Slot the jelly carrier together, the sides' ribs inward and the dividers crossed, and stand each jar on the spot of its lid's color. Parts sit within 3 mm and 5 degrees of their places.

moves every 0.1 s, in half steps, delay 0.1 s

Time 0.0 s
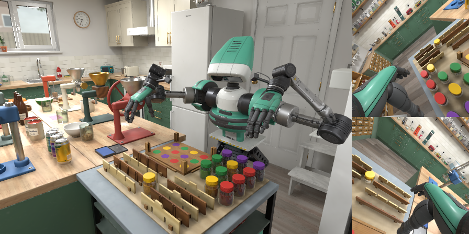C517 R464575499501600500424501435096t515488623i521606624m504606625r487607622l472604602e473567589 L576569444500600499576500565096t515512623i521394624m504394625r487393622l472396602e659576464

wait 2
Li501500500r500511501l500502501
Li502500500m501500500r500542494l502524507
Li502500500m502500500r502563467l506554496
Lr503550448l507560468
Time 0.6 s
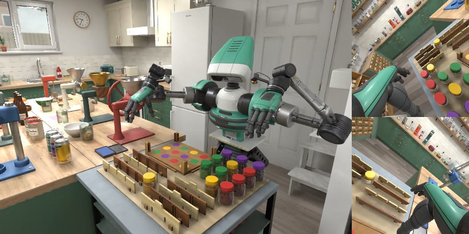C517 R464575499501600500424501435096t515488623i521606624m504606625r487607622l472604602e473567589 L576569444500600499576500565096t515512623i523395624m505394625r488439613l474424609e659576464

Ll505537455
Ll501510465
Ll500500486
Li500502501r500499495l500499494
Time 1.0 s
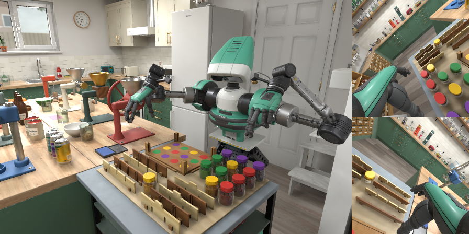C517 R464575499501600500424501435096t515488623i521606624m504606625r487607622l472604602e473567589 L576569444500600499576500565096t515512623i523394624m506394625r490461570l478461563e659576464

R505496515500498500500 L487508494t500499500i500503501
R511490539500494500500 L468520486499500503500t500493502i500506502m500504501
R518482566500488500500 L445536476495500504500t500498501i501503501m500503500
R523478587500484500500 L428546469494498506500t500494501i501505500m500508500
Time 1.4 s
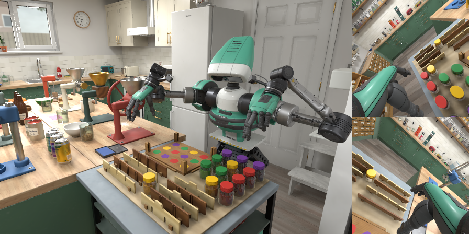C517 R466573505500600500427500432096t515488623i521606624m504606625r487607622l472604602e472567595 L571573441499600498576502565096t515508624i523399626m506397626r490460566l479461560e659573464

R527476599500482500500 L420554464494498506500t500490500i500509499m500511499
R528474602500482500500 L417556461494498508500t500488500i500507499m500511500
R528474602501480497500 L416556459494498508500i500504498m500512500
R528474602501480497500 L414556459494498508500t500493499i500506499m500512500
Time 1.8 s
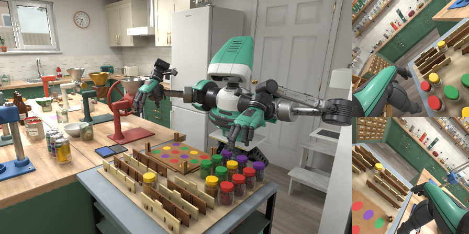C517 R472569525500600499436500423096t515488623i521606624m504606625r487607622l472604602e471568612 L554583433495600495575507566073t515497625i524408626m506410625r490460566l479461560e657554465

R526474603502482499500 L414556459494500508500t500490500i500511500m500512500
R526474603502482499500 L414556459494500508500t500488500i500512500m500511500
R528474602502480499500 L414556459493498511500t500489500i500512500m500512500
R530474602501480497500 L414556459493498511500t500490500i500512500m500505500
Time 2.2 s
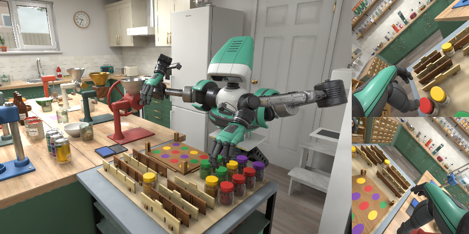C517 R477564545500600500447500415096t515488623i521606624m504606625r487607622l472604602e475568630 L537595425491599491574513566046t515485624i524422625m506425625r490460566l479461560e642540463

R530474602501482497500 L419556462494498508500t500491500i500512500m501507500
R528474602501482497500 L427554466494500508500t500490500i500511500
R528474602502482499500 L445552476t500490500i500506500m500505500
R528474600502480499500 L468552488t500496500i500504500m500505500
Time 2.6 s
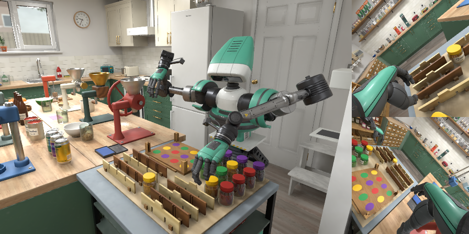C517 R483559566500600500458500409096t515488623i521606624m504606625r487607622l472604602e484568649 L522606418487598488573518566024t515473625i524436626m507432625r490460566l479461560e626538460

R526476588502482499500 L488538496t500498500i500501500m500503500
R522480571501486497500 L497520499t500494498i500504499m500504499r500500499l500500499
R513486544499492498500 Lt500498500i500501500m500502500r499500500l501500500
R505494520 Lt500496499i500502499m500502499r500500499
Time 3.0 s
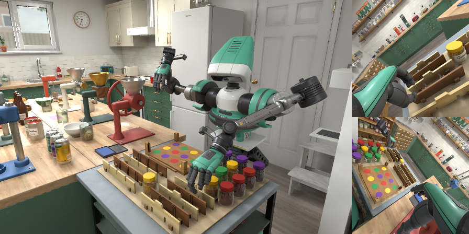C517 R488555580500600500467500406096t515488623i521606624m504606625r487607622l472604602e496565662 L521611418486598488573519566015t515468624i524439625m506437625r490460566l479461559e623539458

R499498504 Lt501493498i499504499m500504499r500500497l500500498
Lt500501500i500499500m500500501r501500500l500501500
Lm500499501r500500501l500500501
L502498499
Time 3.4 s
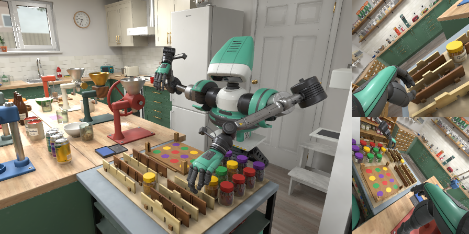C517 R488555580501600500467500406096t515488623i521606624m504606625r487607622l472604602e497565663 L520611418486598488573519566014t515467623i523439625m506438625r491460565l479461559e623539458

hold
hold
hold
L500522500500498500500
L500544500t500499501i500502501m500503500
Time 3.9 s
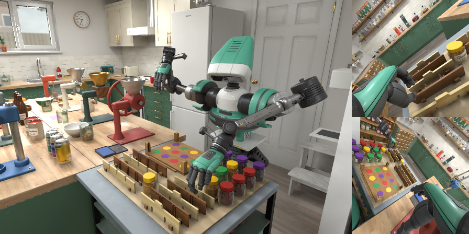C517 R488555580501600500467500406096t515488623i521606624m504606625r487607622l472604602e497565663 L521611417486598487573519566016t515469624i524438625m507437625r490460566l479461560e623539458

L500556500t500496501i500504501m500505500
L500548500498498501500i500505500m500505500
L500530500t500494500i500507500m500506500
L501512502t500494500i500507500m500506500
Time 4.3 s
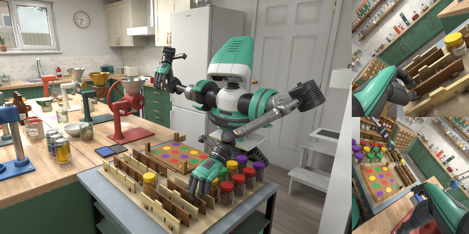C517 R488555580501600500467500406096t515488623i521606624m504606625r487607622l472604602e497565663 L520621417486598487572519567008t515465625i524442626m507442626r490460566l479461560e621543456

Lt500494500i500507500m500506500
Lt500496499i499503499m500502499
Lt501489495i498505497m499504497r500500498l500500498
Lt502482493i498507496m499506496r500500497
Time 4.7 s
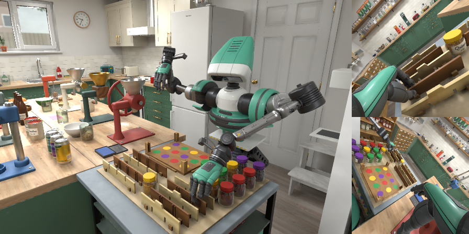C517 R488555580501600500467500406096t515488623i521606624m504606625r487607622l472604602e497565663 L521622418486598486572520567003t515464626i524446626m507446626r490460566l479461560e621544456

Lt502482493i498508496m499507496r500500497l501500497
L500496500r500500497
L500484500r500500497l501499497
L499470498r500500497
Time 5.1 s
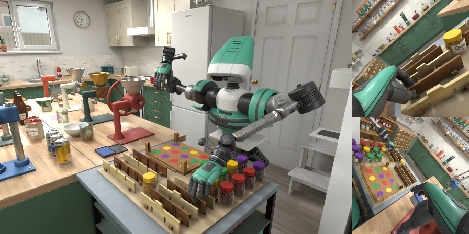C517 R488555580501600500467500406096t515488623i521606624m504606625r487607622l472604602e497565663 L521622418486598487572519567001t515462624i523446625m506446625r490460562l479461557e621543456

L500456500
L500444500r500499497l500500498
L500426500
L500414500
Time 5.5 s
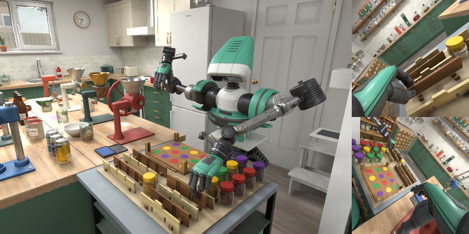C517 R488555580501600500467500406096t515488623i521606624m504606625r487607622l472604602e497565663 L521612417486598486572520567001t515462624i523446625m506446625r490459559l479460554e623539459

L500420500r500499498l500499498
L500438500
L500466500
Lr499499499l500499499
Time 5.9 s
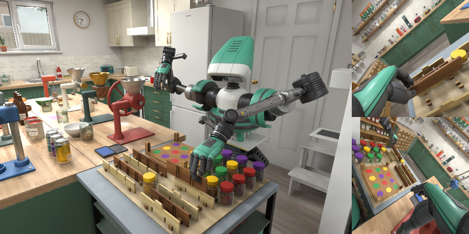C517 R488555580501600500467500406096t515488623i521606624m504606625r487607622l472604602e497565663 L521598417486598486572520567001t515462624i523446625m506446625r490458557l478459552e625535461

hold
hold
L500498513500510500500
L501498527500520500500
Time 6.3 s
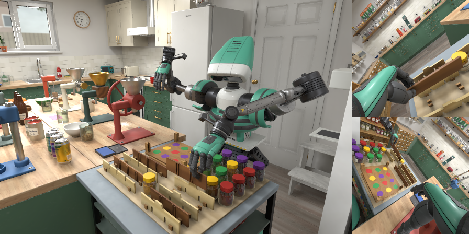C517 R488555580501600500467500406096t515488623i521606624m504606625r487607622l472604602e497565663 L521597418486598487572519567001t515462624i523446625m506446625r490458556l478458551e626535461

L500498542502530499500
L500500551501536497500
L500500555501538497500
L502500554502540499500
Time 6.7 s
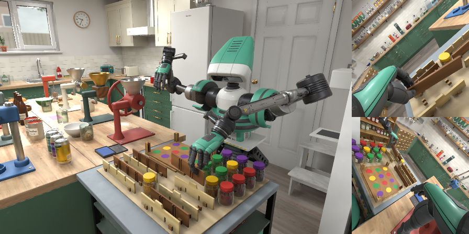C517 R488555580501600500467500406096t515488623i521606624m504606625r487607622l472604602e497565663 L520597426485598490585518550001t515462624i523446625m506446625r490458556l478458551e631538460

L502498554502540499500
L502500554502540499500
L500500555501538497500
L499500553501538497500
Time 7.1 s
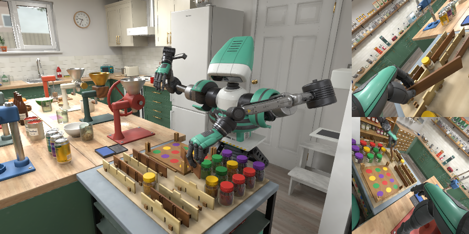C517 R488555580501600500467500406096t515488623i521606624m504606625r487607622l472604602e497565663 L521597438483598495595517525001t515462624i523446625m506446625r490458556l478458551e634543459

L500500555503540497500
L500500555504540499500
L500500555502540499500
L499500553502540499500
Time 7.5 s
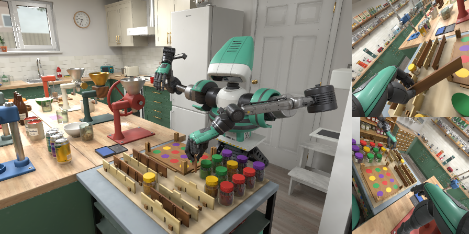C517 R488555580501600500467500406096t515488623i521606624m504606625r487607622l472604602e497565663 L520598449485599501599515499001t515462624i523446625m506446625r490458556l478458551e635547457

L500498555501540497500
L500500555501540497500
L500500555501540497500
L499500553504538499500
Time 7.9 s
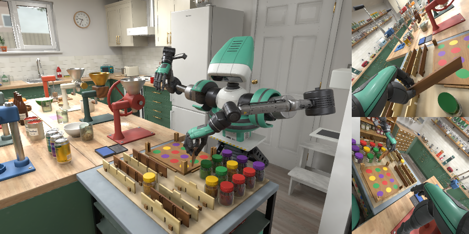C517 R488555580501600500467500406096t515488623i521606624m504606625r487607622l472604602e497565663 L520598460487599505595514471001t515462624i523446625m506446625r490458556l478458551e632549456

L499498553504538499500
L499500553501538497500
L500500555501540497500
L500500555501540497500
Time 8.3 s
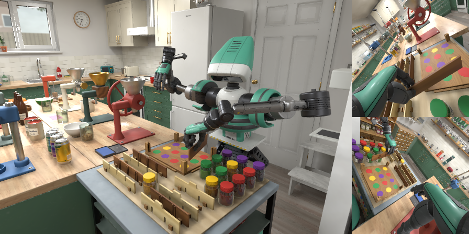C517 R488555580501600500467500406096t515488623i521606624m504606625r487607622l472604602e497565663 L520598471490599509584513447001t515462624i523446625m506446625r490458556l478458551e626549455

L498502549502538499500
L498508539502532499500
L500526525502520499500
L501536516
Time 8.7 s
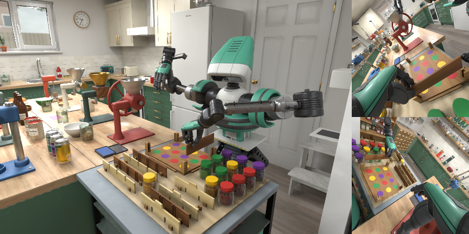C517 R488555580501600500467500406096t515488623i521606624m504606625r487607622l472604602e497565663 L520599480493599512568513428001t515462624i523446625m506446625r490458556l478458551e620550454

L501530508
hold
hold
hold
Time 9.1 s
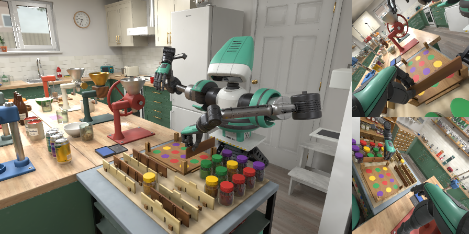C517 R488555580501600500467500406096t515488623i521606624m504606625r487607622l472604602e497565663 L520604482494599512567513427001t515462624i523446625m506446625r490458556l478458551e620551453

hold
L497504503498500501500
L496508508496500501500
L496508508
L499504503
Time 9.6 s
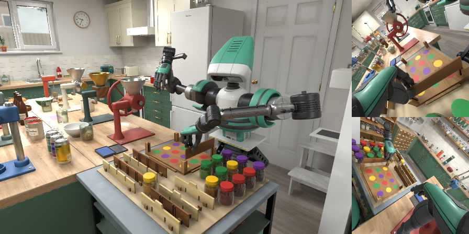C517 R488555580501600500467500406096t515488623i521606624m504606625r487607622l472604602e497565663 L519605483493599510567512427001t515462624i523446625m506446625r490458556l478458551e619551454

L500506500
L500508500
L500510500
L500512500
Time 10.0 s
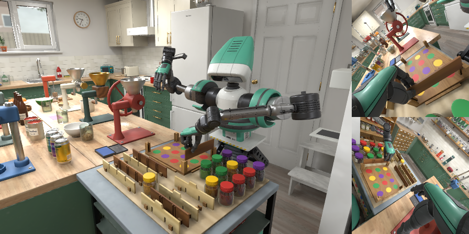C517 R488555580501600500467500406096t515488623i521606624m504606625r487607622l472604602e497565663 L519606483493599510567512427001t515462624i523446625m506446625r490458556l478458551e619551453

hold
hold
hold
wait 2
L502508499
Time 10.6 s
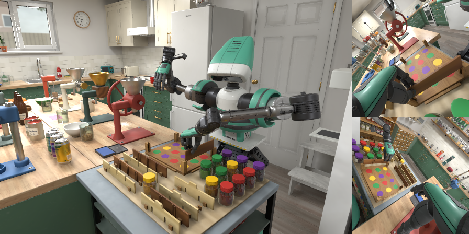C517 R488555580501600500467500406096t515488623i521606624m504606625r487607622l472604602e497565663 L519607483493599510567512427001t515462624i523446625m506446625r490458556l478458551e619552453

L502514499
hold
L501504502
hold
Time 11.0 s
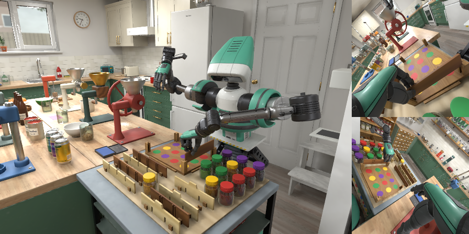C517 R487555580501600500467500406096t515488623i521606624m504606625r487607622l472604602e497565663 L519609483493599510567512427001t515462624i523446625m506446625r490458556l478458551e619552453

hold
Lt501487495i499506498m500505497r500499500
L502498499t500496498i500502499m500502499r500499500
Lt500501500i500499500m500499500r500501500
L500496500t500501500i500499500m500499500r500501500
Lt500501500i500498500m500498500
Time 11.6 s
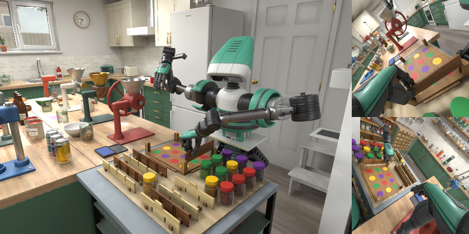C517 R488555580501600500467500406096t515488623i521606624m504606625r487607622l472604602e497565663 L519609483493599510567512427004t514464624i524445625m506445625r490458556l478458551e619552453

Lt500502500i500498500m500498500
Lt501505500i500494500m500494500r500500501l500501501
Li500494500m500494500r500502503
Lr500501506l501502505
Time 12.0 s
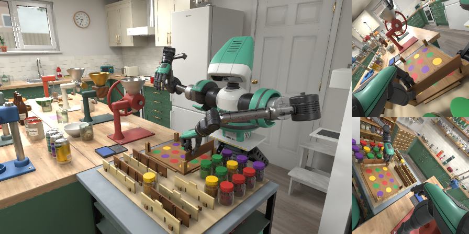C517 R488555580501600500467500406096t515488623i521606624m504606625r487607622l472604602e497565663 L519609483493599510567512427012t515467624i524441625m506440625r490458557l478459551e619552453

Lr500501504l501501503
L502486499i500499500r500500503l501501505
L500462500r500500502l500501504
L509454508t500497500i500501500r500500504l500501504
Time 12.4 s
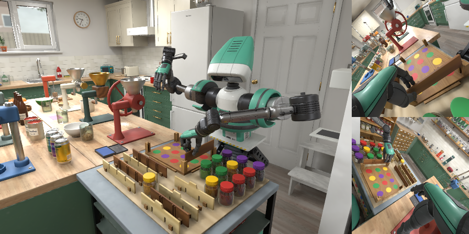C517 R488555580501600500467500406096t515488623i521606624m504606625r487607622l472604602e497565663 L519607482493599510567512427017t515469624i524437625m506437625r490460562l479461556e619551453

L522466522501500502500t500493498i500503499m500502499r500500502l500500501
L536484532503500503500t500496500i500504500m500504500r500500503l501500501
L543494538504500505500t501494498i499503499m500503499r500500501l501500500
L546500542504500505500t500502501i500500501m500500501r500500501l500500501
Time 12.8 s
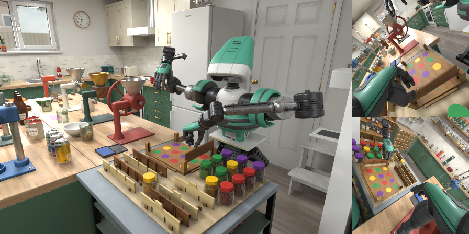C517 R488555580501600500467500406096t515488623i521606624m504606625r487607622l472604602e497565663 L524601487492599511567514427009t515464624i524441625m506440625r490460565l479461559e626551454

L544500544502500506500t500500501i500501501m500501501
L543500540502500506500t500496499i500503499m500503499r500500499l500500499
L541498539t500500501i500503500m500502500r500500501l501500500
L533500529503502503500t500497500i500505500m500504500r500500501
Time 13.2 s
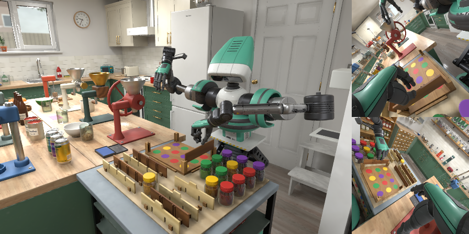C517 R488555580501600500467500406096t515488623i521606624m504606625r487607622l472604602e497565663 L533601495487598513567518428004t515462623i523443625m506442624r490460565l479461559e636554455

L518500515r500500501l500500501
L503506503t500496500i500506500m500505500
L497514499t500496500m500505500
R500500500 L492520494i500502499m500502500
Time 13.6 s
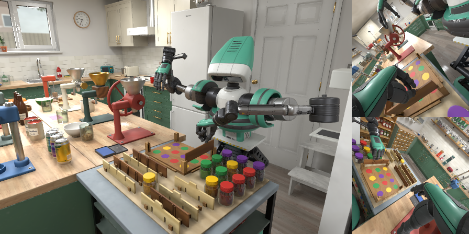C517 R488555580501600500467500406096t515488623i521606624m504606625r487607622l472604602e497565663 L536602498486598514566519427000t515460624i524447626m506446625r490460566l479461560e638555456

L485516486t501488496i498507497m500505497r500500498l500500498
L478514480t502480491i497512495m499510495r500500497l501500497
L478516478t501485494i498510497m499507497r500500497
L482526483m499507497r500500497l501500497
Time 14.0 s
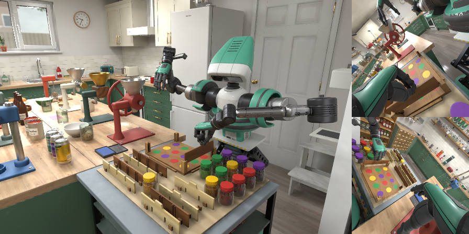C517 R488555581501600500467500406096t515488623i521606624m504606625r487607622l472604602e497565663 L533605496487598514566519427000t515455623i524449626m506449624r490460564l479461558e634555455

L487536487t501486494i497510496r500500497
L490544491t501489496i497508497m500505498l500499498
L491548492t500495498i498505498m500502499r500499498
L494540494t500496499i498504498r500499500l500499500
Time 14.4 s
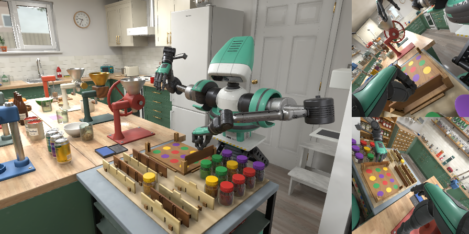C517 R488555581501600500467500406096t515488623i521606624m504606625r487607622l472604602e497565663 L531611493487598514566519427000t516455623i525450626m506450625r490460561l479460555e632556454

Ll500500501
L497508499i498504498r500500501
Lm500502499
Lr500500501l500500501
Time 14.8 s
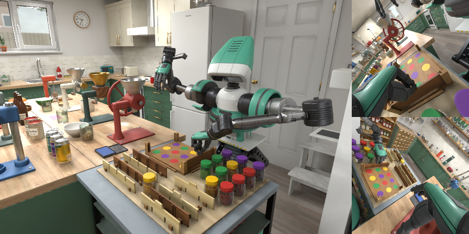C517 R488555581501600500467500406096t515488623i521606624m504606625r487607622l472604602e497565663 L530614493486598514566519427000t516455624i524449626m506449625r490459561l479460556e631557453

hold
Li499506498
hold
Li498506498
L497504499
L497484499t499500499i499502499m500499499r500500501l501500501
L497460499t499502500i499500499m500499500r500500502l500500502
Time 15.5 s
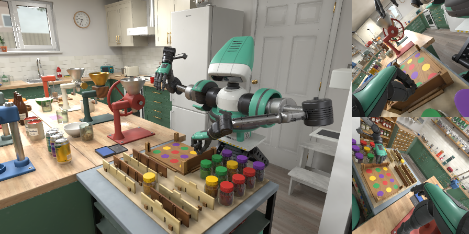C517 R488555581501600500467500406096t515488623i521606624m504606625r487607622l472604602e497565663 L530614493487598514566519427000t516456624i524449626m506449625r490459562l478460556e631557454

L498442501t500510501i500492501m500492501
L501442502t500515501i500487500m501486501r500500502l500500502
L501464502t500514501i500485501r500500502
L500486500t500508500i500491500
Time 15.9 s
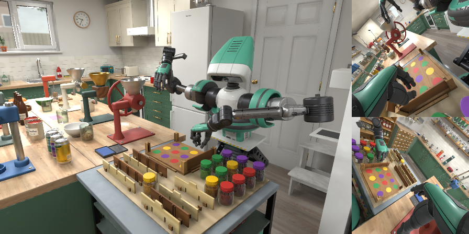C517 R488555581501600500467500406096t515488623i521606624m504606625r487607622l472604602e497565663 L530603493486598514566519427018t515470625i524437626m507436625r490459565l479460559e632553454

Ll500501501
L500500500i500500499
hold
B496499497
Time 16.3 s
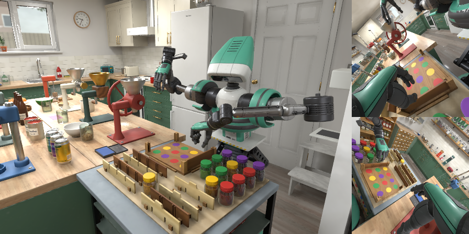C517 R488555580501600500467500406096t515488623i521606624m504606625r487607622l472604602e497565663 L530603493487598514566519427024t515473624i524434625m507434626r490459566l478461560e632553455

B484497487
B468494474
B453492463
B445491457
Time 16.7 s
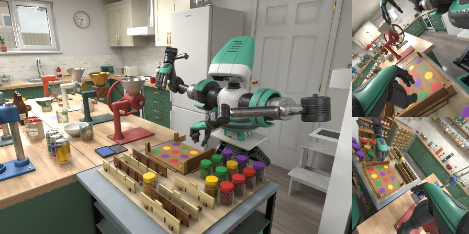C517 R494556594501600501461501408096t515488623i521606624m504606625r487607622l472604602e509565677 L531604504488598515561520424024t515473624i524434625m507434626r490459566l478461560e632553461

B444491456
B451492460
B464494470
B481497484
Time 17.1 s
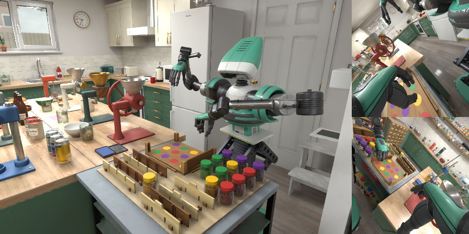C517 R513555622500600499451500413096t515488623i521606624m504606625r487607622l472604602e535565701 L539603528489598515552519417024t515473624i524434625m507434626r490459566l478461560e633553472

hold
hold
L494502494
hold
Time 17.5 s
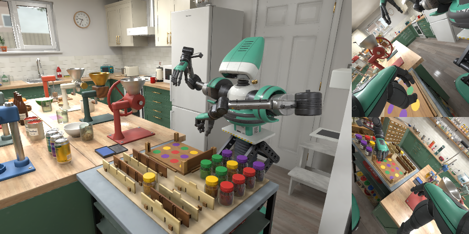C517 R512555621501600500450501413096t515488623i521606624m504606625r487607622l472604602e536565702 L538604528490598516552519417024t515473624i524434625m507434626r490459566l478461560e632553472

hold
hold
hold
hold
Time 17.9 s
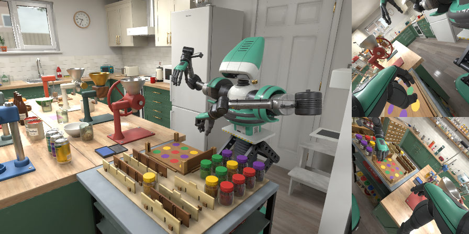C517 R513555623501600500450500413096t515488623i521606624m504606625r487607622l472604602e536565702 L539603529489598516552519417024t515473624i524434625m507434626r490459566l478461560e633553473

hold
hold
L521492489497492499500
L542484475496482495500
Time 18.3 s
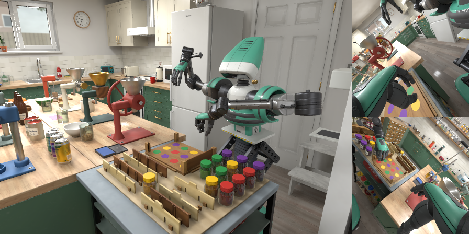C517 R513555622501600500450500413096t515488623i521606624m504606625r487607622l472604602e536565702 L540603528489598515553519417024t515473624i524434625m507434626r490459566l478461560e634554473

L563476462493474492500
L573474454492470490500
L578472450490466489500
L578472450490466489500
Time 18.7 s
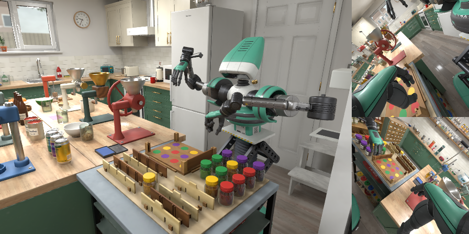C517 R513555622501600500451500413096t515488623i521606624m504606625r487607622l472604602e536565702 L552599520492599510567513427024t515473624i524434625m507434626r490459566l478461560e648558474

L578472450490466489500
L574474452492468488500
L564478457492472490500
L550482466493480492500
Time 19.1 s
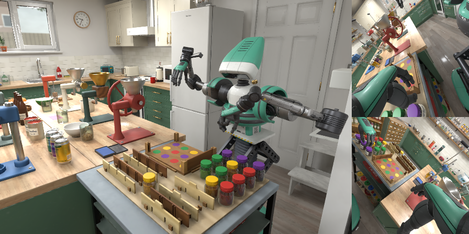C517 R513555622501600500450500413096t515488623i521606624m504606625r487607622l472604602e536565702 L568593509497600502584503446024t515473624i524434625m507434626r490459566l478461560e665577479

L528490482496488493500
L511496494
L502498499499500498500
hold
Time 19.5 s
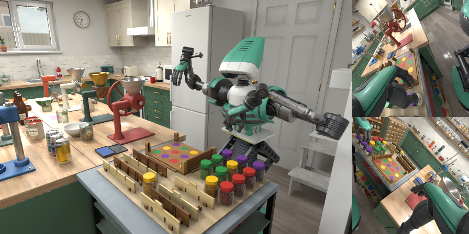C517 R513555622501600500450500413096t515488623i521606624m504606625r487607622l472604602e536565702 L572592507500600500587500451024t515473624i524434625m507434626r490459566l478461560e666579481

hold
L500500500
hold
Le493510498
Le486520496
Le486526496
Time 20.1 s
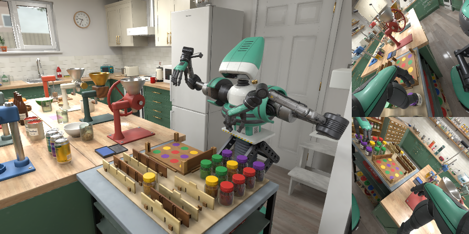C517 R513555622501600500450500413096t515488623i521606624m504606625r487607622l472604602e536565702 L572592507500600500587500451024t515473624i524434625m507434626r490459566l478461560e665581480

L500500500e482526496
Le482528496
Le480532496
Le478536497
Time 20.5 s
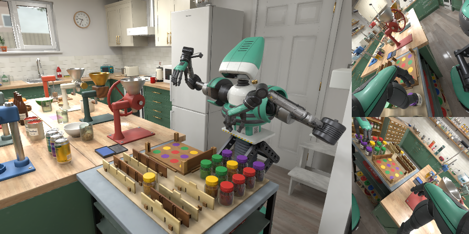C517 R513555622501600500450501413096t515488623i521606624m504606625r487607622l472604602e536566702 L572592507500600500587500451024t515473624i524434625m507434626r490459566l478461560e662587479

Le470544498
Le461550498
Le458552500
Le471536501
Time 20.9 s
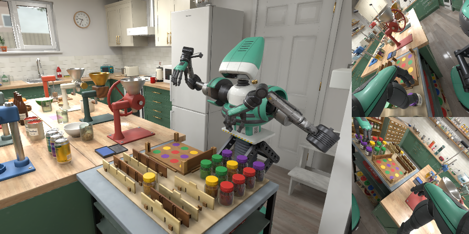C517 R513555622501600500450500413096t515488623i521606624m504606625r487607622l472604602e536566702 L572592507500600500587500451024t515473624i524434625m507434626r490459566l478461560e655597479

hold
hold
hold
hold
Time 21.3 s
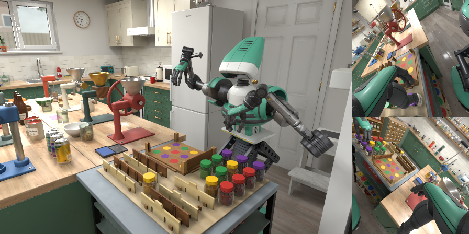C517 R513555622501600500450500413096t515488623i521606624m504606625r487607622l472604602e536565702 L572592507500600500587500451024t515473624i524434625m507434626r490459566l478461560e653599479

hold
L473502496500492500500
L447506493500482500500
L420510487499472503500e479444475
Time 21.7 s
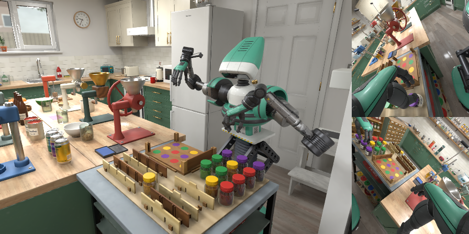C517 R513555622501600500450500413096t515488623i521606624m504606625r487607622l472604602e536565702 L567592506500600500589500455024t515473624i524434625m507434626r490459566l478461560e653593477

L404512484499466504500e450472477
L395514483499462504500e417506480
L391512484499462504500
L391514484499462504500
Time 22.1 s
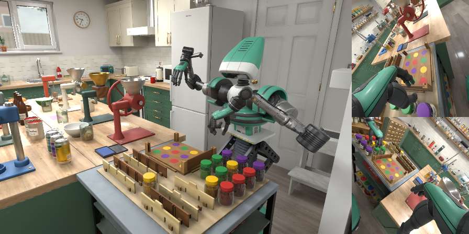C517 R513555622501600500450501413096t515488623i521606624m504606625r487607622l472604602e536566702 L548595502499600500598501478024t515473624i524434625m507434626r490459566l478461560e639592473

L391512484499460504500
L393514483499460504500
L394514485497460503500
L391514484497462503500
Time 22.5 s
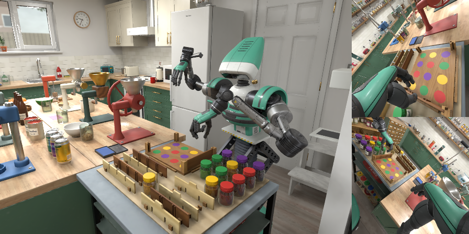C517 R513555622501600500450500413096t515488623i521606624m504606625r487607622l472604602e536566702 L526598499498600499600502505024t515473624i524434625m507434626r490459566l478461560e618596475

L391514484499462504500
L391514484499462504500
L393514483497460505500
L393512483497460503500
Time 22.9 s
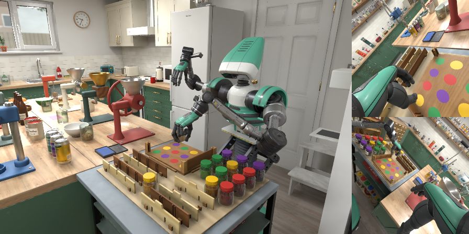C517 R513555622501600500450500413096t515488623i521606624m504606625r487607622l472604602e536566702 L505601496496600498595504531024t515473624i524434625m507434626r490459566l478461560e600596481

L393514483497460503500
L394514485499462504500
L394514485499462504500
L402514485497464505500
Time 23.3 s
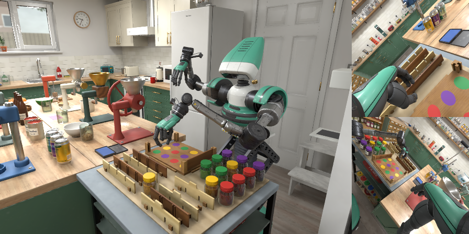C517 R513555622501600500450500413096t515488623i521606624m504606625r487607622l472604602e536566702 L484604492496600497584505554024t515473624i524434625m507434626r490459566l478461560e582592491

L413518487497466503500
L444530491497478503500
L472538497499490503500
L493530498
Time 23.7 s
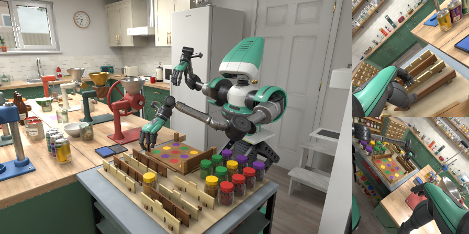C517 R512555623501600500450500413096t515488623i521606624m504606625r487607622l472604602e536566702 L471609490496600495574506567024t515473624i524434625m507434626r490459566l478461560e573589500

hold
L500500500
hold
hold
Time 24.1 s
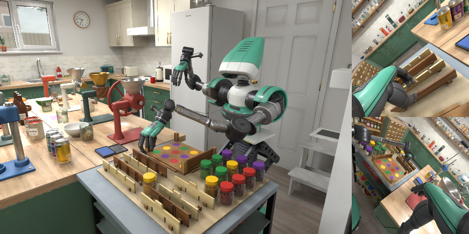C517 R513555622501600500450500413096t515488623i521606624m504606625r487607622l472604602e536566702 L471611490495600495574507567024t515473624i524434625m507434626r490459566l478461560e573590500

L503514495
L505530490500498500500e510510492
L505544490e511514494
L501544497t500497500i500502500m500503500
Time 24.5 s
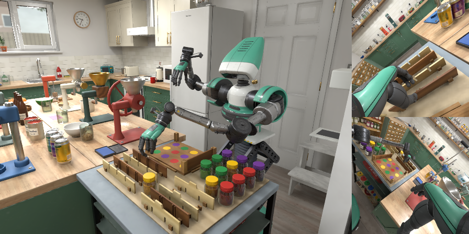C517 R513555622501600500450500413096t515488623i521606624m504606625r487607622l472604602e536565702 L471616489495600495573507568024t515473624i524434625m507434626r490459566l478461560e574592499

L501544502t500495500i500504500m500506500
L501540502t500495500i500504500
L500526500t500495500i500504500m500506500
Lt500496500i500504500m500506500
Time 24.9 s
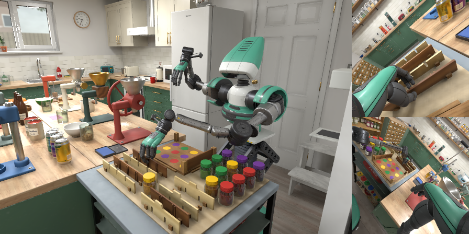C517 R513555622501600500450500413096t515488623i521606624m504606625r487607622l472604602e537565702 L471624489495600495573507568013t515467624i524438625m507440626r490459566l478461560e576595499

Lt500496500i500505500m500506500
Lt499500500i500505500m499506500
Lt500501500i500505500m499505500
Li500505500m500502499
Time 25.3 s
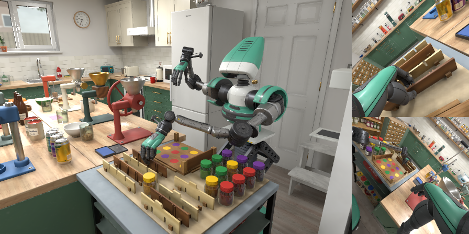C517 R513555622501600500450500413096t515488623i521606624m504606625r487607622l472604602e537565702 L471624489495600495573507568006t515467625i524444626m506447626r490459566l478461560e576595499

Lt500497499i499501500m500502499
L500496500t500492498i499501499m500502499r500500499l501500499
L500486500t501488497i499503499m500505498r500500497l501500497
L500472500t501487496i499505498m499506497
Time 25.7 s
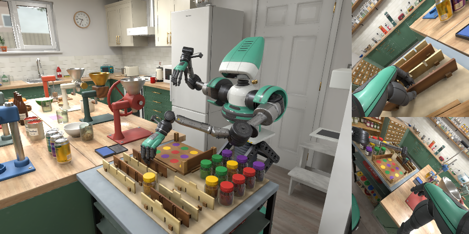C517 R513555622501600500450500413096t515488623i521606624m504606625r487607622l472604602e537565702 L471623489495600495573507568004t515465624i524444626m506448626r490459565l479461559e575595499

L500458500r500500497l501500497
L502444499t501488496i499506497m499508496r500500497l501500497
L500428500i499506498
L500418500i499505498r499500497l500500498
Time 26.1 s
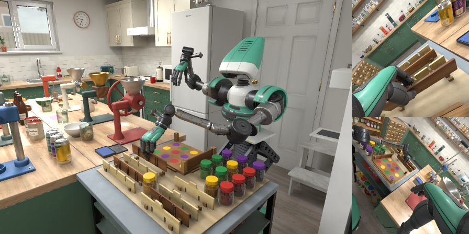C517 R513555622501600500450500413096t515488623i521606624m504606625r487607622l472604602e536565702 L471613489495600495573507568003t515465624i524445625m506448625r491460561l480461555e574590499

L500424500l500500498
L502440499r500499497l500500498
L500466500
L500486500r500499498l500499499
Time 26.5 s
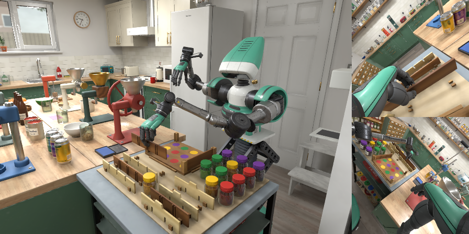C517 R513555622501600500450500413096t515488623i521606624m504606625r487607622l472604602e536565702 L471600489495600495573507568003t515465624i524445625m506449625r490459558l479461553e572584500

hold
hold
R500498500 L500500500r500499499l500499499
R503492501e503492501 Le504492499
R503484501e505484503 L500502500e506486500
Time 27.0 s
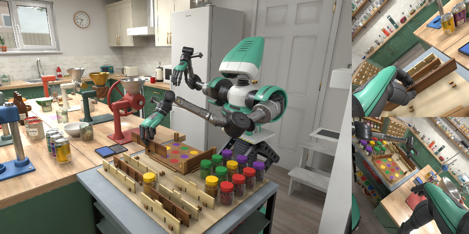C517 R513555622501600500450500413096t515488623i521606624m504606625r487607622l472604602e536565702 L471601489495600495573507568003t515465624i524445625m506449625r490458556l478459551e572584500

R503476501e508474504 Le507482502
R503470501e508468504 Le508482506
R502466499e508464504 Le510478509
R500462500e506458504 Le510472511
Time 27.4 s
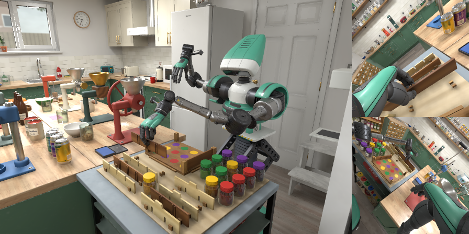C517 R513549623501600500451500413096t515488623i521606624m504606625r487607622l472604602e537559702 L471600489495600495573507568003t515465624i524445625m506449625r490458556l478459551e573580501

R500460500e506456504 L501502502e510470511
R500456500e503458501 Lt500488496r499499499l500499500e510472511
R500456500e497460499 Le510472511
R499456498e495462497 Le508470512
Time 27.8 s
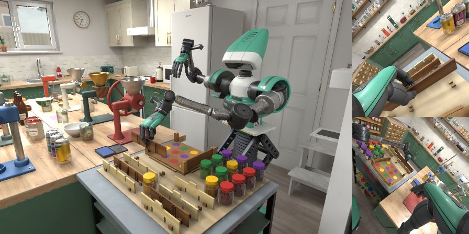C517 R513540623501600500451501413096t515488623i521606624m504606625r487607622l472604602e537551702 L471600489495600495573507568003t515465624i524445625m506449625r490457556l478458551e575574503

R499458498e503456503 L500500500e508468512
R499462498e508456504 L502498499e508468512
R500466500e505464503 Le506474511
R500470500e499474498 Le505478509
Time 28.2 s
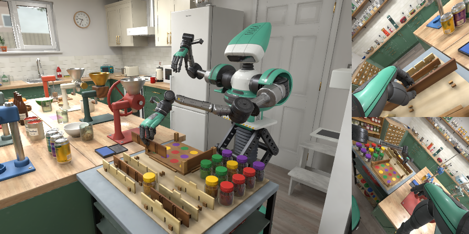C517 R513532623500600500451501413096t515488623i521606624m504606625r487607622l472604602e538542702 L472600489495600495573507568003t515465624i524445625m506449625r490457556l478458551e577568506

R499478498e497482499
R499486498e497490499 L498498501
Re499496498
R500498500
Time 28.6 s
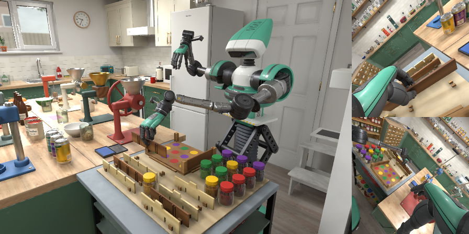C517 R513529622501600500451501413096t515488623i521606624m504606625r487607622l472604602e537539702 L471600489495600495573507568003t515465624i524445625m506449625r490457556l478458551e577565507

hold
L502496499
hold
hold
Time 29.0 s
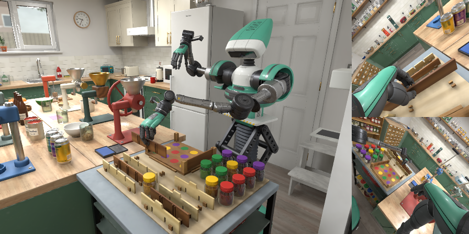C517 R513529622501600501451501413096t515488623i521606624m504606625r487607622l472604602e536540702 L471600489495600495573507568003t515465624i524445625m506449625r490457556l478458551e577565507

L520498516
L543498534
L565498550
L577496558
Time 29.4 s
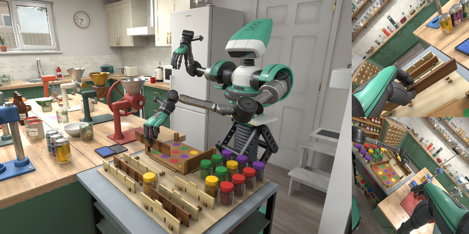C517 R513529622501600500451501413096t515488623i521606624m504606625r487607622l472604602e536540702 L478600494495600495573507568003t515465624i524445625m506449625r490457556l478458551e583570502

L586498566
L588498567502500499500e551530470
L586498568t499488497i499504499m499508496e548524473
L586498566e542522480
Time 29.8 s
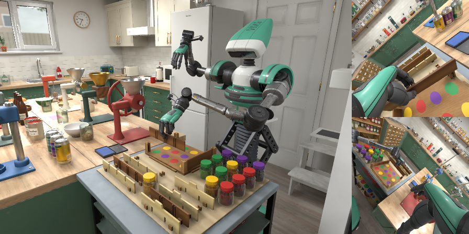C517 R513529622501600500451501413096t515488623i521606624m504606625r487607622l472604602e536540702 L495600507494600495573508568003t515465624i524445625m506449625r490457556l478458551e593577496

L586500568e537524485
Re508494506 L586498568e533522491
L586498568502500499500e530520494
L586498566
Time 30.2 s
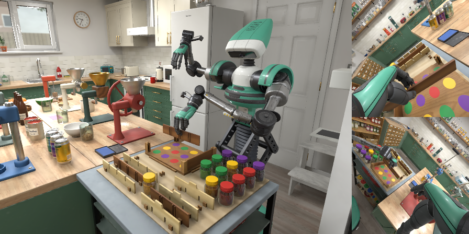C517 R513529622501600500451501413096t515488623i521606624m504606625r487607622l472604602e537539702 L512600521493600495573508568003t514465625i523445625m506449625r490457556l478458551e601581494

L580502562
L569506553
L546522537
L523534519
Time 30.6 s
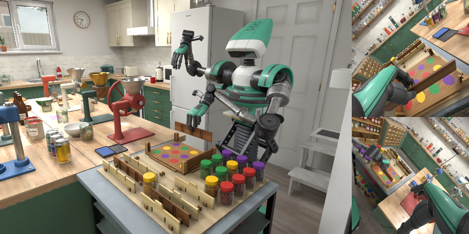C517 R513529622501600500451501413096t515488623i521606624m504606625r487607622l472604602e536540702 L526602531493600496573508568003t514465625i523445625m506449625r490457556l478458551e605586494

L508526506
hold
L500500500
hold
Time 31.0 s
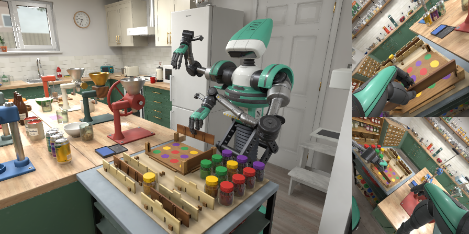C517 R513529622501600500451501413096t515488623i521606624m504606625r487607622l472604602e536540702 L527605532494600496573507568003t514465625i523445625m506449625r490457556l478458551e606587494

hold
L500502500502500499500
L497504499504502499500
L497506499506502498500
L500506500506500498500
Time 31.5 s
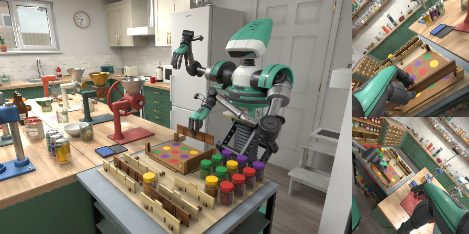C517 R513529622501600500451501413096t515488623i521606624m504606625r487607622l472604602e536540702 L526606532495600498574505567003t514465625i523445625m506449625r490457556l478458551e606587494

L500506500
L500504500
L500504500
L500506500
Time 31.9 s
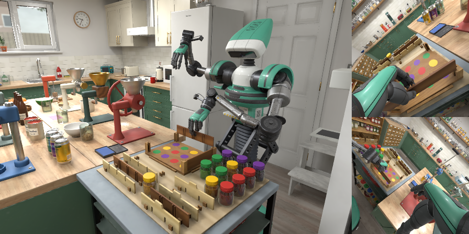C517 R513529622501600500451501413096t515488623i521606624m504606625r487607622l472604602e536540702 L526607532495600499574504568003t514465625i523445625m506449625r490457556l478458551e607588494

L500510500
L500512500
L502508499
hold
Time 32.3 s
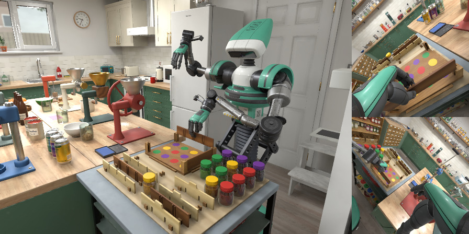C517 R513529622501600500451501413096t515488623i521606624m504606625r487607622l472604602e536540702 L527609532495600499574504568003t514465625i523445625m506449625r490457556l478458551e608588495

L501502502
hold
hold
L499500503497500499500t501480493i499508497m500511494r500500501
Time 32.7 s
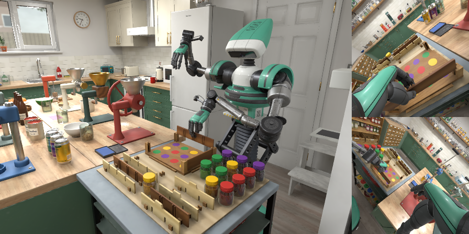C517 R513529622501600500451501413096t515488623i521606624m504606625r487607622l472604602e536540702 L527609532495600499574504568003t514465625i523445625m506449625r490457556l478458551e608588495

L497500503494500496500t502471487i498512495m499515491
L497508503t502470487m498516491
L497518503i497512495e499498498
L499528503t502471487m497516490r500500499
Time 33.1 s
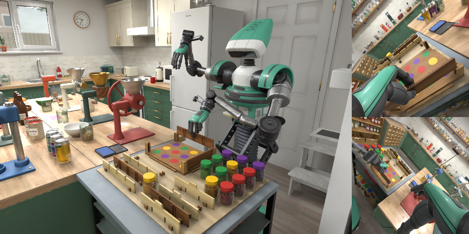C517 R513529622501600500451501413096t515488623i521606624m504606625r487607622l472604602e536540702 L527611532497600497573504568002t514464625i524446625m507449625r490457557l478458551e607588495

L499534503500502500500
L499538503
R496500501 L499548503t505470486i498513494m498514492
L499554503
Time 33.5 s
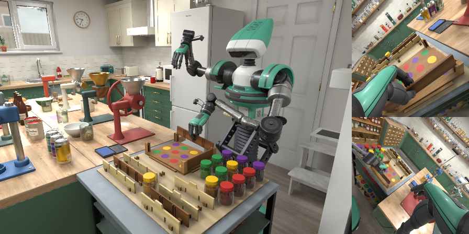C517 R513529622500600500451501413096t515488623i521606624m504606625r487607622l472604602e536540702 L527615532496600496574505567001t513464624i523447625m507449625r490457556l478458551e608589495

L499552503
L499540503
hold
hold
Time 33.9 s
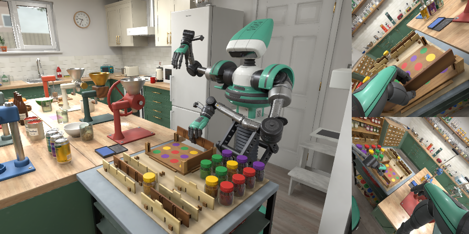C517 R514529623500600500451500413096t515488623i521606624m504606625r487607622l472604602e536540702 L526618532496600496574506567001t514464624i524448624m505450624r490457555l478458551e609590495

hold
hold
hold
L501516502t503477491i497508497m500510495r500500501
L500502500500500500500t501492498i499503499m500504499
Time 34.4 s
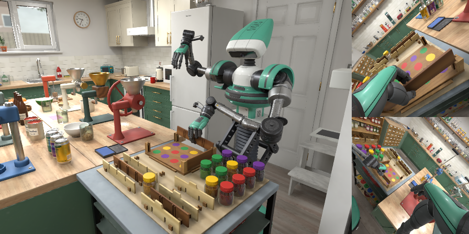C517 R513529623500600500451501413096t515488623i521606624m504606625r487607622l472604602e536540702 L526618532496600496574505567001t514465624i524448624m505450624r490457555l478458551e609590495

L500498500t500501500i500500499m499500500
Lt500501500i501499500m500499500r500500499
Lt500501499m500498499
Lt500501500i500498500m500498500
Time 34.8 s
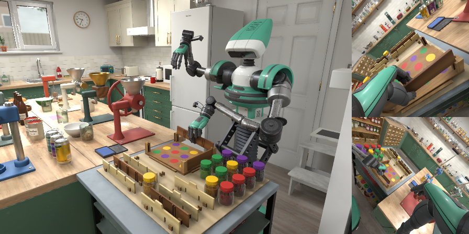C517 R512529622501600500451501413096t515488623i521606624m504606625r487607622l472604602e536540702 L526618532497600496574505567006t514467625i525445625m505448625r490457555l478458551e609590495

Lt500505500i500495500m499492500r500501501l500501501
Lt501508500i501488500m500487500r500501504l500500503
Lt501505500i499490500m501489500r500503505l501502505
Lt501501500r500502507l501501503
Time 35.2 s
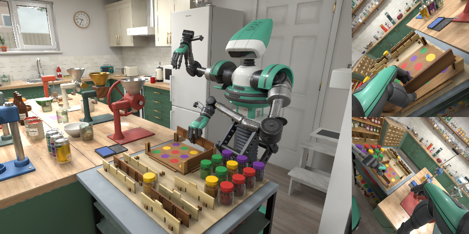C517 R513529622501600500451501413096t515488623i521606624m504606625r487607622l472604602e536540702 L527618532496600496574505567017t514472624i525439625m505440625r490458556l478459552e609590495

L500500500i499499501l501502504
L500486500r500501506
L499464498r500500506l501501503
L497446499r500500505e483482493
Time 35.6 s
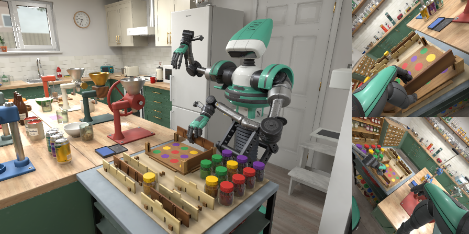C517 R513529622501600500451501413096t515488623i521606624m504606625r487607622l472604602e536540702 L527615532496600496574505567024t515473624i524434626m506434625r490460564l478461558e608589495

L498438501t500498500i500503500m500501501r500500502l500500501e477478495
L494446508t500496499i500503499m500501500r500500499e473482501
L489460516t500499500i500502500r500500499
L478478529498500501500t500496500i500505500m500505500
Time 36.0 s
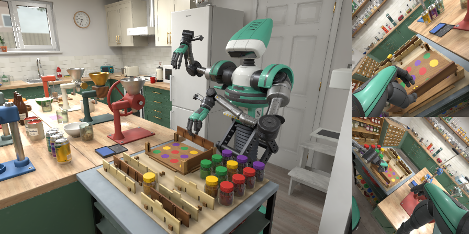C517 R513529622501600500451501413096t515488623i521606624m504606625r487607622l472604602e536540702 L526605533496600496574505567020t515470624i524437625m506435625r490460566l478461559e603586495

L470490536
L467498541497500503500t500496500i500506500m500505500
L469500538t500496500i500506500m500505500
L479500526t500496500i500506500m500505500
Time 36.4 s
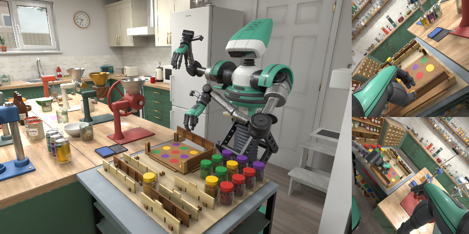C517 R513529622501600500451501413096t515488623i521606624m504606625r487607622l472604602e536540702 L520603540495600495574507567011t515467624i524442626m506440625r490460566l478461559e595586501

L493502511t500496500i500506500m500505500
L500510500t500496500i500505500m500505500
L503520497t500496500m500505500
L509522490t500496500
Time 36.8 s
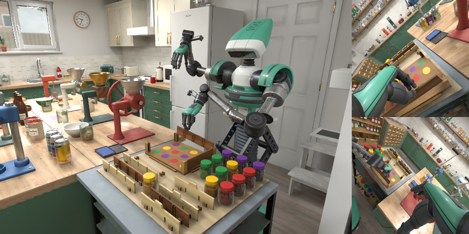C517 R513529622501600500451501413096t515488623i521606624m504606625r487607622l472604602e536540702 L518604542495600494574508567000t515462624i524449626m506447626r490460566l478461559e594586502

L517518482
L523518473t500493497i498507497m500503498r500500499
L526518470r500499498l501499499
L525524473t500492497i498508497m500504498l501499498e532502476
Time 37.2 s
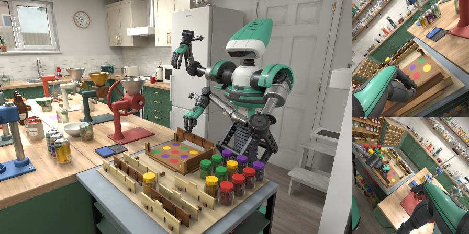C517 R513529623501600500451501413096t515488623i521606624m504606625r487607622l472604602e536540702 L521607539494600495574508567000t516459624i524450625m506450625r490460566l478461559e600588499

Re505498503 L520530478i498505498r500499498e530502482
L516536484r500500498
L514540487l500500499
L511534490499498498500
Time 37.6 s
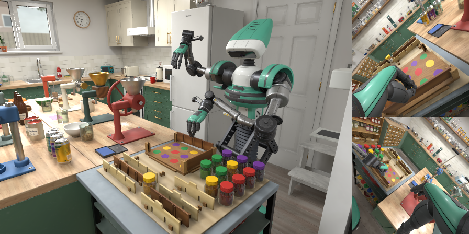C517 R513529623501600500451500413096t515488623i521606624m504606625r487607622l472604602e537539702 L524612536494600495574508567000t516459624i524451625m506450624r490459563l479460557e605589496

L509522489
hold
hold
hold
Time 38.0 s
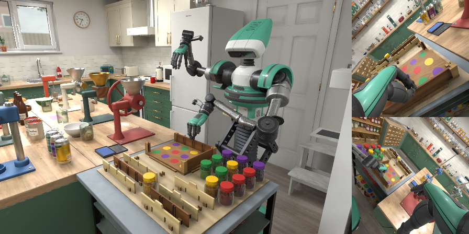C517 R512529623501600500451501413096t515488623i521606624m504606625r487607622l472604602e537539702 L524614535494600495574508567000t516458624i524451625m507450625r490459563l479460557e606589496

L508484491
L508458485
L505446465497498499500i499503499
L503456440497494497500t501493498
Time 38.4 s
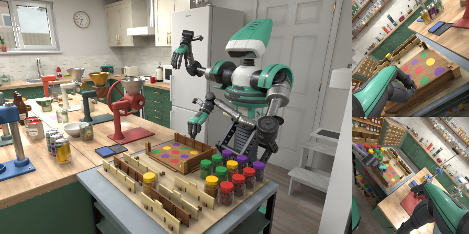C517 R513529622501600500451501413096t515488623i521606624m504606625r487607622l472604602e537539702 L526609533495600494573508568000t515459624i524451625m506451624r490459563l479460557e605587495

L501476415496490495500t500496498i499501499m500500499l500500501e525472466
L500490401496488495500t500499500i500495501m500497500r500500502l500500502
L501496392496490495500t500505501i500493500m500492501
L501498390496490495500t500504501i501494501m500495501r500500502l500500502
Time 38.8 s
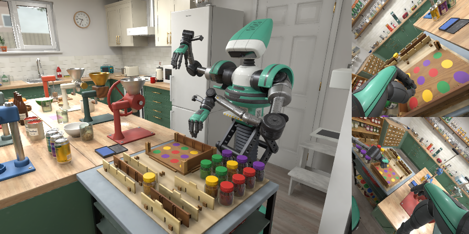C517 R513529622501600500451501413096t515488623i521606624m504606625r487607622l472604602e537539702 L526605516498600492569507572000t515458624i524447626m506448624r490460564l479460558e611582488

L503498389496488495500t500506501i500495500m500494501r500500502
L501498390496488493500t500503500i500498500m500498500
L501498392496488493500t500504500i500497499m500497500
L501498392496488495500t500502500i500499500e521474480
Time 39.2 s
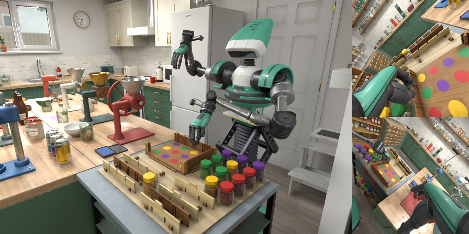C517 R513529622501600500451501413096t515488623i521606624m504606625r487607622l472604602e537539702 L526605494504599489563506577007t515464624i524442626m506442625r490460566l478460559e617578484

L503500391496488495500t500503500i500497500m500497500
L501498390496488495500
L501498392496490495500t500503500i500497500m500497500
L501498392494490496500
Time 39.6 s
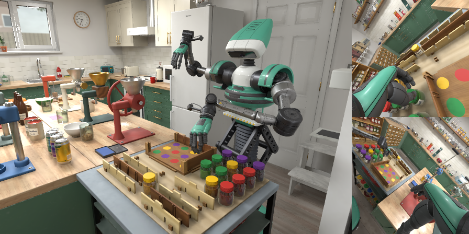C517 R513529622501600500451501413096t515488623i521606624m504606625r487607622l472604602e537540702 L527604474508599488558505581013t515467624i524440626m506439625r490460566l478460559e620575482

L501498392494488496500t500502500i500498500m500498500
L501498392494488496500t500502500i500498500m500498500
L501498392494488496500t500502500i500498500m500498500
L501498390494490496500t500502500i500498500m500498500
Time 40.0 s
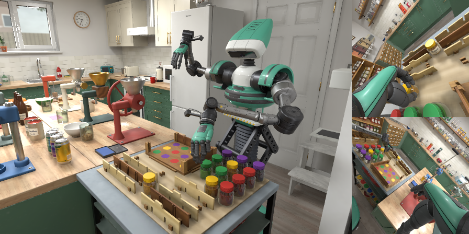C517 R513529622501600500451501413096t515488623i521606624m504606625r487607622l472604602e537540702 L527604450513598486551506586018t515470624i524437626m506436625r490460566l478460559e618571481

L499498392496490493500t500502500i500498500m500498500e471478501
L500498399496490495500t500502500i500498500m500498500e465476501
L501498417494490496500
L500500439495494497500
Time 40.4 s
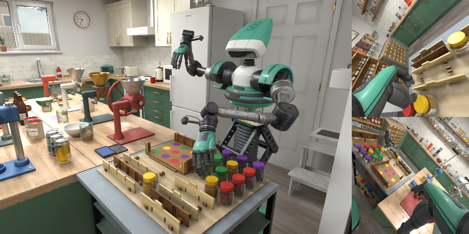C517 R513529622501600500451501413096t515488623i521606624m504606625r487607622l472604602e536540702 L528604428518597485544505590023t515472624i524434626m506434625r490460566l478460559e611567481

L499498466
hold
hold
hold
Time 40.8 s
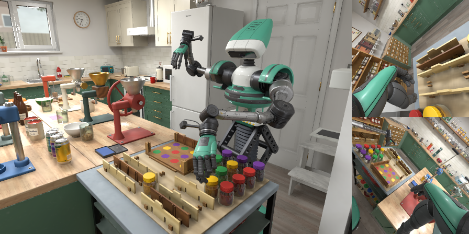C517 R513529622501600500451501413096t515488623i521606624m504606625r487607622l472604602e536540702 L528603422519597484543506590024t515473624i524434626m506434625r490460566l478460559e610566481

L500500500500498500500
hold
L500500500
B501500496
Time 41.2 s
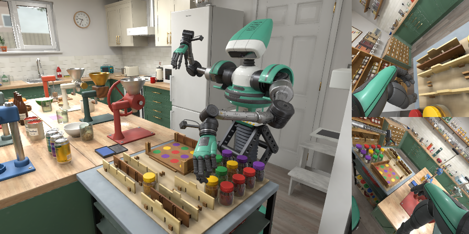C517 R513529622501600500451501413096t515488623i521606624m504606625r487607622l472604602e536540702 L528603422519597484542506590024t515473624i524434626m506434625r490460566l478460559e609566482

B503498485
B507497468
B511495451
B515494438
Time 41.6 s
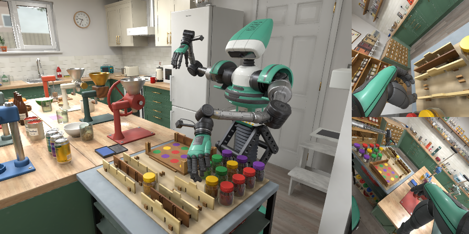C517 R513529628500600500446501416096t515488623i521606624m504606625r487607622l472604602e542540707 L517603427518597483547506588024t515473624i524434626m506434625r490460566l478460559e598567482

B516492429
B517492426
B516492427
B515493433
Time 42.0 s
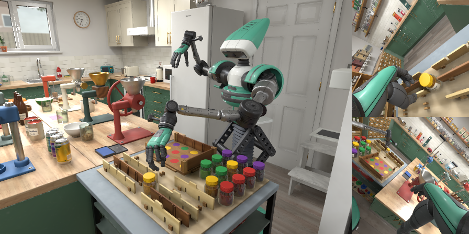C517 R513529646501600500430501428096t515488623i521606624m504606625r487607622l472604602e558540718 L477604448515597480563506577024t515473624i524434626m506434625r490460566l478460559e568566486

B512494443
B509496458
B506497475
hold
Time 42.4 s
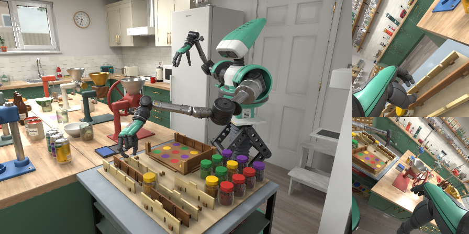C517 R516529660501600500421501439096t515488623i521606624m504606625r487607622l472604602e570540724 L452604470512597478574506567024t515473624i524434626m506434625r490460566l478460559e549566493

hold
hold
hold
hold
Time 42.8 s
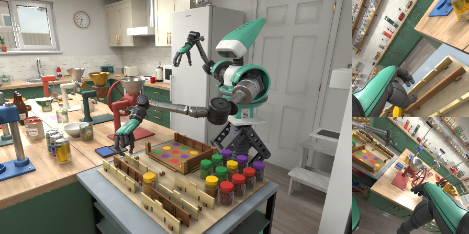C517 R516529660501600500420501440096t515488623i521606624m504606625r487607622l472604602e570540724 L451604470511597478575506566024t515473624i524434626m506434625r490460566l478460559e549566493

hold
L502514499
L506530498
L506538498
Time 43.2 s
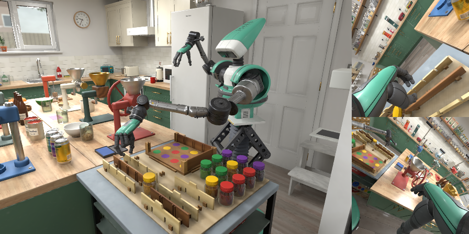C517 R516529660501600500420501440096t515488623i521606624m504606625r487607622l472604602e570540724 L451604471511597478575506566024t515473624i524434626m506434625r490460566l478460559e549567493

L504532499
L503520501
hold
L500500500
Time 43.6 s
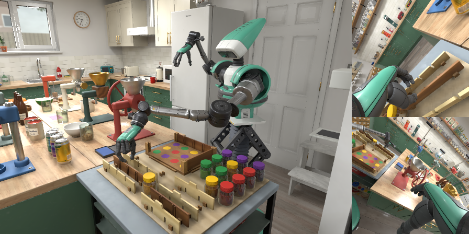C517 R516529660501600500420501440096t515488623i521606624m504606625r487607622l472604602e569540724 L452611470511597478575506566024t515473624i524434626m506434625r490460566l478460559e550569493

hold
hold
L500516500
L501532502
L501544504
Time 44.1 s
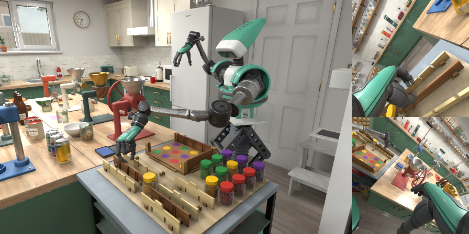C517 R516529660501600500420501440096t515488623i521606624m504606625r487607622l472604602e570540724 L452613470511597478575506566024t515473624i524434626m506434625r490460566l478460559e551570493

L501544502t500497500i500503500m500503500
L501542502t500494500i500506500m500505500
L501536502498498501500m500505500
L501522502t500495500i500506500m500505500
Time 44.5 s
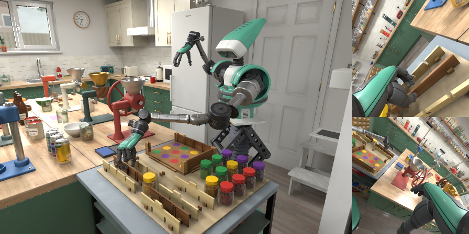C517 R516529660501600500420501440096t515488623i521606624m504606625r487607622l472604602e570540724 L452622471512597478574506566016t515469624i524438626m506437625r490460566l478460559e551573495

Lt500496500i500506500m500505500
L500500500t500496500i500506500m500505500
Lt500495500i500507500m500505500
Lt500500499i499501499m500505500
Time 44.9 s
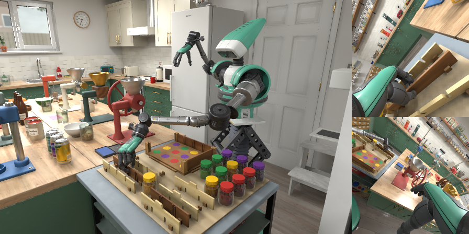C517 R516529660501600500420501440096t515488623i521606624m504606625r487607622l472604602e570540724 L452623471511597477574507567007t515465625i524443626m506443626r490460566l478460559e550574495

Lm500506500
Lt501494498i499506498m500501499
L500498500t501488497i499508498m500501498r500500498l501500498
L500486500t502484496i499509498m499502497r500500497
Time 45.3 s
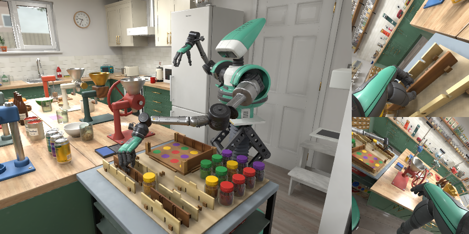C517 R516529660501600500420501440096t515488623i521606624m504606625r487607622l472604602e570540724 L452624471511597477574507567005t515465624i524445626m507447625r490460566l478460559e550574495

L500472500m499504497l501500497
L500456500t501487496r500500497
L500444500t501490497m500504498r500500497l500500498
L500428500t501491497i498508497m500503499r500500497l500500498
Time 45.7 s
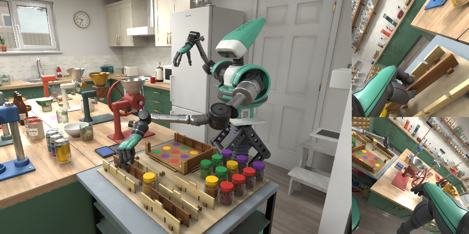C517 R516529660501600500420501440096t515488623i521606624m504606625r487607622l472604602e569540724 L452619471511597477574507567003t515463624i525445627m506446624r490460563l479460556e551573494

L500418500t502490497r500500497l500500498e497466486
L500422500t502488496m500505498r500500497l500499498e496468489
L500440500t503487496l500499498
L501466502r500499498l500499498
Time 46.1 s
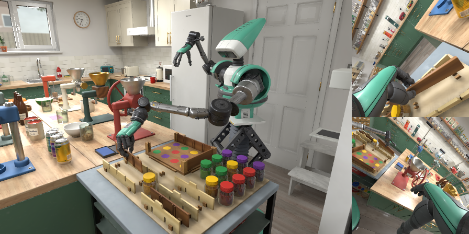C517 R516529660501600500420501440096t515488623i521606624m504606625r487607622l472604602e569540724 L452603471511597477574507567003t514464624i525446626m507446625r491460559l479460553e550566492

Ll500499498
Li497508497r499499499
hold
Lr499499499
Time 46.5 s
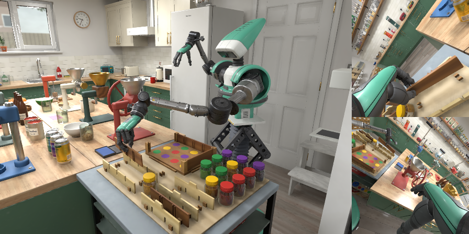C517 R516529660501600500420501440096t515488623i521606624m504606625r487607622l472604602e569540724 L452600471511597477574507567003t514464624i525446626m507446625r490459557l478459551e550566492

L501500502500506500500
L506500504500514500500
L511500509502524499500
L516498511503532501500
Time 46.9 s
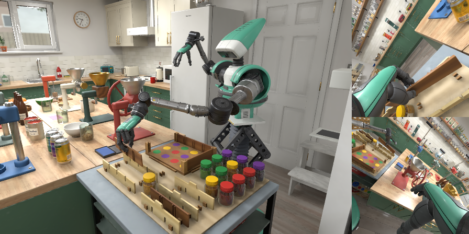C517 R516529660501600500420501440096t515488623i521606624m504606625r487607622l472604602e569540724 L453600472510597476578507562003t514464624i524445626m507446625r490458556l478458551e552566490

L517498513503538501500
L519498513501540502500
L520500514501540502500
L519498513503540501500
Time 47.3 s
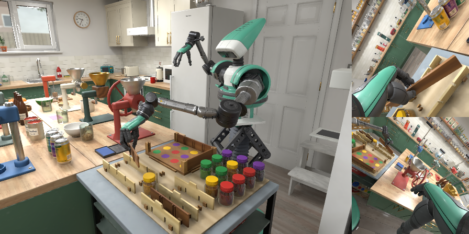C517 R516529660501600500420501440096t515488623i521606624m504606625r487607622l472604602e569540724 L456600474503597475591507540003t514464624i524445626m507446625r490458556l478458551e562567483

L519498513502540499500
L519498513502540499500
L517500513503540501500
L517500513503540501500
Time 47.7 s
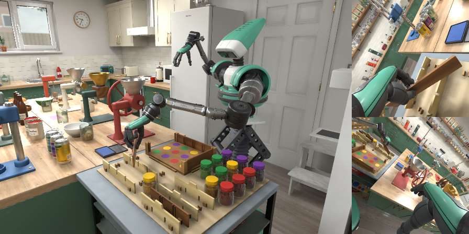C517 R516529660501600500420501440096t515488623i521606624m504606625r487607622l472604602e569540724 L459600477496597476599507513003t514464624i524445626m507446625r490458556l478458551e569566479

L519500513502540499500
L519498513500540500500
L519498513503540501500
L517500513503540501500t504487496r500499499
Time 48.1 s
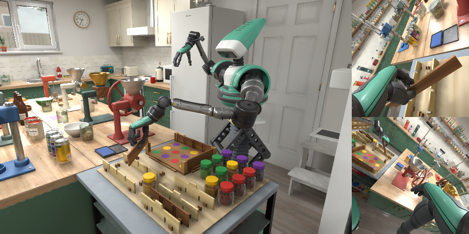C517 R516529660501600500420501440096t515488623i521606624m504606625r487607622l472604602e569540724 L462600480489597478599508485003t514464624i524445626m507446625r490458556l478458551e575564476

L517498513503540501500
L518500511500540500500
L518500511500540500500e511490494
L516500511502540499500
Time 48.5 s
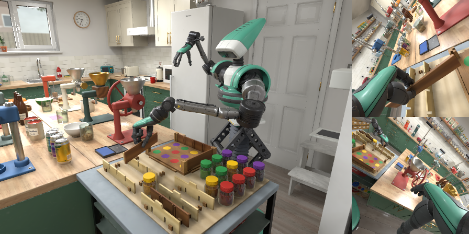C517 R516529660501600500420501440096t515488623i521606624m504606625r487607622l472604602e569540724 L465600482484597482592508462003t515464625i524445626m507446625r490457556l478458551e578564475

L516498511503540501500
L517498513503540501500
L519500513500540500500
L517500513500542500500
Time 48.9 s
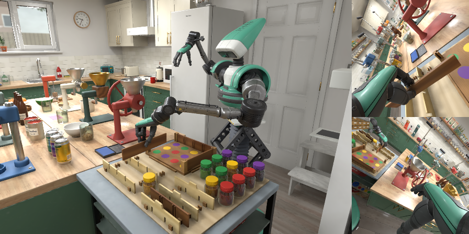C517 R516529660501600500420501440096t515488623i521606624m504606625r487607622l472604602e570540724 L469600485478597489576510435003t515464625i524445626m507446625r490457556l478458551e578563474

L516500511502542499500
L516498511501540497500
L516498511501540497500
L517500513499540498500
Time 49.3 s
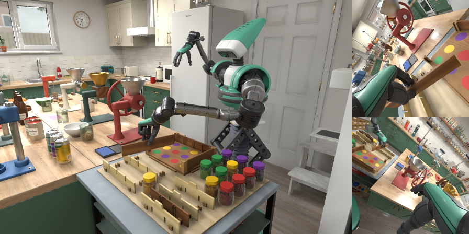C517 R516529660501600500420501440096t515488623i521606624m504606625r487607622l472604602e570540724 L472600488477597496554509417003t515464625i524445626m507446625r490457556l478458551e575565476

L515498512500540500500
L515498512502540499500
L516498511502540499500
L517500513501540497500
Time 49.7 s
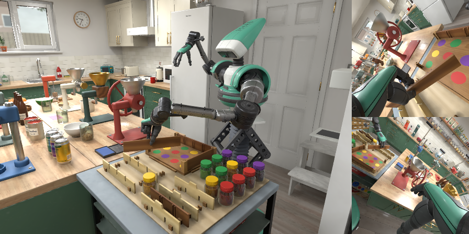C517 R516529660501600500420501440096t515488623i521606624m504606625r487607622l472604602e570540724 L475600490477597503529510405003t515464625i524445626m507446625r490457556l478458551e570566478

L517500513499540498500
L515500512499540498500
L515500512500540500500
L515498512502540499500
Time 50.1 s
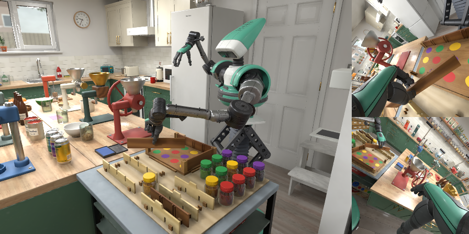C517 R516529660501600500420501440096t515488623i521606624m504606625r487607622l472604602e570540724 L478600493479597509505510401003t515464625i524445626m507446625r490457556l478458551e566566480

L516498511501540497500
L515498512499540498500
L515500514499540498500
L515500514499540498500
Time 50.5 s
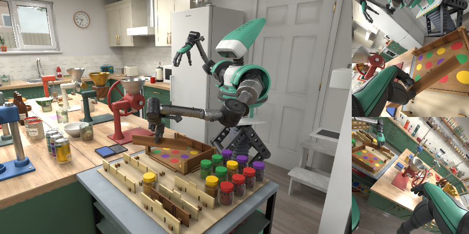C517 R516529660501600500420501440096t515488623i521606624m504606625r487607622l472604602e570540724 L482600495482597515477510403003t515464625i524445626m507446625r490457556l478458551e560565484

L515498512501540497500e472488518
L515500512502540499500t503486496m499503499e475482513
L512500511502540499500e478472510
L510502511500538500500e479460505
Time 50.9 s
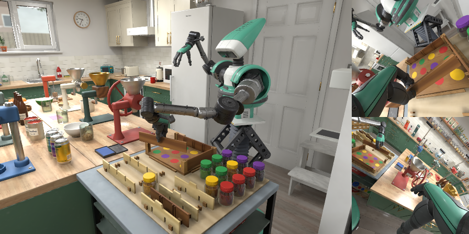C517 R516529660501600500420501440096t515488623i521606624m504606625r487607622l472604602e569540724 L485600499488597520448511415003t515464625i524445626m506446625r490457556l478458551e553562487

L509512508499530498500e487462504
L508528506e496480499
L508532504e504504499
Le506506498
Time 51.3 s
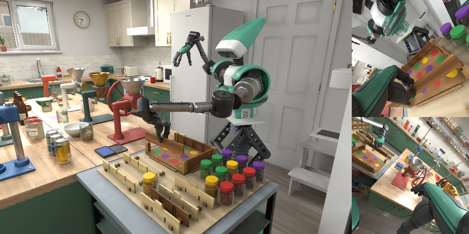C517 R516529660501600500420501440096t515488623i521606624m504606625r487607622l472604602e569540724 L487604500493597521435512425003t514463625i524445626m506446625r490457556l478458551e552558488

hold
hold
L501500502
hold
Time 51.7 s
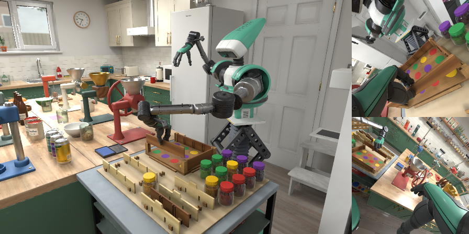C517 R516529660501600500420501440096t515488623i521606624m504606625r487607622l472604602e570540724 L487605500493597521435512425003t514463625i524445626m506446625r490457556l478458551e552558487

hold
hold
L501500504501506504500
L501500510503510503500
L501500508503508503500
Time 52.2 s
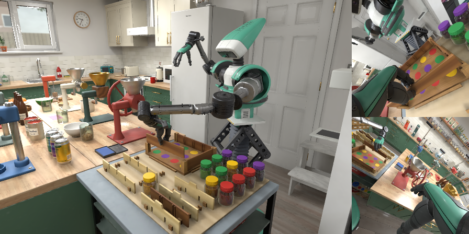C517 R516529660501600500420501440096t515488623i521606624m504606625r487607622l472604602e570540724 L487605501492597523432511427003t514463625i524445626m506446625r490457556l478458551e552558488

hold
hold
L502498499
hold
hold
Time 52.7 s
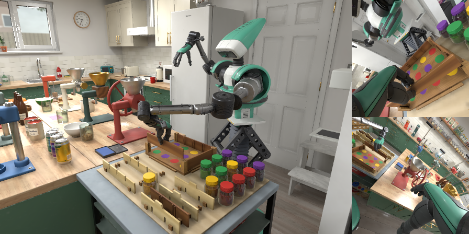C517 R516529660501600500420501440096t515488623i521606624m504606625r487607622l472604602e570540724 L487605502492597523431511428003t514463625i524445626m506446625r490457556l478458551e552558487

hold
L500504500
L502508499498500501500
L502508499
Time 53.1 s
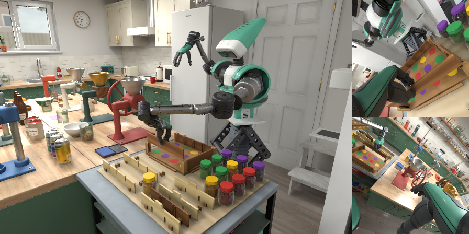C517 R516529660501600500420501440096t515488623i521606624m504606625r487607622l472604602e570540724 L487606502492597523431511428003t514463625i524445626m506446625r490457556l478458551e552559487

L502504499
L500504500
L500508500
L501510502
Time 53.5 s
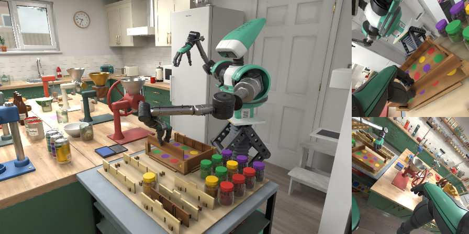C517 R516529660501600500420501440096t515488623i521606624m504606625r487607622l472604602e570540724 L488607502491597523431511428003t514463625i524445626m506446625r490457556l478458551e552559487

L501512502
L500508500
hold
hold
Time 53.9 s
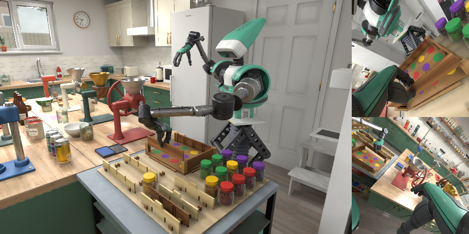C517 R516529660501600500420501440096t515488623i521606624m504606625r487607622l472604602e570540724 L488609502491597523431511428003t514463625i524445626m506446625r490457556l478458551e552560488

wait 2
L501500497506500500500t505480492i497512496m500508496r500500501
L503500497510500499500t506470486i496517493m499512493
L503508497m499513493
L501518497r500499499
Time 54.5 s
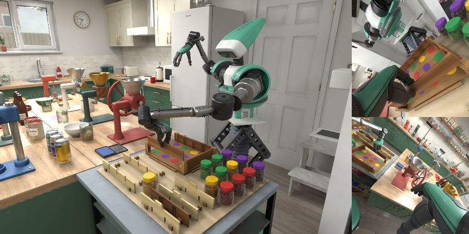C517 R516529660501600500420501440096t515488623i521606624m504606625r487607622l472604602e570540724 L487609502492596527431514429001t515462624i526446626m506446625r490458557l478458551e552560488

L503528497
L505534496
L505538496
L505544496
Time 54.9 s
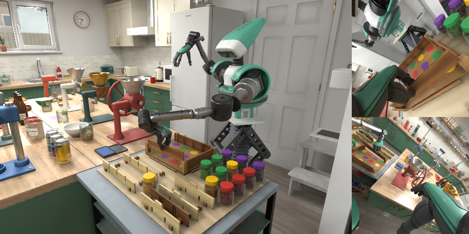C517 R516529661501600500420500440096t515488623i521606624m504606625r487607622l472604602e570539724 L487613502491596527431514429001t514462624i527446626m507446625r490457556l478458551e551562489

L503554497t504471487
L503552497499502498500
L504540499
hold
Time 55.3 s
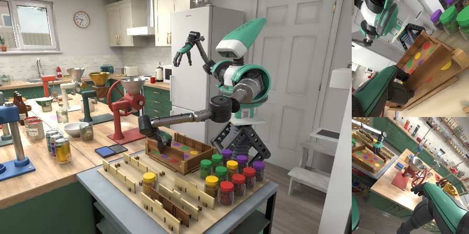C517 R517529661501600500420501440096t515488623i521606624m504606625r487607622l472604602e570539724 L487619502491596528431514429000t510461624i527446626m507446625r490457556l478458551e550564491

hold
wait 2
L502512499499500498500t504485495i496508497m499507497
L500502500t500501500i500501500m500501500
L500498500500500500500i500499500m500499500
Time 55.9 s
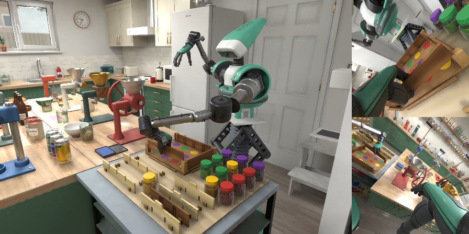C517 R517529661501600500420501440096t515488623i521606624m504606625r487607622l472604602e570540724 L487618502490596528431514429001t510462624i526446626m506446625r490457556l478458551e551564490

Lt500501500i500499500m500498500
Lt500501499i500498499m500498499
Lt500502500i500497500m500498500
Lt503508500i500490500m500492500r500502503l500500502
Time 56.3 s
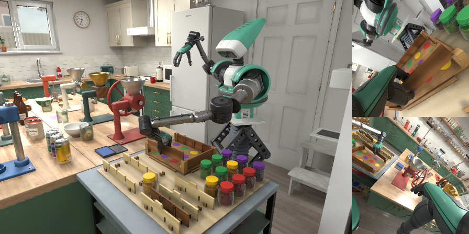C517 R516529660501600500420501440096t515488623i521606624m504606625r487607622l472604602e570540724 L487618502490596528431514429006t510465624i527444626m507444625r490457556l478458551e551564490

Lt504510500i499489499m500491500r500501503l500501503
Lt504506500i498493499r500502506l501502506
Li498497499r500501504
L500488500i498500500l500500503
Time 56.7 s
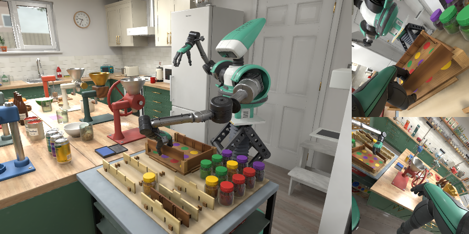C517 R516529660501600500420501440096t515488623i521606624m504606625r487607622l472604602e570540724 L487618502490596528431514429024t514473624i526434625m507435625r490458560l478460554e551564490

L500468500r500500503l500500502
L498448501m500499500l500500502
L498438501r500500502e502472489
L503444495500502500500r500501502l501501501
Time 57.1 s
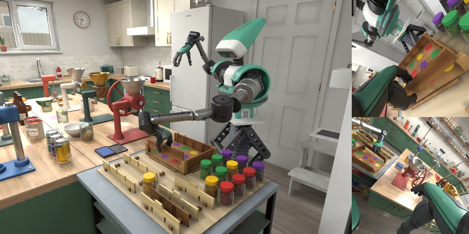C517 R516529660501600500420501440096t515488623i521606624m504606625r487607622l472604602e570540724 L487611502490596528431514429024t514473624i524434625m507434625r490459564l478460559e552561488

L511454488498504501500t501495499i500503499m499503499
L520472478498506501500t501499500i500502500m500502500
L527486468496508501500t500498501i500504501m500504501
L533496461496508501500t500499501i500503501m500503501
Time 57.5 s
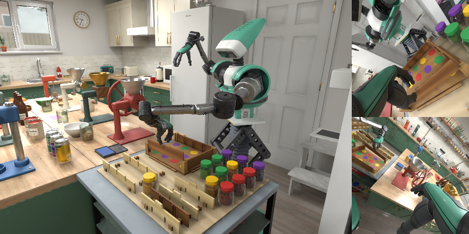C517 R516529660501600500420501440096t515488623i521606624m504606625r487607622l472604602e569540724 L490603499490596527429512431020t515471623i524436625m506436625r490460566l479461559e555558485

L536500463495508504500t500497501i500505500m500505500e527488474
L526500472497508503500t500496500i500507499m500505500e525486481
L514500485t500495500i500506500m500505500
L503506497t500495500i500505500m500505500
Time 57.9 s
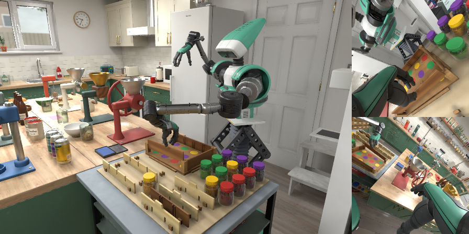C517 R516529660501600500420501440096t515488623i521606624m504606625r487607622l472604602e569540724 L495603492490596524426509434013t515468625i524441626m506440625r490460566l479461559e559556482

L499516503t500495500i500505500m500505500
L492522509t500495500i500505500m500505500
L487520517t500495500m500504500
L479516524t500495500i499501499m500503500
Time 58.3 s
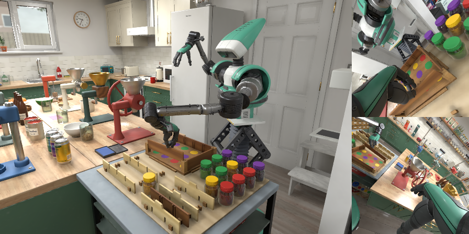C517 R516529660501600500420501440096t515488623i521606624m504606625r487607622l472604602e569540724 L495606492490596525425509434001t515462625i524446626m506447626r490460566l479461559e559557482

L475516527t501493497i498508497m500503498
L475522525t502480492i497513495m499509495r500499498l500499498
L478530522t503470485i496517493m498514491r500500497l501500497
L480538522t502469485i495516493m498515491r500500497l501500497
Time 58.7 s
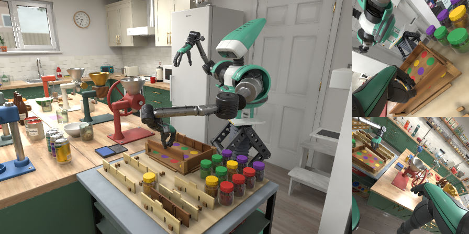C517 R517529660501600500420501440096t515488623i521606624m504606625r487607622l472604602e569540724 L492609496491597524425509434000t517462625i525447626m507447625r490460564l479461558e554559486

L479542526m497515492r500500497l501500497
L477536527m496514493r500500497
L476530529i494517493r500500497l500500498
L491502505499500498500r500500497l500500498 B500500500
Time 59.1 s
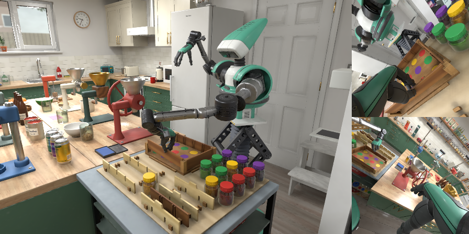C517 R518528659500600500420500440096t515488623i521606624m504606625r487607622l472604602e569540723 L492613497490597524425509434000t517462624i524447626m509447624r490460561l479461555e553560487

hold
Li500518492r500499498l500499498
hold
hold
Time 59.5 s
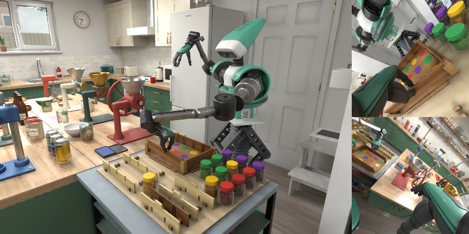C517 R516529660501600500420501440096t515488623i521606624m504606625r487607622l472604602e569540724 L492613496492597524425510434000t516462624i518447626m509447625r491460558l479460553e554560486

L493500504i501517492r499499499l500499499
hold
L496498501
L500498500t502470486r500499499l500499499
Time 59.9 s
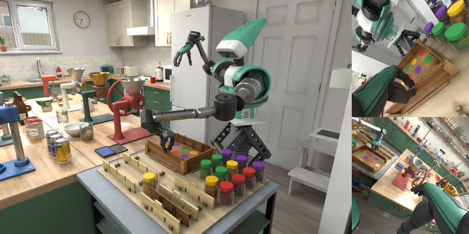C517 R516529660501600500420501440096t515488623i521606624m504606625r487607622l472604602e569540723 L492613496491597524425510434000t517462624i526447626m509447625r490459557l478459551e554560486

hold
L500488500t503470486i492518492r500498499
L499468503
L489462512t503469485m496513493
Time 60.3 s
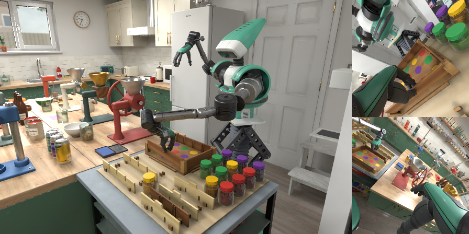C517 R516529660501600500420501440096t515488623i521606624m504606625r487607622l472604602e569540723 L492612496491597524426510434000t517462625i525447626m509447625r490457556l478458551e555560485

L477470527499500503500
L467488539
L456494551500500506500t502470486i496517492m496515492
L447500560
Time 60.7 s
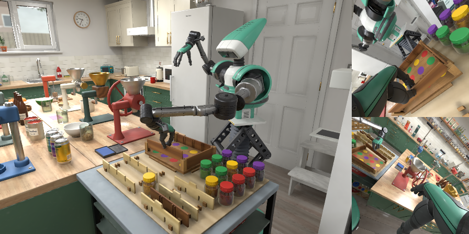C517 R517529658500600500421500439096t515488623i521606624m504606625r487607622l472604602e568540723 L491607498492597522426509433000t517462624i523447626m509446625r490457556l478458551e552558487

L441506569502502506500
L487502511499500498500 B500500500
L493504504
hold
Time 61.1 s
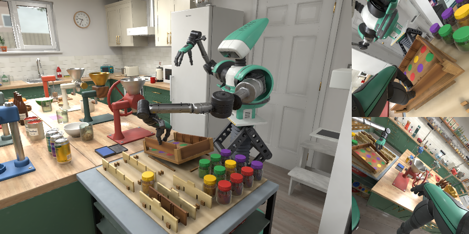C517 R517529659500600500420501439096t515488623i521606624m504606625r487607622l472604602e569540723 L488606499491597521426508433000t512464625i517449625m505448624r490457556l478458551e551558488

hold
hold
L494502513501500502500
hold
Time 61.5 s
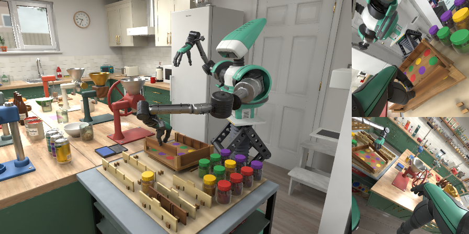C517 R517529659501600500421501439096t515488623i521606624m504606625r487607622l472604602e568540723 L488606499492597521426508433000t512465625i517450625m505449624r490457556l478458551e550558489

L495498510
L496496508
L497498505
hold
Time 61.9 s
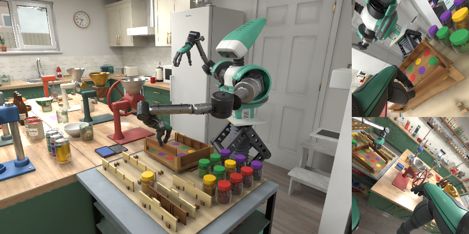C517 R516529659501600500421501439096t515488623i521606624m504606625r487607622l472604602e568540723 L488606498492598521426508433000t512465625i517450625m505448624r490457556l478458551e551558489

L497496505
hold
L498492507
L498478507
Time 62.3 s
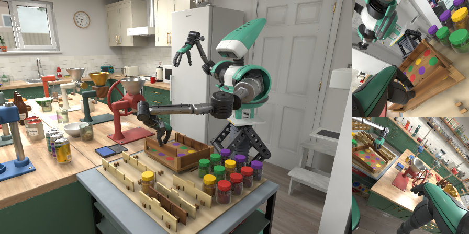C517 R516529659501600500421501439096t515488623i521606624m504606625r487607622l472604602e568540723 L488606498492597521426508433000t512465625i517450625m505448624r490457556l478458551e551558488

L499460504e502476493
L503462497499504503500e503466490
L510476486497510503500e507468489
L514488478497514503500e508476491
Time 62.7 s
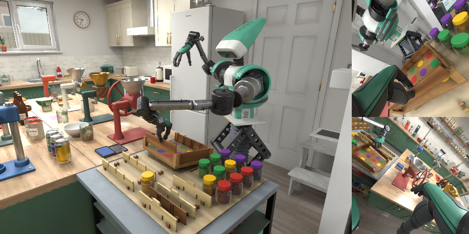C517 R516529660501600500421501439096t515488623i521606624m504606625r487607622l472604602e569540723 L488601498491598520424506436000t512464625i517449625m505448625r490457556l478458551e552553487

L515494476497514503500e508482491
L511494484499510503500e502486493
L506494492
L502502499
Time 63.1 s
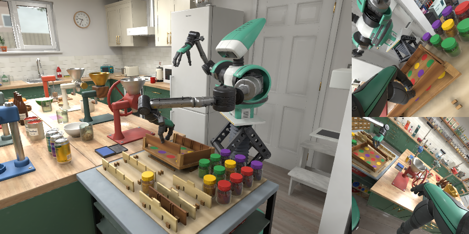C517 R516529659501600500421501439096t515488623i521606624m504606625r487607622l472604602e568540723 L490601494491598520419504441000t513464625i517448625m505448625r490457556l478458551e553551486

L499512503
L493516511
L486514522
L481510530
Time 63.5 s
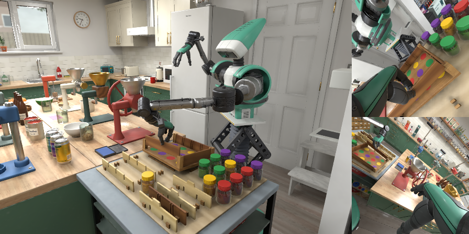C517 R516529659501600500421501439096t515488623i521606624m504606625r487607622l472604602e568540723 L489604496491598520419504441000t513464625i517449625m505449625r490457556l478458551e551552487

L479508532t505469486m500514492
L481514530
L485522524
L487532519
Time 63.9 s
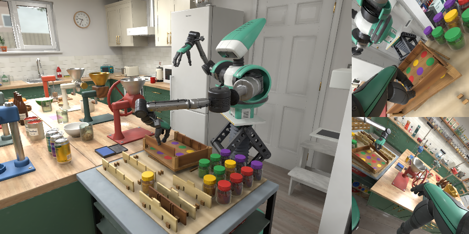C517 R516529659501600500421501439096t515488623i521606624m504606625r487607622l472604602e568540723 L485607501491598519419504441000t513464625i517450625m505449624r490457556l478458551e548554491

L490532514
L492528515
L494516513
hold
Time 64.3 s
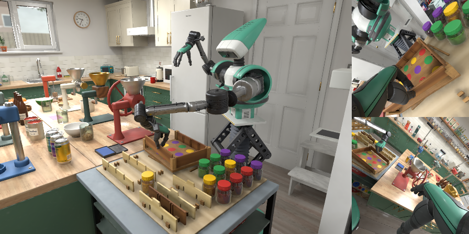C517 R516529659501600500421501439096t515488623i521606624m504606625r487607622l472604602e568540723 L484611502491598520419504441000t512465625i517450625m505449624r490457556l478458551e546555493

hold
hold
hold
hold
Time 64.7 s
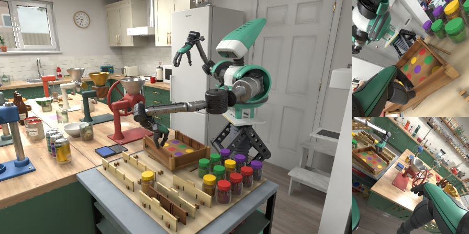C517 R516529659501600500421501439096t515488623i521606624m504606625r487607622l472604602e568540723 L484611503490598520419504441000t512465625i517450625m505449624r490457556l478458551e546555493

hold
hold
L500482500
L501464502
L497452505
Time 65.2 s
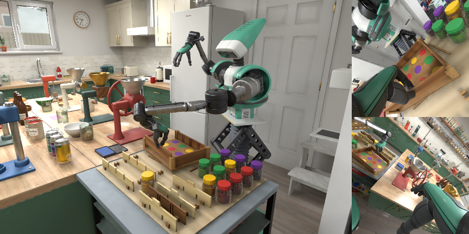C517 R516529659501600500421501439096t515488623i521606624m504606625r487607622l472604602e568540723 L484608503491598520419504441000t512464625i517450625m505449624r490457556l478458551e546554492

L492456513
L483470525
L474486534
L471496539e471492533
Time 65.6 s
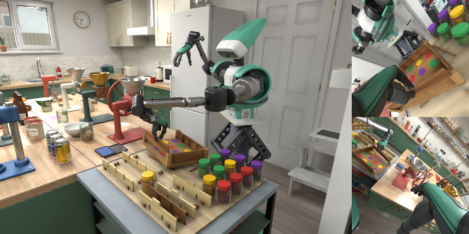C517 R516529659501600500421501439096t515488623i521606624m504606625r487607622l472604602e568540723 L482603506491598520419504441000t511464625i517450625m505448625r490457556l478458551e545553493

L474498536
L485498524
L495500510
L500506500
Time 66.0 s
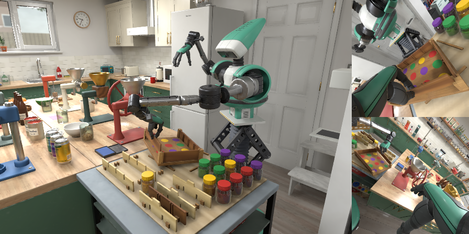C517 R516529659501600500421501439096t515488623i521606624m504606625r487607622l472604602e569540723 L477603512491598520419504441000t510465625i517451624m506448625r490457556l478458551e540552500

L503514497t508468486i503512495m499515491
L508518491
L512516485
L517514482
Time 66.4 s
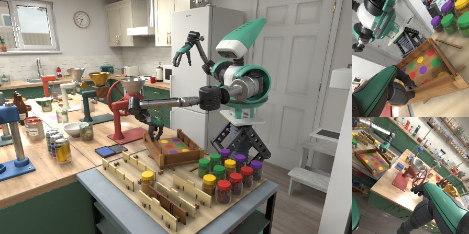C517 R516529659501600500421501439096t515488623i521606624m504606625r487607622l472604602e569540723 L478607511491598520419504441000t511465625i525452624m507448625r490457556l478458551e541553499

L520516478t507467485i495512494
L521518476
L521518476t508467486
L524520471t513467486i502511495
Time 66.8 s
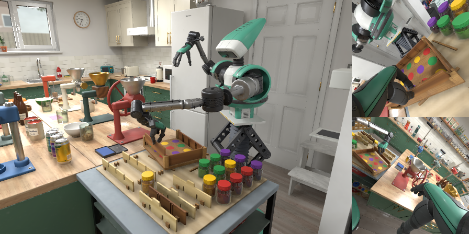C517 R516529660501600500421501439096t515488623i521606624m504606625r487607622l472604602e569540723 L480609508490597520419504441000t508465624i518451624m507450624r490457556l478458551e543554496

L525520468
L519516475
L513512483t513467485i498514493
hold
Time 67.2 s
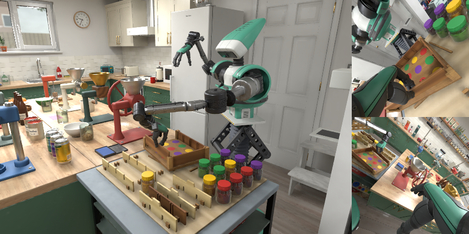C517 R516529660501600500421501439096t515488623i521606624m504606625r487607622l472604602e569540723 L483611504490597520419504441000t510464625i521451625m507449624r490457556l478458551e546555493

hold
Lt515467485i502512495
hold
hold
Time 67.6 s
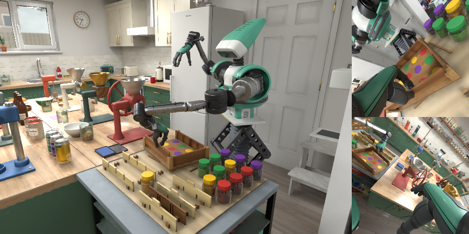C517 R516529660501600500421501439096t515488623i521606624m504606625r487607622l472604602e569540723 L483611504490597520419504441000t510464625i522450625m507449624r490457556l478458551e546555493

Lt514467485i496516492
hold
L504502494t515467485i494517491
L500496500500500500500
L501494502i493518490
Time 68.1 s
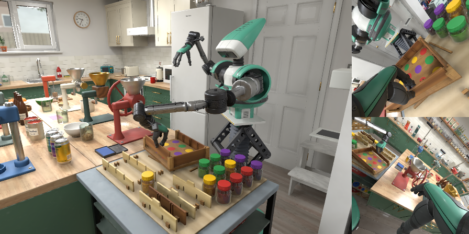C517 R516529660501600500421501439096t515488623i521606624m504606625r487607622l472604602e569540723 L483611504490597520419504441000t512465625i525451625m507449624r490457556l478458551e546555493

L506494500501498502500
L511496496
L515498493500496500500t514466484
L513498494
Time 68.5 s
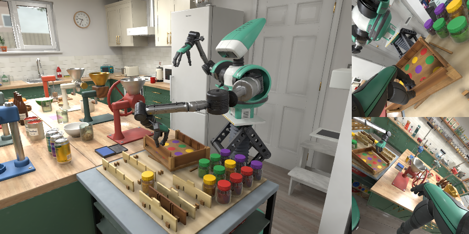C517 R516529659501600500421501439096t515488623i521606624m504606625r487607622l472604602e569540723 L484610504489597520420503440000t513465625i524451625m507449624r490457556l478458551e548555491

L513498494500496500500
L511498496
Lt515466484m498513492
hold
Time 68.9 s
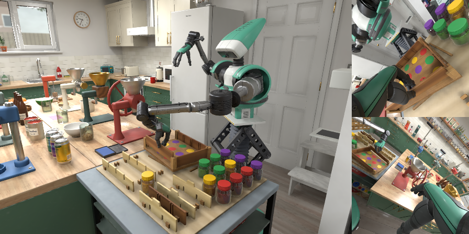C517 R516529659501600500421501439096t515488623i521606624m504606625r487607622l472604602e569540723 L486610503488597520421503438000t513465625i524451625m506449624r490457556l478458551e550555489

hold
hold
hold
L509498497499498498500t516466484m500514492
L515500495499496498500
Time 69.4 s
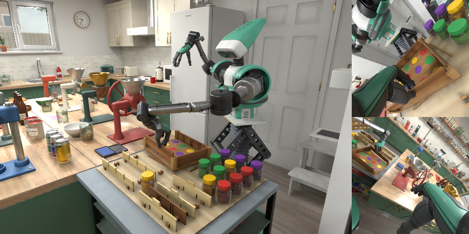C517 R516529659501600500421501439096t515488623i521606624m504606625r487607622l472604602e569540723 L486610503488597520421503438000t513465625i524451625m505449624r490457556l478458551e550555489

L520500491500494500500e521494480
L520500491502494499500m499512493
L520498491
L520502491499496498500
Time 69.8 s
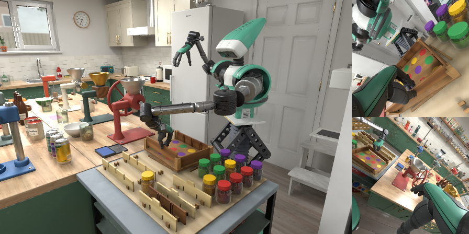C517 R516529659501600500421501439096t515488623i521606624m504606625r487607622l472604602e569539723 L489610501488597520424504435000t516466625i524451625m505450624r490457556l478458551e555555485

L518502492500494500500m500513492
L518502492500494500500
L515502493
L509502497t511465484m499511494
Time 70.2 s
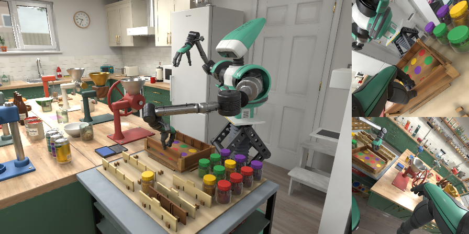C517 R516529659501600500421501439096t515488623i521606624m504606625r487607622l472604602e569539723 L492610499487597519426503433000t518466625i524451625m507450624r490457556l478458551e558555482

hold
hold
Lm501514491
Lt511464483i495517491m502515490
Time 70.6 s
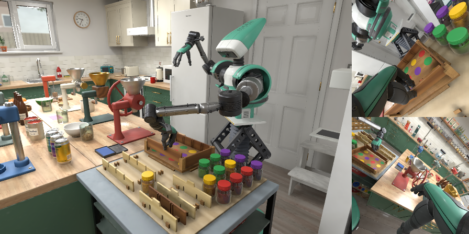C517 R516529659501600500421501439096t515488623i521606624m504606625r487607622l472604602e569539723 L492610499487597519426503433000t516466626i524452624m503451624r490457556l478458551e559555482

Lm501513492
Lm499509495
Lt508465484i496516492
L504502499m500510494
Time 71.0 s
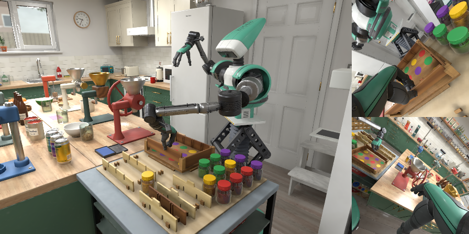C517 R516529659501600500421501439096t515488623i521606624m504606625r487607622l472604602e569539723 L492610499487597519426503433000t518466625i522451625m505450624r490457556l478458551e558555482

L502506499m500512493
L502510499i495517491m500510494
L504514499m498506497
L503514497
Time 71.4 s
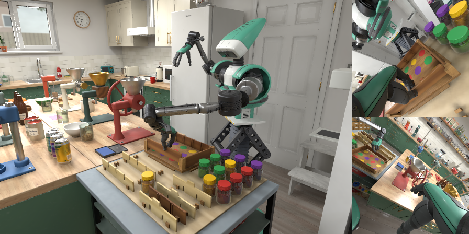C517 R516529660501600500421501439096t515488623i521606624m504606625r487607622l472604602e569539723 L492611499487597519426503433000t518466626i523451625m508451624r490457556l478458551e558555482

hold
Lt507465484m498508496
hold
Lm499509495
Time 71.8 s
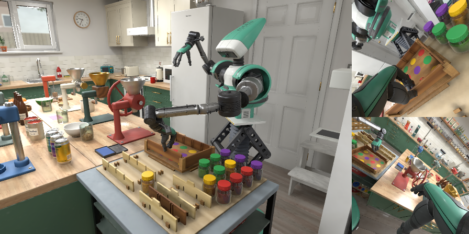C517 R516529659501600500421501439096t515488623i521606624m504606625r487607622l472604602e569539723 L492612499487597519426503433000t518466625i523451625m506450624r490457556l478458551e558555482

Lt507465484m499510494
hold
hold
Lm501513492
hold
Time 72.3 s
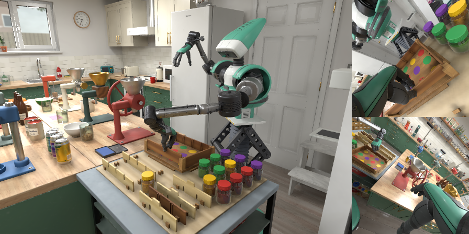C517 R516529659501600500421501439096t515488623i521606624m504606625r487607622l472604602e569539723 L492612499487597519426503433000t516466625i523451625m503450624r490457556l478458551e558555482

L503500501
L505500503t506465484m500511494
L506498504
L506498504m499509495
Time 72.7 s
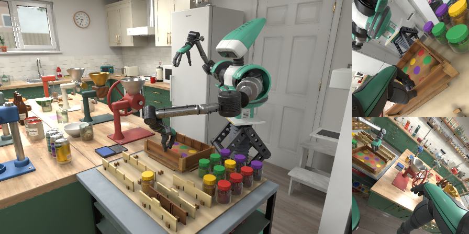C517 R516529659501600500421501439096t515488623i521606624m504606625r487607622l472604602e569539723 L492612499487597519426503433000t517466625i523451625m507451624r490457556l478458551e558555482

L506502504t505465484m498506497
L506506504
L505510503m499509495
L503512503
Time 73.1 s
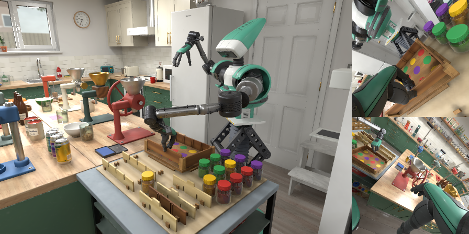C517 R516529659501600500421501439096t515488623i521606624m504606625r487607622l472604602e569539723 L492612499487597519426503433000t517466625i523451625m506450624r490457556l478458551e559555482

hold
L503506503m501512493
hold
hold
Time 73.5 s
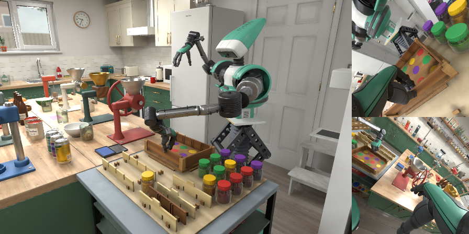C517 R516529659501600500421501439096t515488623i521606624m504606625r487607622l472604602e569539723 L492614499487597519426503433000t517466625i523452625m505451624r490457556l478458551e558556482

Lt505465484i496516492m500510495
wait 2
L504498505t504465484i497515492m500509494
L504494505
L504494505
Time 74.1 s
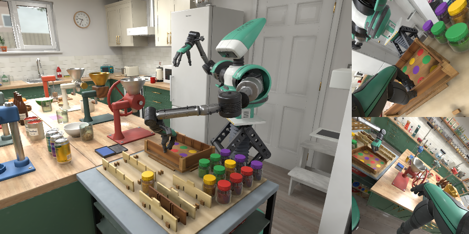C517 R516529659501600500421501439096t515488623i521606624m504606625r487607622l472604602e569539723 L492614499487597519426503433000t517466625i522451625m507451624r490457556l478458551e558556482

L504494507i496516492m499506497
L504494507
L505494509
hold
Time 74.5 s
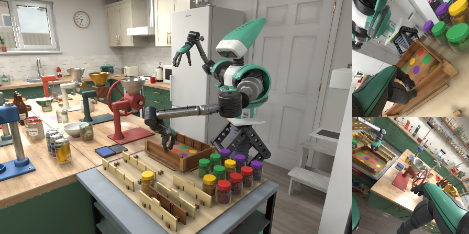C517 R516529659501600500421501439096t515488623i521606624m504606625r487607622l472604602e569539723 L493613499487597519426503433000t517466625i523451625m508450624r490457556l478458551e559556482

hold
hold
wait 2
L504500505
L502504506
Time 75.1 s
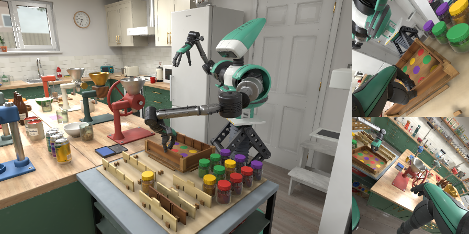C517 R516529659501600500421501439096t515488623i521606624m504606625r487607622l472604602e569539723 L493613500487597519426503433000t517466625i523451625m508450624r490457556l478458551e559556482

L501506504t502465484m498506497
L501506504
L501506504
L501508502i495517491m499508496
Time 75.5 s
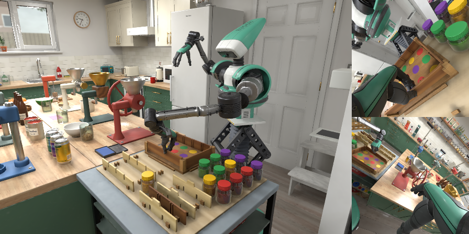C517 R516529659501600500421501439096t515488623i521606624m504606625r487607622l472604602e569539723 L492615499487597519426503433000t517466625i523451625m506450624r490457556l478458551e558557483

L501512502
L501516502
L501516502
L501516504
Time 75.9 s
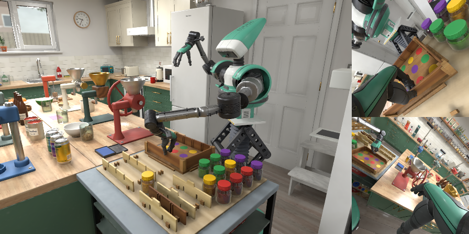C517 R516529659501600500421501439096t515488623i521606624m504606625r487607622l472604602e569539723 L492617499487597519426503433000t517466625i523451625m507450624r490457556l478458551e558558483

hold
hold
L503506501
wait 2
L503510501
L503512501
hold
Lt502465484i496516492m499507496
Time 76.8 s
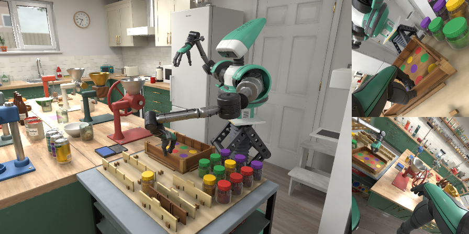C517 R516529659501600500421501439096t515488623i521606624m504606625r487607622l472604602e569539723 L492618499487597519426503433000t516466625i522451625m507450624r490457556l478458551e558558483

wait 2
L499506504t501481494i499508496m499504498
L497498505501500502500t501500500i501500500m500501500
L497496505t500501500i500499500m500499500
L499496504t500501500i500499500m500499500
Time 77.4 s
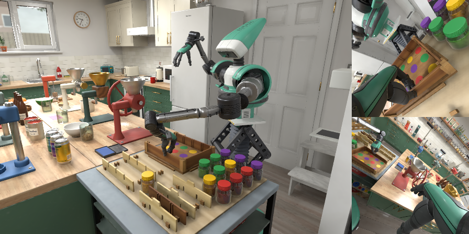C517 R516529659501600500421501439096t515488623i521606624m504606625r487607622l472604602e569539723 L492618499486597519426503433003t517468626i523450625m507450625r490457556l478458551e558558483

Lt500501500i500498500m500498500
Lt500502500i500497500m500497500
Lt499505498i500489500m500490500r500502504l500501503
Lt499507498i500488500m500488500
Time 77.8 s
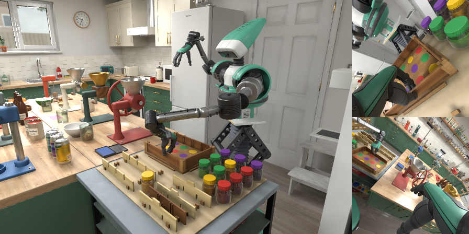C517 R516529659501600500421501439096t515488623i521606624m504606625r487607622l472604602e569539723 L492618500486597519426503433011t516471625i523445625m507445624r490457557l478458551e558558483

Lt499504499i501490501m500490501r500502507l501502506
Lt499499500r500500504l500501503
Li501498500r500500504l500500503
Lm499499500l500500502
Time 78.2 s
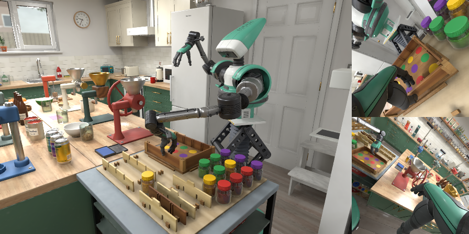C517 R516529659501600500421501439096t515488623i521606624m504606625r487607622l472604602e569539723 L492618500486597519426503433023t515473624i524436625m507435625r490459563l478460557e558558483

Li500499500r500500502
Lt500499500
Lr500501501l501500501
Lr500501501
hold
L500494500l500501501
L500466500e498482494
L499436498500498500500
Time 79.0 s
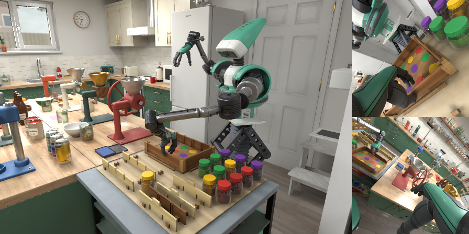C517 R516529659501600500421501439096t515488623i521606624m504606625r487607622l472604602e569540723 L492617500486597519426503433022t515472624i524435626m506435625r490460566l479461559e558557482

L502434487500488500500
L504454473502478499500
L506478466502468499500
L507490464502464499500
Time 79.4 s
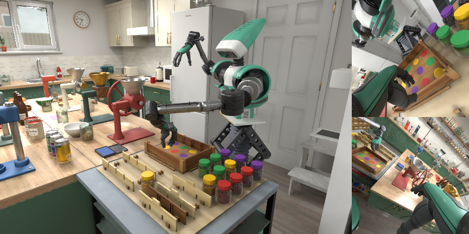C517 R516529660501600500421501439096t515488623i521606624m504606625r487607622l472604602e568540723 L492606496484597518433503426022t515472624i524435626m506435625r490460566l478461560e562553479

L507498464502462499500
L506500462502460499500t500499500i500501500
L505500460500460500500m500501500
L507500459500460500500
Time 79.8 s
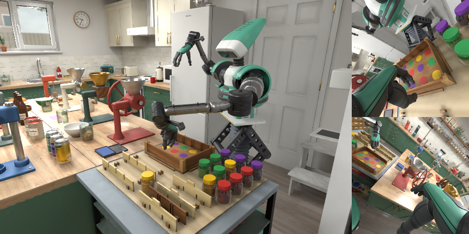C517 R516529659501600500421501439096t515488623i521606624m504606625r487607622l472604602e568540723 L493605489480597514456504410022t515471624i524435626m506435625r490460566l478461560e570553475

L507500459501462502500
L507500459503462501500t500499500i500501500
L506500462503460501500
L506498462502460499500
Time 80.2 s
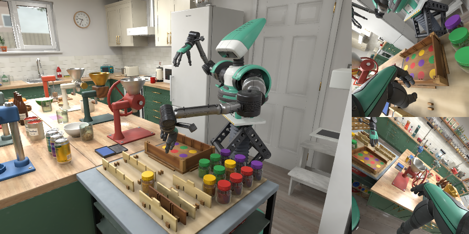C517 R516529659501600500421501439096t515488623i521606624m504606625r487607622l472604602e568540723 L494605481477597510478505403020t515471624i524436626m506435625r490460566l478461560e576553473

L506500462500460500500
L505498460500462500500m500501500
L505500460501462502500
L505500460503462501500
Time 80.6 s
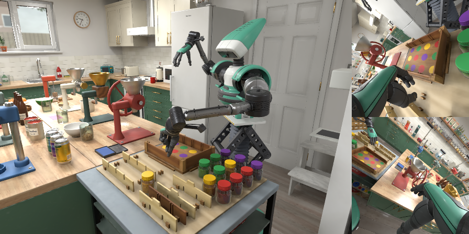C517 R516529659501600500421501439096t515488623i521606624m504606625r487607622l472604602e568540723 L496605472475597503509506401019t515470624i524436626m506436625r490460566l478461560e585551470

L505500460502460499500
L505498460500460500500
L508500461500460500500
L506500462501462502500t500499500i500501500
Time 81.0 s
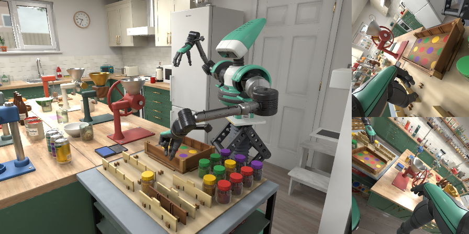C517 R516529659501600500421501439096t515488623i521606624m504606625r487607622l472604602e568540723 L497605464475597497536507407019t515470624i524436626m506436625r490460566l478461560e592550469

L505498460503462501500
L505498460502460499500
L505500460500460500500
L504500463500460500500
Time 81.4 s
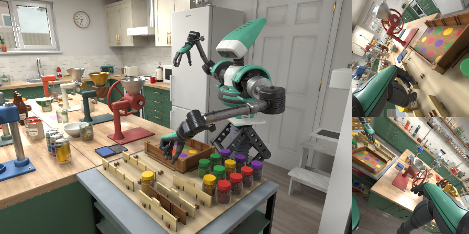C517 R516529659501600500421501439096t515488623i521606624m504606625r487607622l472604602e568540723 L498605456477597492560508420018t516469624i524437626m506436625r490460566l478461560e598548469

L504500463499462503500
L505500460499462503500
L505500460499462503500
L505498460501460502500
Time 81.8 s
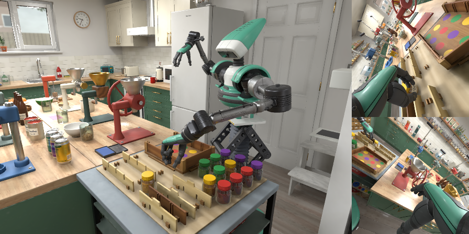C517 R516529659501600500421501439096t515488623i521606624m504606625r487607622l472604602e568540723 L499605449478597486577508436017t516469624i524437626m506436625r490460566l478461560e601547469

L504498463501460502500
L504500461499460503500
L504500461499462503500
L504500461498462501500
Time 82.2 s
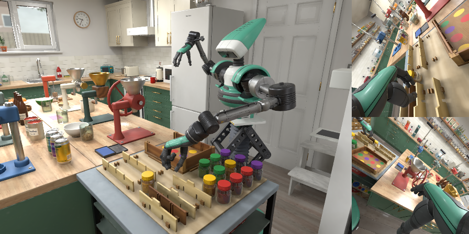C517 R516529659501600500421501439096t515488623i521606624m504606625r487607622l472604602e568540723 L500605440482596480592510463017t516469624i524437626m506436625r490460566l478461560e606545469

L505498460498460501500
L504498461499460503500
L504498461501460502500
L504500461501462502500
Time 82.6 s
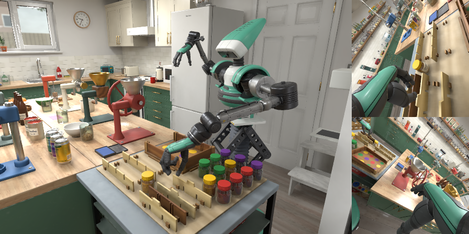C517 R516529659501600500421501439096t515488623i521606624m504606625r487607622l472604602e568540723 L501605431487596476599511490017t516469624i524437626m506436625r490460566l478461560e607544469

L504500461499460503500
L504500461499460503500
L504498461498460501500
L503498459500460500500
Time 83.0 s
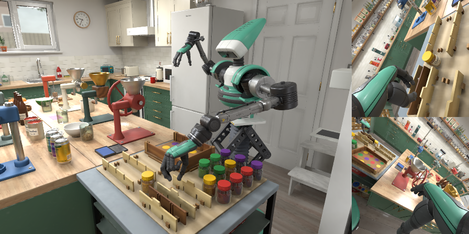C517 R516529659501600500421501439096t515488623i521606624m504606625r487607622l472604602e568540723 L502605423493596473598512517017t516469624i524437626m506436625r490460566l478461560e605545469

L503500459501460502500
L505500458499460503500
L504500461498460501500
L504498461498460501500
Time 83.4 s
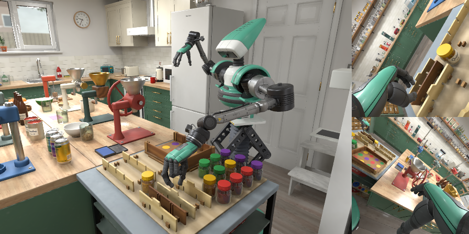C517 R516529659501600500421501439096t515488623i521606624m504606625r487607622l472604602e568540723 L503605415500596472589513543017t516469624i524437626m506436625r490460566l478461560e602547469

L501502466499464503500
L502508470499468503500
L504524480500480500500
L502534489
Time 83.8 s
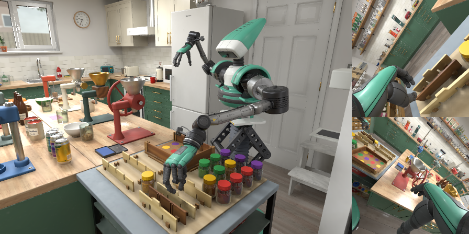C517 R516529659501600500421501439096t515488623i521606624m504606625r487607622l472604602e568540723 L504606408505596473576514563017t516469624i524437626m506436625r490460566l478461560e597549469

L503528495
Le495496497
hold
hold
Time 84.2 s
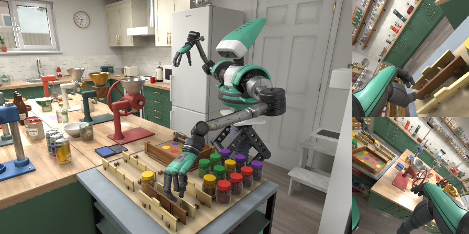C517 R516529659501600500421501439096t515488623i521606624m504606625r487607622l472604602e569540723 L504611407506596473576513564017t516469624i524437626m506436625r490460566l478461560e596550469

hold
hold
hold
L501522496
L500542494t499497500i500504500m500502500
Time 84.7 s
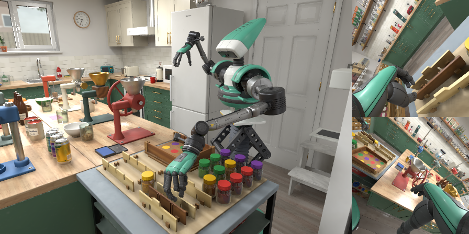C517 R516529659501600500421501439096t515488623i521606624m504606625r487607622l472604602e569540723 L504611407506596473576513564017t516469624i524437626m506436625r490460566l478461560e596550469

L501558496t499495500i500506500m500505500
L499554498501498502500t500495500i500506500
L500536500t500495500i500506500m500505500
Lt500495500i500506500m500505500
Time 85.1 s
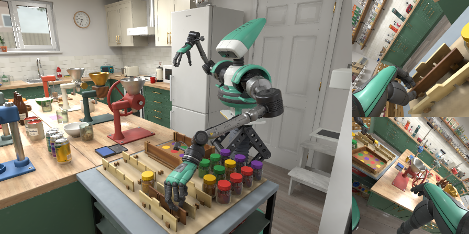C517 R516529659501600500421501439096t515488623i521606624m504606625r487607622l472604602e569540723 L504622406506596473575513565007t515464624i524443626m506441625r490460566l478461560e593552469

Lt500495500i500506500m500505500
Lt500500499i500502499m500505500
Lt500495498i499505498m500501499
Lt501488496i498507497m500503498r500500499l500499499
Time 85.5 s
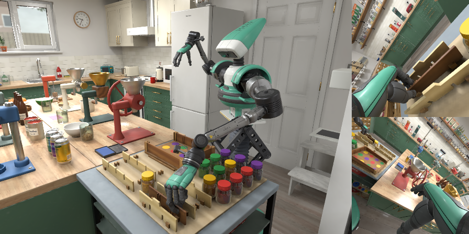C517 R516529659501600500421501439096t515488623i521606624m504606625r487607622l472604602e569540723 L504622406506596473575513565004t515464625i524446626m506446626r490460566l478461560e593552469

Lt502481494i498509497m500504497r500500497l501500497
L500496500t502481493i497510496m500506496l501499497
L501486502i497511496r500500497
L500470500m499507497r500500497l501500498
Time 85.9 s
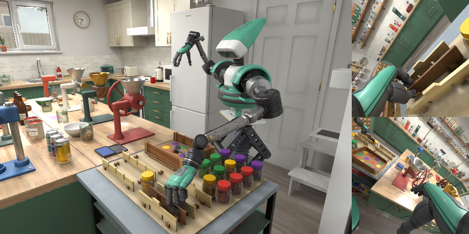C517 R516529659501600500421501439096t515488623i521606624m504606625r487607622l472604602e569540723 L504622406506596473575513565001t515462624i525446626m507445625r490460563l479460557e593552469

L500456500l500500498
L500442500r500500497l500500498
L498426501
L500414500t502483494r500499497l500499498
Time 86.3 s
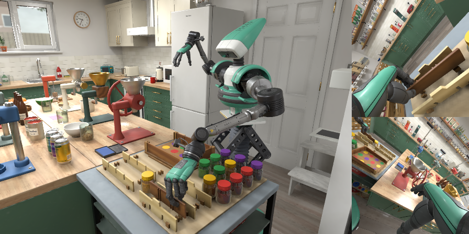C517 R516529659501600500421501439096t515488623i521606624m504606625r487607622l472604602e569540723 L504613406506596473575513565001t515462624i525447626m506445625r490460560l479460554e596550469

L500420500
L500438500
L500464500r500499499l500499498
hold
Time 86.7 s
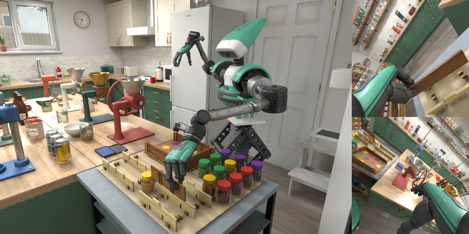C517 R516529659501600500421501439096t515488623i521606624m504606625r487607622l472604602e569540723 L504598406506596473575514565001t514462624i525447626m506445625r490459557l479459552e597547469

hold
Lr499499499
hold
R500496500 L500502500
R503488501e496494499 Le498492501
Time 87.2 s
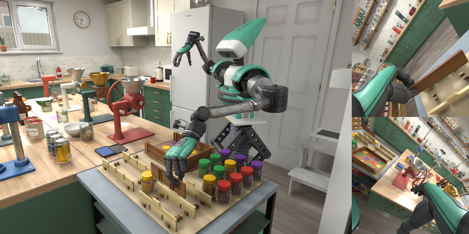C517 R516529659501600500421501439096t515488623i521606624m504606625r487607622l472604602e568540723 L504598406506596473575513565001t514462624i525447626m506445625r490458556l478458551e597547469

R502480499e496484499 Le496482501
R500470500e496476499 Le496472501
R500466500e488474496 Le494470502
R500462500e484474495 Lt504482493r500499499e494468502
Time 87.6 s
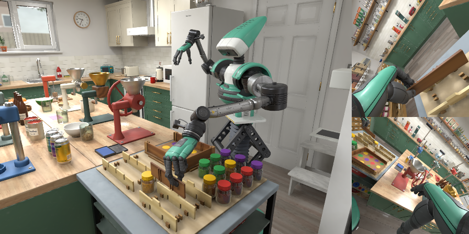C517 R516525659501600500421501439096t515488623i521606624m504606625r487607622l472604602e566536722 L504598406506596473575513565001t514462624i525447626m506445625r490458556l478458551e597543469

R500464500e481478494 Le494470502
R498468501e481482494 Le494472502
R498476501e483488493 L500500500e496480501
R498486501e484496495 Le498486501
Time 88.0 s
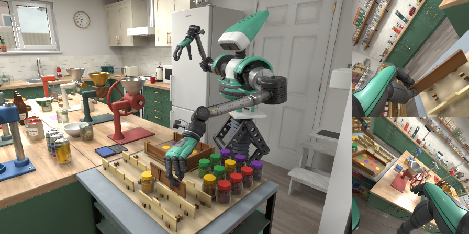C517 R516518659501600500421501439096t515488623i521606624m504606625r487607622l472604602e563532721 L504598406506596473575513565001t515462624i525447626m506445625r490457556l478458551e596537469

Re487502494
R500500500
hold
hold
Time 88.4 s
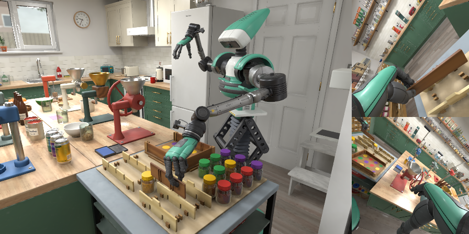C517 R516516659501600500421501439096t515488623i521606624m504606625r487607622l472604602e561533721 L504598406506596473575513565001t515462624i525447626m506445625r490457556l478458551e595536469

hold
hold
B496496498
B489489495
B482481491
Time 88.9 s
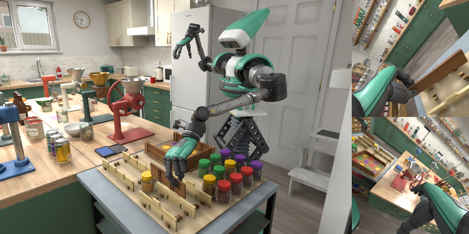C517 R516517659501600501421501439096t515488623i521606624m504606625r487607622l472604602e561533721 L504598406506596473575513565001t515462624i525447626m506445625r490457556l478458551e595536470

L507488508498500501500 B479478490
B482480491
B490489495
hold
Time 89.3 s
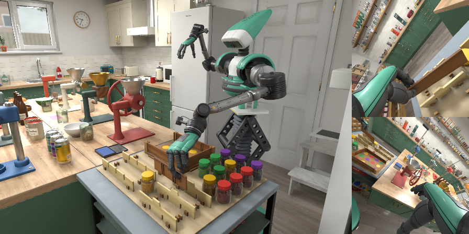C517 R526516673500600500419500441096t515488623i521606624m504606625r487607622l472604602e572533732 L507596420505596472577514562001t515462624i525447626m506445625r490457556l478458551e599536480

hold
hold
hold
L505490509
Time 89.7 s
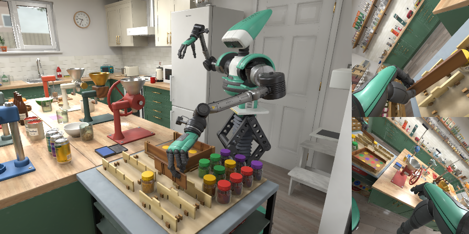C517 R524517669501600501419501441096t515488623i521606624m504606625r487607622l472604602e571533731 L505599417506596473577513563001t515462624i525447626m506445625r490457556l478458551e598536479

hold
hold
hold
hold
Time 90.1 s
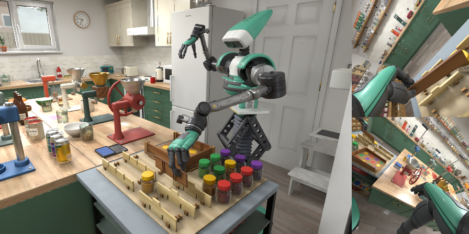C517 R526517672500600500419500441096t515488623i521606624m504606625r487607622l472604602e572533732 L506597420505596473577514562001t515462624i525447626m506445625r490457556l478458551e599536479

hold
L498498526500490500500
L496496558500480500500
L492496587501472502500
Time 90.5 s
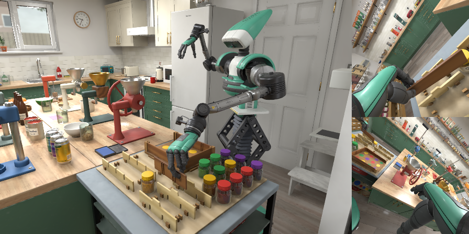C517 R525516671501600501419501441096t515488623i521606624m504606625r487607622l472604602e571533731 L505598422506596473574513566001t515462624i525447626m506445625r490457556l478458551e599536479

L489498599501466502500
L487500606501462502500
L488502608500460500500
L490500607500460500500
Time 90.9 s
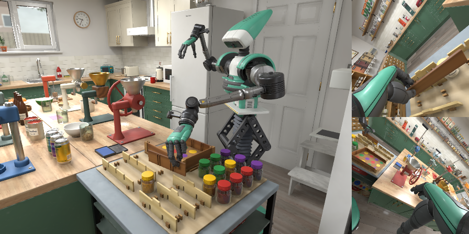C517 R525516672501600500419501441096t515488623i521606624m504606625r487607622l472604602e572533731 L504598441511596475557515581001t515462624i525447626m506445625r490457556l478458551e595537480

L489500609500460500500
L489500611502462499500e438514517
L489500611502462499500e429510522
L490498609502460499500
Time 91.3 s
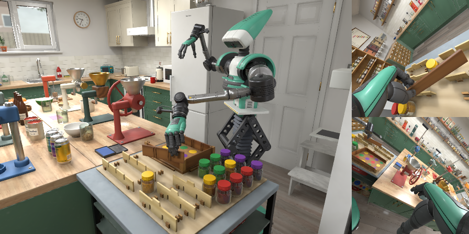C517 R525516671501600500419501441096t515488623i521606624m504606625r487607622l472604602e572533732 L502598463516597479533515593001t515462624i525447626m506445625r490457556l478458551e584540483

L489500609502460499500
L489500609502460499500
L489502609502460499500e421516546
L489502611502460499500e417478549
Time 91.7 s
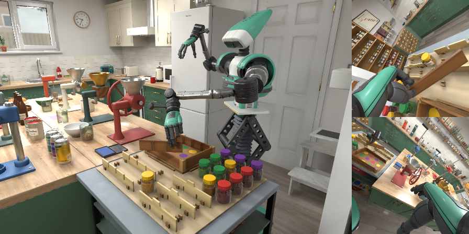C517 R525516671501600500419501441096t515488623i521606624m504606625r487607622l472604602e572533731 L500598485520597485506514599001t515462624i525447626m506445625r490457556l478458551e569544490

L491500611502462499500e413444555
Re497502499 L490496607500462500500e416432562
L491498604500460500500e423442571
L491498604500460500500e429454577
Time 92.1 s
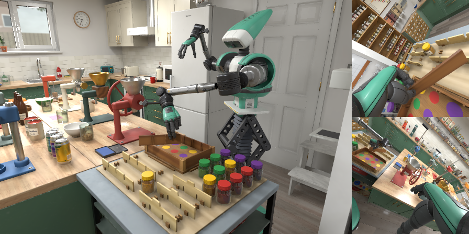C517 R525517671501600500419501441096t515488623i521606624m504606625r487607622l472604602e572533732 L498598507523597490480514597001t515462624i525447626m506445625r490457556l478458551e553533502

L490498607503460501500t504483494i497511496m500508496e438470578
L490498609503460501500e447480579
L490498609503460501500e452486582
L492498606503460501500e458488582
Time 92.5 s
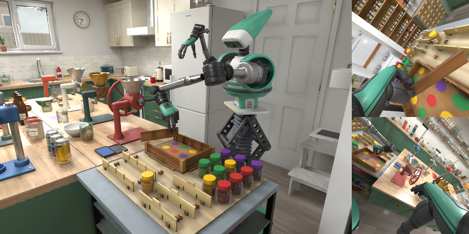C517 R525517671501600500419501441096t515488623i521606624m504606625r487607622l472604602e572533732 L496598529524597497454514588001t515462625i525447626m507445625r490457556l478458551e542528518

L491500604501462502500e464496582
L491502598501464502500e471502577
L493510585503468501500e478510567
L497524554502480499500
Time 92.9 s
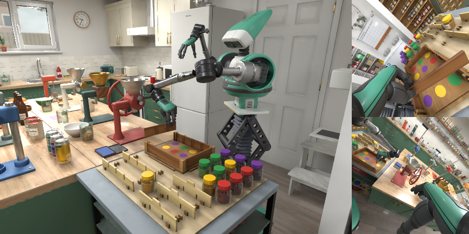C517 R525517672501600500419501441096t515488623i521606624m504606625r487607622l472604602e572533732 L494598547523597503435513575001t515462625i525448626m507445625r490457556l478458551e537527530

L500536525502492499500
L500528506
hold
L499500498
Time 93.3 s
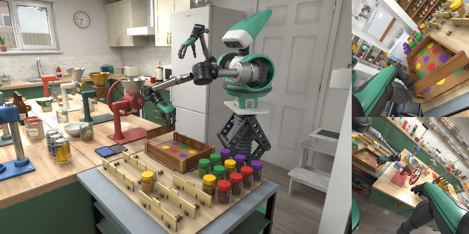C517 R525516671501600500419501441096t515488623i521606624m504606625r487607622l472604602e572533731 L493604555523597506428513568001t515462625i525448626m507445625r490457556l478458551e535532537

hold
hold
hold
hold
L502504499498498501500
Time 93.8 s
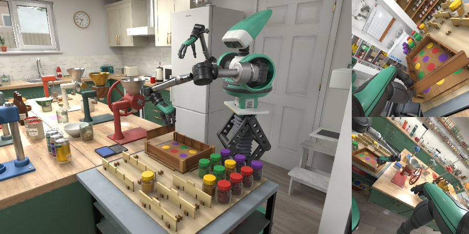C517 R525516672501600500419501441096t515488623i521606624m504606625r487607622l472604602e572533732 L493604555522597506428512569001t515462625i525448626m507445625r490457556l478458551e535532537

L504508501
Lt505482494
L500504500
L500504500
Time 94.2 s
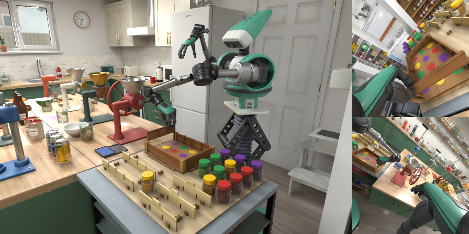C517 R525516671501600500419501441096t515488623i521606624m504606625r487607622l472604602e572533732 L494605555522597505428513568001t516462625i525447626m507445625r490457556l478458551e535532537

L500508500
L500510500
L500512500
hold
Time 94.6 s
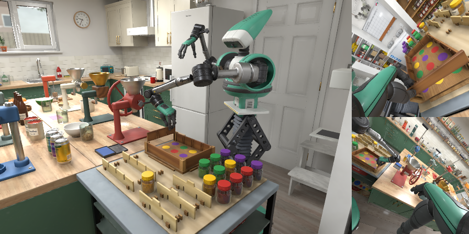C517 R525516671501600500419501441096t515488623i521606624m504606625r487607622l472604602e572533732 L494607555522597505428513568001t516462625i525447626m507445625r490457556l478458551e535534538

hold
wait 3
L500506500
L500512500
hold
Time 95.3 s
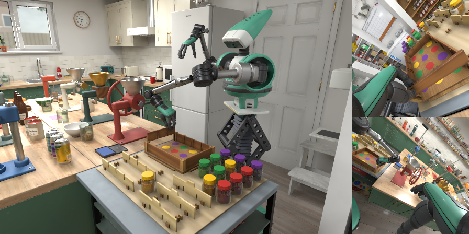C517 R525516672501600500419501441096t515488623i521606624m504606625r487607622l472604602e572533732 L494608555522597505428513568001t516462625i525447626m507445625r490457556l478458551e535534538

L499506498
L499502498
hold
hold
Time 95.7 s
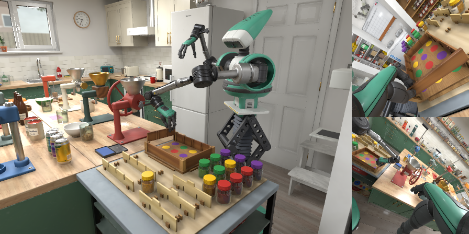C517 R525516672501600500419501441096t515488623i521606624m504606625r487607622l472604602e572533732 L494609555522597505428513568001t516462625i525447626m507445625r490457556l478458551e535535538

Lt503491497i498505498m499504498
L500500500t501500500i500501500m500501500
Lt500501500i500499500m500499500
L500498500t500501500i500498500m500498500
Lt500502500i501495501m500498500
Lt500502500i500496500m500497500
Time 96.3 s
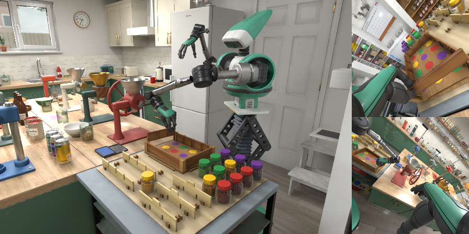C517 R525516671501600500419501441096t515488623i521606624m504606625r487607622l472604602e572533731 L494609555522597505428513568005t515465625i525447626m507444625r490457556l478458551e535535538

Lt500507499i501488499m500493500r500502504l500501503
Lt500505499i499491499m500495500
Lt500502499i499495498r500502507l501502506
Li499498499m499499500
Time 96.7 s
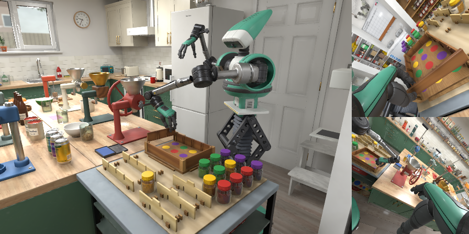C517 R525516672501600500419501441096t515488623i521606624m504606625r487607622l472604602e572533731 L494609555522597505428513568018t515470624i524438626m507438625r490459559l478460553e535535538

L500496500t500499500r500500504l500500503
L500478500r500500502l500500502
L499460498498500501500t500498500i500501500m500501500r500500503l500500502
L490458489497500503500t500496499m500502499r500500501
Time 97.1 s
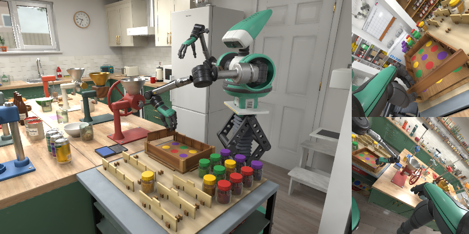C517 R525517671501600500419501441096t515488623i521606624m504606625r487607622l472604602e572533731 L494606555522597505428513568017t515469624i524438625m506437625r490460564l478461558e535533537

L478470480498502507500t500499500m500502500r500500501
L466484467497504510500t500498500i500501500m500501500
L457494462495506510500t501491498i499504499m500504499r500500498l501500499
L454498458493508511500t500497500i500504500m500503500r500500501l501500501
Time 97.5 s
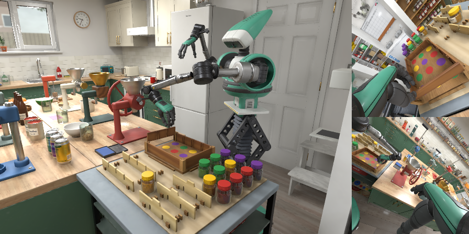C517 R525516671501600500419501441096t515488623i521606624m504606625r487607622l472604602e572533732 L489601550517598503428511569013t515467624i524439625m506439625r490460566l478461559e535531537

L456500458494508513500t500497499i500502499m500502499r500501500l501500500
L456500458494506513500t501490497i499505498m500505498r500500498l500500498
L458500457496506512500t500499501i500503501m500503501r500500501l500500501
L459500461496506512500i500501502r500500501l500500501
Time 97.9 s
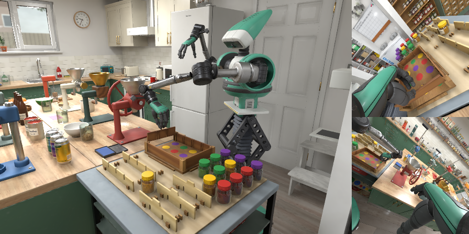C517 R525516672501600500419501441096t515488623i521606624m504606625r487607622l472604602e572533732 L479601542510599498431508572000t516458622i523444624m506444623r490460564l479461558e534533540

L465498465495506510500t499503502i501502501m500502501
L477498481496504508500t499498501i500505500m500505500
L491500492
L500508500t500497499i499503499m500501499
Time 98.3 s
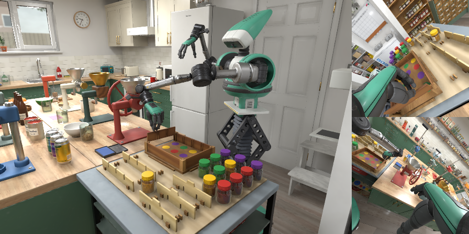C517 R525516671501600500419501441096t515488623i521606624m504606625r487607622l472604602e572533732 L473601536504600496433506574000t515460624i524447626m506448625r490460566l479461559e534534541

L503516501t501488496i499507497m500505497r500500498l500500498
L501522502t502479491i497511496m499510495r500500497
L500522500t502487496i498507498m499507498r500500497l501500497e496510514
L500516500t502485494i498508497m499508497r500500497
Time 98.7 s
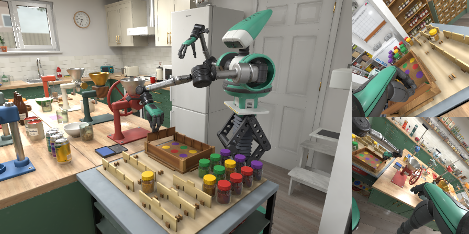C517 R525516671501600500419501441096t515488623i521606624m504606625r487607622l472604602e572533732 L473603536503600496433506574000t515456623i524450625m506449624r490460564l479461558e534535542

Lt501490496i499506497m500505497r500500497l501500498
Lt501490496m500505497l500500498
Lt501488495i498506497m500506497r500499498l500499498
Lt502486494i497507497
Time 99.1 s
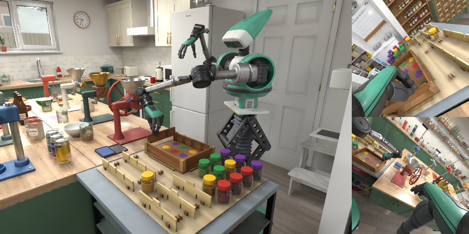C517 R525516671501600500419501441096t515488623i521606624m504606625r487607622l472604602e572533732 L473605536503600496433506574000t515456624i524450625m506450625r490460560l479460555e534536543

L500502500t502485494i497508497m499507496
Lt502484494m499508496r500499499
Lt501489496i498507498m499506497
Lt501493497i499505498m500504498r500499500
L508500506t500496499i499504499m500503499r500500501l500500501
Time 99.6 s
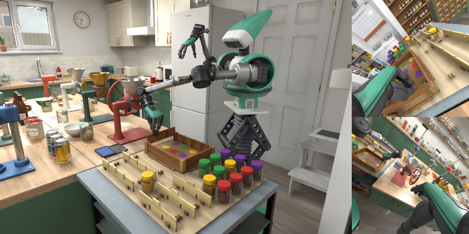C517 R525516672501600500419501441096t515488623i521606624m504606625r487607622l472604602e572533732 L473605536503600496433506574000t515456624i523449626m506450625r490459559l479460554e534536543

L523500519t501494498i499504498r500500502l500500502
L537500530499500498500t501492497i499505498m499504498
L543500534t501492497i499504498m499504498
L543500534499500498500t501490497i498505498m499505498
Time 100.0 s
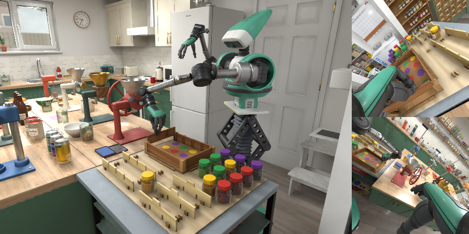C517 R525516671501600500419501441096t515488623i521606624m504606625r487607622l472604602e572533732 L478605540504600495433506574000t515456624i524450626m506450625r490459561l479460556e535531537

L540500531499500498500t501492497
L531506523t500494498i499505498m500503498
L516516511m500503498
L505526503r500500501l500501500
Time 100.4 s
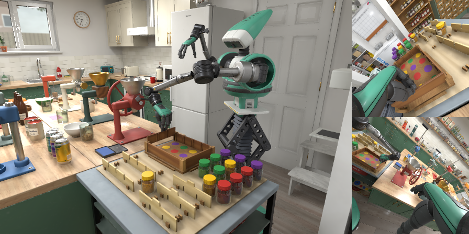C517 R525516672501600500419501441096t515488623i521606624m504606625r487607622l472604602e572533732 L485606546504600494433507574000t516456624i524449625m506450625r490459561l479460556e536529534

L502532499
L501536497499500498500i498504499
L501538497
L503540497
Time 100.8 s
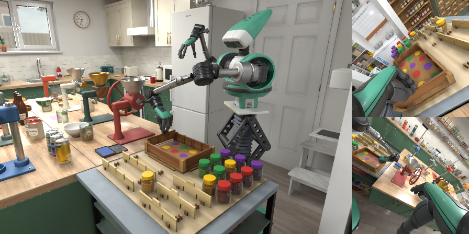C517 R525517672501600500419501441096t515488623i521606624m504606625r487607622l472604602e572533732 L485611546505600494433507574000t516457624i524449626m506450625r490459562l478461556e535533536

L503538497t500494498l501500501
L503530497e499510511
L505526496i499504499e499508509
Lm499503499
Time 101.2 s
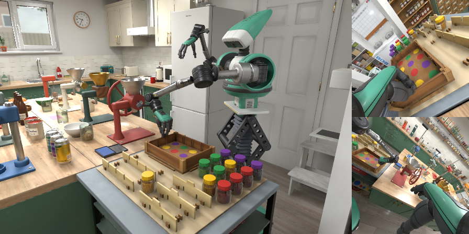C517 R526516672501600500419501441096t515488623i521606624m504606625r487607622l472604602e572532732 L485614546504600494433507574000t516456624i524449626m506450625r490459562l479461557e535534537

hold
hold
Li499505498m500503498
hold
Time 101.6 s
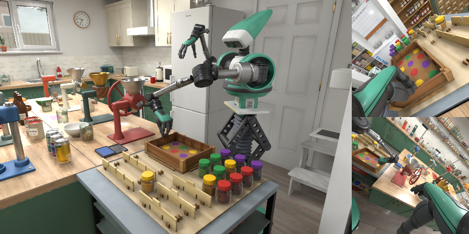C517 R525517672501600500419501441096t515488623i521606624m504606625r487607622l472604602e572532732 L485614546504600494433507574000t515456624i524450626m505450625r490459562l479461557e535534537

hold
L505492496
L504462492501502497500
L494448481499510498500t501493498
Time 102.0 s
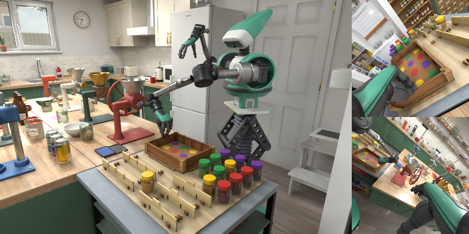C517 R525517672501600500419501441096t515488623i521606624m504606625r487607622l472604602e572533732 L486613546505600494433507574000t515458624i524452625m506450625r490459562l479461557e535532535

L487454468500520500500t501495499i500498501m500502500
L484474459500532500500t501497499i500498500m501500500r500501501l500500501
L480488454500536500500t501500500i501495501m501498500r499500502l500500502
L479498450499538498500t500505500i499498499m500494500r500501503
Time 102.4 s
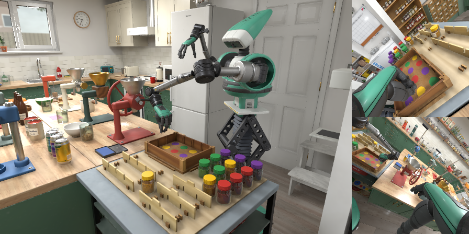C517 R525516672501600500419501441096t515488623i521606624m504606625r487607622l472604602e572533732 L483605539504600494446507584000t515458624i524450626m506449625r490459563l479461557e537527530

L476500449500538500500t500502500i500496500m500497500r500500502l500500502
L478500446500540500500t500505500i501492500m500495500
L478500448500540500500t501501500i501494500m500499500r500500501
L481498449500538500500t501504500i501492500m500497500
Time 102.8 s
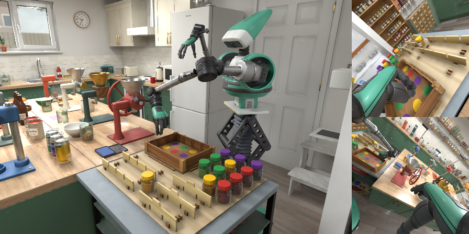C517 R525516671501600500419501441096t515488623i521606624m504606625r487607622l472604602e572533732 L478605529503600493470507595001t515462624i524447626m506444625r490459566l479461559e540524524

L481498449501538502500t500502500i500497500e520502453
L478498448501538502500t500503500i500497500m500497500e525510449
L478500446500538500500t500502500i500498500e527510449
L478500448498538501500t500502500m500498500e525504456
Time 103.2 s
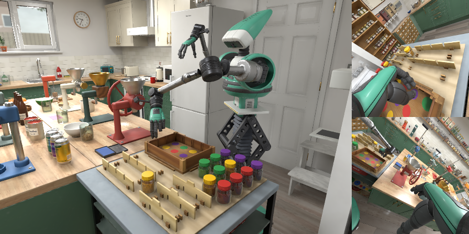C517 R525516672501600500419501441096t515488623i521606624m504606625r487607622l472604602e571533731 L474605519501600493496507600008t515465624i524442626m506442625r490460566l479461560e544525514

L478500448498538501500t500502500i500498500m500498500e528502457
L479500450501538502500e528504459
L479500450501538502500t500502500i500498500m500498500e533510459
L480500448500538500500e531506462
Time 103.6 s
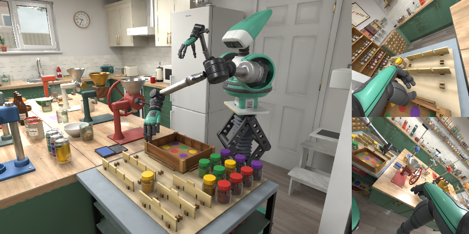C517 R525516672501600500419501441096t515488623i521606624m504606625r487607622l472604602e572533731 L469605508499600493523507597013t515467624i524440626m506439625r490460566l479461560e550526506

L479500446500538500500t500502500i500498500m500498500e531502466
L478498446501540502500
L478498448501540502500t500502500i500498500m500498500
L478498448501538502500m500499500
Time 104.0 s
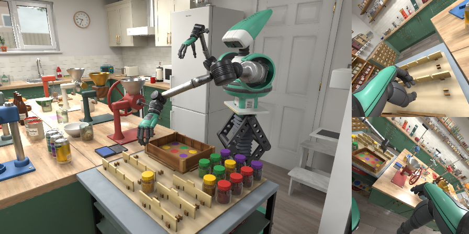C517 R525516671501600500419501441096t515488623i521606624m504606625r487607622l472604602e572532732 L465605497497600493548507587017t515469624i524437626m506437625r490460566l479461560e556526500

L478500448500538500500m500499500
L482502453500536500500
L485508461501532502500
L491522473501520502500
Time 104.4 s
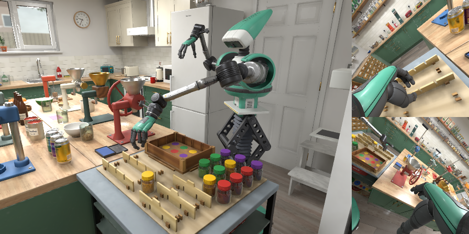C517 R525516671501600500419501441096t515488623i521606624m504606625r487607622l472604602e572532732 L461605489496600494567507574019t515470624i524436626m506436625r490460566l479461560e559528497

L495534485
L496528495500502500500
hold
hold
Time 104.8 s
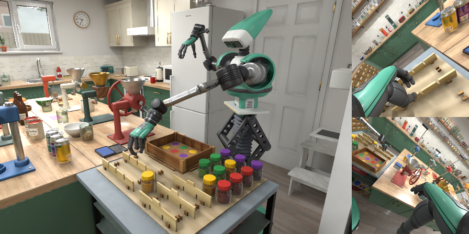C517 R525516671501600500419501441096t515488623i521606624m504606625r487607622l472604602e572532732 L460610485495600495574507567019t515470624i524436626m506436625r490460566l479461560e559531496

hold
hold
hold
L500516500
L500534500
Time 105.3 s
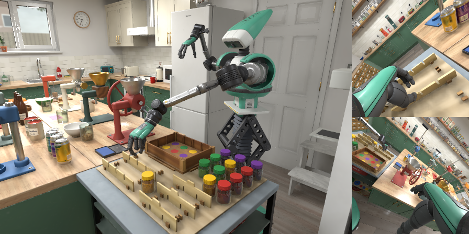C517 R525516671501600500419501441096t515488623i521606624m504606625r487607622l472604602e572532732 L460610485495600495574507567019t515470624i524436626m506436625r490460566l479461560e559531497

L500548500
L497546499t500497500i500504500m500502500
L497544499t500495500i500506500m500505500
L499538498t500495500i500506500
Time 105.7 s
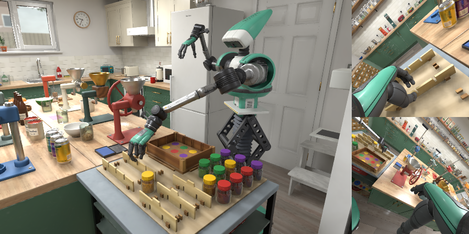C517 R525516671501600500419501441096t515488623i521606624m504606625r487607622l472604602e572532732 L459620485495600495574507567016t515469624i524438626m506437625r490460566l479461560e556536499

L500524500t500495500i500506500m500505500
Lt500495500i500506500m500505500
L500500500t500496500i500507499m500505500
Lt500499500i499503499m500505500
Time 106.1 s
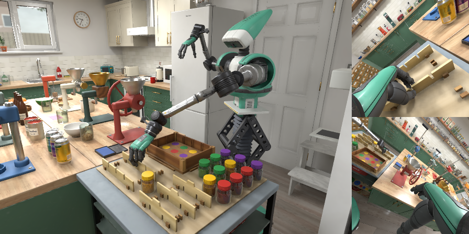C517 R525516671501600500419501441096t515488623i521606624m504606625r487607622l472604602e572532732 L459624485495600495574507567004t515463625i524445626m506444625r490460566l479461560e556538500

Lt500500499i499501499m500505500
Lt501494498i499504499m500501499
Lt501488497i499505499m500501498r500500498l500500498
L500498500t501485495i498507498m499503497r500500497
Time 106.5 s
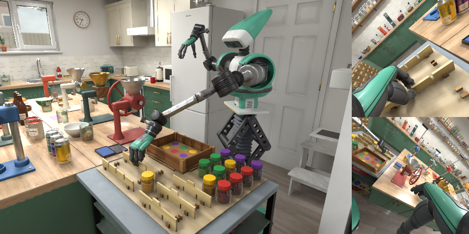C517 R525516671501600500419501441096t515488623i521606624m504606625r487607622l472604602e572532732 L459624484495600495574507567002t515464625i524447626m507446625r490460566l479461560e556538500

L500486500t501487496l501500497
L500472500i498508497m499505498r500500497
L500456500r500500497l501499498e509470490
L500446500r500500497l500500498
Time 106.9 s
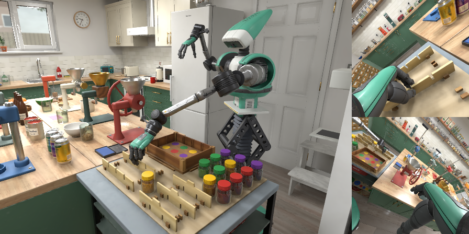C517 R525516671501600500419501441096t515488623i521606624m504606625r487607622l472604602e572533732 L459620484495600495573507568001t515462624i524446626m506446625r490460562l479461556e557535499

L500428500
L502418499t501490497i499506498r500500497l500500498
L500422500t501491497m500504498l500499498
L500442500i499505498r500499497l500499498
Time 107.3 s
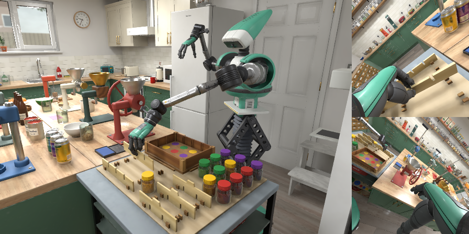C517 R525516671501600500419501441096t515488623i521606624m504606625r487607622l472604602e572533732 L459606484495600495573507567001t514462624i524447626m506445625r491460559l479460554e560529495

L500466500l500499498
Lt501489497i498505498m500505498
Lt501491497m500504498r499499499l500499499
hold
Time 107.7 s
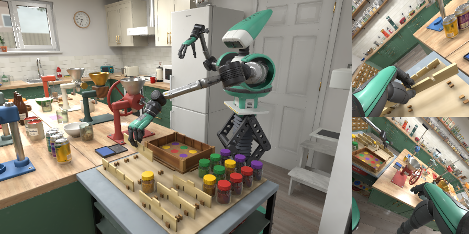C517 R525516671501600500419501441096t515488623i521606624m504606625r487607622l472604602e572533732 L459600484495600495574507567001t514462625i524447626m506445625r491459557l478459552e561528495

Lr499498499
L511500509
L534498525500498500500e523486486
L558498541500496500500
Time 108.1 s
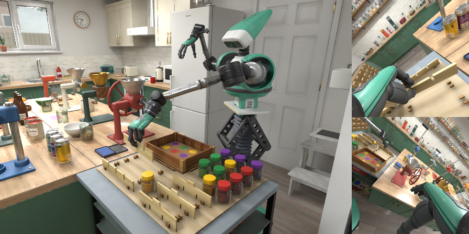C517 R525516671501600500419501441096t515488623i521606624m504606625r487607622l472604602e572533732 L460600485495600495574507567001t514462624i524447626m506445625r490457556l478458551e562527494

L577498554500494500500
L587500563502494499500t501489497m500505498e557506464
L590498567502494499500t501488496i499506498m500505497
L592498566502494499500m499506497
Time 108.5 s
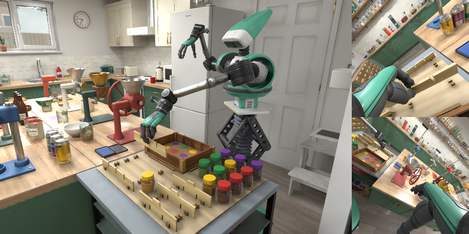C517 R525516671501600500419501441096t515488623i521606624m504606625r487607622l472604602e572533732 L476600497494600495571507570001t514462624i524447626m507445625r490457556l478458551e573526487

L590496567499494498500
L587500563501494497500
L579504558501494497500
L561516543
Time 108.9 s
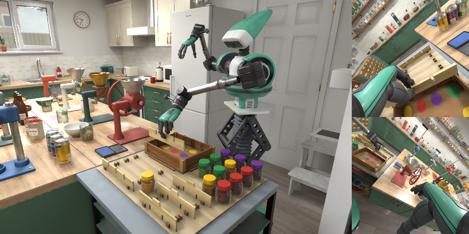C517 R525516671501600500419501441096t515488623i521606624m504606625r487607622l472604602e572533732 L493600510495600495568507573001t514462624i524447626m506445625r490457556l478458551e581528483

L536532524e500504500
L514536510
Lt501492497i499505498m500504498
hold
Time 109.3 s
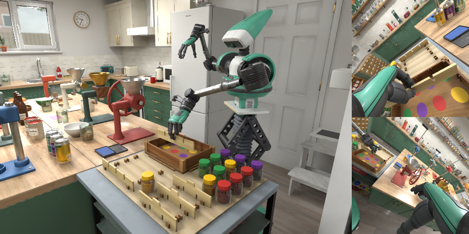C517 R525516671501600500419501441096t515488623i521606624m504606625r487607622l472604602e572532732 L500605514495600495567507574001t514462624i524447626m506445625r490457556l478458551e581529484

hold
L502498499i499504499
hold
hold
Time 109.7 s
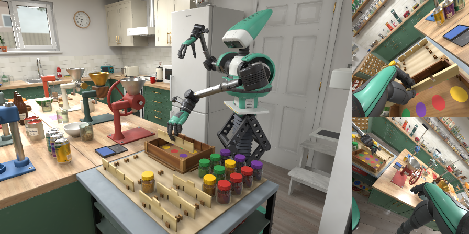C517 R525516671501600500419501441096t515488623i521606624m504606625r487607622l472604602e572532732 L500606514496600495567506574001t514463624i525447626m506445625r490457556l478458551e581529484

hold
L497506499501498502500
L497512497504498505500
L499512496
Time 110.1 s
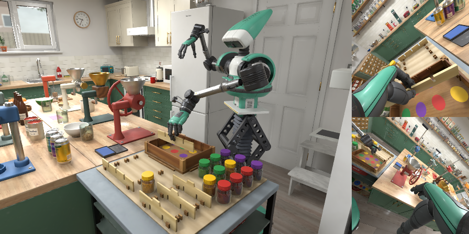C517 R525516671501600500419501441096t515488623i521606624m504606625r487607622l472604602e572532732 L500606514495600496567507574001t514463624i525448626m506445625r490457556l478458551e581529484

hold
L500504500
L500508500
L501510502
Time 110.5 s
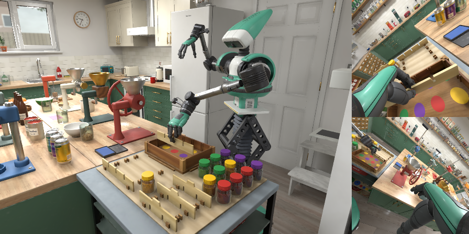C517 R525516671501600500419501441096t515488623i521606624m504606625r487607622l472604602e572532732 L499608514493600497566507575001t514463624i525448626m506445625r490457556l478458551e581530483

L501510502
L500510500
L500512500
hold
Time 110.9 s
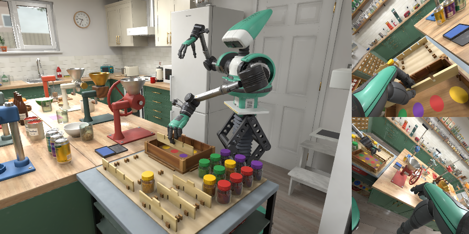C517 R525516671501600500419501441096t515488623i521606624m504606625r487607622l472604602e572532732 L499610514493600497566507575001t514463624i525448626m506446625r490457556l478458551e580531484

hold
hold
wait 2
L501500497502500499500t502486496i498507497m500506497r500500501
L501502497504500499500t502479492i497510495m499510495
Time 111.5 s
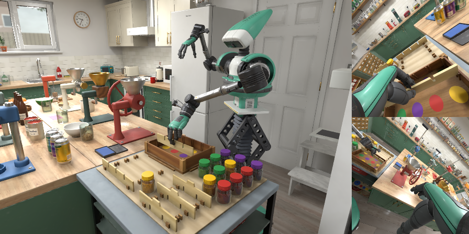C517 R525516671501600500419501441096t515488623i521606624m504606625r487607622l472604602e572532732 L499611514494600497566506575001t515462624i525448626m506446625r490457556l478458551e580531484

L499510498i497511495
L502522499502498499500t502478491i496511495r500500499
L502534499m500510495
L502542499t503475490i496512495m500512494
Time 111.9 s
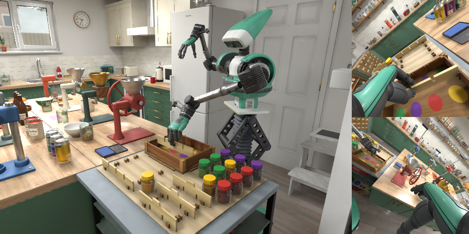C517 R525516672501600500419501441096t515488623i521606624m504606625r487607622l472604602e572532732 L499614514494600499566505575000t514461624i523448625m505446625r490457556l478458551e579532484

L502546499t504473488i497514494m500513493e492522503
L502542499t504472487i496515493e494520502
L502528499
Lm496513493
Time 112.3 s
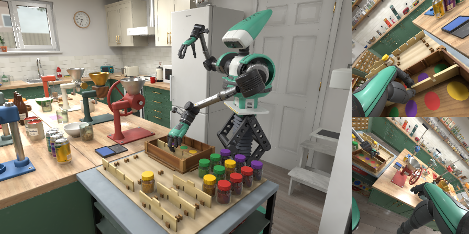C517 R525516671501600500419501441096t515488623i521606624m504606625r487607622l472604602e572533732 L499621514494600499566505575000t514461624i519448625m509446624r490457556l478458551e578535485

L502508499
hold
hold
hold
hold
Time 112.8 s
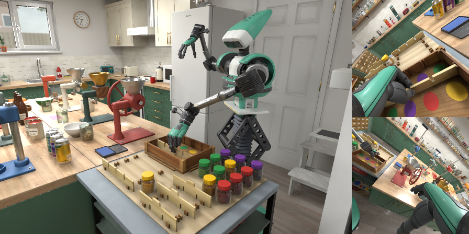C517 R525517672501600500419501441096t515488623i521606624m504606625r487607622l472604602e572533732 L499621514494600499566505575000t512461624i517448625m501446625r490457556l478458551e577535485

L502504499500500500500t505479492
L500500500t501493498i502505499m502504499
L500500500t500501500i500500499m500499500
L500500500i499499500m499499500
Lt500501500m499498500
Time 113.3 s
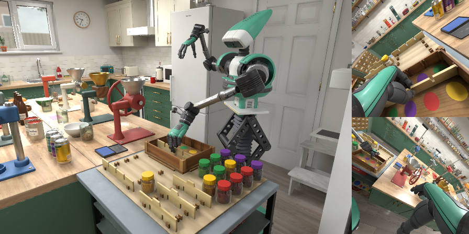C517 R525516671501600500419501441096t515488623i521606624m504606625r487607622l472604602e572533732 L499621514494600499566505575002t512463624i517447625m500444625r490457556l478458551e577535485

Lt500501499i499497500m499498499
Lt501506500i501493500m500494500r500501502l500501502
Lt502509500i503490500m502491500r500503504l501502503
Lt502507501i505492501m504493501r500502506l501502505
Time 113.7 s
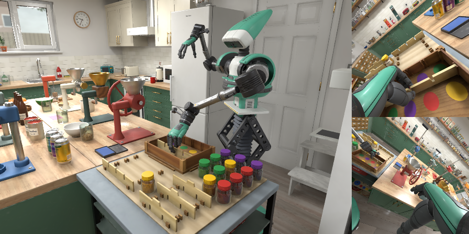C517 R525516671501600500419501441096t515488623i521606624m504606625r487607622l472604602e572533732 L499621514494600499566505575014t513468624i518440625m500438625r490459558l478460553e577535485

Lt502503500m504498500r500501503
Lt501500500i503498500r500500502
L501498502i502499500m503501500r500500502l500500502
hold
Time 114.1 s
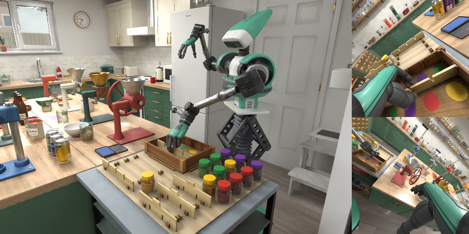C517 R525516671501600500419501441096t515488623i521606624m504606625r487607622l472604602e572533732 L499621514494600499566505575020t515471624i522436625m505436625r490460562l479461557e577535485

Li501500500r500500502l500500502
Li501500500r500500502
Lr500500502l501500502
Lr500500502
L500488500
L500468500
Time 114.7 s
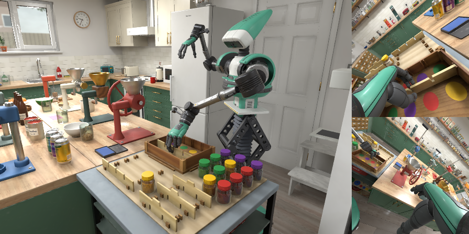C517 R525516671501600500419501441096t515488623i521606624m504606625r487607622l472604602e572533732 L499621514494600499566505575020t515471624i524436626m506436625r490460566l479461560e578535485

L500448500
L500434500
L500432500
L500440500
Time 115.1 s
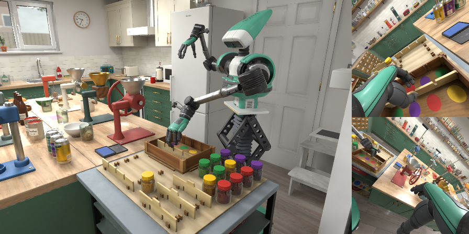C517 R525516671501600500419501441096t515488623i521606624m504606625r487607622l472604602e572533732 L499610514493600499566505575020t515471624i524436626m506436625r490460566l479461560e582532483

L500460500
hold
hold
hold
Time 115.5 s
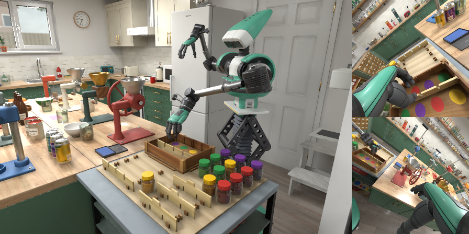C517 R525516671501600500419501441096t515488623i521606624m504606625r487607622l472604602e572533732 L499603514494600499566505575020t515471624i524436626m506436625r490460566l479461560e583531483

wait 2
R500502500e495504497 L500498500
R500506500e493512498
R500514500e490520497 Le502504499
R500522500e490528497 L500498500e504512499
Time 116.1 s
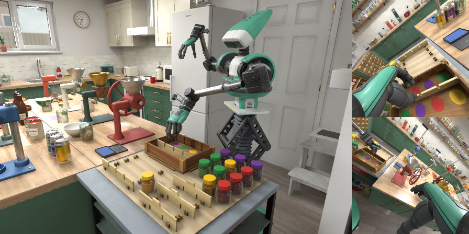C517 R525517671501600500419501441096t515488623i521606624m504606625r487607622l472604602e571535731 L499603514494600499566505575020t515471624i524436626m506436625r490460566l479461560e583532483

R498528501e493532498 Le505520496
R498534501e493538498 L500498500e507530496
R501540502e496542499 Le507532496
R500540500e494544500 L499496498e507532496
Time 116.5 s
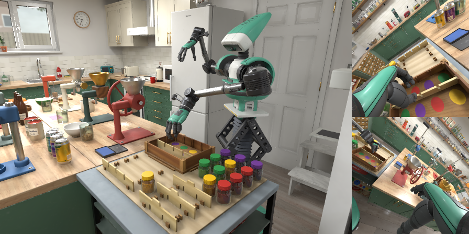C517 R525524671501600500419501441096t515488623i521606624m504606625r487607622l472604602e570542731 L499603514494600499566505575020t515471624i524436626m506436625r490460566l479461560e584537482

R500542500e491548499 Le507538496
R500542500e489548498 Le507540496
R500542500e491548499 Le505536496
R503540501e491546499 Le503536497
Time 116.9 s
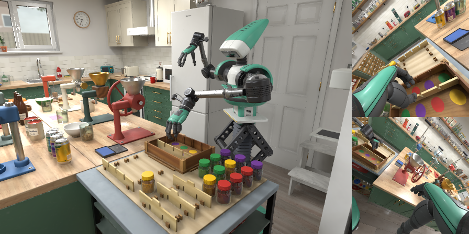C517 R525531671501600500419501441096t515488623i521606624m504606625r487607622l472604602e568549731 L499603514494600499566505575020t515471624i524436626m506436625r490460566l479461560e586542481

R503536501e489542498 Le501536497
R503530501e489536498 L500500500e501534497
R500524500e491528499 Le499528498
R502516499e494520500 L500502500e499520498
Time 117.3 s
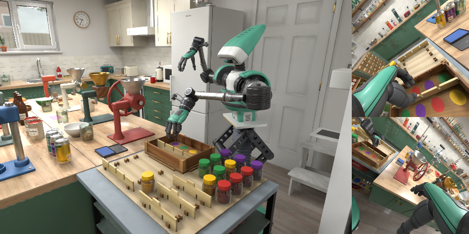C517 R525540671501600501419501441096t515488623i521606624m504606625r487607622l472604602e566559730 L499603514494600499566505575020t515471624i524436626m506436625r490460566l479461560e586551480

R502508499e496510499 Le497512499
Re498506501
hold
hold
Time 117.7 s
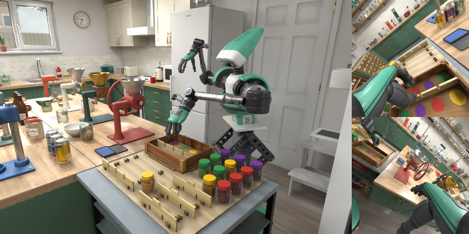C517 R525541671501600500419501441096t515488623i521606624m504606625r487607622l472604602e565561730 L499603514494600499566505575020t515471624i524436626m506436625r490460566l479461560e586553480

hold
B504499500
B513499500
B524498501
B531498501
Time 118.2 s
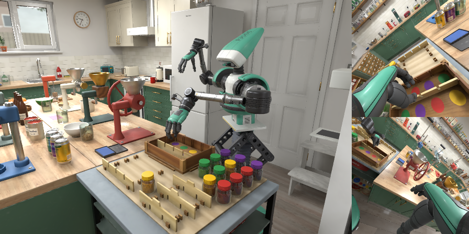C517 R524541671500600500419500441096t515488623i521606624m504606625r487607622l472604602e563561730 L498603514493600499566505575020t515471624i524436626m506436625r490460566l479461560e584553480

B532498501
B527498500
B516499500
hold
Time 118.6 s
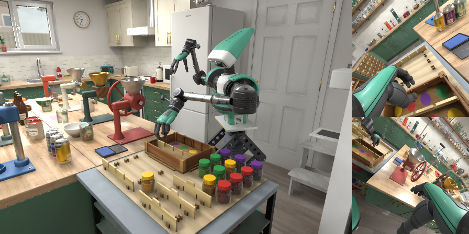C517 R508542671501600500419501441096t515488623i521606624m504606625r487607622l472604602e549561730 L483604513494600499566504575020t515471624i524436626m506436625r490460566l479461560e571553480

hold
hold
hold
hold
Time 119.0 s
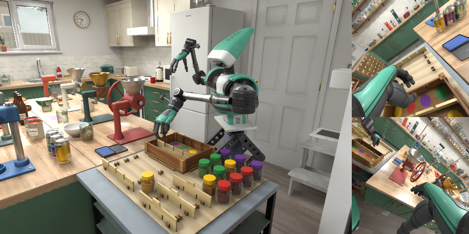C517 R511541671500600500419500441096t515488623i521606624m504606625r487607622l472604602e550561730 L485603513493600499566505575020t515471624i524436626m506436625r490460566l479461560e571553480

hold
hold
hold
hold
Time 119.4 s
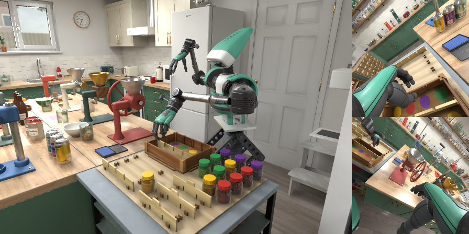C517 R509541671501600500419501441096t515488623i521606624m504606625r487607622l472604602e550561730 L484604513494600499566505575020t515471624i524436626m506436625r490460566l479461560e571553480

hold
L478502480500502500500
L458502457
L438502435497504499500
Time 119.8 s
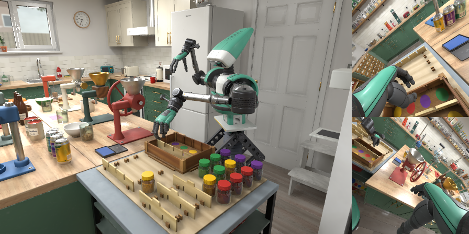C517 R510541671501600500419501441096t515488623i521606624m504606625r487607622l472604602e550561730 L482604511494600499567505574020t515471624i524436626m506436625r490460566l479461560e571553480

L428504425497506499500
L420504419498506501500
L419504418498506501500
L419504416496506501500e458490514
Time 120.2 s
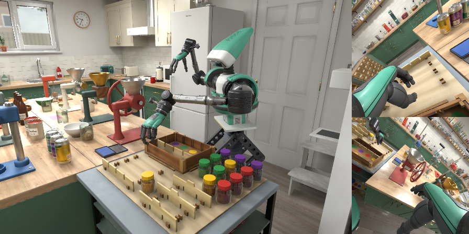C517 R510541671501600500419501441096t515488623i521606624m504606625r487607622l472604602e550561730 L467604496495600498569505572020t515471624i524436626m506436625r490460566l479461560e565552481

L419502416496506501500
L419502418496504501500
L422504419496504501500
L425506422496506501500
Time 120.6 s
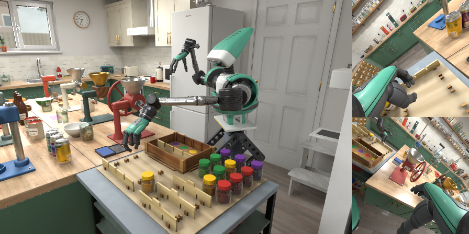C517 R510541671501600500419501441096t515488623i521606624m504606625r487607622l472604602e550561730 L451605479495600497572506569020t515471624i524436626m506436625r490460566l479461560e554551486

L432510430
L455524454
L478536478
L494528494
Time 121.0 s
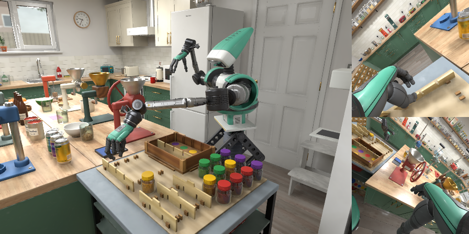C517 R509541671501600501419501441096t515488623i521606624m504606625r487607622l472604602e550561730 L440608467496600496573506568020t515471624i524436626m506436625r490460566l479461560e545554491

hold
L500500500
L500500500500502500500
hold
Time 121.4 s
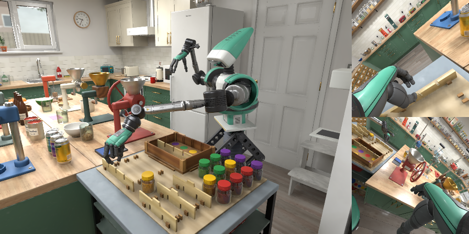C517 R510541671501600500419501441096t515488623i521606624m504606625r487607622l472604602e550561730 L439611467495600495573507568020t515471624i524436626m506436625r490460566l479461560e545555491

hold
hold
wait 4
L501516497
L502534499e494504502
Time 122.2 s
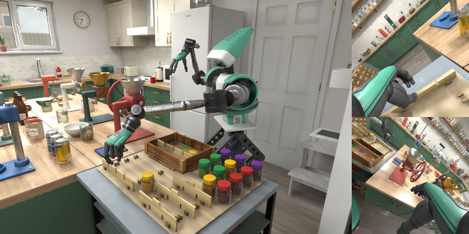C517 R510541671501600500419501441096t515488623i521606624m504606625r487607622l472604602e550561730 L439612467495600496574507567020t515471624i524436626m506436625r490460566l479461560e545555491

L502546499
L500544500t500497500i500503500m500503500
L502542499t500495500i500506500m500505500
L503538501m500505500
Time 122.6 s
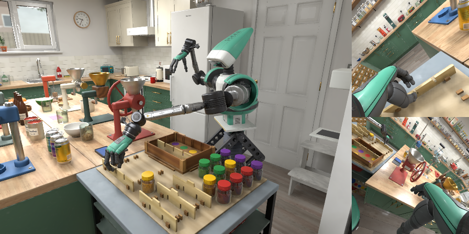C517 R510541671501600500419501441096t515488623i521606624m504606625r487607622l472604602e550561730 L439621467495600496574507567015t515469624i524439626m506439625r490460566l479461560e544557492

L503524501498498501500t500496500i500506500m500505500
Lt500496500i500506500m500505500
Lt500496500i500506500m500505500
Lt500496500i500506500m500506500
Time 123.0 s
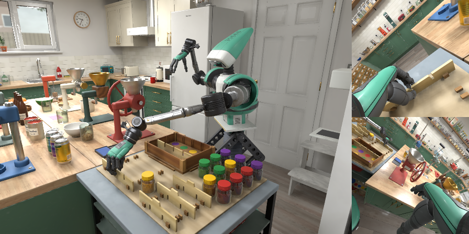C517 R510541671501600500419501441096t515488623i521606624m504606625r487607622l472604602e550561730 L439624467495600495573507568004t515464624i524445626m506445626r490460566l479461560e543558492

Lt500499499i500502499m500501499
Lt501494498i499503498m500502498r500500499l500500499
Lt501489496i498505497m499503497r500500497l500500497
L500498500t501486496i499504498m499504498
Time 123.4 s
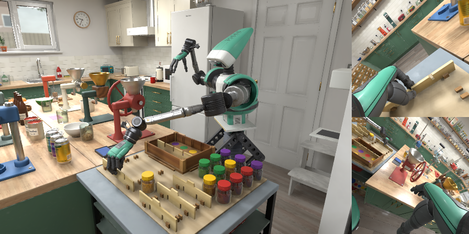C517 R510541671501600500419501441096t515488623i521606624m504606625r487607622l472604602e550561730 L439624467495600495573507568002t515465624i524449626m506447624r490460566l479461559e543558492

L500486500i499503498r500500497l501500497
L500472500t502487496i499503498r500500497l501499497
L500456500t502488496i499503498
L502446499i499503498r500500497l500500498
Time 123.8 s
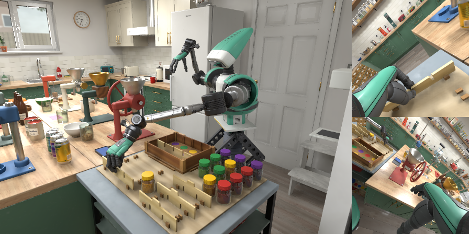C517 R510541671501600500419501441096t515488623i521606624m504606625r487607622l472604602e550561730 L439619467495600495573507568001t515464624i523449626m506448624r490460561l479460555e544557492

L500428500t501490497i500502498m500502499l500500498
L500418500t502492498i500500499m500501500r500499497l500500498
L500424500t502492497i500500498l500499498e502470499
L502442499t502491497i500500499m500502499
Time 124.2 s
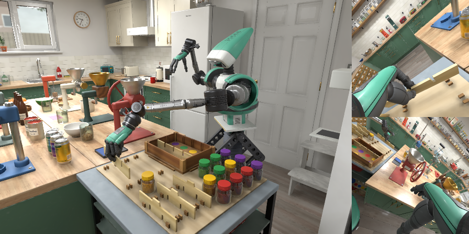C517 R510541671501600500419501441096t515488623i521606624m504606625r487607622l472604602e550561730 L439605467494600495573508568002t514464624i524448626m506446625r490459558l479460552e545552491

L500466500i499503498m500503498r500499499l500499499
Lt501492498i499505498m500504498l500499499
L500498500t501494498i499505498m500503498r499499499
Lr499499499
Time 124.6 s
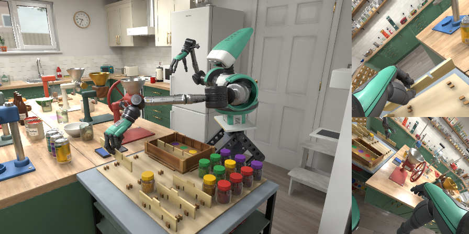C517 R510541671501600500419501441096t515488623i521606624m504606625r487607622l472604602e550561730 L439600467495600495573507568001t515463624i524447626m506446625r490458557l478458551e546550491

Lt501493498
Li499503499m500503499 B499501500
B496506500
B492512500
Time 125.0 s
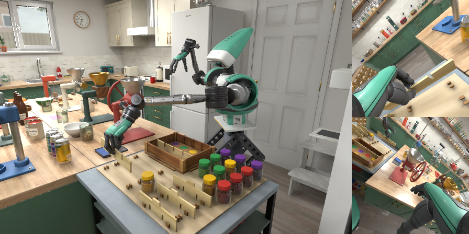C517 R510541671501600500419501441096t515488623i521606624m504606625r487607622l472604602e550561729 L440600466495600495573507568002t515463624i524447626m506446625r490458556l478458551e546550490

B487519500
B483525500
B479531500
B476535500
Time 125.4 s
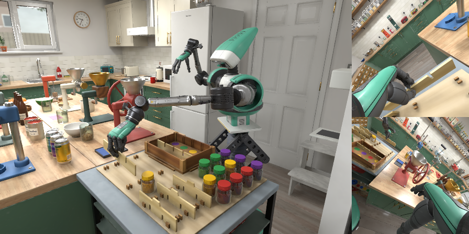C517 R517541662501600500419501441096t515488623i521606624m504606625r487607622l472604602e558561720 L447600458495600495573507568002t515463624i524447626m506446625r490458556l478458551e553550482

B473539500
B471542500
B469544500
B469545500
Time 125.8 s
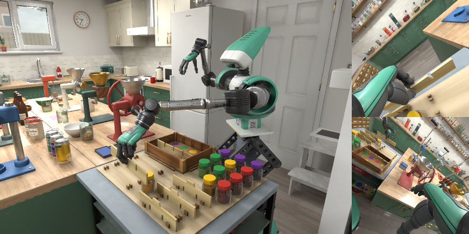C517 R530541646501600500419501441096t515488623i521606624m504606625r487607622l472604602e571561705 L460601442495600495573507568002t515463624i524447626m506446625r490458556l478458551e567550467

B469545500
B470544500
B471541500
B474538500
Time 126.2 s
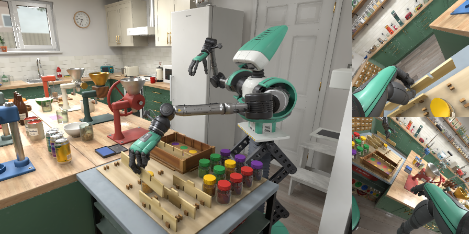C517 R545541630501600501419501441096t515488623i521606624m504606625r487607622l472604602e585561689 L475601426495600495573507568002t515463624i524447626m506446625r490458556l478458551e581550450

B477534500
B480529500
B483524500
B488518500
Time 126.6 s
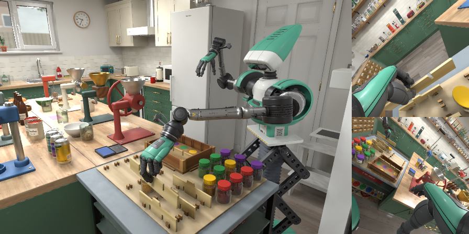C517 R555541618501600501419501441096t515488623i521606624m504606625r487607622l472604602e594561678 L485601414495600495573507568002t515463624i524447626m506446625r490458556l478458551e590550439

B492511500
hold
hold
hold
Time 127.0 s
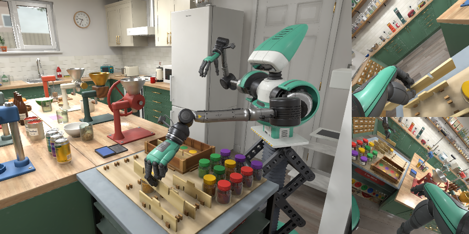C517 R557541616501600501419501441096t515488623i521606624m504606625r487607622l472604602e597561675 L487601412495600495573507568002t515463624i524447626m506446625r490458556l478458551e593550437

hold
hold
hold
hold
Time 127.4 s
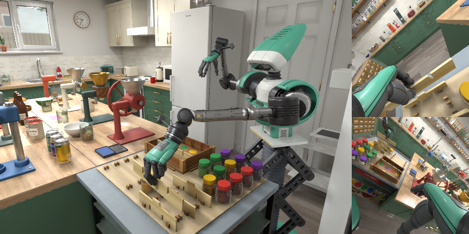C517 R557541616501600501419501441096t515488623i521606624m504606625r487607622l472604602e597561675 L487601412495600495573507568002t515463624i524447626m506446625r490458556l478458551e593550437

hold
hold
hold
L501500504
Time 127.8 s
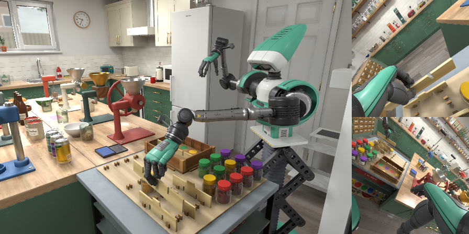C517 R557541616501600500419501441096t515488623i521606624m504606625r487607622l472604602e597561675 L486600412495600495573507568002t515463624i524447626m506446625r490458556l478458551e593550437

L506498525t500494498m499504498
L513498551
L519498580499500498500
L523500598
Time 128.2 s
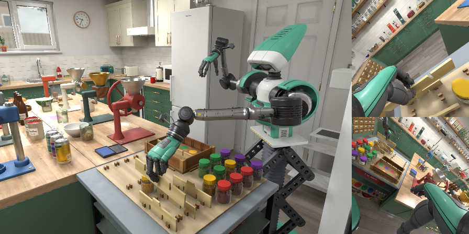C517 R557541616501600501419501441096t515488623i521606624m504606625r487607622l472604602e597561675 L489601421495600495573507568002t515463624i524447626m506446625r490458556l478458551e595550435

L522498609497500499500t501492498i499504498m500504498e504488499
L522498609t501491497i499505498m500505497e497486503
L522498609499500498500t501490497e490486508
L524500608501500496500r500499499
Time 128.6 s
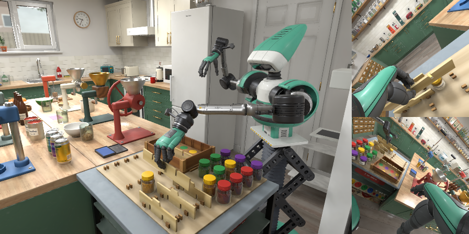C517 R557541616501600500419501441096t515488623i521606624m504606625r487607622l472604602e597561675 L493600443495600493573508568001t515463624i524447625m506447624r490458556l478458551e595548436

L524500608499500496500m500505498
L524500608
L525500610499500498500e470488525
L524500608e466484531
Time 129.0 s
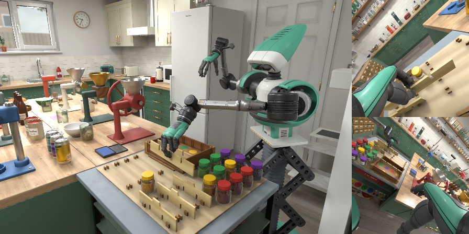C517 R557541616501600500419501441096t515488623i521606624m504606625r487607622l472604602e597561675 L497600462496600492573508568001t515463624i524447625m506447624r490457556l478458551e592547438

L524498608499500496500
L524498608
L522498609
L522500609499500498500e456490551
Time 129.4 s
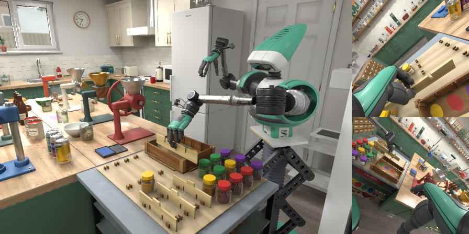C517 R557541616501600501419501441096t515488623i521606624m504606625r487607622l472604602e597561675 L503600486498600491573507568001t515463624i524447625m506447624r490457556l478458551e582544447

L524500608e454488558
L523498606499500498500e458488563
L523500606499500498500e457494567
L523500606499500498500e459498571
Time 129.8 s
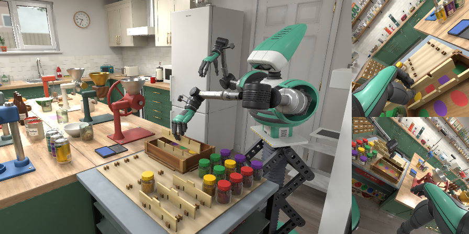C517 R557541616501600501419501441096t515488623i521606624m504606625r487607622l472604602e597561675 L507600508499600490573507568001t515463624i524447625m506447624r490457556l478458551e573542459

L521502599499500498500e462500570
L517508583499500498500
L512524553499500498500
L506534525
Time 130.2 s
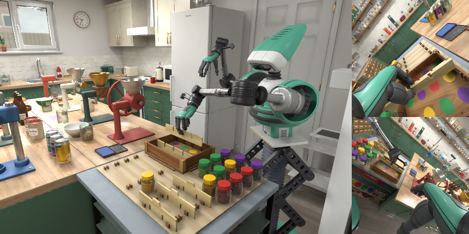C517 R557541617501600500419501441096t515488623i521606624m504606625r487607622l472604602e597561675 L511603525500599489573507568001t515463624i524447625m506447624r490457556l478458551e567543471

L504528505
hold
hold
hold
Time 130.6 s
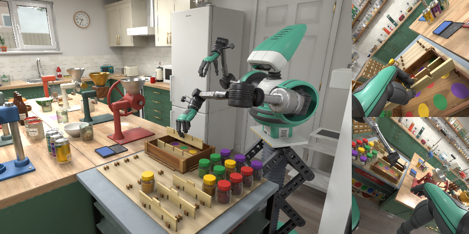C517 R557541616501600500419501441096t515488623i521606624m504606625r487607622l472604602e597561675 L511606525500599490573507568001t515463624i524447625m506447624r490457556l478458551e566545472

hold
L499504498503500497500
L501510497505498496500
hold
L502504499
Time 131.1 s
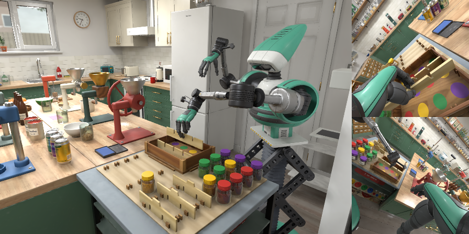C517 R557541616501600500419501441096t515488623i521606624m504606625r487607622l472604602e597561675 L511608525502600492573504569001t515463624i524447625m506447624r490457556l478458551e566546471

L502504499
L502508499
L500510500
L500510500
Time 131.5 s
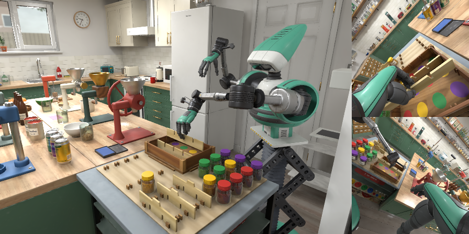C517 R557541616501600500419501441096t515488623i521606624m504606625r487607622l472604602e597561675 L512609525502600492573504569001t515463624i524447625m506447624r490457556l478458551e566547471

L500510500
L500512500
hold
hold
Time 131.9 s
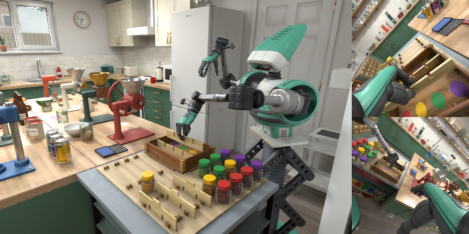C517 R557541616501600500419501441096t515488623i521606624m504606625r487607622l472604602e597561675 L512611525502600492573504569001t515463624i524447625m506447624r490457556l478458551e566548471

hold
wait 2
L500500500497500497500t502483494i498508497m499509495r500500501
L499500503492500496500t504474488i497513494m499513492
L499510503t503473488m499514492
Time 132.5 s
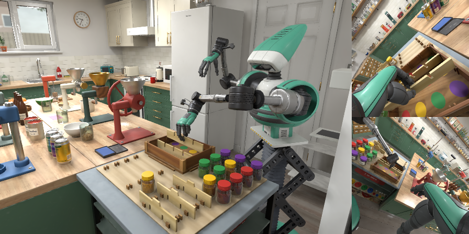C517 R557541616501600500419501441096t515488623i521606624m504606625r487607622l472604602e597561675 L512611525503599491573504569000t515462624i524447625m506447624r490457556l478458551e566548473

L499522503i496513494r500500499
L500536500e496508508
L500544500t504473488e496512508
L499548498
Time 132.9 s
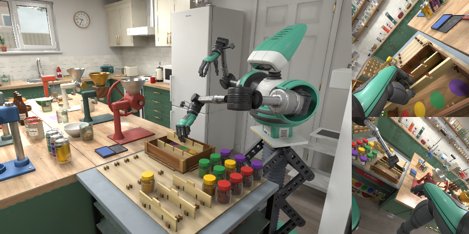C517 R557541616501600500419501441096t515488623i521606624m504606625r487607622l472604602e597561675 L511615525503599488573505568000t513462624i523448625m501448623r490457556l478458551e565549474

L501544497
L501532497
hold
L502508499499500498500m503514492
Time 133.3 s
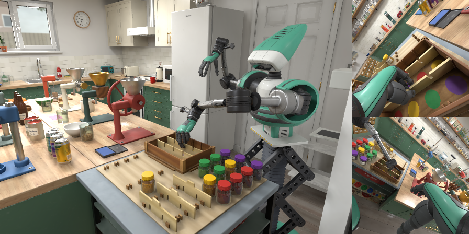C517 R557541616501600500419501441096t515488623i521606624m504606625r487607622l472604602e597561675 L511621525503599488573505568000t513462624i523448625m501448623r490457556l478458551e565552475

hold
hold
Lm498512494
hold
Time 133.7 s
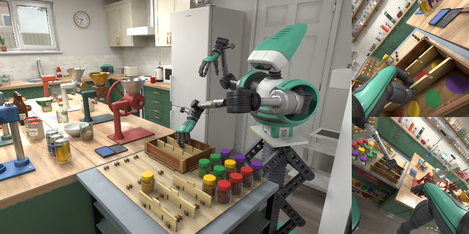C517 R557541616501600500419501441096t515488623i521606624m504606625r487607622l472604602e597561675 L512621525504599488573505568000t514462624i523448625m508448623r490457556l478458551e565552475

hold
Lm502514492
L501506497500500500500t502486495i499507498m503509496
L500502500t499500500i500501500m499500500
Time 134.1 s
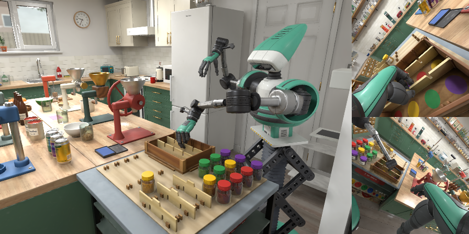C517 R557541616501600500419501441096t515488623i521606624m504606625r487607622l472604602e597561675 L511621525504599488573505568000t514462624i523448625m506448624r490457556l478458551e565552475

L498500501t499501500i500499500m497499500
L498498501t500501500i500498500m499498500
Lt500501499i500498499m499498499
Lt500502500i500497500m499497500r500500501
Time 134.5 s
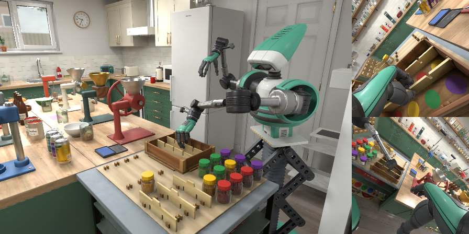C517 R557541616501600500419501441096t515488623i521606624m504606625r487607622l472604602e597561675 L511621526504599488573505568004t513465624i523446625m503446624r490457556l478458551e564552475

Lt501507500i500491500m500492501r500501502l500501501
Lt502506500m501492501r500502506l501502505
L500500500t502504500i500494500m503494500r500501504l500501504
L500498500t501501500i500497500m503497500l501502504
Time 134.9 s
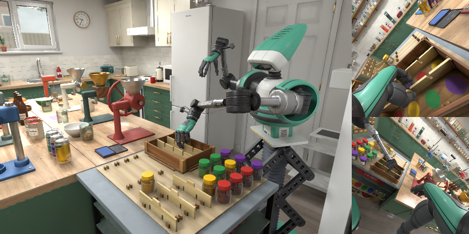C517 R557541616501600500419501441096t515488623i521606624m504606625r487607622l472604602e597561675 L511621525504599488573505568018t514471624i523438625m503438625r490459560l478460554e564552475

L500482500r500500502l501502503
L500462500l501501503
L500442500r500500502
L501432496m501500500r500500502
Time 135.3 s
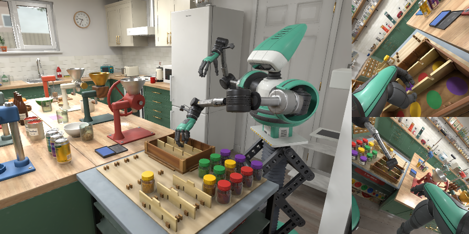C517 R557541616501600500419501441096t515488623i521606624m504606625r487607622l472604602e597561675 L511616525504599488573505568020t515471624i523436625m506436625r490459563l479462558e565549474

L502440470501500502500r500500502l500500501e516468467
L504456437e529470442
L506478405501500502500r500501501e541480421
L505490391503502503500r500501501l500499501
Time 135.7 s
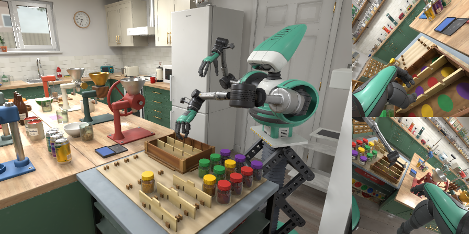C517 R557541617501600500419501441096t515488623i521606624m504606625r487607622l472604602e597561675 L512605518503599489573506568020t515471624i523436625m506436625r490459565l479462559e570543464

L507500384
L507500384503500503500r500500501
L506500386501500504500e568504420
L506500386501500504500e575504428
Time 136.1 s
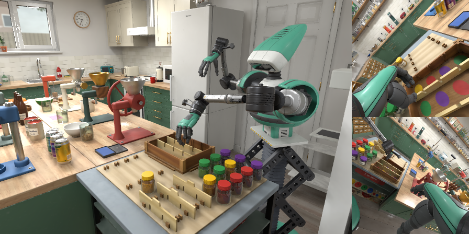C517 R557541616501600500419501441096t515488623i521606624m504606625r487607622l472604602e597561675 L513605494500600491573506568020t515471624i523436625m506436625r490460566l478461560e583545446

L508498385e575508434
L508500385503500503500e577514440
L507498384
L505498384503500503500
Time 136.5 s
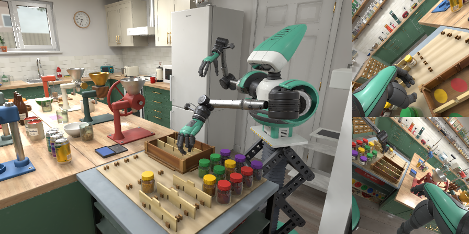C517 R557541616501600500419501441096t515488623i521606624m504606625r487607622l472604602e597561675 L514605472498600493573506568020t515471624i523436625m506436625r490460566l478461560e598547434

L506500386501502504500
L506500386501502504500
L506502392501500504500
L506506405503500503500
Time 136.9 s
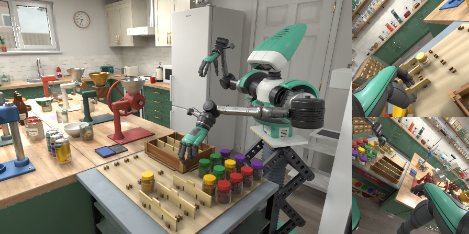C517 R557541616501600500419501441096t515488623i521606624m504606625r487607622l472604602e597561675 L515605448496600494574507567020t515471624i523436625m506436625r490460566l478461560e612552427

L504522437
L502534470
L500528494
L500512500
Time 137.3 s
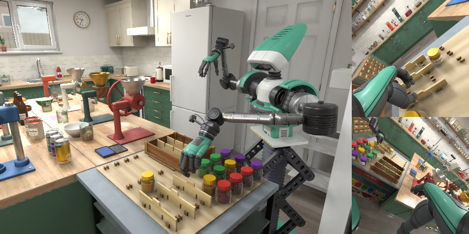C517 R557541616501600500419501441096t515488623i521606624m504606625r487607622l472604602e597561675 L516610437495600496574507567020t515471624i523436625m506436625r490460566l478461560e616554426

hold
hold
hold
L502520499e497494499
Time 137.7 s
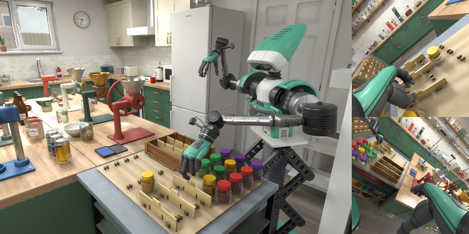C517 R557541616501600500419501441096t515488623i521606624m504606625r487607622l472604602e597561675 L516610437495600495574507567020t515471624i523436625m506436625r490460566l478461560e616554426

L502538499t500498500i500502500m500502500e496500501
L504548499t500496500i500504500m500504500
L504546499
L502530499t500496500i500504500m500504500
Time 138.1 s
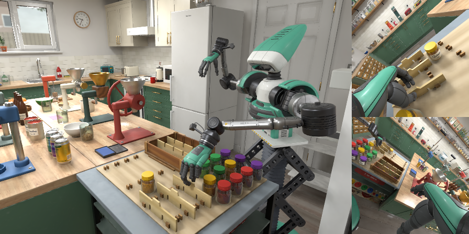C517 R557541616501600500419501441096t515488623i521606624m504606625r487607622l472604602e597561675 L516618437495600495574507567015t515469624i523439625m506439625r490460566l478461560e616554426

Lt500497500i500504500m500504500
Lt500497500i500504500m500504500
Lt500497500i500504500m500504500
Lt500496500i500504500m500504500
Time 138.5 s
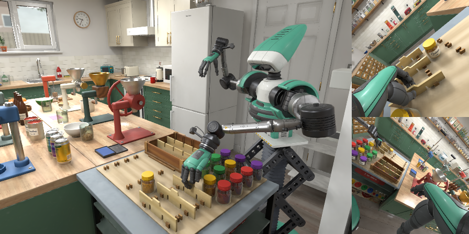C517 R557541616501600500419501441096t515488623i521606624m504606625r487607622l472604602e597560675 L516620437495600495574507567006t515464624i523444625m507444625r490460566l478461560e615555426

Lt500496500i500505500m500505500
Lt499500500i500502500m499500500
L502498499t500495498i499501499m500501499r500500499l500500499
L502488499t501490497i499503498m500503498r500500497l500500497
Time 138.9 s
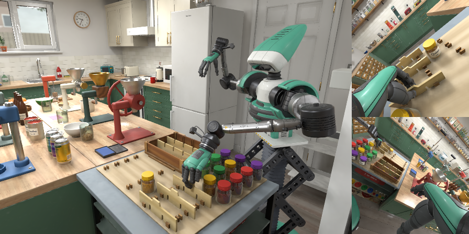C517 R557541616501600500419501441096t515488623i521606624m504606625r487607622l472604602e597561675 L516620437495600495574507567004t515464625i524446626m506445625r490460566l478461560e615555426

L500472500t502488496i499504498m500505497l501500497
L498456501i499505498r500500497
L500446500i499506498m499506497r500500497l501499498
L500430500t501490497l501500498
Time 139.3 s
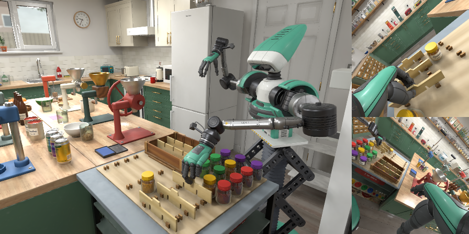C517 R557541616501600500419501441096t515488623i521606624m504606625r487607622l472604602e597561675 L516613437495600495574507567002t515462624i524446625m507446625r490460562l479460556e617554425

L500420500r500500497l500500498
L498422501498500501500l500500498
L500440500m500505498r500499497l500500498
L501466502
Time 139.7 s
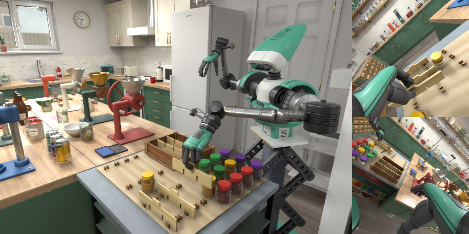C517 R557541616501600500419501441096t515488623i521606624m504606625r487607622l472604602e597561675 L516598437494600495574508567002t515463624i524446625m506446625r490460559l479460554e618552425

Lr500499498l500499498
L500498500
hold
Lr499499499l500499499
L501500508500504500500
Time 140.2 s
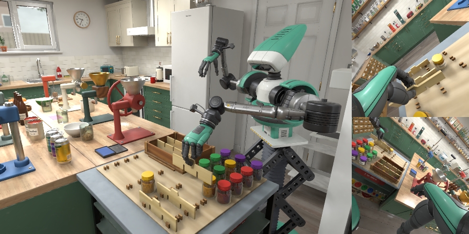C517 R557541616501600500419501441096t515488623i521606624m504606625r487607622l472604602e597561675 L516597437495600495574508567002t515463624i524446625m507446625r490459557l478459552e618552425

L501500521500514500500
L500498538500524500500r500499499e507494502
L502498550500532500500
L503498558500536500500
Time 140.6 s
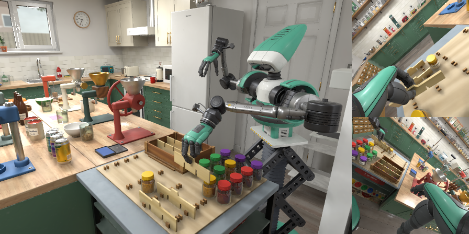C517 R557541616501600500419501441096t515488623i521606624m504606625r487607622l472604602e597560675 L516596444494600495583508556002t515463624i524446625m507446625r490457556l478458551e618551425

L503500558502538499500
L501500559502538499500
L501498559502540499500
L501498559500540500500
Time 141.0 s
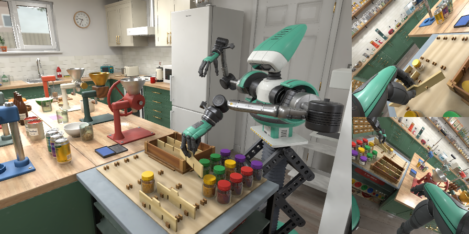C517 R557541616501600500419501441096t515488623i521606624m504606625r487607622l472604602e597560675 L517597456493600497595507532002t515463624i524446625m507446625r490457556l478458551e619552425

L502498561500538500500
L502500561502538499500
L502498561502538499500
L501498559502540499500
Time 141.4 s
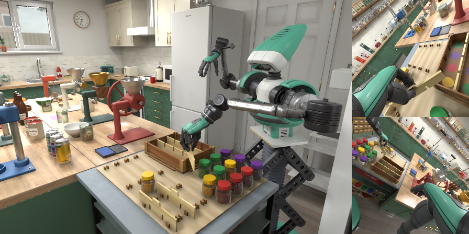C517 R557541616501600500419501441096t515488623i521606624m504606625r487607622l472604602e597560675 L517597468493600499600507506002t515463624i524446625m507446625r490457556l478458551e618551425

L499498559500540500500e485486507
L501500559500538500500e481488506
L502498561500538500500
L502500561502538499500
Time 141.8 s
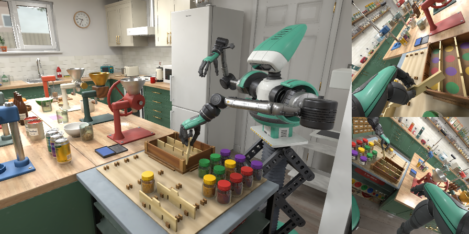C517 R557541616501600500419501441096t515488623i521606624m504606625r487607622l472604602e597560675 L517597480494600501597506478002t515463624i524446625m507446625r490457556l478458551e614550427

L499496559502538499500
L501498559502538499500
L501500559500540500500
L501498559500540500500
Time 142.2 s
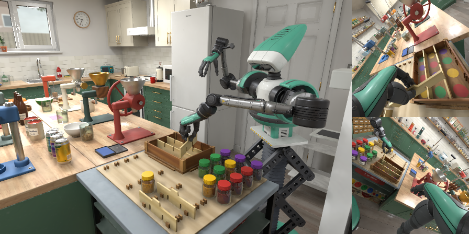C517 R557541616501600500419501441096t515488623i521606624m504606625r487607622l472604602e597560675 L517596492494600502588506453002t515463624i524446625m507446625r490457556l478458551e608549429

L501500559502538499500
L500500557502536499500e464492519
L502504550500536500500e468494517
L502514537500528500500e475500513
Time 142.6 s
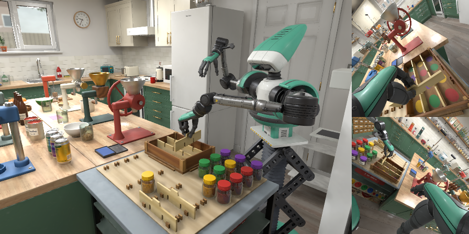C517 R557541616501600501419501441096t515488623i521606624m504606625r487607622l472604602e597560675 L517596504496600504573506432002t515463624i524446625m507446625r490457556l478458551e601547432

L501532523e484508508
L501534510
hold
L500504500
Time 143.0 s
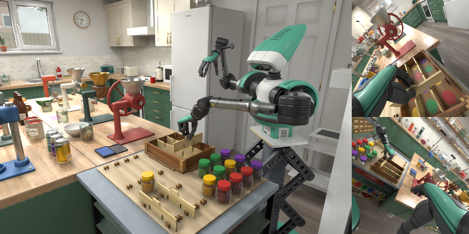C517 R557541616501600500419501441096t515488623i521606624m504606625r487607622l472604602e597560675 L517602507496600504568506427002t515463624i524446625m507446625r490457556l478458551e599549433

hold
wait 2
L501506502500502500500
L501512504499502503500
L501512504
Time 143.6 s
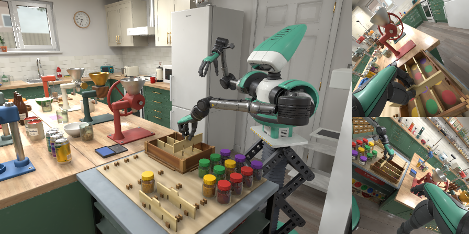C517 R557541616501600500419501441096t515488623i521606624m504606625r487607622l472604602e597560675 L517603507496600504568506427002t515463624i524446625m507446625r490457556l478458551e599549433

L501506502
L500504500
L500506500
L500510500
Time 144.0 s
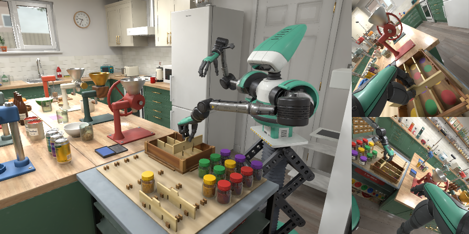C517 R557541616501600500419501441096t515488623i521606624m504606625r487607622l472604602e597560675 L517604507495600504568506427002t515463624i524446625m507446625r490457556l478458551e599550433

L500510500
L500512500
L500512500
hold
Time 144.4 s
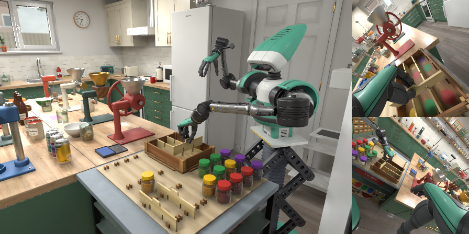C517 R557541616501600500419501441096t515488623i521606624m504606625r487607622l472604602e597560675 L517606508495600504568506427002t515463624i524446625m507446625r490457556l478458551e598550433

hold
hold
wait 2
L499500498502500499500t502482493i498508497m499509496r500500501
L499502498504500499500t504473487i497513494m498513493
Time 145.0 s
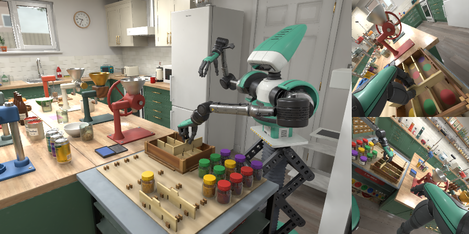C517 R557541616501600500419501441096t515488623i521606624m504606625r487607622l472604602e597560675 L517607508495600504568507427001t515462624i524446625m507446625r490457556l478458551e598551433

L499510498t504472487
L499522498i497514494m499514492r500499499
L499536498
L499544498i496514494
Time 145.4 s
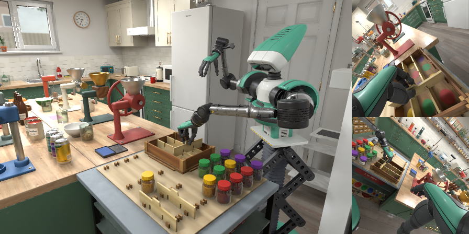C517 R557541616501600500419501441096t515488623i521606624m504606625r487607622l472604602e597560675 L517610507495600506568507427000t516462624i525447625m501447625r490457556l478458551e598552433

L499546498
L500544500
L500532500
L500518500500500500500t503472487m504515492
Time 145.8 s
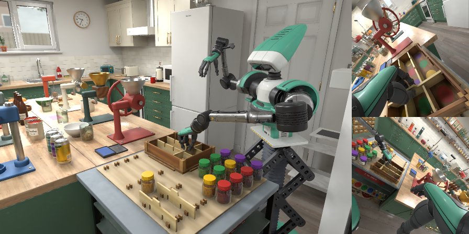C517 R557541616501600500419501441096t515488623i521606624m504606625r487607622l472604602e597560675 L517617507495600506568508427000t515462624i524447625m501447625r490457556l478458551e597555433

hold
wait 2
L502504499t501486495i498507497m501507497
L502500499500500500500t499500500i499500500m499500500
L500500500t500501500i500499500m499499500
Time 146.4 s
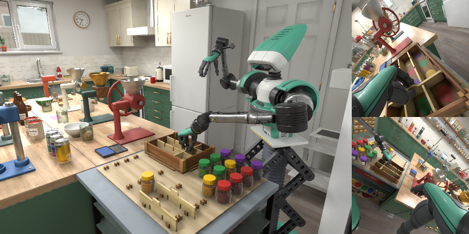C517 R557541616501600500419501441096t515488623i521606624m504606625r487607622l472604602e597560675 L517617507495600506568508427001t515462624i523446625m505446625r490457556l478458551e598555433

L500500500t500501500i500499500m499499500
Lt500501500i500498500m500498500
L500498500t500502500i500497500m500497500
Lt500508500i500492500m500492500r500502503l501502502
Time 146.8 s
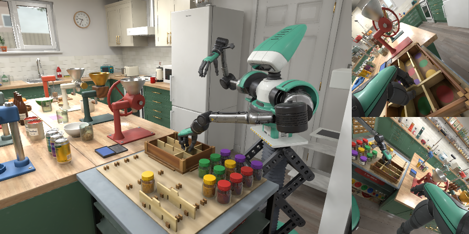C517 R557541616501600500419501441096t515488623i521606624m504606625r487607622l472604602e597560675 L517617507495600506568508427006t515465624i523443625m504443626r490457556l478458551e598555433

Lt500506500m501493500r500501503l501503503
Lm502495500r500502506l500502505
Lr500500504
L500482500r500501502l500500502e502490499
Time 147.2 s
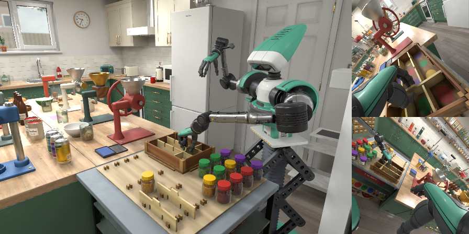C517 R557541616501600500419501441096t515488623i521606624m504606625r487607622l472604602e597560675 L517617507495600506568508427019t515470624i523436625m505436626r490459562l478461556e598555433

L500452500r500500502l501500502e506480498
L496438489500494500500e511476496
L491446467500486500500r500500502
L483466443500474500500m501500500r500500502l500500502
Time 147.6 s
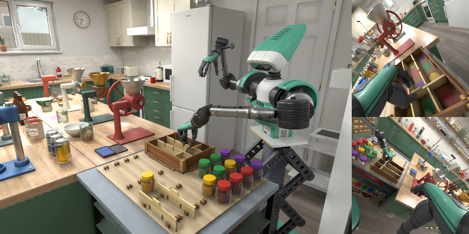C517 R557541616501600500419501441096t515488623i521606624m504606625r487607622l472604602e597560675 L516607505494600506571508430020t515471624i523436625m506436626r490459564l479461558e600551432

L477486425500466500500
L473496420500462500500
L474500418499462498500r500501501
L474500418499462498500
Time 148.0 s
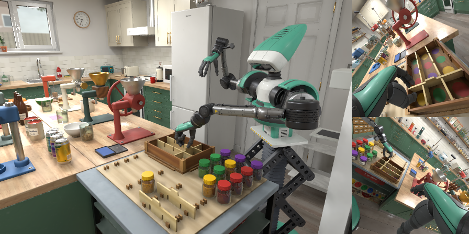C517 R557541616501600500419501441096t515488623i521606624m504606625r487607622l472604602e597560675 L511605489493600504586508449020t515471624i523436625m507436625r490459565l479461559e605551429

L474500418498462501500
L472500419498462501500e513494494
L474500416498462501500
L474498416500460500500
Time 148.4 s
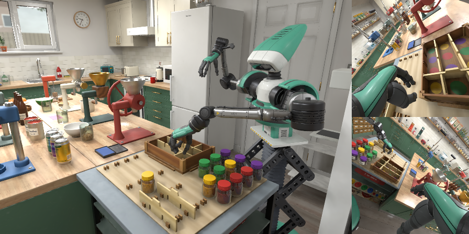C517 R557541616501600500419501441096t515488623i521606624m504606625r487607622l472604602e597560675 L506605472493600502596508474020t515471624i523436625m507436625r490460566l479461559e608551428

L474500418500460500500
L472498419498462501500
L472500419498462501500
L472500419498462501500
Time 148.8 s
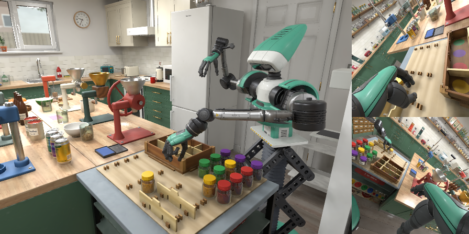C517 R557541616501600500419501441096t515488623i521606624m504606625r487607622l472604602e597560675 L501605456492600500600508501020t515471624i523436625m507436626r490460566l479461559e609551428

L474500418500462500500e485494505
L474498418500462500500e482490508
L474498418498462501500
L472500419497462499500
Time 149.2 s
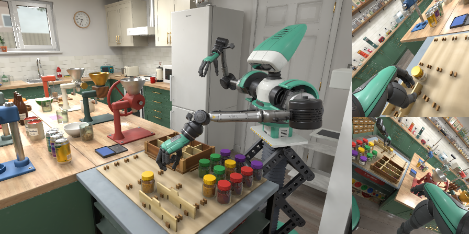C517 R557541616501600500419501441096t515488623i521606624m504606625r487607622l472604602e597560675 L495605439493600499596507527020t515471624i523436625m507436625r490460566l479461559e605550430

L472500419497460499500
L472500419498460501500
L472500419498462501500
L476500422500462500500
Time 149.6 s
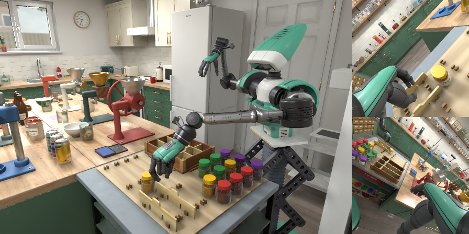C517 R557541616501600500419501441096t515488623i521606624m504606625r487607622l472604602e597560675 L490605422494600496585507552020t515471624i523436625m507436625r490460566l479461559e599551433

L476502430500464500500
L482514447498472501500e462502524
L489530468e478504516
L496532487498496501500
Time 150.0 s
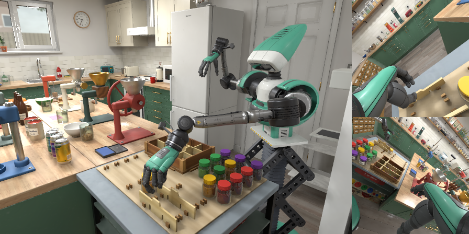C517 R557541616501600500419501441096t515488623i521606624m504606625r487607622l472604602e597560675 L486608411495600495574507567020t515471624i523436625m507436625r490460566l479461559e591551437

L501518496
hold
hold
hold
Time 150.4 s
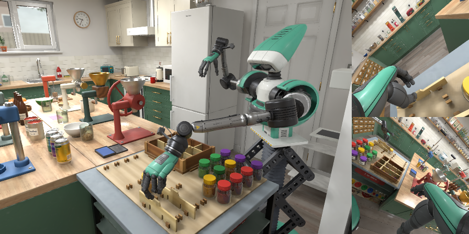C517 R557541616501600500419501441096t515488623i521606624m504606625r487607622l472604602e597560675 L486611411495600495574507567020t515471624i523436625m507436625r490460566l479461559e591552438

hold
L504518499
L506536498t500498500i500503500m500503500
L506548498t500495500i500505500m500506500
L502544499i500505500
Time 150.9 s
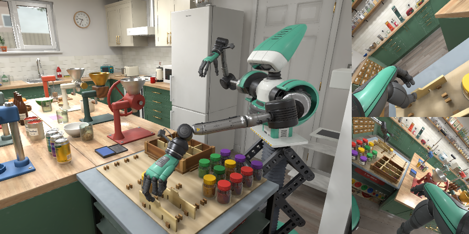C517 R557541616501600500419501441096t515488623i521606624m504606625r487607622l472604602e597560675 L487615410495600495574507567017t515470624i523438626m507438626r490460566l479461559e591554437

L502530499t500496500i500505500m500506500
Lt500496500i500505500m500506500
Lt500496500i500506500m500506500
L500498500t500496500i500506500m500505500
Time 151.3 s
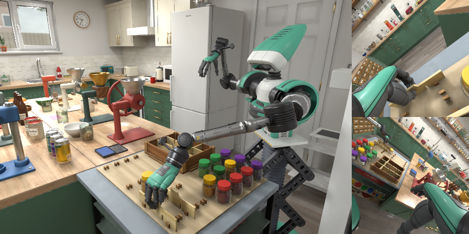C517 R557541616501600500419501441096t515488623i521606624m504606625r487607622l472604602e597560675 L487620410495600495574507567005t515464624i523444626m507445626r490460566l479461559e591556437

Lt500498499i500501499m499502499
Lt501493497i499502498m499503497r500500499l500500499
Lt501488496i499503498m499505497r500500497l501500497
L500496500i499504498m500505497
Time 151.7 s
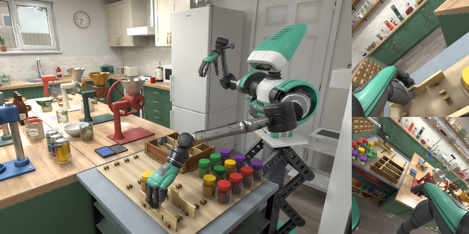C517 R557541616501600500419501441096t515488623i521606624m504606625r487607622l472604602e597560675 L487620410495600495574507567003t515464624i523446625m506446625r490460565l479461559e591556438

L500486500i499505498m500506497r500500497l501499497
L500472500r500500497l501499497
L500456500r500500497
L500444500r500500497l500500498
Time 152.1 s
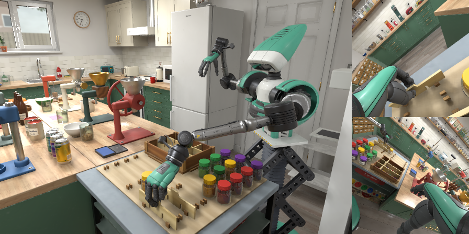C517 R557541616501600500419501441096t515488623i521606624m504606625r487607622l472604602e597560675 L487617410495600495574507567002t515463624i523446625m507446625r490460561l479460555e591554437

L500428500
L500420500r500499497l500500498e506466500
L500424500e503472501
L501438502e503478501
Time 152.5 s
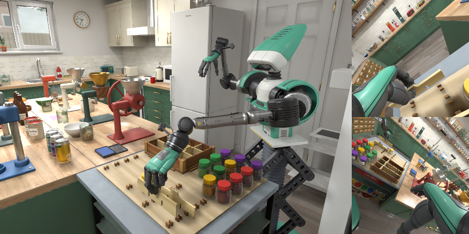C517 R557541616501600500419501441096t515488623i521606624m504606625r487607622l472604602e597560675 L487603410495600495574507567002t515463624i523446625m507446625r491459558l479460552e593549437

L502466499r499499499l500499499
hold
hold
Lr500499499l500499499
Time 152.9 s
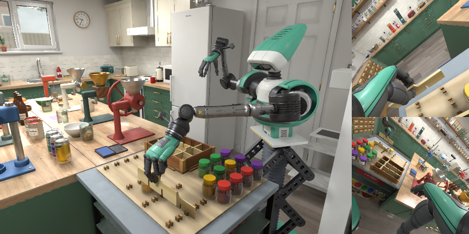C517 R557541616501600500419501441096t515488623i521606624m504606625r487607622l472604602e597560676 L487597410495600495574507567002t515463624i523446625m507446625r490459557l479459551e593548437

hold
L503498514500506500500
L506498536500514500500
L510498560500524500500
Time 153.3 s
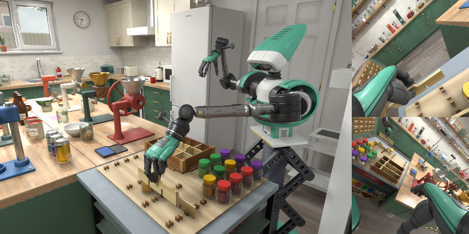C517 R557541616501600500419501441096t515488623i521606624m504606625r487607622l472604602e597560675 L487597413495600495577507564002t515463624i523446625m507446625r490458556l478458551e594548436

L514500578500532500500
L516498590500538500500
L517498594500540500500e527496487
L518498595501540497500
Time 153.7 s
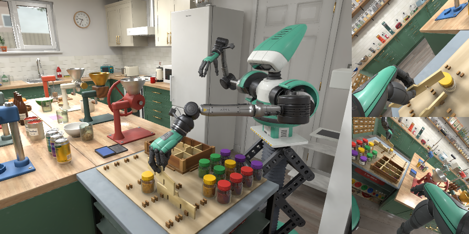C517 R557541616501600500419501441096t515488623i521606624m504606625r487607622l472604602e597560676 L490597430494600496590508543002t515463624i523446625m507446625r490458556l478458551e600548432

L518500595501540497500
L518500595501540497500
L517500594502540499500
L515500594502540499500
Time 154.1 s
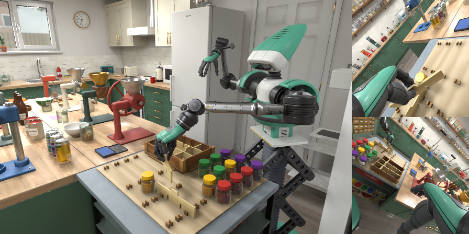C517 R557541616501600500419501441096t515488623i521606624m504606625r487607622l472604602e597560676 L493597449494600498598507517002t515463624i523446625m507446625r490458556l478458551e602548431

L517500594502540499500e499494504
L516498596500540500500
L515498594500540500500
L515500594499538498500
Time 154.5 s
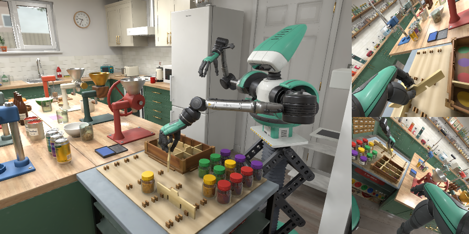C517 R557541616501600500419501441096t515488623i521606624m504606625r487607622l472604602e597560676 L497597468493600499599506489002t515463624i523446625m507446625r490458556l478458551e601547432

L517500594501538497500
L518498595501540497500
L517498594502540499500e475494515
L517500594500540500500e472492518
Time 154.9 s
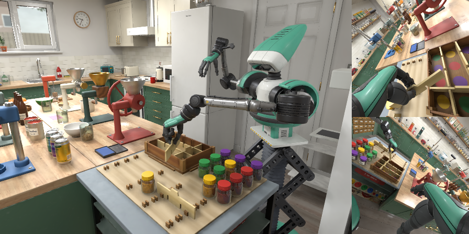C517 R557541616501600500419501441096t515488623i521606624m504606625r487607622l472604602e597560676 L500597487495600501593505463002t515463624i523446625m507446625r490458556l478458551e597547434

L515498594500540500500e469494521
L517500594501540497500e463500523
L515498594502538499500e463502527
L516502590502538499500e463504527
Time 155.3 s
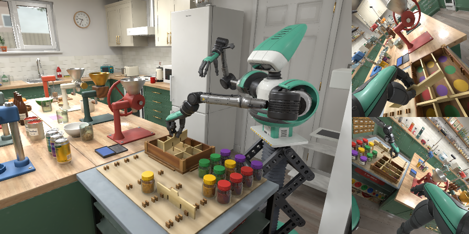C517 R557541616501600500419501441096t515488623i521606624m504606625r487607622l472604602e597560676 L503597506496600502579505439002t515463624i523446625m507446625r490458556l478458551e590546439

L515504582500536500500
L512516561500528500500
L507530538
L503532514502504499500
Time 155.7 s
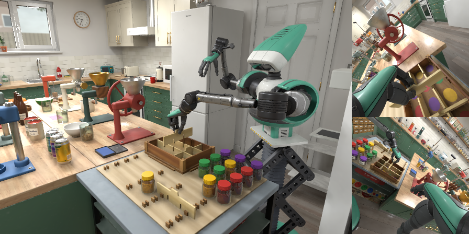C517 R557541616501600500419501441096t515488623i521606624m504606625r487607622l472604602e597560676 L505600520496600502566504425002t515463624i523446625m507446625r490458556l478458551e584548444

L501520502
hold
L500500500
hold
Lt501489496i499504499r500499500
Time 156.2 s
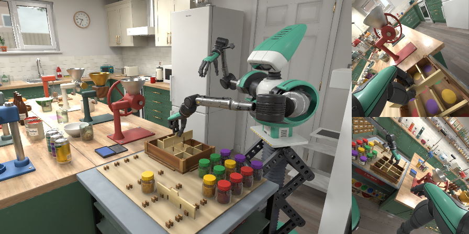C517 R557541616501600500419501441096t515488623i521606624m504606625r487607622l472604602e597560676 L505603520496600503566505425002t515463624i523446625m507446625r490458556l478458551e584549444

hold
hold
L502504499501500502500
L504508499
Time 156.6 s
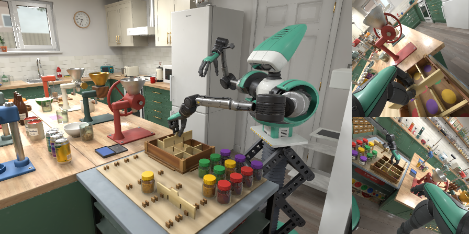C517 R557541616501600500419501441096t515488623i521606624m504606625r487607622l472604602e597560676 L505603520496600503566505425002t515462624i523445626m507446625r490457556l478458551e584549444

L504510499
hold
L500504500
L500506500
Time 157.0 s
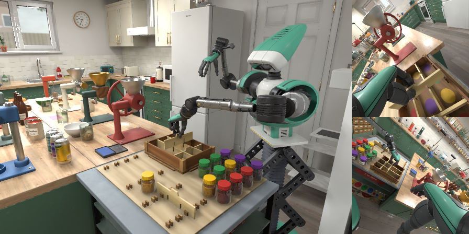C517 R557541616501600500419501441096t515488623i521606624m504606625r487607622l472604602e597560676 L506604520495600503566505425002t515462624i523445626m507446625r490457556l478458551e585550443

L500510500
L500510500
L500512500
L500512500
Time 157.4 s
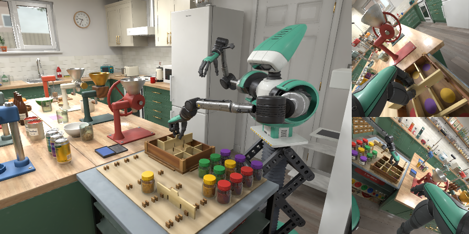C517 R557541616501600500419501441096t515488623i521606624m504606625r487607622l472604602e597560676 L505606520495600503566506425001t515462624i523445626m507446625r490457556l478458551e584551443

hold
hold
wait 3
L502504499
L500498500500500500500
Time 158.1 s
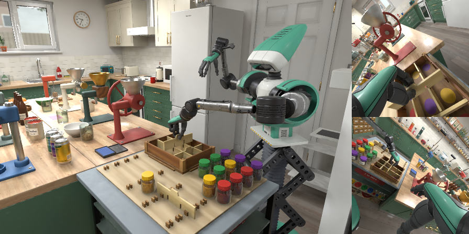C517 R557541616501600500419501441096t515488623i521606624m504606625r487607622l472604602e597560676 L505606520495600503566506425001t515462623i523445626m507446625r490457556l478458551e584551443

L502498499504502505500
L504500499510506509500
L506500498509504508500
hold
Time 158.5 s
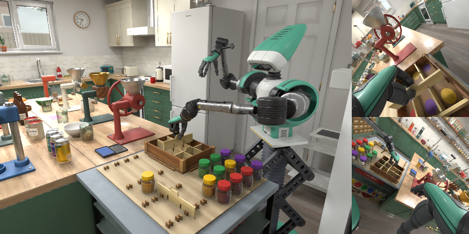C517 R557541616501600500419501441096t515488623i521606624m504606625r487607622l472604602e597560676 L506606520491599507563511423002t515462624i523445626m507446625r490457556l478458551e586553441

L501502502
L501506502e497496503
L501508502e497496503
L503508501
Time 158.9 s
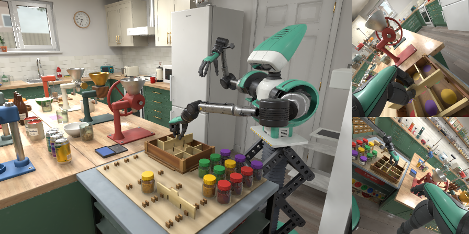C517 R557541616501600500419501441096t515488623i521606624m504606625r487607622l472604602e597560676 L506607520491599508564512424001t515462623i523445626m507446625r490457556l478458551e586552441

hold
Lt500491497i499506498
hold
hold
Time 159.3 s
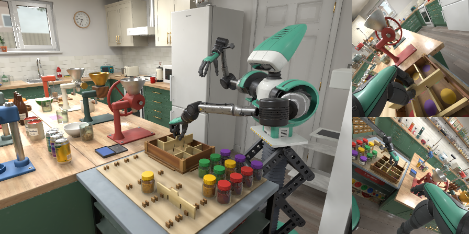C517 R557541616501600501419501441096t515488623i521606624m504606625r487607622l472604602e597560676 L506608520491599508564512424002t515462624i523446626m507446625r490457556l478458551e586552441

hold
L500500500502500499500t502483494i498508497m499509496l500500501
L499500498503502497500t503474489i497513494m498514493
L499510498t503473488
L500522500i497514494m499514492
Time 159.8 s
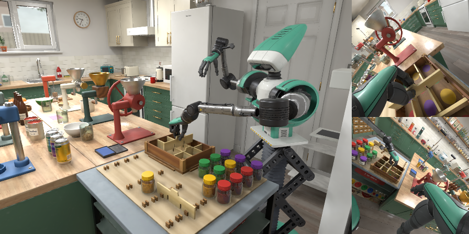C517 R557541616501600500419501441096t515488623i521606624m504606625r487607622l472604602e597560676 L506608520492599509563512423000t515462623i523446625m504447625r490457556l478458551e586553441

L499536498
L499542498i498514494
L500546500
L500546500
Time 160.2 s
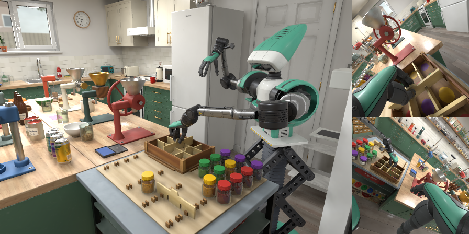C517 R557541616501600500419501441096t515488623i521606624m504606625r487607622l472604602e597560676 L506614520492599510563512423000t515461623i523446625m505447625r490457556l478458551e586556442

L500532500
hold
hold
hold
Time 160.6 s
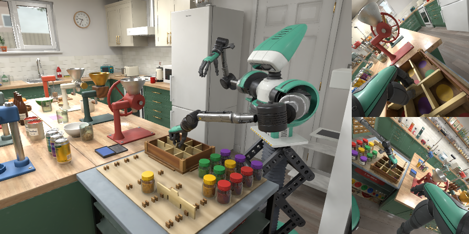C517 R557541616501600500419501441096t515488623i521606624m504606625r487607622l472604602e597560676 L506618520492599510563513423000t515462623i524446625m505447625r490457556l478458551e585557442

hold
L499504498t501486495i498507497m500507496
L499500498t500499500i500501500m500501500
L499498498t500501500i500499500m500499500
Lt500502500i500499500m500499500
Li500498499m500498499
Lt500502500i500497500m500498500
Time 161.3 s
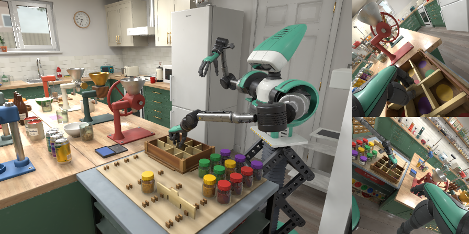C517 R557541616501600500419501441096t515488623i521606624m504606625r487607622l472604602e597560676 L506617520492599509563512423005t515464624i524444626m505445626r490457556l478458551e585557442

L500498500t500508500i500491500m500491500r500502503l501502502
Lt500507500i500493500m501492500r500503504l501502503
Lt500504501r500502506l501501506
Ll500501505
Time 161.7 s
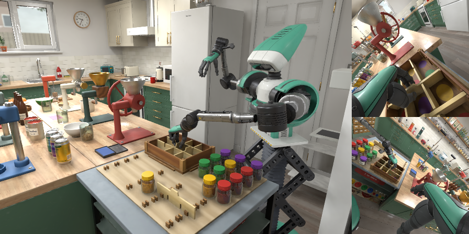C517 R557541616501600500419501441096t515488623i521606624m504606625r487607622l472604602e597560676 L506617520492599509563512423019t515471624i524437625m505437625r490459559l479460554e586557442

L500482500e500484500
L500450500r500500502l500500502
L500434487500494500500r500500502
L499444466500484500500r500500502l501500501
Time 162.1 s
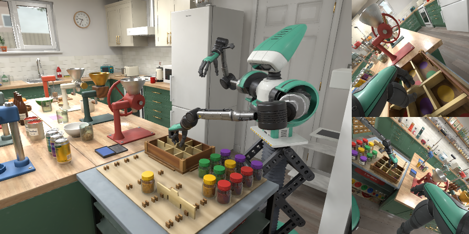C517 R557541616501600500419501441096t515488623i521606624m504606625r487607622l472604602e597560676 L505611520492599509563512423020t515471625i524436625m506436625r490460564l478461558e587553441

L498468444500474500500r500500502
L496486427499466498500l500500501
L496496421499462498500
L496498419499460498500
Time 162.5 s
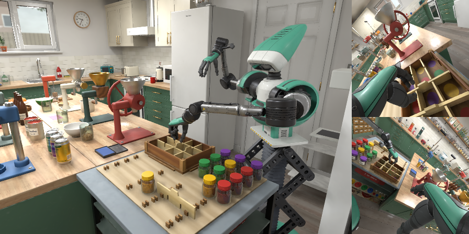C517 R557541616501600500419501441096t515488623i521606624m504606625r487607622l472604602e597560676 L505605508491599508577512437020t515471625i524436625m506436625r490460566l479461560e594551436

L496500419499460498500e540492476
L498500418499460498500e534490482
L496498419499460498500
L496498419497460499500
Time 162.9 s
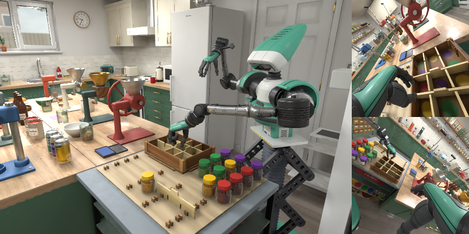C517 R557541616501600500419501441096t515488623i521606624m504606625r487607622l472604602e597560676 L504605494490599506590511458020t515471625i524436625m506436625r490460566l478461560e600550432

L496500419497460499500
L496500419499460498500
L496498419499460498500
L496498419499460498500
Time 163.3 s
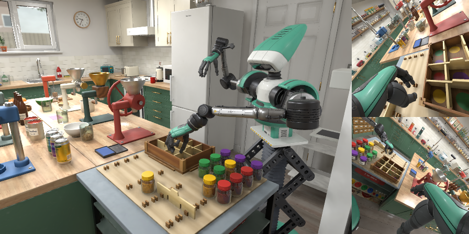C517 R557541616501600500419501441096t515488623i521606624m504606625r487607622l472604602e597560676 L503605475490600503599510488020t515471625i524436625m506436625r490460566l478461560e606551429

L496498419497462499500
L496500419497462499500
L496500419499460498500e509494495
L496500419500460500500
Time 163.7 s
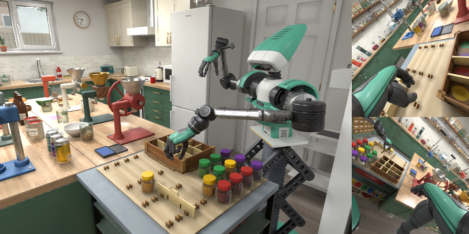C517 R557541616501600500419501441096t515488623i521606624m504606625r487607622l472604602e597560676 L503605460491600500599509511020t515471625i524436625m506436625r490460566l478461560e609552428

L496498419500460500500
L496500419499460498500
L496500419497460499500
L496500419497460499500
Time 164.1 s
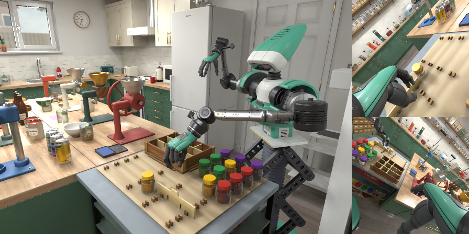C517 R557541616501600500419501441096t515488623i521606624m504606625r487607622l472604602e597560676 L502605442492600498591508542020t515471625i524436625m506436625r490460566l478461560e609552428

L495500423499462498500
L495502430499464498500
L497512446499472498500e481496506
L499530466498484501500e487500504
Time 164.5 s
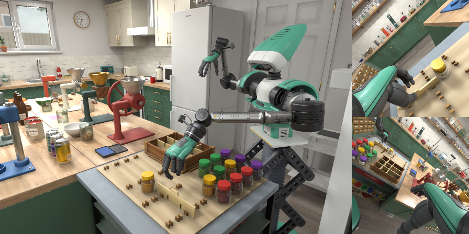C517 R557541616501600500419501441096t515488623i521606624m504606625r487607622l472604602e597560676 L501606427494600496577507564020t515471625i524436625m506436625r490460566l478461560e607552429

L499532485498494501500
L501520496
hold
hold
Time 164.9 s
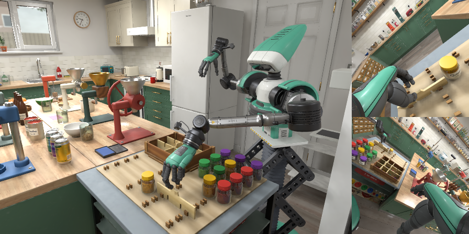C517 R557541616501600500419501441096t515488623i521606624m504606625r487607622l472604602e597560676 L501610424495600495574507567020t515471625i524436625m506436625r490460566l478461560e606552429

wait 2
L502518499
L504538501502500499500t500495499i500502500m500503500
L506550500t500493499i500505500m500505500
L502546499t500494500m500505500
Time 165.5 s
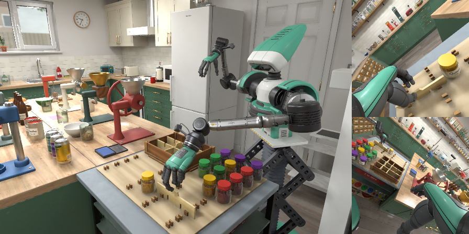C517 R557541616501600500419501441096t515488623i521606624m504606625r487607622l472604602e597560676 L501615424495600495574507567016t515468624i524437625m506437625r490460566l478461560e605554429

L502530499t500496500i500505500m500505500
L500512500t500496500i500505500m500505500
Lt500496500i500505500m500505500
Lt500496500i500505500m500505500
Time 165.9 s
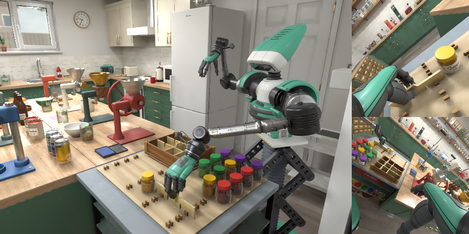C517 R557541616501600500419501441096t515488623i521606624m504606625r487607622l472604602e597560676 L502620424495600495574507567004t515463624i524443626m506444626r490460566l478461560e605555429

Lt500498499i500501499m500501499
Lt501493498i499502499m500502498r500500499l501500499
Lt501489496i499504498m500504497r500500497l501500497
L500496500t501488495i499505498m500506497
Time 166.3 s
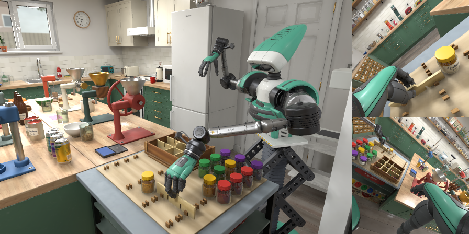C517 R557541616501600500419501441096t515488623i521606624m504606625r487607622l472604602e597560676 L502620424495600495574507567003t515463625i524444625m506445625r490460566l479461560e605555429

L500486500t501489496r500500497l501500497
L500472500i498506498r500500497l501500497
L500456500r500500497
L500444500r500500497l500500498
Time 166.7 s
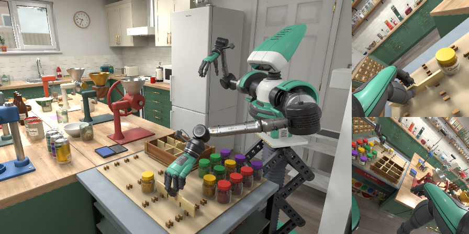C517 R557541616501600500419501441096t515488623i521606624m504606625r487607622l472604602e597560676 L502617424495600495574507567002t515462624i524445625m507445625r490460561l480461555e606554429

L500430500
L500420500r500499497l500500498e506476500
Re495502497 L500424500e504478499
L500438500e503480501
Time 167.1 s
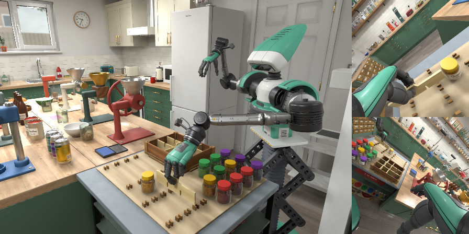C517 R557541616501600500419501441096t515488623i521606624m504606625r487607622l472604602e597560675 L502603424495600495574507567002t515462624i523445625m507445625r491459558l479461553e607550429

L500468500r499499499l500499499
hold
hold
Lr500499499l500499499
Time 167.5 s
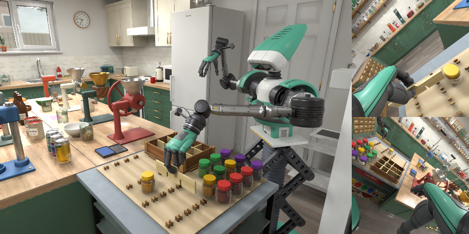C517 R557541616501600500419501441096t515488623i521606624m504606625r487607622l472604602e597561675 L502597424495600496574507567002t515462624i523445625m507445625r490459557l479460552e607549429

hold
R501498502
R503492501 L500500500
R502484499e497488499 L500502500e501488502
R502476499e497480497 Le501478502
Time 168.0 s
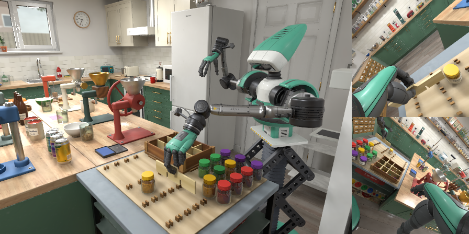C517 R557540616501600500419501441096t515488623i521606624m504606625r487607622l472604602e597559675 L502597424495600495574507567002t515462624i523445625m507445625r490458556l478459551e607549429

R502470499e499472498 Le501470502
R502466499e501468497 Le499474503
R500464500e501464497 Le499470504
R498456501e504458499 L500500500e497462505
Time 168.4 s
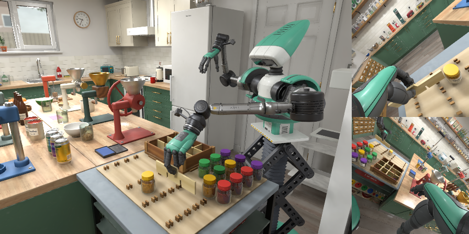C517 R557533616501600500419501441096t515488623i521606624m504606625r487607622l472604602e597553675 L501597424495600496574507567002t515462624i523445625m507445625r490458556l478459551e607543430

R499458498e504456499 Le496462506
R499456498e502456499 Le496466506
R500456500e499458498 L501500502e497468505
R498460501e499462498 Le497472503
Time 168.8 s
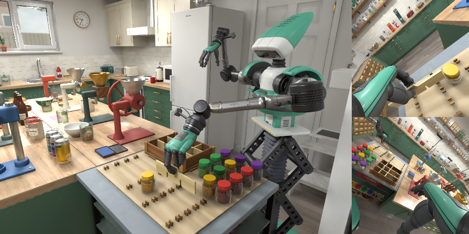C517 R557524616501600500419501441096t515488623i521606624m504606625r487607622l472604602e597544674 L502597424495600496574507567002t515462624i523445625m507445625r490458556l478459551e606535431

R500464500e499466498 L500498500e497474503
R499468498e502468499 Le497474503
R500474500e506472500 L502498499e497474503
R500480500e507478502 Le497480503
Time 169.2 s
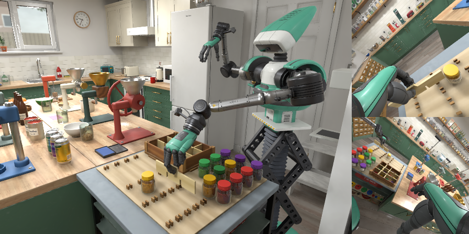C517 R557518616501600500419501441096t515488623i521606624m504606625r487607622l472604602e597539674 L501597424495600495574507567002t515462624i523445625m507445625r490458556l478459551e605532432

R500488500e504486501
hold
hold
hold
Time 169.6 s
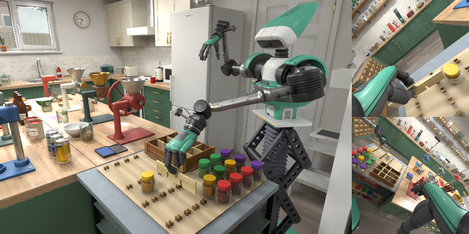C517 R557516616501600500419501441096t515488623i521606624m504606625r487607622l472604602e598536674 L502597424495600495574507567002t515462624i523445625m507445625r490458556l478459551e605529432

L499496523500510500500
L497496547500520500500
L495496573500530500500
L495498584502536499500
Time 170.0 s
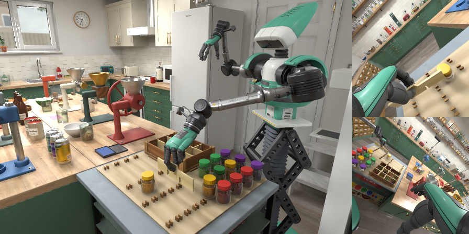C517 R557516616501600500419501441096t515488623i521606624m504606625r487607622l472604602e598536674 L501597430495600496579507560002t515462624i523445625m507445625r490458556l478459551e605529432

L495498592503538501500
L495498592503540501500e494496502
R500498500 L496498594500540500500e489492506
L494498595502540499500e484492508
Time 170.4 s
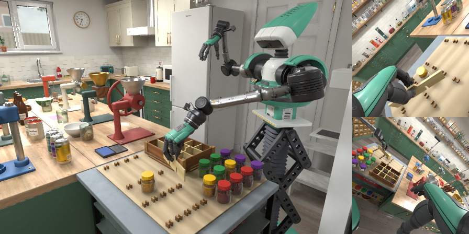C517 R557516616501600500419501441096t515488623i521606624m504606625r487607622l472604602e598536674 L500597450494600498594507534002t515462624i523445625m507445625r490458556l478459551e604528433

L494498595502538499500
L493498593503538501500i500505499r500499500l500499500
L493496593503540501500
L495498592502540499500
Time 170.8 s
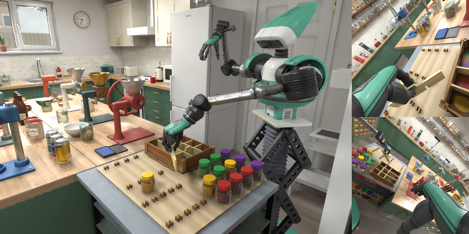C517 R557516616501600500419501441096t515488623i521606624m504606625r487607622l472604602e598536674 L498597469493600500600507507002t515462624i524445626m507445625r490457556l478458551e600528435

L495498592500540500500e468494519
L493498593500538500500e468492524
L493498593502538499500e465496527
L493500593502538499500e467500526
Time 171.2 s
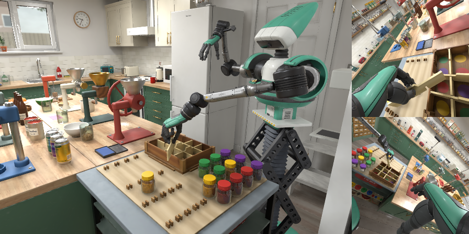C517 R557516616501600500419501441096t515488623i521606624m504606625r487607622l472604602e598536674 L497596488494600502598506480002t515462624i524445626m507445625r490457556l478458551e594527439

L493500593503540501500e462500532
L493498593503540501500e463504534
L493496593503540501500
L495498592500538500500
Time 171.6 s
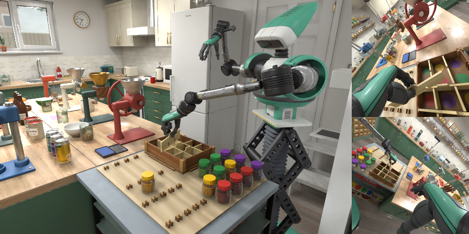C517 R557516616501600500419501441096t515488623i521606624m504606625r487607622l472604602e598536674 L496596507495600505589507454002t515462624i524445626m507445625r490457556l478458551e586528446

L495500592500538500500
L493498591500538500500
L495500584503538501500
L495506573503534501500
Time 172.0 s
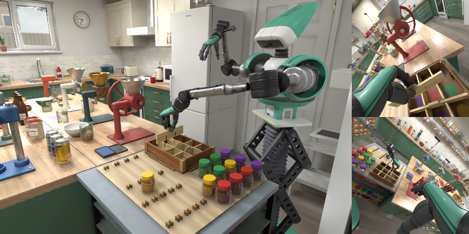C517 R557516616501600500419501441096t515488623i521606624m504606625r487607622l472604602e598536674 L495596526497600506573507432002t515462624i524445626m507445625r490457556l478458551e578532456

L497524547501522502500e481522532
L499536523500508500500e488516521
L500528506
hold
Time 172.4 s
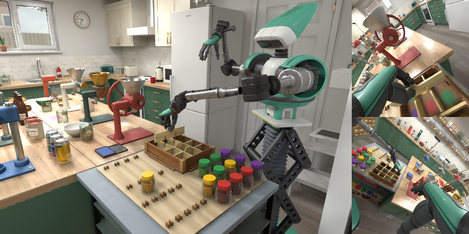C517 R557516616501600500419501441096t515488623i521606624m504606625r487607622l472604602e598536674 L494602532497600507566507426002t515462624i524445626m507445625r490457556l478458551e575536461

hold
hold
hold
L499502498503500501500
L499506498503498501500
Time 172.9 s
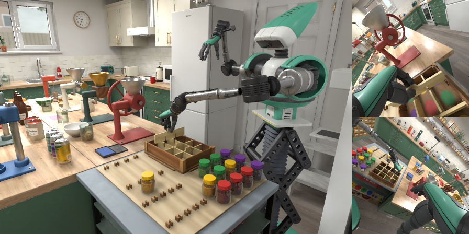C517 R557516616501600500419501441096t515488623i521606624m504606625r487607622l472604602e598536674 L494602532497600507567508426002t515462624i524445626m507445625r490457556l478458551e575537460

L499508496504496501500t502489496i498505497m499505498
L499506496504496501500
L499504498
L500504500
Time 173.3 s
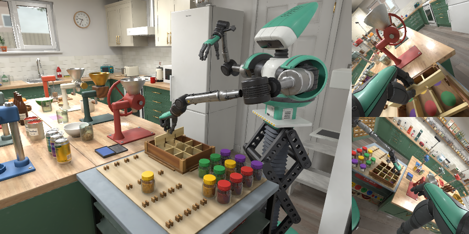C517 R557516616501600500419501441096t515488623i521606624m504606625r487607622l472604602e598536674 L494604532496599510568510427002t515462624i524445625m506445625r490457556l478458551e576538460

L501506502
L502508499
L502508499
L501510497
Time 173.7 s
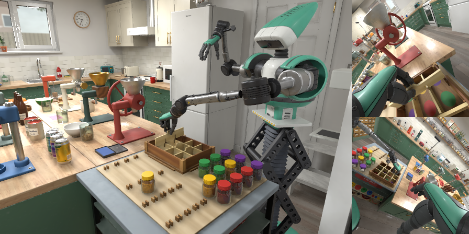C517 R557516616501600500419501441096t515488623i521606624m504606625r487607622l472604602e598536674 L494605532496599510568510427002t515462624i524445625m506445625r490457556l478458551e576539460

L500512500
L500512500
L500508500
L500504500
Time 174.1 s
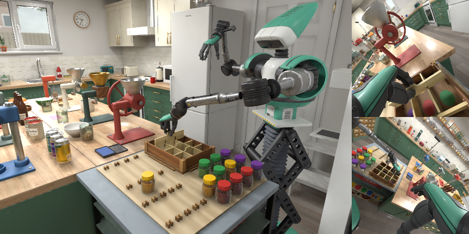C517 R557516616501600500419501441096t515488623i521606624m504606625r487607622l472604602e598536674 L494607532496599510568510427002t515461624i524445625m506445625r490457556l478458551e576540460

hold
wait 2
L501500502497500503500t503482493i498509497m500508496
L503500503493500504500t504473488i497514495m499513494l501501501
L503510503t504472487i497514494m499513493
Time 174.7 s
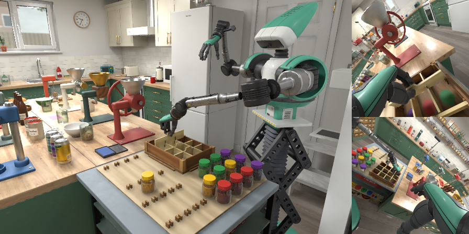C517 R557516616501600500419501441096t515488623i521606624m504606625r487607622l472604602e598536674 L494607532495600508568510427001t515461624i523445625m506445625r490457556l478458551e576539460

L503522501l501500500
L502536499l500500499
L500542500
L500546500e496516512
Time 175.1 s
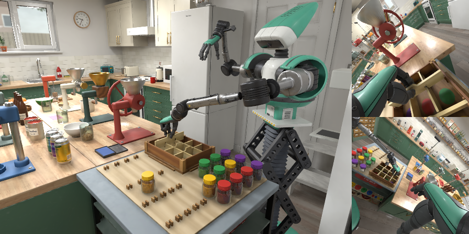C517 R557516616501600500419501441096t515488623i521606624m504606625r487607622l472604602e598536674 L494612532494600507568509427000t514461624i523446625m505445625r490457556l478458551e575541461

L500544500
L500530500
L502514499
hold
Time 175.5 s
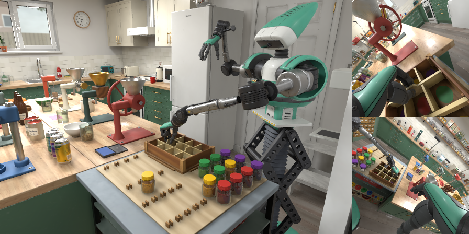C517 R557516616501600500419501441096t515488623i521606624m504606625r487607622l472604602e598536674 L494617532494600507568509427000t514461624i523446625m505446625r490457556l478459551e575543463

hold
hold
L502504499t502486495i499507497m500506497
L502500499500500500500t500499500i500500501m500501500
L502498499t500501500i500499500m500499500
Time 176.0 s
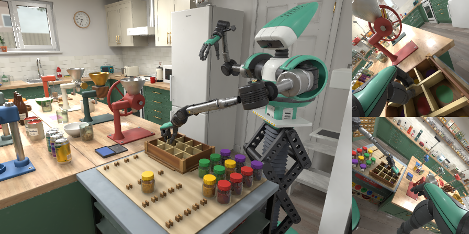C517 R557516616501600500419501441096t515488623i521606624m504606625r487607622l472604602e598536674 L494617532494600507568509427001t514461624i524445625m505445625r490457556l478459551e575543462

Lt500501500i500499500m500499500
Lt500502499i500498499m500498499
Lt500502499i500498499m500498499
L500498500t501507500i500493500m500493500r500502503l500500502
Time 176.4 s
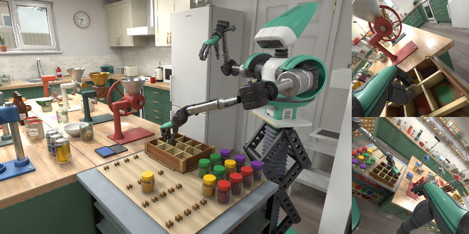C517 R557516616501600500419501441096t515488623i521606624m504606625r487607622l472604602e598536674 L494617532494600507568509427006t514463624i524443625m505443625r490457556l478459551e575543462

Lr500503504l500501503
Lm501495501r500503504l501502506
L500488500t500505500i500495500m501496500r500501505l500501504
L500466500t500506500i500494500m501494500r500500504l500500503
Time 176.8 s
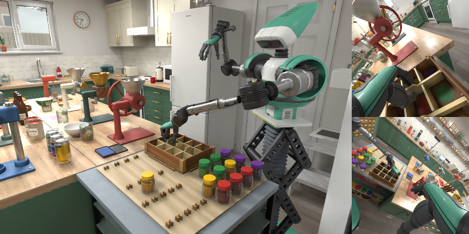C517 R557516616501600500419501441096t515488623i521606624m504606625r487607622l472604602e598536674 L494617532494600507568509427019t515470624i524436625m506436625r490460561l478460555e575542462

L499442498r500499503l500500502
L499424498t500509500i500492500m500492500r500500502
L500424500t500505501i500496500m500496500r500500502l500500502
L500434500t500509501i500492500m500492500e503468490
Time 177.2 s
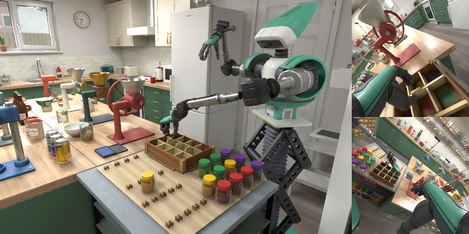C517 R557516616501600500419501441096t515488623i521606624m504606625r487607622l472604602e598536674 L494605532493600507568510427035t515478624i524428625m506428625r490460565l478460558e576537459

L500456500t500509500i500492500m500491500l501500501e503472495
Li500493500m500493500l501501501e498488501
hold
hold
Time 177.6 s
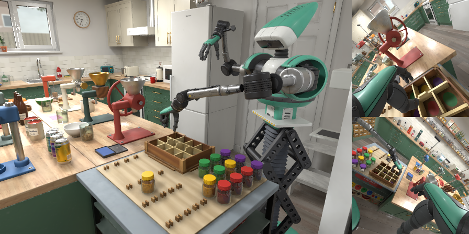C517 R557516616501600500419501441096t515488623i521606624m504606625r487607622l472604602e598536674 L494598532494600507568509427053t515487624i524420625m506419625r490460566l479461560e576533459

L500498500
B500499501
B497495509
B492486524
B487475541
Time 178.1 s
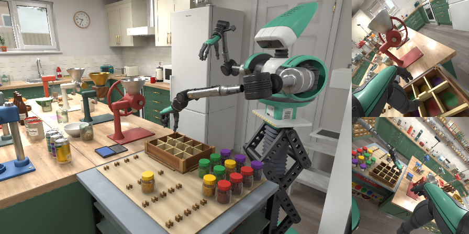C517 R556516616501600501420501440096t515488623i521606624m504606625r487607622l472604602e595536675 L495598531494600507569509428054t515488624i524419625m506419625r490460566l479461560e580533459

B485467553
B484465557
B485468553
B487475542
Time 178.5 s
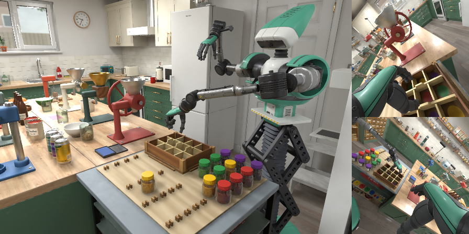C517 R553516618500600500429501429096t515488623i521606624m504606625r487607622l472604602e582536682 L504597525492600506579509439054t515488624i524419625m506419625r490460566l479461560e599533466

B492485526
hold
hold
hold
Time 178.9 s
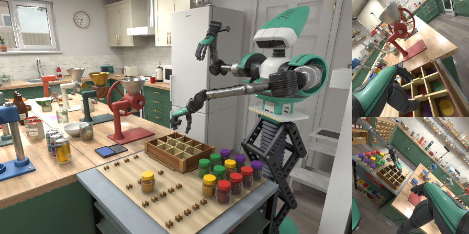C517 R551516618501600500434501425096t515488623i521606624m504606625r487607622l472604602e578536683 L508598522492600505582509444054t515488624i524419625m506419625r490460566l479461560e604533468

hold
hold
hold
hold
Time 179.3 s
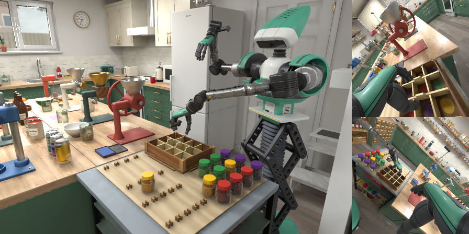C517 R551516618501600501434501425096t515488623i521606624m504606625r487607622l472604602e578536683 L508598522492600505582509444054t515488624i524419625m506419625r490460566l479461560e604533468

hold
hold
L518500479500506500500
L539500459500514500500
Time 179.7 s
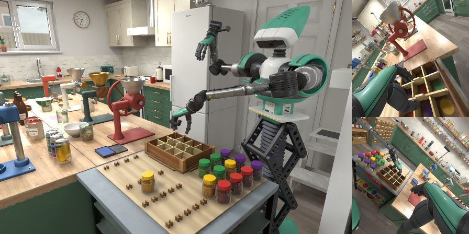C517 R551516617501600501434501425096t515488623i521606624m504606625r487607622l472604602e578536683 L508598522492600505582509444054t515488624i524419625m506419625r490460566l479461560e605534467

L560502435500520500500
L572502425499524498500
L577502417499526498500e572512450
L577502417499528498500e572506457
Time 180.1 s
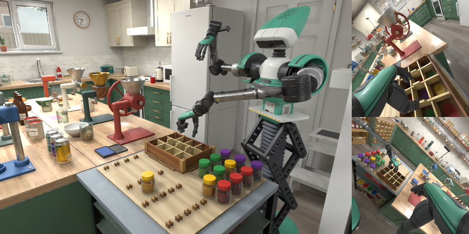C517 R551516618501600500434501425096t515488623i521606624m504606625r487607622l472604602e578536683 L521598509493600506573509433054t515488624i524419625m506419625r490460566l479461560e618537457

L577504417499528498500
L578500419499526498500
L580504418499526498500
L577502417499528498500
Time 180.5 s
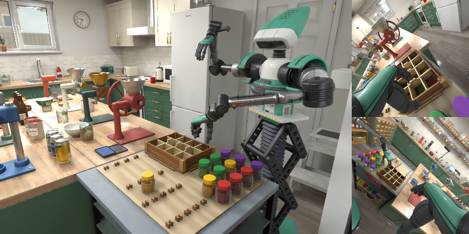C517 R550516618501600500434501425096t515488623i521606624m504606625r487607622l472604602e577536683 L536599492494600506560508420054t515488624i524419625m506419625r490460566l479461560e633539450

L577502417499528496500e556500485
L577504417499528496500e549492488
L577504417499526498500
L577506417499526498500
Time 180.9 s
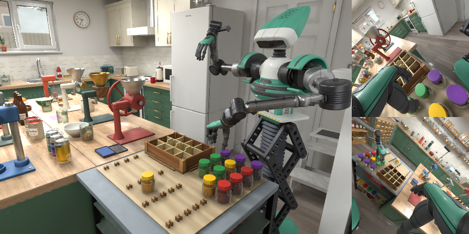C517 R551516618500600500434501425096t515488623i521606624m504606625r487607622l472604602e578536683 L552599476496600506544507410054t515488624i524419625m506419625r490460566l479461560e644538447

L577502417499528496500
L576504419499528496500
L564512432499522498500
L548524448499516498500
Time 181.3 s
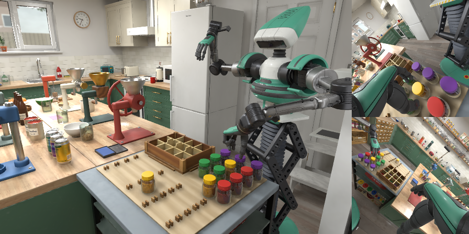C517 R551516618501600501434501425096t515488623i521606624m504606625r487607622l472604602e578536683 L567600460498600506527506404054t515488624i524419625m506419625r490460566l479461560e651538447

L526536472
L511544488499504498500
L502532499
L500514500
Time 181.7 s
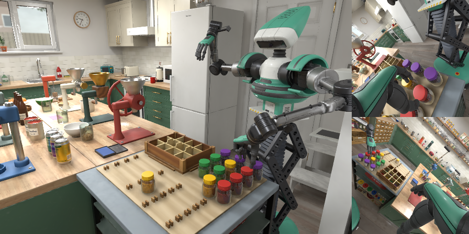C517 R551516618500600501434501425096t515488623i521606624m504606625r487607622l472604602e578536683 L572606454499600506522506403054t515488624i524419625m506419625r490460566l479461560e651540447

hold
hold
hold
L503512501
L505526503t500496500i500503500m500503500
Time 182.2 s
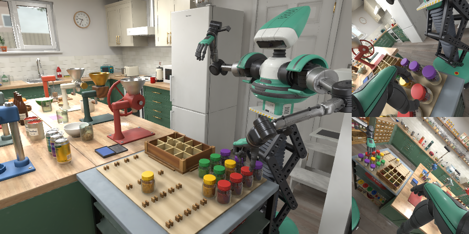C517 R551516618500600501434501425096t515488623i521606624m504606625r487607622l472604602e578536683 L572608454499600506521506402054t515488624i524419625m506419625r490460566l479461560e651540447

L505534503t500494500i500505500m500505500
L503532501i500505500m500505500e492502501
L500520500t501500500i500505500m500505500
Lt500501500i500505500m500505500
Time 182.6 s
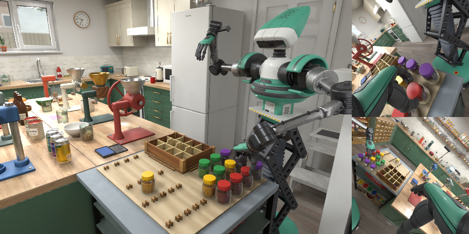C517 R551516618500600501434501425096t515488623i521606624m504606625r487607622l472604602e578536683 L573615455499600506521506402045t515484624i524424625m506424625r490460566l479461560e650541447

Li500505500m500505500
Li500505500m500505500
Li500499500m500505500
Lt501493500i500502500m500501500l500500499
Lt501484498i499506499m500504498r500500498l500500498
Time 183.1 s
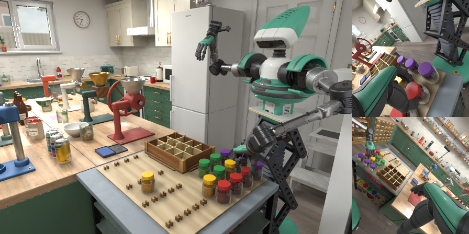C517 R551516618501600501434501425096t515488623i521606624m504606625r487607622l472604602e578536683 L573615455499600506521506402042t515485624i524428626m506430626r490460566l479461560e650541447

Lt501482497i499508498m500506497r500500497l501500497
hold
L500490500t501483497i499509498m500509497r500500497l501499497
L500472500i499510498r500500497
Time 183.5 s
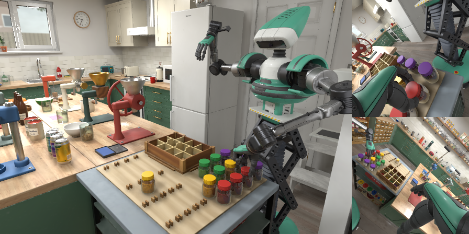C517 R551516618501600501434501425096t515488623i521606624m504606625r487607622l472604602e578536683 L573615455499600506521506402039t515483624i524429625m507429625r490460562l479461556e650541447

L500448500t501482497m499510497l500500498
L500430500t502480496i499511498m499510497r500500497l500500498
L500418500t502478496m499511497l500500498
L501412502t502477495i499512497r500499497l500499498
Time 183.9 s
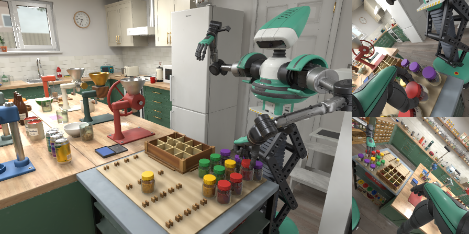C517 R551516618501600501434501425096t515488623i521606624m504606625r487607622l472604602e578536683 L573603455499600506521506402038t515483624i524429625m506430625r491460559l479460554e653538446

L492420513500496500500l500499498
L476436536500486500500
L460460562500476500500r499499499l500499499
L447480581500468500500
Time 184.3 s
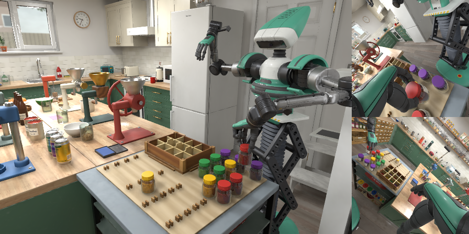C517 R551516618501600501434501425096t515488623i521606624m504606625r487607622l472604602e578536683 L569590461498600505530505405038t515483624i524430625m506430625r490459557l479459552e654536446

L439494595500464500500e485496501
L437498600500462500500r500498499e477496501
L437498600500462500500e469492502
L439500599500462500500
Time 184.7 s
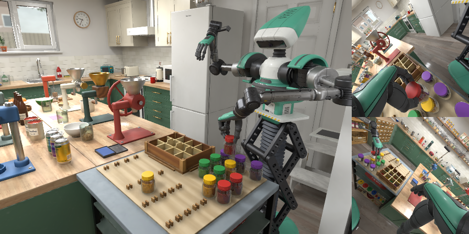C517 R551516618500600501434501425096t515488623i521606624m504606625r487607622l472604602e578536683 L556589480498600504553505415038t515483624i524430625m506430625r490457556l478459551e649535446

L437500600501462502500
L437500600501462502500
L438498597499462503500
L438498597499462503500e425488521
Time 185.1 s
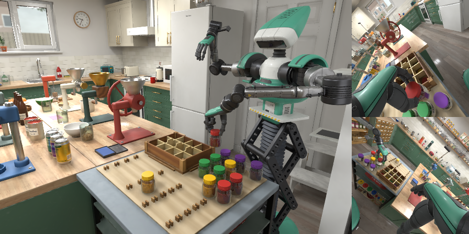C517 R551516618501600501434501425096t515488623i521606624m504606625r487607622l472604602e578536683 L544589499497600503573505432038t515483624i524430625m506430625r490457556l478459551e638534448

L446504584501468502500e433484521
L461514560501478502500e446492521
L479516532499486503500
L493508511
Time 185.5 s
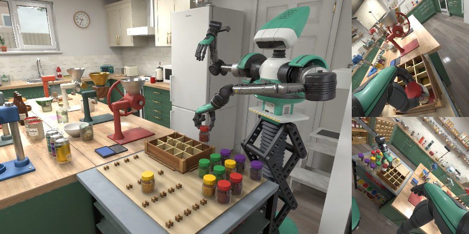C517 R550516618501600500434501425096t515488623i521606624m504606625r487607622l472604602e578536683 L535591512496600503583505445038t515483624i524430625m506430625r490457556l478459551e627533452

L500504500500498500500
hold
hold
L501498502
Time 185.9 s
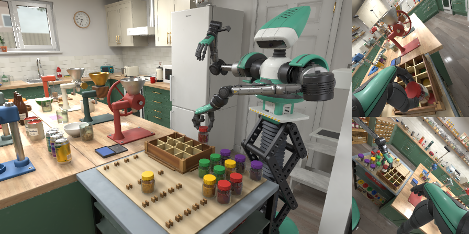C517 R551516618500600501434501425096t515488623i521606624m504606625r487607622l472604602e578536683 L535592512496600503584505446038t515483624i524430625m506430625r490457556l478459551e627533452

hold
hold
hold
L502522499
L502548499
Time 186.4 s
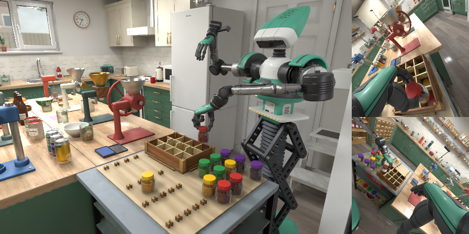C517 R551516618501600501434501425096t515488623i521606624m504606625r487607622l472604602e578536683 L535592513496600503584505446038t515483624i524430625m506430625r490457556l478459551e627533452

L502570499
L500572500
L501562502
L500544500
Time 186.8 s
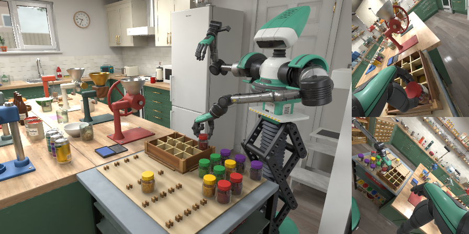C517 R550516618501600501434501425096t515488623i521606624m504606625r487607622l472604602e578536683 L535606512496600503584505446038t515483624i524430625m506430625r490457556l478459551e625539453

L500524500
L500512500
L500506500
L502504499
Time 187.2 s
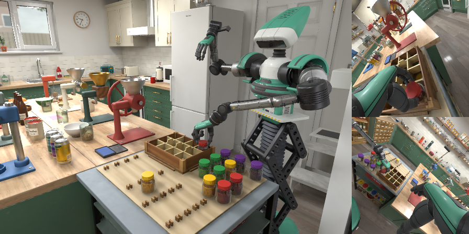C517 R551516618501600501434501425096t515488623i521606624m504606625r487607622l472604602e578536683 L535611512496600503584505446038t515483624i524430625m506430625r490457556l478459551e625540454

L502502499
hold
hold
L501500502
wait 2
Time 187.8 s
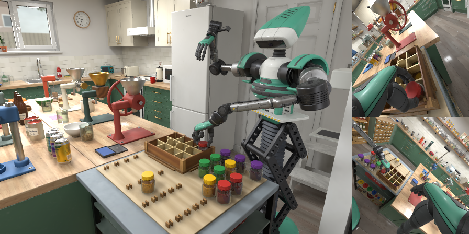C517 R551516618501600501434501425096t515488623i521606624m504606625r487607622l472604602e578536683 L535612512496600503584505446038t515483624i524430625m506430625r490457556l478459551e625541454

L500500500
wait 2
Lt502482497i498509498m500508497
L500498500t501494499i499503499m500503499
L500496500t500501500i500499500m500499500
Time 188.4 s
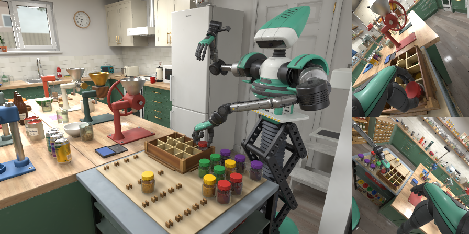C517 R551516618501600501434501425096t515488623i521606624m504606625r487607622l472604602e578536683 L535612512496600503584505446038t515483624i524430625m506430625r490457556l478459551e625541454

Lt500501500m500499500
Lt500501500i501498500m500498500
Lt500502500i500498500m500498500
Lt500505500i500493500m500493500r500501501l500501501
Lt500506500i500492500m500491500r500501502l500501504
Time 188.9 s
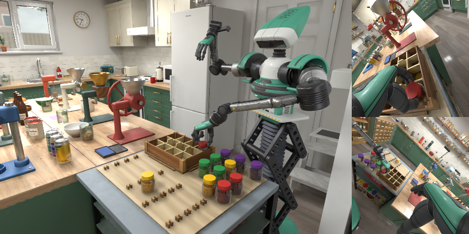C517 R551516618501600501434501425096t515488623i521606624m504606625r487607622l472604602e578536683 L535611512496600503584505446045t515486624i525427625m506427626r490457556l478459551e625541454

Lt500502500i500493500r500502506l500501503
Lt500499500i499497500r500501504l501501506
L502482499e501486497
L502450499t500498500r500502503l501501504e508474493
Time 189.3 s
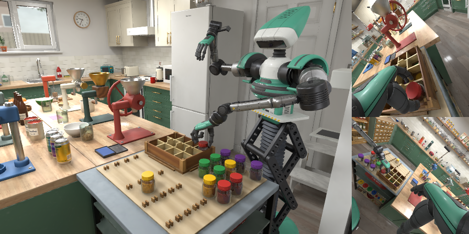C517 R551516618501600501434501425096t515488623i521606624m504606625r487607622l472604602e578536683 L535611512496600503584505446056t515489624i524419625m506418626r490459561l479460557e625540454

L505434490500494500500r500502503l500500502e516472490
L513446470500486500500r500501503l500500501e531478485
L519470451500476500500
L526488439500468500500r500499501
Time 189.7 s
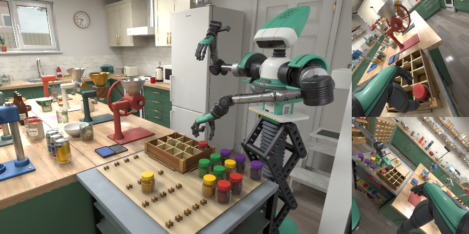C517 R550516618501600500434501425096t515488623i521606624m504606625r487607622l472604602e578536683 L537600509495600502587505451054t515488624i524419625m506418626r490461564l479461559e631535451

L528496433500464500500r500499501
L527500432500464500500
L526500434500464500500
L526502434498464501500
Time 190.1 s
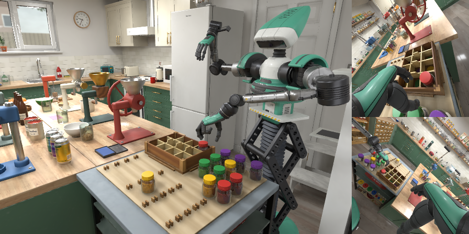C517 R551516618501600501434501425096t515488623i521606624m504606625r487607622l472604602e578536683 L542600495494600501596506474054t515488624i524419625m506418626r490460566l479461559e642535448

L522508442498468501500
L519518456500476500500
L511530471500486500500
L506542485
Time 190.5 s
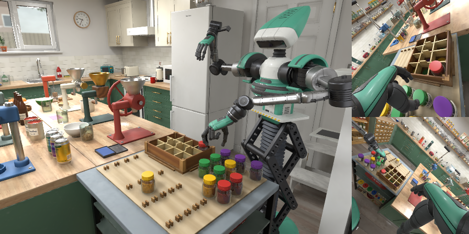C517 R551516618501600501434501425096t515488623i521606624m504606625r487607622l472604602e578536683 L546602485494600500600506494054t515488624i524419625m506418626r490460566l479461559e648537447

L501540497
hold
hold
L500498500
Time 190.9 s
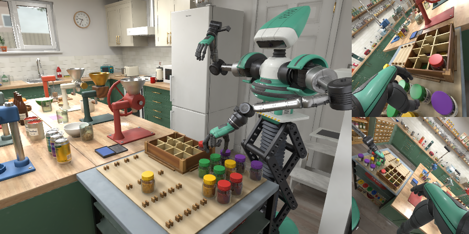C517 R550516618501600501434501425096t515488623i521606624m504606625r487607622l472604602e578536683 L546608484494600500600506495054t515488624i524419625m506418626r490460566l479461559e648538447

hold
hold
L500500500
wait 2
L497514499
L494528496t500497500i500503500m500503500e490504501
L497538497t500495500i500505500m500505500e486506503
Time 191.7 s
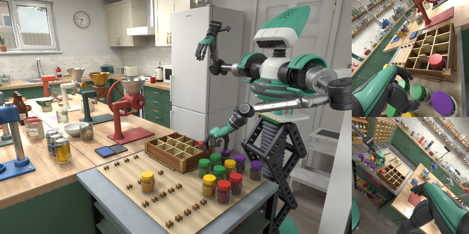C517 R551516618500600501434501425096t515488623i521606624m504606625r487607622l472604602e578536683 L546610484494600500600506495054t515488624i524419625m506418626r490460566l479461559e647539447

L497534499t500495500i500505500m500505500e488504502
L500522500t500496500i500505500m500505500e494508502
Lt500501500i500505500m500505500e498504501
Li500505500m500505500
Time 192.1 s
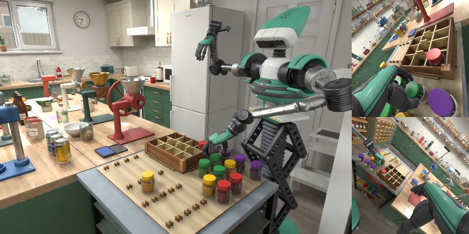C517 R551516618501600501434501425096t515488623i521606624m504606625r487607622l472604602e578536683 L546615483494600500600506495045t515484624i524424625m506424626r490460566l479461559e645540447

Li500501500m500505500
Li500499500m500506500
Lt500495499i500502499m500502499
Lt501486498i499507499m500505498r500500498l500500498
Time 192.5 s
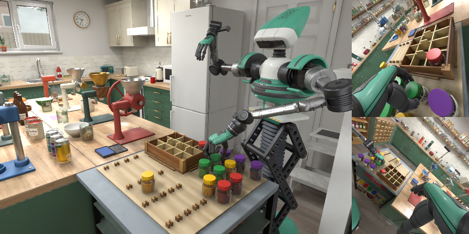C517 R551516618501600501434501425096t515488623i521606624m504606625r487607622l472604602e578536683 L546615483494600500600506495043t515486624i524427626m506429626r490460566l479461559e645540447

Lt501479496i499511498m500508496r500500497
Lt501478496i499511498m500511496l501500497
L500488500t501486498i499507499m500507498r500500497
L500470500m500507498r500500497l501499498
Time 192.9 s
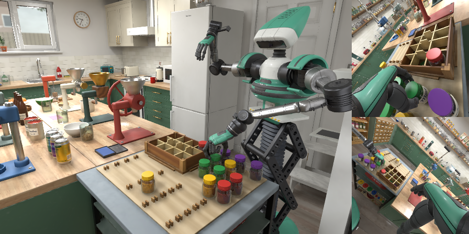C517 R551516618501600501434501425096t515488623i521606624m504606625r487607622l472604602e578536683 L546615483494600500600506495038t515483624i524429625m506430625r490460563l479461557e645540447

L500446500t501484498r500500497l500500498
L500426500r500500497l500500498
L501414502t501482497i499509498m500509497l500500498
L500412500t502480496i499510498m500510497r500499498l500499498
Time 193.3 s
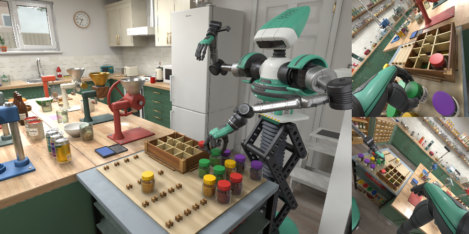C517 R551516618501600501434501425096t515488623i521606624m504606625r487607622l472604602e578536683 L546604483493600500600507495039t515483624i523429625m506429625r491460559l479460554e648536447

L490420508500496500500t502479495m500510496r499499498l500499498
L472436522500490500500i499510497l500499498
L450458540499484498500r500499499e436482509
L431480553499478498500
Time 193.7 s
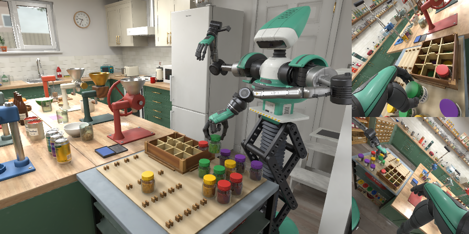C517 R551516618500600501434501425096t515488623i521606624m504606625r487607622l472604602e578536683 L543590486493600500600507499038t515483624i524429625m506430625r490459557l478459552e643533447

L421494560500474500500
L419500561500474500500t501479496i499510498m500510497r499499499l500499499
L433504552500478500500
L455512536500484500500
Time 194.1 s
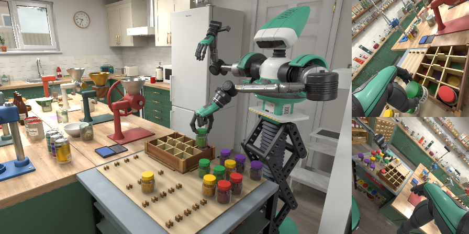C517 R550516618501600501434501425096t515488623i521606624m504606625r487607622l472604602e578536683 L527589497495600499599505516038t515483624i524429625m506430625r490458556l478458551e622533455

L477516518
hold
hold
L502498499501500502500
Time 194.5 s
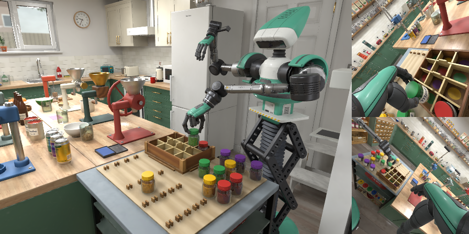C517 R550516618501600501434501425096t515488623i521606624m504606625r487607622l472604602e578536683 L523591501495600498598505521038t515483624i524429625m506430625r490458556l478458551e618534457

hold
hold
hold
L501522497
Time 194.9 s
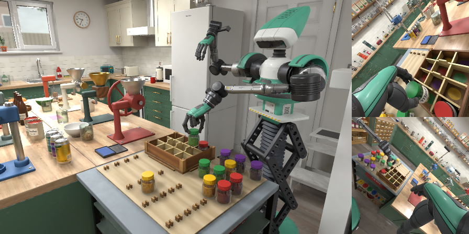C517 R550516618501600501434501425096t515488623i521606624m504606625r487607622l472604602e578536683 L523591501494600499598506521038t515483624i524429625m506430625r490458556l478458551e619534457

L501548496e495510504
L503574497
L499576498
L500568500
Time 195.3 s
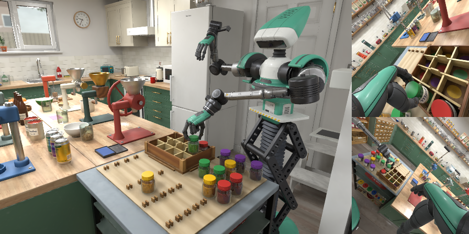C517 R551516618500600501434501425096t515488623i521606624m504606625r487607622l472604602e578536683 L523604500494600499598506521038t515483624i524429625m506430625r490458556l478458551e618538458

L500548500
L503528501
L502514499
L500504500
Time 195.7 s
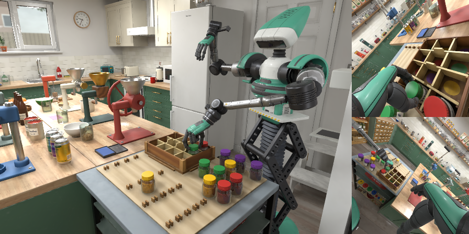C517 R550516618501600501434501425096t515488623i521606624m504606625r487607622l472604602e578536683 L523611500494600499598506521038t515483624i524429625m506430625r490458556l478458551e617542458

L500504500
hold
hold
hold
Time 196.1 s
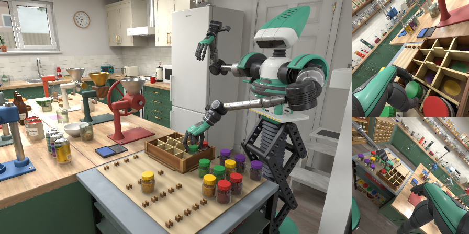C517 R551516618501600501434501425096t515488623i521606624m504606625r487607622l472604602e578536683 L523612500494600499598506521041t515484624i524429625m506429626r490458556l478458551e617542459

Lt501489499i499505499m500505499
Lt501500500i500501500m500501500
L500498500t500501500i500499500m500499500
L500496500t500501500i500498500m500498500
Lt500501500i500498500m500498500
Lt500502500i500497500m500497500
Lt500506500i500492500m500492500r500500503l500501503
Lt500504500r500501504
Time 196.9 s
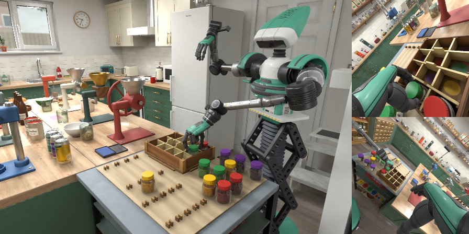C517 R551516618501600501434501425096t515488623i521606624m504606625r487607622l472604602e578536683 L523611500494600499598506521046t515486624i524425625m506425626r490458556l478458551e617542459

Lt500501500r500502507l501502506
Ll500501503
L501482502r500500504l500500503
L501450502t500499500r500500502l500500502
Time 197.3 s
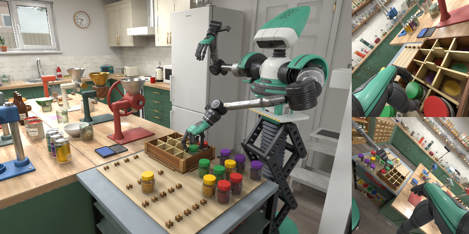C517 R551516618501600501434501425096t515488623i521606624m504606625r487607622l472604602e578536683 L522611500494600499598506521054t515489624i524419625m506419626r490460563l478460556e617542458

L513434489500502500500r500500502
L538446468500506500500r500500502e549468469
L562470447500512500500l501500501
L577486434500516500500
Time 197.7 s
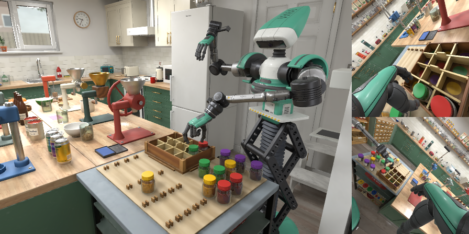C517 R550516618501600500434501425096t515488623i521606624m504606625r487607622l472604602e578536683 L527601497494600499598506519054t515488624i524419625m506419626r490460566l478460558e626536453

L585496427499518498500
L587500426499518498500l500501501
L585502427500518500500
L586500429500516500500
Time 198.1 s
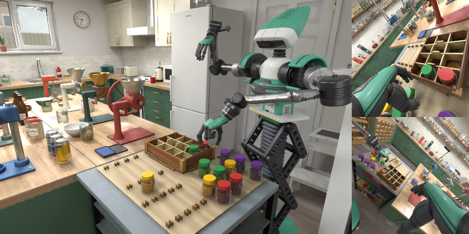C517 R551516617501600501434501425096t515488623i521606624m504606625r487607622l472604602e578536683 L544600482494600499600506506054t515488624i524419625m506419626r490460566l478461559e649535447

L577506436500514500500
L560514448499512498500
L539530466499510498500
L518544483
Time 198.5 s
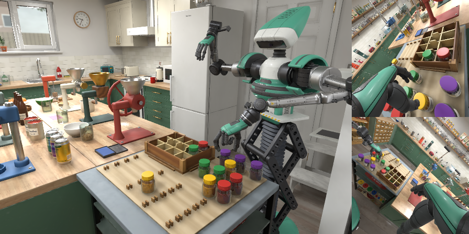C517 R551516618501600500434501425096t515488623i521606624m504606625r487607622l472604602e578536683 L557601471493600499600507498054t515488624i524419625m506419626r490460566l478461560e663535446

L504542494
L498522501
hold
hold
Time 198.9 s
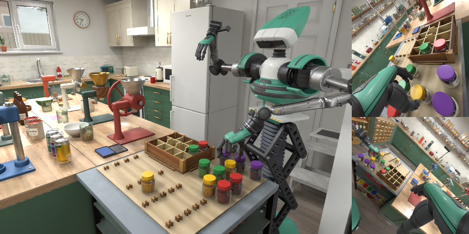C517 R550516618501600501434501425096t515488623i521606624m504606625r487607622l472604602e578536683 L559608469494600499600506495054t515488624i524419625m506419626r490460566l478461560e664536447

hold
hold
hold
L499514498
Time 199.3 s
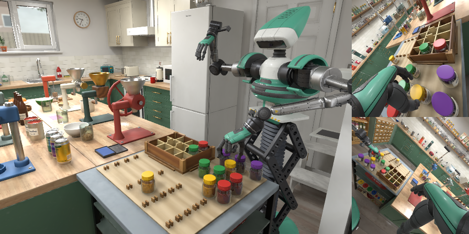C517 R551516618500600501434501425096t515488623i521606624m504606625r487607622l472604602e578536683 L559608469494600499600506496054t515488624i524419625m506419626r490460566l478461560e664536447

L499528498t500497500i500503500m500503500
L501536497t500495500i500505500m500505500
L502530499t500495500i500505500m500506500
L502520499t500495500i500505500m500506500
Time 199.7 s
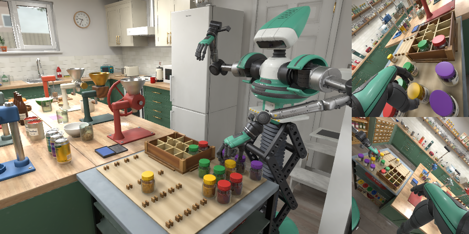C517 R551516618501600501434501425096t515488623i521606624m504606625r487607622l472604602e578536683 L559614469494600499600506496046t515484624i524423625m506424626r490460566l478461560e663537446

L500508500t500501500i500505500m500506500
Li500505500m500506500
Li500505500m500500499
Li500505500
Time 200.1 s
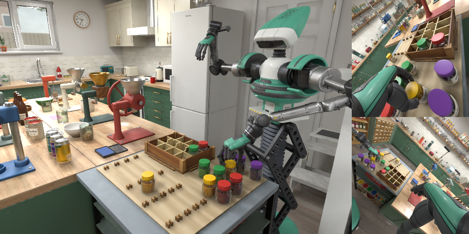C517 R551516618501600501434501425096t515488623i521606624m504606625r487607622l472604602e578536683 L559615469494600499600506496042t515486625i524429625m506429626r490460566l478461560e662537446

Lt500495500i499501500m500503499
Lt501486499i499504499m500508499r500500498l501500498
Lt502479496i499508497m500511497r500500497
Lt501484497i499508498m500508498l501499497
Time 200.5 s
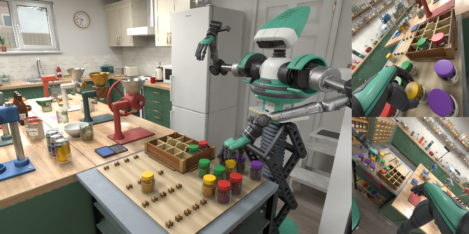C517 R551516618501600501434501425096t515488623i521606624m504606625r487607622l472604602e578536683 L559615469494600499600506496039t515483625i524429625m507429625r490460564l479461558e662537446

L500490500r500500497
L500472500m499508498r500500497l501499498
L500448500t501484497m499509497l500500498
L500430500t501482497i499509498m499510497r500500497l500500498
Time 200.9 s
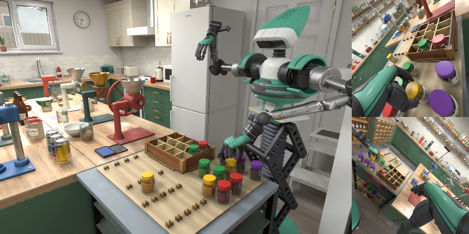C517 R550516618501600501434501425096t515488623i521606624m504606625r487607622l472604602e578536683 L559610469494600499600506496039t515483624i524430625m506429625r490460561l479460555e664536447

L500418500t501484497i499508498m500509497l500500498
L500414500t501482497i499509498r500499497l500499498
L494422513t501479496m500510497r500499497l500499498
L480436534t501478496i499510498m500511497l500499498e479486494
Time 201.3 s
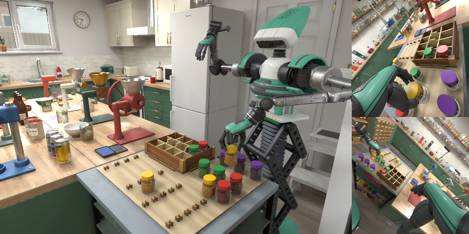C517 R551516618501600501434501425096t515488623i521606624m504606625r487607622l472604602e578536683 L559594469494600499600506496039t515483624i524430625m506430625r490459558l478459552e667534447

L461460560r500499498e447484493
L447480579m500511496l500499499e422486495
L442496591e409494499
L439498595r500498499
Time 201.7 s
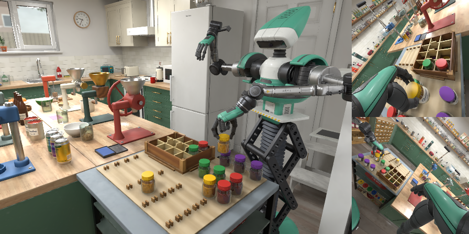C517 R551516618501600501434501425096t515488623i521606624m504606625r487607622l472604602e578536683 L550589484494600499600506495038t515483625i524430625m507430625r490458556l478458551e653532446

L439498595
L439496595503500501500
L442498596
L441498594
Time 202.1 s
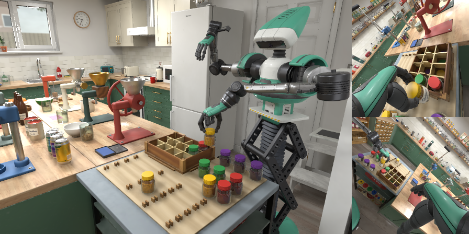C517 R551516618501600501434501425096t515488623i521606624m504606625r487607622l472604602e578536683 L538589503494600500600506496038t515483625i524430625m507430625r490457555l478458551e633532450

L441498594e405498543
L442496591e409496550
L450502578e422498550
L466512556
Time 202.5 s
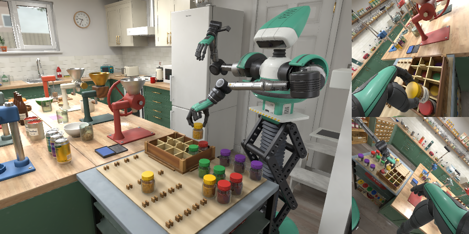C517 R550516618500600501434501425096t515488623i521606624m504606625r487607622l472604602e578535684 L526589521494600500600506496038t515483625i524430625m507430625r490457555l478458551e614532460

L482516529
hold
hold
hold
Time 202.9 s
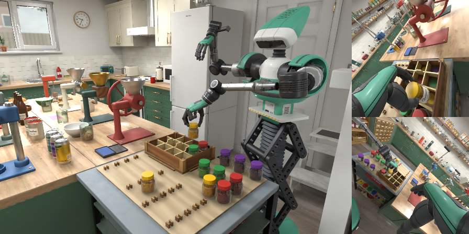C517 R550516618501600501434501425096t515488623i521606624m504606625r487607622l472604602e578536683 L524591524494600500600506496038t515483625i524430625m507430625r490457555l478458551e611533462

hold
hold
L501524502
L501548502
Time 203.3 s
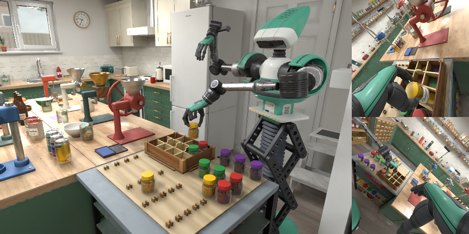C517 R551516618501600501434501425096t515488623i521606624m504606625r487607622l472604602e578536683 L524592524494600500600506496038t515483625i524430625m507430625r490457555l478458551e611533462

L501572502
L498574501
L500566500e494528508
L500546500e496516506
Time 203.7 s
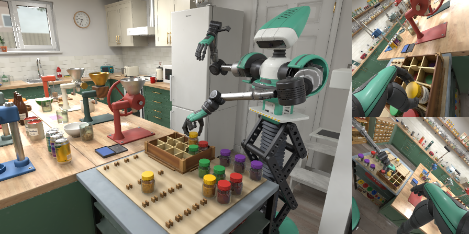C517 R550516618501600501434501425096t515488623i521606624m504606625r487607622l472604602e578536683 L523607525494600500600506496038t515483625i524430625m507430625r490457555l478458551e609540464

L502526499
L502512499
L500506500
L500504500
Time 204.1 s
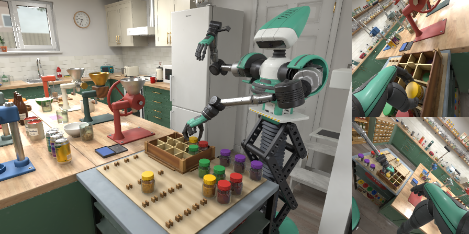C517 R551516618501600501434501425096t515488623i521606624m504606625r487607622l472604602e578536683 L523611525494600500600506496038t515483625i524430625m507430625r490457555l478458551e609542465

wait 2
Lt501489498i499505499m500506498
Lt500501500i500501500m500501500
L501498497i500499500m500499500
Lt500501500i500498500m500498500
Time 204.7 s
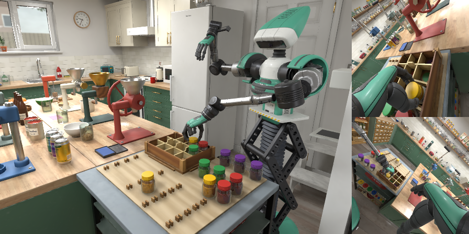C517 R551516618501600501434501425096t515488623i521606624m504606625r487607622l472604602e578536683 L523611525494600500600506496041t515486625i524429625m507429625r490457555l478458551e609542465

Lt500501500i500497500m500498500
L500498500t500502500i500497500m500497500
Lt500506500i500491500m500491500r500502504l501502502
Lt500503500l500501503
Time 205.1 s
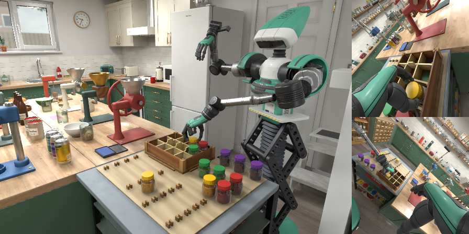C517 R551516618501600501434501425096t515488623i521606624m504606625r487607622l472604602e578536683 L523611524494600500600506496049t515488625i524424625m507424625r490457556l478458551e609542464

Lt500501500r500502507l501502506
Lt500498500i499498500r500500504l500500504
L500482500r500500504l500500502
L500452500l500500502
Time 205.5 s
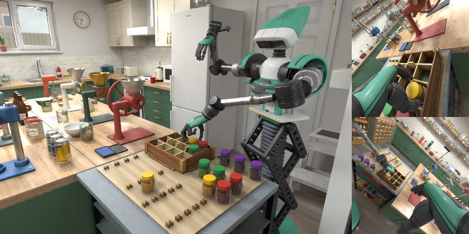C517 R551516618501600501434501425096t515488623i521606624m504606625r487607622l472604602e578536683 L524610524494600500600506496055t515488625i524419625m507419625r490459563l478460556e609542464

L502438482r500500502
L507448451r500500502
L512470416l500500501e549474462
L513486394r500501501
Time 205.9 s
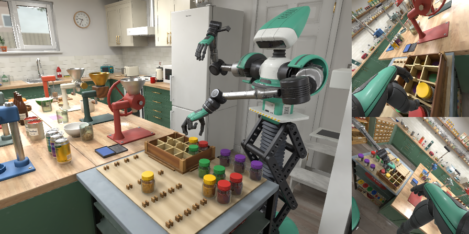C517 R550516618501600500434501425096t515488623i521606624m504606625r487607622l472604602e578536683 L525600516494600500600506496054t515488625i523419625m507419625r490459565l478460558e615536459

L513494384
L513500382l501501501
L513500382
L513500384e556490477
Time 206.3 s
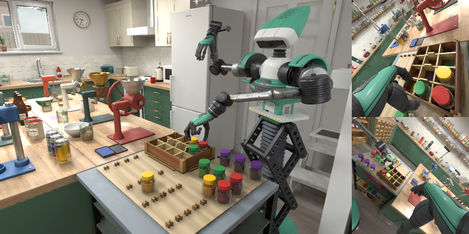C517 R551516618501600501434501425096t515488623i521606624m504606625r487607622l472604602e578536683 L527600493494600500600506496054t515488625i523419625m507419625r490460566l479461559e628535452

L513498384
L513498384498500501500
L515502383
L515500383
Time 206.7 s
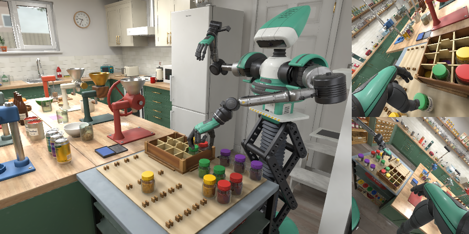C517 R551516618501600501434501425096t515488623i521606624m504606625r487607622l472604602e578535684 L530600469494600500600506495054t515488625i523419625m507419625r490460566l479461560e638534449

L513498382
L513498382
L511506395
L510514416
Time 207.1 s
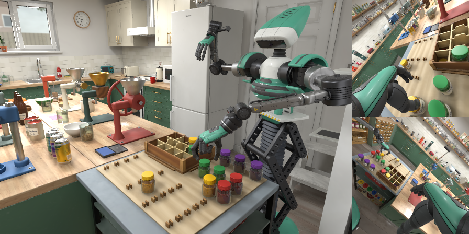C517 R551516618501600501434501425096t515488623i521606624m504606625r487607622l472604602e578535684 L533600446493600500600507496054t515488625i523419625m507419625r490460566l479461560e642536448

L507530447e496506501
L504544473
L500542494
L500524500
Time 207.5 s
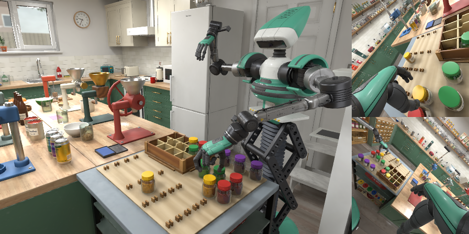C517 R551516618500600501434501425096t515488623i521606624m504606625r487607622l472604602e578536683 L534607439494600500600506495054t515488625i523419625m507419625r490460566l479461560e640538448

hold
hold
hold
hold
L498512501
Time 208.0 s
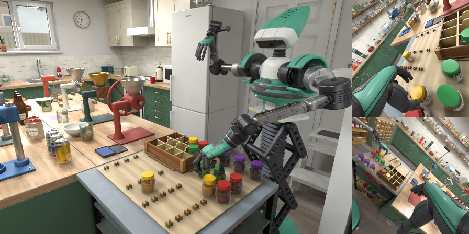C517 R551516618500600501434501425096t515488623i521606624m504606625r487607622l472604602e578536683 L534608439494600500600506495054t515488625i523419625m507419625r490460566l479461560e640538448

L498526501t500497500i500503500m500503500
L500536500t500495500i500505500m500505500
L500532500i500505500m500505500
L500518500t500495500i500505500m500505500
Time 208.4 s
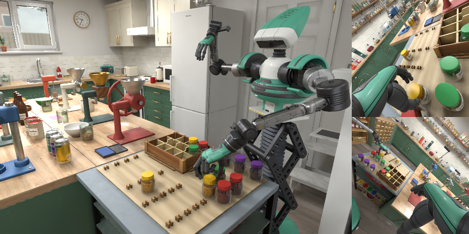C517 R551516618501600501434501425096t515488623i521606624m504606625r487607622l472604602e578536683 L533614439494600500600506495047t515485625i523423625m507423625r490460566l479461560e639540449

L500506500t500501500i500505500m500505500
Li500505500m500505500
Li500505500m500501500
Li500506500
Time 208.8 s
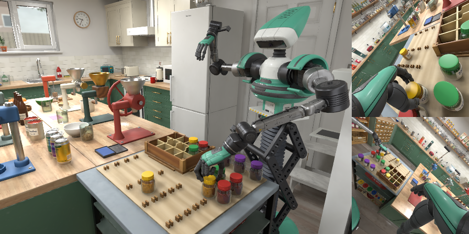C517 R551516618501600501434501425096t515488623i521606624m504606625r487607622l472604602e578536683 L533615439493600500600507495043t515486625i523428626m507427626r490460566l479461560e639541449

Lt500495499i500502499m500502499
Lt501487498i500505498m499506498r500500498l500500498
Lt502479496i499508497m499510497r500500497
Lt502478496i499511498m499511497l501500497
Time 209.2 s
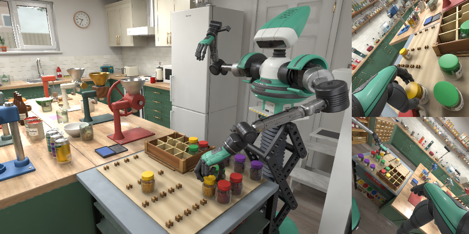C517 R551516618501600501434501425096t515488623i521606624m504606625r487607622l472604602e578536683 L533615439494600500600506495039t515483624i524430625m506429625r490460564l479461558e639541449

L500488500t501486498i499508499m500507498r500500497
L500470500r500500497l501499497
L500446500r500500497
L500428500t501485498r500500497l500500498
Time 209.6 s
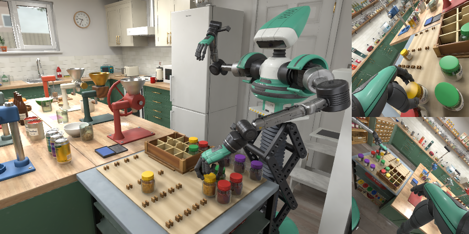C517 R550516618501600501434501425096t515488623i521606624m504606625r487607622l472604602e578536683 L533610439494600500600506495039t515483624i524430625m506429625r491460561l479460555e640539448

L501416502t501484497r500500497l500500498
L501412502t501482497i499509498m500508498l500500498e513468496
L494420515500504500500t501479496i498510497m500509497r499499498l500499498
L483436537500512500500
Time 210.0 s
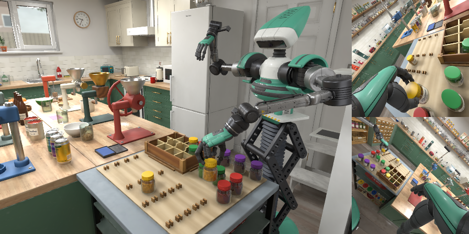C517 R551516618501600501434501425096t515488623i521606624m504606625r487607622l472604602e578535684 L533593440493600499600507495039t515483624i524430625m506429625r490460558l479460552e642534447

L471460565499520498500l500499499
L459480586499526498500t502479496r500499499l500499499
L453494598500528500500
L452500603500530500500e443500517
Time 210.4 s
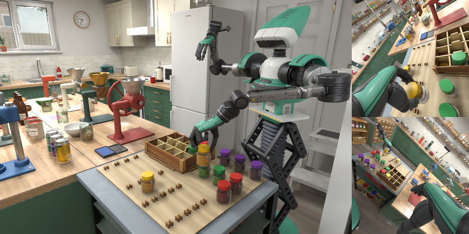C517 R551516618500600501434501425096t515488623i521606624m504606625r487607622l472604602e578535684 L527588452494600500598506481038t515483624i523430625m506429625r490459557l478459551e638533449

L453500605502530499500r500498499e442498522
L452498603500530500500e435502526
L454496602500530500500e436504530
L454498600500530500500e432506536
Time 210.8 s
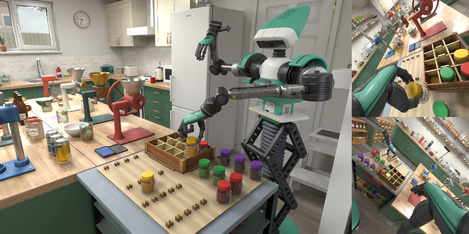C517 R551516618501600501434501425096t515488623i521606624m504606625r487607622l472604602e578536683 L516589476495600501591505458038t515483624i523430625m506429625r490457556l478459551e623533454

L461502585500526500500
L474514560500518500500
L488516532500510500500
L496508512
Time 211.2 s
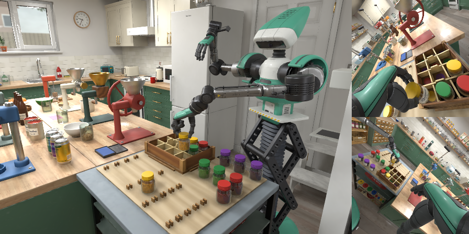C517 R550516618501600501434501425096t515488623i521606624m504606625r487607622l472604602e578536683 L510591489495600502584505446038t515483624i523430625m506429625r490457556l478459551e614535460

hold
hold
hold
hold
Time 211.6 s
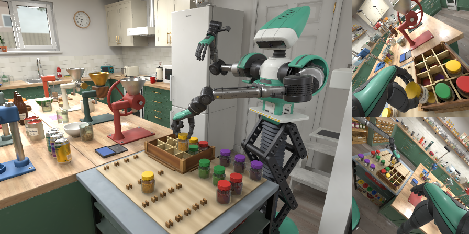C517 R551516618501600501434501425096t515488623i521606624m504606625r487607622l472604602e578536683 L510591489495600502584505446038t515483624i523430625m506429625r490457556l478459551e614536460

L499518503
L499542504
L499564504
L499572503
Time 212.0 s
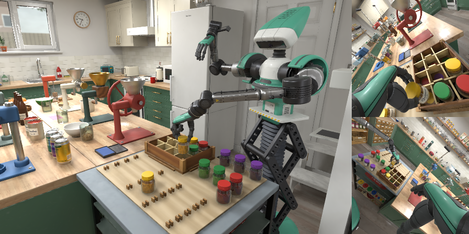C517 R551516618501600501434501425096t515488623i521606624m504606625r487607622l472604602e578536683 L510599490495600502584505446038t515483624i523430625m506429625r490457556l478459551e613539461

L500566500e491526510
L500552500e494520508
L500530500e497510505
L503516501
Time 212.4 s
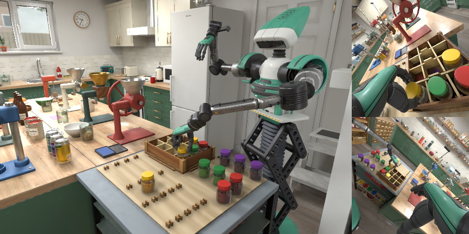C517 R550516618501600501434501425096t515488623i521606624m504606625r487607622l472604602e578536683 L510610490495600502584505446038t515483624i523430625m506429625r490457556l478459551e612544463

L502504499
L500502500t500484497i499507498m500507498
L500502500t500495499i500503499m500502499
L500504500t500501500i500499500m500499500
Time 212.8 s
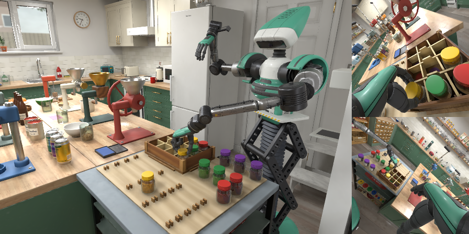C517 R551516618501600501434501425096t515488623i521606624m504606625r487607622l472604602e578536683 L510611490495600502584505446039t515483624i523430625m506429625r490457556l478459551e612544463

L500498500t500501500i500499500m500499500
L500496500t500501500i500498500m500498500
Lt500502500i500498500m500498500
Lt500505500i500493500m500493500r500501501l500501501
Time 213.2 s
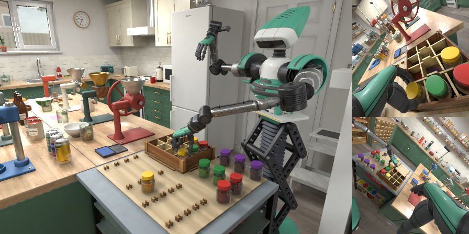C517 R551516618501600501434501425096t515488623i521606624m504606625r487607622l472604602e578536683 L510611490495600502584505446044t515486624i524428625m506427625r490457556l478459551e611544463

Li500492500m500492500r500501502l501503503
Lt500501500r500502506l500502505
Lr500501504
L502482499i500498500l500500503
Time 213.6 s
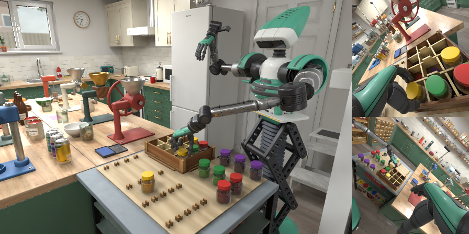C517 R551516618501600501434501425096t515488623i521606624m504606625r487607622l472604602e578536683 L510611490495600502584505446055t515489624i524420625m506419625r490459561l478461555e611544463

L502452499t500499500r500502503
L517436494501504502500r500502503l501500502
L545448489500512500500r500501503
L575470477500522500500l500500502
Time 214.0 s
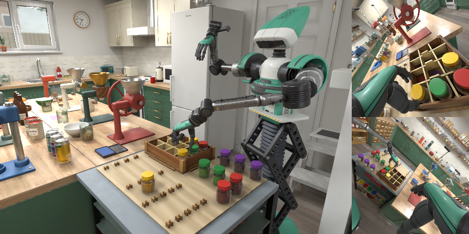C517 R550516618501600501434501425096t515488623i521606624m504606625r487607622l472604602e578536683 L512602489494600502583506445055t515488624i524419625m506419625r490461563l479461557e613541461

L593488470502528499500r500499502l500500502e574496458
L603498467502530499500e581498460
L605502468501532497500e581496466
L605504468501532497500
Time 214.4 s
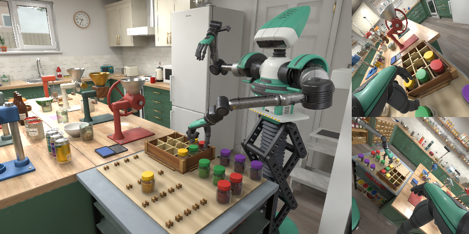C517 R551516618500600500434501425096t515488623i521606624m504606625r487607622l472604602e578535684 L530599484494600503571506430055t515488624i524419625m506419625r490460566l479461559e627539453

L605502468501532497500
L605502468501532497500
L605500468502532499500
L605502468502532499500
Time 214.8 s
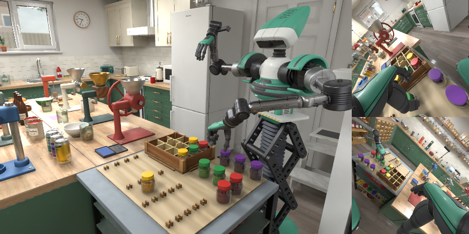C517 R551516618501600500434501425096t515488623i521606624m504606625r487607622l472604602e578536684 L551600477496600504554505416055t515488624i524419625m506419625r490460566l479461560e643539448

L607502468499532498500
L605502468499532498500
L605502468501532497500
L596508472501528497500
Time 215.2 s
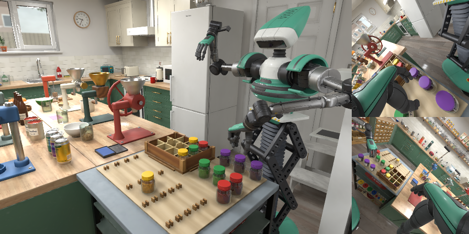C517 R551516618501600501434501425096t515488623i521606624m504606625r487607622l472604602e578536684 L575600470496600505533505406055t515488624i524419625m506419625r490460566l479461560e662537446

L576516476501524497500
L550528485501516497500
L523542492
L506540498
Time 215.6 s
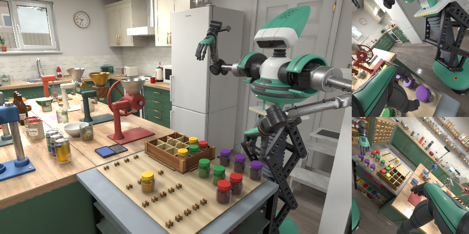C517 R551516618500600501434501425096t515488623i521606624m504606625r487607622l472604602e578536684 L586605467498600505522506403055t515488624i524419625m506419625r490460566l479461560e668536447

L500522500
hold
hold
hold
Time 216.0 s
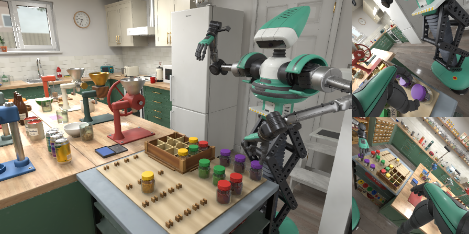C517 R551516618501600501434501425096t515488623i521606624m504606625r487607622l472604602e578536684 L586608467498600505522506403055t515488624i524419625m506419625r490460566l479461560e667537447

L500500500
hold
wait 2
L500514500
L502528499t500497500i500503500m500502500
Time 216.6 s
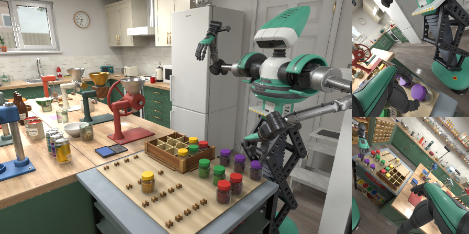C517 R551516618501600501434501425096t515488623i521606624m504606625r487607622l472604602e578536684 L586608467498600505522506403055t515488624i524419625m506419625r490460566l479461560e667537447

L502534499t500495500i500505500m500505500
L500530500t500495500
L500520500t500496500i500504500m500504500
Lt500501500i500504500m500504500
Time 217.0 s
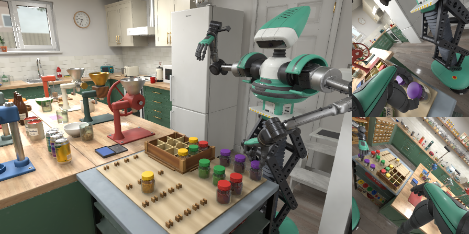C517 R551516618501600501434501425096t515488623i521606624m504606625r487607622l472604602e578536684 L586615467498600505522506403046t515484624i524423625m506423625r490460566l479461560e665538447

Li500504500m500504500
Li500504500m500504500
Li500499500m500504500
Lm500504500
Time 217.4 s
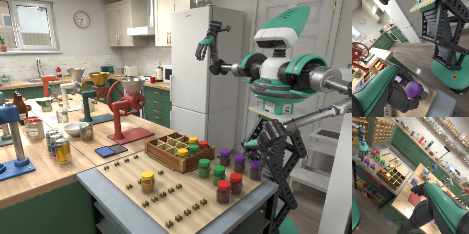C517 R551516618501600501434501425096t515488623i521606624m504606625r487607622l472604602e578536684 L586615467498600505522506403043t515485624i524427625m506428625r490460566l479461560e665539447

Lt501499500i500499500m500499500
Lt501491499i500504500m500503499r500500499l500500499
Lt501482498i499509499m500506498r500500497l501500497
L500490500t501477496i499510498m500510497
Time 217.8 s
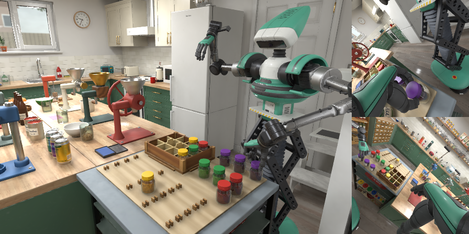C517 R551516618501600501434501425096t515488623i521606624m504606625r487607622l472604602e578536684 L586615467498600505522506403041t515483624i524427625m506429625r490460565l478461559e665538447

L501472502t501479496r500500497l501499497
L501450502t502478495i499512497m500512496r500500497l501500497
L501432502i499512498l500500498
L500418500i499511498r500500497l500500498
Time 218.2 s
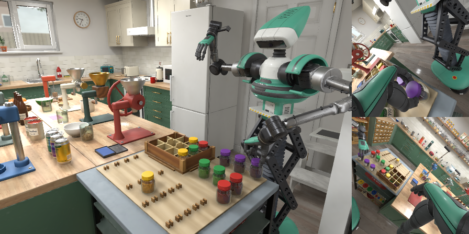C517 R550516618501600501434501425096t515488623i521606624m504606625r487607622l472604602e578536684 L586609467498600505522506403038t515482624i524428625m507429625r491460561l479461555e668537447

L500412500
L491420505500496500500r500499497l500499498
L477438514500488500500
L460460526500478500500
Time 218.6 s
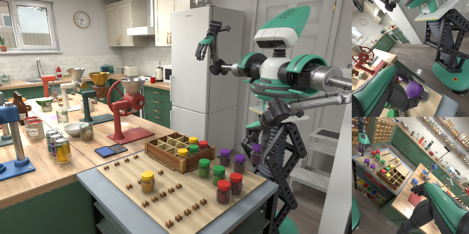C517 R551516618501600501434501425096t515488623i521606624m504606625r487607622l472604602e578536684 L585593468498600505523506403038t515482624i524428625m507429625r491459558l479460553e670534447

L448480533500468500500r499499499l500499499
L441492539500464500500
L439496540501462502500
L438498540501462502500r500499499l500499499e473498494
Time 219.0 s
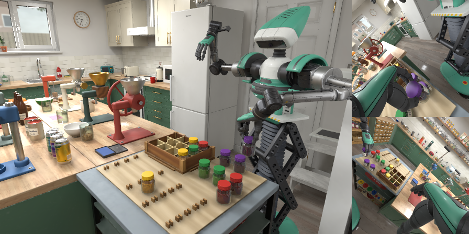C517 R551516618501600501434501425096t515488623i521606624m504606625r487607622l472604602e578536684 L575589474497600505544505410038t515482624i524428625m507429625r490459557l478459552e666535447

L438498540501462502500
L438498540501462502500
L438498540500462500500
L437498538500462500500
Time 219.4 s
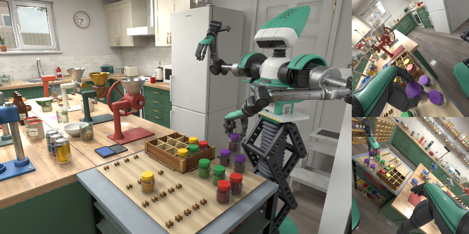C517 R551516618501600501434501425096t515488623i521606624m504606625r487607622l472604602e578535684 L562589482496600504566506425038t515482624i524428625m507429625r490458556l478458551e659535446

L438498540501462502500
L438500542499462503500
L438498542499462503500
L438498540501462502500
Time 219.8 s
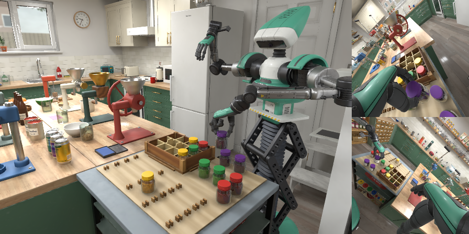C517 R551516618501600501434501425096t515488623i521606624m504606625r487607622l472604602e578535684 L550589490495600503583506444038t515482624i524428625m507429625r490458556l478458551e648536447

L437498538501460502500
L437498538498460501500e429498516
L437498538498462501500e428492518
L436498541498462501500e425496523
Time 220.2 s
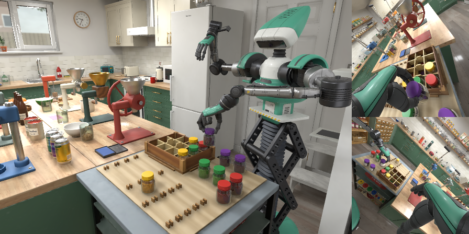C517 R551516618500600501434501425096t515488623i521606624m504606625r487607622l472604602e578535684 L537589498494600502595506469038t515482624i524428625m507429625r490458556l478458551e635536449

L438500540500462500500
L438498540500462500500
L437498538498462501500
L438498540499462503500
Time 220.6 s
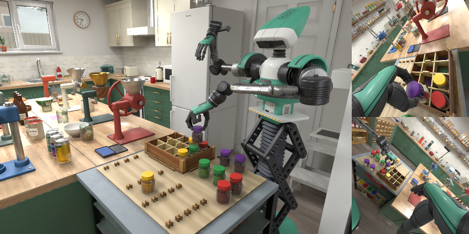C517 R550516618501600501434501425096t515488623i521606624m504606625r487607622l472604602e578536683 L524589506494600500600506494038t515482624i524428625m507429625r490458556l478458551e619537456

L439498540499462503500
L450504532500468500500
L465512520500478500500
L482516510500488500500
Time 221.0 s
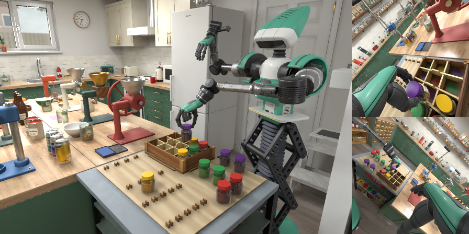C517 R550516618501600501434501425096t515488623i521606624m504606625r487607622l472604602e578536684 L514589512494600499599506516038t515482624i524428625m507429625r490458556l478458551e609538464

hold
hold
hold
hold
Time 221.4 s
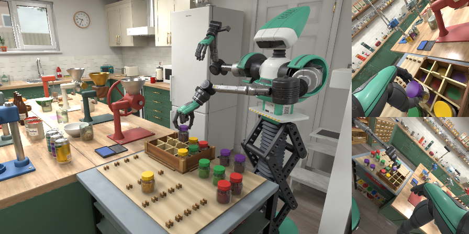C517 R551516618501600501434501425096t515488623i521606624m504606625r487607622l472604602e578536684 L512591514494600499598506521038t515482624i524428625m507429625r490458556l478458551e606539467

hold
L501518496
L501542489e504512499
L502566489e503522501
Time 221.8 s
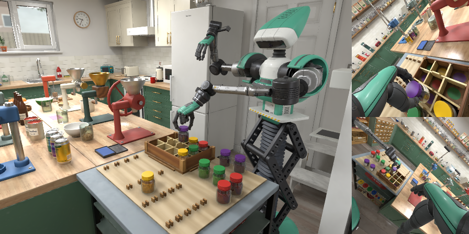C517 R550516618501600500434501425096t515488623i521606624m504606625r487607622l472604602e578536684 L512595513494600499598506521038t515482624i524428625m507429625r490458556l478458551e606540467

L500572494e498526507
L500570500
L501554502
L501534502t503478495i498512497m499511497r500499500
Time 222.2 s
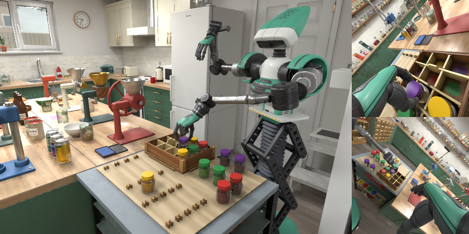C517 R550516618501600501434501425096t515488623i521606624m504606625r487607622l472604602e578535684 L511609512494600499598506521038t515482624i524428625m507429625r490458556l478458551e606546468

L502516499
L500502500
L500502500t501483497i499509498m500508498
L500504500t500494499i500503499m500503499
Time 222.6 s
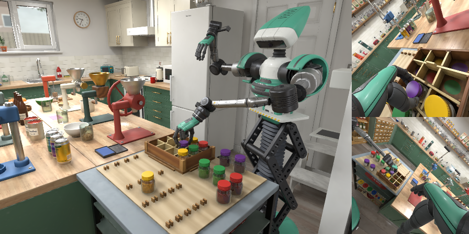C517 R551516618501600501434501425096t515488623i521606624m504606625r487607622l472604602e578535684 L511611512494600499598506521038t516482625i524428625m506430625r490457556l478458551e606547468

L500504500t499500500i500499500m500499500
L502500499t500501500i500499500m500499500
L502498499t500502500i500498500m500498500
Lt500502500i500498500m500498500
Lt500505500i500494500m500493500r500501501l500501501
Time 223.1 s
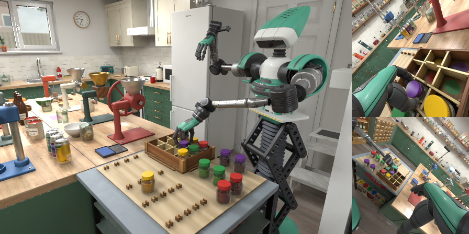C517 R551516618501600501434501425096t515488623i521606624m504606625r487607622l472604602e578535684 L511611512494600499598506521044t516485625i524425625m506427625r490457556l478458551e606547468

Lt499504500i500494500m500492500r500500503
Lt499502500r500501504l501502505
Ll500501503
L500482500r500503504l501501506
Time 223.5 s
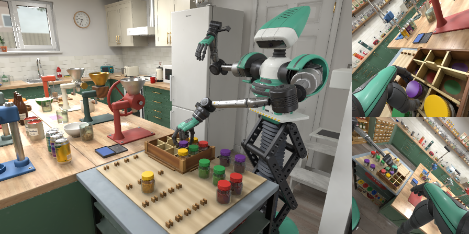C517 R551516618501600501434501425096t515488623i521606624m504606625r487607622l472604602e578535684 L511611512494600499598506521054t515488625i524420625m506419625r490458560l478460555e606547468

L500450500r500502504
L508434487500504500500r500502503l501501504
L523446463498510501500r500500502e537466460
L540470438500516500500r500500502
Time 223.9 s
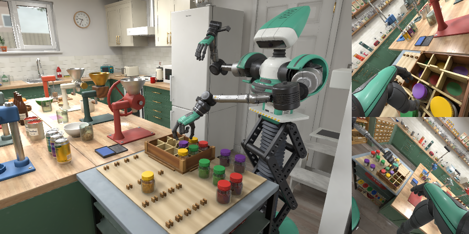C517 R550516618501600500434501425096t515488623i521606624m504606625r487607622l472604602e578535684 L513601509494600498598507518054t515488625i524419625m506419625r490461564l479461559e609542464

L551488419500522500500
L555496412500524500500r500499501
L556502409500524500500
L556500411502524499500
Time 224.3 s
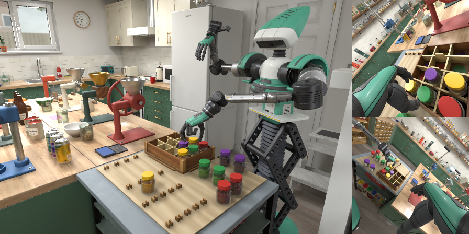C517 R551516617501600500434501425096t515488623i521606624m504606625r487607622l472604602e578536684 L524600492493600499600507503054t515488625i524419625m506419625r490460566l479461560e626540453

L556500411501524497500e582484468
Re497502497 L554500410499524498500e578482474
L554500410500524500500
L556502409500524500500
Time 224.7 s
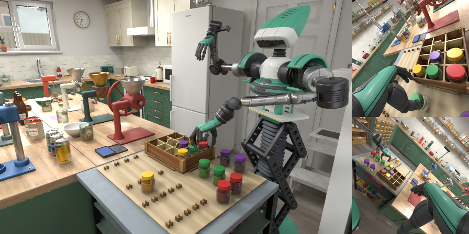C517 R551516618500600500434501425096t515488623i521606624m504606625r487607622l472604602e578535684 L533600477493600500599507488054t515488625i524419625m506419625r490460566l479461560e638538449

L554498410500524500500
L549506420499522498500
L536516439500518500500
L523530463500512500500
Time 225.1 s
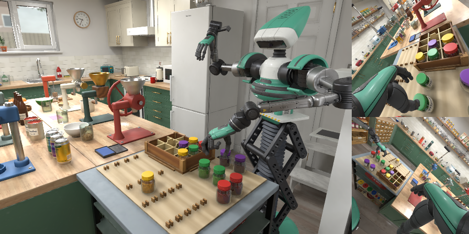C517 R551516618500600501434501425096t515488623i521606624m504606625r487607622l472604602e578536683 L545601459493600501596507472054t515488625i524419625m506419625r490460566l479461560e652537446

L509542484
L503538495
L500520500
hold
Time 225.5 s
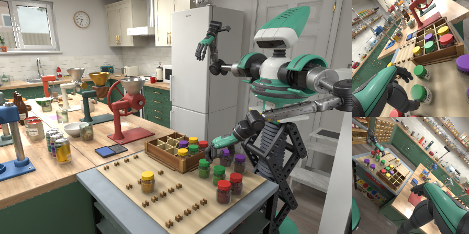C517 R550516618501600501434501425096t515488623i521606624m504606625r487607622l472604602e578536683 L546608456494600502595507470054t515488625i524419625m506419625r490460566l479461560e652539447

hold
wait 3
L498514501
L498528501t500497500i500503500m500503500
L500536500t500495500i500505500m500505500
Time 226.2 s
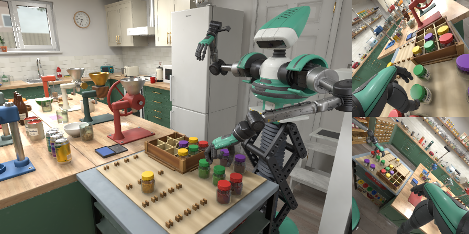C517 R551516618501600501434501425096t515488623i521606624m504606625r487607622l472604602e578536683 L546610457494600501595507470054t515488625i524419625m506419625r490460566l479461560e651540447

L499532498t500495500m500505500
L499520498t500495500i500505500m500505500
Lt500501500i500505500m500505500
Lt500501500i500505500m500505500
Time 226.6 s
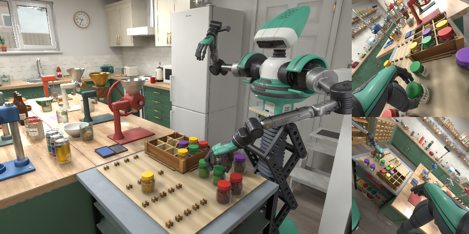C517 R551516618501600501434501425096t515488623i521606624m504606625r487607622l472604602e578536683 L546615456494600501595506470043t515483625i524426625m506426625r490460566l479461560e650542447

Li499500500m500502500
Lt500491499i499502500m500503499l500500499
Lt501482497i499506499m500506498r500500497l500500498
L500500500t502477495i499510498m500510496l501500497
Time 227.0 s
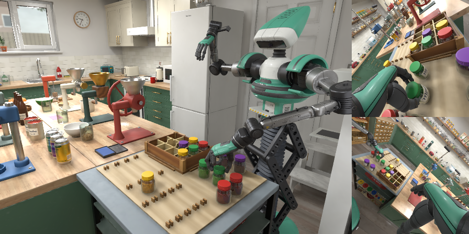C517 R551516618501600501434501425096t515488623i521606624m504606625r487607622l472604602e578536683 L545615456494600501595506470041t515483624i523427625m506428625r490460566l479461559e650542447

Lr500500497
Lt501478495i499512497m500512496r500500497l501499497
L500490500
L500472500r499500497l500500498
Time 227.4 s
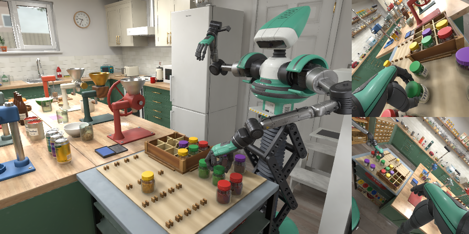C517 R551516618501600501434501425096t515488623i521606624m504606625r487607622l472604602e578536683 L545615456494600501595506470038t515482624i524428625m507428625r491460561l480460555e650541447

L500450500r499500497l500500498e509478497
L500430500
L500418500r500499498l500499498
L501414502
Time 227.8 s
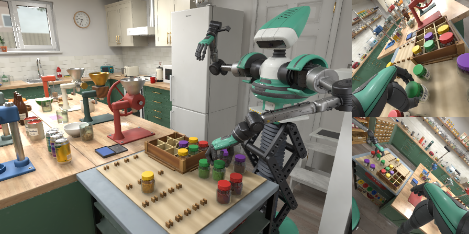C517 R551516618501600501434501425096t515488623i521606624m504606625r487607622l472604602e578536683 L545605456493600501595507470038t515482624i524429625m507429625r490460558l479460553e652537446

L496420512
L487436536r500499499l500499499
L475458563
L464480586
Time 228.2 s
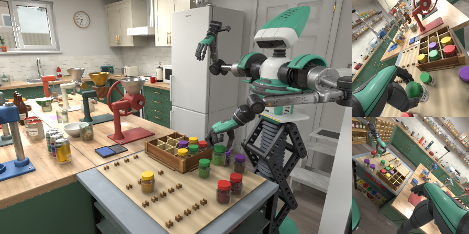C517 R551516618500600501434501425096t515488623i521606624m504606625r487607622l472604602e578536683 L544591461493600501595507470038t515482624i524429625m507429625r490459557l478459552e652535446

L460494600t502478495r500499499
L458498605e442498509
L459498603e437496513
L459498603e430496517
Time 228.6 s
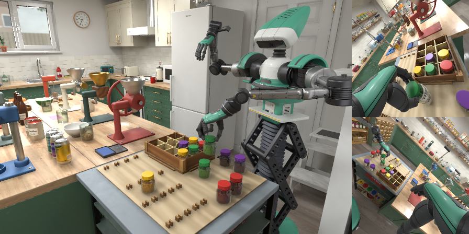C517 R550516618501600501434501425096t515488623i521606624m504606625r487607622l472604602e578535684 L536589480494600501595506470038t515482624i524429625m507429625r490458556l478459551e640535448

L461500602e425498523
L459498603500500500500e426496525
L457496603
L459500603
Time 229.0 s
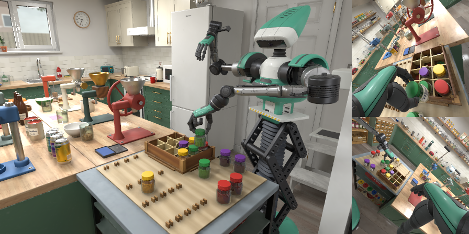C517 R551516618500600501434501425096t515488623i521606624m504606625r487607622l472604602e578536683 L527589501494600501595506470038t515482624i524429625m507429625r490458556l478459551e625534453

L459494603
L461496602
L460498600
L459498598e431498559
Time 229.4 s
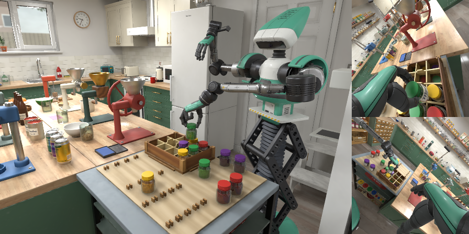C517 R550516618501600501434501425096t515488623i521606624m504606625r487607622l472604602e577536683 L519589521494600501595506470038t515482624i524429625m507429625r490458556l478459551e610535463

L467504583
L478512558
L489516529
L497508510
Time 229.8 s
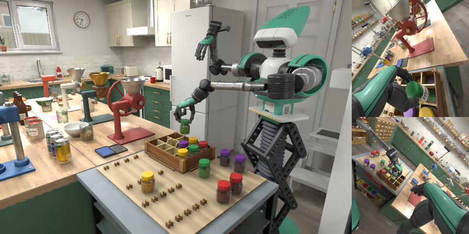C517 R550516618501600501434501425096t515488623i521606624m504606625r487607622l472604602e578536683 L513591537495600501595506470038t515482624i524429625m507429625r490458556l478459551e601536472

L500500500
hold
hold
hold
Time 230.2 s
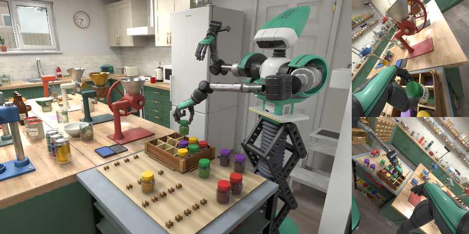C517 R551516618501600501434501425096t515488623i521606624m504606625r487607622l472604602e578536683 L512592537494600501595506470038t515482624i524429625m507429625r490458556l478459551e601537472

L500518500
L500542500
L502566499
L500572500e497530510
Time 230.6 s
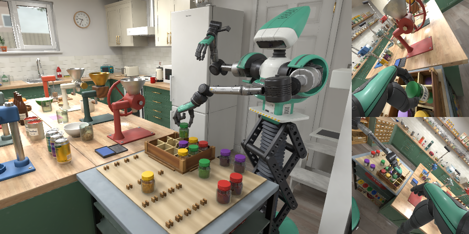C517 R551516618501600501434501425096t515488623i521606624m504606625r487607622l472604602e578536683 L512599537494600501595506470038t515482624i524429625m507429625r490458556l478459551e601540472

L502566499e497526510
L500550500e498520507
L502532499
L500514500
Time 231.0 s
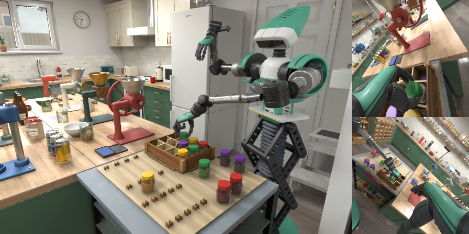C517 R550516618501600501434501425096t515488623i521606624m504606625r487607622l472604602e578536683 L512611537494600501595506470038t515482624i524429625m507429625r490458556l478459551e601545474

L500502500
L500502500t501483497i499508499m499508498
L501504502t500494499i500503499m500503499
L500504500t500501500i500499500m500499500
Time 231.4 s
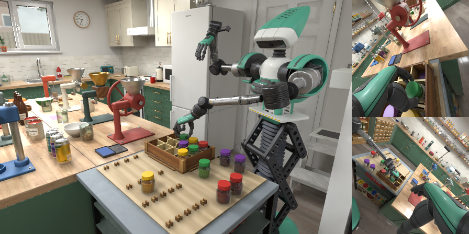C517 R551516618501600501434501425096t515488623i521606624m504606625r487607622l472604602e578536683 L512612537494600501595506470039t515482624i524428625m506428625r490458556l478459551e600545474

L502500499t500501500i500499500
L502498499t500502500i500498500m500498500
Lt500502500i500498500m500498500
L500498500t500505500i500494500m500493500r500501501l500501501
Lt500504500i500493500m500493500r500503503l500501504
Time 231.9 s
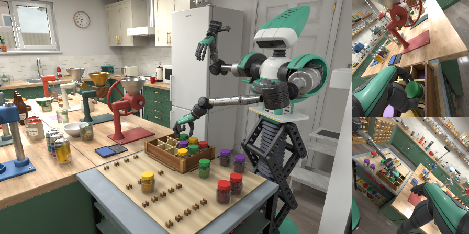C517 R551516618501600501434501425096t515488623i521606624m504606625r487607622l472604602e578536683 L512612537494600501595506470045t515485624i524425625m507425625r490458556l478459551e601545474

Lt500502500r500501506l500501503
Li499498500r500501505l501501506
L500480500
L500448500r500500502l501501504
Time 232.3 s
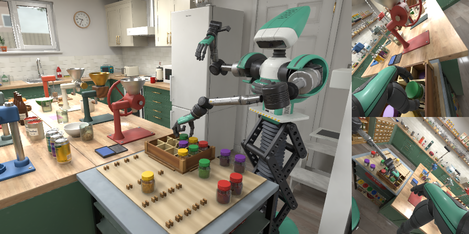C517 R551516618501600501434501425096t515488623i521606624m504606625r487607622l472604602e578536683 L512611537494600501595506470054t515488624i524419625m507419625r490460562l479460557e601545474

L508432485r500500502
L523446456r500500502l500500501
L536470426r500500502e549476445
L544488407
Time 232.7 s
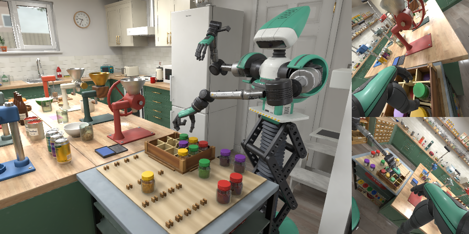C517 R550516618501600500434501425096t515488623i521606624m504606625r487607622l472604602e578536683 L515600532494600501595506470054t515488624i523419625m507419625r490460565l479461559e606540467

L550496399
L551500396
L550500399
L550500399e577490459
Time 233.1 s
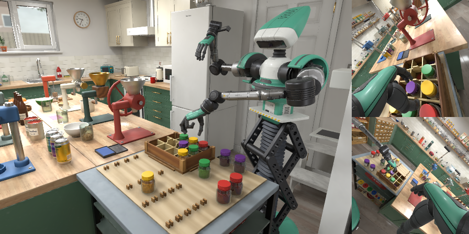C517 R551516617501600500434501425096t515488623i521606624m504606625r487607622l472604602e578536683 L525599512493600501595507470054t515488624i523419625m507419625r490460565l479461560e622538455

L550500399e580484462
L549500397
L550502399
L548498399499500498500
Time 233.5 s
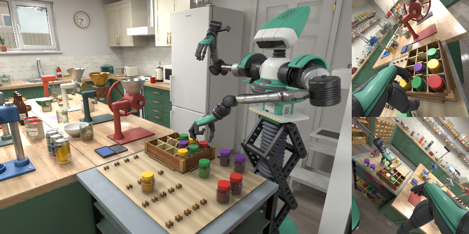C517 R551516618501600501434501425096t515488623i521606624m504606625r487607622l472604602e578536683 L535600491494600501595507470054t515488624i523419625m507419625r490460565l479461560e638537448

L550498399
L550500399
L549500397
L549500397
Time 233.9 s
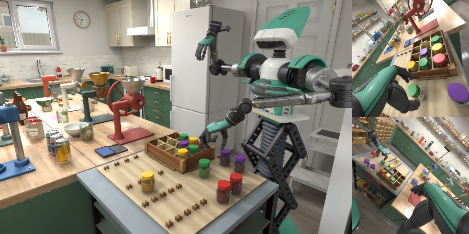C517 R551516618501600500434501425096t515488623i521606624m504606625r487607622l472604602e578536683 L545599471494600501595506470054t515488624i523419625m507419625r490460565l479461560e653536446

L550500399
L550500399e547490501
L543506409
L534514427
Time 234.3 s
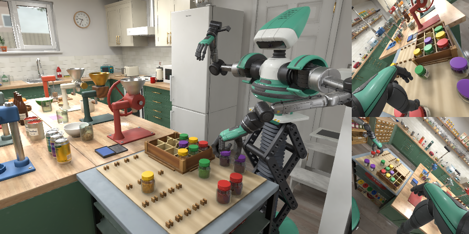C517 R551516618501600501434501425096t515488623i521606624m504606625r487607622l472604602e578536683 L555599450494600501595506470054t515488624i523419625m507419625r490460565l479461560e662535446

L523532454
L509544478
L502540493
L500522500
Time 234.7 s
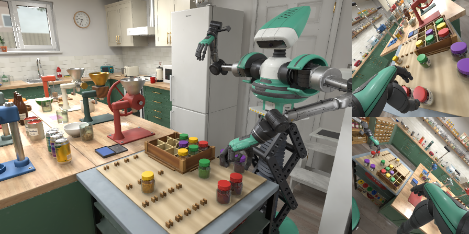C517 R551516618500600501434501425096t515488623i521606624m504606625r487607622l472604602e578536683 L559606442494600501595506469054t515488624i523419625m507419625r490460565l479461560e662536446

hold
L501500502
hold
hold
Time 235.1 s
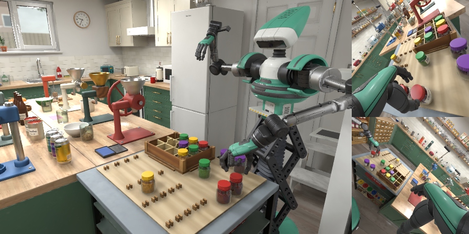C517 R551516618501600501434501425096t515488623i521606624m504606625r487607622l472604602e578536683 L559608442494600501595506470054t515488624i523419625m507419625r490460565l479461560e662537446

hold
L498514501
L497530499t500497500i500503500m500503500
L499538498t500495500i500505500m500505500
L499534498t500495500i500505500m500505500
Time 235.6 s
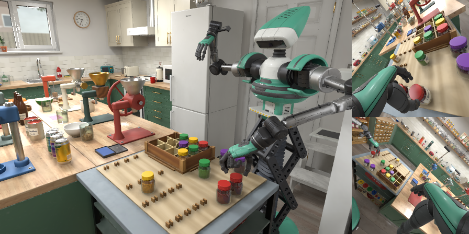C517 R551516618501600501434501425096t515488623i521606624m504606625r487607622l472604602e578536683 L559612442494600501595506469051t515487624i523421625m507420625r490460565l479461560e661538446

L500522500t500495500i500505500m500505500
Lt500501500i500505500m500505500
Li500505500m500505500
Li501500500m500505500
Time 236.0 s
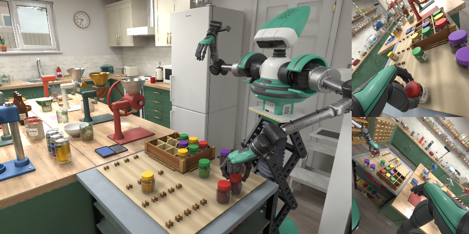C517 R551516618501600501434501425096t515488623i521606624m504606625r487607622l472604602e578536683 L559616442494600501595506469043t515484624i523427625m507427625r490460565l479461560e660539446

Li500499500m500505500
Lt500494499i500502499m500502499
Lt501485498i499507499m500505498r500499498l500500498
Lt501478496i499511498m499509496r500500497
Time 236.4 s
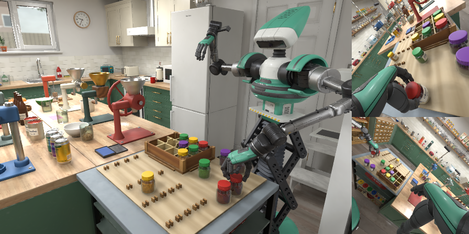C517 R551516618501600501434501425096t515488623i521606624m504606625r487607622l472604602e578536683 L559616442494600501595506469041t515485624i524428625m507429626r490460565l479461560e660539446

Lt501478496m499510496l501500497
L498488501t501486498i499507499m500507498r500500497
L498470501r500500497l501499498
L500446500t501485498m500507498l500500498
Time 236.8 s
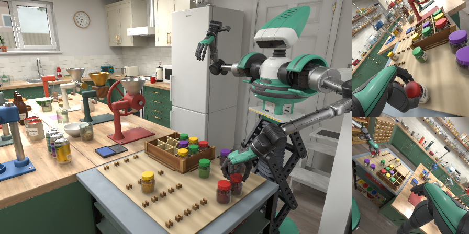C517 R551516618501600501434501425096t515488623i521606624m504606625r487607622l472604602e578536683 L559614442494600501595506470039t515483624i524429625m506429625r491460562l479461556e660538446

L500428500r500500497l500500498
L500414500t501483497i499508498m500509497l500500498
L500410500t501480496i499509498m500510497r499499497l500499498
L491418510t501479496i499510498l500499498
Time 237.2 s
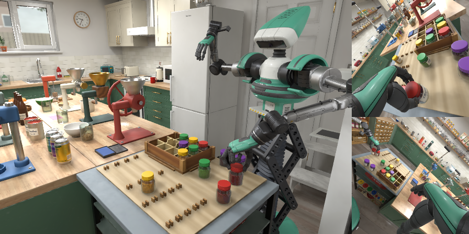C517 R551516618501600501434501425096t515488623i521606624m504606625r487607622l472604602e578536683 L559600442494600501595506470039t515483624i523429625m506429625r491460559l479460554e664535446

L474436528l500499498
L453458548r500499499
L435480564e444492496
L426494574
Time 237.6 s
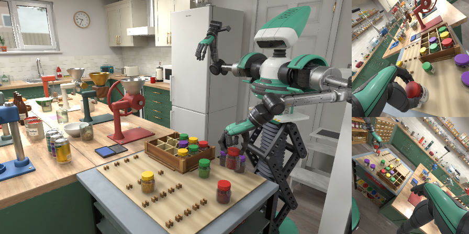C517 R551516618500600501434501425096t515488623i521606624m504606625r487607622l472604602e578536683 L552589448494600501595506470039t515483624i524429625m506429625r490459557l478459552e658534446

L423498577r500498499l500499499
L425500578
L425498578
L424498576
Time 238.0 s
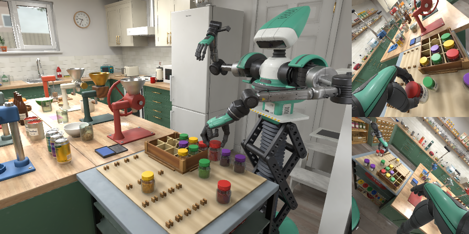C517 R550516618501600501434501425096t515488623i521606624m504606625r487607622l472604602e578536684 L537589463495600501595505469038t515483624i524429625m506429625r490457556l478458551e643534447

L424498576
L424498576e419494528
Re497502497 L424498576e416494533
L424496576e414494540
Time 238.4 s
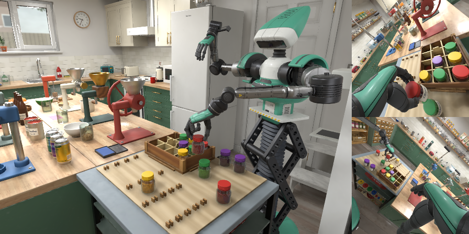C517 R551516618501600501434501425096t515488623i521606624m504606625r487607622l472604602e578536684 L524589477495600501595505470038t515483624i524429625m506429625r490457556l478458551e630534451

L424500576e418504545
L424496574e421498552
L426496574
L441500562
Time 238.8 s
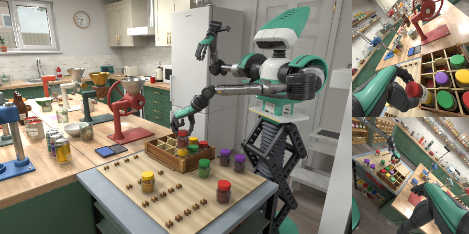C517 R550516618501600501434501425096t515488623i521606624m504606625r487607622l472604602e578536683 L506589494495600501595505470038t515483624i524429625m506429625r490457556l478458551e610533463

L462514543
L479518520
hold
hold
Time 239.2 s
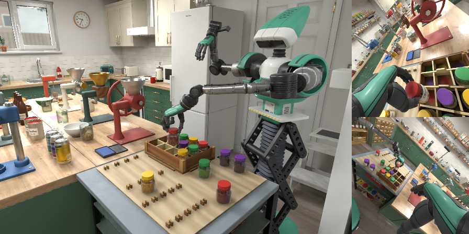C517 R550516618501600501434501425096t515488623i521606624m504606625r487607622l472604602e578536683 L498591502495600501595505470038t515483624i524429625m506429625r490457556l478458551e604535469

L502498499
hold
hold
hold
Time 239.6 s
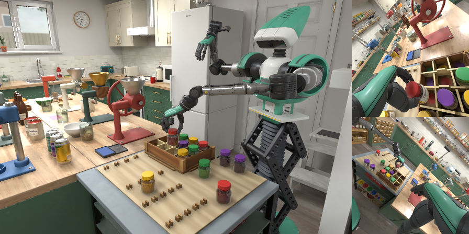C517 R551516618501600501434501425096t515488623i521606624m504606625r487607622l472604602e578536683 L498591502494600501595506470038t515483624i524429625m506429625r490457556l478458551e604535469

hold
hold
L503520501
L503542501
L503566501
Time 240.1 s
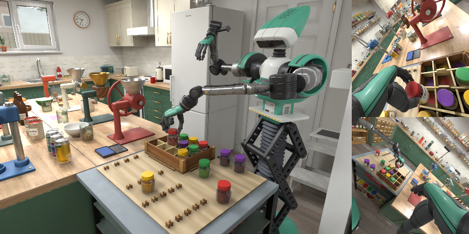C517 R551516618501600501434501425096t515488623i521606624m504606625r487607622l472604602e578536683 L499594502494600501595506470038t515483624i524429625m506429625r490457556l478458551e604537469

L500572500
L503570501e495528510
L502556499e494520508
L500532500
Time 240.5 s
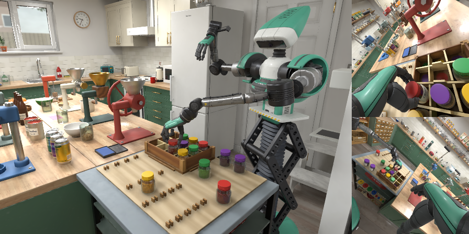C517 R550516618501600501434501425096t515488623i521606624m504606625r487607622l472604602e578536683 L499608502495600501595506470038t515483624i524429625m506429625r490457556l478458551e603543471

L502516499
L500500500
L502502499t501485497i499508498m500507498
L500504500t500495499i500503499m500502499
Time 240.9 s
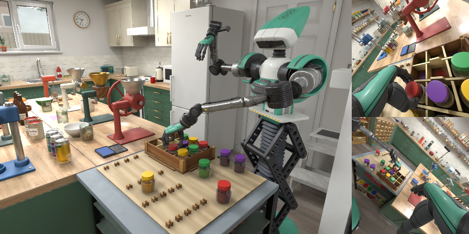C517 R550516618501600501434501425096t515488623i521606624m504606625r487607622l472604602e578536683 L499611502494600501595506470039t515483624i524429625m506429625r490457556l478458551e603544471

Lt500501500i500499500m500499500
L501498502t500501500i500498500
L503496501t500501500i500498500m500498500
Lt500502500i500498500m500498500
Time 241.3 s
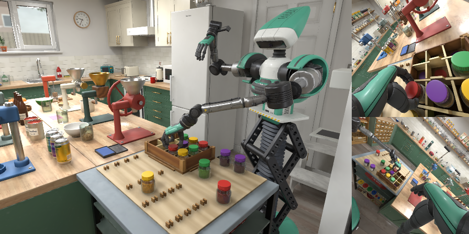C517 R551516618501600501434501425096t515488623i521606624m504606625r487607622l472604602e578536683 L499612502494600501595506470043t515485624i524427625m507428626r490457556l478458551e603544471

Lt500505500i500493500m500493500r500501501l500501501
Li500492500m500491500r500501502
Lt500501500m500494500r500502506l501502505
Lr500501504l501501504
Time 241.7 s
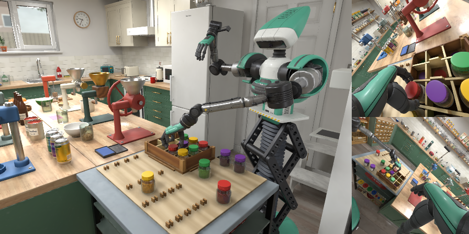C517 R551516618501600501434501425096t515488623i521606624m504606625r487607622l472604602e578536683 L499611502494600501595506470054t514489624i524420625m507420626r490458557l478459552e603544471

L500480500r500501507l501501506
L500448500r500501505
L509432484500496500500r500501503l500501503
L528444457500490500500r500500502
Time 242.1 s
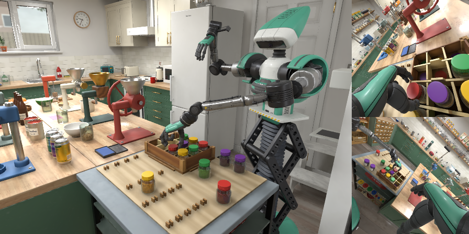C517 R550516618501600501434501425096t515488623i521606624m504606625r487607622l472604602e578536683 L499605502494600501595506470054t515488624i524419625m507419626r490460565l479461558e604540469

L547468427500486500500l500500501e556474447
L560488410502482499500e566480444
L563496400502480499500e572484446
L565502400501480497500
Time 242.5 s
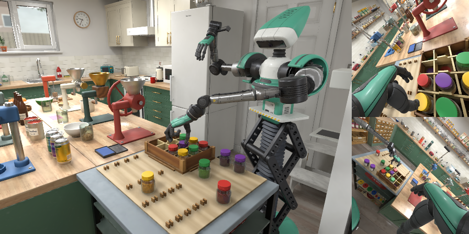C517 R551516618501600500434501425096t515488623i521606624m504606625r487607622l472604602e578535684 L508599487494600501598506480054t515488624i524419625m507419626r490459566l479461559e616536458

L564500402499480498500
L564498402500480500500
L564498402500478500500
L565500400499478498500e568492475
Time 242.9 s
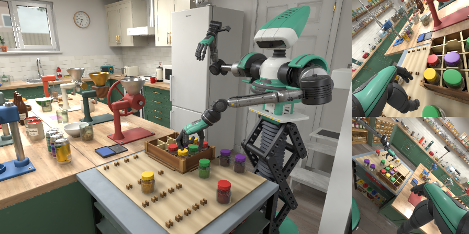C517 R550516618501600500434501425096t515488623i521606624m504606625r487607622l472604602e578536683 L521599467494600500600506494054t515488624i524419625m507419626r490459566l479461559e632536451

L563500400499480498500e565492480
L563500400500480500500e566494484
L564498402500480500500
L564498402500480500500
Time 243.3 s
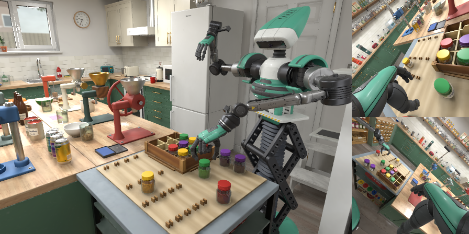C517 R551516618501600500434501425096t515488623i521606624m504606625r487607622l472604602e578536683 L534599447494600499599506509054t515488624i524419625m507419626r490459566l479461559e645534447

L559508412499482498500
L546518430499486498500
L528532457500490500500
L512546479
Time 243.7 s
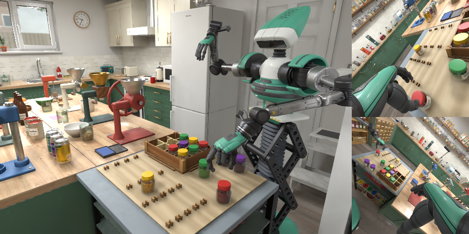C517 R551516618500600501434501425096t515488623i521606624m504606625r487607622l472604602e578536683 L545602431494600499598506520054t515488624i524419625m507419626r490459566l479461559e653535446

L503544495
L498524501
hold
hold
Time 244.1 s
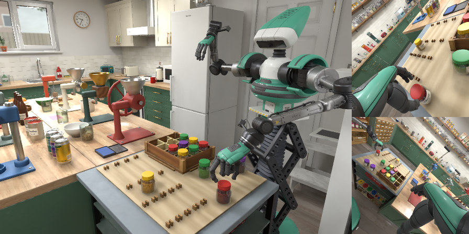C517 R550516618501600501434501425096t515488623i521606624m504606625r487607622l472604602e578536683 L546608429494600499597506522054t515488624i524419625m507419626r490459566l479461559e652537446

hold
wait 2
L499514498
L499526496t500497500i500503500m500503500
L499534496t500495500i500505500m500505500
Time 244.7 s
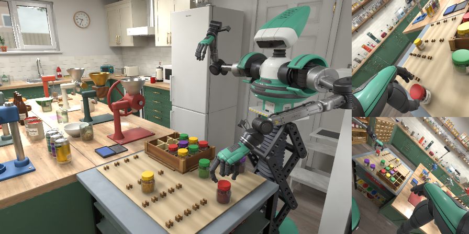C517 R551516618501600501434501425096t515488623i521606624m504606625r487607622l472604602e578536683 L546610429494600499597506522054t515488624i524419625m507419626r490459566l479461559e651538446

L499530498i500505500m500506500
L500520500t500496500i500505500m500506500
Lt500501500i500505500m500506500
Li500505500m500506500
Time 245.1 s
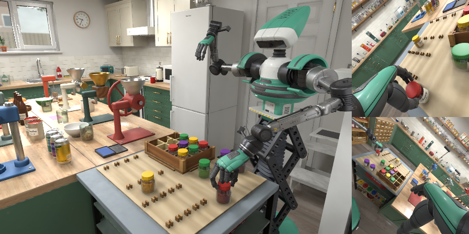C517 R551516618501600501434501425096t515488623i521606624m504606625r487607622l472604602e578536683 L545615429494600499597506522043t515484624i524425625m507426626r490459566l479461559e650539447

Li500505500m500501499
Li500505500
L500500500t501496500i499501500m500503499
Lt501486499i499504499m500507499r500500498l500500498
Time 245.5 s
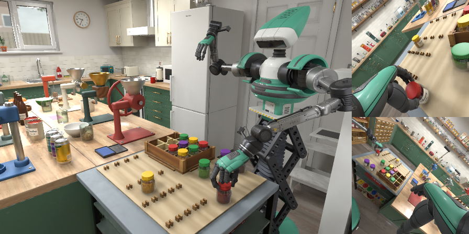C517 R551516618501600501434501425096t515488623i521606624m504606625r487607622l472604602e578536683 L545615429494600499597506522042t514486624i524429626m507428625r490459566l479461559e650539447

Lt502479497i499508498m499511498r500500497l501500497
hold
L500490500t501479496i499511498m499512497r500500497l501499497
L500472500r500500497
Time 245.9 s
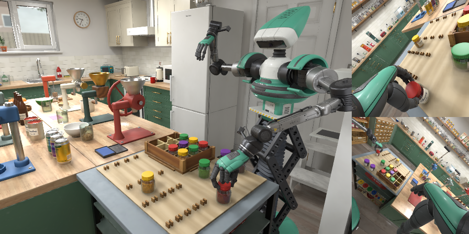C517 R551516618501600501434501425096t515488623i521606624m504606625r487607622l472604602e578536683 L545615429494600499597506522039t515483625i524429625m506430626r490460563l479461557e650539447

L500446500l500500498
L500428500t501476495i498511497m500512496r500500497l500500498e516476497
L501414502l500500498
L500408500r499500497l500499498
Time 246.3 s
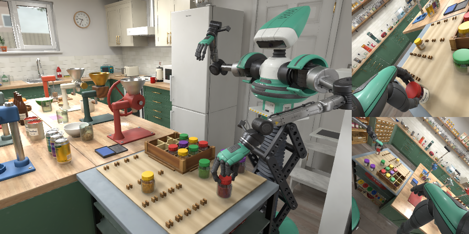C517 R551516617501600501434501425096t515488623i521606624m504606625r487607622l472604602e578536683 L545605429494600498597506522038t515484625i524430626m506431626r491460560l479460554e653535446

L494418515i499511497r499499497l500499498
L482436540
L467458570
L456480593
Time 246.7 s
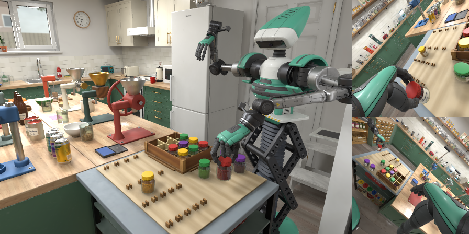C517 R551516618501600501434501425096t515488623i521606624m504606625r487607622l472604602e578536683 L543590434494600499597506522038t514484625i524430625m506431626r490459557l478459551e653533446

L449494606r500498499l500499499e449492505
L449500610
L449498610
L451500610
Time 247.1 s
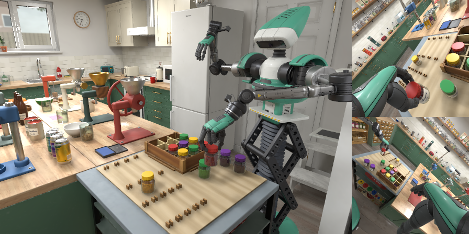C517 R550516618501600501434501425096t515488623i521606624m504606625r487607622l472604602e578536683 L535588452494600498597506522038t514484625i524430625m506431626r490457556l478458551e645532447

L452498607
L450498608e422494526
L451500610e422492531
L451498610
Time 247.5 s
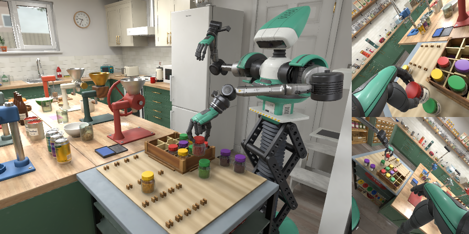C517 R551516618501600501434501425096t515488623i521606624m504606625r487607622l472604602e578535684 L523589476494600499597506522038t514484625i524430625m506431626r490457556l478458550e627531452

L452500607
L448496608
L450498608e422498556
L450500608e423496564
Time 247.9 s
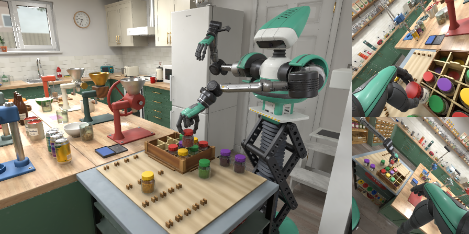C517 R550516618501600501434501425096t515488623i521606624m504606625r487607622l472604602e578536683 L513589498495600499597506522038t514484625i524430625m506431626r490457556l478458550e611532462

L452498607e428498569
L452498607e431504576
L459504592e443506570
L471512563
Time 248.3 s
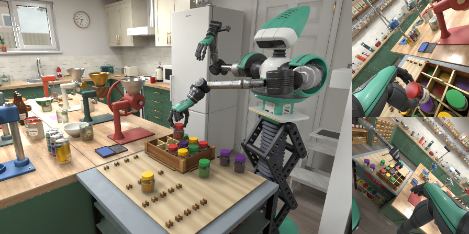C517 R550516618501600501434501425096t515488623i521606624m504606625r487607622l472604602e578536683 L503589520495600499597505522038t514484625i524430625m506431626r490457556l478458550e597532477

L486514532
L495508510
hold
L501498497
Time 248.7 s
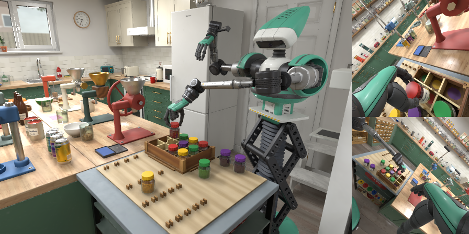C517 R550516618501600501434501425096t515488623i521606624m504606625r487607622l472604602e578536683 L500592526494600498597506522038t514484625i524430625m506431626r490457556l478458550e594533481

hold
hold
L500518500t501477495m500513495
L501542497
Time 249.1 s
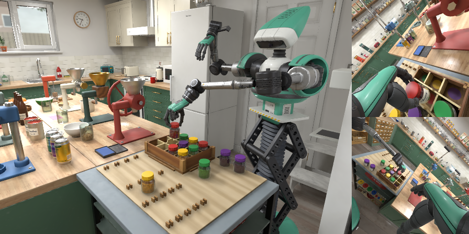C517 R550516618501600501434501425096t515488623i521606624m504606625r487607622l472604602e578536683 L500592526494600499597506522038t514484625i524430625m506431626r490457556l478458550e595534481

L503566497
L501570497
L500566500e496528512
L500552500e494520513
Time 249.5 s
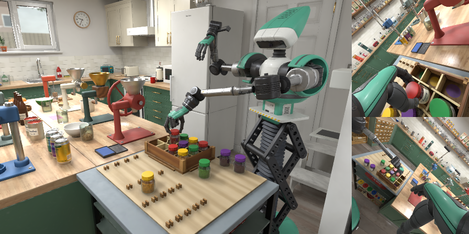C517 R550516618501600501434501425096t515488623i521606624m504606625r487607622l472604602e578536683 L500605525495600499597506522038t514484625i524431625m506431626r490457556l478458550e594541482

L500530500
L503514501
L500502500
L500502500t501482497i499507499m500509497
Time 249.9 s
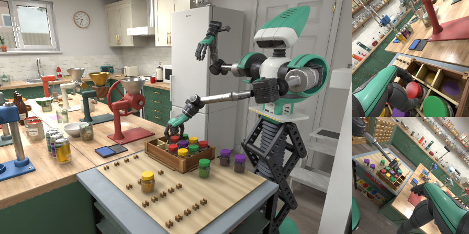C517 R550516618501600501434501425096t515488623i521606624m504606625r487607622l472604602e578536684 L500611526494600499597506522038t514484625i524431625m506431626r490457556l478458550e594542483

L500504500t500494499i500502499m500503499
L502504499t500501500i500499500m500499500
L502500499t500501500i500499500m500499500
L502496499t500501500i500498500m500498500
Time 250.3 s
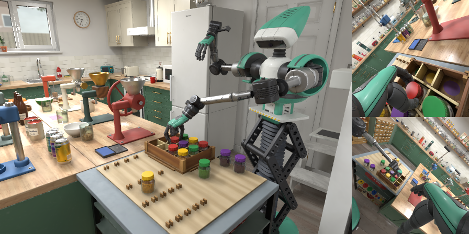C517 R550516618501600501434501425096t515488623i521606624m504606625r487607622l472604602e578536684 L500612525494600499597506522041t514486625i524429625m507430626r490457556l478458550e594543483

Lt500502500i500498500m500498500
Lt500505500i500493500m500493500r500501501l500501501
Li500491500m500490500r500501502l501503503
L500498500t501501500r500502506l500501504
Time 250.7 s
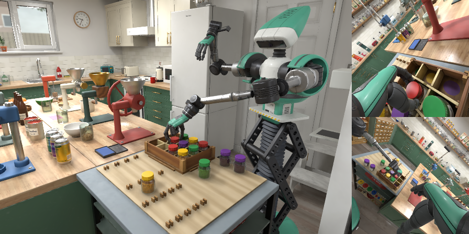C517 R551516618501600501434501425096t515488623i521606624m504606625r487607622l472604602e578536684 L500611525494600499597506522050t514489625i524424626m507424626r490458556l478459551e594542483

Lt501498500r500501504l500501503
L500482500l501501505
L500452500r500502503l501501504
L515436493500506500500r500502503l501500504
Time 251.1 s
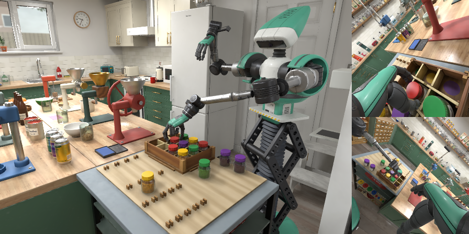C517 R550516618501600501434501425096t515488623i521606624m504606625r487607622l472604602e578536684 L500609526494600499597506522055t515488625i524419625m507418626r490459561l479461556e594541482

L542446480500516500500r500501503l500500502
L568470464499526498500e553474425
L586486456499532498500r500499501e572480414
L595496451499536498500r500499501e583484415
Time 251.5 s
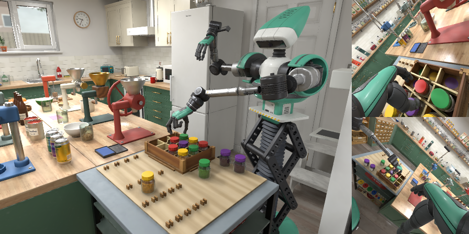C517 R550516618501600500434501425096t515488623i521606624m504606625r487607622l472604602e578536684 L509600521494600499599506509055t515488625i524419625m507418626r490461565l478461559e604536469

L600502451502536499500r500499501e593490420
L598502452502536499500
L598500452501538497500
L600502451499538498500
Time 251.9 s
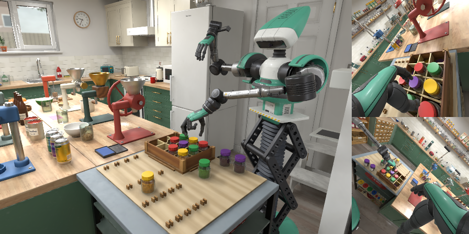C517 R551516618501600500434501425096t515488623i521606624m504606625r487607622l472604602e578536684 L528599511493600500599506485055t515488625i524419625m507418626r490460566l478461559e623534454

L598502452499538498500
L598502452501536497500
L597500450501536497500
L586506456502532499500
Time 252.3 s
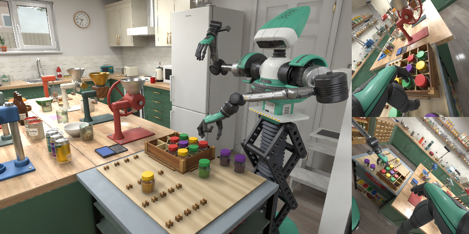C517 R551516618501600500434501425096t515488623i521606624m504606625r487607622l472604602e578536684 L547600502494600501592506461055t515488625i524419625m507418626r490460566l478461559e645533447

L567516467502526499500
L544532479499518498500
L521544489
L505540496
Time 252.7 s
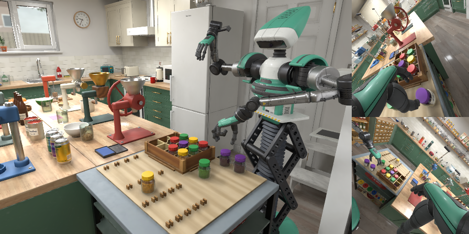C517 R551516618500600500434501425096t515488623i521606624m504606625r487607622l472604602e578536684 L560604496495600502584506446055t515488625i524419625m507418626r490460566l478461559e655535446

L500522500
hold
hold
hold
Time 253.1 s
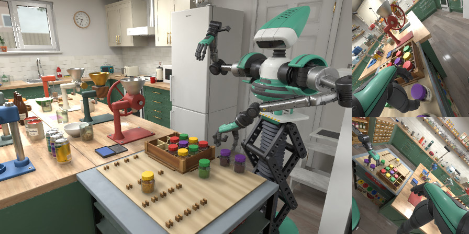C517 R550516618501600501434501425096t515488623i521606624m504606625r487607622l472604602e578536684 L560608496495600502584505446055t515488625i524419625m507418626r490460566l478461559e654535446

hold
hold
L498514501
L498530501t500497500i499503500m500504500e485500501
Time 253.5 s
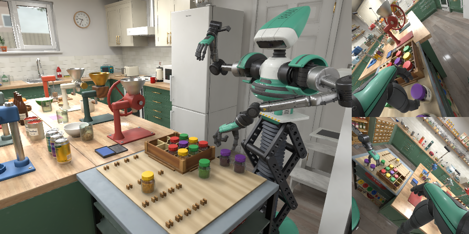C517 R551516618501600501434501425096t515488623i521606624m504606625r487607622l472604602e578536684 L560609496495600502584505446055t515488625i524419625m507418626r490460566l478461559e654535446

L499538503t500495500i499505500m500506500
L499532503i500505500m500506500
L499520503t500496500i500505500m500506500
Lt500501500i500505500m500506500
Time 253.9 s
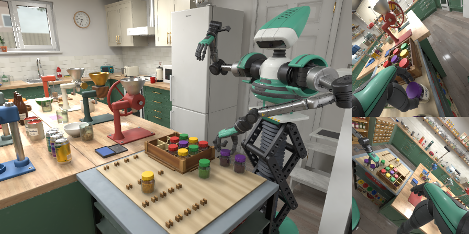C517 R551516618501600501434501425096t515488623i521606624m504606625r487607622l472604602e578536683 L559615496495600502584505446044t515484625i524424625m507425626r490460566l478461559e651536446

Li500505500m500506500
Li500505500m500501500
Li500506500m500500499
Lt500495500i500502500m500504499
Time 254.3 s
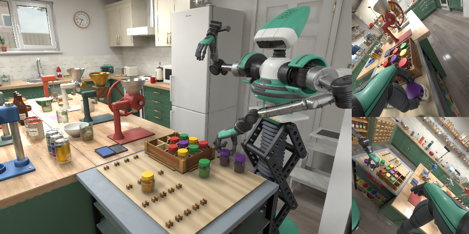C517 R551516618501600501434501425096t515488623i521606624m504606625r487607622l472604602e578536684 L559615496495600502584505446043t515486625i524429626m507428626r490460566l478461559e651536446

Lt501487498i499504499m500508498r500500498l500499499
Lt501480496i499507498m499510497r500500497l501500497
Lt501483497m499508497r500500497l501499497
L500490500t501485497r500500497
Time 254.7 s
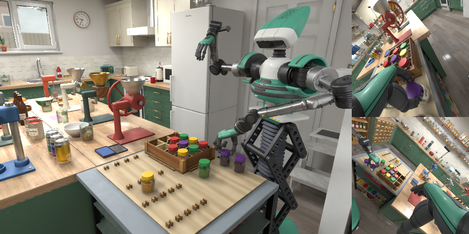C517 R551516618501600501434501425096t515488623i521606624m504606625r487607622l472604602e578536684 L559615496495600502584505446039t515484624i524430625m506430625r490460563l479461557e651536446

L500472500r500500497l501500498
L500450500t500484497r500500497l500500498
L500432500r500500497l500500498
L500418500r500499497l500500498
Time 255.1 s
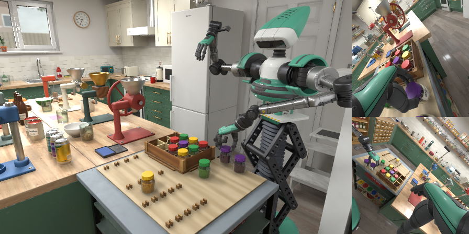C517 R550516618501600501434501425096t515488623i521606624m504606625r487607622l472604602e578536684 L560607496495600502584505446039t515484624i524430625m506430625r490460560l479460554e653535446

L500412500t501481497i499508498m500509497l500499498
L491422510t501479497i499510498m500510497r500499498l500499498
L471438527502496499500t501478496m500511497
L447458550502494499500r499499499l500499499e432478504
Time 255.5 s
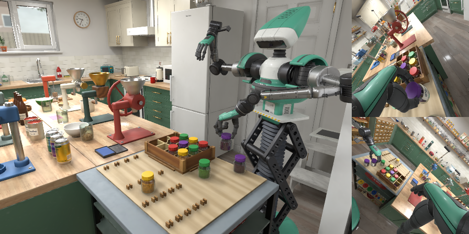C517 R551516618500600501434501425096t515488623i521606624m504606625r487607622l472604602e578536684 L557592498495600502585505447039t515484624i524430626m506430625r490459557l478459552e654532446

L427480565500492500500i499510497m500511496l500499499
L416494575500490500500
L415500579500488500500r500499499
L417498579501488502500
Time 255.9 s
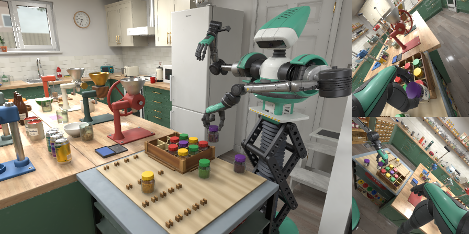C517 R550516618501600501434501425096t515488623i521606624m504606625r487607622l472604602e578536684 L542589512496600502588505453038t515484624i524430625m506430625r490458556l478458551e633528450

L417498579501488502500e398492547
L417498579501488502500e399492557
L416496577501490502500e405498564
L416498577501490502500e412502570
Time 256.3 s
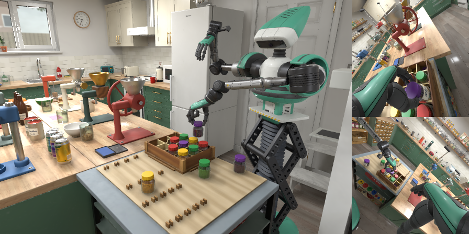C517 R551516618500600501434501425096t515488623i521606624m504606625r487607622l472604602e578535684 L525589528495600502591505459038t515484624i524430625m506430625r490457556l478458551e612527461

L414498578501488502500e418504576
L416498577501488502500e419506586
L418498576501488502500e429510590
L431504564501490502500e445510580
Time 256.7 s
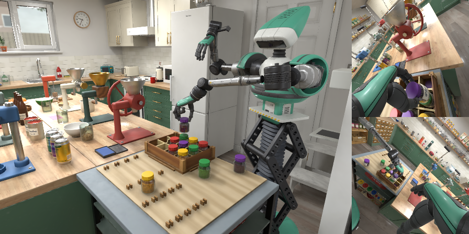C517 R550516618501600501434501425096t515488623i521606624m504606625r487607622l472604602e578536684 L508589543495600502594505467038t515484624i524430625m506430625r490457556l478458551e596528478

L452512544
L474516522499496503500
L490510508
hold
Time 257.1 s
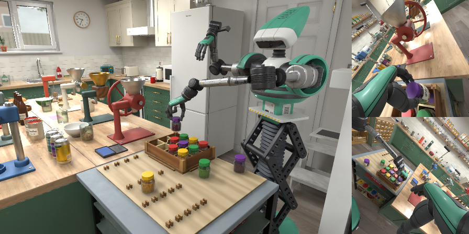C517 R550516618501600501434501425096t515488623i521606624m504606625r487607622l472604602e578536683 L501591550495600502595506470038t515484624i524430625m506430625r490457556l478458551e591530487

hold
hold
hold
L496518501
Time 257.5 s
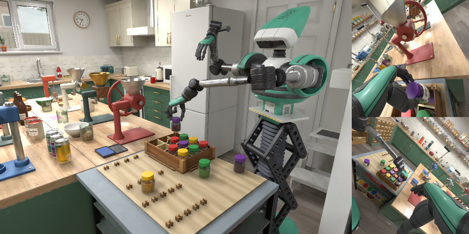C517 R551516618501600501434501425096t515488623i521606624m504606625r487607622l472604602e578536683 L501591549494600502595506470038t515484624i524430625m506430625r490457556l478458551e591530487

L492542503
L494566502
L498572501
L502568499e496530512
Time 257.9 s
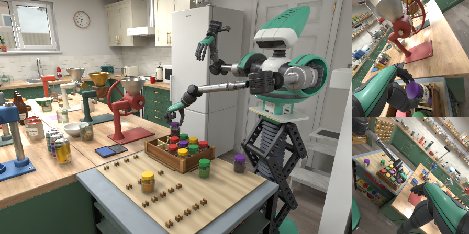C517 R551516618501600501434501425096t515488623i521606624m504606625r487607622l472604602e578536684 L500601550494600502595506470038t515484624i524430625m506430625r490457556l478458551e590535489

L500552500
L501530502
L502514499
L502504499
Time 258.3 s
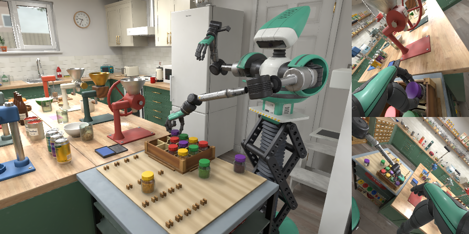C517 R550516618501600501434501425096t515488623i521606624m504606625r487607622l472604602e578535684 L500611550494600502595506470038t515484624i524430625m506430625r490457556l478458551e590540491

L500504500t501483497i499507498m500508497
L500504500t500494499i500502499m500503499
Lt500501500i500499500m500499500
Lt500501500i500499500m500499500
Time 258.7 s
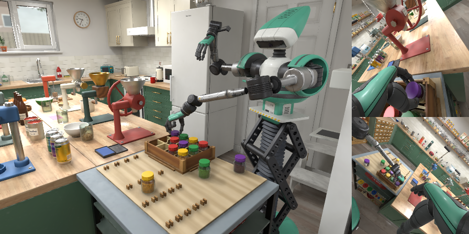C517 R551516618501600501434501425096t515488623i521606624m504606625r487607622l472604602e578535684 L500611550494600502595506470041t515485624i524429625m507429625r490457556l478458551e590541491

L502498499t500502500i500499500m500498500
Lt500502500i500498500m500498500
Lt500505500i500493500m500493500r500501501l500501501
Lt500504500i499490500m500491500r500503503
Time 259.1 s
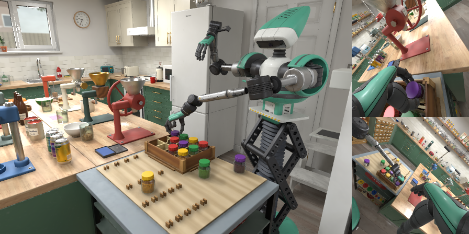C517 R551516618501600501434501425096t515488623i521606624m504606625r487607622l472604602e578535684 L500611550494600502595506470047t515488624i524425625m507425625r490458556l478458551e590541491

Lt500501500i499493500r500502506l501502505
Lt500499500l501501503
L500482500t500498500r500500503l501502504
L500452500r500500502l500501504
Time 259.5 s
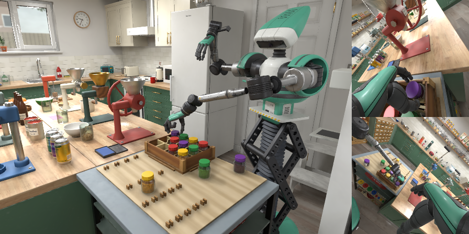C517 R551516618501600501434501425096t515488623i521606624m504606625r487607622l472604602e578536684 L500610550494600502595506470055t515488624i523418625m507418625r490460562l479461555e590540490

L513436487500504500500r500500502
L538446464500512500500r500500502l500500503e530464439
L562470439500520500500r500500502e548472416
Re495504497 L577488423500524500500r500500502e563482407
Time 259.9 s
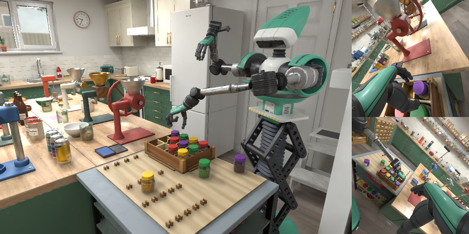C517 R550516618501600500434501425096t515488623i521606624m504606625r487607622l472604602e578535684 L506600544493600502593507463054t515488624i523418625m507418625r490460564l478461559e595534480

L586498418501526497500r500500502e572492408
L589500415501528497500e584494410
L588500417499528498500
L588502417499528498500
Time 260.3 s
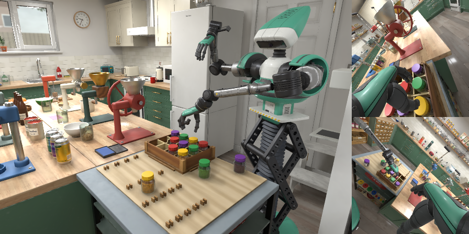C517 R550516617501600500434501425096t515488623i521606624m504606625r487607622l472604602e578536683 L524600527494600503584507447054t515488624i523418625m507418625r490460566l478461560e611532462

L589502419499528498500
L588502417501528497500
L588502417499528498500
L588502415499528498500e596506465
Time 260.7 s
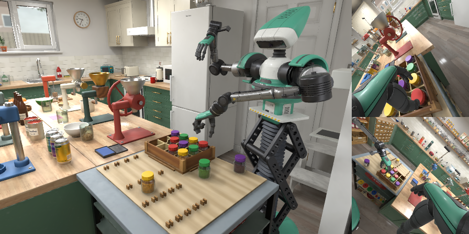C517 R551516618501600500434501425096t515488623i521606624m504606625r487607622l472604602e578536683 L541600511495600503573506432054t515488624i523418625m507418625r490460566l478461560e631534451

L588502417499528498500e596500472
L588500415501528497500
L588502417501528497500
L588500415499526498500
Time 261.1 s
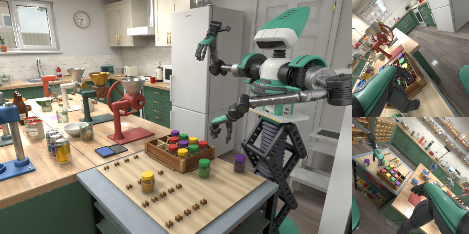C517 R551516618501600500434501425096t515488623i521606624m504606625r487607622l472604602e577536683 L559600495496600504559506419054t515488624i523418625m507418625r490460566l478461560e650535446

L580506424499524498500
L565516438499522498500
L543530458499516498500
L522546478
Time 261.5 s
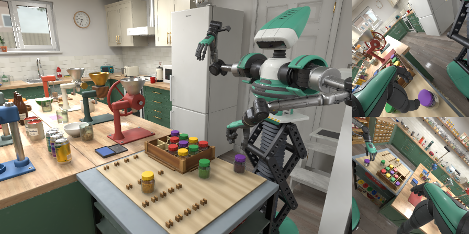C517 R551516618500600500434501425096t515488623i521606624m504606625r487607622l472604602e577536683 L572603482496600504546506412054t515488624i523418625m507418625r490460566l478461560e662536446

L508544493
hold
L500506500
L500500500
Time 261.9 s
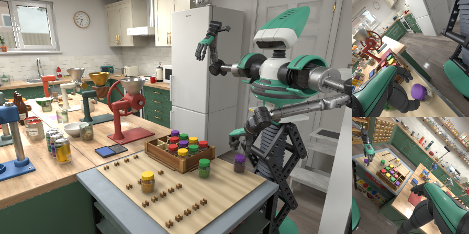C517 R550516618501600501434501425096t515488623i521606624m504606625r487607622l472604602e577536683 L573608481497600504546505411054t515488624i523418625m507418625r490460566l478461560e661537446

hold
hold
hold
L498514501
L499528503t500497500i500503500m500503500
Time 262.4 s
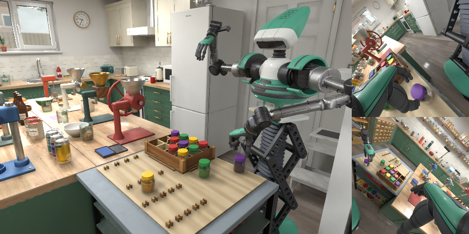C517 R551516618501600501434501425096t515488623i521606624m504606625r487607622l472604602e577536683 L573608481497600504546505411054t515488624i523418625m507418625r490460566l478461560e661537446

L501536502t500495500i500505500m500505500
L501532502i500505500m500505500
L501522502t500496500i500505500m500505500
L501508502t500501500i500504500m500505500
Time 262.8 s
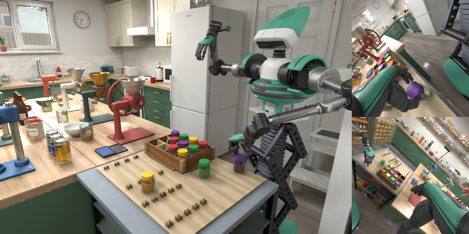C517 R551516618501600501434501425096t515488623i521606624m504606625r487607622l472604602e577536683 L573615482497600504546505411045t515484625i523424625m507424625r490460566l478461560e659538446

Li500504500m500505500
Li500504500m500505500
Li500504500m500506500
Li500501500m500501500
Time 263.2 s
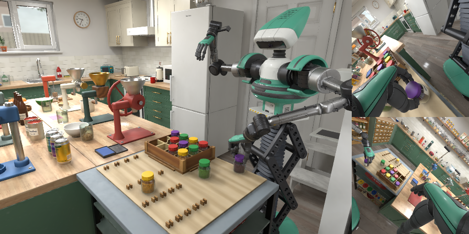C517 R551516618501600501434501425096t515488623i521606624m504606625r487607622l472604602e577536683 L573616482497600504546505411042t515486625i524428625m507430626r490460566l478461560e659539446

Lt500490499i500502500m500503499r500500499l501499499
Lt501481497i499505499m499506497r500500497l501500497
Lt501476495i499509498m499510496l501500497
L500488500t501479496i499510498r500500497l501500497
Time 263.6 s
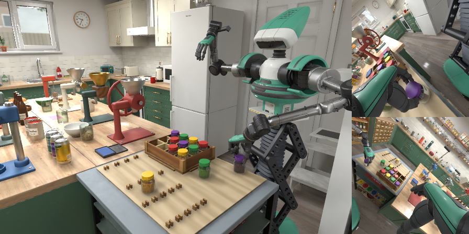C517 R551516618501600501434501425096t515488623i521606624m504606625r487607622l472604602e577536683 L573616482497600504546505411039t515483624i523428625m506430625r490460564l479461557e659539446

L500466500t501478495i499512497m500512496r500500497l501500497e506486500
L500440500r500500497
L500418500r500500497l500500498
L501412502
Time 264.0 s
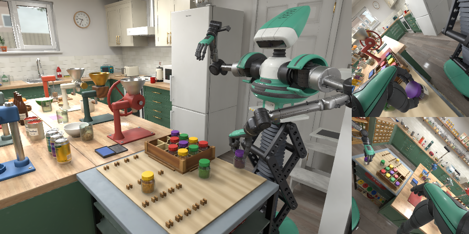C517 R551516618501600501434501425096t515488623i521606624m504606625r487607622l472604602e578536683 L573606482497600504546505411038t515483624i524429625m506430625r490460560l479461554e661536446

L500408500r500499497l500499498
L500418500
L500434500
L500458500r499499499l500499499
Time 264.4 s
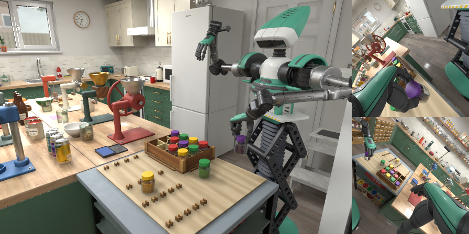C517 R551516618501600501434501425096t515488623i521606624m504606625r487607622l472604602e578536683 L573590482497600504546505411038t515483624i524429625m506430625r490460558l479460552e664533446

L500480500
L500494500
Lr500499499l500499499
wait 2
Lr500498499 B505497500
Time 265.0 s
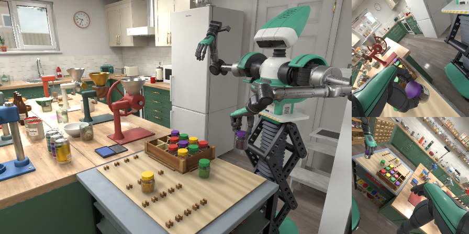C517 R551516618501600501434501425096t515488623i521606624m504606625r487607622l472604602e578536683 L573587482497600504546505411038t515483624i524429625m506430625r490458556l478458551e664533446

B512493499
B522488499
B530484498
B537480498
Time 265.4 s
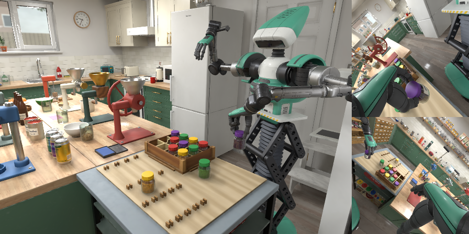C517 R546516619500600501434500425096t515488623i521606624m504606625r487607622l472604602e570536685 L568587483496600504546505411038t515483624i524429625m506430625r490457556l478458551e656533448

B540478498
B542478498
B541478498
B537480498
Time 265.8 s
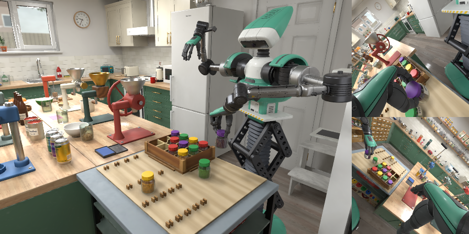C517 R526516623501600501433501425096t515488623i521606624m504606625r487607622l472604602e552536688 L547587487497600504545505411038t515483624i524429625m506430625r490457556l478458551e636533451

B531483499
B524487499
B516491499
hold
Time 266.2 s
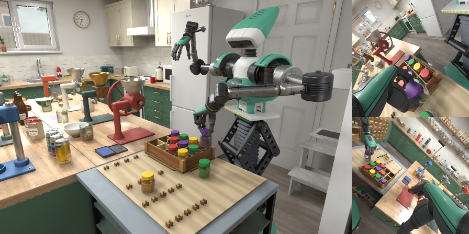C517 R512517626501600501433501426096t515488623i521606624m504606625r487607622l472604602e541536691 L533587489497600504545505411038t515483624i524429625m506430625r490457556l478458551e624533453

hold
hold
hold
L498498501
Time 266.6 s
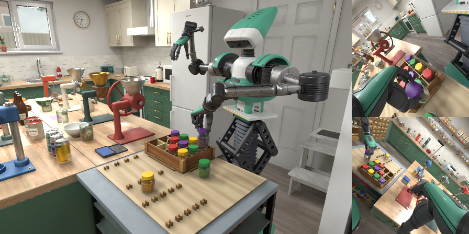C517 R513516625500600501433501426096t515488623i521606624m504606625r487607622l472604602e541536691 L533587489497600504545505411038t515483624i524429625m506430625r490457556l478458551e624533453

hold
hold
hold
hold
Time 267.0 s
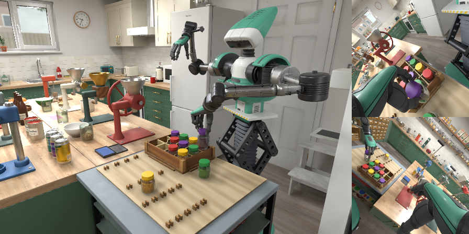C517 R512516626501600501433501426096t515488623i521606624m504606625r487607622l472604602e540536691 L532587490497600504545505411038t515483624i524429625m506430625r490457556l478458551e624533453

hold
L498498501500498500500
L486498509500490500500
L470500517500482500500
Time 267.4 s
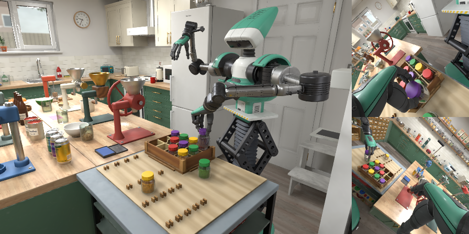C517 R512516626500600501433501426096t515488623i521606624m504606625r487607622l472604602e540536691 L533587490497600504546505411038t515483624i524429625m506430625r490457556l478458551e623533453

L458500525500472500500
L448500528500466500500
L445500531501462502500
L443500532501462502500
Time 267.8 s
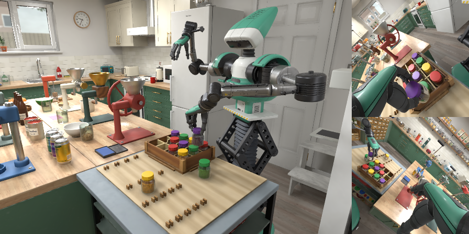C517 R512516626501600501433501426096t515488623i521606624m504606625r487607622l472604602e540536691 L524587494497600504562505422038t515483624i524429625m506430625r490457556l478458551e618533453

L443500532501462502500
L441500533498462501500
L443500532498460501500
L443500532501460502500
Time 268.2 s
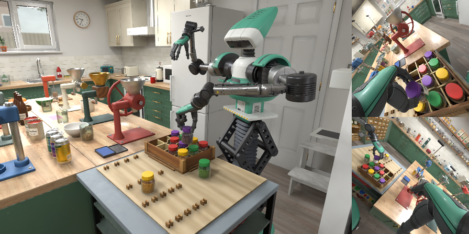C517 R512516626500600501433501426096t515488623i521606624m504606625r487607622l472604602e540536691 L512588501496600503581505441038t515483624i524429625m506430625r490457556l478458551e608533453

L443498532501460502500
L443500532499462503500e441488512
L443500532498462501500e436488515
L443500532498462501500
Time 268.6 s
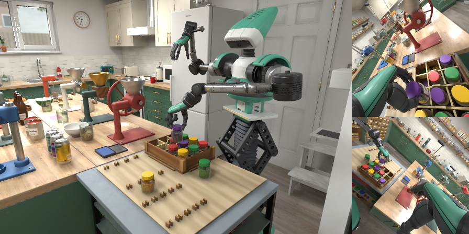C517 R512516626500600501433501426096t515488623i521606624m504606625r487607622l472604602e540536691 L500588507495600502593506465038t515483624i524429625m506430625r490457556l478458551e596532456

L443500532500460500500
L446500529501462502500
L459510522501472502500
L475516515498482501500
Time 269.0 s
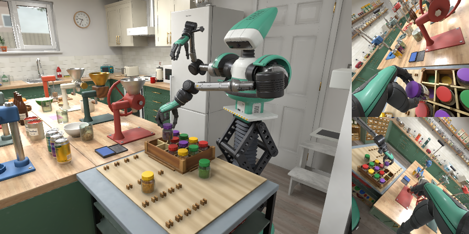C517 R512516626501600501433501426096t515488623i521606624m504606625r487607622l472604602e540536691 L489589513494600500599506490038t515483624i524429625m506430625r490457556l478458551e584532461

L489512506
hold
hold
L502498499
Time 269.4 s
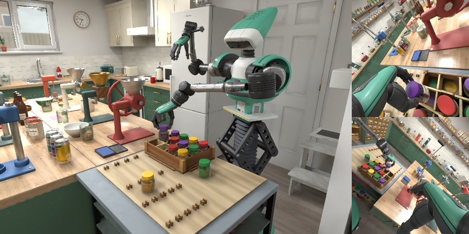C517 R512516626501600501433501426096t515488623i521606624m504606625r487607622l472604602e540536691 L487591514494600499600506495038t515483624i524429625m506430625r490457556l478458551e582533462

hold
hold
L502520499
L503544497
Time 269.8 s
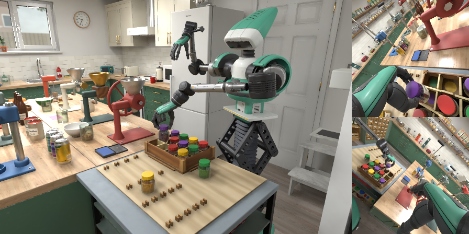C517 R512516626501600501433501426096t515488623i521606624m504606625r487607622l472604602e540536691 L487592514494600499600506495038t515483624i524429625m506430625r490457556l478458551e582534462

L503568497
L501576497
L500570500
L500556500e496520506
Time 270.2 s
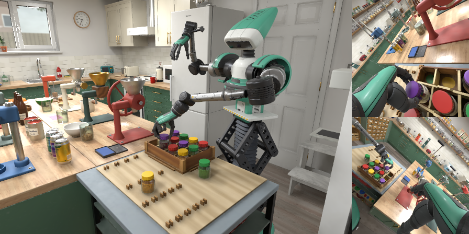C517 R512516626501600501433501426096t515488623i521606624m504606625r487607622l472604602e540536691 L487607513495600499600505495038t515483624i524429625m506430625r490457556l478458551e581540463

L501532502e499508503
L503514501e499502503
L503504501
L500504500t501483497i499509498m500508498
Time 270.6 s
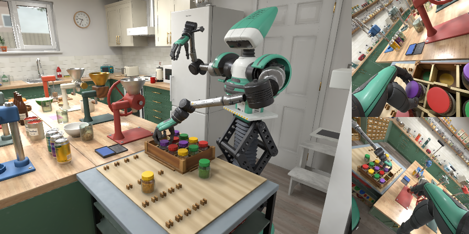C517 R512516626501600501433501426096t515488623i521606624m504606625r487607622l472604602e540536691 L487612514495600499600505495038t515483624i524429625m506430625r490457556l478458551e580541463

Lt500494499i500503499m500503499
L500504500t500501500i500499500m500499500
L500500500t500501500i500499500m500499500
L502498499t500501500i500498500m500498500
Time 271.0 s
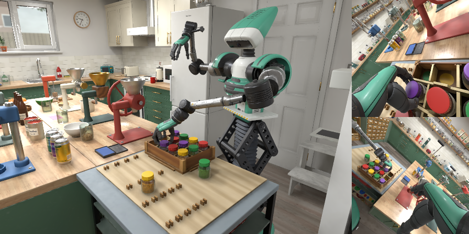C517 R512516626501600501433501426096t515488623i521606624m504606625r487607622l472604602e541536691 L487612514494600499600506495042t515485624i524427625m506429625r490457556l478458551e580542464

L502496499t500502500i500498500m500498500
Lt500505500i500494500m500493500r500501501l500501501
Li500493500m500491500r500501502
Lt500501500r500502506l501502505
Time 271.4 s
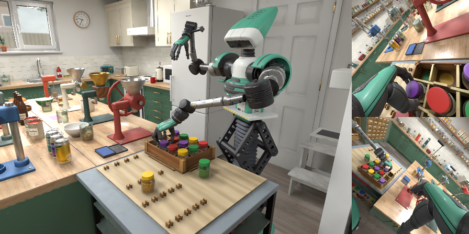C517 R512516626501600501433501426096t515488623i521606624m504606625r487607622l472604602e541536691 L487612514494600499600506495052t515489624i524422625m506422626r490458557l478459551e580542464

Lr500501504l501501504
L500482500r500501507l501502504
L500448500r500501505l501501503
L496432482500496500500r500501503
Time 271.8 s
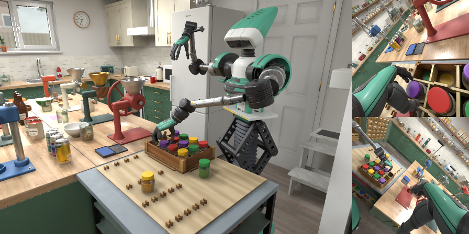C517 R512516626501600501433501426096t515488623i521606624m504606625r487607622l472604602e541536691 L487608514494600499600506495054t515488624i524419625m506418626r490459564l479461557e581540463

L492446452502490499500r500500502l500500502
L488470422502482499500e523482486
L483488400500478500500e521490489
L480498391500476500500l500500501e521492489
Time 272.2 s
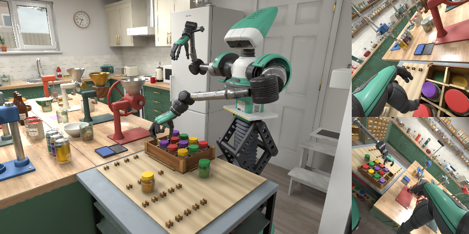C517 R512516626501600500433501426096t515488623i521606624m504606625r487607622l472604602e541536691 L485600500494600499600506506054t515488624i524419625m506418626r490459566l479461559e585536460

L481500388500476500500
L482502390500476500500
L480496391501476502500
L482498390500476500500
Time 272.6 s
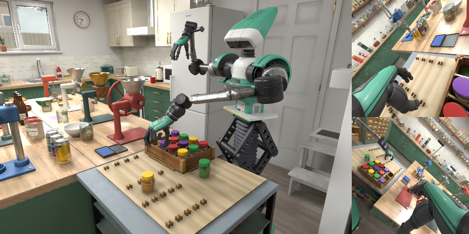C517 R512516626501600501433501426096t515488623i521606624m504606625r487607622l472604602e540536691 L481600478494600499597506522054t515488624i524419625m506418626r490459566l479461559e588536459

L481500388498476501500
L482502390498476501500e491498505
L482502390500474500500e484498508
L484506404500478500500e478500510
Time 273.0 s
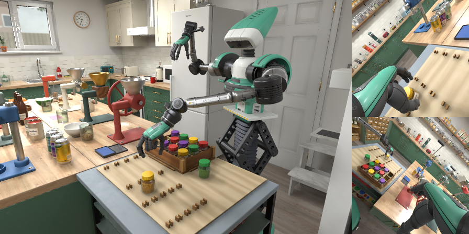C517 R512516626500600501433501426096t515488623i521606624m504606625r487607622l472604602e541535691 L477600455495600499592505539054t515488624i524419625m506418626r490459566l479461559e586536460

L486520429500484500500
L492532456498490501500
L495544480
L500540494
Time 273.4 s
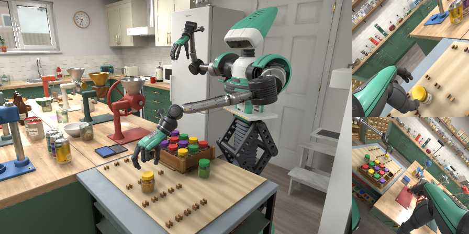C517 R512516626501600501433501426096t515488623i521606624m504606625r487607622l472604602e540536691 L475606445495600498589505546054t515488624i524419625m506418626r490459566l479461559e582539462

L500524500
hold
L501500502
hold
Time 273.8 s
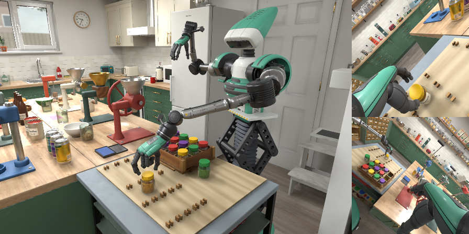C517 R512516626501600501433501426096t515488623i521606624m504606625r487607622l472604602e540536691 L475609445495600498589506546054t515488624i524419625m506418626r490459566l479461559e582540462

hold
hold
L501510497
L501524497t500497500i500503500m500503500
L501532497t500495500i500505500m500505500
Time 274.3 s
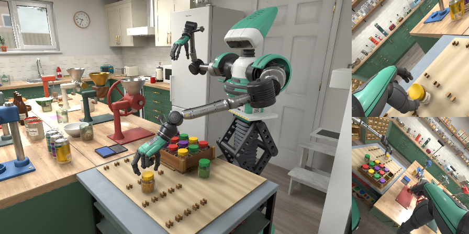C517 R512516626501600501433501426096t515488623i521606624m504606625r487607622l472604602e540536691 L476611445495600498589505546053t515487624i524420625m506419626r490459566l479461559e581541463

L499526498t500495500i500505500m500505500
L500516500t500496500i500505500m500506500
Lt500501500i500505500m500506500
Li500505500m500506500
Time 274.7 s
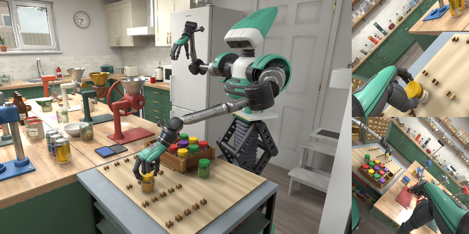C517 R512516626501600501433501426096t515488623i521606624m504606625r487607622l472604602e540536691 L476615444495600498589506546043t515483624i524425625m506425626r490459566l479461559e581543463

Lt500499500i499500500m500501499
L500500500t501489499i499502500m500502499r500500499l500499499
Lt502481497i499505499m500506498r500500497l501499498
Lt502477495i499510498m500510497l501499497
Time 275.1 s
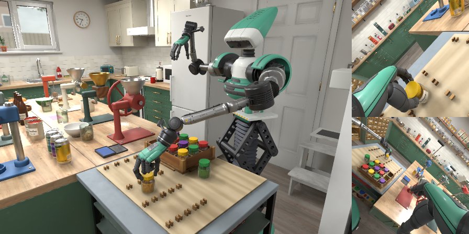C517 R512516626501600501433501426096t515488623i521606624m504606625r487607622l472604602e540536691 L476615444495600498589506546040t515482624i523427625m506427625r490459565l479461558e581543463

Lt501480496r500500497
Lt501479495i499512497m499512496r500500497l500500498
L500488500r500500497l500500498
L500470500m500512497r500500497l500500498
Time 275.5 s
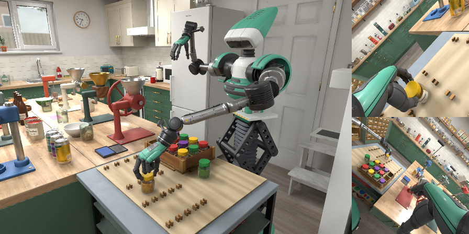C517 R512516626501600501433501426096t515488623i521606624m504606625r487607622l472604602e540536691 L476615444495600498589505546038t515481624i524428625m506428625r490459561l479460555e581543463

L500448500t502478495i499511498m500511497r500500497l500499498
L502428499
L502416499r500499497l500499498e513464489
L500410500e514462491
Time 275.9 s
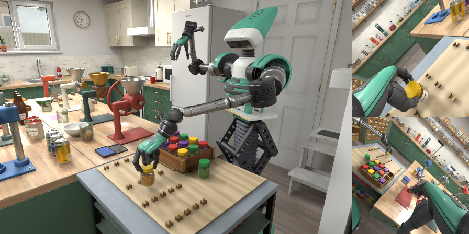C517 R512516626501600501433501426096t515488623i521606624m504606625r487607622l472604602e540536691 L476602444495600497589506546038t515481624i524428625m506428625r490459558l479459553e583538461

L503420516e512468492
L507436544500504500500r499499499l500499499e514478491
L510458575500506500500e516482492
L514480599500508500500e511488494
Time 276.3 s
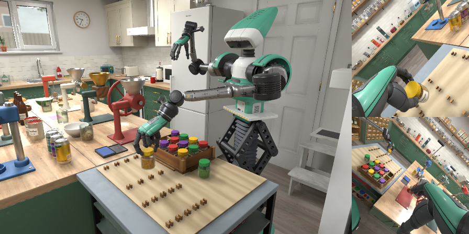C517 R512516626501600501433501426096t515488623i521606624m504606625r487607622l472604602e540536691 L477589452495600497590506544038t515481624i524428625m506428625r490458556l478458551e586533460

L516492615502510499500e508492497
L517500619502510499500e498498501
L514498618500510500500e492496503
L515500619500510500500e485498507
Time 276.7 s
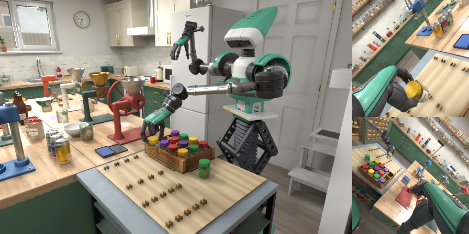C517 R512516626500600501433501426096t515488623i521606624m504606625r487607622l472604602e540536691 L480589475494600498592506538038t515481624i524428625m506428625r490458556l478458551e586532460

L517500619502510499500e477500512
L515492619502510499500e475494513
L519500618500510500500e468498517
L517502619500510500500e461504522
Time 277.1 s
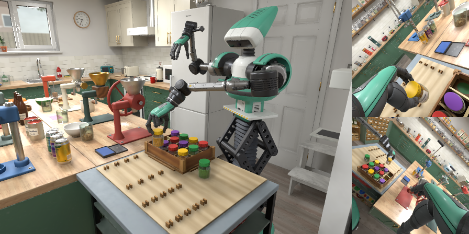C517 R512517626501600501433501426096t515488623i521606624m504606625r487607622l472604602e541536691 L483589499494600498595506532038t515481624i524428625m506428625r490458556l478458551e581532462

L514496618500510500500e456498527
L514498618500508500500e453498531
L516498617502508499500e451500536
L516498615502510499500e447502543
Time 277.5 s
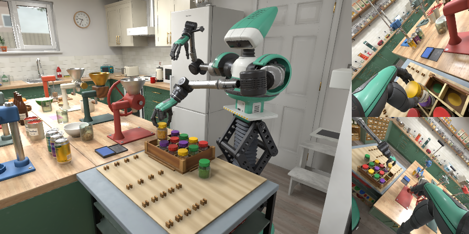C517 R512516626501600501433501426096t515488623i521606624m504606625r487607622l472604602e541536691 L486589523493600499596507526038t515481624i524428625m506428625r490458556l478458551e572532468

L514502599500510500500e456506538
L511512570500506500500e465506533
L507518538
hold
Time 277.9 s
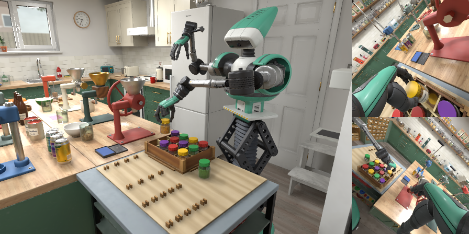C517 R512516626501600501433501426096t515488623i521606624m504606625r487607622l472604602e541536691 L488591537494600499597506522038t515481624i524428625m506428625r490458556l478458551e566532474

hold
hold
L502498499
hold
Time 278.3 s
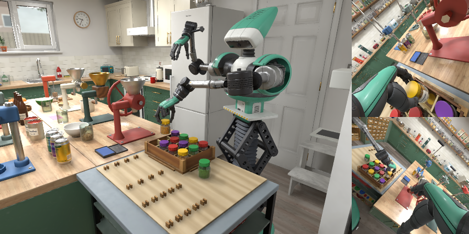C517 R512516626501600501433501426096t515488623i521606624m504606625r487607622l472604602e541536691 L488591538494600499597506522038t515481624i524428625m506428625r490458556l478458551e565533475

hold
hold
L502520499
L504544499
L506568498
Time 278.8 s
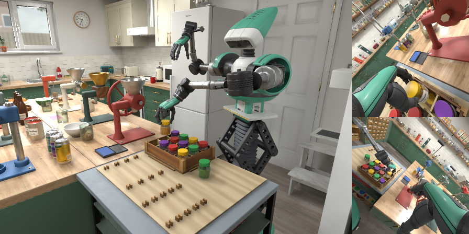C517 R512516626501600501433501426096t515488623i521606624m504606625r487607622l472604602e541536691 L488595538494600499597506522038t515481624i524428625m506428625r490458556l478458551e565535475

L502574499
L500570500e496528508
L500556500
L500532500
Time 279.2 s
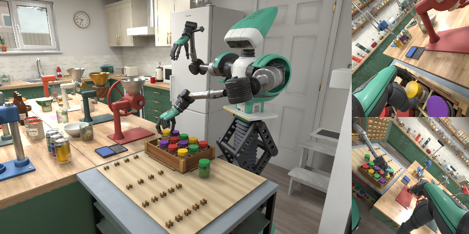C517 R512516626501600501433501426096t515488623i521606624m504606625r487607622l472604602e541536691 L488609538494600499597506522038t515481624i524428625m506428625r490458556l478458551e564541476

L503514501
L500502500
L502504499t501483497i499508499m500508498r500499499
L500504500t500494499i500503499m500503499r500499500
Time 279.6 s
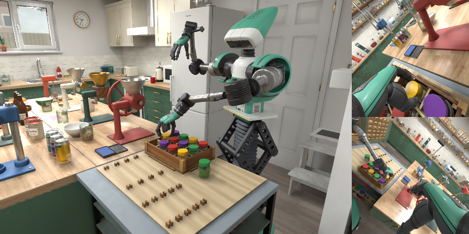C517 R512516626501600501433501426096t515488623i521606624m504606625r487607622l472604602e541536691 L489612538494600499597506522039t515481624i524428625m506428625r490458556l478458551e564542476

L500504500t500501500i500499500m500499500r500501500
L502502499t500501500i500499500m500499500r500501500
L502498499t500502500i500498500m500499500
Lt500502500i500498500m500498500
Lt500505500i500494500m500493500r500500502l500501501
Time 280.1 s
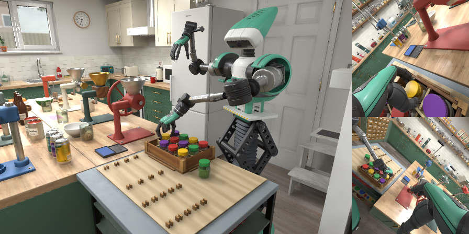C517 R512516626501600501433501426096t515488623i521606624m504606625r487607622l472604602e541536691 L489612538494600499597506522043t514484624i524425625m506426626r490458556l478458551e564543476

Li500494500m500493500r500501504l500500503
Ll500501504
Lt501501500r500501506
L500482500l501503504
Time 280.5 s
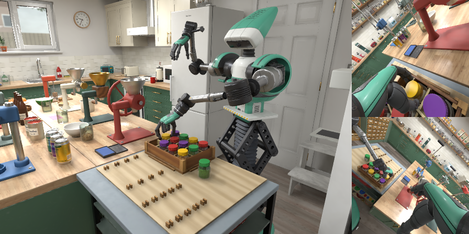C517 R512516626501600501433501426096t515488623i521606624m504606625r487607622l472604602e541536691 L489612538494600499597506522054t514488624i524419625m506419626r490459560l478459555e564543476

L500450500r500500504l501502503
L509432489500506500500r500500502l501501503
L525444466500516500500r500500502e540462457
L538470443500526500500
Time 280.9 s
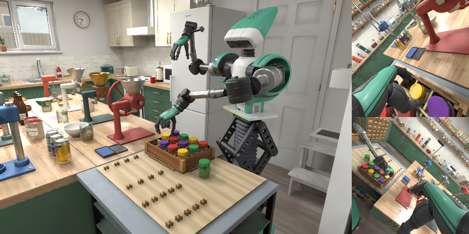C517 R512516626501600500433501426096t515488623i521606624m504606625r487607622l472604602e541536691 L490602537494600499598506520054t515488624i524419625m506418626r490460565l479461558e568537472

L546488425500532500500l500500501
L552498417499536498500
L554500416499538498500
L553500419500538500500e607484453
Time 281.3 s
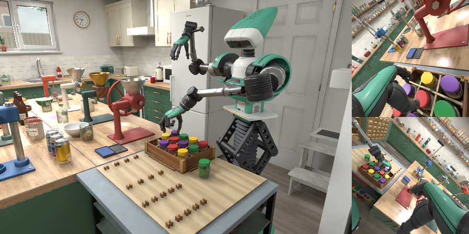C517 R512516626501600500433501426096t515488623i521606624m504606625r487607622l472604602e541536691 L499600522494600500600506497054t515488624i524419625m506418626r490460566l479461560e587535459

L553498419500536500500e602484465
L553498419500536500500e599490475
L553500419500536500500e594496483
L552502417500536500500e587494488
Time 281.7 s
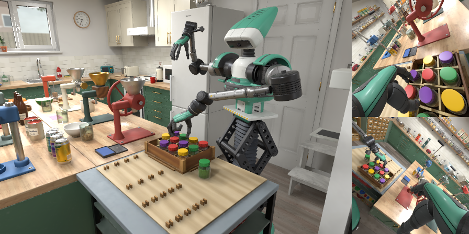C517 R512516626501600500433501426096t515488623i521606624m504606625r487607622l472604602e541535691 L510600506494600502596507472054t515488624i524419625m506418626r490460566l479461560e608532453

L552500417499538498500e578500495
L552500417499538498500
L552500417499538498500
L553500419499538498500
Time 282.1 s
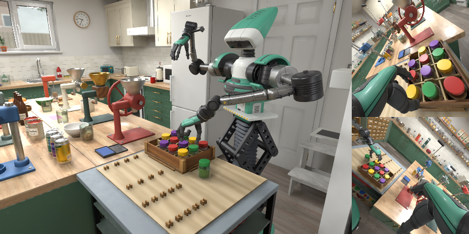C517 R512516626501600500433501426096t515488623i521606624m504606625r487607622l472604602e541536691 L520600489494600503586506449054t515488624i524419625m506418626r490460566l479461560e622533453

L553500419499538498500
L546506430500534500500
L536518445500528500500
L522530465498518501500
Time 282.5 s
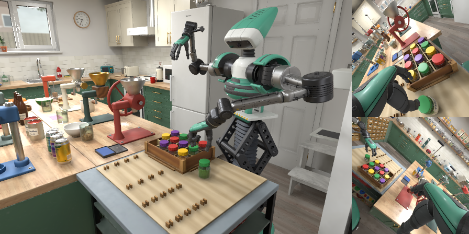C517 R512516626500600500433501426096t515488623i521606624m504606625r487607622l472604602e541536691 L530601474495600504571506430054t515488624i524419625m506418626r490460566l479461560e628534454

L509542484
L503538495499502498500
L500522500
hold
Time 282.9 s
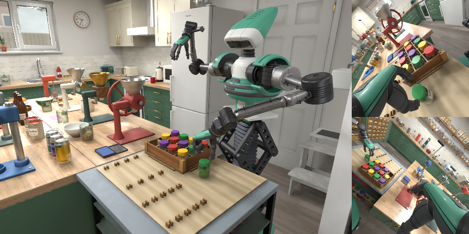C517 R512516626501600501433501426096t515488623i521606624m504606625r487607622l472604602e541536691 L532608470496600504567506426054t515488624i524419625m506418626r490460566l479461560e627535453

hold
hold
hold
L501512502
L501526502t500497500i500503500m500503500
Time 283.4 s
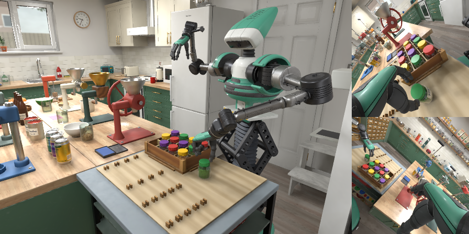C517 R512516626501600501433501426096t515488623i521606624m504606625r487607622l472604602e541536691 L532609471496600504567506426054t515488624i524419625m506418626r490460566l479461560e626535453

L501536504t500495500i500505500m500505500
L501532502t500495500i500505500m500505500
L500520500t500496500i500505500m500506500
Lt500501500i500505500m500506500
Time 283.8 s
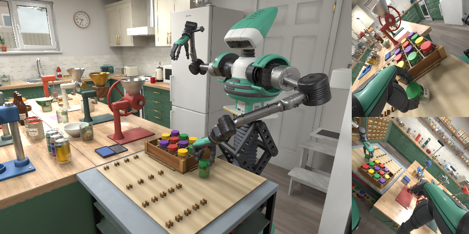C517 R512516626501600501433501426096t515488623i521606624m504606625r487607622l472604602e541536691 L532615471496600504567505426044t515484624i524424625m506424626r490460566l479461560e624536453

Li500505500m500506500
Lt499500500i499500500m500501499
Lt500491499i499503499m500503498r500500499l500500499
Lt501482497i499507498m500506497r500500497l501500497
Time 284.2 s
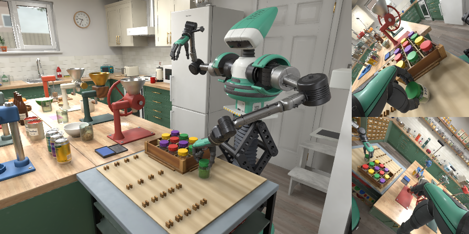C517 R512516626501600501433501426096t515488623i521606624m504606625r487607622l472604602e541536691 L532615471496600504567505426042t515484624i524427625m506428625r490460566l478461559e624536453

Lt502477496i499510498m500510497
Lt502479496i499510498m500510497r500500497l501499497
Lt502479496i499511498m500511497r500500497l501499497
L501490502r500500497
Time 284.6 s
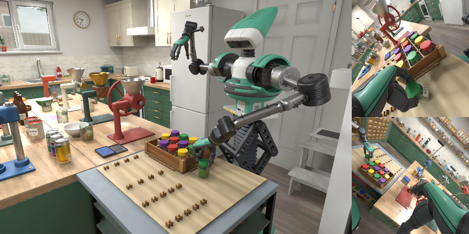C517 R512516626501600501433501426096t515488623i521606624m504606625r487607622l472604602e541536691 L532615471496600504567505426039t515482624i524428625m506428625r490460562l479460555e624536453

L501472502r500500497l500500498
L500448500
L500430500r500499497l500500498
L500418500
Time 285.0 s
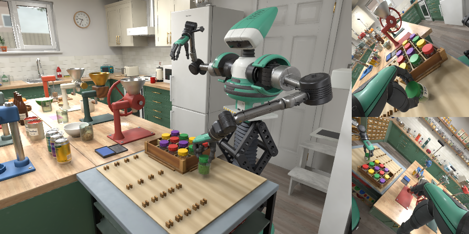C517 R512516626501600501433501426096t515488623i521606624m504606625r487607622l472604602e541536691 L532609471496600504567506426039t515482624i524428625m506429625r490460559l479460553e626535453

L500414500
L491422510500498500500r500499499l500499499
L472438529500492500500
L450458551500486500500
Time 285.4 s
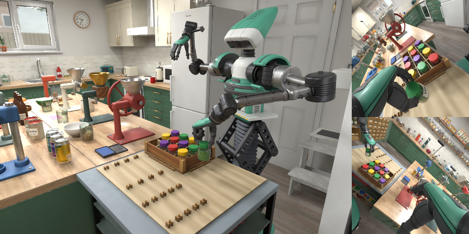C517 R512516626500600501433501426096t515488623i521606624m504606625r487607622l472604602e541536691 L530592473495600503569506428039t515482624i524428625m506429625r490459557l479459552e629533454

L430478568500482500500r499499499l500499499e442488492
L421492579500480500500e430484492
L418498583500478500500e419482498
L420502582501478502500e415486504
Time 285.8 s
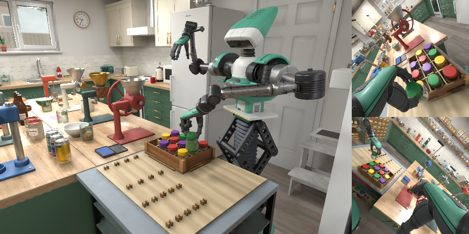C517 R512516626501600501433501426096t515488623i521606624m504606625r487607622l472604602e541535691 L516589488496600503578505438039t515482624i524428625m506429625r490458556l478458551e616530453

L418498581501478502500e410484509
L419498580501478502500e406482517
L418498583501478502500e404482522
L418498583501478502500e401482531
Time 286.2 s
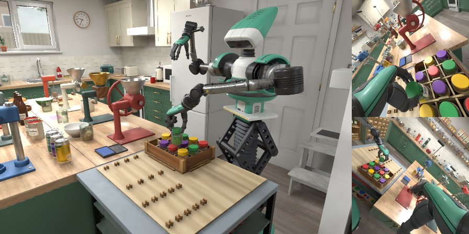C517 R512516626501600501433501426096t515488623i521606624m504606625r487607622l472604602e541536691 L499589504495600503586505450039t515482624i524428625m506429625r490458556l478458551e597527456

L418498583501478502500e402484540
L419498580499478503500e404484547
L421498579499478503500e405490555
L432502567500480500500e419492555
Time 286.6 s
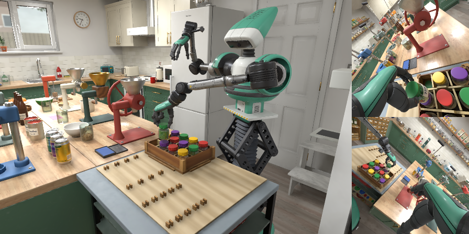C517 R512516626501600501433501426096t515488623i521606624m504606625r487607622l472604602e541535691 L483589520494600502593506463039t515482624i524428625m506429625r490458556l478458551e577524465

L452514546500486500500
L474518524
L490510508
L498500501501498502500
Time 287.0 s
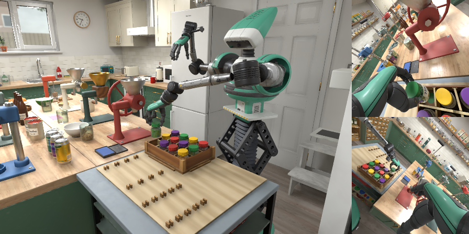C517 R512516626501600501433501426096t515488623i521606624m504606625r487607622l472604602e541535691 L476591527495600502595505469039t515482624i524428625m506429625r490458556l478458551e569524471

hold
hold
hold
L502520499
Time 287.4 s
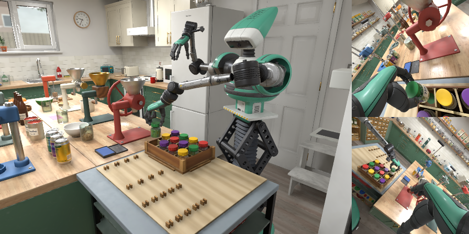C517 R512516626501600501433501426096t515488623i521606624m504606625r487607622l472604602e541535691 L476591527494600502595506470039t515482624i524428625m506429625r490458556l478458551e569525471

L501544497
L501568497
L499572498
L500568500e487528511
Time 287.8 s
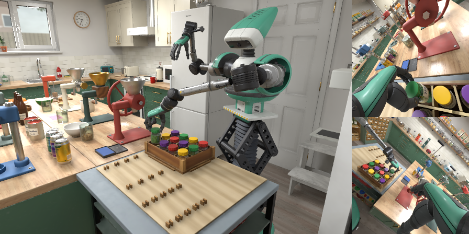C517 R512516626501600501433501426096t515488623i521606624m504606625r487607622l472604602e541535691 L476603527494600502595506470039t515482624i524428625m506429625r490458556l478458551e568530472

L500552500t502478495m500510498r500499499
L501532502
L503514501
L500504500
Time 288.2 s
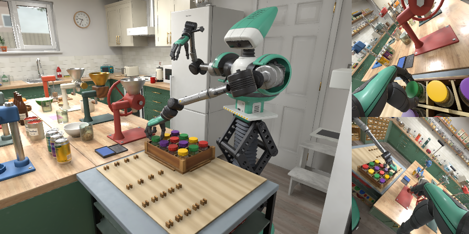C517 R512516626501600501433501426096t515488623i521606624m504606625r487607622l472604602e541535691 L476611527494600502595506470039t515482624i524428625m506428626r490457556l478458551e567534473

L500502500t501484497i499509498m500508498
L500504500t500494499i499503499m500503499
Lt500501500i500499500m500499500
Lt500501500i500499500
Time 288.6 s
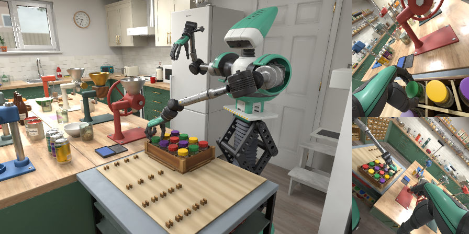C517 R512516626501600501433501426096t515488623i521606624m504606625r487607622l472604602e541535691 L476612527494600502595506470041t515483624i524427625m507428626r490457556l478458551e566534473

L501498497t500502500i500498500m500498500
Lt500502500i500498500m500498500
Lt500505500i500494500m500493500r500501501l500501501
Lt500504500i500494500m500492500r500501502
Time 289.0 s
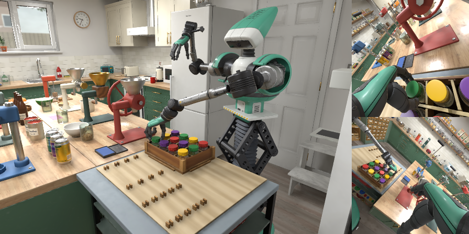C517 R512516626501600501433501426096t515488623i521606624m504606625r487607622l472604602e541535691 L476611526494600502595506470047t515486624i524424625m507424626r490457556l478459551e567534473

Lt500502500r500500505l500501504
Lm500498499r500501504l501501504
L500480500r500502506l501501506
L500444500r500501504
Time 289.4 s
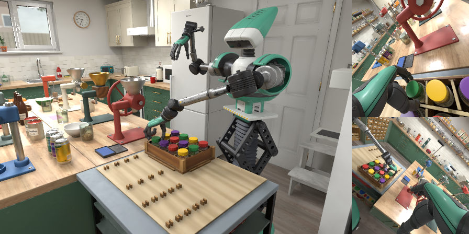C517 R512516626501600501433501426096t515488623i521606624m504606625r487607622l472604602e541535691 L476610527494600502595506470054t515488624i524419625m507419625r490459561l478460556e567533473

L506420492r500501504l500501504
L519420477r500500502l500500502e530458475
L535434459r500500502e545464464
L544444443e562472458
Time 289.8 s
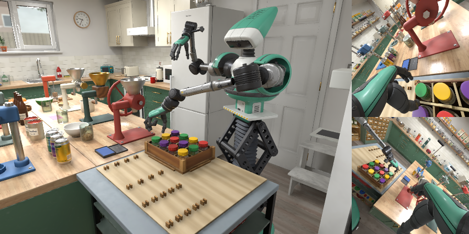C517 R512516626501600500433501426096t515488623i521606624m504606625r487607622l472604602e541535691 L479595523494600502595506470054t515488624i524419625m507419625r490460565l478461559e573526468

L551452432e573484454
L554456429e578488457
Re494504496 L552458430e578490463
L551458432e578494467
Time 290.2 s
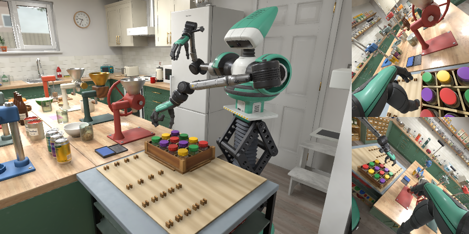C517 R512516626501600501433501426096t515488623i521606624m504606625r487607622l472604602e541535691 L490586509493600502595507470054t515488624i524419625m507419625r490460566l478461560e588523459

L545462440e569500474
L536468452e556496483
L525482468e535500490
hold
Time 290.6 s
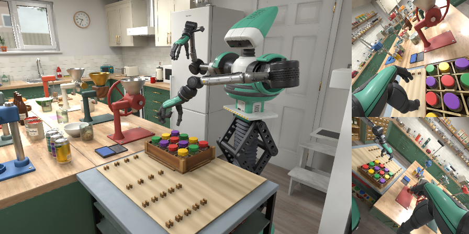C517 R512516626501600501433501426096t515488623i521606624m504606625r487607622l472604602e540536691 L498580499494600502595507470054t515488624i524419625m507419625r490460566l478461560e600523455

L501496497
hold
hold
hold
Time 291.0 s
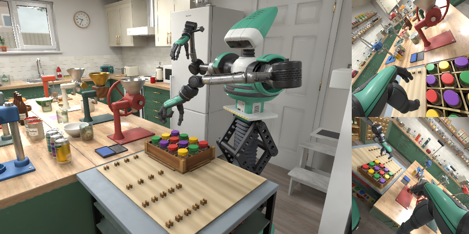C517 R512516626501600501433501426096t515488623i521606624m504606625r487607622l472604602e540536691 L498580498494600502595506470054t515488624i524419625m507419625r490460566l478461560e600523455

hold
hold
hold
hold
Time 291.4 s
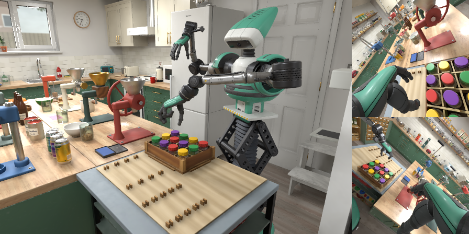C517 R512516626501600501433501426096t515488623i521606624m504606625r487607622l472604602e540536691 L498580498494600502595506470054t515488624i524419625m507419625r490460566l478461560e600523455

hold
hold
hold
hold
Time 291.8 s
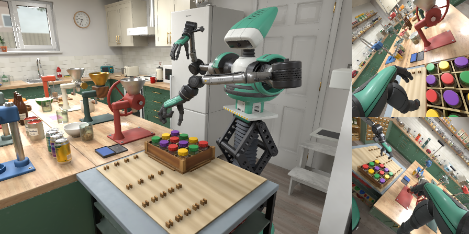C517 R512516626501600501433501426096t515488623i521606624m504606625r487607622l472604602e540536691 L498580498494600502595506470054t515488624i524419625m507419625r490460566l478461560e600523455

done
